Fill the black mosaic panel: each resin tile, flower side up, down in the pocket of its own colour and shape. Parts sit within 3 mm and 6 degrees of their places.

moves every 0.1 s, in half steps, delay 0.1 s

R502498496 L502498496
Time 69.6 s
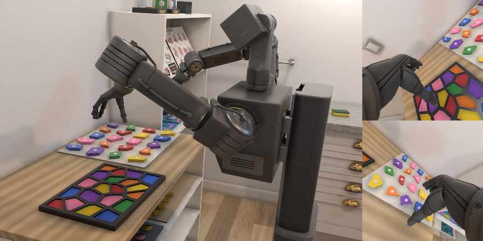C516 R492588634500600500408500539081t513490603i518589604m503590605r489590602l476588586e587527632 L446583552500600500592500461081t513510603i518411604m503410605r489410602l476412586e466524468

Lm500501500
Li498500500m500516499r500509501l500502501
Li497500500m500537488r500536496l502520506
Li496500500m501548468r502554473l505545497
Li497500500m502536463r502545457l506552474
Lm501517472r502522461l504534460
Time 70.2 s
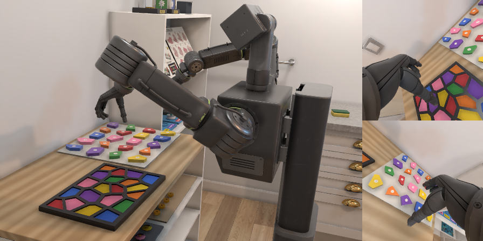C516 R492588634500600500408500539081t513490603i518589604m503590605r489590602l476588586e587527632 L446583552500600500592500461063t513510603i514411604m504459578r491463579l480456584e466524468

L501500498i499500500m501504488
Lm500501494l500500487
Lm500500496r500500498l501500498
R501492498 L502494496m500500497r500500498l500500498
R501478498e497480501 L502480496l500500498e500482500
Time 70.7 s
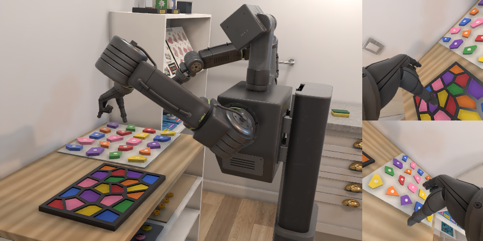C516 R492588634500600500408500539081t513490603i518589604m503590605r489590602l476588586e587527632 L446583552500600500592500461061t513511603i513411604m505463563r491467558l482468553e466524468

R501460498e497462501 L502460496e500464500
R502444496e498446499 L502442496r500499499l500500499e500448500
R503436497e498442499 L502436496e500444500
R502436496e498442499 L502436496e500444500
R502446496e497444501 L501448498r500500499e499448502
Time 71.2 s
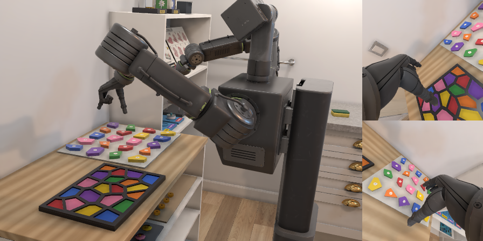C516 R492578634500600500408500539081t513490603i518589604m503590605r489590602l476588586e587518631 L446573552500600500592500461061t513511603i513411604m505463563r491467556l482467550e467515468

R502466496e495458502 L501466498e497460503
hold
hold
hold
hold
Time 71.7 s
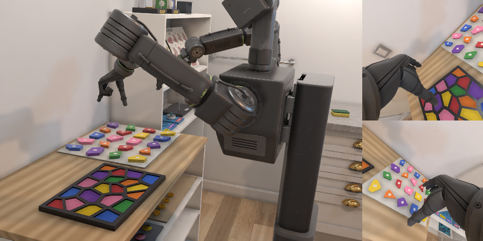C516 R492574634500600500408500539081t513490603i518589604m503590605r489590602l476588586e587513632 L446569553500600500592500461061t513511603i513411604m505463563r492467555l482468550e466510468

hold
B500500496
B500501488
B501501478
B502501468
B502502458
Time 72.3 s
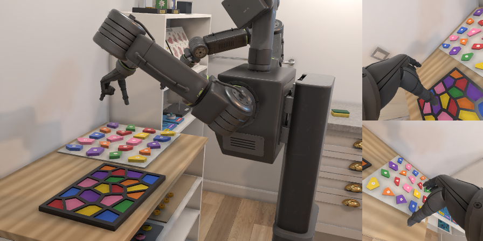C516 R498573638500600500410500544081t513490603i518589604m503590605r489590602l476588586e593513630 L448569559500600500590500456061t513511603i513411604m505463563r492467555l482468550e464509474

B502502449
B502502441
B503503434
B503503429
B503503424
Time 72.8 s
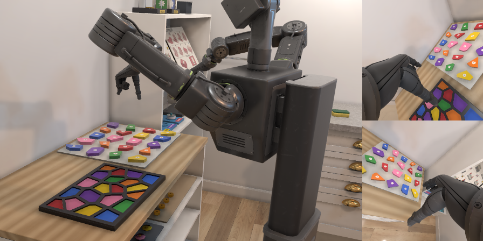C516 R526574649500600500422500563081t513490603i518589604m503590605r489590602l476588586e617513621 L460569584500600500578500437061t513511603i513411604m505463563r492467555l482468550e456509497

B503503420
B504504418
B504504418
B504503418
B503503419
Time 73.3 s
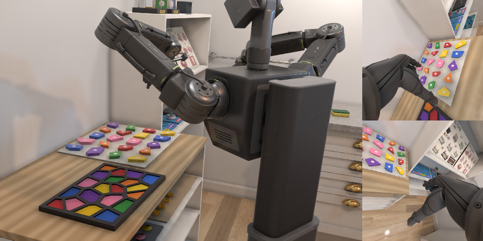C516 R567574655500600500444500583081t513490603i518589604m503590605r489590602l476588586e645513601 L484569612500600500556500417061t513511603i513411604m505463563r492467555l482468550e455509530

B503503423
B503503427
B503503433
B503503439
B503502447
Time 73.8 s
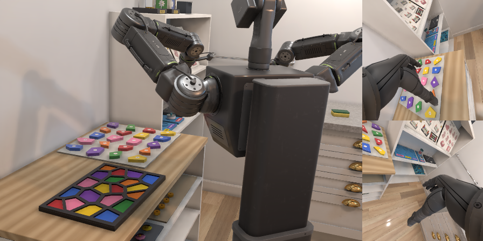C516 R602574650500600500468500595081t513490603i518589604m503590605r489590602l476588586e663513577 L511569629500600500532500405061t513511603i513411604m505463563r492467555l482468550e461509558

B502502456
B501501465
B501501475
B501501485
hold
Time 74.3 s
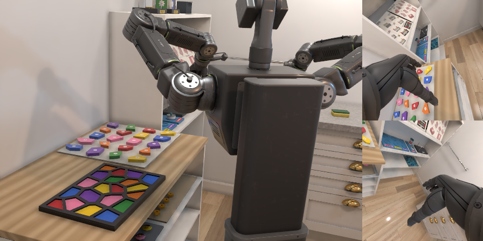C516 R617574644500600500479500598081t513490603i518589604m503590605r489590602l476588586e670513565 L524569635500600500521500402061t513511603i513411604m505463563r492467555l482468550e466509570

hold
hold
hold
hold
L493514501500502500500t500496501i500504501
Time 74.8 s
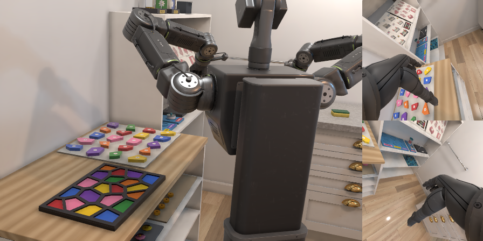C516 R617574644500600500479500598081t513490603i518589604m503590605r489590602l476588586e670513565 L524569635500600500521500402061t513511603i513411604m505463563r492467555l482468550e466509570

L486532507500506500500t500491501i500509501
L473562516500512500500t500496501i500504501
L462586525500516500500t500480502i500519502m500500498r500499498l501499498
L451610535503520499500t500497500i500503500m500500499r500499500l501500500e467564516
L442626540503524499500t500486501i500515501m500500499r500500499l500500499e465572515
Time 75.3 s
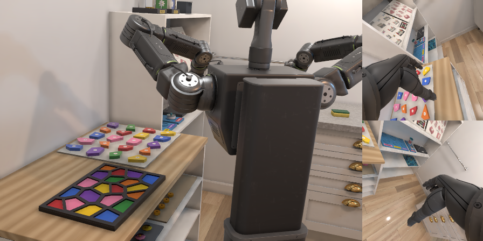C516 R617574644500600500479500598081t513490603i518589604m503590605r489590602l476588586e670513565 L519581639500600499513499401038t513495606i513427607m505463561r492466554l482467549e462517572

L436630544503528499500t500506499i500494499m500500501r500500501l500500501
L436628544500528500500t500505499
L434620545500528500500
L435612547500528500500t500503499
L433600546502530501500
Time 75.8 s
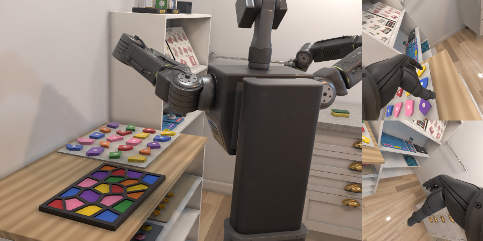C516 R617574644500600500479500598081t513490603i518589604m503590605r489590602l476588586e670513565 L507606648500600499494499400045t513500605i513422606m505463562r492466555l482467550e457532575

L433592546503530499500e486576507
L433580546503528499500e492570507
L434572549503528499500
L434562549502528501500
L436554548502528501500
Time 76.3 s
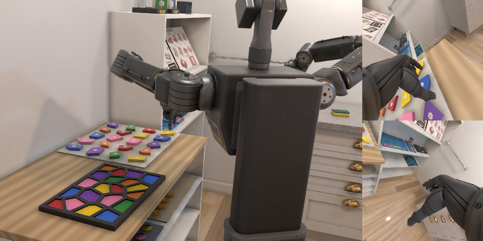C516 R617574644500600500479500598081t513490603i518589604m503590605r489590602l476588586e670513565 L494622658500600499474499403046t513500604i513421606m505463562r492466555l482467550e455546576

L443542542502524501500
L451534535503520499500
L464526526503516499500
L475520517502512501500
hold
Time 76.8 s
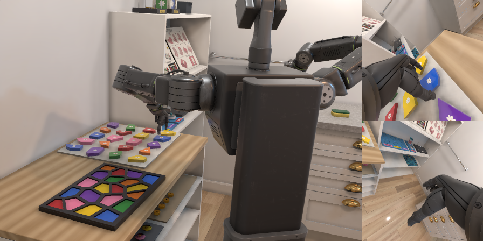C516 R617574644500600500479500598081t513490603i518589604m503590605r489590602l476588586e670513565 L485630665500600499461500408046t513500604i513421606m505463562r492466555l482467550e457557578

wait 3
L499498497
hold
L499502497
L499506497
L501510498
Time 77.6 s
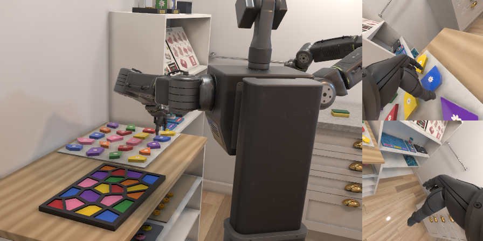C516 R617574644500600500479500598081t513490603i518589604m503590605r489590602l476588586e670513565 L484631666500600500460499408046t513500604i513421606m505463562r492466555l482467550e457559578

L502512501
L502514501
L502514501
L500514500501498498500
L500512500
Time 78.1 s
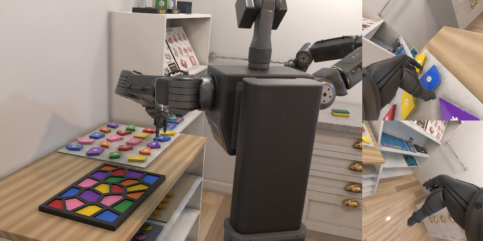C516 R617574644500600500479500598081t513490603i518589604m503590605r489590602l476588586e670513565 L484633666500600499460499408046t513500604i513421606m505463562r492466555l482467550e459561579

L501514498
L501514498
L501514498
L501514498
L501514498
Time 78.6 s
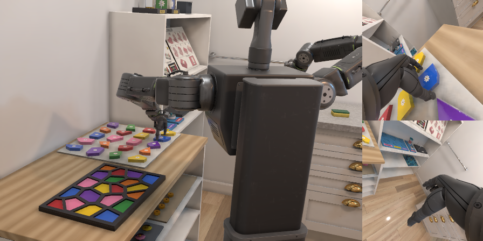C516 R617574644500600500479500598081t513490603i518589604m503590605r489590602l476588586e670513565 L484636667501600500461500408046t513500604i513421606m505463562r492466555l482467550e460564579

L499514497
L499512497
L499510497
L499508497502500501500
L499508497
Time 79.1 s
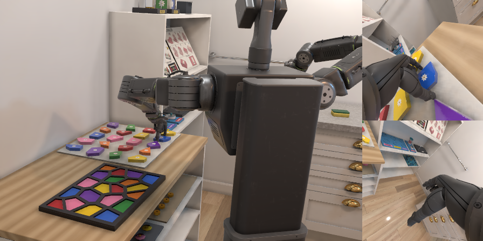C516 R617574644500600500479500598081t513490603i518589604m503590605r489590602l476588586e670513565 L484639667500600500461500408046t513500604i513421606m505463562r492466555l482467550e461566579

L499508497
L500508496
L499498497
Li500499499
L499498497
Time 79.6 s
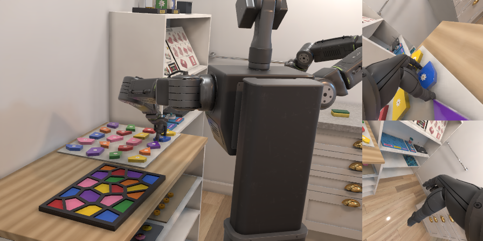C516 R617574644500600500479500598081t513490603i518589604m503590605r489590602l476588586e670513565 L484640667500600500461500408046t513501604i513421606m505463562r492466555l482467550e461566579

hold
hold
hold
hold
L502494496
L502488496
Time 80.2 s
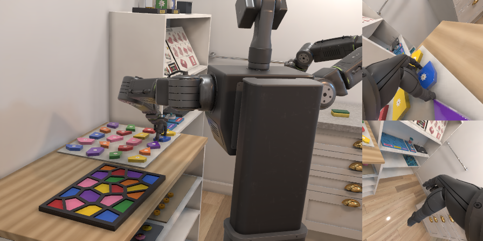C516 R617574644500600500479500598081t513490603i518589604m503590605r489590602l476588586e670513565 L484640667500600500461500408046t513501604i513421605m505463562r492466555l482467550e460566579

hold
L500494496
hold
hold
Lt500494500i500508500
Lt500488500i500514500
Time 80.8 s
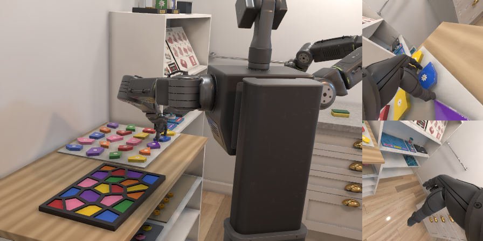C516 R617574644500600500479500598081t513490603i518589604m503590605r489590602l476588586e670513565 L484639667500600500461500408046t513501604i513421605m505463562r492466555l482467550e460565579

Lt500488500i500507500
Lt500496500
Lt500499500i500504500
Lt500491500i501516499m500500498r500500498l500500499
Lt501481498i502523497m500500497l500500498
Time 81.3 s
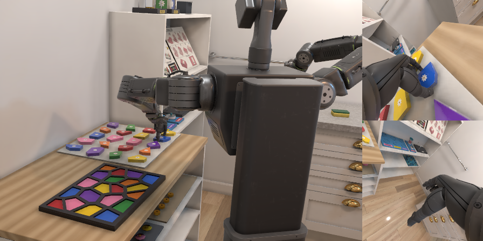C516 R617574644500600500479500598081t513490603i518589604m503590605r489590602l476588586e670513565 L484639667500600500461500408032t513492604i513430605m505463562r492466555l482467550e460565579

Lt501476496i502523496r500500497l501500498
Lt502473495i502523495m500500497l501500498
Li502523495r500500498l501500498
Lm500500497r500500498
Lr500500498l500500498
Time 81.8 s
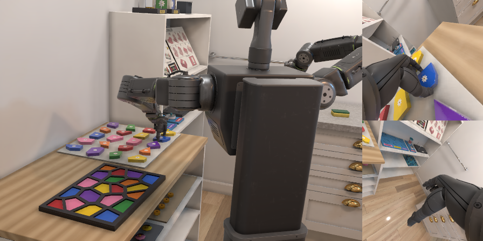C516 R617574644500600500479500598081t513490603i518589604m503590605r489590602l476588586e670513565 L484639667500600500461500408030t512491605i512433605m505463557r492466551l483467547e460565579

hold
Lt502476496m500500498r500500498l500500498
Lt502478496i503522495m500500498r500500498
Lt502479497i503521496m500500498l500499498
L500498496t501480497i502520496m500499498r500499498
hold
Lt502478496i502521496l500499499
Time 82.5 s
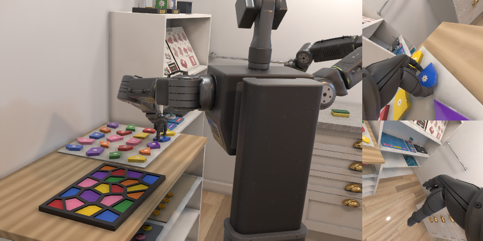C516 R617574644500600500479500598081t513490603i518589604m503590605r489590602l476588586e670513565 L484639667500600500461500408031t513491605i513433605m505462553r492466548l482466543e460565579

L500496496
hold
Lt502477496i501522495r499499499
Lt502475495i501524494
L500496496
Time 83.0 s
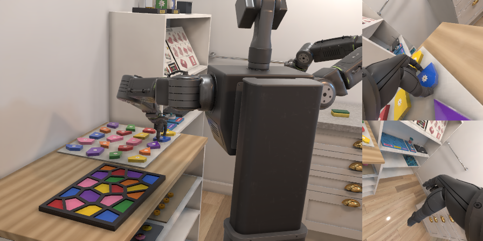C516 R617574644500600500479500598081t513490603i518589604m503590605r489590602l476588586e670513565 L485639666500600500461500408030t513491605i512433605m505462553r491465547l482465543e460565579

L500482496t502477496i503523495r500499500
L500464496t502478496i503522495
L498454490498502499500t501479497i502521496
L498452479498508499500t501480497i501520496
L498458455500518500500
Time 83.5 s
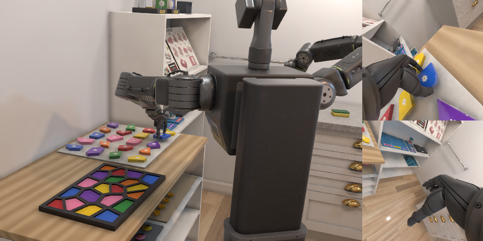C516 R617574644500600500479500598081t513490603i518589604m503590605r489590602l476588586e670513565 L484634666500600500460500408031t513491605i512433605m505462553r491464547l482465543e458562578

L496466428500530500500t501481497i502519497
L493476394500544500500e428486432
L492484367500556500500i503518497e422492416
L492488349500564500500t501480497i503520496e422498405
L491490342498568499500t501478496i503522495e429504400
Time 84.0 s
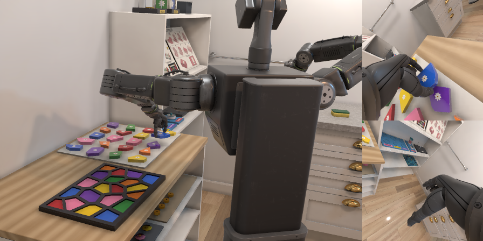C516 R617573644500600500479500598081t513490603i518589604m503590605r489590602l476588586e670513565 L483628646499600501435500424031t513491605i513433605m505462553r491464547l482465543e443558564

L492494338498568499500t501475495i502524494e438508399
L492496338499570497500i502525494e448508402
L492498338499570497500e455502405
L492498338498570499500t501476496i503523495
L492498338496570498500t501478497i503522496
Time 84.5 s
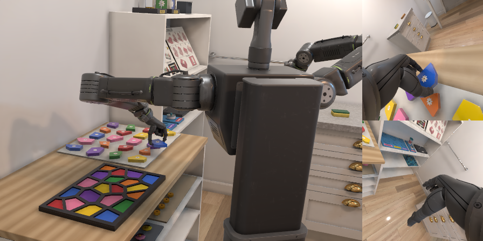C516 R617574644500600500479500598081t513490603i518589604m503590605r489590602l476588586e670513565 L482628615499600501408500461030t512491605i511433605m505462553r491464547l482465543e432558543

L492498338496568498500t501480497i503520496
L492500338496568498500t501482497i503518497
L492502338498570499500t501483498i503516498
L492506338498570499500i502517497
L492510343498568499500t501477496i502522495
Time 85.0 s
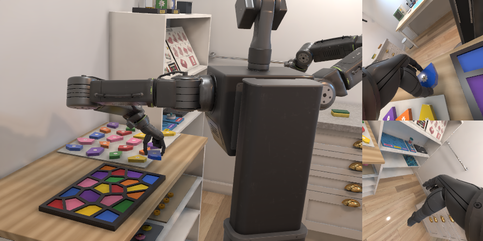C516 R617573644500600500479500598081t513490603i518589604m503590605r489590602l476588586e669513565 L481628583500600501400500507031t512491605i513433605m505462553r491464547l482465543e428558525

L492514358498560499500t501475495i502524494
L493516380498552499500t502473495i503525494
L495518410498538499500
L498518437497528501500t502475496i503524495
L499514462t502476496i502523495
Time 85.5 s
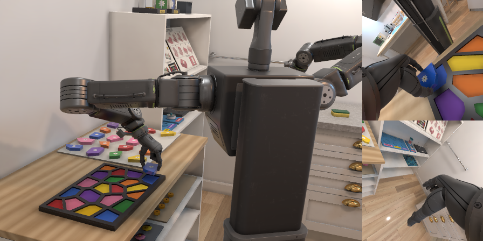C516 R617573644500600500479500598081t513490603i518589604m503590605r489590602l476588586e669513565 L480631561500600501408500539030t512491605i513433605m505462553r491464547l482465543e428557513

Lt502477496i502522495
Lt502478496
Lt502479497i501521496
L501500498
hold
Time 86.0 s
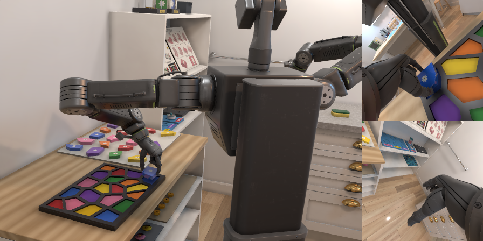C516 R617573644500600500479500598081t513490603i518589604m503590605r489590602l476588586e669513565 L479632559500600500409500542031t512491605i512433605m505462553r491464547l482465543e428557513

hold
hold
L500500500t501480497i503519497
Lt501481497
hold
Lt501478496i502521495
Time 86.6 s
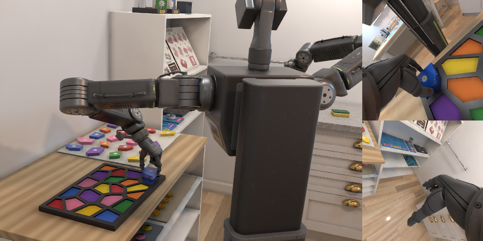C516 R617573644500600500479500598081t513490603i518589604m503590605r489590602l476588586e669513565 L479632559500600500409500542031t513491605i512433605m505462553r491464547l482465543e428557513

Lt502475495i503524494
Lt502474495i503525494
hold
L501504498500502500500t502475495
L500516500501504498500t501476496i502523495
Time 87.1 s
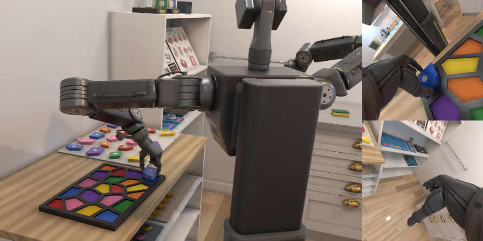C516 R617573644500600500479500598081t513490603i518589604m503590605r489590602l476588586e669513565 L479632559500600500409500542030t512491605i513433605m505462553r491464547l482465543e428557513

L500524500501506498500t501478496i502522495
L500524500t501479497i502521496
L500520500t501480497i502519496
L501514498t501481498i502518497
L501508498t501482498
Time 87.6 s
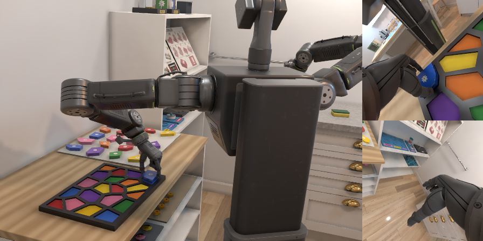C516 R617574644500600500479500598081t513490603i518589604m503590605r489590602l476588586e669513565 L479637559501600500410501544031t512491605i512433605m505462553r491464547l482465543e428558516

hold
Lt502476496i503522496
Lt502473494i503524494
Lt502472494
Lt502473495
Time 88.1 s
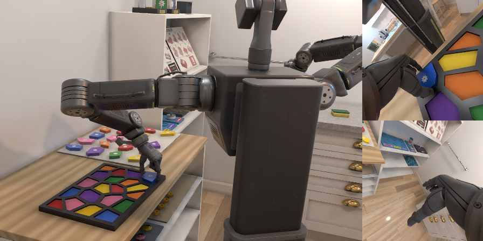C516 R617573644500600500479500598081t513490603i518589604m503590605r489590602l476588586e669513565 L479637559501600500410500544030t513491605i513434605m505462553r491464547l482465543e428558516

Lt501481497i502519496
L501500498t500494500i500506500
Lt500501500i500499500
Lt500501500
Lt500501500i500498500
Lt500501500i500497500
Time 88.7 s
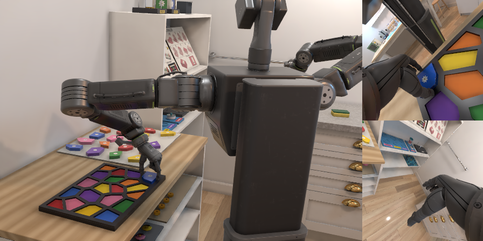C516 R617573644500600500479500598081t513490603i518589604m503590605r489590602l476588586e669513565 L479637559501600500410501544034t512494605i513433605m505462553r491464547l482465543e428558516

Lt500502500i500495500
Lt500502500i500494500
L501496498i500495500
L501482498
L501466498t500499500m500501502r500500501l500500501
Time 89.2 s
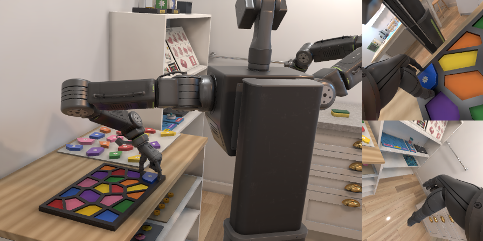C516 R617573644500600500479500598081t513490603i518589604m503590605r489590602l476588586e669513565 L479637559501600500410500544039t512496605i513427605m505462553r491464547l482465543e428558516

L505458504499498502500i500501500m500500505r500503503l501502502
L510458516499492502500i500499500m500501508r500502505l500502504
L526466540500484500500m500501507e499494530
L538474570500472500500i500499500m500500504r500500503l500501503
L550482602500460500500m500500502
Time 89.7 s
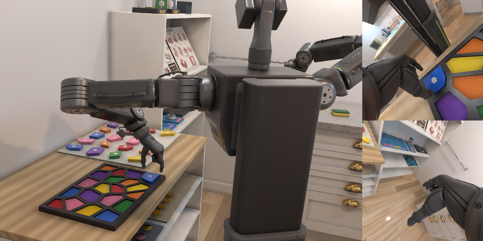C516 R617573644500600500479500598081t513490603i518589604m503590605r489590602l476588586e669513565 L482629564500600500407500538038t512495605i513426605m505464562r492466552l482467547e428557518

L557488627500448500500r500500502
L547492642501442498500l501500501
L531494646501438498500r500500502l501500501e519506594
L502496646503436499500r500500502l501500501
L476498641502436501500l500500501
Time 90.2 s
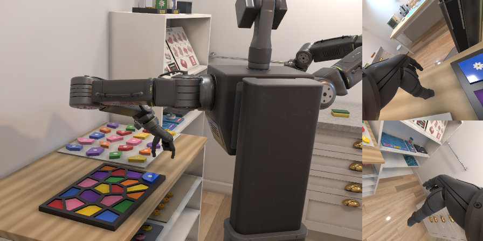C516 R617574644500600500479500598081t513490603i518589604m503590605r489590602l476588586e669513565 L490628591500600499400500501038t512495605i513426605m505464562r492466555l482468549e430559536

L444502637502436501500
L423506632502438501500l500500501
L412510616502444501500
L415512595504452502500
L431514570504464502500e509504519
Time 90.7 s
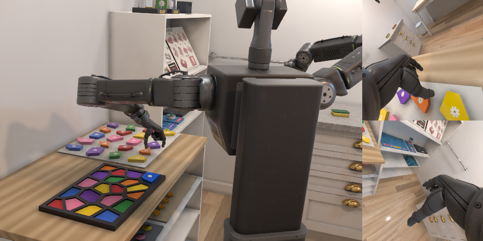C516 R617574644500600500479500598081t513490603i518589604m503590605r489590602l476588586e670513565 L476629616500600498407500462038t512495605i513426605m505464562r492466555l482468550e433560544

L450514548504474502500
L469510525
hold
hold
L498500499
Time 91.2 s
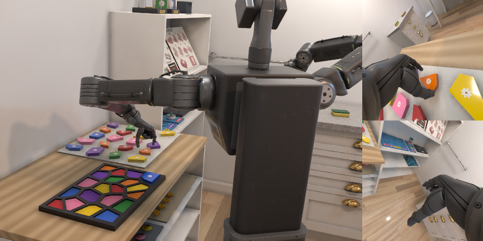C516 R617574644500600500479500598081t513490603i518589604m503590605r489590602l476588586e670513565 L470631623500600500412500452038t512495605i513426605m505464562r492466555l482468550e434561546

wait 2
L500516500
L500532500
L500540500
L499538497
L501526498
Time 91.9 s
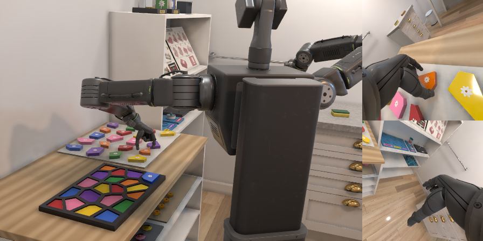C516 R617574644500600500479500598081t513490603i518589604m503590605r489590602l476588586e670513565 L470636623500600500412500452038t512495605i513426605m505464562r492466555l482468550e435563547

L501516498
L501506498
hold
hold
Lt500496500i500505500
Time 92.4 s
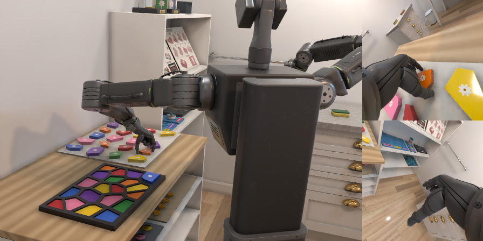C516 R617573644500600500479500598081t513490603i518589604m503590605r489590602l476588586e670513565 L470639623500600500412500452038t512495605i513426605m505464562r492466555l482468550e435565548

Lt500490500i500511500
Lt500497500i500504500
Lt501489499i501511499m500500498r500500498l500499499
Lt501481497i502518497m500500497l501500498
Lt502476495i503524495r500500497
Li502522495m500500497l501500498
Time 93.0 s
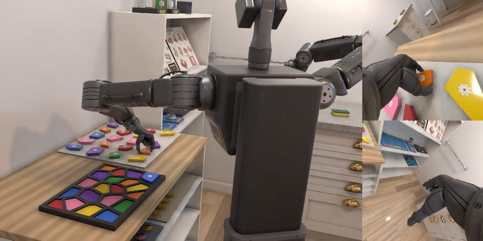C516 R617574644500600500479500598081t513490603i518589604m503590605r489590602l476588586e670513565 L470639623500600500412500452025t513487604i513435605m505463560r492466554l483467548e435565548

Lt502475494i502524494m500500497r500500498l501500498
Li502524493r500500498
Lm500500497r500500498l500500498
Lt502477494i502523494r500500498l500500498
Lt502479495i502521495m500500498r500500498
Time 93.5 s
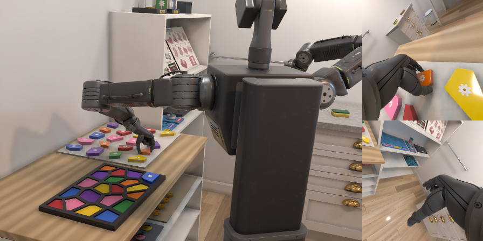C516 R617574644500600500479500598081t513490603i518589604m503590605r489590602l476588586e670513565 L470639623500600500412500452024t513486604i513436605m505463556r492467551l483467545e435565548

Lt501481496i501519496m500500498r500500498l500499498
Lt501482497i501517497r500499498
Lt501483497m500499498
L499498497t501484497i502516497l500499499
Lt501486498i502514498r500499499
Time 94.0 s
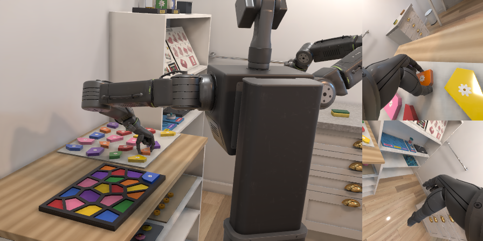C516 R617574644500600500479500598081t513490603i518589604m503590605r489590602l476588586e670513565 L470639623500600500412500452025t513487604i512435605m505463553r492466548l482466543e435565548

Lt501487498i502513498
Lt501486498i502514497l500499500
L501498498t501484497i502516497r499499499
Lt501481496i501519496
L501494498t502477495i502521495
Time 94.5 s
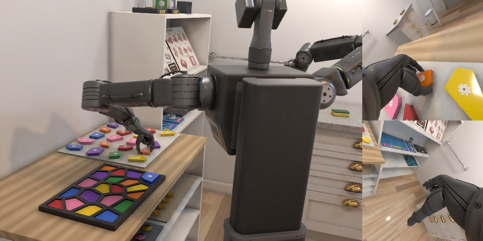C516 R617574644500600500479500598081t513490603i518589604m503590605r489590602l476588586e670513565 L469639623500600500412500452025t513487604i513436605m505462553r491465547l482465543e435565548

L501480498i502522495r500499500
L500464496i502521495
L500454491t501479495
L500454480500502500500t501480496i501520496
L500460456500506500500t501481496i502518496
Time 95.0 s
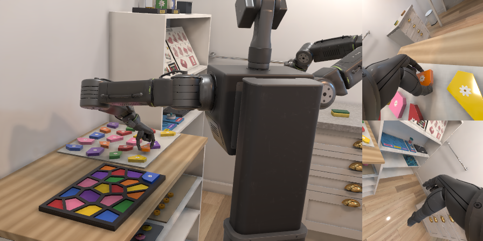C516 R617574644500600500479500598081t513490603i518589604m503590605r489590602l476588586e670513565 L469633622500600500412500452025t513486604i512436605m505462553r491464547l482465543e434562545

L499468429500510500500t501483497i502517497e477476444
L498476394500516500500t501485497i502515497e473476420
L497482367498518499500t501486498i502514498e473480395
L499488348499522497500t501487498i502513498e477482382
L498492341499522497500
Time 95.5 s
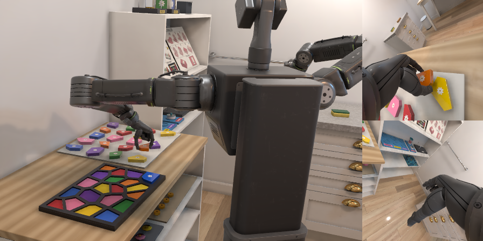C516 R617573644500600500479500598081t513490603i518589604m503590605r489590602l476588586e670513565 L469628602500600500408500461025t513487604i513435606m505462553r491464547l482465543e429558529

L498496339498524499500t501485498i501515497
L498498339498524499500t501483497i501517496
L498498339498524499500t501482497i501518496
L498500339498524499500i502517496
L498500339498522499500e527472372
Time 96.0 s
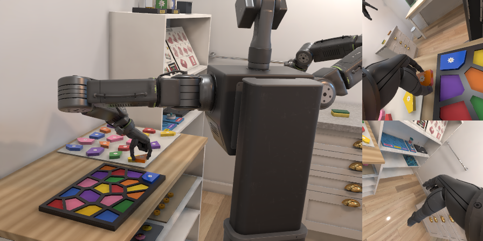C516 R617573644500600500479500598081t513490603i518589604m503590605r489590602l476588586e669513565 L469628571500600501403500476025t513487605i512436605m505462553r491464547l482465543e429553502

L498502339498522499500e540474373
L498506339498522499500
L499510342498524499500
L499514357498522499500t501481496i502518496
L500516379498518499500t501480496
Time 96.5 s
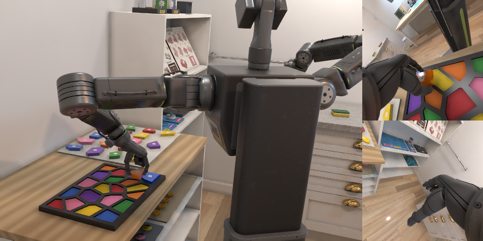C516 R617573644500600500479500598081t513490603i518589604m503590605r489590602l476588586e669513565 L469629540500600501400500490025t513487605i513436605m505462553r491464547l482465543e439546478

L498520411498512499500
L499520438498508499500
L499516462
hold
hold
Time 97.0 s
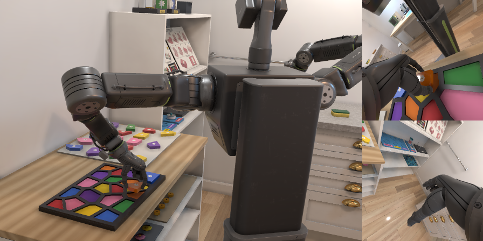C516 R617573644500600500479500598081t513490603i518589604m503590605r489590602l476588586e669513565 L469632528500600500400500496025t512487605i513436605m505462553r491464547l482465543e443543472

L499500497499502502500
hold
hold
L501498498500500500500
L501504498497498501500
L501512498494498504500
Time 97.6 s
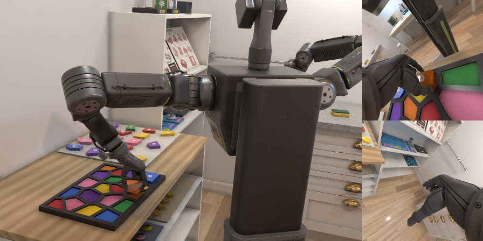C516 R617573644500600500479500598081t513490603i518589604m503590605r489590602l476588586e669513565 L468632527500600500400500497025t512487605i513436605m505462553r491464547l482465543e443543472

L501520498491496505500t503480496i501518496
L500522500e488514517
L501520498495498502500
L501514498
L501508498t501481496i502517496
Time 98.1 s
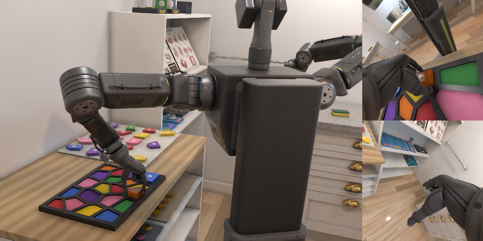C516 R617574644500600500479500598081t513490603i518589604m503590605r489590602l476588586e669513565 L468636527498600495400498495025t514487605i512436605m505462553r491464547l482465543e441545475

hold
hold
hold
hold
hold
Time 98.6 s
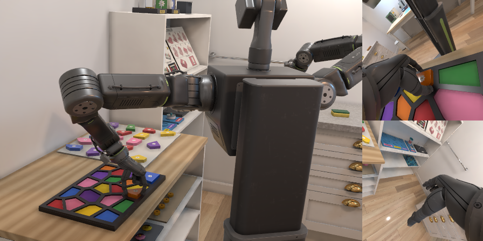C516 R617573644500600500479500598081t513490603i518589604m503590605r489590602l476588586e669513565 L468637527498600495400497495025t514487604i513436605m505462553r491464547l482465543e440545476

L500502500
hold
hold
hold
Lt500486498i501514498
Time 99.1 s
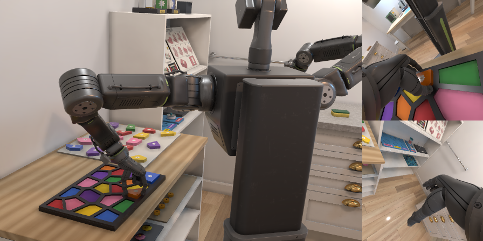C516 R617573644500600500479500598081t513490603i518589604m503590605r489590602l476588586e669513565 L468637527498600495400497495025t513486604i513435605m505462553r491464547l482465543e440545476

Lt500495500i500505500
Lt500501500i500499500
Li500499500
Lt500501500i500498500
Lt500502500i500498500
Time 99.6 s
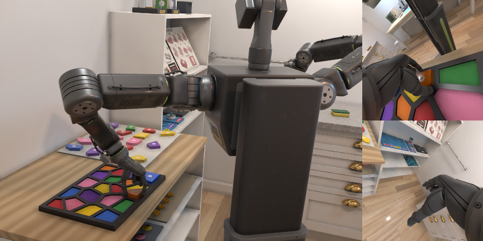C516 R617573644500600500479500598081t513490603i518589604m503590605r489590602l476588586e669513565 L468637527498600495400498495028t513488605i512434605m505462553r491464547l482465543e440545476

Li500498500
Li500497500
L501498498
L501484498
L501468498
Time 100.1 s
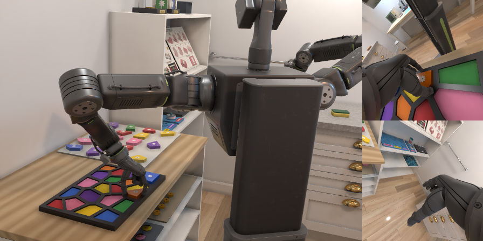C516 R617573644500600500479500598081t513490603i518589604m503590605r489590602l476588586e669513565 L468637527498600495400498495031t513490605i512431605m505462553r491464547l482465543e440545476

L497458503502498501500i500501500m500501504r500502502l500502502
L490458513502494501500t500502500i500499500m500502506r500501502l500501502
L474466532502484501500m500501507r500502505l500502505
L458476558501472503500m500500505r500500504
L437484586501458503500m500499504r500501503l500500502
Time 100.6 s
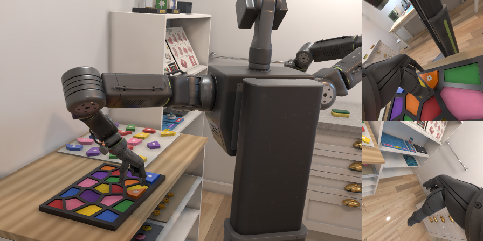C516 R617573644500600500479500598081t513490603i518589604m503590605r489590602l476588586e669513565 L465629532497600495401497488032t513492605i512430605m505464560r492466552l482467547e442543473

L421488607501448503500r500500502l501500501
L410492622504440502500r500500502l501500501
L406494629504438502500r500500502l501501502
L406496631505436502500r500500502l500500501
L406498631505436502500l500500501
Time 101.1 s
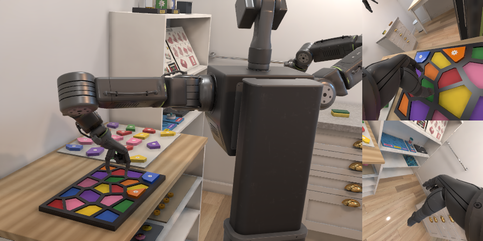C516 R616573644500600500479500598081t513490603i518589604m503590605r489590602l476588586e669513565 L448628555498600495413496452033t513492605i512430605m505463562r492466555l482467549e436548484

L406498631505436502500
L404498630505436502500
L404498630505436502500
L403498632505436502500
L406500631505436502500
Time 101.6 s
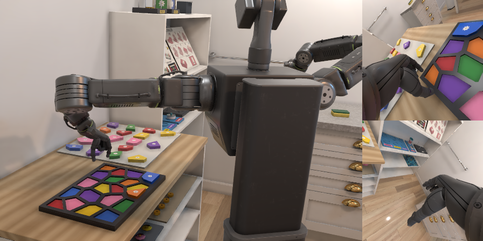C516 R616573644500600500479500598081t513490603i518589604m503590605r489590602l476588586e669513565 L428628580500600497441497419033t513492605i512430605m505463562r492466555l482467550e430552500

L405500632505436502500
L406500631504436502500
L406500631504436502500e496518615
L406504631504434502500e506516623
L406504629503436503500
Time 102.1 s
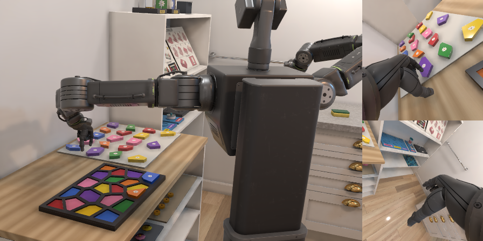C516 R616573644500600500479500598081t513490603i518589604m503590605r489590602l476588586e669513565 L409628606501600498481499402033t513492605i512430605m505463562r492466555l482467550e428557521

L415508615503442503500
L430508596503452503500
L448512571503464503500
L465512548503476503500
L479510526501486503500
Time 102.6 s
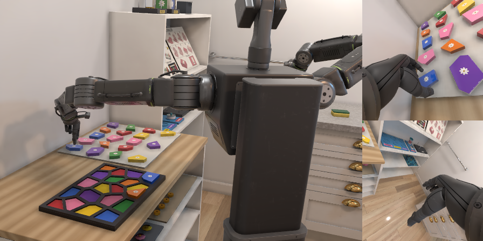C516 R616574644500600500479500598081t513490603i518589604m503590605r489590602l476588586e670513565 L396630625501600500512500401033t513492605i512430605m505463562r492466555l482467550e432561542

hold
hold
hold
hold
hold
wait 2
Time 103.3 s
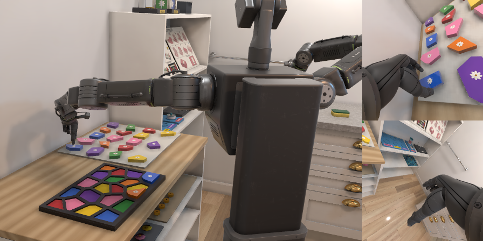C516 R616573644500600500479500598081t513490603i518589604m503590605r489590602l476588586e670513565 L394631627500600500515500401033t513492605i512430605m505463562r492466555l482467550e433562545

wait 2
L499514497500498500500
L496530498
L498540499500496500500
L500536500
L501526498
L501514498
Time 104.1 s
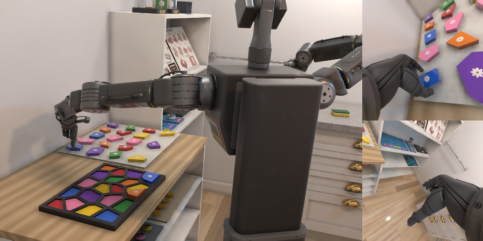C516 R616573644500600500479500598081t513490603i518589604m503590605r489590602l476588586e670513565 L394637627501600500517500401033t513492605i512430605m505463562r492466555l482467550e435566547

L501506498
hold
hold
Lt500498500i500503500
Lt500492500i500508500
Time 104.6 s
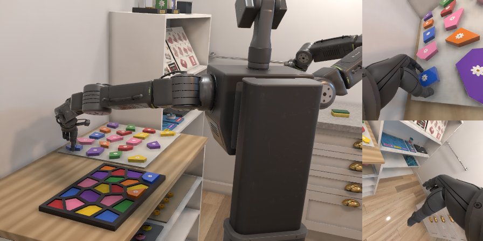C516 R616573644500600500479500598081t513490603i518589604m503590605r489590602l476588586e670513565 L394639627501600500517500401033t513492605i512430605m505463562r492466555l482467550e436567548

Lt500498500i500502500
Lt500490499i501509499m500500499r500500499l500500499
Lt500498500i500504500m500500501r500501500l500500501
Lt500496500i500505500
Lt500494499i500506499m500501500l501500500
Lt501484497i502515497m500500497r500500498l501500498
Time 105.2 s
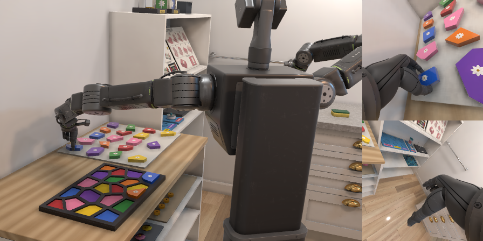C516 R616573644500600500479500598081t513490603i518589604m503590605r489590602l476588586e670513565 L394639627501600500517500401023t513486605i512437605m505463563r492467555l482467550e436567548

Lt502476494i503523494
Li503522494m500500497r500500497l501500498
Lt502475493i503524493m500500497l501500498
Lr500500498
Lm500500497r500500498l500500498
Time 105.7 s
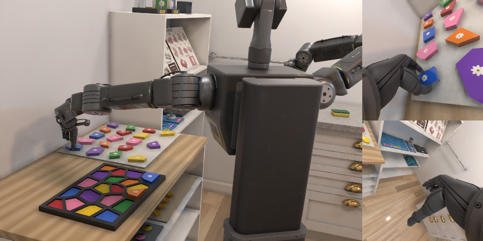C516 R616573644500600500479500598081t513490603i518589604m503590605r489590602l476588586e670513565 L394639627501600500517500401020t513484604i513438605m505464558r492467552l483467547e436567548

Lr500500498l500500498
hold
Lm500500498r500500498l500500498
hold
L502488496
L502472496m500499498r500499499l500499499
L503456493
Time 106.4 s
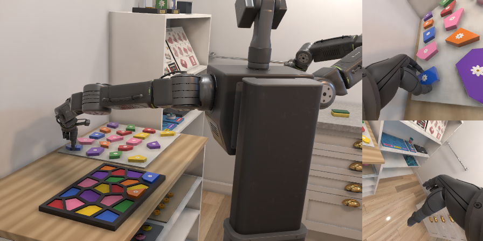C516 R616574644500600500479500598081t513490603i518589604m503590605r489590602l476588586e670513565 L394638627500600500517500401020t513484604i513438605m505463554r492467549l482467544e435566547

L504450486502496501500
L508454468501490503500e474452446
L513462442499480502500r499499499l500499499e469442422
L522472407500468500500
L532482372499456497500
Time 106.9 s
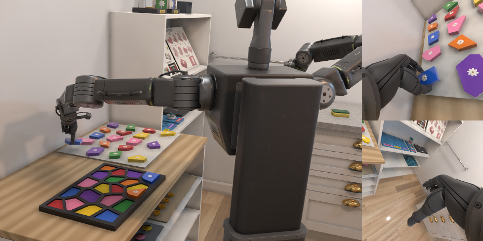C516 R616574644500600500479500598081t513490603i518589604m503590605r489590602l476588586e670513565 L395629619499600499526500403021t513484604i513438605m505463553r491466548l482465543e430557535

L540488349502448496500
L542492339501444498500r500499499
L543492337503442499500
L541494338502442501500
L539494337500440500500e540516345
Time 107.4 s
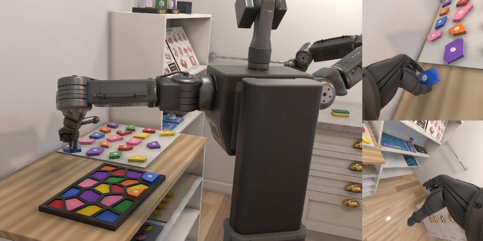C516 R616573644500600500479500598081t513490603i518589604m503590605r489590602l476588586e669513565 L402628592500600500556500417021t513484604i513438605m505463553r491465547l482465543e428554508

L538496335500440500500e551520354
L538498335500440500500e562520359
L537500332500440500500e573520368
L537504332498440499500e581514374
L537506332498440499500e591512381
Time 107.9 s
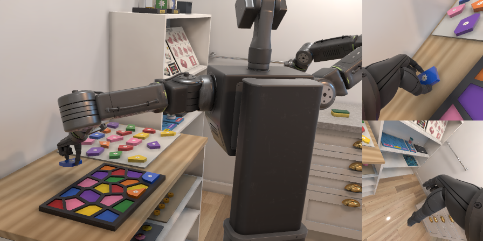C516 R616573644500600500479500598081t513490603i518589604m503590605r489590602l476588586e669513565 L410628557500600501586501449021t513484604i513438605m505463553r491465547l482465543e442559473

L536512343498444499500
L532514363498452499500
L524518390498462499500e558482445
L517522420496472498500e528468471
L508520449498482499500e509468489
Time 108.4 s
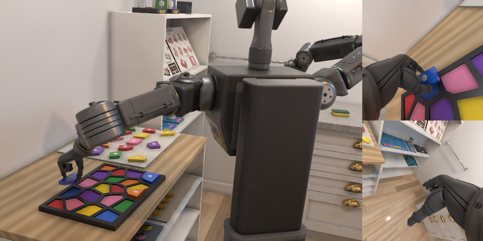C516 R617573644500600500479500598081t513490603i518589604m503590605r489590602l476588586e669513565 L417631531500600501598500479021t513484604i513438605m505463553r491465547l482465543e457558458

L503512473
hold
L501502494497498501500
hold
hold
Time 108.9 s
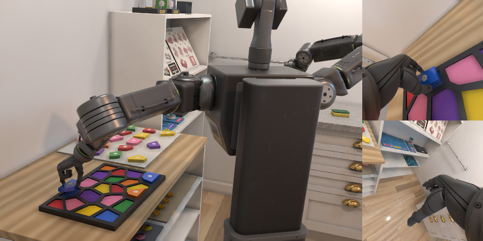C516 R617573644500600500479500598081t513490603i518589604m503590605r489590602l476588586e669513565 L417633528500600500598500483021t513484604i513438605m505463553r491465547l482465543e457555457

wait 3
L500498500
hold
hold
L500510500
L503520499e488494508
L503524499e483492514
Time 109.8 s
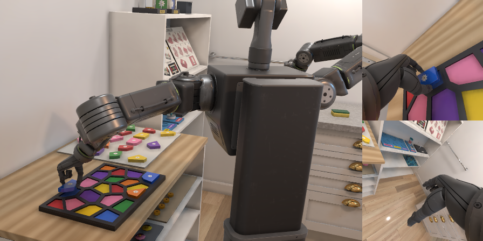C516 R617573644500600500479500598081t513490603i518589604m503590605r489590602l476588586e669513565 L417634528500600500599500483021t513484604i513438605m505463553r491465547l482465543e456555458

L501522498e482490516
L501518498
L501512498
hold
hold
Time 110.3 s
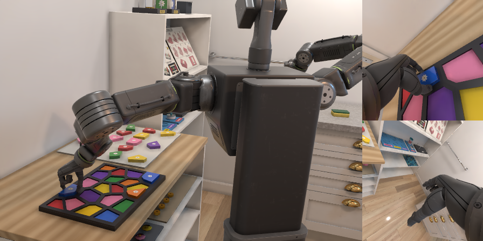C516 R617573644500600500479500598081t513490603i518589604m503590605r489590602l476588586e669513565 L417637528499600500599500483021t513484604i513438605m505463553r491465547l482465543e454554460

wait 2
Lt500488498i501512498
Lt500499500i500500501
Lt500501500i500499500
Lt500501500i500499500
Lt500501500i500498500
Lt500502500i500497500
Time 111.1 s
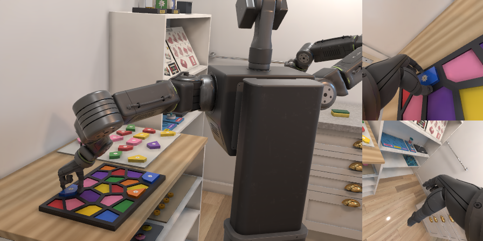C516 R617573644500600500479500598081t513490603i518589604m503590605r489590602l476588586e669513565 L417637528499600500599501483024t513486605i513436605m505463553r491465547l482465543e454554460

Lt500502500i500497500
Lt500503500i500496500
hold
hold
L501494498
L501478498
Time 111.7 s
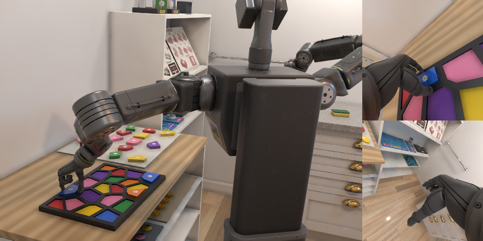C516 R617573644500600500479500598081t513490603i518589604m503590605r489590602l476588586e669513565 L417637528500600500599500483028t513488605i513433605m505463553r491465547l482465543e454554460

L501462503m500500501r500500501l500500501
L501456512501502498500t500499500i500501500m500501505l500500502
L503460532500504500500t500506500i500495500m500502506r500501505l501502503
L508468561500506500500t500508500i500492500m500501506r500501504l501502504
L510476595500510500500m500500505r500500504l500501502
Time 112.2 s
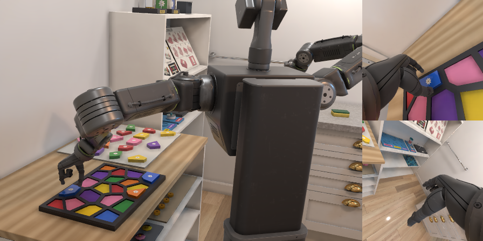C516 R617573644500600500479500598081t513490603i518589604m503590605r489590602l476588586e669513565 L418631531500600500598500482032t513491605i513430606m505464558r492465550l482466545e453552461

L514484629500514500500r500500504l500500502
L517488655500516500500r500501504e409524619
L521492668500516500500
L521494672502518501500m500500501l500500501
L521496672502518501500l500500501
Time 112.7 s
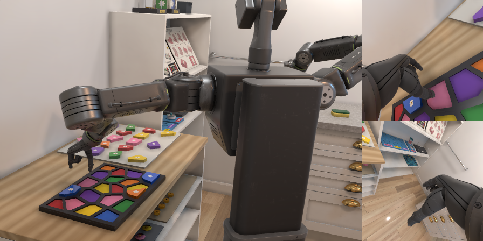C516 R616573644500600500479500598081t513490603i518589604m503590605r489590602l476588586e669513565 L420628558500600500596500473040t513497605i513425606m505464562r492467555l482467548e435555484

L521496672502518501500l500500501
L523496673502518501500l501500501
L523496673502518501500l501500501
L523496673502518501500e495488671
L523498673502518501500l500500501e511486665
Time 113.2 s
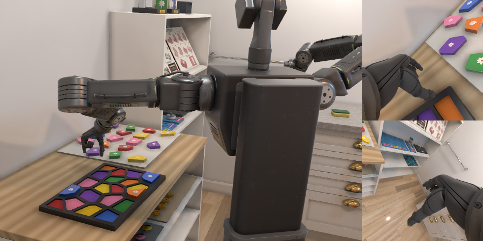C516 R616573644500600500479500598081t513490603i518589604m503590605r489590602l476588586e669513565 L423628592500600500592500461041t513497605i513425606m505464562r492467555l482467549e428554518

L523496673502518501500e525488663
L521496672502518501500e539494661
L521498672502518501500
L521500672502518501500
L521502672502518501500
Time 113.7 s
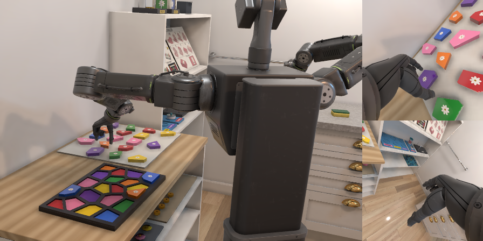C516 R617573644500600500479500598081t513490603i518589604m503590605r489590602l476588586e669513565 L427628624500600499587500451041t513497605i513425606m505464562r492467555l482467550e432553544

L519506660503516499500
L518508640502514501500e593532619
L513512607504512502500
L507512576504508502500
L503512546
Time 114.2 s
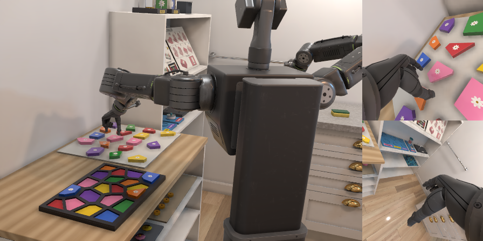C516 R617574644500600500479500598081t513490603i518589604m503590605r489590602l476588586e670513565 L431630656500600499581499442041t513497605i513425606m505464562r492467555l482467550e451559572

hold
L498504505502502501500
hold
hold
hold
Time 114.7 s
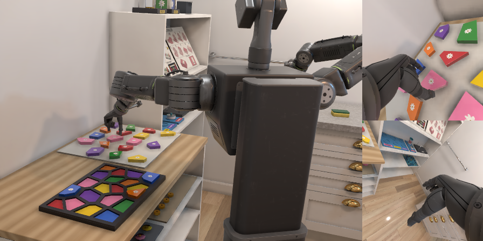C516 R617574644500600500479500598081t513490603i518589604m503590605r489590602l476588586e670513565 L431631661500600500580500440041t513497605i513425606m505464562r492467555l482467550e454561575

hold
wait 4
L499516497
L497532497
L499540497
L499538497
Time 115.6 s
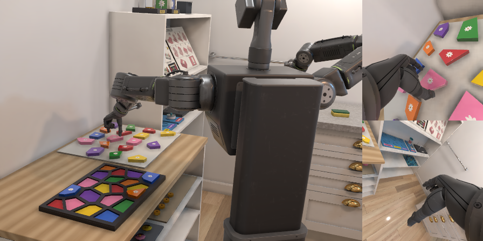C516 R617574644500600500479500598081t513490603i518589604m503590605r489590602l476588586e670513565 L431635661500600500580500440041t513497605i513425606m505464562r492467555l482467550e455563576

L499526497
L501516498
hold
hold
hold
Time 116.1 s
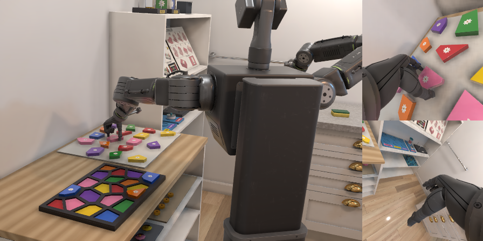C516 R617574644500600500479500598081t513490603i518589604m503590605r489590602l476588586e670513565 L430639661500600500580500440040t513497605i513425606m505464562r492467555l482467550e457566576

Lt500498500i500502500
Lt500492500i500507500
Lt500499500i500501500
Lt500493500i500506500m500500499r500499499l500500499
Lt499500500i500501500m500499500r500499500l501500500
Lt500497500i500504500
Lt500497500i500504500l500500501
hold
Lt500498500i500502500
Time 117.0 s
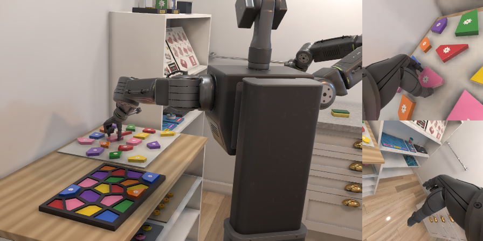C516 R617574644500600500479500598081t513490603i518589604m503590605r489590602l476588586e670513565 L430639661500600500580500440030t512490605i513432606m505463562r492466555l482467550e457566576

Lt501489499i501511499m500501498r500500499l500500499
Lt501479496i502520496m500500497r500500497l501500498
Lt502475495i503524495
Lm500500497l501500498
Lt502474494i503525493m500500497r500500498l500500498
Lr500500498
Lt502476495i501524494m500500497r500500498l500500498
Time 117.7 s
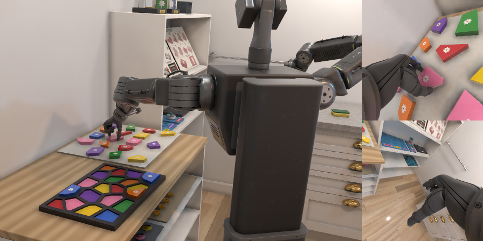C516 R617574644500600500479500598081t513490603i518589604m503590605r489590602l476588586e670513565 L430639661500600500580500440028t512488604i514434605m505463557r492466552l482467547e457566576

Lt502477495i501522495r500500498
Lt502479496i501520496m500500498r500500498l501499498
Lt502482497i502517497m500500498r500500498
L500488496t501486498i501513498m500500498r500499498l500499498
L500472496t501487498i501512498
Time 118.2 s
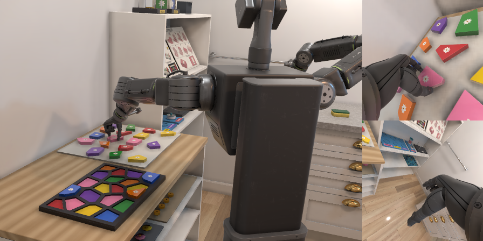C516 R617574644500600500479500598081t513490603i518589604m503590605r489590602l476588586e670513565 L430639661500600500580500440028t513489605i513434605m505463554r492466549l483466545e457566576

L500458491m500499499
L500452485500504500500t501484498i502516498r500499499l500499499
L499456464500512500500t501478496i503522496e451458462
L496462437500524500500t501475495i503525495e428456436
L493472400500536500500i502525494r499499499e407452396
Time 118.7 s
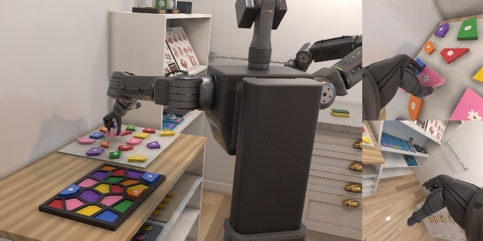C516 R617574644500600500479500598081t513490603i518589604m503590605r489590602l476588586e670513565 L430631657499600500577501436028t513488604i513433605m505462553r492465547l482465543e449559570

L492480362498548499500i502524494
L493488336499558497500t502477495i502523495
L495492322499564497500t502479496i503520496
L495494318499566497500t501482497i502518497
L495496318499568497500t501483497i502516497
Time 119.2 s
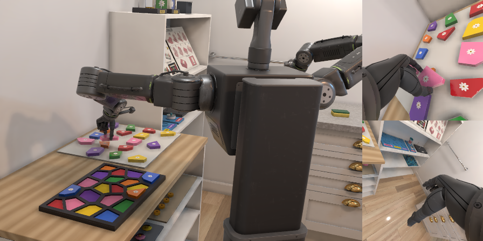C516 R616573644500600500479500598081t513490603i518589604m503590605r489590602l476588586e670513565 L428628627499600500548501412028t512489605i513434605m505462553r491464547l482465543e430553538

L494498319499568497500t501484498
L494500319498568499500i501515498
L494498319500566500500t501483497i501517497
L492498319500566500500t502480496i502519496e535518322
L492498320501566498500t502479496i503520496e547520333
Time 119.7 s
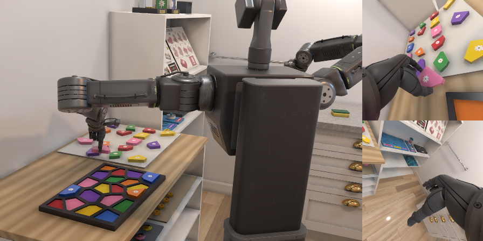C516 R616573644500600500479500598081t513490603i518589604m503590605r489590602l476588586e669513565 L427628592499600499505499400028t512489604i512433605m505462553r491464547l482465543e430555500

L492500320501568498500e560530349
L495500322501568498500t501480496i502520496
L495498322501568498500
L495500322501568498500t501479496i501521496
L493500321501568498500e568522414
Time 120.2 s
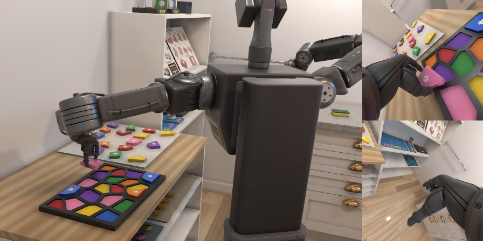C516 R616573644500600500479500598081t513490603i518589604m503590605r489590602l476588586e669512566 L426628556499600500461499408028t512488604i512434605m505462553r491464547l482465543e443560472

L492504320499568497500t501480496i502520496e561510429
L492508319499568497500t501481497i503519497e544476447
L492510329499564497500t501482497i503518497e523448469
L493514350499556497500t501483497i502517497e510434483
L494516383498544499500e498440495
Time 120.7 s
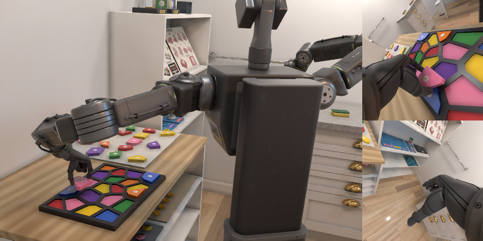C516 R617573644500600500479500598081t513490603i518589604m503590605r489590602l476588586e669513565 L425630523500600501425500434028t512488604i513433605m505462553r491464547l482465543e452556462

L494518416498532499500t501482497i501519497e492448507
L496516446498520499500t501481497i502519496e489466510
Le491478509
L499504487
L501502494499502502500i502518497
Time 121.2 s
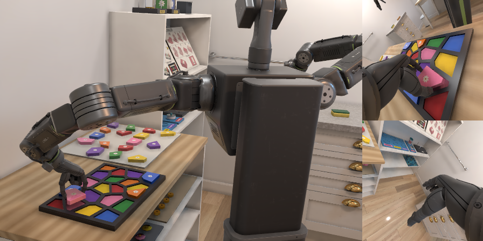C516 R616573644500600500479500598081t513490603i518589604m503590605r489590602l476588586e669513565 L424633512500600500416501445028t512489604i512434605m505462553r491464547l482465543e451549463

hold
hold
L500510500t501480496i502519496
L502520501
L502524501
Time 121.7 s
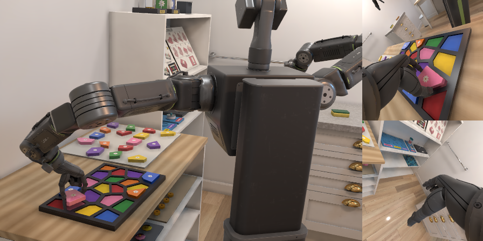C516 R617573644500600500479500598081t513490603i518589604m503590605r489590602l476588586e669513565 L424634511500600500416500446028t512489604i512434605m505462553r491464547l482465543e450550463

L502522501
L500516500
L500512500t501481497i502518497
hold
Lt501482497i502517497
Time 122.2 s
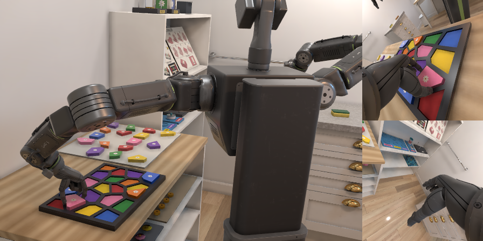C516 R617573644500600500479500598081t513490603i518589604m503590605r489590602l476588586e669513565 L424637512500600500416500446028t512489604i513434605m505462553r491464547l482465543e449551464

hold
Lt502483497
hold
hold
L500500500t501482497
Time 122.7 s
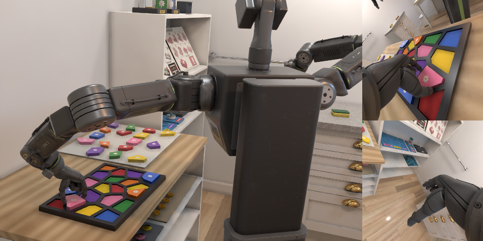C516 R617573644500600500479500598081t513490603i518589604m503590605r489590602l476588586e669513565 L424637512500600500416500446028t513489604i513434605m505462553r491464547l482465543e449551464

hold
hold
L501500498
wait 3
L500500500
Lt501487498i501512498
Lt500496500i500504500
Lt500501500i500499500
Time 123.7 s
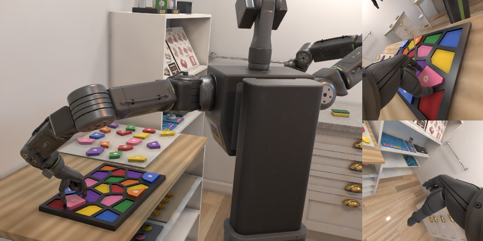C516 R617573644500600500479500598081t513490603i518589604m503590605r489590602l476588586e669513565 L424637512500600500416500446029t512489604i513433605m505462553r491464547l482465543e449551464

Lt500501500i500499500
Lt500502500i500498500
Lt500502500i500498500
L501496498i500498500
L503482499i500497500
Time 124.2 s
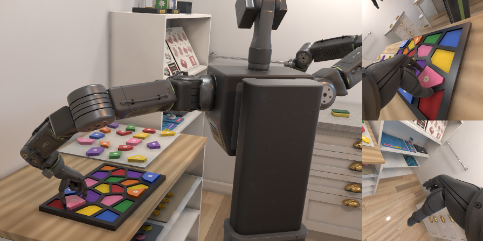C516 R617573644500600500479500598081t513490603i518589604m503590605r489590602l476588586e669513565 L424637512500600500416500446033t512492604i513431605m505462553r491464547l482465543e449551464

L503468499i500499500m500500501r500501501l500501501
L498458504500498500500m500501504l500500502e503470499
L493458516500492500500t500503500i500497500m500502506r500502505l500501503e494466508
L480466539500484500500t500509500i500491500m500501506r500501503l501502504
L468474567500474500500t500510500i500490500m500500505r500501506l501502504
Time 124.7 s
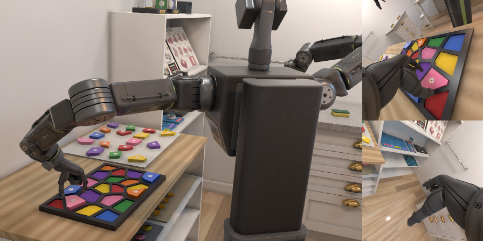C516 R617573644500600500479500598081t513490603i518589604m503590605r489590602l476588586e669513565 L423630514500600500418500443038t512495605i513426605m505464559r491466551l482466546e449546465

L450482596500464500500l500500502
L439488620500454500500m500500502r500500504l500500502
L433492634502448501500
L429494641502446501500m500500501
L428496643502444501500l501500501
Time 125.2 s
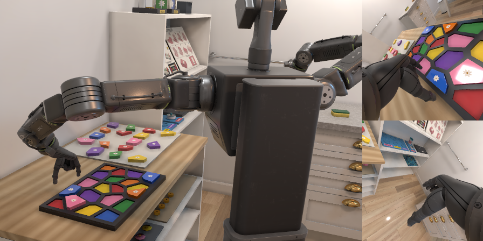C516 R616573644500600500479500598081t513490603i518589604m503590605r489590602l476588586e669513565 L411628536500600499438500421049t512503604i513419605m505464562r491466555l482467549e440549475

L428496643502444501500
L428498643502444501500
L430498640502444501500
L437498623501450503500
L448498604501458503500
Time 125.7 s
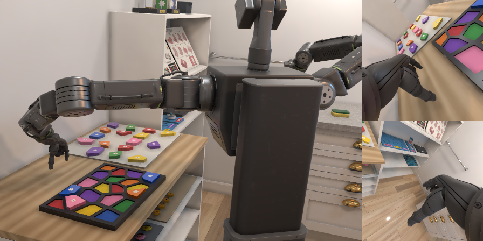C516 R616573644500600500479500598081t513490603i518589604m503590605r489590602l476588586e669513565 L397628564501600499471500404049t512503604i513419605m505463562r491466556l482467550e432552494

L462498575501470503500
L475498550501480503500
L488498527501488503500
L494498513
hold
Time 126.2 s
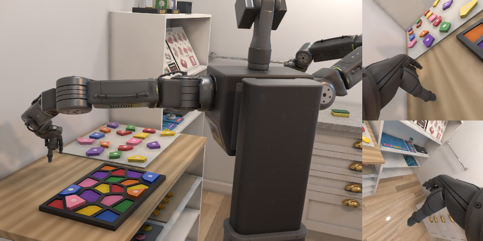C516 R616573644500600500479500598081t513490603i518589604m503590605r489590602l476588586e669513565 L391628575501600500485500401049t512503604i513419605m505463562r491466556l482467550e429554502

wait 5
L503498499
hold
hold
hold
B503499498
B511496493
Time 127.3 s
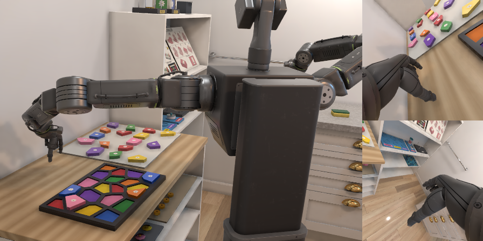C516 R617573644500600500479500598081t513490603i518589604m503590605r489590602l476588586e669513565 L391628575500600500486500401049t512503604i513419605m505463562r491466556l482467550e429554502

L503498499 B522492486
B533489479
B543485474
B550482469
B555480466
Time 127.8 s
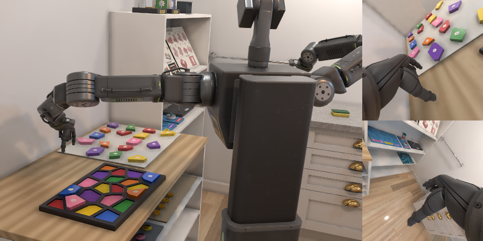C516 R630573658500600500487500599081t513490603i518589604m503590605r489590602l476588586e676513576 L399628608500600500478500403049t512503604i513419605m505463562r491466556l482467550e432553532

B557479464
B558479463
B556480464
B552481467
B546483471
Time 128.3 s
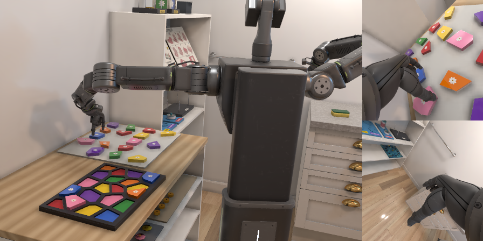C516 R654574680500600500500500600081t513490603i518589604m503590605r489590602l476588586e689513591 L419628659500600499465499406049t512503604i513419605m505463562r491466556l482467550e441553579

B539486476
B529490482
L500498496 B518494489
hold
hold
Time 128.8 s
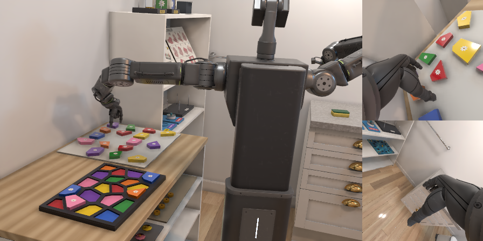C516 R666574688500600500506500600081t513490603i518589604m503590605r489590602l476588586e696513597 L430628681500600499460499408049t512503604i513419605m505463562r491466556l482467550e447553600

hold
hold
hold
hold
hold
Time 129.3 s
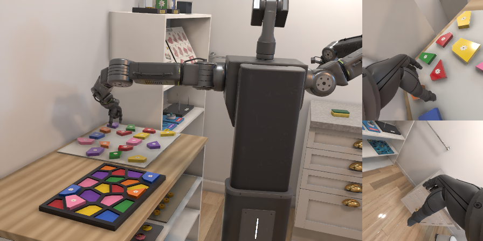C516 R665574688500600500506500600081t513490603i518589604m503590605r489590602l476588586e695513597 L430628681500600499460500408049t512503604i513419605m505463562r491466556l482467550e447554600

hold
L501498498
L497498516500494500500
L493498541500486500500
L483498576502472501500
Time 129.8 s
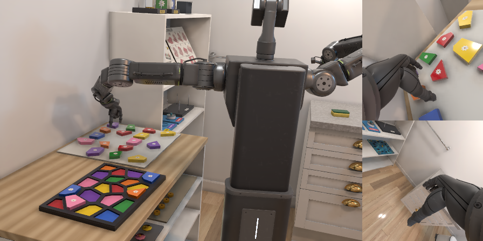C516 R665573687500600500506500600081t513490603i518589604m503590605r489590602l476588586e695513597 L429628683500600500462500407049t512503604i513419605m505463562r491466556l482467550e447554602

L476498606502462501500
L471504621502456501500
L473512622502456501500
L479516600502462501500
L485516572502472501500
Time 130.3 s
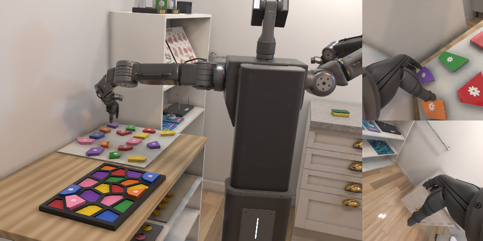C516 R665573688500600500506500600081t513490603i518589604m503590605r489590602l476588586e695513597 L424630704501600500488500401049t512503604i513419605m505463562r491466556l482467550e452559621

L493510541
L496504518501492503500
hold
L500498500
hold
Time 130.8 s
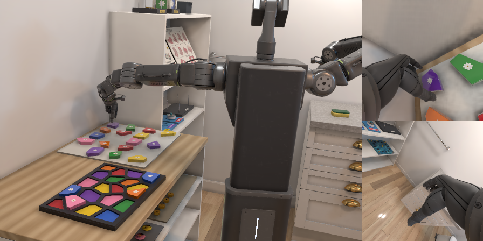C516 R665573687500600500506500600081t513490603i518589604m503590605r489590602l476588586e695513597 L422631710500600500495500400049t512503604i513419605m505463562r491466556l482467550e455561627

hold
L500516500
L500532500500498500500
L500540500
L502536501
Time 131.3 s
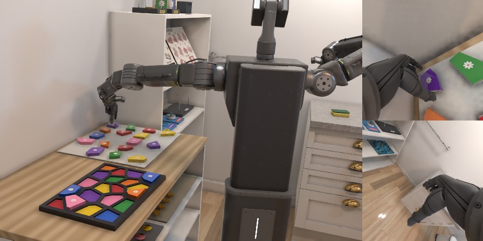C516 R665573687500600500506500600081t513490603i518589604m503590605r489590602l476588586e695513597 L422635710500600500496500400049t512503604i513419605m505463562r491466556l482467550e456563629

L501526498
L503514499
hold
hold
hold
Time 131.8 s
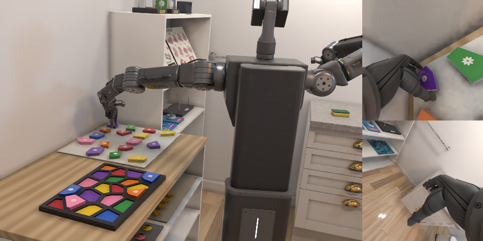C516 R665573688500600500506500600081t513490603i518589604m503590605r489590602l476588586e695513597 L422639710500600500496500400048t512502604i513420605m505463562r491466556l482467550e457566631

Lt500497500i500503500
Lt500492500i500508500
Lt500497500i500502500
Lt500490501i500509501m500500499r500500499l500500499
Lt500497500i500503500m500500501r501500500l500501500
Lt500497500m500500501r501500500
Lt500496500i500504500m500500499
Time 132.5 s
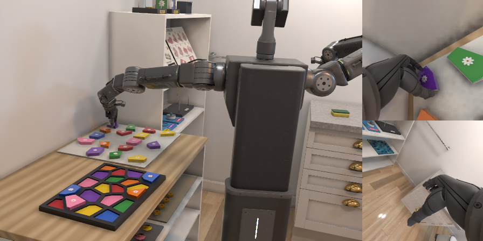C516 R665573688500600500506500600081t513490603i518589604m503590605r489590602l476588586e695513597 L422639710500600500496500400039t512496605i513426606m505463563r492466555l482468550e457566631

Lt501486500i501514500m500500497r499500498l500499498
Lt502476498i502523498l501500498
Lm500500497r499500497
Lt502476497i502523497m500500497l501500498
Lr500500498
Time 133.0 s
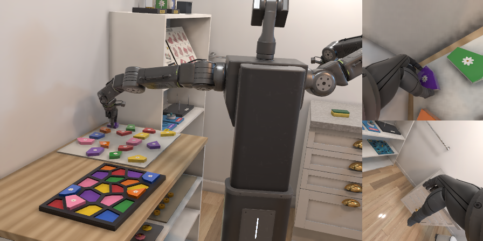C516 R665573688500600500506500600081t513490603i518589604m503590605r489590602l476588586e695513597 L422639710500600500496500400036t513494605i513428606m505463559r491466553l483467547e457566631

Lt501476497m500500497r500500498l500500498
Li502524497r500500498l500500498
hold
Lm500500498r500500498l500499498
hold
L501490498
L501472498m500499498r500499498l500499499
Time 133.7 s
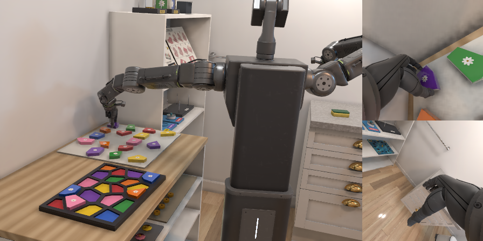C516 R665573688500600500506500600081t513490603i518589604m503590605r489590602l476588586e695513597 L422639710500600500496500400035t513493605i513428606m505463555r492466549l482466544e457566631

L502458495500502500500
L508452488500504500500
L519454473500508500500
L530462454500514500500
L544470428500522500500
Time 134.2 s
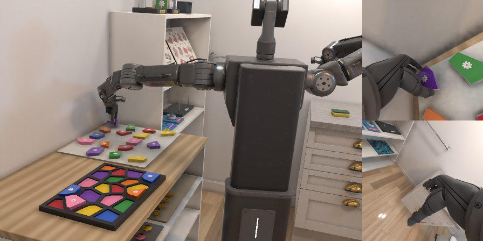C516 R665573688500600500506500600081t513490603i518589604m503590605r489590602l476588586e695513597 L424631708500600500494500400036t513493605i513428606m505462553r492466548l482465543e453560623

L559480404501530498500
L572484385501536498500
L579490375501540498500
L580492372499542497500
L580496372498542499500
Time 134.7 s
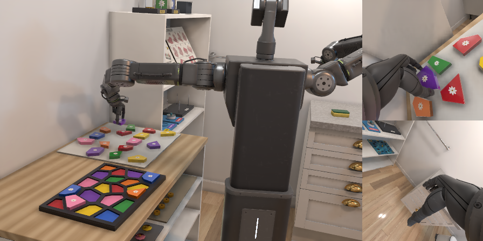C516 R665573687500600500506500600081t513490603i518589604m503590605r489590602l476588586e695513597 L436628689499600501473500404036t513493605i513428606m505462553r492466548l482465543e447553600

L582496373498542499500e500476394
L582498373499542497500e507482393
L576498381499540497500e511488404
L566500394499534497500e513488418
L553500417499528497500e512488440
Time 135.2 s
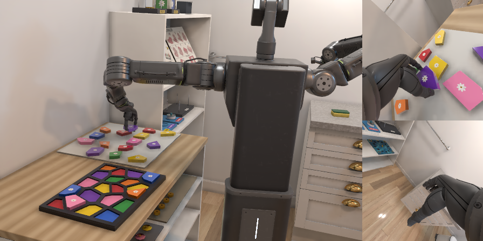C516 R665573687500600500506500600081t513490603i518589604m503590605r489590602l476588586e695513597 L451628665499600500447500415036t513493605i513428606m505462553r492466548l482465543e448549580

L538498440499520497500
L524500461498514499500
hold
hold
hold
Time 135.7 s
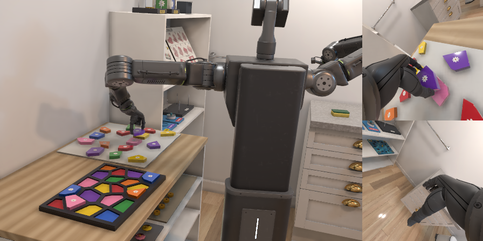C516 R665573687500600500506500600081t513490603i518589604m503590605r489590602l476588586e695513597 L458628655500600500438500422036t513493605i513428606m505462553r492466548l482465543e450548575

hold
L501498498 B500500501
B497500510
B491500527
B485500546
B482500558
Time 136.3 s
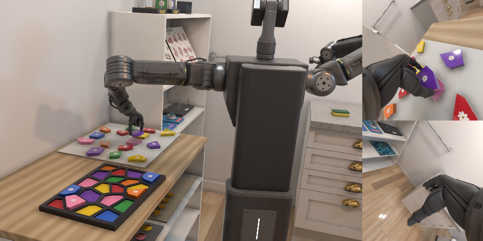C516 R660574690500600499501501600081t513490603i518589604m503590605r489590602l476588586e693513602 L454628647500600499442499419036t513493605i513428606m505462553r492466548l482465543e450548562

B481501562
B482501557
B486500546
B491500529
L505498502500500500500 B496500514
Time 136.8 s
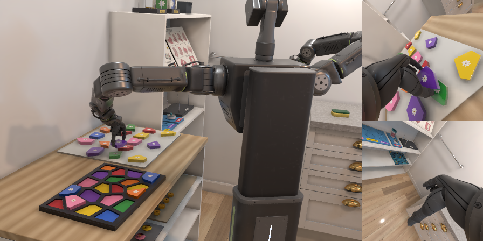C516 R634573694500600500481500598081t513490603i518589604m503590605r489590602l476588586e686513616 L441628612500600500459500409036t513493605i513428606m505462553r492466548l482465543e454548532

B496501515
B492503531
B486504549
B482505560
B482505562
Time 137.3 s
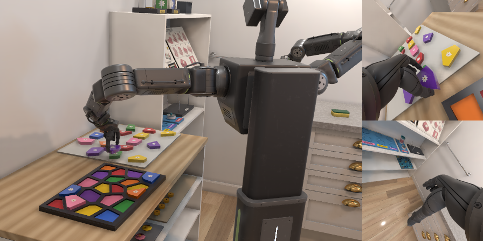C516 R623574697500600499472501596081t513490603i518589604m503590605r489590602l476588586e681513621 L438628597500600499467499405036t513493605i513428606m505462553r492466548l482465543e457548518

B484505556
B487503544
B492502527
hold
hold
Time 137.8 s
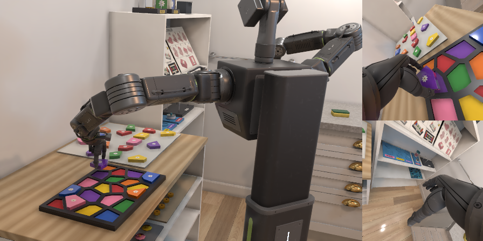C516 R597573694500600500456500590081t513490603i518589604m503590605r489590602l476588586e668513631 L434628563500600500485500401036t513493605i513428606m505462553r492466548l482465543e467548490

hold
L500498500
hold
hold
hold
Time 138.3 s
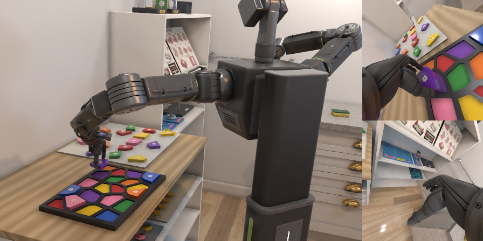C516 R597574695500600500456500590081t513490603i518589604m503590605r489590602l476588586e668513631 L433628564500600500485500401036t513493605i513428606m505462553r492466548l482465543e466548490

hold
L503508499
L503518499
L503534499
L504546500
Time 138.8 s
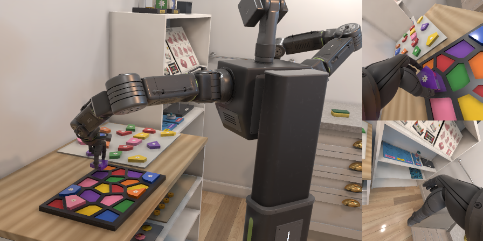C516 R597573695500600500456500590081t513490603i518589604m503590605r489590602l476588586e668513631 L434629563500600500485500401036t513493605i513428606m505462553r492466548l482465543e466548491

L504544500500498500500
L503534499
L503520499
L502512496
hold
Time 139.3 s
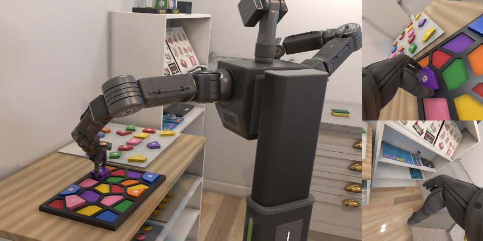C516 R597573695500600500456500590081t513490603i518589604m503590605r489590602l476588586e668513631 L434637564500600500485500401036t513493605i513428606m505462553r492466548l482465543e464550493

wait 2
Lt501482498i501518498r500499500
Lt500494500i500506500
Lt500501500i500499500r500501500
Lt500501500i500499500r500501500
L502496501t500501500i500499500
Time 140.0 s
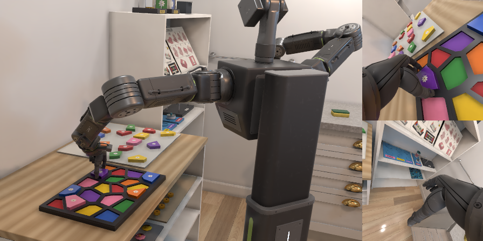C516 R597573695500600500456500590081t513490603i518589604m503590605r489590602l476588586e668513631 L434637563500600500486500401039t513495605i513426606m505462553r492466548l482465543e464550493

L502482501
L502466501
L501458507
L499458517i500501500m500501510r500500508l501502507
L497466545t500498500i500502500m500501509r500500507
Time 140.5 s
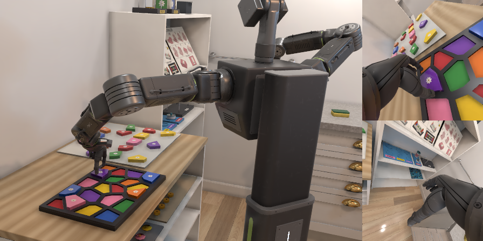C516 R597573695500600500456500590081t513490603i518589604m503590605r489590602l476588586e668513631 L434633564500600500486500401039t513496605i513425606m505462553r492466548l482466543e465549492

L493474574t500490500i500510500m500501506r500500504l500501504
L489482611t500499500i500501500m500500503r500500502l500500502
L484486642t500490499i500510499m500500499r500500499l500499500
L481490663t500505499i500495499m500500501r500500501l500500501
L482494670r500500501
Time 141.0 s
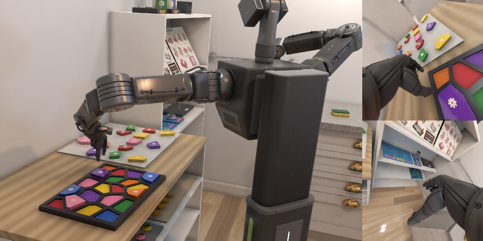C516 R597573695500600500456500590081t513490603i518589604m503590605r489590602l476588586e668513631 L431628586501600499485499401027t513488605i513434605m505464561r492466554l482467549e455551505

L483496672
L483498672t500503500
L482502674
L482504670e475530656
L483506653
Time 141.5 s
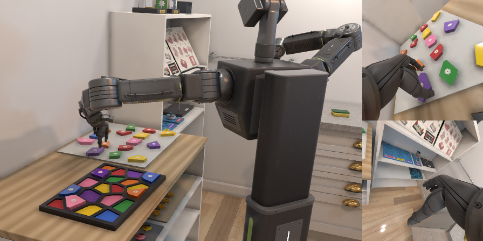C516 R597573695500600500456500590081t513490603i518589604m503590605r489590602l476588586e668513631 L426629620501600499485500401037t513495604i513427605m505464562r492466555l482467550e445559533

L486508628
L490510594
L493510563
L497508536
hold
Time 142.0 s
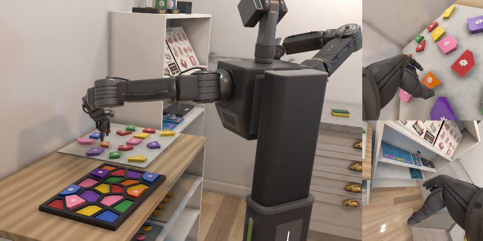C516 R598574695500600500456500590081t513490603i518589604m503590605r489590602l476588586e669513631 L424631640501600500485500401037t513495604i513427605m505464562r492466555l482467550e445563552

hold
hold
hold
L499518497
L499534497
L499542497
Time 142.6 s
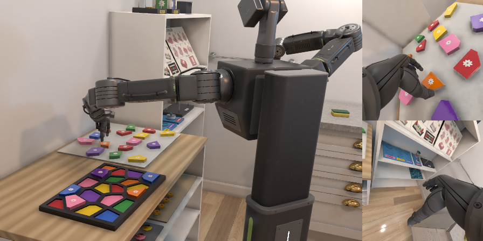C516 R598573695500600500456500590081t513490603i518589604m503590605r489590602l476588586e668513631 L424633640500600500486500401037t513495604i513427605m505464562r492466555l482467550e445564554

L499536497
L499524497
L502514496
hold
hold
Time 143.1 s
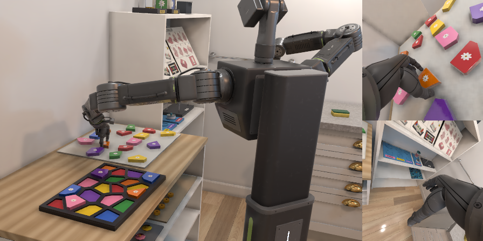C516 R598573695500600500456500590081t513490603i518589604m503590605r489590602l476588586e668513631 L424639640500600500486500401037t513495604i513427605m505464562r492466555l482467550e446567555

L501500498
Lt500494500i500507500
hold
Lt500494500
Lt500496500i500505500
Lt500496500
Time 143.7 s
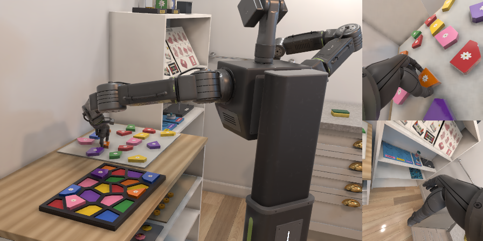C516 R598573695500600500456500590081t513490603i518589604m503590605r489590602l476588586e668513631 L423639640500600500486500401028t513489604i513434605m505464562r492466555l482467550e446567555

Li500504500
Lt501487499i501512499m500500498r500500498l500500498
Lt502478496i502521496m500500497l501500498
Lt502476495i503523495r500500497
Lt502474494i503524494m500500497l501499498
Li503525493m500500497r500500498
Lr500500498l500500498
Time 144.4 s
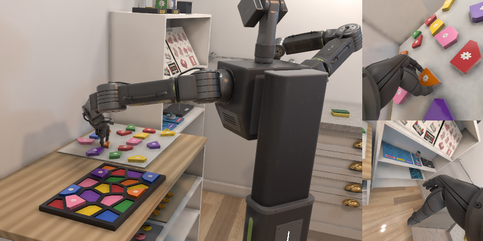C516 R597573695500600500456500590081t513490603i518589604m503590605r489590602l476588586e668513631 L423639640500600500486500401025t513487605i514435605m505464558r492466552l483467547e446567555

Lm500500497r500500498l500500498
hold
L503496499m500500498r500500498l500500498
L503480499
L503464497m500499498r500499498l500499498
L508454493502498501500
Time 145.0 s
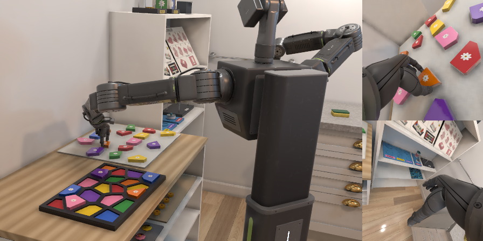C516 R597574695500600500456500590081t513490603i518589604m503590605r489590602l476588586e668513631 L424637640500600500486500401025t513487605i514436605m505463554r492466549l482467544e446566554

L517452486500492500500e492466474
L537460466499480502500
L560468446499466502500t503475494i501525493r499499499l500499500
L583478419500452500500
L599484398501438498500
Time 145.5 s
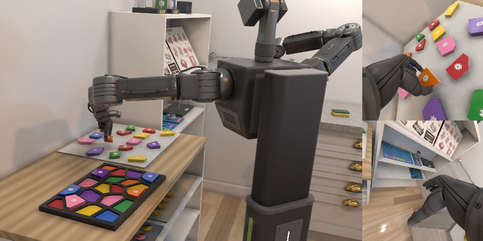C516 R597574695500600500456500590081t513490603i518589604m503590605r489590602l476588586e668513631 L431630633498600499501499400026t513487605i512436605m505463553r491465548l482465543e444558542

L598488382503430497500t503476494i503523494r500499499
L582490373503424497500t502478495i504522495
L554492366504422500500t501479496i503520496
L525496362503422499500t500480496
L495502355502422501500e542484394
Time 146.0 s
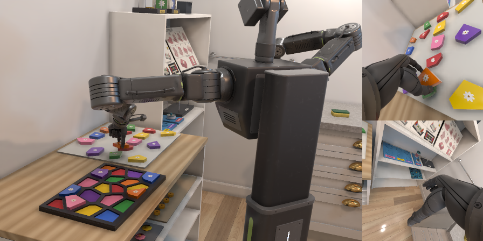C516 R598573695500600500456500590081t513490603i518589604m503590605r489590602l476588586e668513631 L446628608500600500549500413026t514487605i512435605m505463553r492464547l482465543e448555518

L473508352500424500500t500481496e547482396
L460514361498432499500i502519496e548484410
L456518379498442499500t500482497e540486430
L463520408498456499500e530490454
L471522434498470499500e519494473
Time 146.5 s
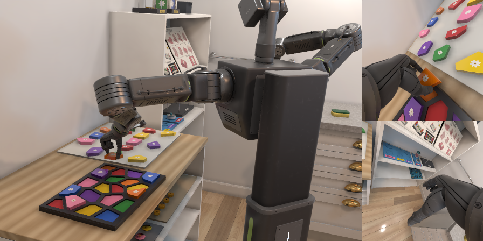C516 R598573694500600500456500590081t513490603i518589604m503590605r489590602l476588586e668513631 L440631583500600501581500442026t513487605i511435605m505463553r492464547l482465543e457552502

L482516461e508496486
L491508481499492502500e503498493
Lt500481496i503519496e500500500
hold
hold
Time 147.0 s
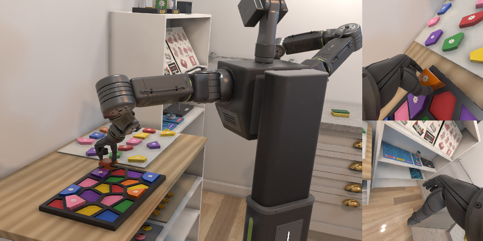C516 R598573695500600500456500590081t513490603i518589604m503590605r489590602l476588586e668513631 L437633578499600500585501448026t512487605i512435605m505463553r492464547l482465543e458551500

L503500499t501479496i504521495
Lt501478495i503523494
Lt501477495i503523494
L503504499500502500500t502475494i503524493
L504514500499504497500
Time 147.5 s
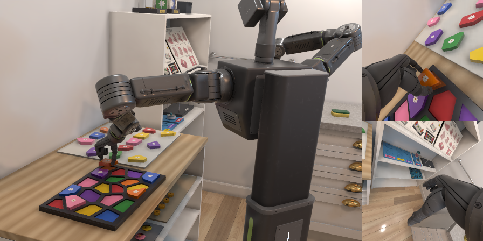C516 R598573695500600500456500590081t513490603i518589604m503590605r489590602l476588586e668513631 L437633578499600500585501448026t512487604i513436605m505463553r492464547l482465543e458551500

L504522500499506497500
L504522502
L502518501
L500514500
hold
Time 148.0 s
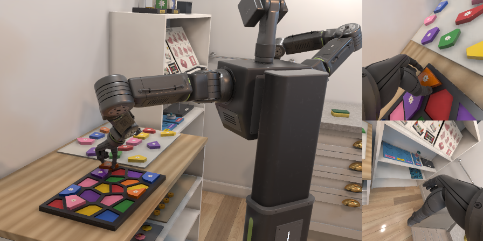C516 R598573695500600500456500590081t513490603i518589604m503590605r489590602l476588586e668513631 L438637579500600500584500446026t511487604i515436605m505463553r492464547l482465543e456552502

hold
L501506498
Lt504475494i501523494
hold
hold
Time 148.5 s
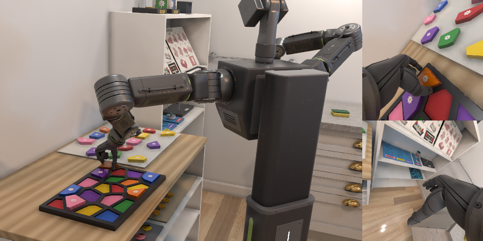C516 R598574695500600500456500590081t513490603i518589604m503590605r489590602l476588586e668513631 L438637579500600500584500446026t512488605i514436605m505463553r492464547l482465543e456552502

L501496498500500500500
L501492498
L500490496500494500500t503476495i502522495
L500490496500490500500
L500498496500490500500t502478495i501521495
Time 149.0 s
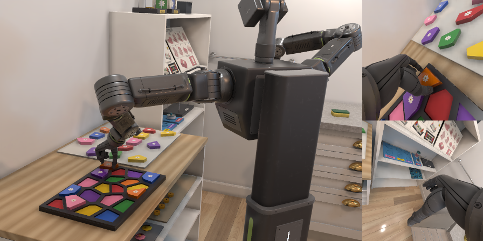C516 R597573695500600500456500590081t513490603i518589604m503590605r489590602l476588586e668513631 L438636579500600500585500448026t514487605i513436605m505463553r492464547l482465543e457552502

L502504496t502479496i502520495
L501510498t502481496i502519496
L501508498t501482497i502517497
L501508498t501483497
Lt501480496i502520495
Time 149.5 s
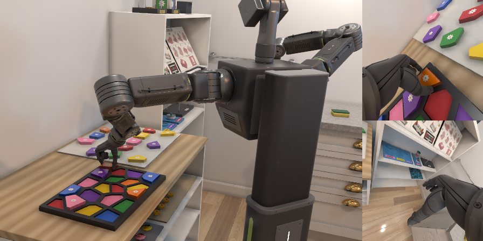C516 R598574695500600500456500590081t513490603i518589604m503590605r489590602l476588586e668513631 L438637578500600500587500450026t513488605i512436605m505463553r492464547l482465543e456552503

hold
hold
L501496498t502478495i503521495
L501492498t502477495i503522495
L501490498500504500500t502476494i503523494
L501490498500508500500
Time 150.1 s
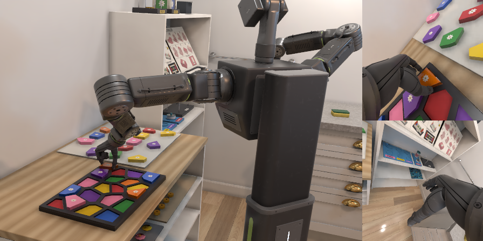C516 R597573695500600500456500590081t513490603i518589604m503590605r489590602l476588586e668513631 L438637578500600500586500449026t513487604i512436605m505463553r492464547l482465543e456552502

L501496498500508500500t502476495
L501504498t501477495i503522494
L500510500t501478496i503521495
L500510500t501480496i503519496
Lt500481496i502518496
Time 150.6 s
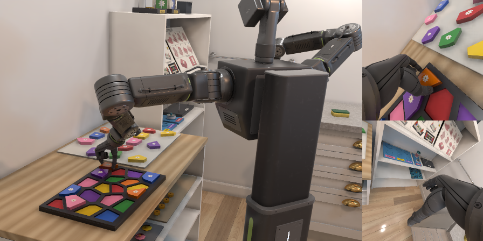C516 R598573695500600500456500590081t513490603i518589604m503590605r489590602l476588586e668513631 L438637578500600500584500446026t513488605i512436605m505463553r492464547l482465543e456552502

Lt500482497i502517497
Lt500481496i502518496
Lt501478495i503521495
hold
Lt502476495i503522494
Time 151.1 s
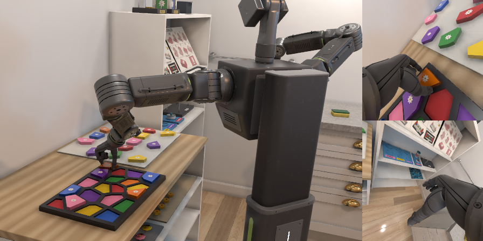C516 R598574695500600500456500590081t513490603i518589604m503590605r489590602l476588586e668513631 L438637579500600500585500447026t512488604i513436605m505463553r492464547l482465543e456552502

L501500498500500500500i503523494
hold
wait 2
L501498498
hold
hold
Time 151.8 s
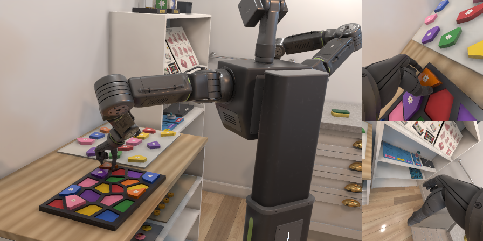C516 R598574695500600500456500590081t513490603i518589604m503590605r489590602l476588586e668513631 L438637579500600500585500447026t512488604i513436605m505463553r492464547l482465543e456552502

hold
Lt501483497i501516497
Lt500495500i500505500
Lt500501500i500499500
Lt500501500
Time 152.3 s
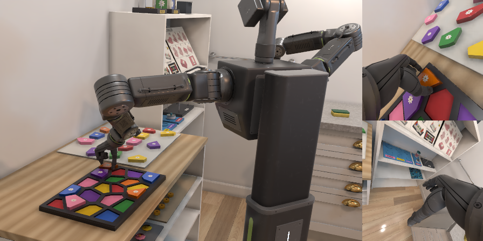C516 R598573695500600500456500590081t513490603i518589604m503590605r489590602l476588586e668513631 L437637579500600500584500447028t512489605i513435606m505463553r492464547l482465543e456552502

L501500498t500502500i500498500
Lt500502500i500498500
L501496498t500502500
L503482499i500498500
L500468500500502500500m500500502r500500501l500500501
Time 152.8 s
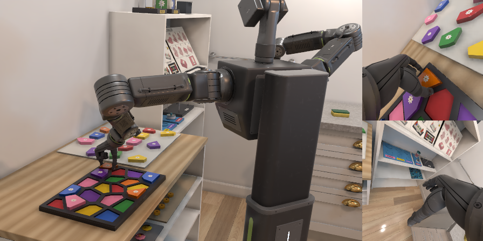C516 R598573695500600500456500590081t513490603i518589604m503590605r489590602l476588586e668513631 L437637578500600500584500446032t512491605i513432605m505463553r492464547l482465543e457552502

L490460508500504500500t500499500m500500505r500501503l500502502
L470460522500508500500t500503500i500496500l501502505
L434466549500518500500t500504500i500495500m500500505r500502505l500501503
L411474580500528500500m500500504r500500503l500500502
L426484616502542501500m500501504r500500503l500500501
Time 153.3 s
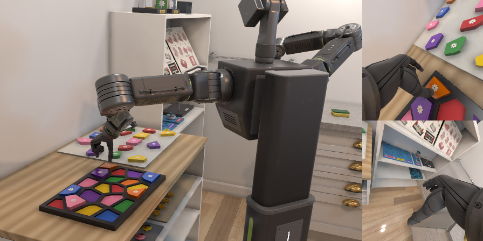C516 R598573695500600500456500590081t513490603i518589604m503590605r489590602l476588586e668513631 L429630585500600499580499440037t512495605i513427605m505463559r492466552l482466547e455551504

L467492635502550501500r500500503l500500501
L534500628502550501500r500500502l500500501
L584504604501544503500r500500502l500500501
L600508574502534501500r500500501l500500501
L589510547502522501500t500499500
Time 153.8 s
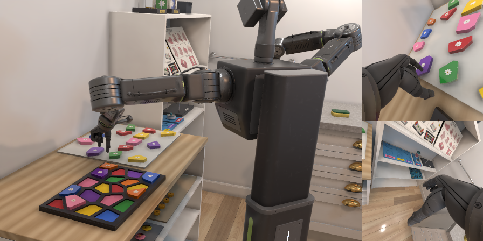C516 R597574695500600500456500590081t513490603i518589604m503590605r489590602l476588586e668513631 L433630608500600499558500418038t512496605i513427605m505464562r492466555l481467549e448556519

L556510526l501500501
L528506511500506500500
hold
Ll500501501
L503498499
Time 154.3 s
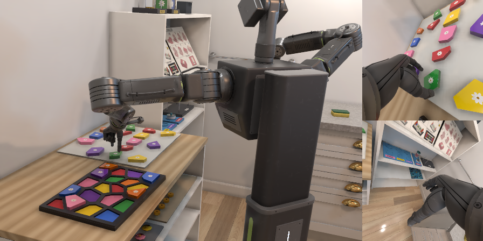C516 R597573695500600500456500590081t513490603i518589604m503590605r489590602l476588586e668513631 L440631611500600500553500415037t512495605i513427605m505464562r492466555l482467550e447557522

hold
L503510499
L501528498
L501538498
L501540498
L501530498
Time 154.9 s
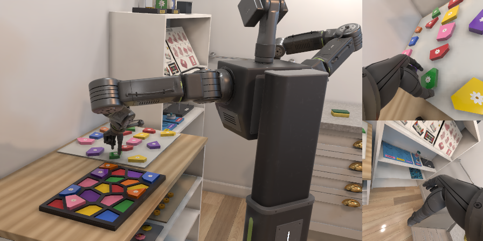C516 R598573695500600500456500590081t513490603i518589604m503590605r489590602l476588586e668513631 L440636611500600499553500415037t512495605i513427605m505464562r492466555l482468550e447558524

L501520498
hold
hold
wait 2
Lt500495500i500506500
Lt500489500i500511500
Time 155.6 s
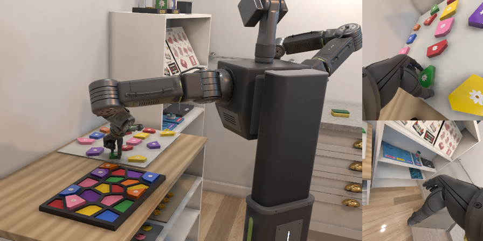C516 R598573695500600500456500590081t513490603i518589604m503590605r489590602l476588586e668513631 L440639611500600500553500415037t512495605i513427605m505464562r492466555l482468550e447559525

Lt500496500i500504500
Lt501488499i501511499m500500498r500500498l501499498
Lt502480496i502519496m500500497l501500498
Lt502476495i502524495r500500497
Lt502475494i503525493m500500497l500500498
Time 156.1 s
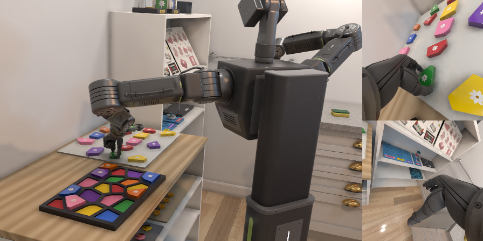C516 R598573695500600500456500590081t513490603i518589604m503590605r489590602l476588586e668513631 L440639611500600500553500415025t513487604i513434605m505464559r492466553l483467548e447559525

Lm500500497r500500498
Lr500500498l501500498
Lm500500497r500500498l501500498
hold
Lm500500498r500500498l500500498
L501494498
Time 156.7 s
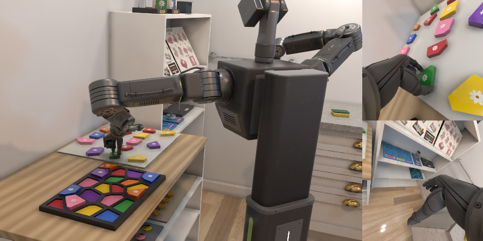C516 R598573695500600500456500590081t513490603i518589604m503590605r489590602l476588586e668513631 L440639611500600500553500415025t513487605i514435605m505464555r492466550l483467545e447559525

L501480498m500499498r500500498
L503464497
L510454493
L522454486502504501500
L545460468500508500500
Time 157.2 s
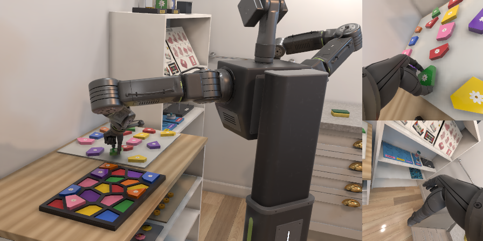C516 R598573695500600500456500590081t513490603i518589604m503590605r489590602l476588586e668513631 L441633610500600500553500415025t513487605i514435605m505463553r492466548l482467544e447557522

L571468449501516498500
L598478424501522498500
Re499500502 L610484403500528500500e538474412
L603490389500532500500
L581494381500534500500
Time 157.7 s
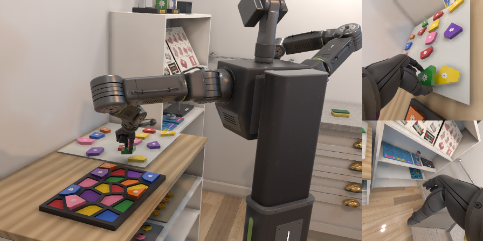C516 R598573695500600500456500590081t513490603i518589604m503590605r489590602l476588586e668513631 L458628596499600500540501408025t513487605i514435605m505463553r492466548l482467544e453552507

L545498376499534497500t503475494r500499499l500499499
L509502370499534497500
L471508366499534497500
L440510367501532498500
L421512379500528500500t503476494i501524494r499499499l500499500
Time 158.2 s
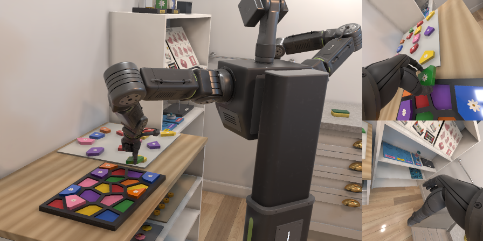C516 R598573695500600500456500590081t513490603i518589604m503590605r489590602l476588586e668513631 L462629573500600500520500402025t513487605i515435605m505463553r492465548l482466543e465542492

L418512399501524503500
L435516426499518502500
L454520446500514500500
L475516467t502477494i502523494r500499500
hold
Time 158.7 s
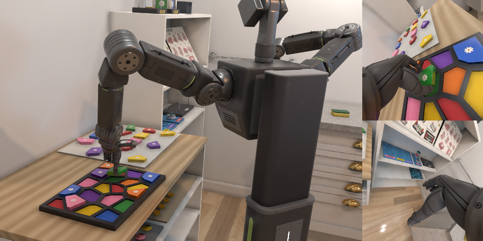C516 R597574695500600500456500590081t513490603i518589604m503590605r489590602l476588586e668513631 L448632556500600501505500400025t514486605i513435605m505463553r491464547l482465543e462522504

L498502490t501478495i502522495
L502500496499500502500t501479495
Li502521495
Lt500480496
Li503520496
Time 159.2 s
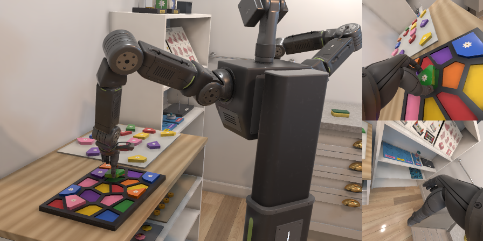C516 R598574695500600500456500590081t513490603i518589604m503590605r489590602l476588586e668513631 L448633555500600500505500400025t515487604i511435605m505463553r491464547l482465543e462523504

Lt499481496i503519496
L501504498500504500500t499482496
L503514499500514500500t500481496
L503520499500518500500t500478495i503522495
L501522498t501476494i504524494
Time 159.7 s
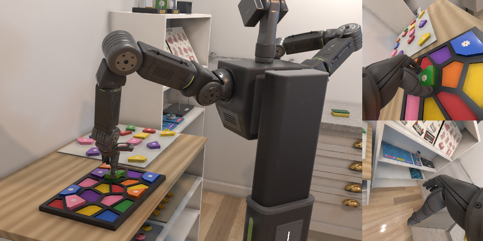C516 R598573695500600500456500590081t513490603i518589604m503590605r489590602l476588586e668513631 L448635555500600500499500400026t513487604i512435605m505463553r491464547l482465543e460524506

L501518498500508500500
L501514498
L503508499i502525493
L503506499
hold
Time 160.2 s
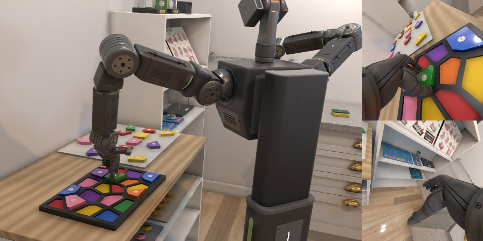C516 R598573695500600500456500590081t513490603i518589604m503590605r489590602l476588586e668513631 L448637555500600500496500400025t512487604i513435605m505463553r491464547l482465543e459526506

hold
L501500498
L501494498500498500500
L501492498500492500500
L503492499500484500500
L503498497i503523494
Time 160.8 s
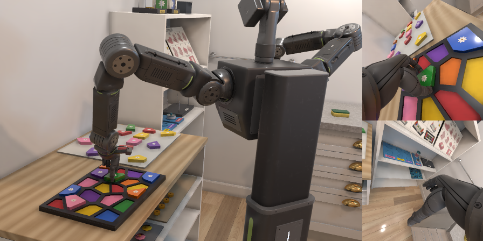C516 R597574695500600500456500590081t513490603i518589604m503590605r489590602l476588586e668513631 L448636555500600500499500400026t512487604i512435605m505463553r491464547l482465543e460525505

L503504497500490500500
L503508499
L500508500
L501506498
hold
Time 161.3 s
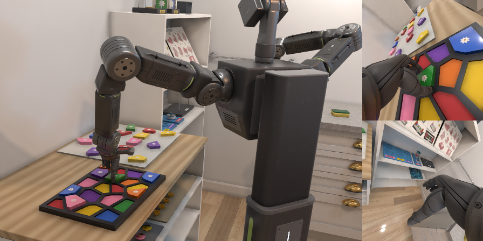C516 R598573695500600500456500590081t513490603i518589604m503590605r489590602l476588586e668513631 L448637555500600500503500400025t512487604i513435605m505463553r491464547l482465543e460527503

Lt503475494i502524494
hold
hold
hold
hold
Lt503476495i503522495
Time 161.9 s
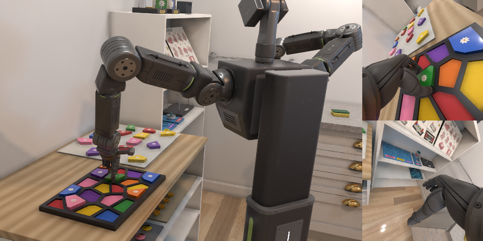C516 R598574695500600500456500590081t513490603i518589604m503590605r489590602l476588586e668513631 L448637555500600500503500400025t512487604i512435605m505463553r491464547l482465543e460527503

hold
Lt503477495
hold
Lt503478495i503521495
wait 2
Lt502476494i502523494
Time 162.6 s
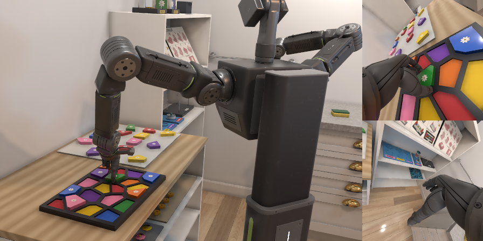C516 R598573695500600500456500590081t513490603i518589604m503590605r489590602l476588586e668513631 L448637555500600500503500400026t513487604i513435605m505463553r491464547l482465543e460527503

L501500498500500500500
hold
hold
hold
hold
hold
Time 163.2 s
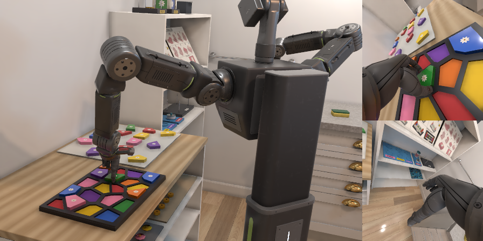C516 R598573695500600500456500590081t513490603i518589604m503590605r489590602l476588586e668513631 L448637555500600500503500400025t513487604i512435605m505463553r491464547l482465543e460527503

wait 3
Lt501485498i502515498
Lt500497500i500503500
Lt500501500i500499500
Lt500501500i500499500
Lt500502500i500498500
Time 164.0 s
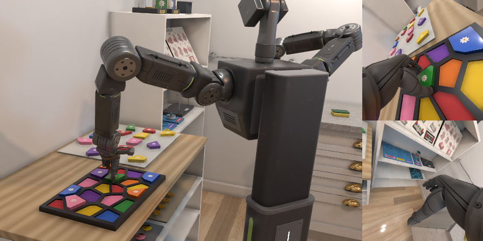C516 R598573695500600500456500590081t513490603i518589604m503590605r489590602l476588586e668513631 L448637555500600500503500400028t512489604i512434605m505463553r491464547l482465543e460527503

Lt500502500i500498500
Lt500503500i500497500
Li500497500
L501494498t500503500i500497500
L503478499
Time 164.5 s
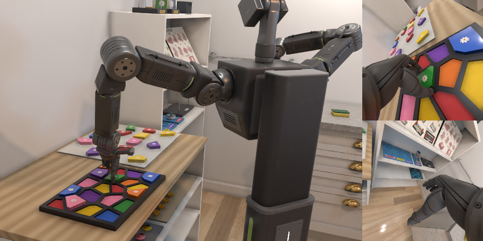C516 R598573695500600500456500590081t513490603i518589604m503590605r489590602l476588586e668513631 L448637555500600500503500400033t512492604i512430605m505463553r491464547l482465543e460527503

L503466503i501500500m500500502r500500501l500500501
L505458509t500499500m500500505r500502503
L511460525500502500500t500504500i500496500r500503504l500502504
L519466550500504500500t500509500i500490500m500500505r500501504l500501503
L530474584500506500500t500511500i500489500m500500505r500500503l501502503
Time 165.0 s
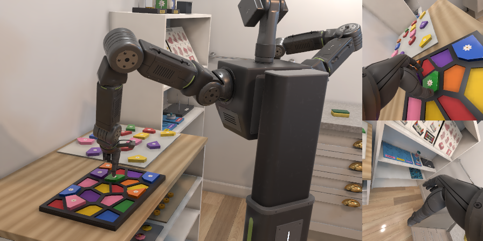C516 R598573695500600500456500590081t513490603i518589604m503590605r489590602l476588586e668513631 L449630559500600500503500400039t512496605i512426605m505463558r492466551l482467546e462521505

L540482619500508500500m500501504r500500502l501501502
L546488646500510500500r500500502l501501502
L547492662502512501500i500499500m500500501
L546494664503512499500r500500502l500500501
L542496660503512499500l500500501
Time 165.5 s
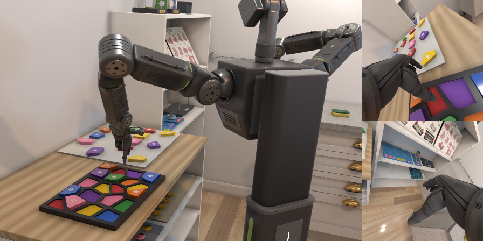C516 R598573695500600500456500590081t513490603i518589604m503590605r489590602l476588586e668513631 L457628586500600499496499400051t512504604i512418605m505463562r492466554l482468549e454530513

L536498653503510499500
L525496634r500500501e492746499
L517496618503504499500e517770501
L515494608503506499500e531742538
L519498623503510499500
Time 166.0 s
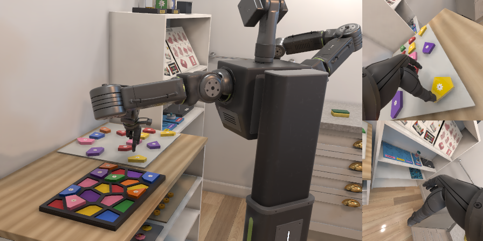C516 R597573694500600500456500590081t513490603i518589604m503590605r489590602l476588586e668513631 L461628613500600500491500400051t512504604i512418605m505463562r492466555l482468550e451571517

L519498647500512500500
L516498668500512500500
L512498677502514501500
L507500679502514501500
L503502677501512503500
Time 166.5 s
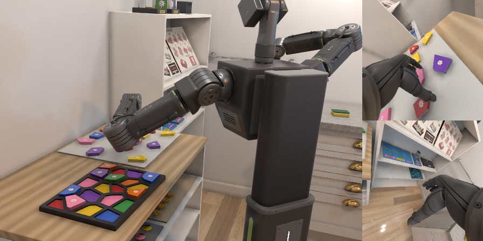C516 R598574695500600500456500590081t513490603i518589604m503590605r489590602l476588586e668513631 L463628645501600499483500402051t512504604i512418605m505463562r492466555l482468550e457595549

L499504662501512503500
L498506640503510503500
L496510606
L496514573503504503500
L494512543
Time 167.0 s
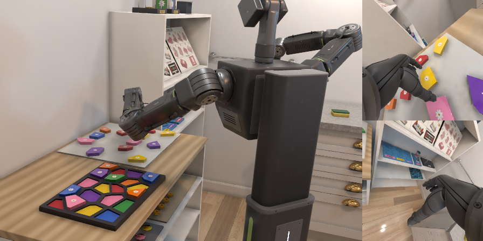C516 R598574695500600500456500590081t513490603i518589604m503590605r489590602l476588586e669513631 L463630671501600499476500403051t512504604i512418605m505463562r492466555l482468550e465594576

L495508520
L498504505502500501500
hold
hold
hold
hold
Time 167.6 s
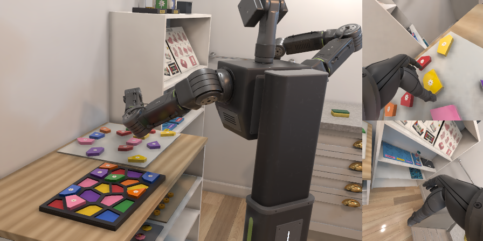C516 R598574695500600500456500590081t513490603i518589604m503590605r489590602l476588586e669513631 L462631674500600500476500403051t512504604i512418605m505463562r492466555l482468550e466594579

L499498497
L497498497
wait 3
L501518498
L501534498500498500500
L501542498
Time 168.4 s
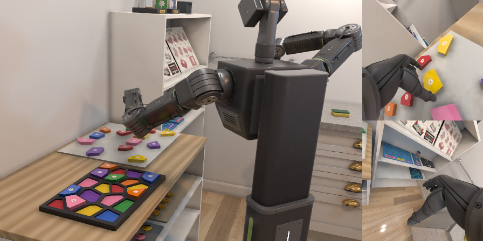C516 R598574695500600500456500590081t513490603i518589604m503590605r489590602l476588586e669513631 L462633674500600500476500403051t512504604i512418605m505463562r492466555l482468550e467594579

L501538498
L501526498
L499516497
hold
hold
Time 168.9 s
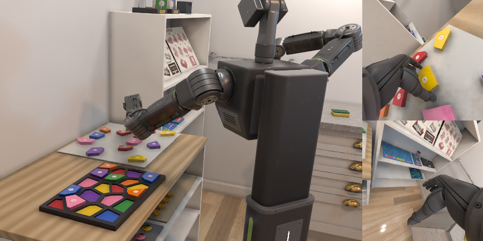C516 R598574695500600500456500590081t513490603i518589604m503590605r489590602l476588586e669513631 L462639674500600500477500403051t512504604i512418605m505463562r492466555l482468550e468596579

hold
Lt500497500i500503500
Lt500491500i500509500
Lt500497500i500502500
Lt501490501i501510501m500500499r500500499l500499499
Lt500498500i500503500m500500501r500500501l500499501
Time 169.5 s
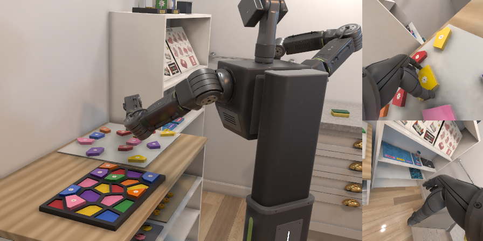C516 R598574695500600500456500590081t513490603i518589604m503590605r489590602l476588586e669513631 L462639674500600500477500403042t512498605i513424606m505463562r492466555l482468549e468596579

Lt500497500i500500499r500500501
Lt500493500i500506500m500501500r500500499l501500500
Lt501483500i501516500m500500497r500500497l500500498
Lt501476498i502525498l501500498
Lm500500497r500500497l501500498
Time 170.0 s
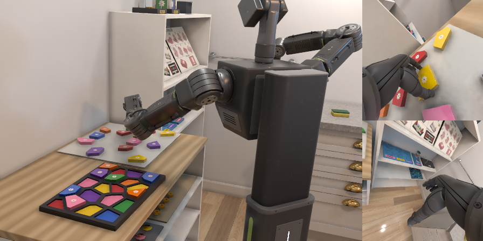C516 R598574695500600500456500590081t513490603i518589604m503590605r489590602l476588586e669513631 L462639674500600500477500403038t513496605i513426605m505463560r492466554l482467548e468596579

Lt502475497i502525497m500500497l501500498
Lr500500498
Lm500500497r500500498l500500498
Lt501476497r500500498l500500498
hold
L501488498m500500498r500500498l500500498
L501472498
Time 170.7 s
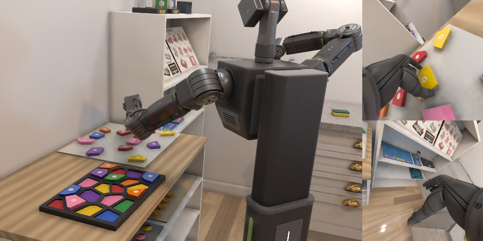C516 R598574695500600500456500590081t513490603i518589604m503590605r489590602l476588586e669513631 L462639674500600500477500403038t513495605i513426606m505464556r492466550l482467545e468596579

L499458493
L498452486m500499498r500499499l500499499
L492456465
L483464440500502500500
L473472404500504500500
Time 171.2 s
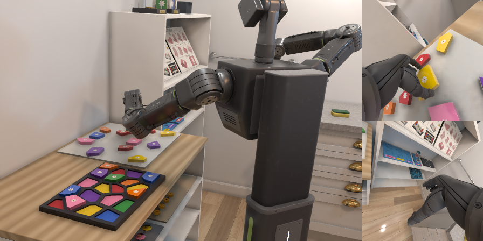C516 R598574695500600500456500590081t513490603i518589604m503590605r489590602l476588586e669513631 L461632673500600500477500403038t513495605i513426606m505463553r492466548l482466543e466594577

L464480372501506498500r499499499l500499499
L458486347499506497500
L455492333498508499500
L455494328498508499500
L458496327498508499500
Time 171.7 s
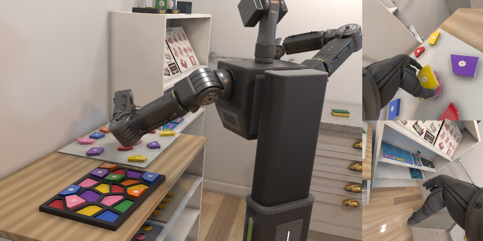C516 R598573695500600500456500590081t513490603i518589604m503590605r489590602l476588586e669513631 L454628645500600501473501404038t513495605i513426606m505462553r491465547l482465542e456593547

L460498326498508499500
L462498327498508499500
L467498336498508499500e476334364
Re499498502 L477496353499510497500e470264416
L484496372498510499500e478244470
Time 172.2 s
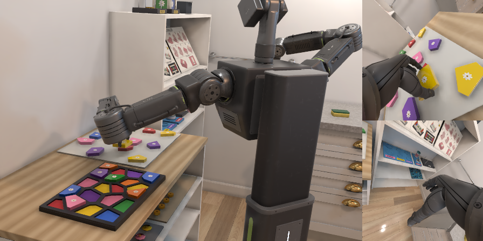C516 R597573695500600500456500590081t513490603i518589604m503590605r489590602l476588586e668513631 L447628615500600501469501405038t513495605i513426606m505462553r491465547l482465542e452577521

L479496372
L469498354
L463496334498500504500e542396442
L466496320499502502500e553440417
L473496317500504500500e563468401
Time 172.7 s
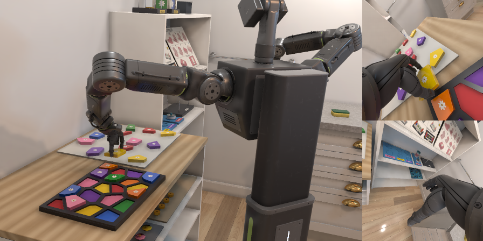C516 R598574695500600500456500590081t513490603i518589604m503590605r489590602l476588586e668513631 L443628588500600500464500407038t513495605i513426606m505462553r491465547l482465542e452537514

L481500320500506500500e565492400
L486502322500506500500e572506399
L490502324498508499500e578518401
L494502324498508499500e583532404
L497504323498508499500e579532417
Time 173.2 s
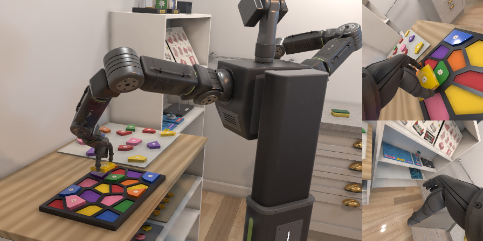C516 R597574695500600500456500590081t513490603i518589604m503590605r489590602l476588586e668513631 L439627549499600501460500409038t513495605i513426606m505462553r491465547l482465542e469535490

L498508321498508499500e573536430
L500512320e565534444
L501516333498506499500
L502518356498506499500
L500520388
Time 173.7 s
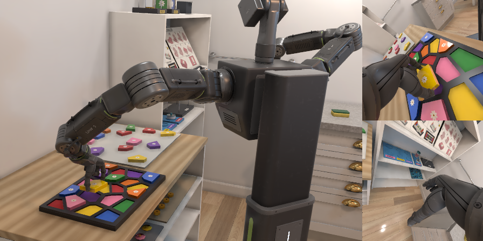C516 R598573694500600500456500590081t513490603i518589604m503590605r489590602l476588586e668513631 L438629515500600501456500410038t513495605i513426606m505462553r491465547l482465542e481541479

L500522419498504499500
L499518449
L502512472
hold
hold
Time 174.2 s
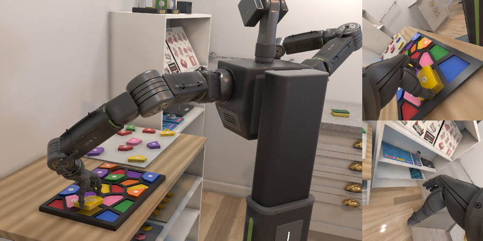C516 R597573694500600500456500590081t513490603i518589604m503590605r489590602l476588586e668513631 L438633502500600500454500411038t513495605i513426606m505462553r491465547l482465542e482544478

hold
hold
L500498500
hold
L501498503
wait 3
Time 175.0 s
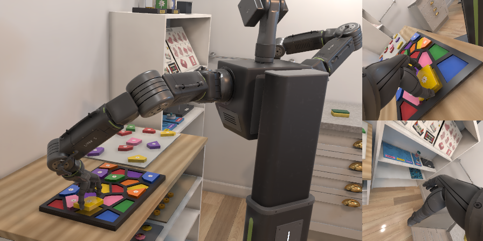C516 R598573694500600500456500590081t513490603i518589604m503590605r489590602l476588586e668513631 L438633502500600500454500411038t513495605i513426606m505462553r491465547l482465542e482544478

L500500500
L500508500
L503518499
L503522499t502476497i501525497r500499500
L503522499500498500500
L502516501
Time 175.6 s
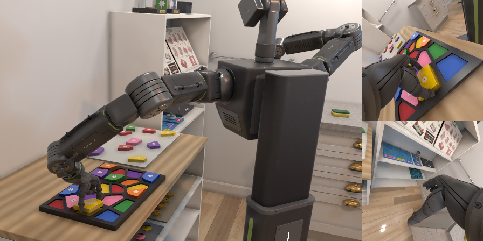C516 R597573694500600500456500590081t513490603i518589604m503590605r489590602l476588586e668513631 L438636502500600500454500411038t513495605i513426605m505462553r491464547l482465542e481546478

L502512501
hold
hold
hold
L501502498
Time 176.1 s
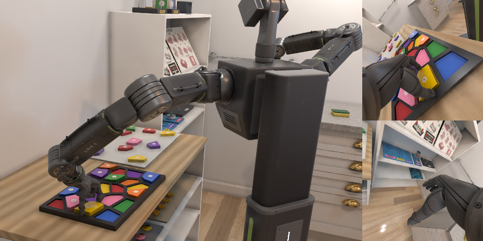C516 R598573695500600500456500590081t513490603i518589604m503590605r489590602l476588586e668513631 L439637502500600500454500411038t513495605i512426605m505462553r491464547l482465542e481547478

hold
hold
L500500500
hold
hold
Lt500476497
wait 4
Lt500483499i502518499
Lt500495500i501505500
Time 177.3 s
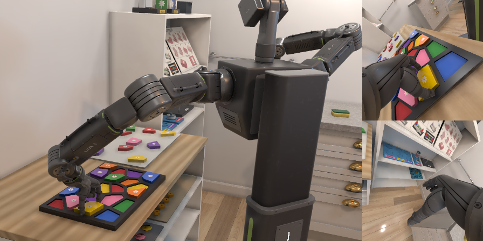C516 R598573694500600500456500590081t513490603i518589604m503590605r489590602l476588586e668513631 L438637502500600500454500411038t513495605i512426605m505462553r491464547l482465542e481547478

Lt500501500i500499500
Lt500501500
Lt500502500i499498500
Lt500502500i500498500
Lt500502500i500497500
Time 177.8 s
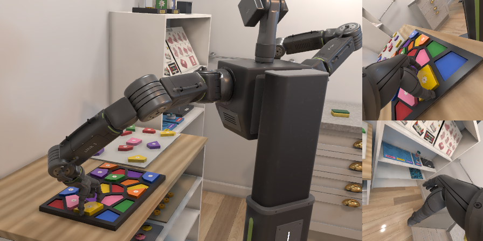C516 R598573694500600500456500590081t513490603i518589604m503590605r489590602l476588586e668513631 L438637502500600500454500411043t513499604i512424605m505462553r491464547l482465542e481547478

hold
L502496501i500497500
L503482499i500499500m500500501r500500501l500500501
L502466501m500501503l500501502
L501458507i500501500m500501506r500503503
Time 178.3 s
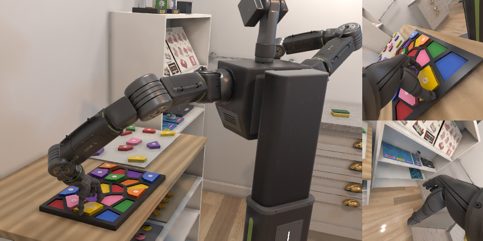C516 R597573694500600500456500590081t513490603i518589604m503590605r489590602l476588586e668513631 L438636502500600500455500411046t513500604i512421605m505463553r491464548l482465543e481547478

L502460514500498500500m500501506r500502504l501502505
L501472512m500500505r500501503l500501503e520498489
Lm500500504r500500502e527524484
L501494503502498501500r500500502l500500501e534548478
L501498507t500497500i501503500r500500504l501500503e531550481
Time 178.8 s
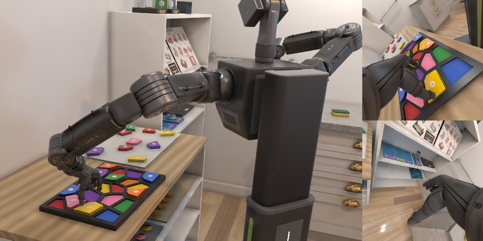C516 R598574695500600500456500590081t513490603i518589604m503590605r489590602l476588586e668513631 L438630504500600500455500411045t513500604i512422605m505464562r491466552l481467547e486547476

L502492534500492500500t500495501i501504501r500500503e518524490
L501488566500484500500t500487501i501513501m500500498r500499500l501500500e505498498
L500486607500474500500t500498500i500502500m500500501r500500501l500500501
L501488639500466500500t500492500i500509500m500500499r500500499l500500499
L501492657500462500500t500505499i500494499m500500501r500501501l500500501
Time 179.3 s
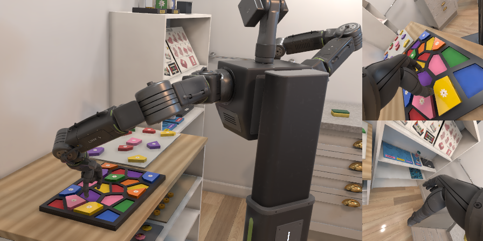C516 R598573694500600500456500590081t513490603i518589604m503590605r489590602l476588586e668513631 L438629518500600499466499406033t513492605i513430606m505464562r491466555l482467549e487548475

L502494666502460501500r500500501
L503496668502460501500i500493499
L503496668504460502500
L503496668502460501500
L502498666502460501500
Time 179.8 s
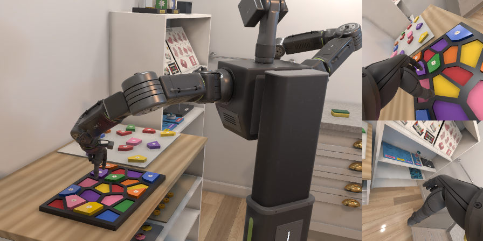C516 R598573694500600500456500590081t513490603i518589604m503590605r489590602l476588586e668513631 L437628551500600498493498400040t513496604i513425605m505464562r492466556l482467550e475544483

L503498662502460501500
L505500658504462500500
L509500658504464500500
L509500658507464499500
L507500659506462501500
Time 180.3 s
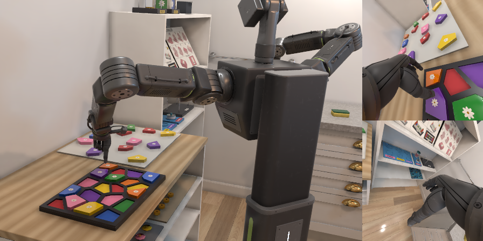C516 R597574695500600500456500590081t513490603i518589604m503590605r489590602l476588586e668513631 L438628582501600498518498402040t513496604i513425605m505464562r492466556l482467550e458541501

L502498661505460502500
L497496666503458503500
L496494668503458503500
L497496670503458503500
L500496669503458503500
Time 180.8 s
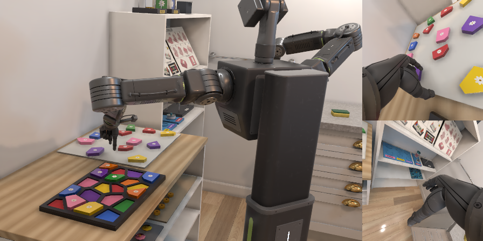C516 R597573695500600500456500590081t513490603i518589604m503590605r489590602l476588586e668513631 L437628614501600499544499410040t513496604i513425605m505464562r492466556l482467550e447559522

L501496667501458503500
L502496666501458503500e503568668
L502498666501458503500
L501498667501458503500
L504502666501460503500
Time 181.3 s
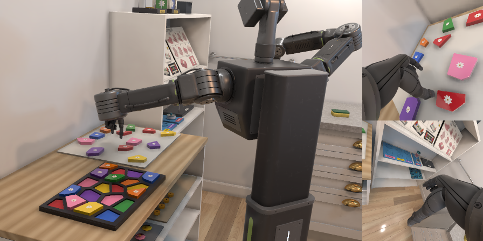C516 R597573695500600500456500590081t513490603i518589604m503590605r489590602l476588586e668513631 L436628647501600500567499426040t513496604i513425605m505464562r492466556l482467550e447573555

L504504666499460502500
L504508651501464503500
L503508629501468503500
L503512596501474503500
L503514565501482503500
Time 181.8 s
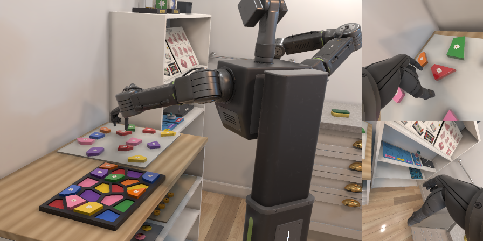C516 R598574695500600500456500590081t513490603i518589604m503590605r489590602l476588586e668513631 L436630676501600500583499444040t513496604i513425605m505464562r492466556l482467550e462577587

L502510538
L501508518499494502500
hold
hold
hold
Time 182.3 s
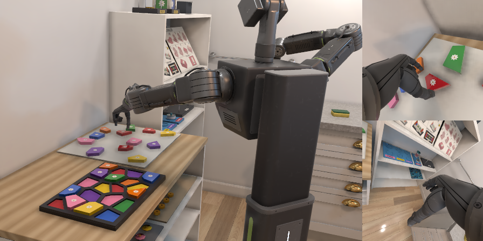C516 R598574695500600500456500590081t513490603i518589604m503590605r489590602l476588586e668513631 L437631682500600500585500448040t513496604i513425605m505464562r492466556l482467550e468576594

hold
L500516496
L500534496502502501500
L500542496
L500538496
L500526496
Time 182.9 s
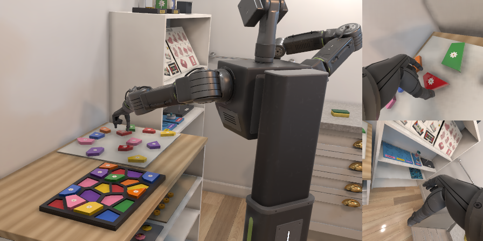C516 R598574695500600500456500590081t513490603i518589604m503590605r489590602l476588586e668513631 L436636682500600500585500447040t513496604i513425605m505464562r492466556l482467550e469579595

L500514496
L502506496
hold
L501500498
Lt500496500i500504500
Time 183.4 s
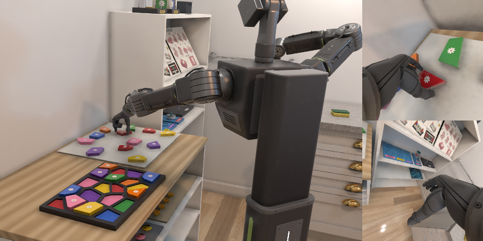C516 R598574695500600500456500590081t513490603i518589604m503590605r489590602l476588586e668513631 L436639682499600500585501447040t513496604i513425605m505464562r492466556l482467550e470580595

Lt500494500i500506500
Li500506500
Lt500496500i500506500
Lt500496500i500506500
hold
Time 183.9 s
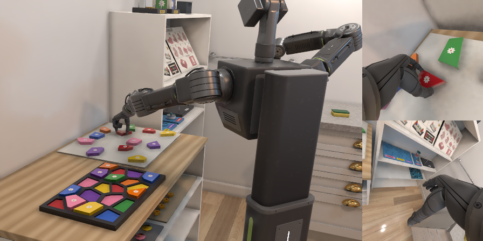C516 R598574695500600500456500590081t513490603i518589604m503590605r489590602l476588586e668513631 L436639682499600500585501447030t513491604i513432605m505464562r492466556l482467550e470580595

Lt500495500i500505500
Lt501486498i501513498m500500498r500500498l500500498
Lt501477496i502522496m500500497
Lt501476495i502523495r500500497l501500498
Lt502475495i503525494m500500497l501499498
Lm500500497r500500498
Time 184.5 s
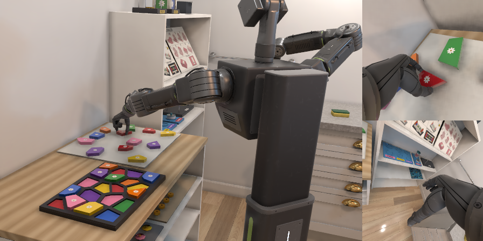C516 R598574695500600500456500590081t513490603i518589604m503590605r489590602l476588586e668513631 L436639682499600500585501447027t513489604i513434605m505464559r492466553l482467548e470580595

Li503525494r500500498l500500498
Lm500500497r500500498l500500498
hold
Lm500500498r500500498l500500498
hold
Li502524495m500499498r500499498l500499498
L500498496
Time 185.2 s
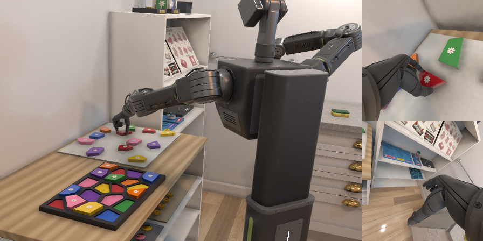C516 R598574695500600500456500590081t513490603i518589604m503590605r489590602l476588586e668513631 L436639682499600500585501447028t513489604i513434605m505463554r492466549l482466543e470580595

L501498494
Lt502477495i502523494r500499499
Lt502478496i502522495
Lt502479496i502520495r500499499
Lt501480497i502519496
Lt501481497i502518496
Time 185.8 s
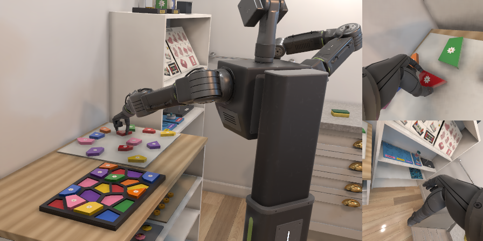C516 R598574695500600500456500590081t513490603i518589604m503590605r489590602l476588586e668513631 L436639681499600500585501447028t513489605i512434605m505463553r492464547l482465543e470580595

hold
L500490496t501479496i502519496
L500472496t501478496i503521496
L500458491t501476495i503522495e480480491
L499452484501502498500i503523495
L496456465499506497500t501475495i502524494
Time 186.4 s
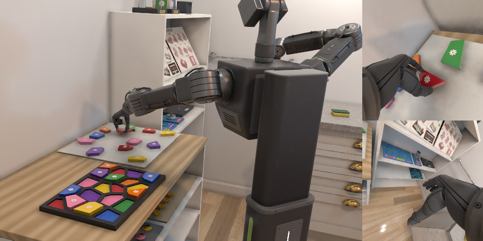C516 R598574695500600500456500590081t513490603i518589604m503590605r489590602l476588586e668513631 L436635681499600500585501447028t513489604i514434605m505463553r492464547l482465543e468579594

L491464439499512497500
L485472403498520499500
L478480369500526500500
L474486343500530500500
L474490330500534500500t503477496i502523495e431472319
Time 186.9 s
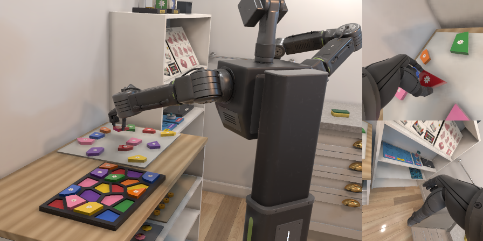C516 R598574695500600500456500590081t513490603i518589604m503590605r489590602l476588586e668513631 L434629666500600500579501438028t512489604i513434605m505463553r492464547l482465543e456577578

L475494324498534499500e447458318
L475496324498534499500i501522495e464448323
L476498325499534497500e480436326
L474498326499536497500t501478496i502521495
L474498326499536497500t500479496i503520496
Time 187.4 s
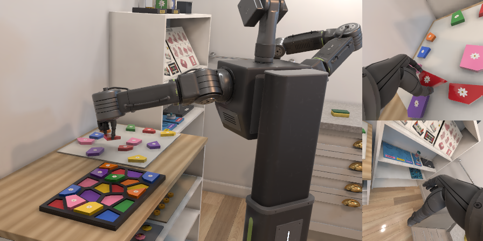C516 R598573695500600500456500590081t513490603i518589604m503590605r489590602l476588586e668513631 L428628628499600501560501420028t514489605i512434605m505463553r492464547l482465543e446566535

L474498326499534497500t500480496i503519496
L474498326498534499500
L474498326500534500500t501478496i503521496
L476498326500534500500t501477495i503522495
L472496329500534500500t501476495i502523495
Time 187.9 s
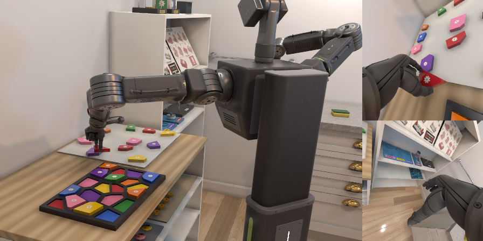C516 R597573695500600500456500590081t513490603i518589604m503590605r489590602l476588586e668513631 L424628597500600500542500409028t513489605i513434605m505463553r492464547l482465543e450553514

L469496330500532500500t501475495i501524494
L467494331499532502500i502524494
L468496329502532501500t502476495i503523494e564506413
L470498328502534501500t501479496i503521496
L475500328503534499500t501480496i502519496
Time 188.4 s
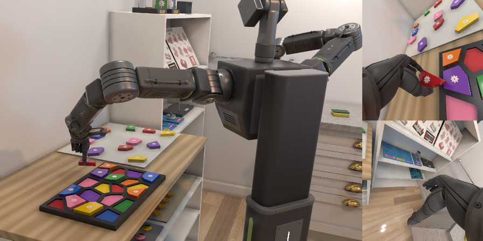C516 R597574695500600500456500590081t513490603i518589604m503590605r489590602l476588586e668513631 L418628560500600499518499402028t513489605i513434605m505463553r492464547l482465543e463543494

L475502328503536499500t501481497
L475504328503536499500
L473508327500536500500
L475512337500532500500
L478514356500528500500t501478496i502520496e502544501
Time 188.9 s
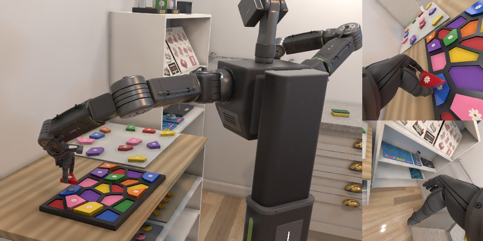C516 R597573695500600500456500590081t513490603i518589604m503590605r489590602l476588586e668513631 L413629527500600500494500400028t513489605i512434605m505463553r492464547l482465543e471550486

L482516384500522500500i503521495e498542505
L488520415497518501500e491534511
L493518444
L496512470t501476495i502522495
Lt502475495i502523495
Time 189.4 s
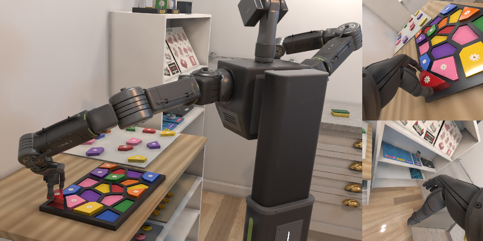C516 R597573694500600500456500590081t513490603i518589604m503590605r489590602l476588586e668512631 L411633510500600501483501401028t512489605i514434605m505463553r492464547l482465543e469557487

Li502523494
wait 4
L502498501
L504498502
hold
hold
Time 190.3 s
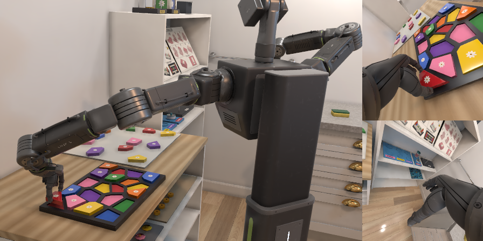C516 R597573694500600500456500590081t513490603i518589604m503590605r489590602l476588586e668512631 L411633510500600500483500402028t512489605i514434605m505463553r492464547l482465543e469557487

hold
L502508501500498500500
L501518503500494500500
L501522503
L502522501
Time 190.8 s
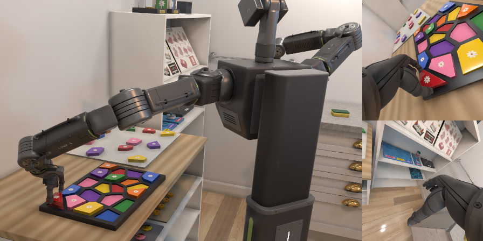C516 R597573694500600500456500590081t513490603i518589604m503590605r489590602l476588586e668512631 L411635510500600500485500401028t512489605i514434605m505463553r492464547l482465543e469558488

L503516499t503476495i501522495
L502510501
L502506501
Lt503477495i503521495
Lt502479496i503520496
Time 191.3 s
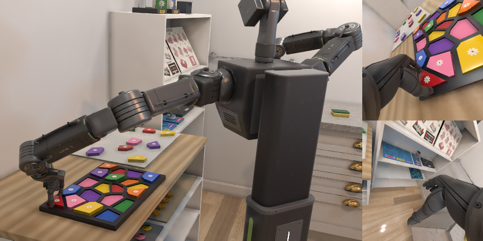C516 R598573694500600500456500590081t513490603i518589604m503590605r489590602l476588586e668512631 L411637511500600500485500401028t513489605i512434605m505463553r492464547l482465543e469559488

L501502498i503519496
Lt501480496
hold
L501502498500500500500t501479496
L500500500
hold
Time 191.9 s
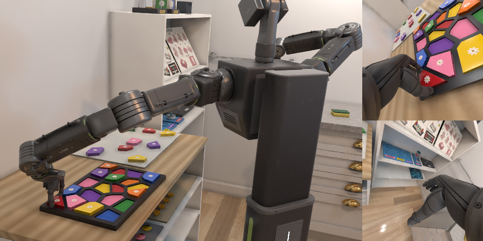C516 R598573695500600500456500590081t513490603i518589604m503590605r489590602l476588586e668512631 L411637510500600500485500401028t514489604i513434605m505463553r492464547l482465543e469559488

hold
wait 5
Lt500485498i501514498
Lt500496500i500504500
Lt500501500i500499500
L501500498t500501500i500499500
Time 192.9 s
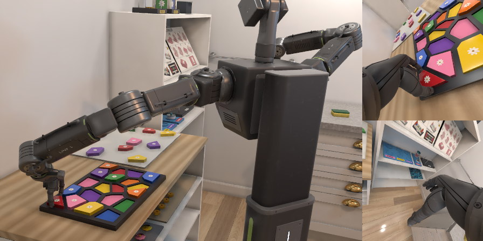C516 R598573695500600500456500590081t513490603i518589604m503590605r489590602l476588586e668512631 L411637511500600500485500401030t513490605i513433605m505463553r492464547l482465543e469559488

Lt500502500i500498500
Lt500502500i500498500
Lt500503500i500497500
Li500497500
L503496499i500497500
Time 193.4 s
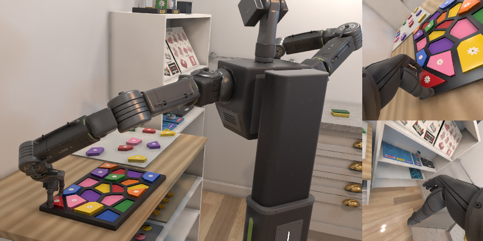C516 R597573694500600500456500590081t513490603i518589604m503590605r489590602l476588586e668512631 L411637510500600500485500401034t513493605i513431605m505463553r492464547l482465543e469559488

L502482501
L502466501
L501458507500498500500t500499500i500501500m500501504r500501504l501502502
L500458520500494500500t500503500i500496500m500501506r500501503l500502504
L496466547500488500500t500509500i500491500m500501507r500502504l500501503
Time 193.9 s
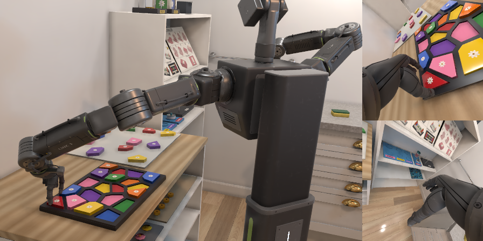C516 R597573694500600500456500590081t513490603i518589604m503590605r489590602l476588586e668512631 L410633511500600500486500401035t513494605i513428605m505463555r492465549l482466544e470556487

L494474576500480500500t499514499i500486499m500500505r500501504l500500502
L488482613500472500500i500489499m500500504r500501504l500500501
L485486640502464501500r500499503l500500501
L483490657502460501500t500502500r500500502l500500501
L482494665502458501500l500500501
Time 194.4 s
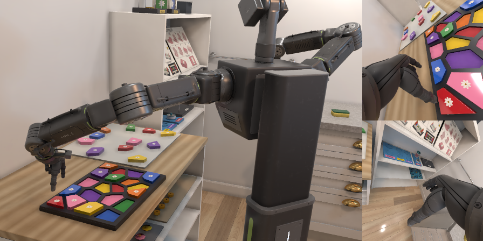C516 R597573694500600500456500590081t513490603i518589604m503590605r489590602l476588586e668512631 L408628530500600499502499400057t512508604i513414604m505464562r492466555l482467547e468552488

L481496667502458501500l500500501
L480496669502458501500l500500501
L482496670502458501500l501500502
L482498670502458501500
L484498671504456502500
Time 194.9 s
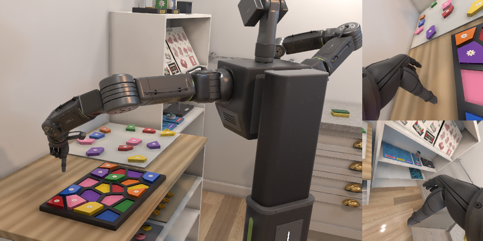C516 R597573695500600500456500590081t513490603i518589604m503590605r489590602l476588586e668512631 L403628562501600499531498405057t513508604i513413604m505464562r492466555l482467549e457549501

L484498666504458502500
L486498647504462502500
L487498621503468503500
L489498587501476503500
L492496560501484503500
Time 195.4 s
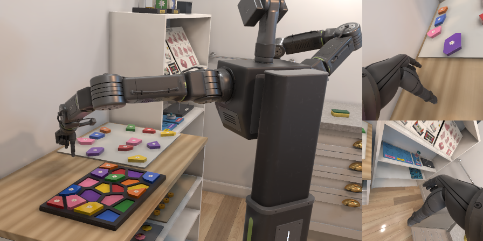C516 R597573695500600500456500590081t513490603i518589604m503590605r489590602l476588586e668512631 L400628592501600500554499416057t513508604i513413604m505464562r492466555l483467550e449554517

L496498533
hold
hold
hold
hold
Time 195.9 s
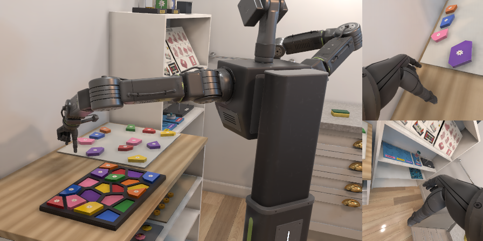C516 R597573695500600500456500590081t513490603i518589604m503590605r489590602l476588586e668512631 L399628598500600500558500419057t513508604i513413604m505464562r492466555l483467550e448556520

B501500498
B503499488
B508497472
B514495454
B517493443
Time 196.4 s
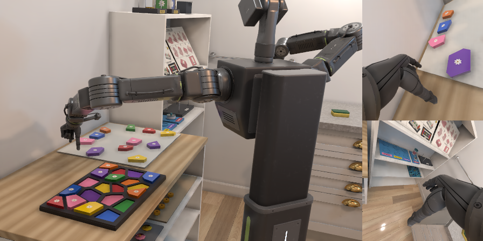C516 R607573695500600500462500593081t513490603i518589604m503590605r489590602l476588586e673512627 L402628613500600500552500415057t513508604i513413604m505464562r492466555l483467550e445556533

B518493439
B517493443
B514495454
B508497472
B503499487
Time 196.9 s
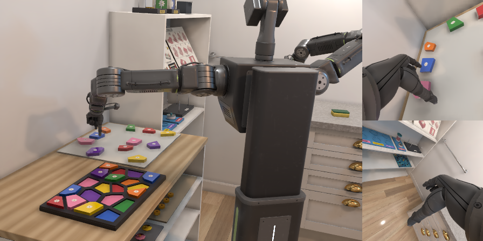C516 R633574697500600500480500598081t513490603i518589604m503590605r489590602l476588586e685513616 L416628653500600500536500407057t513508604i513413604m505464562r492466555l483467550e444556564

B504499485
B510499469
B516499451
L505500509 B519498441
B520498439
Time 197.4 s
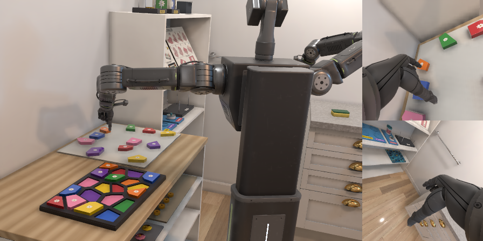C516 R649573693500600500493500600081t513490603i518589604m503590605r489590602l476588586e690512608 L428628678500600500523500403057t513508604i513413604m505464562r492466555l483467550e445556588

B518498446
B513499459
B507499477
hold
hold
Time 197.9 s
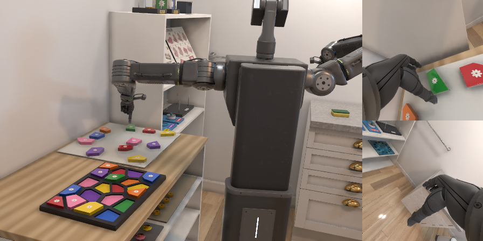C516 R665573689500600500505500600081t513490603i518589604m503590605r489590602l476588586e695513598 L444628702500600500511500401057t513508604i513413604m505464562r492466555l483467550e448556609

hold
hold
hold
hold
hold
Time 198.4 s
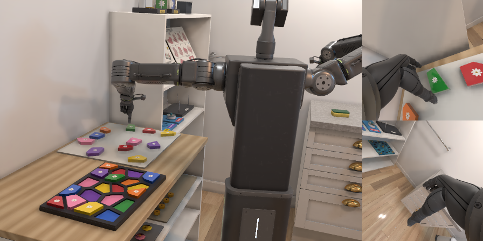C516 R664574689500600500505500600081t513490603i518589604m503590605r489590602l476588586e695512599 L443628702500600500511500401057t513508604i513413604m505464562r492466555l483467550e448556609

hold
L504512500
L507526503
L508540506500502500500
L508546506
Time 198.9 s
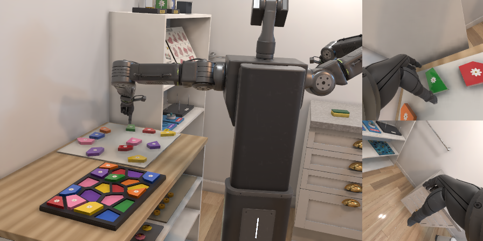C516 R664573689500600500505500600081t513490603i518589604m503590605r489590602l476588586e695512599 L444631702500600500511500401057t513508604i513413604m505464562r492466555l483467550e449557611

L505544502
L504536502
L503526499
hold
hold
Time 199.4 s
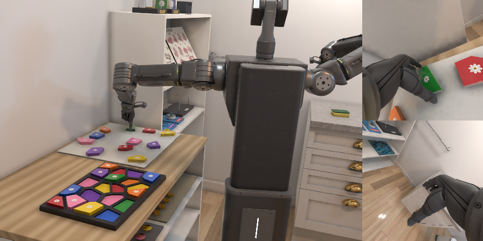C516 R664573689500600500505500600081t513490603i518589604m503590605r489590602l476588586e695512599 L445638703500600500510500401057t513508604i513413604m505464562r492466555l483467550e449560614

hold
L501500498
Lt500496501i500506501
Lt500494500i500508501
Lt500494500
Lt500496500i500505500
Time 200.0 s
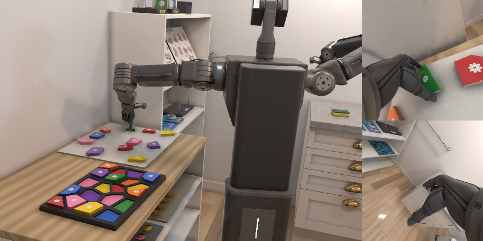C516 R664573689500600500505500600081t513490603i518589604m503590605r489590602l476588586e695512599 L445639703500600500510500401048t513503605i513420605m505464562r492466555l483467550e449560614

Lt500497501i500504501
Lt500487502i500513501m500500498r500500498l500500499
Lt501477501i501522500m500500497l500500498
Lt501474500i502525499r500500497
Lm500500497l500500498
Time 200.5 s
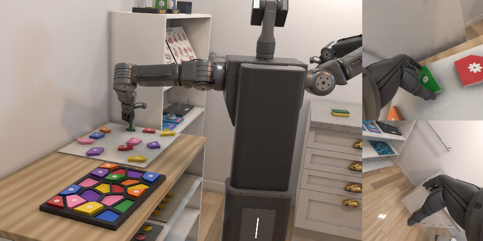C516 R664573689500600500505500600081t513490603i518589604m503590605r489590602l476588586e695512599 L445639703500600500510500401045t513501605i513422606m505464560r492466553l482467548e449560614

Li502525499m500500497r500500498l500500498
Lr500500498
Lm500500497r500500498l501499498
hold
Lm500500497r500500498l500499498
hold
L501488498
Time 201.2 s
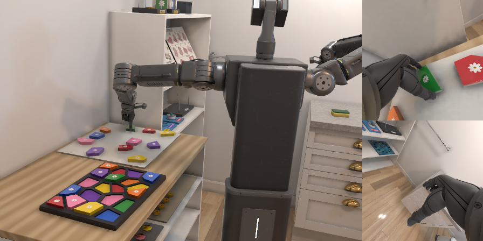C516 R664573689500600500505500600081t513490603i518589604m503590605r489590602l476588586e695512599 L445639703500600500510500401045t513500605i513422606m505464554r492467550l482466545e449560614

L501472498m500499499r499499498l500499499
L501458494502502501500
L500452485502506501500
L499456464500514500500
L496462437500524500500
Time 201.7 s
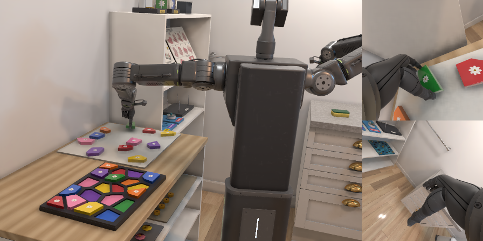C516 R664573689500600500505500600081t513490603i518589604m503590605r489590602l476588586e695512599 L445633702500600501509501400045t513500605i513422606m505463553r491466548l482465543e448557610

L494472403500538500500r500499499l500500499
L491480366500552500500
L489486341500564500500
L486488329500570500500e502464384
L485492324501572498500e510482381
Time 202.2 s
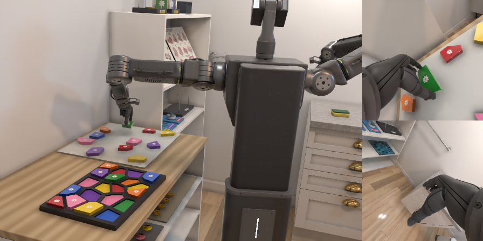C516 R664573689500600500505500600081t513490603i518589604m503590605r489590602l476588586e695512599 L443628680499600500478500402045t513500605i513422606m505463553r491465547l482465543e447548591

L488496323499572497500
L491498322499572497500
L491500322499572497500
L489500321499572497500
L487500321499572497500
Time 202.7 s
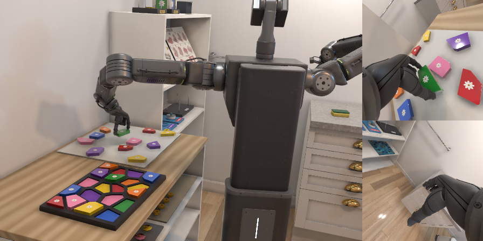C516 R664573689500600500505500600081t513490603i518589604m503590605r489590602l476588586e695513599 L441628649499600500439499421045t513500605i513422606m505463553r491465547l482465542e450547574

L489500330499568497500
L490498353499560497500t502475499r500499500
L492498382498548499500
L495498414498534499500
L496500446498522499500
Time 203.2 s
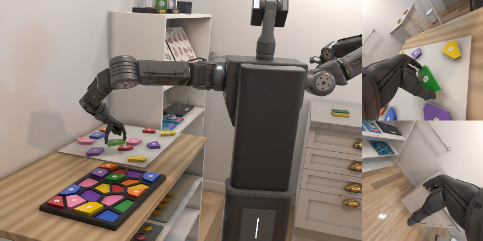C516 R664573689500600500505500600081t513490603i518589604m503590605r489590602l476588586e695512599 L439628616500600501410500456045t513500605i513422606m505463553r492464547l482465542e456546559

L498500471
hold
hold
hold
hold
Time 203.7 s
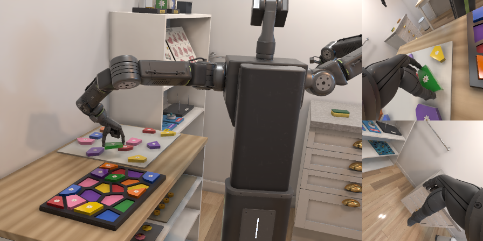C516 R664573689500600500505500600081t513490603i518589604m503590605r489590602l476588586e695512599 L438628611500600500407500463045t513500605i513422606m505463553r492464547l482465542e456546558

B500500503
B500499511
B501498522
B501496535
B502495546
B502494556
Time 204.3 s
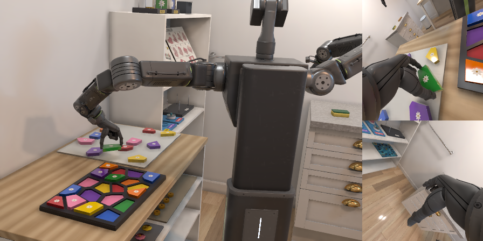C516 R656573696500600500497500600081t513490603i518589604m503590605r489590602l476588586e693513611 L437628601500600500410500456045t513500605i513422606m505463553r492464547l482465542e460546547

B503493564
L501500498 B503493571
B503493576
B503492579
B503492580
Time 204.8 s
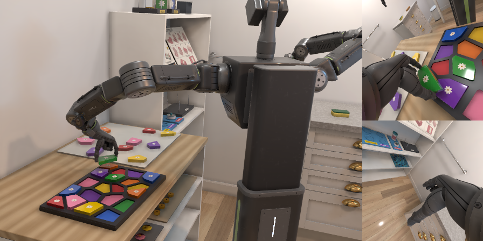C516 R627573714500600500472500596081t513490603i518589604m503590605r489590602l476588586e684512642 L439628567500600500424500435045t513500605i513422606m505463553r492464547l482465542e475546520

B503492579
B503492576
B503492572
B502493565
B502494557
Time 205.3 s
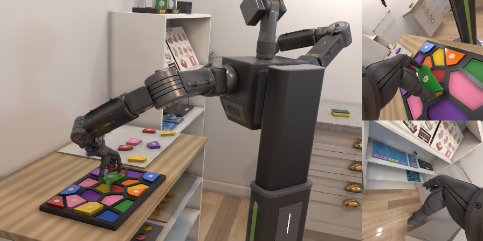C516 R591573724500600500447500585081t513490603i518589604m503590605r489590602l476588586e666512670 L450628531500600500445500416045t513500605i513422606m505463553r492464547l482465542e498546496

B502495548
B502497537
B501498525
B500499513
hold
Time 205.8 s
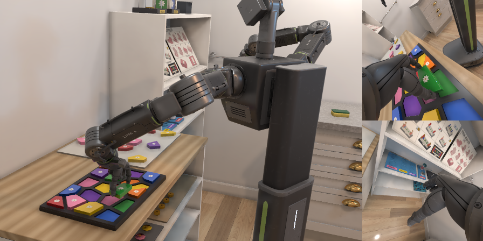C516 R572573726500600500435500576081t513490603i518589604m503590605r489590602l476588586e655512681 L460628514500600500458500409045t513500605i513422606m505463553r492464547l482465542e510546488

hold
hold
hold
L502500501
L503508497
L507518494
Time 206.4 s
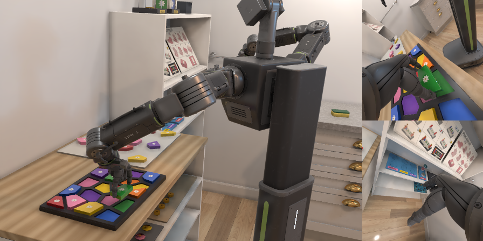C516 R571573725500600500435500576081t513490603i518589604m503590605r489590602l476588586e655512681 L460628514500600500458500409045t513500605i513422606m505463553r492464547l482465542e510546488

L511534490500498500500
L514546489
L510544492
L507534494
L503520497
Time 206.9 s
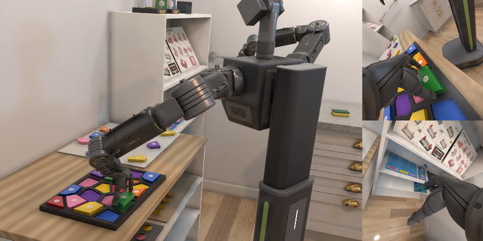C516 R571573725500600500435500576081t513490603i518589604m503590605r489590602l476588586e655513681 L462635512500600501459500409045t513500605i513422606m505463553r492464547l482465542e508549488

L503512499
hold
hold
hold
Lt500482501i500519500
Lt500494501i500506501
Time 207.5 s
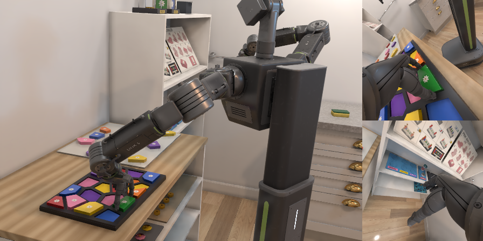C516 R572573725500600500435500576081t513490603i518589604m503590605r489590602l476588586e655512681 L462637512500600500459500409045t513500605i513422606m505463553r492464547l482465542e508550488

Lt500501500i500499500
Lt500501500
L500498500t500502500i500499500
L501482498i500499500
L502466501
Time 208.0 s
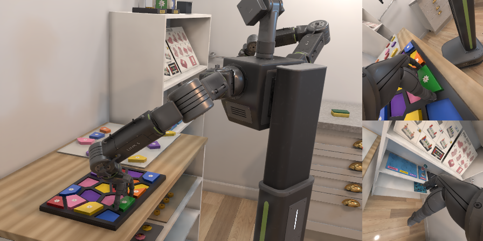C516 R571573725500600500435500576081t513490603i518589604m503590605r489590602l476588586e655512681 L462637512500600500458500409049t513503605i513420606m505463553r492464547l482465542e508550488

L501458507
L502458519t500499500i500502500m500501509r500502509l501502508
L503466546500498500500t500497500i500504500
L504472574500496500500
L507482611500494500500t500497500i500504500r500500502
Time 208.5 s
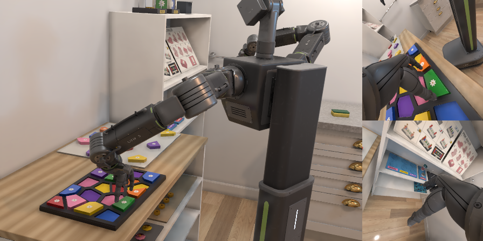C516 R572573725500600500435500576081t513490603i518589604m503590605r489590602l476588586e655512681 L462630516500600500459500409046t513501605i513422606m505464561r492466555l482467549e510546488

L507486639500494500500t499497500
L509492658500494500500
L510494667500492500500t500498500i500501500
L511496670502492501500t500498500
L510498671502492501500
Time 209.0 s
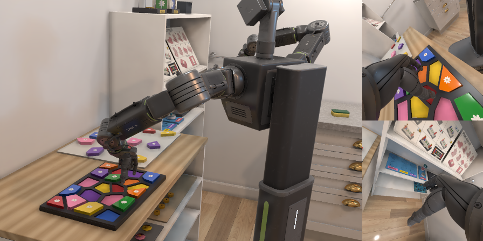C516 R572573725500600500435500576081t513490603i518589604m503590605r489590602l476588586e655512681 L463628541500600499462499407041t513498605i513425606m505464562r492466555l482467550e505544490

L510498671503492499500t500498500
L510498671503492499500t500500499i500502500
L510498671504492502500t500492500i500510500m500500499r500500498l500500498
L510498671504492502500t500499500i499500500m500500501r500501500l500501500
L510498671504492502500t500492500i500507500m500500499r500500499l500500499
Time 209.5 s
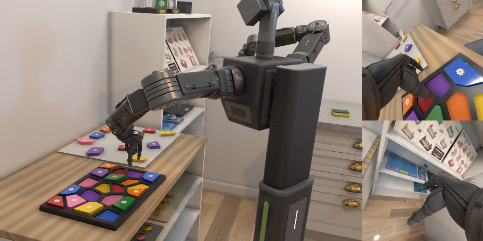C516 R571573726500600500435500576081t513490603i518589604m503590605r489590602l476588586e655512681 L464628578500600498468499405033t513493605i513431606m505464562r492466555l482467549e483548503

L512498672502492501500t500503500i500495500m500500501r500500501l500500501
L512498672502492501500
L510498671502492501500
L510498671504492502500
L508498671504492502500e439546644
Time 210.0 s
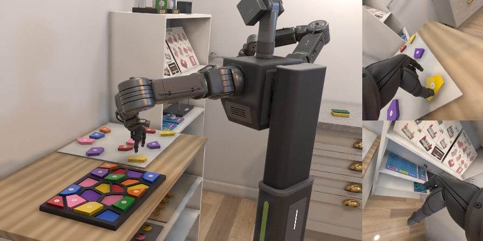C516 R571573726500600500435500576081t513490603i518589604m503590605r489590602l476588586e655512681 L465628612500600499473499404037t513495605i513427606m505464563r492466555l482467550e466558525

L507498672502492501500e448536652
L507498672502492501500
L508498671501492503500
L508498671501492503500
L508500671501492503500
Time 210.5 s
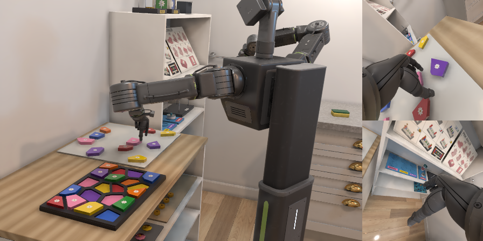C516 R571574726500600500435500576081t513490603i518589604m503590605r489590602l476588586e655513681 L466628645501600499477499403038t513495605i513426606m505464563r492466555l482467550e458565555

L508500671501492503500
L508502671501492503500
L510504667504492502500e544516665
L509508649504492502500
L507510624
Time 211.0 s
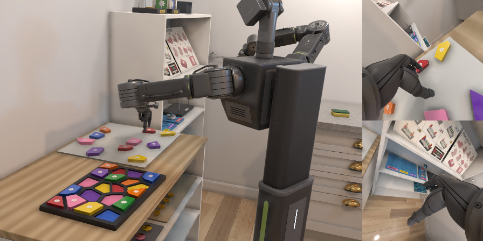C516 R572574726500600500435500576081t513490603i518589604m503590605r489590602l476588586e655513681 L468629679501600499482499402038t513495605i513426606m505464563r492466555l482467550e463569587

L504510592501494503500
L502512563
L500508535
hold
hold
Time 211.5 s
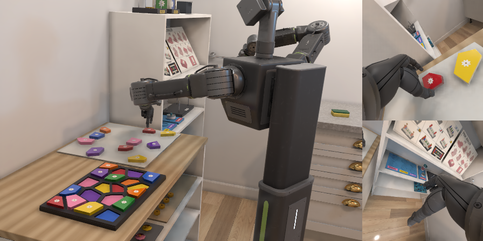C516 R572574726500600500435500576081t513490603i518589604m503590605r489590602l476588586e656513681 L468631695501600499485499401038t513495605i513426606m505464563r492466555l482467550e470571601

hold
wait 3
L500498496
L498498495
hold
hold
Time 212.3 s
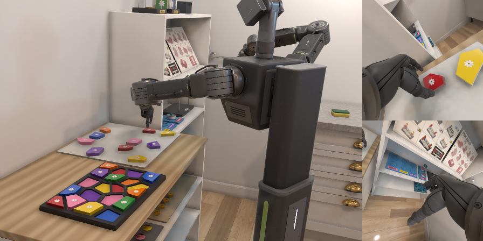C516 R572574726500600500435500576081t513490603i518589604m503590605r489590602l476588586e656513681 L468631696500600499485499401038t513495605i513426606m505464563r492466555l482467550e470571601

hold
L500518496
L500534496
L500542496
L500536496
L502526496
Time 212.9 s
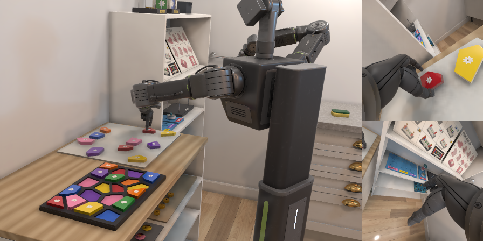C516 R572574726500600500435500576081t513490603i518589604m503590605r489590602l476588586e656513681 L468636695500600499485499401038t513495605i513426606m505464563r492466555l482467550e471574601

L502514496
hold
L499502497
hold
Lt500497500i500503500
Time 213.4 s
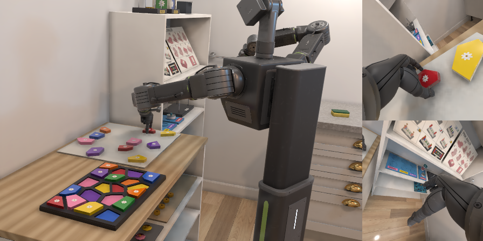C516 R572574726500600500435500576081t513490603i518589604m503590605r489590602l476588586e656513681 L468639695500600499485499401038t513495605i513426606m505464563r492466555l482467550e472576601

Lt500491500i500509500
L502498496t500490500i500510500
Lt500499500i500501500
Lt501491499i501509499m500500498r500500498l500500498
Lt501482496i502518496m500500497
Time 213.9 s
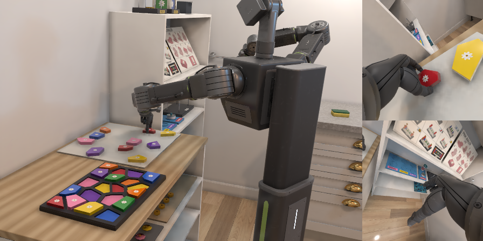C516 R572574726500600500435500576081t513490603i518589604m503590605r489590602l476588586e656513681 L468639695500600499485499401029t513490605i513432606m505464563r492466555l482467550e472576601

Lt501477495i502522495r500500497l501500498
Lm500500497l501500498
Lt502474494i503525494m500500497r500500498
Lr500500498l500500498
Lm500500497r500500498l500500498
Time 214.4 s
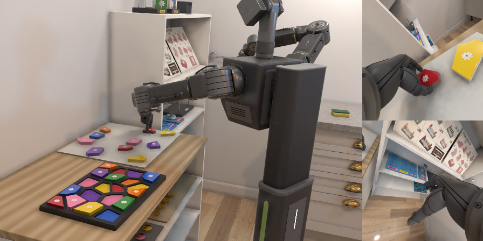C516 R572574726500600500435500576081t513490603i518589604m503590605r489590602l476588586e656513681 L468639695500600499485499401025t513487605i514435606m505464557r492466552l483467547e472576601

hold
Lm500500497r500500498l500500498
hold
L499496497
L500480496t503475494i501524493m500499499r500499498l500499499
L500464496
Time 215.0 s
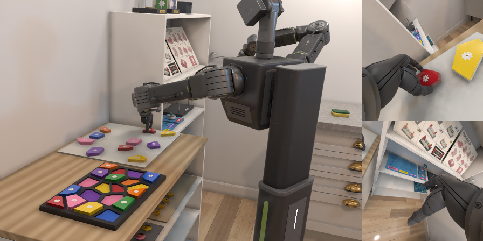C516 R572574726500600500435500576081t513490603i518589604m503590605r489590602l476588586e656513681 L468639695500600499485499401025t513487605i515435606m505463554r492466549l482467544e472575601

L497452492
L492452488
L480458471502498501500t502476494i501523494m500499499r499499499l500499499e475474473
L463468455500494500500
L447476432500492500500i502522495
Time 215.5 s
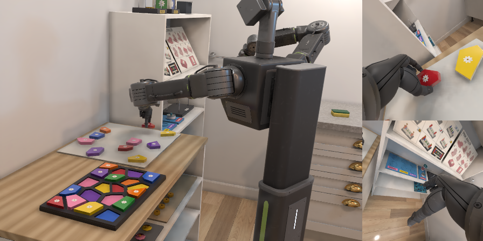C516 R572574726500600500435500576081t513490603i518589604m503590605r489590602l476588586e656513681 L465630692499600500486500401026t514487605i512435605m505462553r491465547l482465543e468571597

L433484415501490498500t502478495i503520495r500499500
L425488404501490498500t501480496i503518496
L423492399500488500500t501481496
L427494399500486500500e472488408
L430496398500484500500t500480496i503520496e475486414
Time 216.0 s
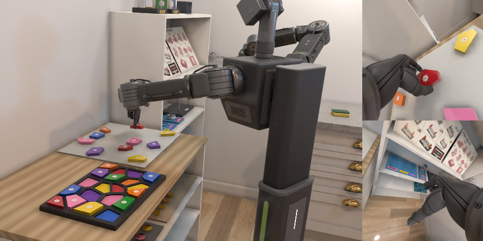C516 R572574726500600500435500576081t513490603i518589604m503590605r489590602l476588586e656513681 L451628674500600500494500400026t514487604i512435605m505462552r491464547l482465543e460569579

L436496399500480500500
L440498396498478499500t500478495i503522495
L447498395498474499500
L451498394498472499500t501477495i502523494
L458498395500468500500
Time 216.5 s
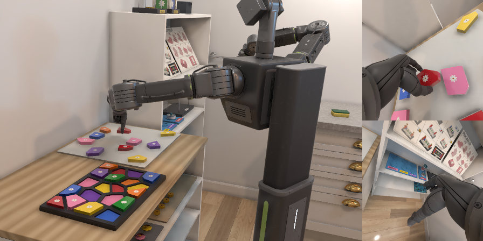C516 R571574726500600500435500576081t513490603i518589604m503590605r489590602l476588586e656513681 L439628654500600500510500400026t513487604i513435605m505462552r491464547l482465543e458566560

L465498394500464500500
L472500393500460500500
L479500392500458500500
L486498390500454500500t501478495i503522495
L493498389500450500500
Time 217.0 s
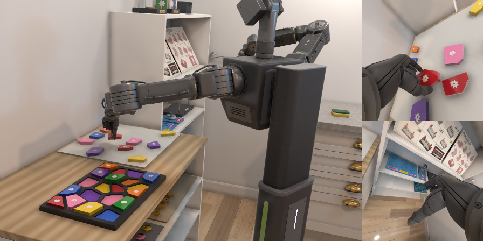C516 R571573726500600500435500576081t513490603i518589604m503590605r489590602l476588586e655513681 L433628633500600500536500407026t513487604i512435605m505462552r491464547l482465543e460563541

L500498388500446500500
L507498389500442500500
L514498388501438498500
L521498386501434498500
L525498386500432500500
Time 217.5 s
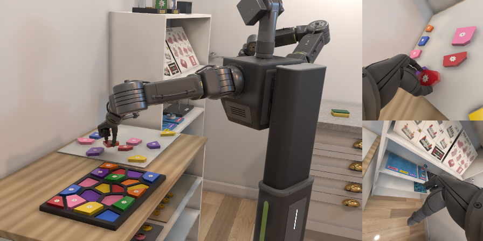C516 R571573726500600500435500576081t513490603i518589604m503590605r489590602l476588586e655512681 L435628610500600500570500428026t513487604i512435605m505462552r491464547l482465543e466558524

L531498384500428500500
L535500384500426500500
L540502384500424500500
L542506383500422500500
L546510385498422499500e531480461
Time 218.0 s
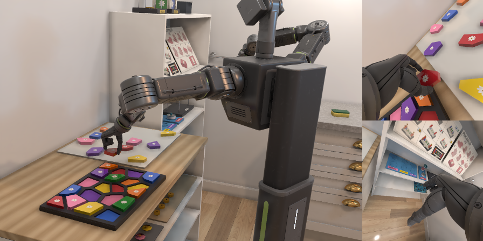C516 R571573726500600500435500576081t513490603i518589604m503590605r489590602l476588586e655512681 L441628587499600501596501471026t513487604i512435605m505462552r491464547l482465543e474552512

L543514395498428499500e525486470
L538516412498438499500e518494480
L528520434498454499500
L519522454498468499500
L512516473
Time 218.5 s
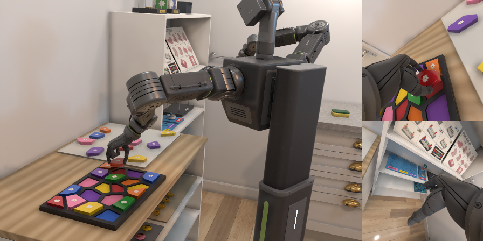C516 R572573726500600500435500576081t513490603i518589604m503590605r489590602l476588586e655513681 L448632571499600500599501511026t513487604i512435605m505462552r491464547l482465543e478550508

hold
L504502495501496498500
hold
hold
L503500499500500500500
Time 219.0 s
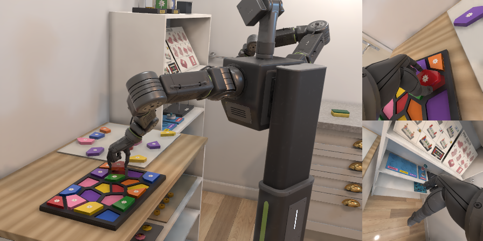C516 R571573726500600500435500576081t513490603i518589604m503590605r489590602l476588586e655513681 L449633569500600500599500515026t513487604i512435605m505462552r491464547l482465543e478550508

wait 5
L502500501
hold
hold
L503498499
hold
hold
hold
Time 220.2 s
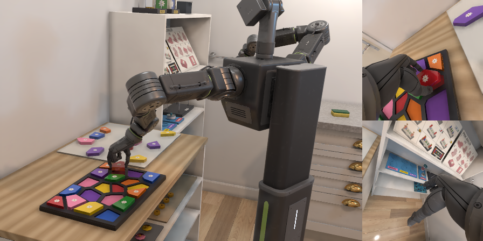C516 R571573726500600500435500576081t513490603i518589604m503590605r489590602l476588586e655513681 L449633570500600500599500514026t513487604i512435605m505462552r491464547l482465543e478550508

L502508501500504500500
L504518502500508500500
L504522502
L504520502
L503516499
L503512499
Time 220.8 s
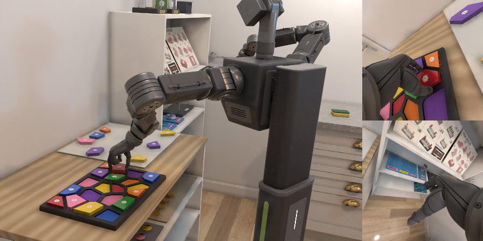C516 R571573726500600500435500576081t513490603i518589604m503590605r489590602l476588586e655513681 L450636570500600500599500511026t513487604i512435605m505462552r491464547l482465543e476551509

hold
hold
hold
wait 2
L501500498
hold
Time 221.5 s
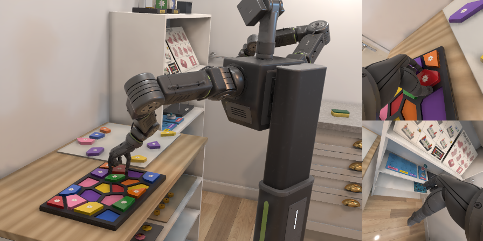C516 R571574726500600500435500576081t513490603i518589604m503590605r489590602l476588586e655513681 L450637570500600500599500511026t513487604i512435605m505462552r491464547l482465543e476551509

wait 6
Lt501484497i502515497
Lt500495500i500505500
Lt500501500i500499500
Lt500501500i500499500
Lt500502500i500498500
Lt500502500i500498500
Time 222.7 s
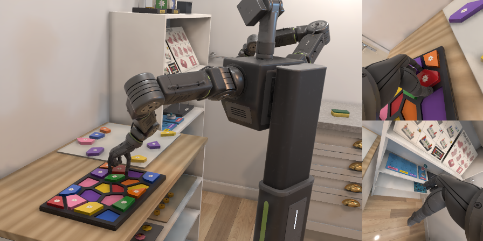C516 R572573726500600500435500576081t513490603i518589604m503590605r489590602l476588586e655513681 L450637570500600500599500511029t512489604i512433605m505462552r491464547l482465543e476551509

Lt500504500i500496500
Li500496500
L501496498t500502500i500496500
L500482500i500496500
L499468502i500498500m500500501r500500501l500500501
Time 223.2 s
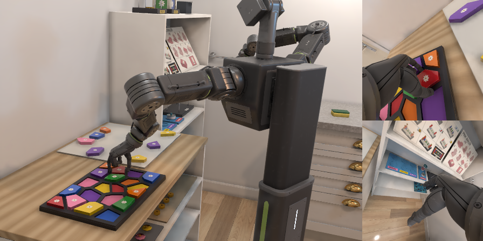C516 R571573726500600500435500576081t513490603i518589604m503590605r489590602l476588586e655513681 L450637570500600500599500511035t512493605i512428605m505462552r491464547l482465543e477551509

L499458508500502500500i500501500m500501504r500500503l500501503
L494458519500504500500t500504500i500497500m500500505r500501503
L484466545500508500500t500506500i500495500m500500505r500502505l501502504
L475474574500514500500m500500505r500501504l500500503
L464482609500518500500m500501504r500500503
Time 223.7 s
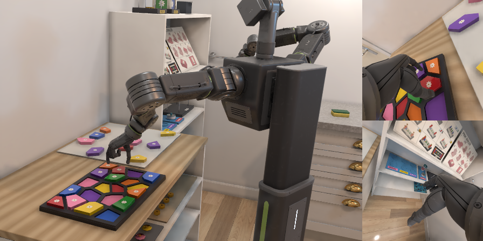C516 R572573725500600500435500576081t513490603i518589604m503590605r489590602l476588586e655513681 L448630574500600500600500508041t512497605i512425605m505462558r492466552l482467547e477550508

L458488635500524500500m500501504r500500502l500500501
L462492652500526500500r500500502l500500501
L472494659502528501500
L486496661501528503500r500500501
L502496659501528503500l501500501e456542625
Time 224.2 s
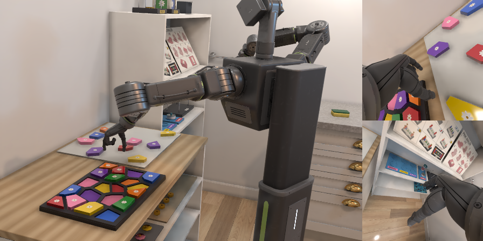C516 R571573726500600500435500576081t513490603i518589604m503590605r489590602l476588586e655513681 L440628605501600499600499490043t512499604i512423605m505463562r492466555l481466549e464562529

L518498658502528501500e465536631
L534500656502528501500e473528633
L552504656502528501500l500501501e478510640
L561504651502526501500e485490645
L562506634502524501500e493476637
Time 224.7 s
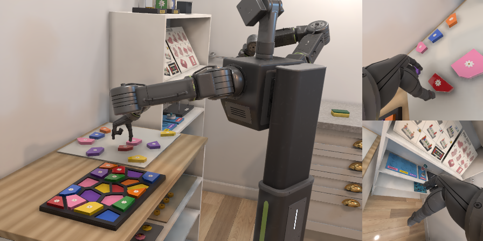C516 R571573726500600500435500576081t513490603i518589604m503590605r489590602l476588586e655513681 L445629633501600500596499473043t512499604i512423605m505463562r492466555l482467550e458567550

L556508609501520503500e500468621
L544510577502514501500e504472592
L530510551502510501500e505474566
L516506527
hold
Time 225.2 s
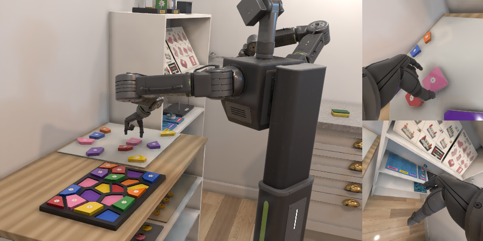C516 R572574726500600500435500576081t513490603i518589604m503590605r489590602l476588586e656513681 L454631653500600500593500462043t512499604i512423605m505463562r492466555l482467550e458561574

hold
L501500498500500500500
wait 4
L499498497
hold
hold
L500516496
L498534495
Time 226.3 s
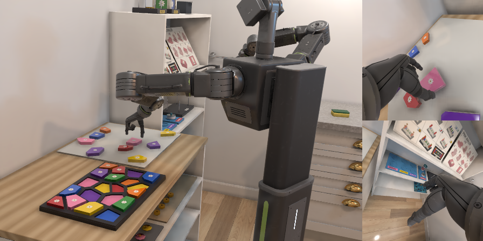C516 R572574726500600500435500576081t513490603i518589604m503590605r489590602l476588586e655513681 L455631653500600500592500462043t512499604i512423605m505463562r492466555l482467550e458561575

L498542495
L500538496
L501526498
L501516498
hold
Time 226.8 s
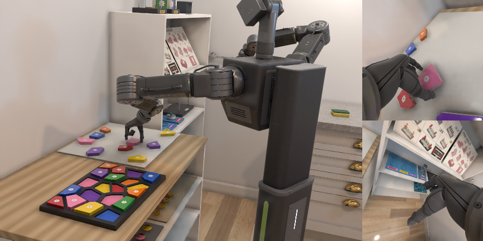C516 R572574726500600500435500576081t513490603i518589604m503590605r489590602l476588586e655513681 L454638653500600500592500462043t512499604i512423605m505463562r492466555l482467550e459565575

hold
hold
Lt500498500i500503500
Lt500492500i500508500
Lt500498500i500501500
Lt501492500i501507500m500500499l501500499
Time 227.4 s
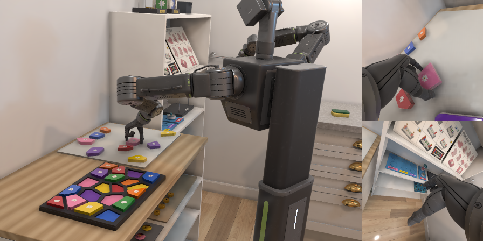C516 R572574726500600500435500576081t513490603i518589604m503590605r489590602l476588586e655513681 L454639653500600500592500462037t512495605i512428605m505463562r492466555l482467550e459565575

Lt501500500i500502500m499500500l501500500
L501500498500498500500t500497500i500504500m499500500
Li500503500
Lt500488499i501513499m501500498r500500499l500500499
Lt501479497i502521496m501500497r500500497l500500498
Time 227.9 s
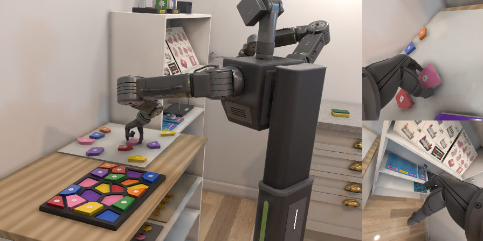C516 R572574726500600500435500576081t513490603i518589604m503590605r489590602l476588586e655513681 L454639653500600500593500463032t513492605i513432605m505463562r492466555l482467550e459565576

Lt501476496i502523495
Lt502474495i503525494m500500497l501500498
Lr500500498l501500498
Lm500500497r500500498
Li502525494r500500498l500500498
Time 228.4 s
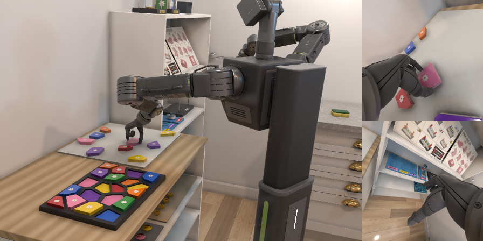C516 R572574726500600500435500576081t513490603i518589604m503590605r489590602l476588586e655513681 L454639653500600500593500463030t513491604i514433605m505463557r492466551l483467547e459565576

hold
Lt502477496i502523495m500500498r500500498l500500498
Lt502480497i502520496m500500498r500500498
L501488498t501482498i501518497m500500498l500499498
L501472498t501483498i501517497m500499498r500499498
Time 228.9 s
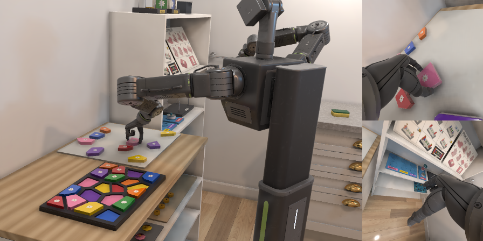C516 R572574726500600500435500576081t513490603i518589604m503590605r489590602l476588586e655513681 L454639653500600500593500463030t513491605i513433605m505463554r492466549l482467544e459565576

L501458494i501516498e494472493
L499452487t501481497i502517497l500499499e493474481
L493456468500502500500t501479497i502520497r499499499e491470467
L486464443t501478496i502522495
L476472412500502500500t502476496i503523495l500499500
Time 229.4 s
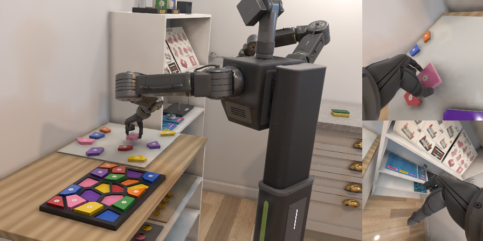C516 R572574726500600500435500576081t513490603i518589604m503590605r489590602l476588586e656513681 L454631650500600500593500462031t513491605i512433605m505462553r492465547l482466543e458561573

L468480382500502500500t501476496r500499500
L463486360500504500500t501477496i503522496
L461492348500504500500t501478497i502521496
L461494344500504500500
L461496344500504500500
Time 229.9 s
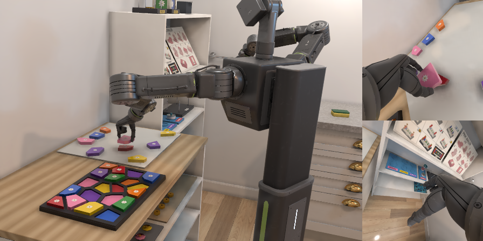C516 R571573726500600500435500576081t513490603i518589604m503590605r489590602l476588586e656513681 L446628623500600500592500460031t513491605i512433605m505462553r491464547l482465543e459557542

L461498344498504499500
L461498344498504499500
L461498344t501478496
L459498343500504500500t501477496i502522496
L461500344500504500500e600488385
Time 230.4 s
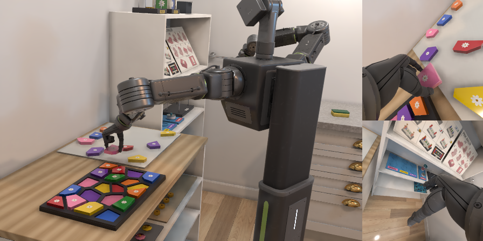C516 R571573726500600500435500576081t513490603i518589604m503590605r489590602l476588586e655513681 L438628592500600500590500457031t513491605i512433605m505462553r491464547l482465543e473555513

L461502344500504500500
L461504344
L461508344500504500500t501479497i503521496
L461510353
L467512371
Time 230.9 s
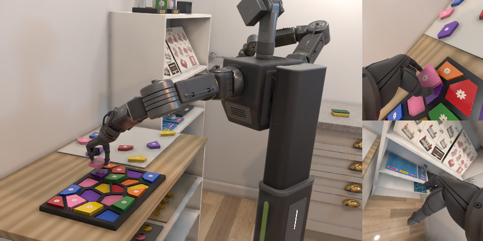C516 R571573725500600500435500576081t513490603i518589604m503590605r489590602l476588586e655513681 L431629561501600500589499455031t513491605i512433605m505462553r491464547l482465543e491551497

L474514398499502502500
L482518428
L488516455
L496510476
hold
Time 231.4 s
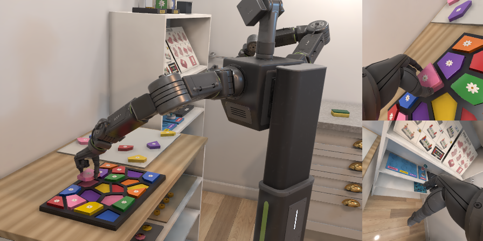C516 R571573726500600500435500576081t513490603i518589604m503590605r489590602l476588586e655513681 L427633547500600500589500454031t513491605i512433605m505462553r491464547l482465543e494547495

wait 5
L502498501
hold
hold
L503508499e497510501
L503518499500502500500e497514501
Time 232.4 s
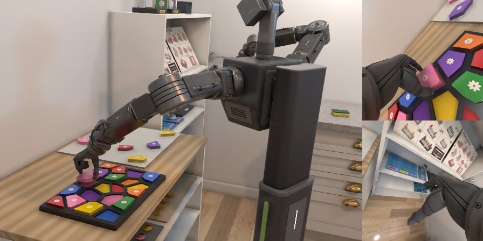C516 R571573726500600500435500576081t513490603i518589604m503590605r489590602l476588586e655513681 L427633547500600500589500454031t513491605i512433605m505462553r491464547l482465543e494548495

L503522499e491514505
L501522498e491512505
L500514500
L502510501
hold
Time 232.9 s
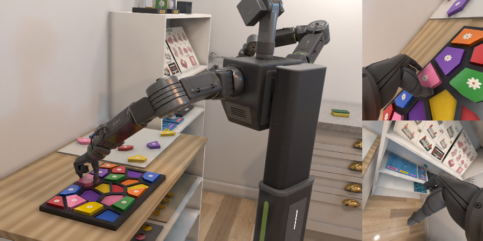C516 R571573726500600500435500576081t513490603i518589604m503590605r489590602l476588586e655513681 L427637547500600500588500453031t513491605i512433605m505462553r491464547l482465543e493550496

L503502499
hold
Lt501478496i503522495
hold
hold
Lt500489499i500511499
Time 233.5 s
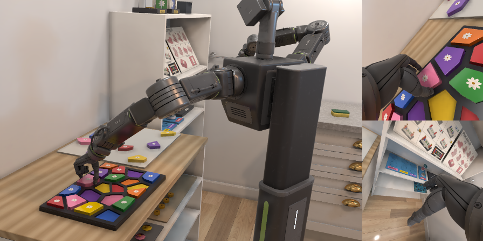C516 R571573726500600500435500576081t513490603i518589604m503590605r489590602l476588586e655513681 L427637547500600500588500453031t513491605i513433605m505462553r491464547l482465543e493550496

Lt500500501i499500500
Lt500501500i499499500
Lt500501500i500498500
Lt500501499i500498500
Lt500502500i500497500
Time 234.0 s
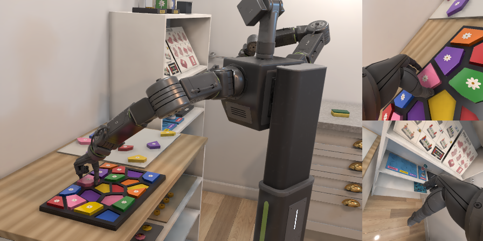C516 R572573726500600500435500576081t513490603i518589604m503590605r489590602l476588586e655513681 L427637547500600500588500453034t513493605i512431605m505462553r491464547l482465543e493550496

Lt500503500i500496500
Li500495500
Lt500501500
Li500494500
L500492500t500499500
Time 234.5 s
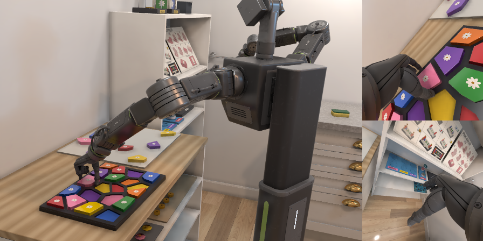C516 R572573726500600500435500576081t513490603i518589604m503590605r489590602l476588586e655513681 L427637547500600500588500453039t513496605i512428605m505462553r491464547l482465543e493550496

L501474498
L503460503500502500500i501500500m500501502r500500501l500500501
L507456510500504500500t500499500i500502500m500501505l500502502
L515460529500512500500t500507500i500494500m500501506r500502505l501502505
L527468552500524500500t500512500i500489500m500501506r500501503l500501503
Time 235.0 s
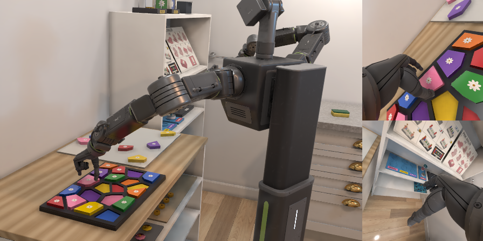C516 R571573725500600500435500576081t513490603i518589604m503590605r489590602l476588586e655513681 L427632548500600500588500452038t513495605i513426605m505463556r491464548l481466544e494547495

L542476583500538500500m500500504r500503504l500500502
L554484613500552500500m500500503r500502503l500500501
L564490635500560500500r500501503e456508528
L572494647502566501500l500500501e444516541
L575496650502568501500l500500501e440524545
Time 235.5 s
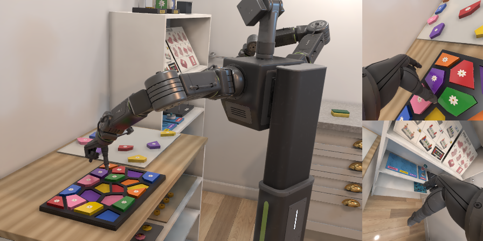C516 R571573725500600500435500576081t513490603i518589604m503590605r489590602l476588586e655513681 L434628564500600499573500432055t513507604i513415605m505464562r492467554l482467548e490546497

L574498652502568501500r500499501l500500501
L574498652501568498500
L574498652501568498500l501500501
L574498652501568498500r500500501
L575498650502568501500
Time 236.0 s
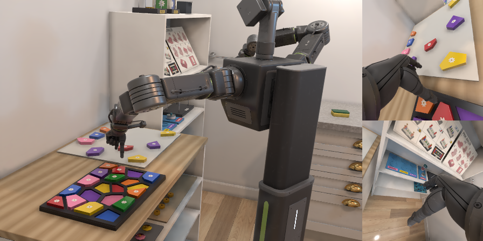C516 R571573726500600500435500576081t513490603i518589604m503590605r489590602l476588586e655513681 L449628597500600499530499405055t513507604i513415605m505464562r492466555l482467549e474554513

L575498650502568501500
L575498650502568501500l500501501e433536632
L575498650501568498500
L574496652500568500500
L574498652500568500500
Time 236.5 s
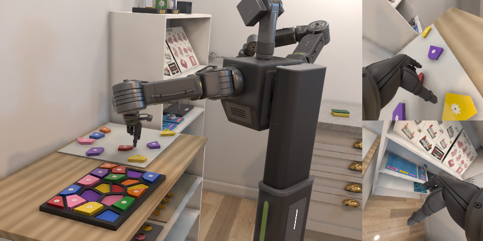C516 R571573726500600500435500576081t513490603i518589604m503590605r489590602l476588586e655513681 L463628628500600499483499401055t513507604i513415605m505464562r492466556l482467550e460561538

L574498652502568501500
L575498650503568499500
L575498650503568499500
L575500650503568499500e531530688
L575502650502568501500
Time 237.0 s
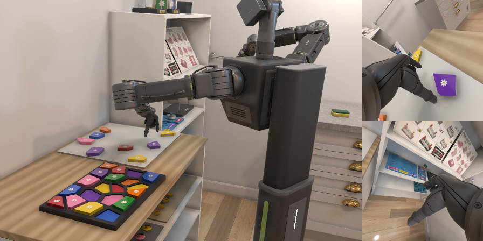C516 R571574726500600500435500576081t513490603i518589604m503590605r489590602l476588586e655513681 L477628658500600499440499420055t513507604i513415605m505464562r492466556l482468550e459568573

L571506640502564501500
L561508622502556501500
L549510595502544501500
L536512565502532501500
L522510539502520501500
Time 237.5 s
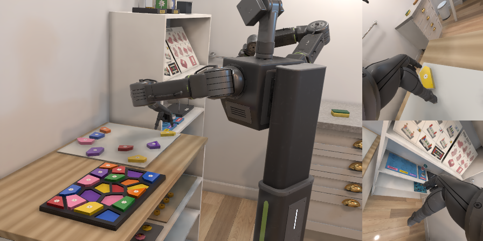C516 R572574726500600500435500576081t513490603i518589604m503590605r489590602l476588586e656513681 L489630684500600499414500449055t513507604i513415605m505464562r492466556l482468550e473573604

hold
hold
L500500500
hold
hold
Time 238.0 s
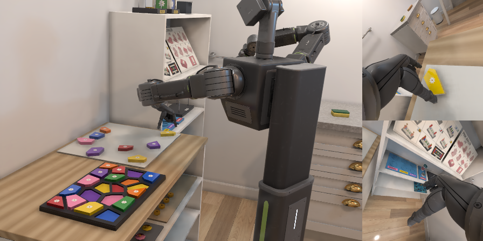C516 R572574726500600500435500576081t513490603i518589604m503590605r489590602l476588586e656513681 L491631688500600500411500455055t513507604i513415605m505464562r492466556l482468550e476573608

L499518497
L499534497
L499542497
L499538497
L501526498
hold
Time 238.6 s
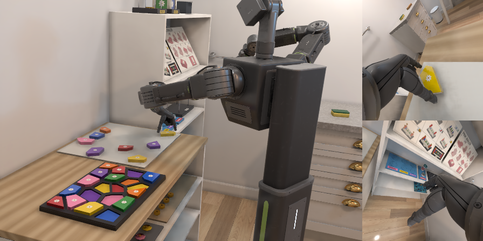C516 R572574726500600500435500576081t513490603i518589604m503590605r489590602l476588586e656513681 L491637688500600500411500455055t513507604i513415605m505464562r492466556l482468550e478577609

L502506496
hold
L500500496t500497500i500503500
Lt500491500i500508500
Lt500496501i500505501
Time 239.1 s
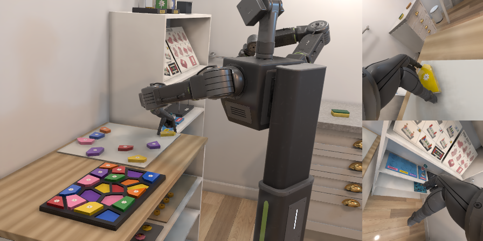C516 R572574726500600500435500576081t513490603i518589604m503590605r489590602l476588586e656513681 L491639688500600500411500455052t513505605i513417606m505464562r492466556l482468550e479577609

Lt500491501i500508501m500500499r500500498l500499499
Lt500496500i500501500m500499500r500500499
Lt500486500i500511501m500500498r500500498l500500498
Lt501478499i501520500m500500497r500500497l501500498
Lt501476499i501524500
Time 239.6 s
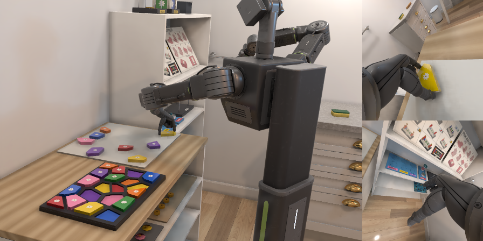C516 R572574726500600500435500576081t513490603i518589604m503590605r489590602l476588586e656513681 L491639688500600500411500455043t512498605i513422606m505463561r492466554l482467549e479577609

Lt501476498i501524499m500500497l501499498
Lm500500497r500500498l500500498
Li502523499r500500498l500500498
Lm500500497r500500498l500500498
hold
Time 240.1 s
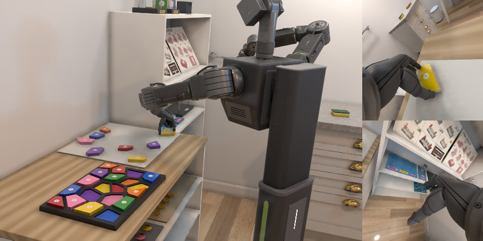C516 R572574726500600500435500576081t513490603i518589604m503590605r489590602l476588586e656513681 L491639688500600500411500455042t512498605i513424606m505463556r492467550l482467545e479577609

Lm500500498r500499498l500499498
hold
Lm500499498r500499498
hold
L498498495
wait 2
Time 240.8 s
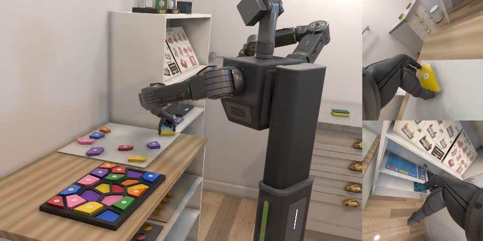C516 R572574726500600500435500576081t513490603i518589604m503590605r489590602l476588586e656513681 L491639688500600500411500455042t512498605i513424606m505462553r492466548l482466543e479577609

hold
hold
L502480496
L500462496e486476496
L499450488
L493452477
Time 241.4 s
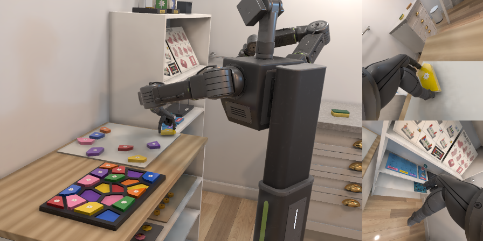C516 R572574726500600500435500576081t513490603i518589604m503590605r489590602l476588586e656513681 L490635688500600500411500455042t512498605i513424606m505462553r492466548l482466543e476575608

L485460451
L476468423t502476499r500499499l500499499
L464476387500498500500
L454482358500496500500e429486362
L450488339e435482343
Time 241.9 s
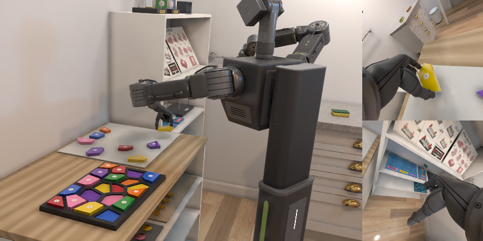C516 R572574726500600500435500576081t513490603i518589604m503590605r489590602l476588586e656513681 L486629675499600500411499454042t512498605i513424606m505462553r492465547l482465543e468572597

L452492329501496498500e449484336
L455496328499496497500e465482335
L456498326e480480337
L458498327498496499500
L462498327
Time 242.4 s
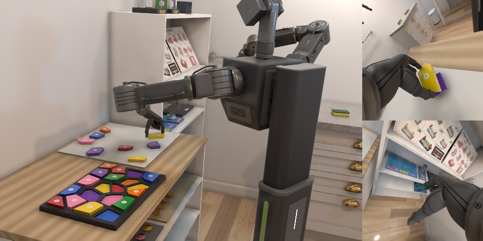C516 R572574726500600500435500576081t513490603i518589604m503590605r489590602l476588586e656513681 L476628639499600501413500452042t513498605i513424606m505462553r492465547l482465542e458567558

L467498327498496499500
L470500324
L475500324498496499500
L476500325498496499500
L481500324
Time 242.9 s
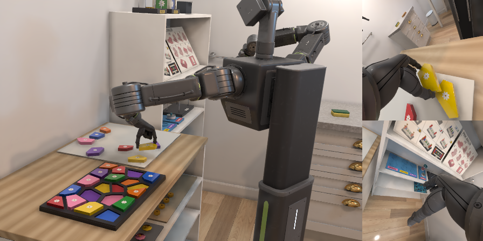C516 R571573726500600500435500576081t513490603i518589604m503590605r489590602l476588586e655513681 L470628605500600501414500449042t513498605i513424606m505462553r492465547l482465542e465560527

L485500324498496499500
L489502321
L493502321498496499500e581442405
L495506322
L498510326498496499500
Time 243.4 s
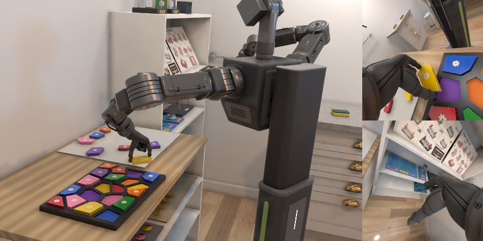C516 R571573726500600500435500576081t513490603i518589604m503590605r489590602l476588586e655513681 L468628570500600501415500447042t513498605i513424606m505462553r492465547l482465542e480548506

L499514343
L499516366
L500520399500498500500
L501520430
L501514459
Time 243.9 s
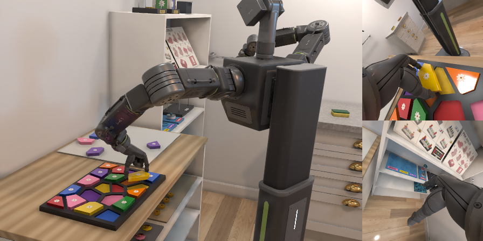C516 R571573725500600500435500576081t513490603i518589604m503590605r489590602l476588586e655513681 L468632545500600501416501445042t513498605i513424606m505462553r492465547l482465542e490542498

hold
L501502492
L501500498497500501500
hold
hold
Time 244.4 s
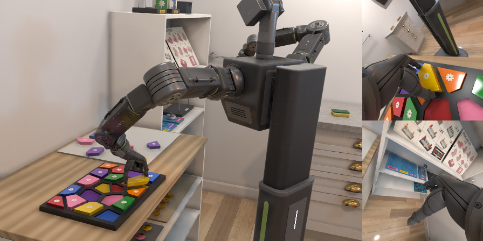C516 R571573726500600500435500576081t513490603i518589604m503590605r489590602l476588586e655513681 L468633543500600500416500445042t513498605i513424606m505462553r492465547l482465542e491542498

hold
L503510499t503475498i501522499r499499500
L504518500
L504524500
L503522499
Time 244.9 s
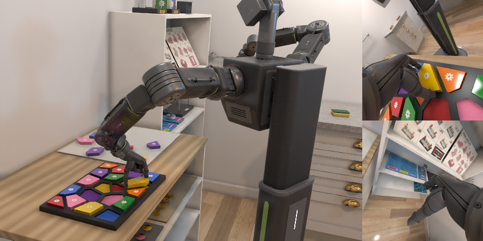C516 R571573726500600500435500576081t513490603i518589604m503590605r489590602l476588586e655513681 L468635543500600500416500445042t514498605i512424606m505462553r491464547l482465542e490542498

L502516501
L503512499t500476498
hold
hold
hold
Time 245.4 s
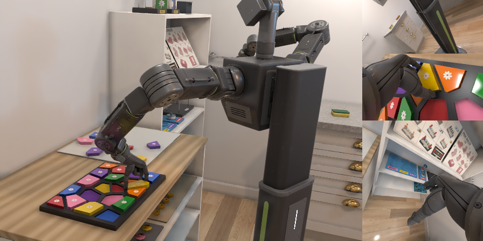C516 R572574726500600500435500576081t513490603i518589604m503590605r489590602l476588586e655513681 L468637543500600500416500445042t514498605i512424606m505462553r491464547l482465542e488543499

hold
L501496498
L501490498500502500500
L502488501
L502490501500504500500
L502498501502504501500
L502506501
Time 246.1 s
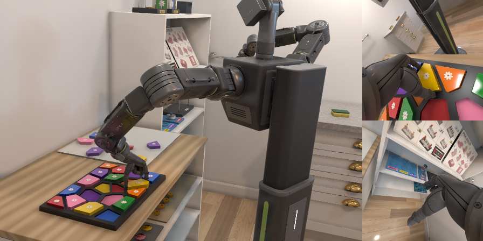C516 R571573726500600500435500576081t513490603i518589604m503590605r489590602l476588586e655513681 L468636543500600500416500446042t513498605i512424606m505462553r491464547l482465542e489543499

L502510501t500476498
hold
L501504498
L501502498
hold
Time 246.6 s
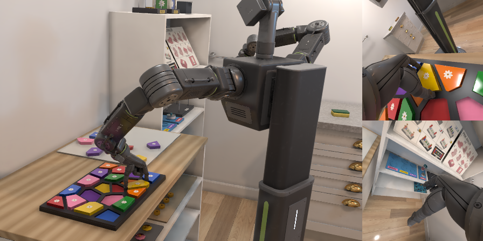C516 R571573726500600500435500576081t513490603i518589604m503590605r489590602l476588586e655513681 L468637543500600501415500447042t513497605i512423606m505462553r491464547l482465542e488543499

hold
Lt500488500i501511500
Lt501500500i500501500
Lt500501500i500499500
Lt500502500i500499501
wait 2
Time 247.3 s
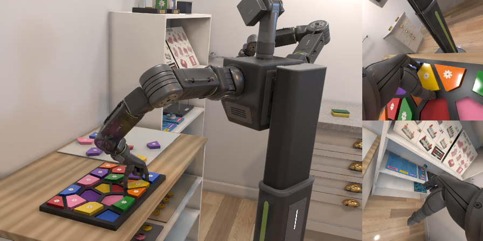C516 R571573726500600500435500576081t513490603i518589604m503590605r489590602l476588586e655513681 L468637543500600500415500447046t513499605i512420606m505462553r491464547l482465542e488543499

L503492499
L503474499t500499500i501496499m500501510r500502509l501503507
L501462503t500492501i501503501m500501509r500502507
L500456511t500487501i501510502m500500504r500501504l501501503
L499460532t501478499i501519501m500500498r500500498l500499498
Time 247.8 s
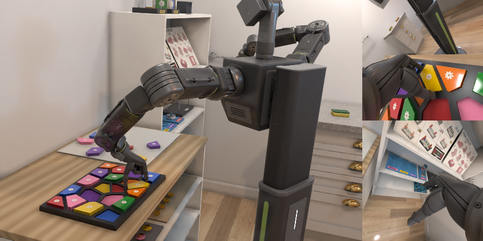C516 R571573726500600500435500576081t513490603i518589604m503590605r489590602l476588586e655513681 L468634544500600500415500447041t513496605i513422607m505464561r491466554l482468548e490542498

L495468559t500505499i500496498m500500502r500500502l500500502
L491478593498502499500
L487486626i499489497
L487490650500502500500
L490492662
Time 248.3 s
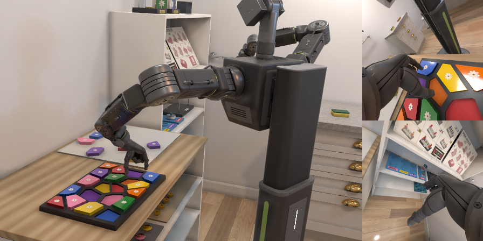C516 R572573725500600500435500576081t513490603i518589604m503590605r489590602l476588586e655513681 L467629556500600499415500448041t513497605i513422606m505464562r491466555l482467550e485544501

L496494668502502501500
L503496668
L510498667502502501500
L516498668
L523498667502502501500e442548619
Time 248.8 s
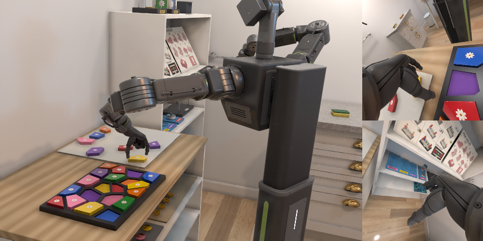C516 R571573726500600500435500576081t513490603i518589604m503590605r489590602l476588586e655513681 L465628592500600499414500449043t513499604i513422605m505463562r491466555l482467550e467558522

L530500665
L537500664502502501500
L545502663502502501500
L547506653
L545508633502502501500
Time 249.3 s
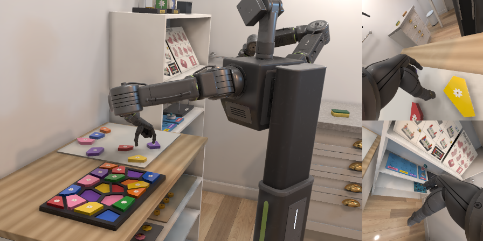C516 R571573726500600500435500576081t513490603i518589604m503590605r489590602l476588586e655513681 L470628622500600499413500450043t513499604i513422605m505463562r491466555l482467550e460565543

L536512604e497520599
L528512574
L517512545
hold
hold
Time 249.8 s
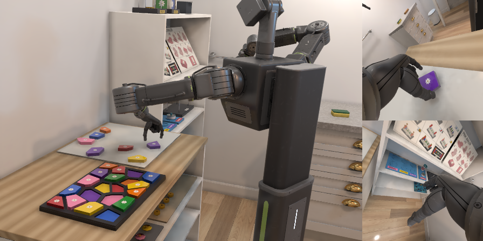C516 R572574726500600500435500576081t513490603i518589604m503590605r489590602l476588586e655513680 L477631643500600499413500451043t513499604i513422605m505463562r491466555l482467550e458570563

L502500501
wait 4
L500500500
hold
hold
hold
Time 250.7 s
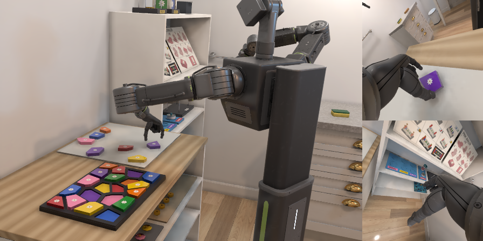C516 R572574726500600500435500576081t513490603i518589604m503590605r489590602l476588586e655513681 L477631644500600500413500451043t513499604i513422605m505463562r491466555l482467550e458570564

L500516500
L499534502
L499542502
L500538500
L500526500
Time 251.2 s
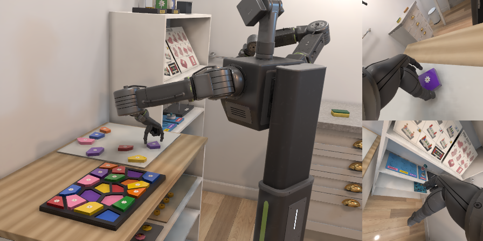C516 R572574726500600500435500576081t513490603i518589604m503590605r489590602l476588586e655513681 L477637645500600500413500451043t513499604i513422605m505463562r491466555l482467550e459573565

L501514498
L501506498
hold
hold
Lt500495500i500507501
Lt500490500
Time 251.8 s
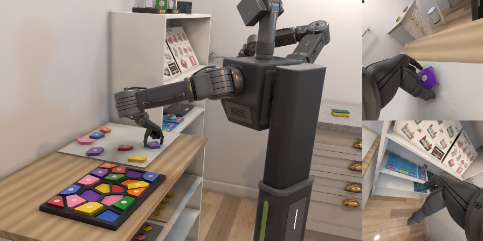C516 R572574726500600500435500576081t513490603i518589604m503590605r489590602l476588586e655513681 L477639645500600500413500451043t513499604i513422605m505463562r491466555l482467550e459573565

hold
Lt500497500i500504500
Lt500499500
Lt500490499i501513499m500500498r500500498l500500498
Lt501479497i502521497m500500497l501500498
Lt501476496i502523496r500500497
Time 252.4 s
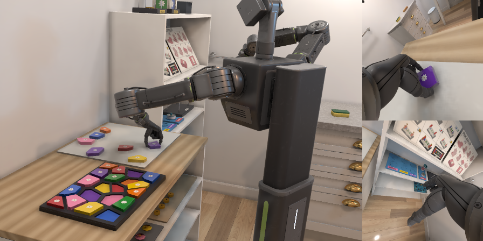C516 R572574726500600500435500576081t513490603i518589604m503590605r489590602l476588586e655513681 L477639645500600500413500451032t513491604i513430605m505463561r491466554l482467549e459573565

Lt501474495i502525495m500500497l501499498
Lm500500497r500500498l501500498
Lt502475495r500500498
Lm500500497r500500498l500500498
hold
Lt501476496m500500498r500500498l500500498
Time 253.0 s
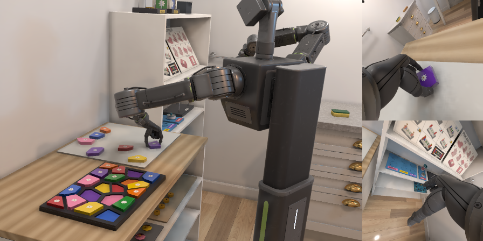C516 R572574726500600500435500576081t513490603i518589604m503590605r489590602l476588586e655513681 L477639645500600500413500451031t513490604i512430605m505463556r491466551l483467546e459573565

L501496498t501478496i503522496m500500498r500499498l500500498
L501482498t501479497i503521497
L500466496502498501500t500481497i502520497m500499498r500499498l500499499
L500454489502496501500t500482497i501519497
L497454477500492500500t500481497r500499498
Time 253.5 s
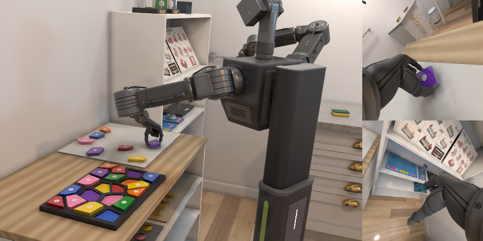C516 R572574726500600500435500576081t513490603i518589604m503590605r489590602l476588586e655513681 L477635644500600500413500450032t513491604i513430605m505463553r492465548l482466544e459572564

L493460453500486500500t501479496i502522496l500499499
L487468422500476500500t502476496i503524496e497466411
L480478383500462500500t502475495i503525495
L477484353501452498500l500499500
L474490334501446498500
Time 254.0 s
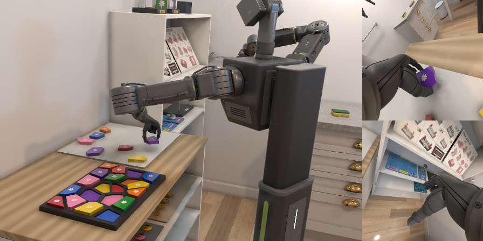C516 R571574726500600500435500576081t513490603i518589604m503590605r489590602l476588586e655513681 L474629628499600500424500435031t513490604i514430605m505462553r492464547l482465543e459565544

L473494327499444497500
L472496325498444499500
L472500325498444499500t502477496i501523496
L474504326498444499500t502478496i501522496
L474508330498444499500t502479497i501521497
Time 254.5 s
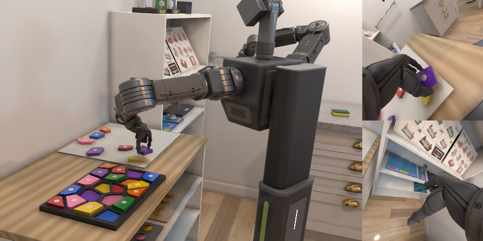C516 R571573726500600500435500576081t513490603i518589604m503590605r489590602l476588586e655513681 L468629594500600501454500411031t513490604i513430605m505462553r492464547l481465543e475552511

L475512346500450500500t502480497i502520497e594440413
L480516370500458500500t501481497i502519497e579462437
L485520403500468500500
L490520434498478499500t501479497i502521497
L493514462t501478496i502523496
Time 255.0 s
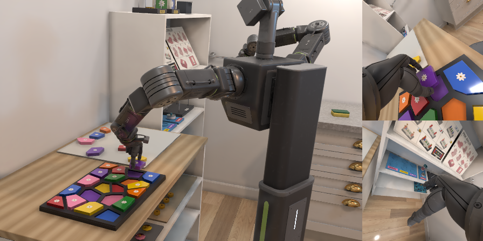C516 R572573725500600500435500576081t513490603i518589604m503590605r489590602l476588586e655513681 L465632569500600501481501402032t513490604i513430605m505462553r492464547l481465543e490543498

L498508481t501477496i502524496
Lt501475495i501525495
Li502525495
hold
Lt501476496i503524496
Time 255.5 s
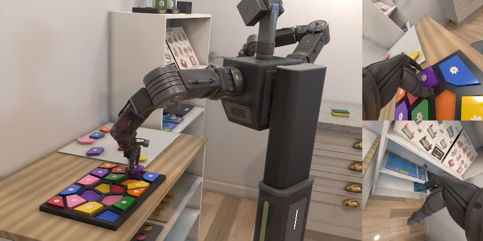C516 R571573726500600500435500576081t513490603i518589604m503590605r489590602l476588586e655513681 L464633567500600500483500401031t513490604i513431605m505462553r492464547l481465543e491543497

L503504499t501478496i502522496
L503512499
L503520499t501479497i501521497
L502522501
L503520499t501480497i502520497
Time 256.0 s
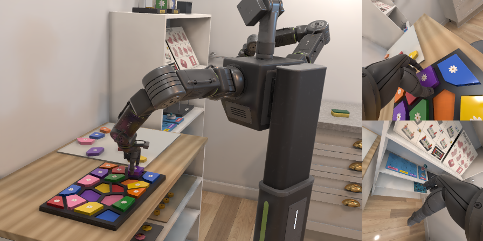C516 R571573726500600500435500576081t513490603i518589604m503590605r489590602l476588586e655513681 L464636567500600500483500401032t513491604i512430605m505462553r492464547l481465543e489544498

L503514499
L503508499t501478496i502522496
Lt501476495i502524495
Lt501475495i502525495
Lt502476496i503524496
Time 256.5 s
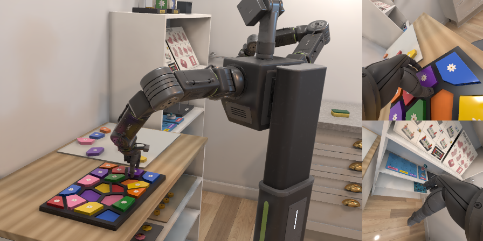C516 R572574726500600500435500576081t513490603i518589604m503590605r489590602l476588586e655513681 L464637567500600500483500401032t513491604i512431605m505462553r492464547l481465543e489545499

Lt501477496i502522496
Lt501479497i502521497
L501500498t501480497i502519497
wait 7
Lt501481497i502519497
Lt500491499i501509499
Lt500501500i500499500
hold
Lt500502500i500498500
Lt500502500i500498500
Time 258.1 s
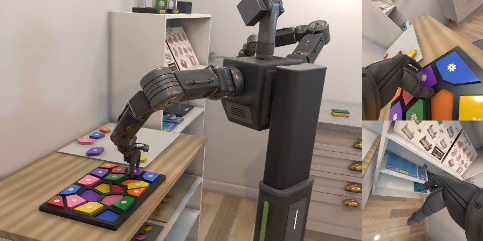C516 R571573726500600500435500576081t513490603i518589604m503590605r489590602l476588586e655513681 L464637567500600500483500401035t513493604i513429605m505462553r492464547l481465543e489545499

Lt500502500i500498500
L503488499t500502500i500498500
L503474499i500498500
L501462507500498500500i500499500m500501502r500500501l500500501
L502458521500492500500t500501500m500500505r500503503l501502504
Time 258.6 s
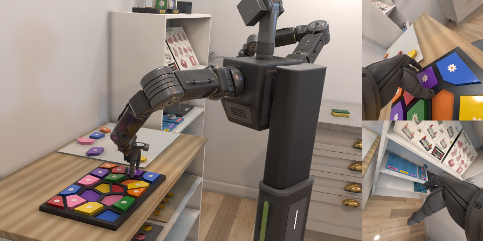C516 R571573726500600500435500576081t513490603i518589604m503590605r489590602l476588586e655513681 L464636567500600500483500402038t513495604i513426605m505462553r492464547l481465543e489544498

L500466544500480500500m500500505r500502505l500501503
L498474572500466500500m500500505r500501503l501502504
L499484594500458500500m500500505r500500502l500500503
L500490607500454500500t499499500m500501504r500500502
L503496615503452499500l500500501
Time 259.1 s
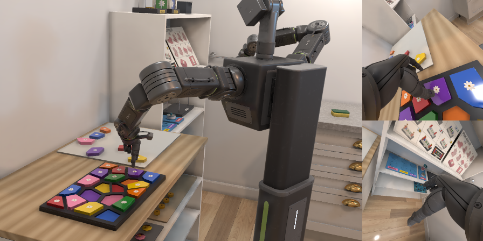C516 R571573726500600500435500576081t513490603i518589604m503590605r489590602l476588586e655513681 L463630578500600498501498400039t513496604i513426605m505463560r492466551l482467548e484541503

L502500617504450500500t500499500r500500502l500500501
L499502609505450502500r500500502
L496504595505456504500
L496506571503466503500r500500502l501500501
L496504542l501501501
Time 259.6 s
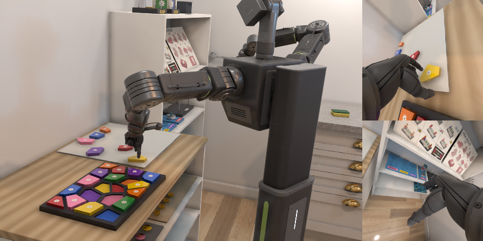C516 R571573726500600500435500576081t513490603i518589604m503590605r489590602l476588586e655513681 L464631598501600499529499404038t513495604i513426605m505464562r492466554l481466549e475551511

hold
hold
hold
hold
L500518500
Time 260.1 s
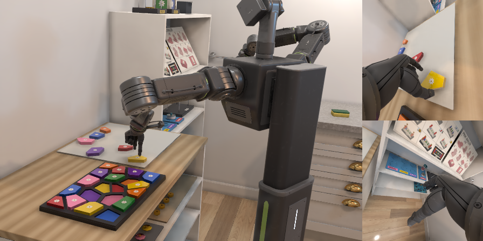C516 R572573725500600500435500576081t513490603i518589604m503590605r489590602l476588586e655513681 L463631604500600500537500407037t513495604i513426605m505464562r492466555l482467550e472554514

L500534500
L500542500
L501538498
L501526498
L503516499
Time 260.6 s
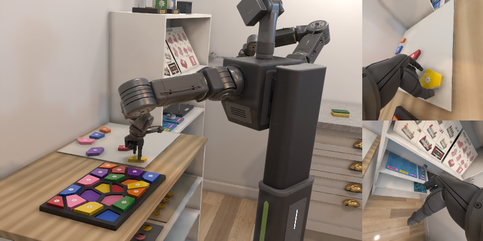C516 R571573726500600500435500576081t513490603i518589604m503590605r489590602l476588586e655513681 L463637604500600500537500407037t513495604i513426605m505464562r492466555l482467550e471557517

hold
hold
hold
Lt500497500i500503500
Lt500492500i500509500
Lt500498500i500503500
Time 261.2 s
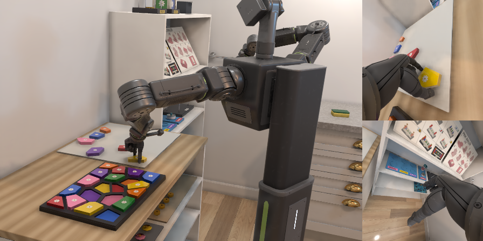C516 R571573726500600500435500576081t513490603i518589604m503590605r489590602l476588586e655513681 L463639604500600500537500407035t513494604i513427605m505464562r492466555l482467550e470557517

Lt500490500i501510500m500500499r500500499l500500499
Lt500498500i500503500m500500501r500499500l500499500
Lt500496500i500505500r500499500l500500501
Lt500495499i500507499m500499500l501500500
Lt501485497i502516497m500500498r500500498l500500498
Lt502476495i503523494m500500497
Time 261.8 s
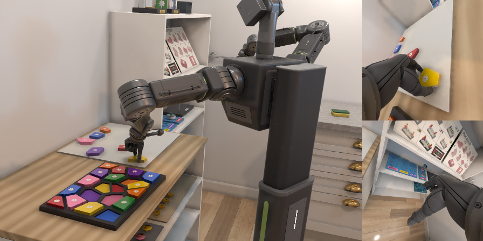C516 R571573726500600500435500576081t513490603i518589604m503590605r489590602l476588586e655513681 L463639604500600500537500407027t513488604i512435605m505463562r492466555l482467550e470557517

Lm500500497r500500498l500500498
Lt501475494i502524493m500500497r500500498l501500498
Lm500500497r500500498
Lr500500498l500500498
Lt502476494i504524494m500500497r500500498l500500498
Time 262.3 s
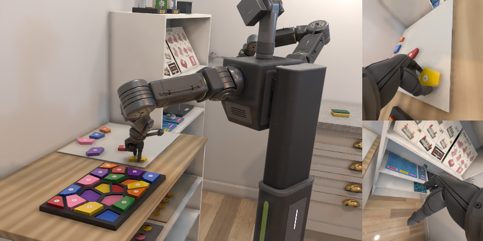C516 R571573726500600500435500576081t513490603i518589604m503590605r489590602l476588586e655513681 L463639604500600500537500407024t513486604i511436605m505463557r492466552l483467547e470557517

Lt502478495i504522495r500500498
Lt501480496i503520496m500500498r500500498l500500498
Lt501482496i503519496m500500498r500500498
L501490498t501484497i502517497r500499498l500499498
L501472498t500486498i502516497m500499498
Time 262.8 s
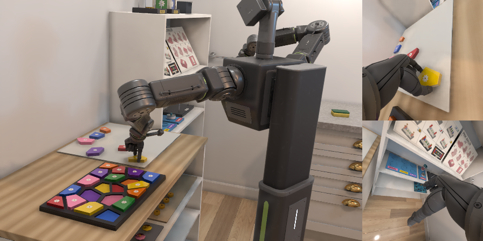C516 R571573726500600500435500576081t513490603i518589604m503590605r489590602l476588586e655513681 L463639604500600500537500407024t513486604i513436605m505463554r492466549l482467544e470557517

L500458496500498500500
L497452492500494500500t501485498r499499499l500499499
L491456481502484501500t501483497
L481464465502472501500
L468472444500454500500
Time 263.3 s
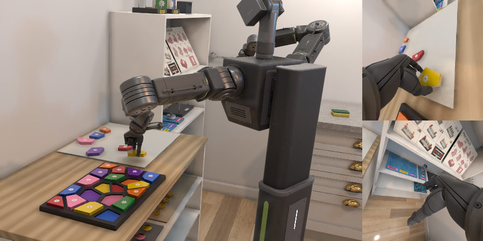C516 R571574726500600500435500576081t513490603i518589604m503590605r489590602l476588586e655513681 L461631601500600500544500410025t512487605i512436605m505462553r491465547l482465542e473553513

L456480423500438500500i502517497e536470455
L450488407500426500500t502482496i502518496
L447492399500420500500t502481496
L450494396500418500500t502482496
L454496393500418500500
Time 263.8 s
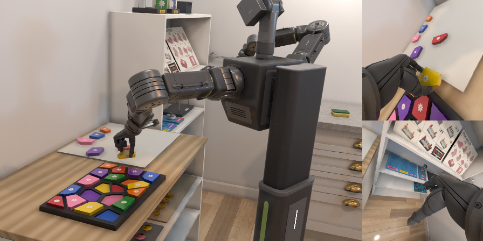C516 R571573725500600500435500576081t513490603i518589604m503590605r489590602l476588586e655513681 L452628584500600500580500440025t513487604i512436605m505462553r491464547l482465542e481547505

L459498391500418500500t501484497i502517496
L462498390500418500500
L467500388499416502500i502516497
L472502386497416501500
L478504384497416501500
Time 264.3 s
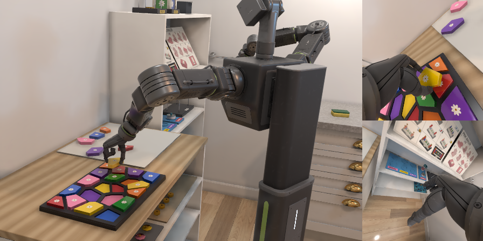C516 R571573726500600500435500576081t513490603i518589604m503590605r489590602l476588586e655513681 L444628563500600501600500493025t513487604i512436605m505462553r491464547l482465542e488543500

L483508382498418499500e525496483
L487510389500422500500
L492514402500432500500
L495518423498446499500
L496520446498462499500
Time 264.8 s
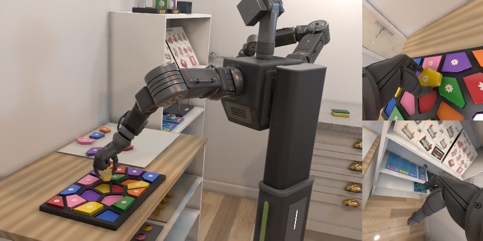C516 R571573725500600500435500576081t513490603i518589604m503590605r489590602l476588586e655513681 L442630542500600501591500542025t513487604i512436605m505462553r491464547l482465542e492542497

L498518466498476499500
L499512482
hold
L502500496499498502500
hold
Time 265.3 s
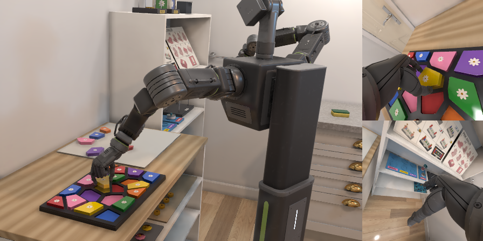C516 R571573726500600500435500576081t513490603i518589604m503590605r489590602l476588586e655513681 L441633538500600500586500551025t513487604i512436605m505462553r491464547l482465542e491543497

hold
hold
L503508499
L503518499
L502524496t500484497
L501522498500498500500
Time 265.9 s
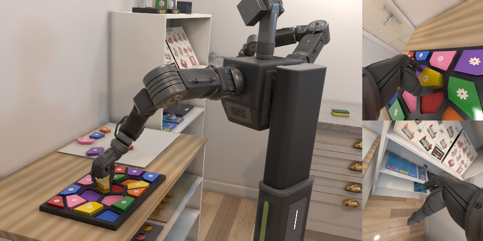C516 R571573726500600500435500576081t513490603i518589604m503590605r489590602l476588586e655513681 L441635538500600500586500552025t513487604i512436605m505462553r491464547l482465542e490544498

L501516498
L503510499
L503506499
hold
hold
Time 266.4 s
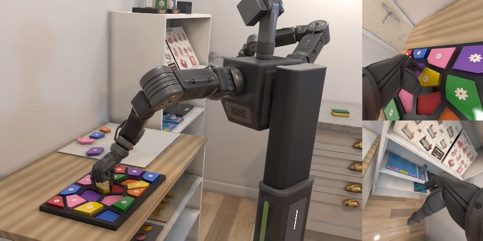C516 R571573726500600500435500576081t513490603i518589604m503590605r489590602l476588586e655512681 L441637538499600500585501552025t512487604i512436605m505462553r491464547l482465542e488544499

hold
L501500498500500500500t501483497i503518496
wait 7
Li501516496
Lt500492499i500508499
Lt500501500i501500500
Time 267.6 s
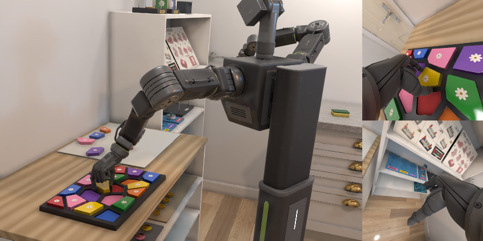C516 R572573726500600500435500576081t513490603i518589604m503590605r489590602l476588586e655512681 L441637537499600500585501552025t512487604i513436605m505462553r491464547l482465542e488544499

Li501499500
Lt500501500i500498500
Lt500501500i500498500
Lt500502500i500498500
Li500498500
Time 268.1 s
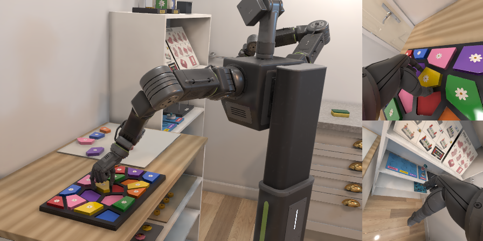C516 R571573726500600500435500576081t513490603i518589604m503590605r489590602l476588586e655512681 L441637537499600500585501552029t512489604i513434605m505462553r491464547l482465542e488544499

Lt500503500
L503490499i500498500
L502474501501500498500
L499462502501502498500t501500500m500501502r500500501l500500501
L492458503501504498500i500499500m500500505r500501504l500502504
L476462509500512500500t500505500i499494500m500500506r500501503l500501503
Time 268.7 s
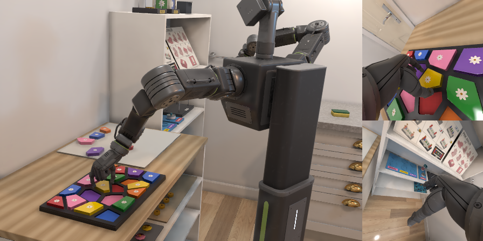C516 R571573726500600500435500576081t513490603i518589604m503590605r489590602l476588586e655512681 L441634538500600500585500552032t513492604i513431605m505463554r491465548l482465543e491543498

L456470515500520500500t500511500i500488500m500500505r500501505l501501505
L429478525500530500500t500512500i500488500m500500504r500501504
L405486534500540500500t500508500i500492500m500501504r500501504l501501503
L389490542502546501500r500500502l500501502
L380492547501550503500r500500502l500500501
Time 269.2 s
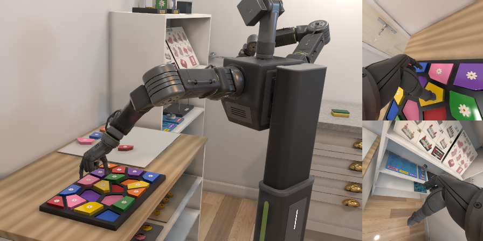C516 R571573726500600500435500576081t513490603i518589604m503590605r489590602l476588586e655513681 L429629542501600500593499536051t513504604i513418605m505464561r491467554l482467549e487544500

L385494545501548503500r500500501l500500501
L399496538501542503500
L423496529501534503500
L445498519501524503500
L467498514501514503500
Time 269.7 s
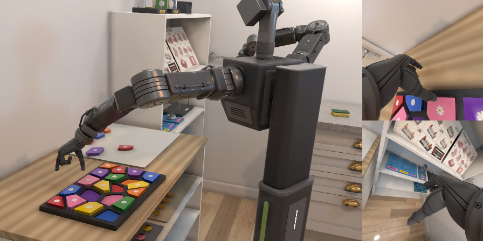C516 R571573726500600500435500576081t513490603i518589604m503590605r489590602l476588586e655513681 L408628550501600500600499508051t512504604i513417605m505464562r491466555l482467550e480548506

L484498506
hold
hold
hold
hold
hold
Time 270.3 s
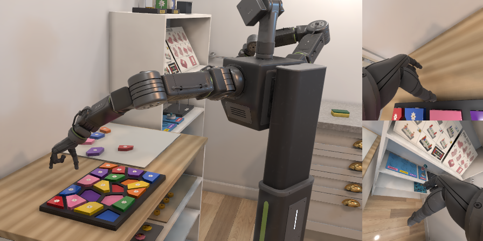C516 R571573726500600500435500576081t513490603i518589604m503590605r489590602l476588586e655513681 L405628551500600500600500504051t512504604i513417605m505464562r491466555l482467550e479548507

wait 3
B500500499
B500501493
B500502483
B499503470
B499504458
L504498500 B499505448
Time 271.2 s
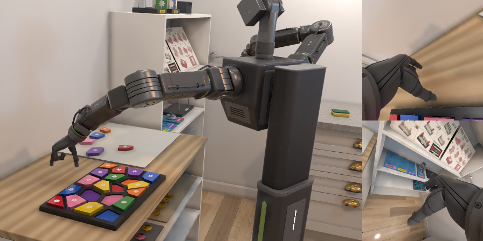C516 R580573725500600500440500580081t513490603i518589604m503590605r489590602l476588586e662513674 L403628561500600500600500497051t512504604i513417605m505464562r491466555l482467550e472548515

B499506440
B498507432
B498508426
B498509422
B499509420
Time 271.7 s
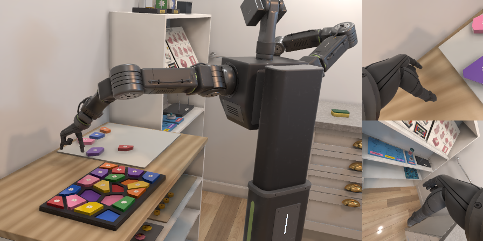C516 R608573721500600500458500591081t513490603i518589604m503590605r489590602l476588586e677513655 L401628598500600500597500476051t512504604i513417605m505464562r491466555l482467550e460548535

B499508420
B499508423
B498508427
B498507432
B499506439
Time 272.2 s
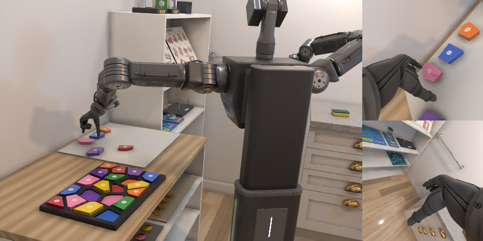C516 R643574705500600500486500599081t513490603i518589604m503590605r489590602l476588586e690513623 L410628646500600500586500450051t512504604i513417605m505464562r491466555l482467550e448548570

B499505448
B499504459
B499503470
B500502482
hold
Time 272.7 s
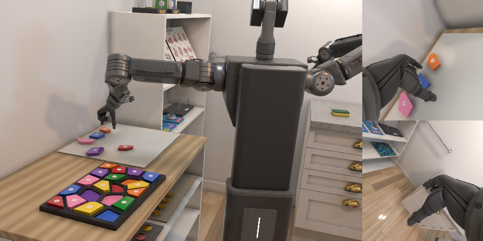C516 R663574690500600500504500600081t513490603i518589604m503590605r489590602l476588586e694513600 L423628675500600500576500435051t512504604i513417605m505464562r491466555l482467550e447548593

hold
hold
hold
L497498507500504500500
L491498520500510500500
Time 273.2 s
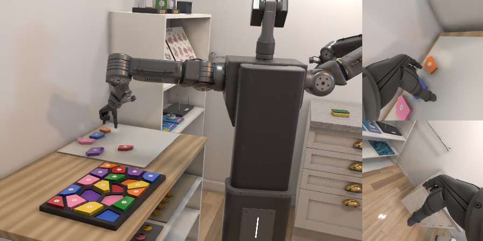C516 R664573690500600500505500600081t513490603i518589604m503590605r489590602l476588586e694513600 L423628676500600500575500434051t512504604i513417605m505464562r491466555l482467550e447548594

L481496537499518502500
L473498554499524502500
L470504561502526501500
L470512561502526501500
L476514548502522501500
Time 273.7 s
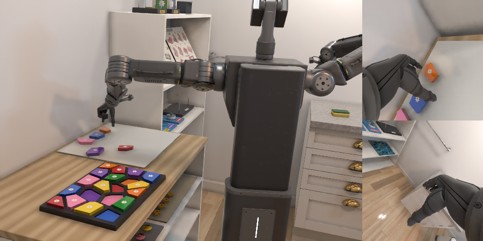C516 R664573690500600500505500600081t513490603i518589604m503590605r489590602l476588586e694513600 L419629684500600500566500425051t512504604i513417605m505464562r491466555l482467550e447552601

L482512536502516501500
L489508519
hold
hold
hold
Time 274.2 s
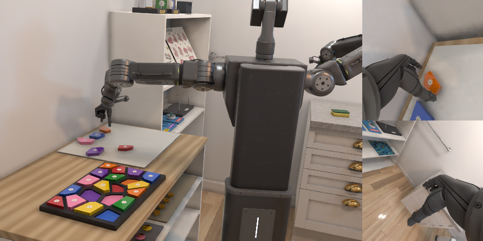C516 R664573690500600500505500600081t513490603i518589604m503590605r489590602l476588586e694513600 L416631690500600500559500419051t512504604i513417605m505464562r491466555l482467550e447555606

hold
L503518499500502500500
L503534499
L501542498
L501536498
L501526498
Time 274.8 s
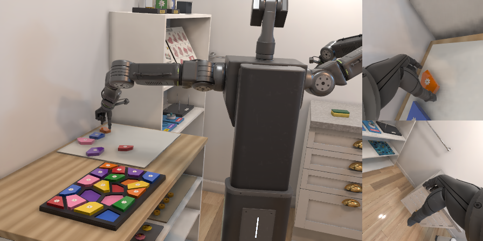C516 R664573690500600500505500600081t513490603i518589604m503590605r489590602l476588586e694513600 L416636691500600500558500419051t512504604i513417605m505464562r491466555l482467550e448557608

L501516498
hold
hold
hold
Lt500497500i500502500
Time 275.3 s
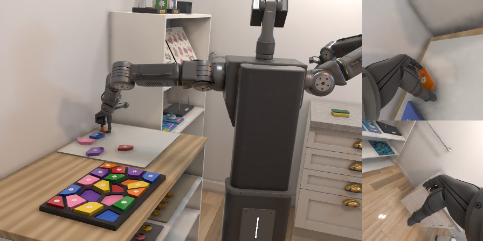C516 R664573690500600500505500600081t513490603i518589604m503590605r489590602l476588586e694513600 L416639691500600500558500419050t513503605i513418606m505464562r491466555l482467550e448558609

Lt500491500i500508500
Lt500495500i500505500
Lt500493501i500507501m500500499r500500499l500500499
Lt501484500i501515500m500500498r500500498l500500498
Lt501474498i501525498m500500497r500500497l501500498
Lt501475497m500500497l501499498
Lm500500497r500500498l501499498
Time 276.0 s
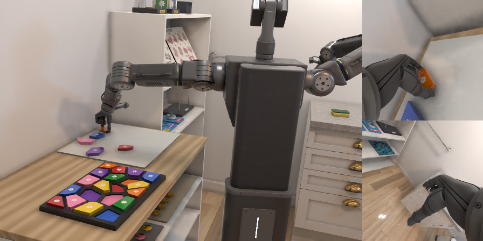C516 R664573690500600500505500600081t513490603i518589604m503590605r489590602l476588586e694513600 L416639691500600500558500419038t513495605i512426606m505464560r492466553l482467548e448558609

Lm500500497r500500498
Lr500500498l500500498
Lm500500497r500500498l500500498
hold
Lm500500497r500500498l500500498
L502488496
L502470496
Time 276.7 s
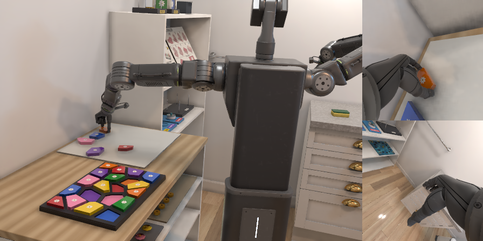C516 R664573690500600500505500600081t513490603i518589604m503590605r489590602l476588586e694513600 L416639691500600500558500419037t512495605i512426606m505464554r492467549l482466544e448558609

L502456496500502500500m500499499r500499499l500499499
L505452494500506500500
L513456486500514500500
L522464475500528500500
L533472462500544500500i503523497m500499500r500499499
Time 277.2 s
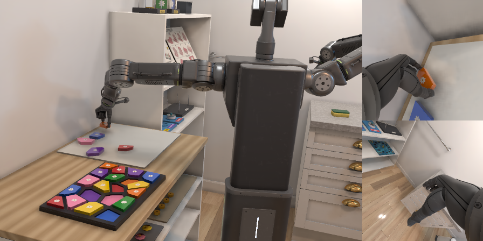C516 R664573690500600500505500600081t513490603i518589604m503590605r489590602l476588586e694513600 L417631689500600500555500416038t512495605i512426606m505463553r492466548l482465543e447555605

L543478449500560500500
L551484440500572500500
L556490435500578500500
L558492434500582500500e500488447
L558494434501582498500e502498448
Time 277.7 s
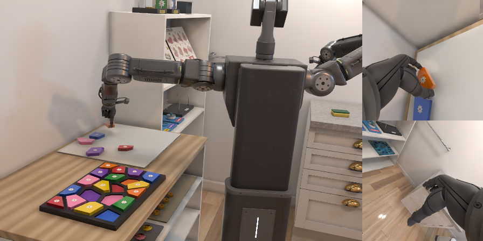C516 R664573690500600500505500600081t513490603i518589604m503590605r489590602l476588586e694513600 L427628678499600499509499400038t512495605i514426606m505462553r492465547l482465543e447548593

L558496434501584498500e502508452
L561498433501584498500
L561498433501584498500
L561498433501584498500
L558498434501582498500
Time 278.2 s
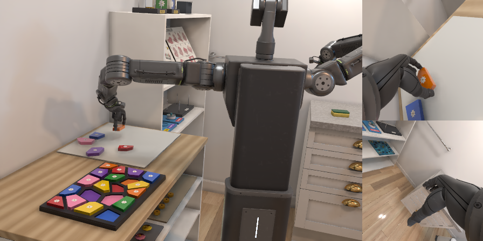C516 R664573690500600500505500600081t513490603i518589604m503590605r489590602l476588586e694512600 L438628665499600500454499411038t512495605i514426606m505462553r492465547l482465543e447549584

L558498434499582497500
L559498432499582497500
L559498432499584497500
L559498432499584497500t503477498i500523498r500499499l500499500
L557500432498584499500
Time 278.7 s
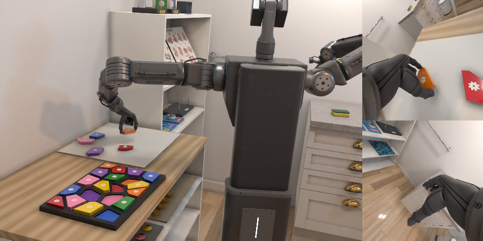C516 R664573690500600500505500600081t513490603i518589604m503590605r489590602l476588586e694512600 L450628653499600500414500449038t512495605i514426606m505462553r492465547l482465543e448550581

L557500432498582499500
L557500432498582499500
L554498434498578499500
L548498443498568499500
L538498456498554499500
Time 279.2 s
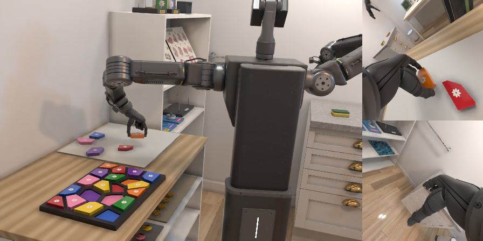C516 R664573690500600500505500600081t513490603i518589604m503590605r489590602l476588586e694512600 L461628640499600500400499501038t514495605i512426606m505462553r492464547l481465543e448549580

L527500469498540499500
L516500479500524500500
L508500488500514500500t500477497
L503498493
hold
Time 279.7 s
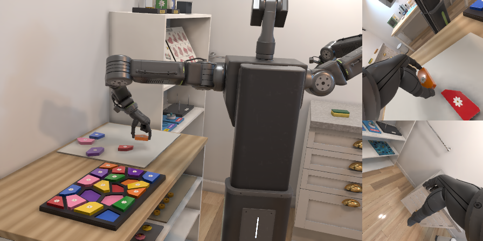C516 R664573690500600500505500600081t513490603i518589604m503590605r489590602l476588586e694512600 L464628636500600500402500519038t513495605i512426606m505462553r492464547l481465543e448548580

hold
hold
B500499504
B500497516
B500493532
B500490548
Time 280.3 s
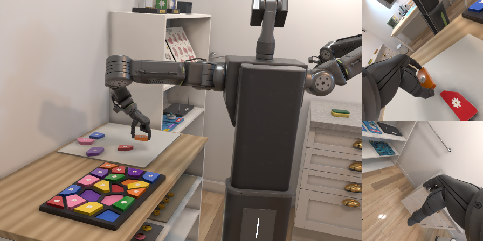C516 R661573692500600500502500600081t513490603i518589604m503590605r489590602l476588586e694512605 L463628633500600500401500517038t513495605i512426606m505462553r492464547l481465543e450548574

L503498497 B500488560
B500487568
B500486569
B500486566
B500488558
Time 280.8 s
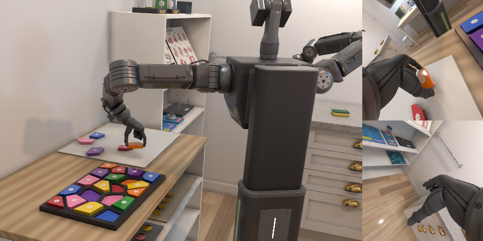C516 R639573709500600500479500598081t513490603i518589604m503590605r489590602l476588586e691512632 L460628606500600500400500494038t513495605i512426606m505462553r492464547l481465543e460548545

B500491546
B500494530
B500497514
B501500511
Lt499477498i502524498 B502500523
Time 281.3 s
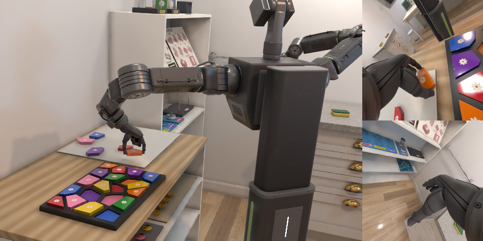C516 R626574716500600500467500595081t513490603i518589604m503590605r489590602l476588586e688512644 L461628592500600500402500481038t513495605i512426606m505462553r492464547l481465543e467548534

B504499541
B505499556
B506499565
Lt503477498i502523498 B507498568
B507498566
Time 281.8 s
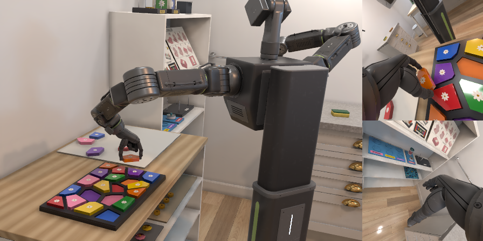C516 R600574723500600500451500587081t513490603i518589604m503590605r489590602l476588586e671512666 L460628571500600500407500464038t510495605i513426606m505462553r492464547l481465543e478548513

B506499560
B504499548
B502499532
B501500515
hold
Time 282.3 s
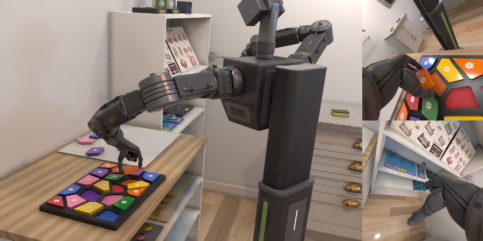C516 R574573725500600500436500577081t513490603i518589604m503590605r489590602l476588586e657512680 L462628551500600500414500448039t511495605i514426606m505462553r492464547l481465543e489548499

hold
Lt503476498
hold
hold
L503508497500498500500
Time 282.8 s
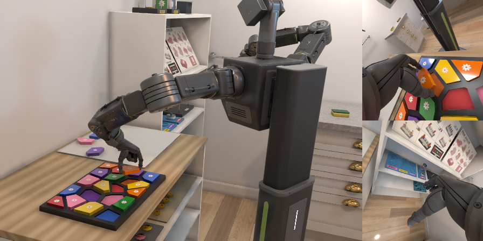C516 R573574725500600500436500577081t513490603i518589604m503590605r489590602l476588586e657512680 L462628551500600500414500448038t512495605i514426606m505462553r492464547l481465543e488548499

L504518495500496500500
L504534495500492500500
L502546495500490500500
L502542495
L502534496
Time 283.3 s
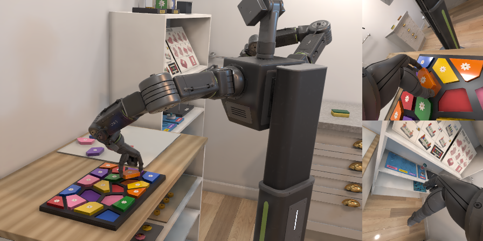C516 R574573725500600500436500577081t513490603i518589604m503590605r489590602l476588586e657512680 L463634551500600500417500445038t513495605i514426606m505462553r492464547l481465543e486549500

L503520497
L503512499
Lt503477497
hold
hold
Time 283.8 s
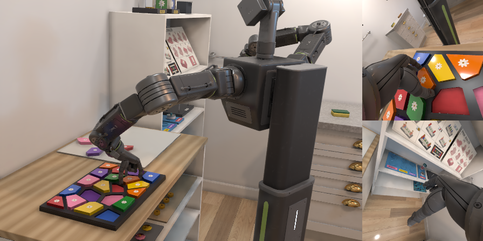C516 R574573725500600500436500577081t513490603i518589604m503590605r489590602l476588586e657512680 L463637551500600500417500444038t513495605i514426606m505462553r492464547l481465543e485549501

Lt501488500i500512500
Lt499500500i500500501
Lt500501500i500499500
Lt500501500i500499500
L503492499t500501500
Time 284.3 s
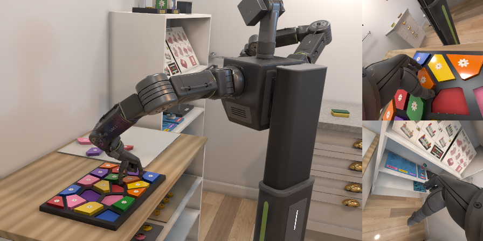C516 R574573725500600500436500577081t513490603i518589604m503590605r489590602l476588586e657512680 L463637551500600500417500444041t513497605i513425606m505462553r492464547l481465543e485549501

L503476499i500499500
L501462503
L498456510
L490460526500502500500t500505500i500495500m500501504r500501503l501502502
L479468552500506500500t500506500i500494500m500502506l500501502
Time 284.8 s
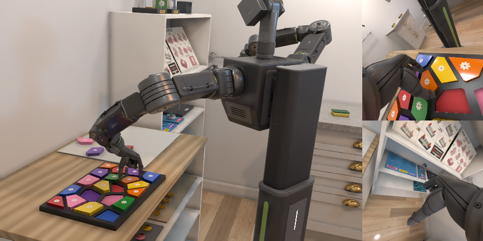C516 R574573725500600500436500577081t513490603i518589604m503590605r489590602l476588586e657512680 L462632551500600500417500444043t513498605i513424606m505462553r492464547l481465543e487548500

L467478582500510500500m500502506r500502506l500501504
L456486612502516501500m500500505r500501503l500501502
L452490634502518501500i499500500m500500504l501502503
L453492648502520501500r500500502l501501503
L459494653500520500500
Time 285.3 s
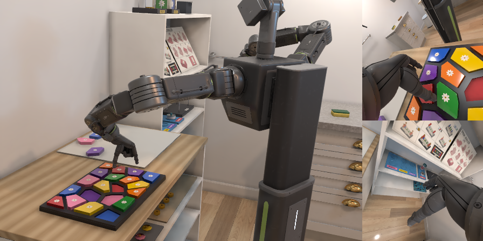C516 R573573725500600500436500577081t513490603i518589604m503590605r489590602l476588586e657512680 L455628570500600500413500451051t513504605i513417606m505464561r492466552l482467547e473553513

L465496653500520500500
L474498655501518503500r500500502l500500501e432526636
L481500658501518503500
L489500660501520503500
L497502661502520501500
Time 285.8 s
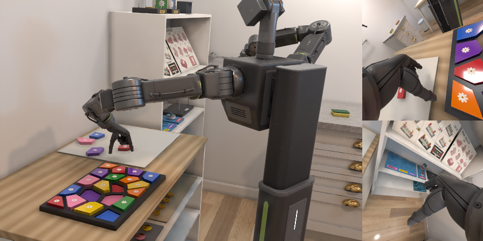C516 R573573725500600500436500577081t513490603i518589604m503590605r489590602l476588586e657513679 L448628601500600500407500463051t513504605i512418606m505464562r492466555l482467550e460559540

L504506651502518501500e478510655
L507508630502516501500e490506638
L506510602501512503500e498500616
L506512573501510503500e504500588
L504510544e504500559
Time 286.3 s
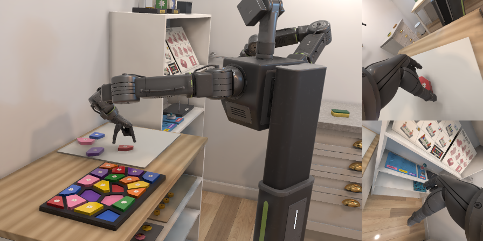C516 R574574726500600500436500577081t513490603i518589604m503590605r489590602l476588586e657513679 L448630628501600500403501474051t513504605i512418606m505464562r492466555l482467550e457561566

L503506523
hold
hold
hold
hold
hold
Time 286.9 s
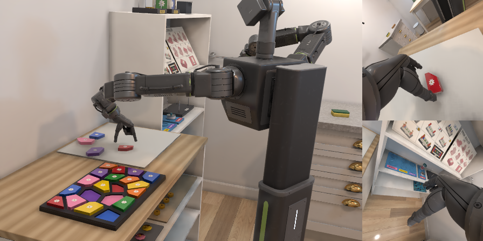C516 R574574725500600500436500577081t513490603i518589604m503590605r489590602l476588586e657512679 L448631633500600500403500476051t513504605i512418606m505464562r492466555l482467550e457561570

hold
L500498496
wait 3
L501500498
hold
L501502498
L503518499
L503534499
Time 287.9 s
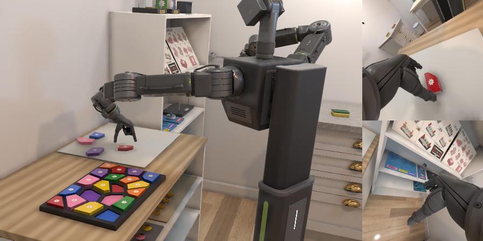C516 R574574725500600500436500577081t513490603i518589604m503590605r489590602l476588586e657512679 L448631632500600500403500476051t513504605i512418606m505464562r492466555l482467550e457561570

L504540500
L502538501
L502526501
L501516498
hold
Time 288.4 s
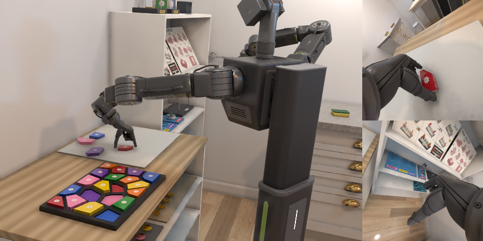C516 R574574726500600500436500577081t513490603i518589604m503590605r489590602l476588586e657512679 L448638633500600500403500476051t513504605i512418606m505464562r492466555l482467550e458564572

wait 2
Lt500495500i500502500
Lt500490500i500508500
Li500508499
Lt500497499i500507499
Lt500498500i501500500
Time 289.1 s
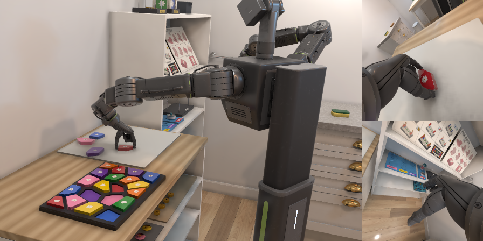C516 R574574725500600500436500577081t513490603i518589604m503590605r489590602l476588586e657512679 L448639633500600500403500476041t513497605i512424605m505464562r492466555l482467550e458565572

Lt500487500i501509501m500500498r500500498l500500499
Lt500477499i501518501m500500497l500500498
Lt501476498i501523499r500500497l501500498
Lt501476497i501525498m500500497l501500498
Lm500500497r500500498l501499498
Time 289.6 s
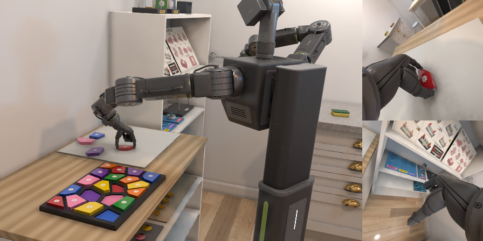C516 R574574725500600500436500577081t513490603i518589604m503590605r489590602l476588586e657512679 L448639633500600500403500476037t513494605i513424606m505464559r492466553l482467548e458565572

Lr500500498l500500498
Lm500500497r500500498l500500498
hold
Lm500500497r499500498l500500498
L503496499
L503480499
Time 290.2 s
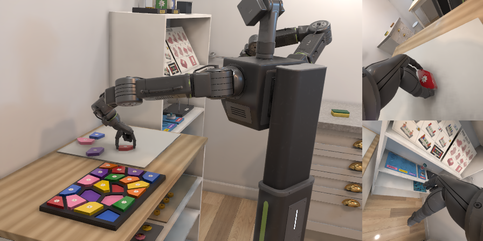C516 R574574725500600500436500577081t513490603i518589604m503590605r489590602l476588586e657512679 L448639633500600500403500476037t513494605i512425606m505464554r492466549l482467544e458565572

L502464496500498500500m500499499r500499498l500499499
L501454492500496500500
L503454479500490500500
L502460457500480500500e493472433
L504468429500466500500e495472399
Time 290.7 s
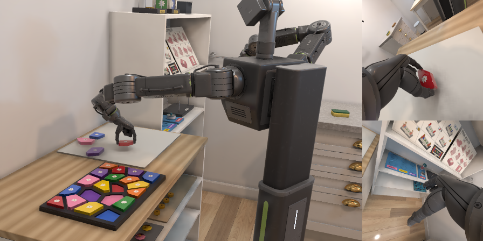C516 R574574726500600500436500577081t513490603i518589604m503590605r489590602l476588586e657512679 L448632631500600500404500473038t513494605i512425606m505463553r492465547l482466543e457562568

L504478394500448500500e504470361
L508484367501434498500
L511488351501426498500
L511492345501422498500
L511494345501422498500
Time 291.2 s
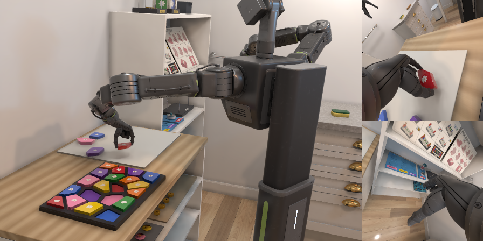C516 R574573725500600500436500577081t513490603i518589604m503590605r489590602l476588586e657512679 L449628606499600500424500434038t513494605i512425606m505463553r492465547l482466543e462556533

L511496345501422498500e600488332
L511498345501422498500e614488345
L512498343500422500500e625490361
L512500343500420500500
L512502343498420499500
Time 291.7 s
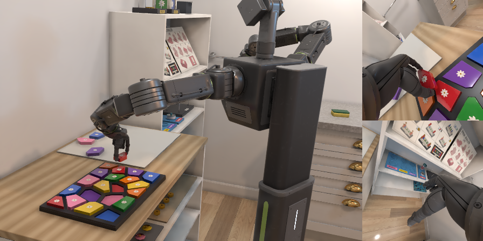C516 R574573725500600500436500577081t513490603i518589604m503590605r489590602l476588586e657512679 L451628575499600500469500405037t513494605i512425606m505463553r492465547l482466543e484553502

L509506344499420497500
L510508347501424498500
L509512364500432500500
L507516382500442500500
L506518415498456499500
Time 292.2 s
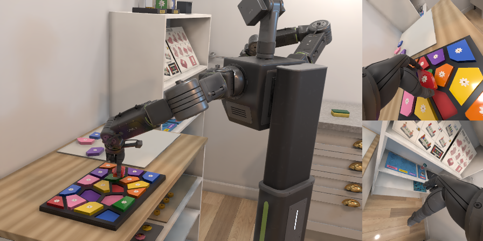C516 R574573725500600500436500577081t513490603i518589604m503590605r489590602l476588586e657512680 L453630546500600501519501402037t513494605i512425606m505463553r492465547l482466543e509549489

L503520440498470499500
L502514466
hold
L502502495499498502500
hold
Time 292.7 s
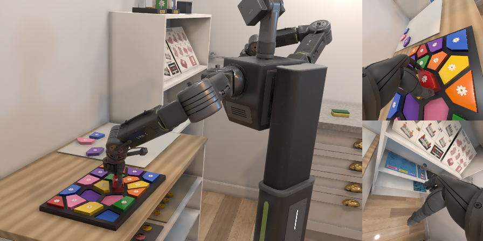C516 R574573725500600500436500577081t513490603i518589604m503590605r489590602l476588586e657512680 L453633538500600500532500405037t513494605i512425606m505463553r492465547l482466543e513549487

hold
hold
L500510500
L500520500
L500524500
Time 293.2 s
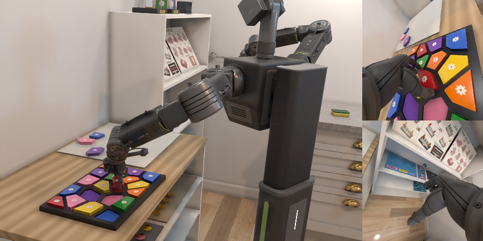C516 R574573725500600500436500577081t513490603i518589604m503590605r489590602l476588586e657512680 L453634538500600500532500405037t513494605i512425606m505463553r492465547l482466543e513550487

L500522500
L500516500
L500512500t500477497i503525498m500499500r500499500l500499499
hold
hold
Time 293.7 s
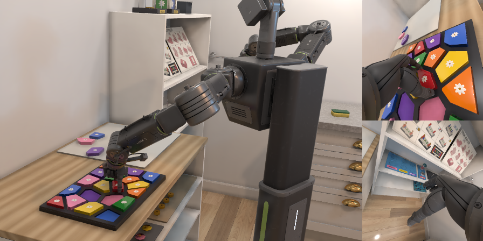C516 R574573725500600500436500577081t513490603i518589604m503590605r489590602l476588586e657512680 L453637538500600500532500405038t513494605i513425606m505462553r492465547l482465543e512552487

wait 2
Lt500488499i501513500
Lt501500500i499500500
Lt500501500i500499500
Lt500501500i500498500
Lt500501500
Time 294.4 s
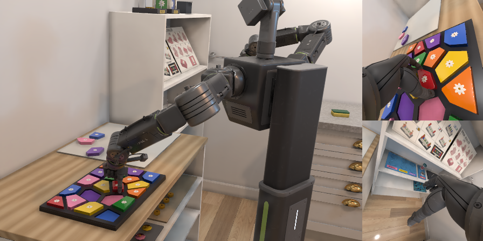C516 R574573725500600500436500577081t513490603i518589604m503590605r489590602l476588586e657512680 L453637538500600500532500405041t513496605i513423606m505462553r492465547l482465542e512552487

hold
L501492498
L501476498
L501462503
L498456510
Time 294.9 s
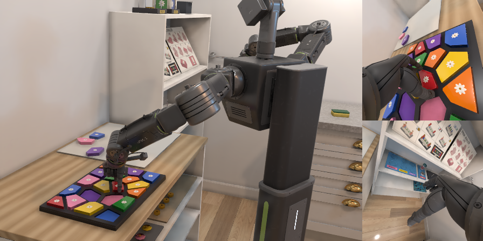C516 R574573725500600500436500577081t513490603i518589604m503590605r489590602l476588586e657512680 L453635538500600500532500405042t513497605i513422606m505462553r492465547l482465542e513550487

L489460528t500507500i500495500m500501503r500500501l500501503
L478468554m500502506r500501505
L464478585t500506500m500502506l501502505
L451484614m500500506r500501503l500501503
L442490636500502500500r500500502
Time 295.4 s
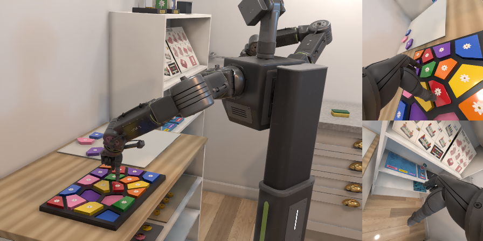C516 R574573725500600500436500577081t513490603i518589604m503590605r489590602l476588586e657512680 L448629550500600499532499405051t513504605i513417606m505464559r492466552l482467547e504546490

L438494650r500500502l500500501
L436496655502504501500m500500501l501500502
L436498655m500500501r500500502
L436498655
L437498654502502501500l500500501
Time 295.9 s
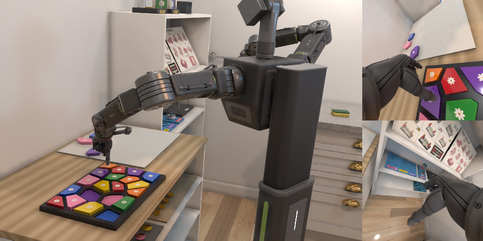C516 R573573725500600500436500577081t513490603i518589604m503590605r489590602l476588586e657512680 L436628576501600499530499405051t512504605i513417606m505463562r492466554l482467549e484548502

L437500654r500501501
L437502654
L439506644501502503500
L447506625
L458508597e460526594
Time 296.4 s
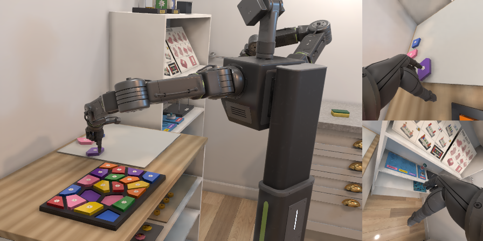C516 R573574725500600500436500577081t513490603i518589604m503590605r489590602l476588586e657512679 L422629609501600500529500404052t513504605i513417606m505463562r492467556l482467550e464559528

L471510568
L481508542
L490506522
hold
hold
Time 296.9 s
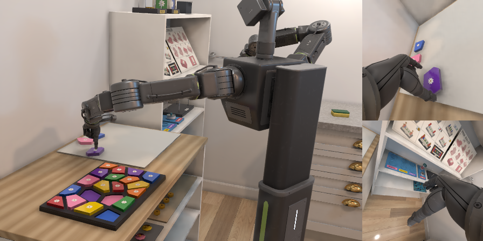C516 R574573725500600500436500577081t513490603i518589604m503590605r489590602l476588586e657513679 L418631619500600500529500404052t513504605i513417606m505463562r492467556l482467550e461561537

hold
hold
L501516498
L501532498
L501542498
L500538500
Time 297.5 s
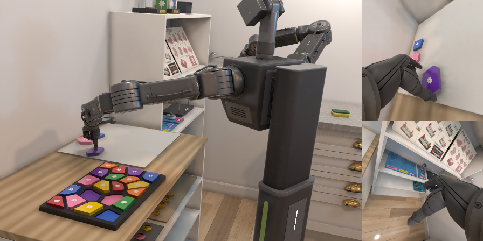C516 R574573725500600500436500577081t513490603i518589604m503590605r489590602l476588586e657513679 L418635618500600500529500404052t513504605i513417606m505463562r492467556l482467550e461562539

L501526498
L503514499
hold
L503502499
hold
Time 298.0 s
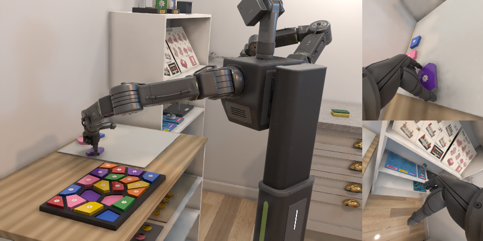C516 R574573725500600500436500577081t513490603i518589604m503590605r489590602l476588586e657513679 L418639619500600500529500404052t513504605i513417606m505463562r492467556l482467550e460564540

Lt500498500
Lt500492500i500506500
Lt500490500i500509500
Lt500496500i500509499
Lt500502500i500499499
Lt500492500i500505501m500500499r500500499
Lt501480499i501513501m500500497r500500498l500500498
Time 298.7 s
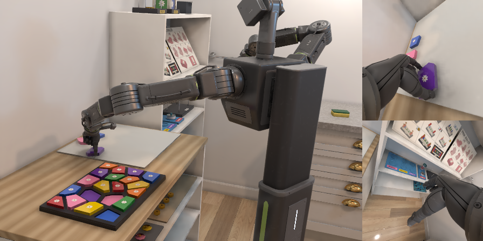C516 R574573725500600500436500577081t513490603i518589604m503590605r489590602l476588586e657513679 L418639619500600500529500404043t513499605i513423605m505463562r492467556l482467550e460564540

Lt501472497i501525499r500500497l501500498
Lt501475497i501525498m500500497
Lm500500497r500500498l501499498
Li502525498r500500498
Lm500500497r500500498l500500498
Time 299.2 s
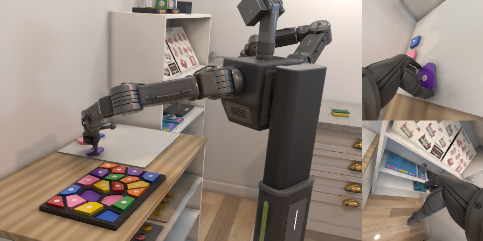C516 R574573725500600500436500577081t513490603i518589604m503590605r489590602l476588586e657513679 L418639619500600500529500404038t512494605i512424606m505463557r492467552l483466547e460564540

Lt502477497r500500498l500500498
hold
Lm500500498r500500498l500500498
L501488498
L501472498
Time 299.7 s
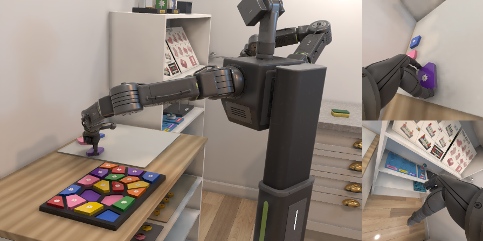C516 R574573725500600500436500577081t513490603i518589604m503590605r489590602l476588586e657513679 L418639619500600500529500404038t513495605i513424606m505463554r492467549l482467544e460564540

L502458495500498500500m500499498r500499499l500499499
L507452490500496500500
L515454472500490500500
L524462447500482500500
L534472416500472500500r499499499l500499499
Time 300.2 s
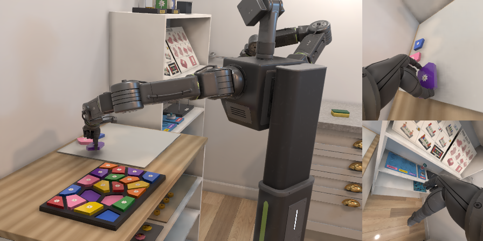C516 R573574725500600500436500577081t513490603i518589604m503590605r489590602l476588586e657513679 L419631615500600500533500406039t513495605i513424606m505462552r492466548l482466543e462560534

L545480386500462500500
L553486364501456498500
L556490352501452498500
L552492348501450498500
L545496347500450500500r500499499e590462398
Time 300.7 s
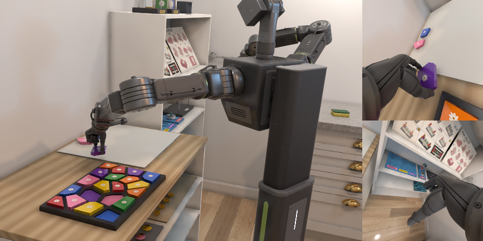C516 R574573725500600500436500577081t513490603i518589604m503590605r489590602l476588586e657513679 L428628589500600500559500419039t513495605i513424606m505462552r491465547l482465543e475552511

L537498346500448500500
L532498343500448500500
L524500342499448497500
L517502341499448497500
L509504339499450497500e594486448
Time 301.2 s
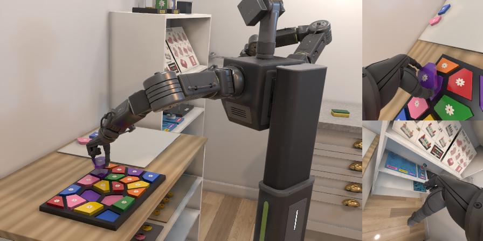C516 R574573725500600500436500577081t513490603i518589604m503590605r489590602l476588586e657512679 L434628559500600500584500445039t513495605i513424606m505462552r491464547l482465542e494546495

L506508338500450500500e591490455
L501512349500452500500
L499514366498458499500
L497518395498466499500
L497518424498476499500
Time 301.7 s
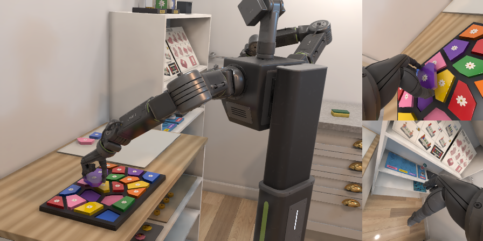C516 R574573725500600500436500577081t513490603i518589604m503590605r489590602l476588586e657512679 L435630530500600501596500473039t513495605i513424606m505462552r491464547l482465542e508544489

L497518453
L500510476499492502500
L500504489
hold
hold
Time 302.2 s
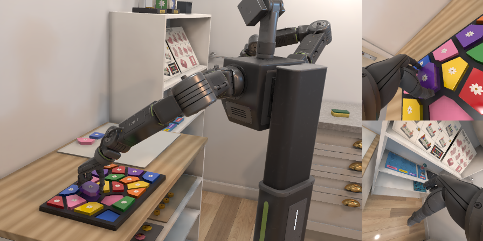C516 R574573725500600500436500577081t513490603i518589604m503590605r489590602l476588586e657512679 L434633524500600500598500480039t513495605i513424606m505462552r491464547l482465542e510546488

hold
hold
hold
L504498502
hold
hold
L502500501
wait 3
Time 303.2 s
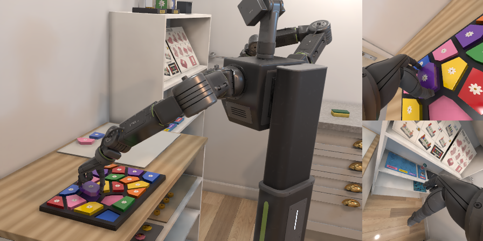C516 R574573725500600500436500577081t513490603i518589604m503590605r489590602l476588586e657512679 L434633524500600500598500480039t513495605i513424606m505462552r491464547l482465542e510546488

L501508498
L501518498
L501522498500502500500
L498522499
L500516500
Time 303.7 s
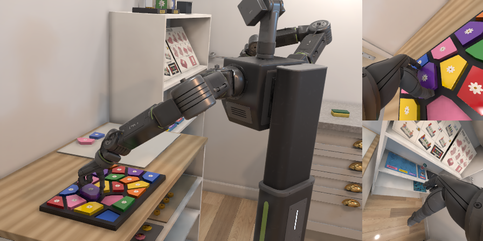C516 R574573725500600500436500577081t513490603i518589604m503590605r489590602l476588586e657512679 L434635524500600500598500479039t513495605i513424606m505462552r491464547l482465542e509548488

L500512500
hold
hold
Li501524498
hold
hold
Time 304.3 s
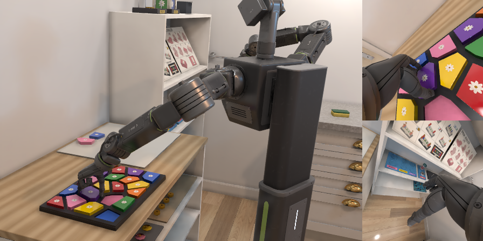C516 R574573725500600500436500577081t513490603i518589604m503590605r489590602l476588586e657512679 L434637524500600500598500479039t512495605i512424606m505462552r491464547l482465542e509549489

Lt501488500i501512500
Lt501500500i501500500
Lt500501500i500499500
Lt500502500i500499500
Lt500502500i500499500
Lt500502500i500498500
Lt500502500
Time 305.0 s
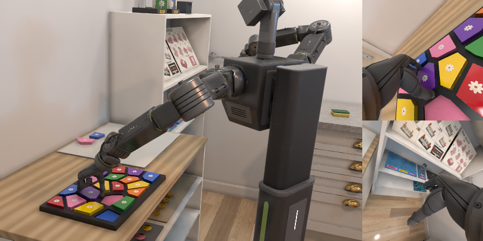C516 R574573725500600500436500577081t513490603i518589604m503590605r489590602l476588586e657512679 L434637524500600500598500479043t512497604i513421606m505462552r491464547l482465542e508549489

Li500499501
L503490499
L503474499t500501500
L499460502i500501500
L494456508500498500500t500503500i500501499m500501504r500500503l500501503
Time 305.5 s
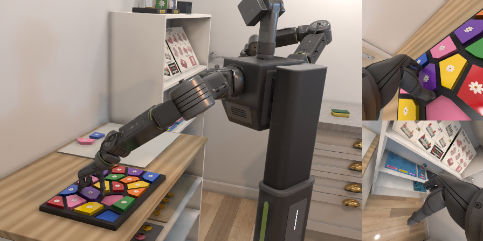C516 R574573725500600500436500577081t513490603i518589604m503590605r489590602l476588586e657512679 L434635524500600500598500479045t512499605i513420607m505462552r491464547l482465542e509547489

L481460527t500508500i500494499m500502506r500501503l500501502
L466470550500496500500m500501506r500502506l501502505
L448478582500494500500m500500505r500501503l500501502
L428486610500490500500m500500504l501502503
L416490631500488500500m500500503r500500502l500501502e389546555
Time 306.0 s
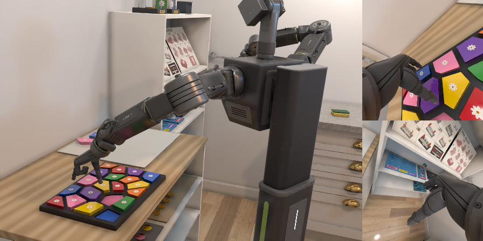C516 R574573725500600500436500577081t513490603i518589604m503590605r489590602l476588586e657512679 L426629535500600500598500482055t512507604i513415605m505464560r492466552l482467547e501547492

L413492643500488500500
L417492649500488500500m500500501
L422494651499486502500r500500502l500500501
L432496654499486502500
L440496657501486503500l501500501
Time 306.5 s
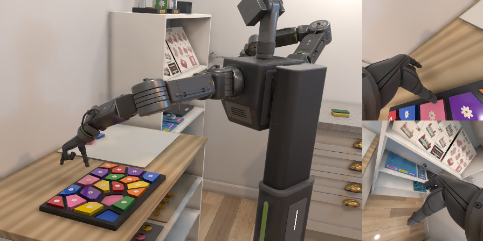C516 R573573725500600500436500577081t513490603i518589604m503590605r489590602l476588586e657512679 L411628561501600500600499490055t512507604i513415605m505464562r492466554l482468549e482553504

L450498659501488503500
L459498662501488503500
L470498662499488502500e430510644
L480498665499488502500
L487498668499488502500
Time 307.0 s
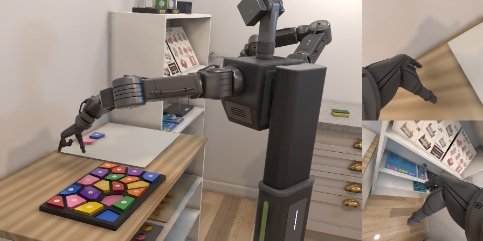C516 R573573725500600500436500577081t513490603i518589604m503590605r489590602l476588586e657512679 L400628596501600500600499500055t512507604i513415605m505464562r492466555l482468550e461556536

L496498669501488503500
L504500671502488501500
L510504671502488501500e497518670
L514506662502488501500
L514508643501490503500
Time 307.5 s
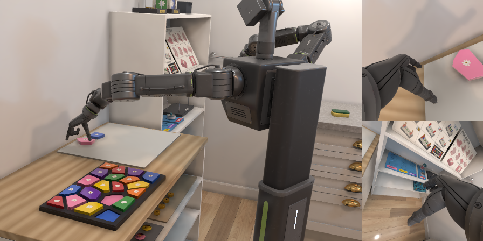C516 R574574725500600500436500577081t513490603i518589604m503590605r489590602l476588586e657512679 L400629630501600500600499508055t512507604i513415605m505464562r492466555l483468550e457560568

L513508611499492502500
L511510577
L509510548500496500500
L504506524502498501500
hold
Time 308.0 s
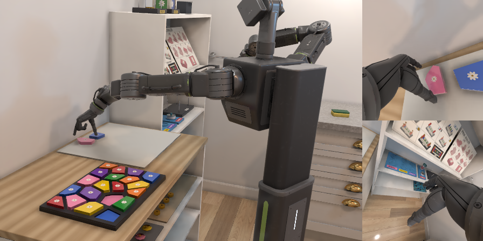C516 R574574726500600500436500577081t513490603i518589604m503590605r489590602l476588586e657513679 L402631647501600499599499512055t512507604i513415605m505464562r492466555l483468550e461563586

hold
hold
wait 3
L501498494
hold
hold
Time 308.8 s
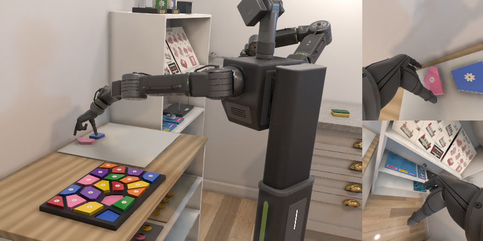C516 R574574726500600500436500577081t513490603i518589604m503590605r489590602l476588586e657513679 L401631647500600500599500513055t512507604i513415605m505464562r492466555l483468550e461564586

hold
hold
L503518499
L503534499500502500500
L503542499
L503538499
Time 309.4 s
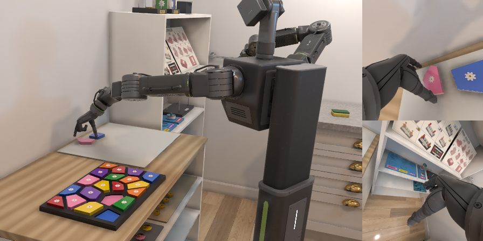C516 R574574725500600500436500577081t513490603i518589604m503590605r489590602l476588586e657513679 L402634647500600500599500512055t512507604i513415605m505464562r492466555l483468550e462566587

L502526496
L503516497
hold
hold
hold
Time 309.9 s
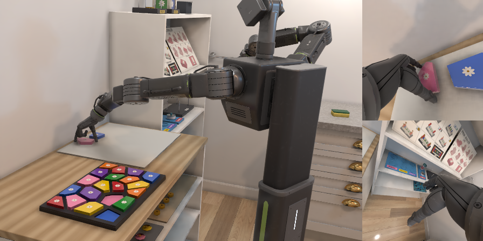C516 R574574725500600500436500577081t513490603i518589604m503590605r489590602l476588586e657513679 L402639647500600500599500512055t512507604i513415605m505464562r492466555l483468550e463568588

L501498498t500497500i500504500
Lt500491500i500506500
Lt500492500i500506500
Lt500496500i500506500
Lt500498500i500502500
Lt500491501i500510501m500500499r500500499l500499500
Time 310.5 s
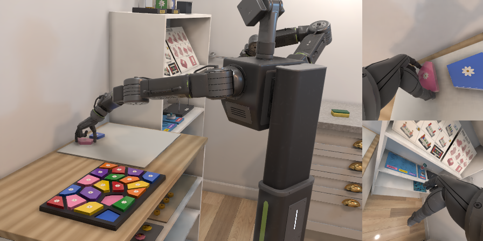C516 R574574726500600500436500577081t513490603i518589604m503590605r489590602l476588586e657513679 L402639647500600500599500512045t513500604i513422605m505464562r492466555l482468550e463568588

Lt501480500i501519500m500500497r500500497l500499498
Lt501473499i501526499
Lm500500497
Lt502474498i502525498m500500497r500500498l500500498
Lr500500498
Lt501474498m500500497r500500498l501500498
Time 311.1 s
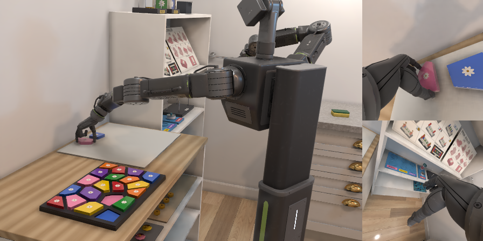C516 R574574726500600500436500577081t513490603i518589604m503590605r489590602l476588586e657513679 L402639647500600500599500512041t513498605i512424605m505464558r492466552l482467547e463568588

Lr500500498l501499498
hold
Lm500500498r500500498l500500498
L501490498
L501472498
L503458493500502500500m500499499r500499499l500499499
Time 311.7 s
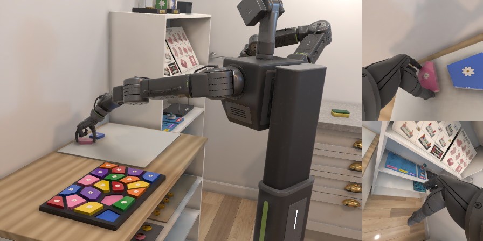C516 R574574726500600500436500577081t513490603i518589604m503590605r489590602l476588586e657513679 L402638647500600500599500512041t512497605i513424605m506464554r492466549l482466544e463567588

L506452487500504500500e485466476
L512456468500512500500
L520464446500522500500
L531472413500536500500m500499499r499499499
L542478383500548500500
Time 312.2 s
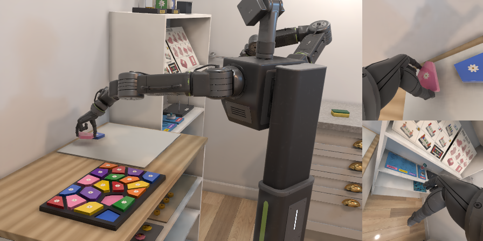C516 R574574726500600500436500577081t513490603i518589604m503590605r489590602l476588586e657512679 L404630640500600500600500501042t512497605i513424605m505462553r492465548l482465543e458560574

L553486359501558498500
L558490348501562498500
L560494345501564498500
L560496345501566498500
L560498345501566498500
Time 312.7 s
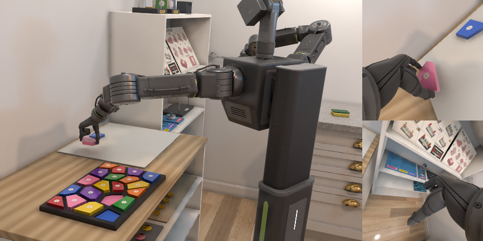C516 R574573725500600500436500577081t513490603i518589604m503590605r489590602l476588586e657512679 L414628612500600500592500461042t512497605i513424605m505462552r491465547l482465543e461556536

L560498345501566498500
L560498345500566500500
L560496345500566500500e602486368
L559496347500566500500e605488385
L557496346500566500500e605492400
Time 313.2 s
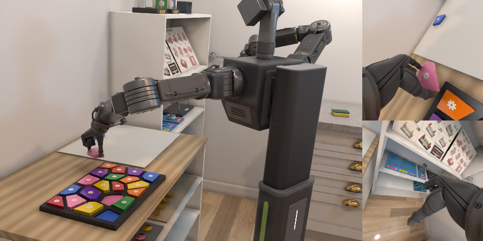C516 R574573725500600500436500577081t513490603i518589604m503590605r489590602l476588586e657513679 L426628581500600499566499425042t512497605i513424605m505462552r491465547l482465543e479553507

L555498345500566500500e604504416
L555498345502566501500
L556498348503566499500
L558500348503566499500
L558504348503568499500t502475498
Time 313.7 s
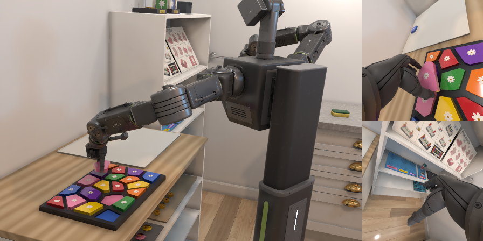C516 R574573725500600500436500577081t513490603i518589604m503590605r489590602l476588586e657512680 L438628551500600499527499404042t512497605i513424605m505462552r491465547l482465543e499556492

L558506348503568499500
L555510356503562499500
L548514375501554498500
L539518399501542498500e511500496
L529520427500532500500e498486499
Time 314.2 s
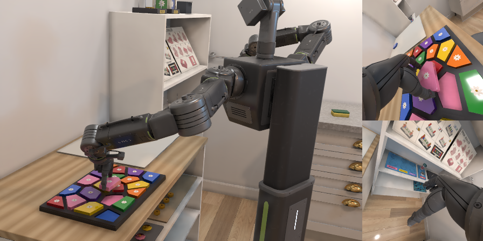C516 R574573725500600500436500577081t513490603i518589604m503590605r489590602l476588586e657512680 L448630525500600500487500401042t512497605i513424605m505462552r491465547l482465543e509560489

L517516453498520499500e493482501
L510510474e490484502
hold
hold
hold
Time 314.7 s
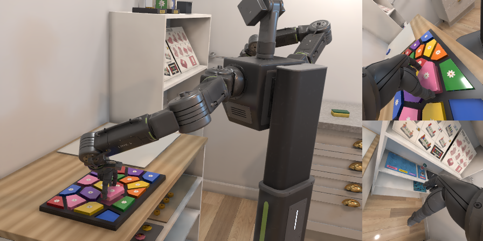C516 R574573725500600500436500577081t513490603i518589604m503590605r489590602l476588586e657512680 L450633519500600500479500402042t512497605i513424605m505462552r491465547l482465543e508557489

hold
hold
hold
L501498503
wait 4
L500510500
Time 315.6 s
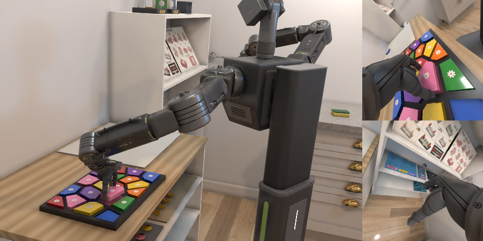C516 R574573725500600500436500577081t513490603i518589604m503590605r489590602l476588586e657512680 L450633519500600500479500402042t512497605i513424605m505462552r491465547l482465543e507557489

L500518500
L500524500
L503522499
L501516498
L503512499
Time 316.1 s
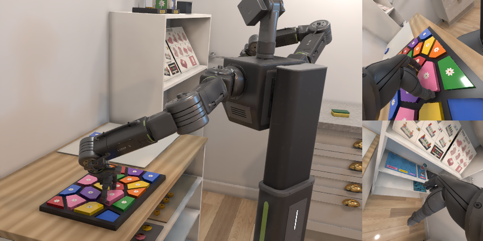C516 R574573725500600500436500577081t513490603i518589604m503590605r489590602l476588586e657512680 L450637519500600500479500402042t512497605i513424605m505462552r491465547l482465543e506559490

hold
L502502501
Lt503475498
hold
hold
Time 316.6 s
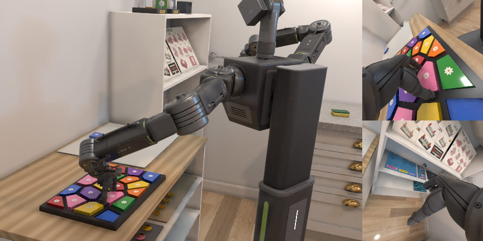C516 R574573725500600500436500577081t513490603i518589604m503590605r489590602l476588586e656512680 L450637519500600500479500402042t513497605i513424605m505462552r491465547l482465543e506559490

Lt501487500i500513500
Lt499500500i499500500
Lt499501500i500499500
Lt500501500i501498500
Lt500501500i501499500
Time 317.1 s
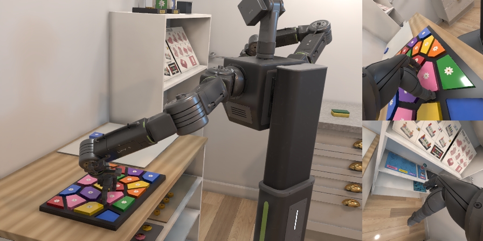C516 R574573725500600500436500577081t513490603i518589604m503590605r489590602l476588586e656512680 L450637519500600500479500402045t513500605i512422605m505462552r491465547l482465543e506559490

hold
L503490499
L503474499
L500462504
L497456512502498501500
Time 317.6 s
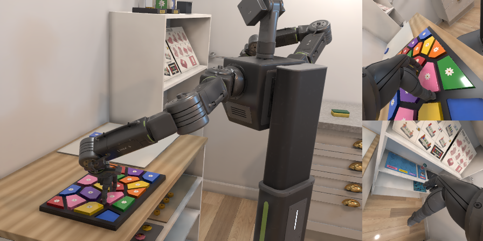C516 R574573725500600500436500577081t513490603i518589604m503590605r489590602l476588586e656512680 L450635519500600500479500402047t513500605i513421605m505462552r491465547l482465543e507558489

L493460530502492501500i500502500m500502510r501502508l500502507
L488468556500486500500t500494501i500508501m500502509
L478478587500476500500t500499500i500502500m500501508r500501507
L470484620500468500500t500496500i500505500
L464490642502462501500t500488500i500512500m500500499r500499499l501499499
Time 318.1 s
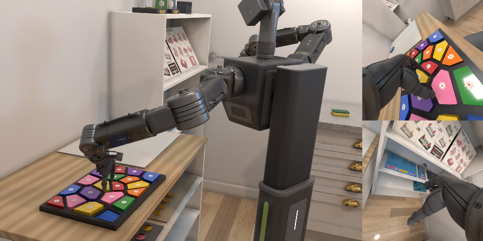C516 R574573725500600500436500577081t513490603i518589604m503590605r489590602l476588586e656512680 L447629529500600499487499401041t513498605i513426606m506464561r492466555l482467550e507556489

L462492656502460501500t500502500i500499500m500500501r500500501l501500500
L460494660502458501500t500503500i500494500
L460496664502458501500t500506499r500500501
L460496664502458501500
L462498665504458502500
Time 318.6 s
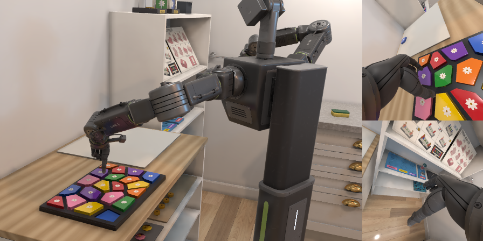C516 R574573725500600500436500577081t513490603i518589604m503590605r489590602l476588586e656512680 L437628562501600499518498402041t513497605i513424606m505464562r492466556l483467550e491552497

L462498665504458502500
L462498665504458502500
L462498665504458502500
L460496664503458503500
L460496664503458503500
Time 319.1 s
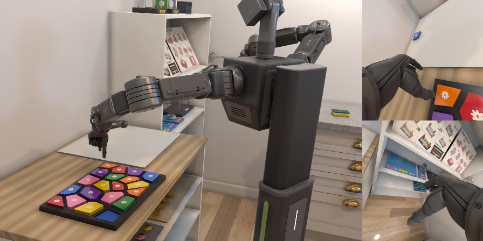C516 R573573725500600500436500577081t513490603i518589604m503590605r489590602l476588586e657512679 L429628594501600499545499411042t513498604i513423606m505464563r492466556l483467550e472554515

L458496665501456503500
L458496665501456503500e434526641
L457496663501456503500
L457496663500456504500
L457496663500456504500
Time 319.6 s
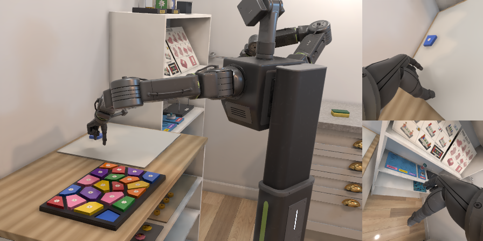C516 R573574725500600500436500577081t513490603i518589604m503590605r489590602l476588586e657513679 L421628626501600500568499427042t513498604i513423606m505464563r492466556l483467550e459559542

L459498664500456504500
L459502662501456503500
L462506652501460503500e520524687
L468508633501464503500e535520674
L475508603501472503500
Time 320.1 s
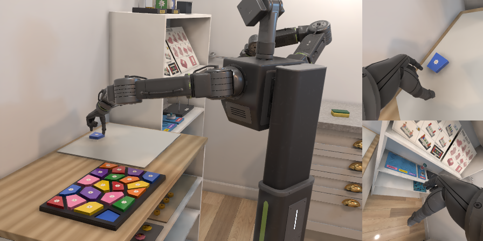C516 R574574726500600500436500577081t513490603i518589604m503590605r489590602l476588586e657513679 L413629655501600500585499447042t513498604i513423606m505464563r492466556l483467550e458564570

L483508571500480504500
L489508543501488503500
hold
L497502507499496502500
hold
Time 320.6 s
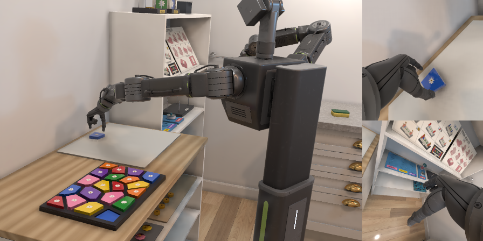C516 R574574726500600500436500577081t513490603i518589604m503590605r489590602l476588586e657512679 L410631668501600500590500457042t513498604i513423606m505464563r492466556l483467550e464567592

hold
hold
L502518496
L500534496
L500544496
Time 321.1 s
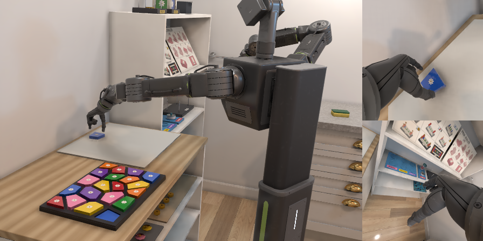C516 R574574725500600500436500577081t513490603i518589604m503590605r489590602l476588586e657512679 L409633667500600500590500457042t513498604i513423606m505464563r492466556l483467550e465568593

L499538497
L502526496
L503514497
hold
hold
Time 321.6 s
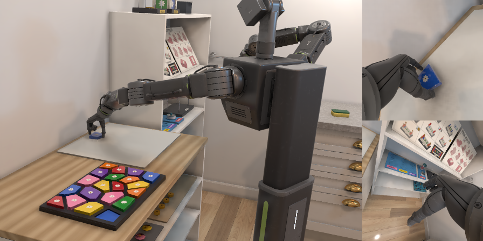C516 R574574726500600500436500577081t513490603i518589604m503590605r489590602l476588586e657512679 L409639667500600500590500457042t513498604i513423606m505464563r492466556l483467550e467571595

hold
Lt500497500i500501500
Lt500495500i500507500
Lt500495500i500511500
Lt500496500
Lt500496500i500504500
Lt500498500i500503499
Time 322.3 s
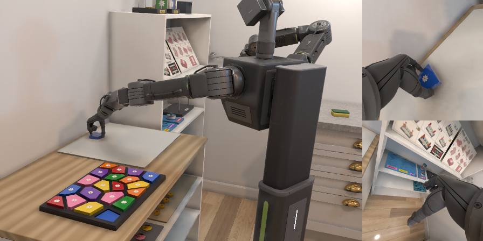C516 R574574726500600500436500577081t513490603i518589604m503590605r489590602l476588586e657512679 L409639667500600500590500457033t513493604i513432606m505464563r492466556l483467550e467571595

Lt501488499i501512498m500500498r500500498l500500499
Lt501479498i502521496m500500497l500500498
Lt501476496i502523495r500500497
Lt501474495i502525494m500500497l501500498
Lt502474495m500500497r500500498l501500498
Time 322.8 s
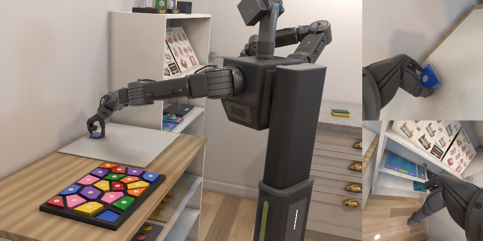C516 R574574726500600500436500577081t513490603i518589604m503590605r489590602l476588586e657512679 L409639667500600500590500457030t512491604i513434605m506464560r492466553l482467548e467571595

Li503525494r500500498
Lt502475495m500500497r500500498l500500498
Lt501477496i504523495r500500498l500500498
Lt501480497i503520496m500500497r500500498
Lt500482498i502519497r500500498l500499498
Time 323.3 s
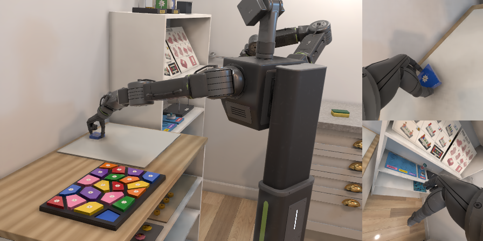C516 R574574726500600500436500577081t513490603i518589604m503590605r489590602l476588586e657512679 L409639667500600500590500457030t513491604i513434605m506464556r492466550l483467545e467571595

Li502518497r500499498
L502498496t501483498m500499499
Lt501481498m500499499l500499499
Lt502477496i502522495r499499499
L502498496t502475495i502524494
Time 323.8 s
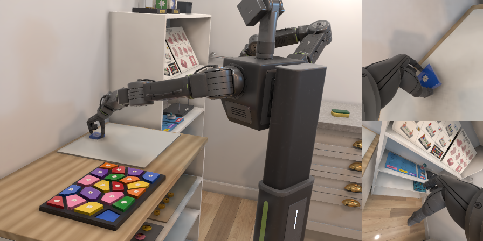C516 R574574726500600500436500577081t513490603i518589604m503590605r489590602l476588586e657512679 L409639667500600500590500457031t512491605i514434605m506463553r492465548l482466543e467571594

Li502525494l500499500
L502498496r500499499
hold
L502488496t503478496i502522495
L502472496t502480497i501520496
L503458493t502482498i501519497
L505452485t501483498i501518497
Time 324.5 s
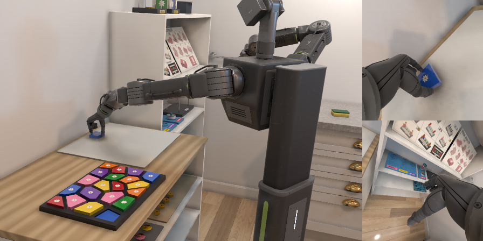C516 R574574726500600500436500577081t513490603i518589604m503590605r489590602l476588586e657512679 L409637667500600500590500457030t513491604i513434605m506463553r492464547l482465543e466571594

L508454464502498501500t501484498i502517497
L516462437i502516497e463468417
L524472403501494498500
L532480367501492498500t501481498i502518497
L539486342501490498500t501479497i502520496
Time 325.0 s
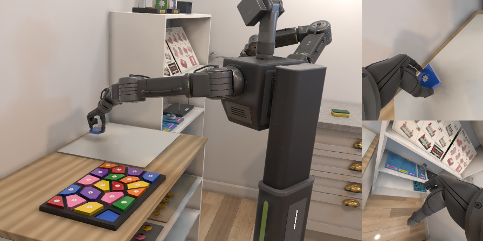C516 R574574726500600500436500577081t513490603i518589604m503590605r489590602l476588586e657513679 L412629654499600500591501460031t513491604i513434605m506463553r492464547l482465543e458564575

L543492328501488498500i502521496
L545496323498486499500t501478496i502522495e504480337
L545498323498484499500e517474341
L545498323499480497500t502478497i503521496
L547500324499478497500t501479497i503520496
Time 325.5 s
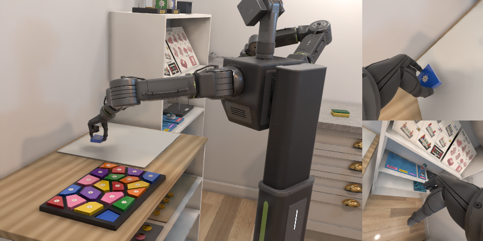C516 R574573725500600500436500577081t513490603i518589604m503590605r489590602l476588586e657512679 L421628621499600501595501469031t513491604i512434605m506463553r492464547l482465543e459559542

L547500324499474497500t501481497i503519496
L544500325499470497500t501481498i502518497
L544500325499466497500
L544500325498462499500t501481497i501519496
L544500325498458499500t502478497i502521496
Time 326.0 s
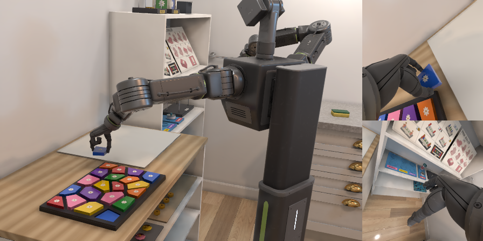C516 R574573725500600500436500577081t513490603i518589604m503590605r489590602l476588586e657512679 L430628586499600501599501489031t512491605i513434605m506463553r492464547l482465543e472554515

L545500323498454499500t502476496i502524495e592464399
L545500323499450497500i503523495e599466407
L545500323499446497500
L544500325499442497500t501477496i502522495
L544500325498440499500
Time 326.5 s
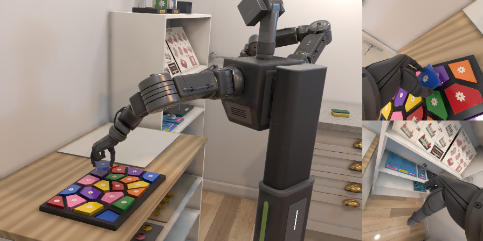C516 R574573725500600500436500577081t513490603i518589604m503590605r489590602l476588586e657512679 L438628552500600501597500522030t512491604i513434606m506463553r492464547l482465543e491547497

L544502325498436499500
L545502323498432499500t502478496i502521495e599470455
L545504323500430500500t502479497i503520496e593476465
L544508325500428500500t502480497e582484474
L541512336498432499500t501481498i502518497e568492480
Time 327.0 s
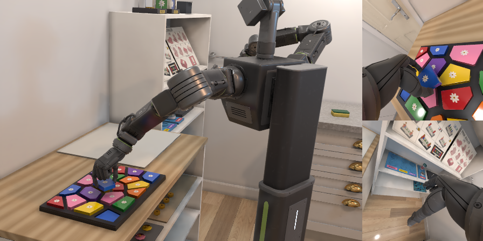C516 R574573725500600500436500577081t513490603i518589604m503590605r489590602l476588586e656512679 L447629518500600501578499563031t513491604i513434605m506463553r492464547l482465543e510541489

L537516356498438499500t501482498
L530516386498450499500t501481497i501519496
L522520418498464499500t501479497i502520496
L512516449498478499500
hold
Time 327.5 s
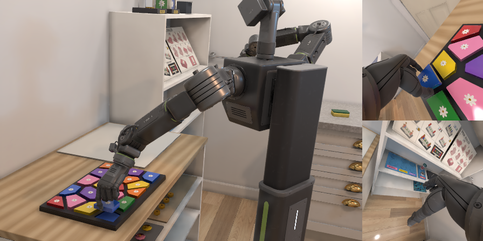C516 R574573725500600500436500577081t513490603i518589604m503590605r489590602l476588586e657512679 L453632496500600501553500585031t513491604i512434605m506463553r492464547l482465543e518541487

L503504488t501480497i502519496
hold
hold
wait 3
L501500503
Lt501481498i503518497
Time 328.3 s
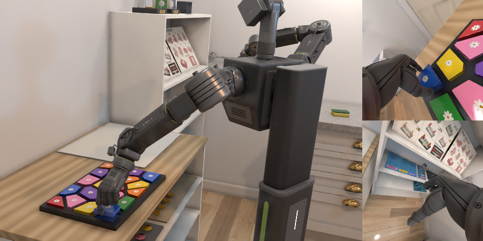C516 R574573725500600500436500577081t513490603i518589604m503590605r489590602l476588586e657512679 L453633494500600500552500586031t513492604i512434605m506463553r492464547l482465543e518542487

hold
hold
Lt501478496i502521495
Lt501475495i502524494
L500500500t501474495
Lt502475495
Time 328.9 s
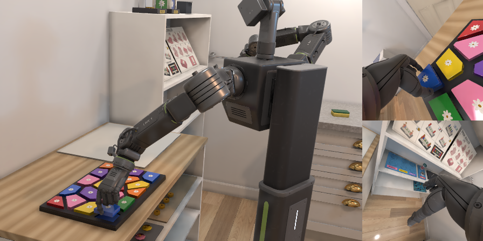C516 R574573725500600500436500577081t513490603i518589604m503590605r489590602l476588586e657512679 L453633495500600500552500586030t512491604i513434605m506463553r492464547l482465543e517542487

L500508500t502477496i502522495
L502518501t502480497i502520496
L503522499t502482498i502518497
L503522499t502484498i502516497
L503516499t501485499i501515498
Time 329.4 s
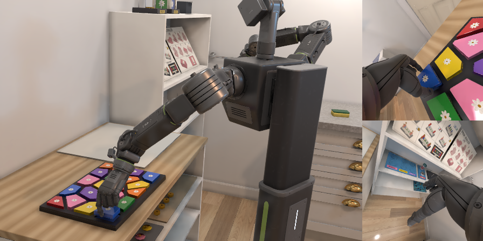C516 R574573725500600500436500577081t513490603i518589604m503590605r489590602l476588586e657512679 L453635495500600500552500586031t512491604i513434605m506463553r492464547l482465543e516543487

L502512501t501485498
Lt501482498i502517497
Lt501478497i502520496
Lt501477496i503523495
L500504500t502475495i503524494
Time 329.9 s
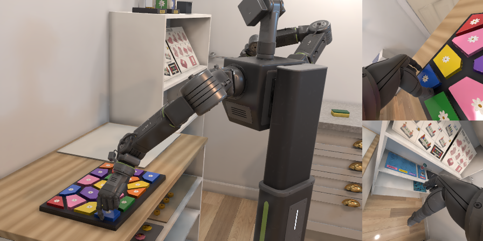C516 R574573725500600500436500577081t513490603i518589604m503590605r489590602l476588586e657512679 L453637495500600500552500586031t512491604i512434605m506463553r492464547l482465543e515544487

hold
Lt501477496i502523495
L500500500500500500500
hold
hold
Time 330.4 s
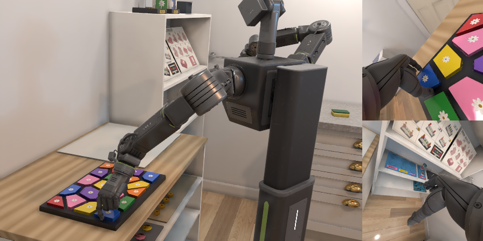C516 R574574725500600500436500577081t513490603i518589604m503590605r489590602l476588586e657512679 L453637495500600499552501586030t512491604i512434605m506463553r492464547l482465543e515544487

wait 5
Lt501484498i502516497
Lt500495500i500505500
Lt500501500i500499500
Lt500501500i500498500
Lt500501500i500498500
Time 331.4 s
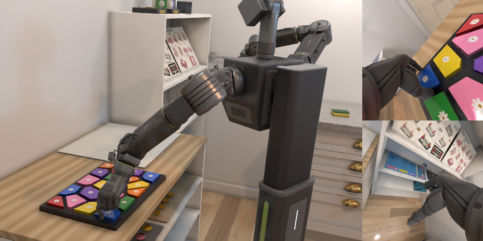C516 R574573725500600500436500577081t513490603i518589604m503590605r489590602l476588586e657512679 L453637495500600499552501586032t512493604i512433605m506463553r492464547l482465543e515544487

Lt500501500i500497500
Lt500503500i500496500
Li500496500
L500496500i500496500
L500482500
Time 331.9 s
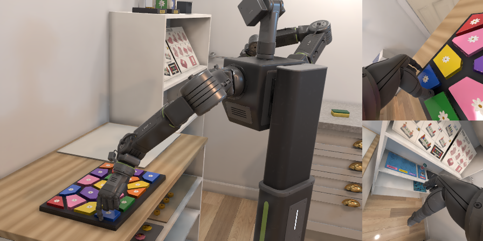C516 R574573725500600500436500577081t513490603i518589604m503590605r489590602l476588586e657512679 L453637494500600499552501586038t512496604i512428605m506463553r492464547l482465543e515544487

L500464500502500501500t501496500i501503500m500501509r500502508l500502507
L503446499502498501500t501487500i501513500m500501507r500502507l501502506
L503430499502492501500t501503500i501495500m500500508r500501507l501502506
L503414499500482500500t500513500i500486500r500500503e511444509
L503400499501470498500t500521499i500478498l500500501e501422518
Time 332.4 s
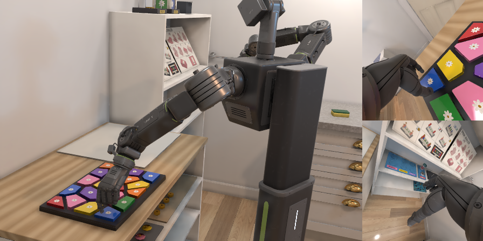C516 R574573725500600500436500577081t513490603i518589604m503590605r489590602l476588586e656512679 L453629494499600500550500587033t513492605i513430606m506464561r492466554l482467549e519538487

L500392500501464498500i500486498e493408525
L500392500500462500500e490406533
L499410502500468500500e487416534
L502434501500476500500e489434530
L502462501500486500500e490458522
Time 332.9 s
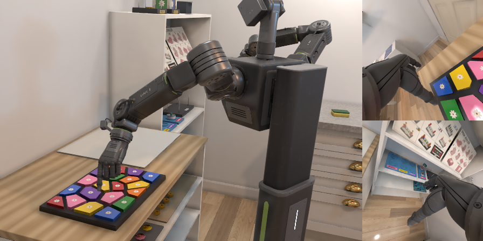C516 R574573725500600500436500577081t513490603i518589604m503590605r489590602l476588586e656512679 L453610494500600500530500595060t512510603i513411604m506463563r492466555l482467550e518524491

hold
hold
hold
hold
hold
Le491488509
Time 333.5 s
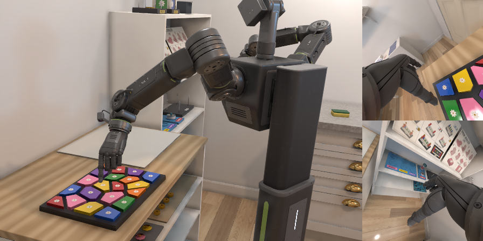C516 R574573725500600500436500577081t513490603i518589604m503590605r489590602l476588586e657512679 L453606495500600500524500597061t512510603i513411604m506463563r492466555l482467550e517518494

hold
Le487480514
hold
hold
hold
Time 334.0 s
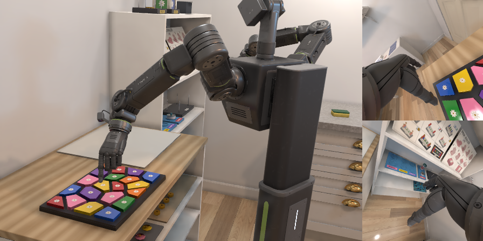C516 R574573725500600500436500577081t513490603i518589604m503590605r489590602l476588586e656512679 L453606495500600500524500597061t512510603i513411604m506463563r492466555l482467550e515516496

hold
hold
hold
hold
hold
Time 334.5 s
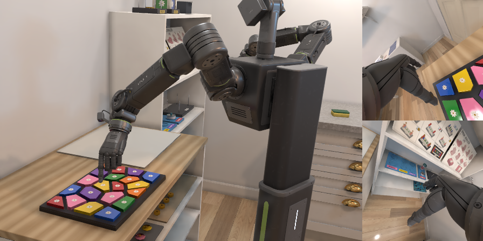C516 R574573725500600500436500577081t513490603i518589604m503590605r489590602l476588586e656512679 L453606494500600500524500597061t512510603i513411604m506463563r492466555l482467550e515515496

hold
hold
hold
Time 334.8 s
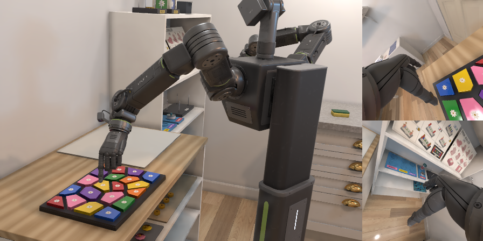C516 R574573725500600500436500577081t513490603i518589604m503590605r489590602l476588586e656512679 L453606494500600500524500597061t512510603i513411604m506463563r492466555l482467550e515515496

hold
hold
hold
hold
hold
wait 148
done
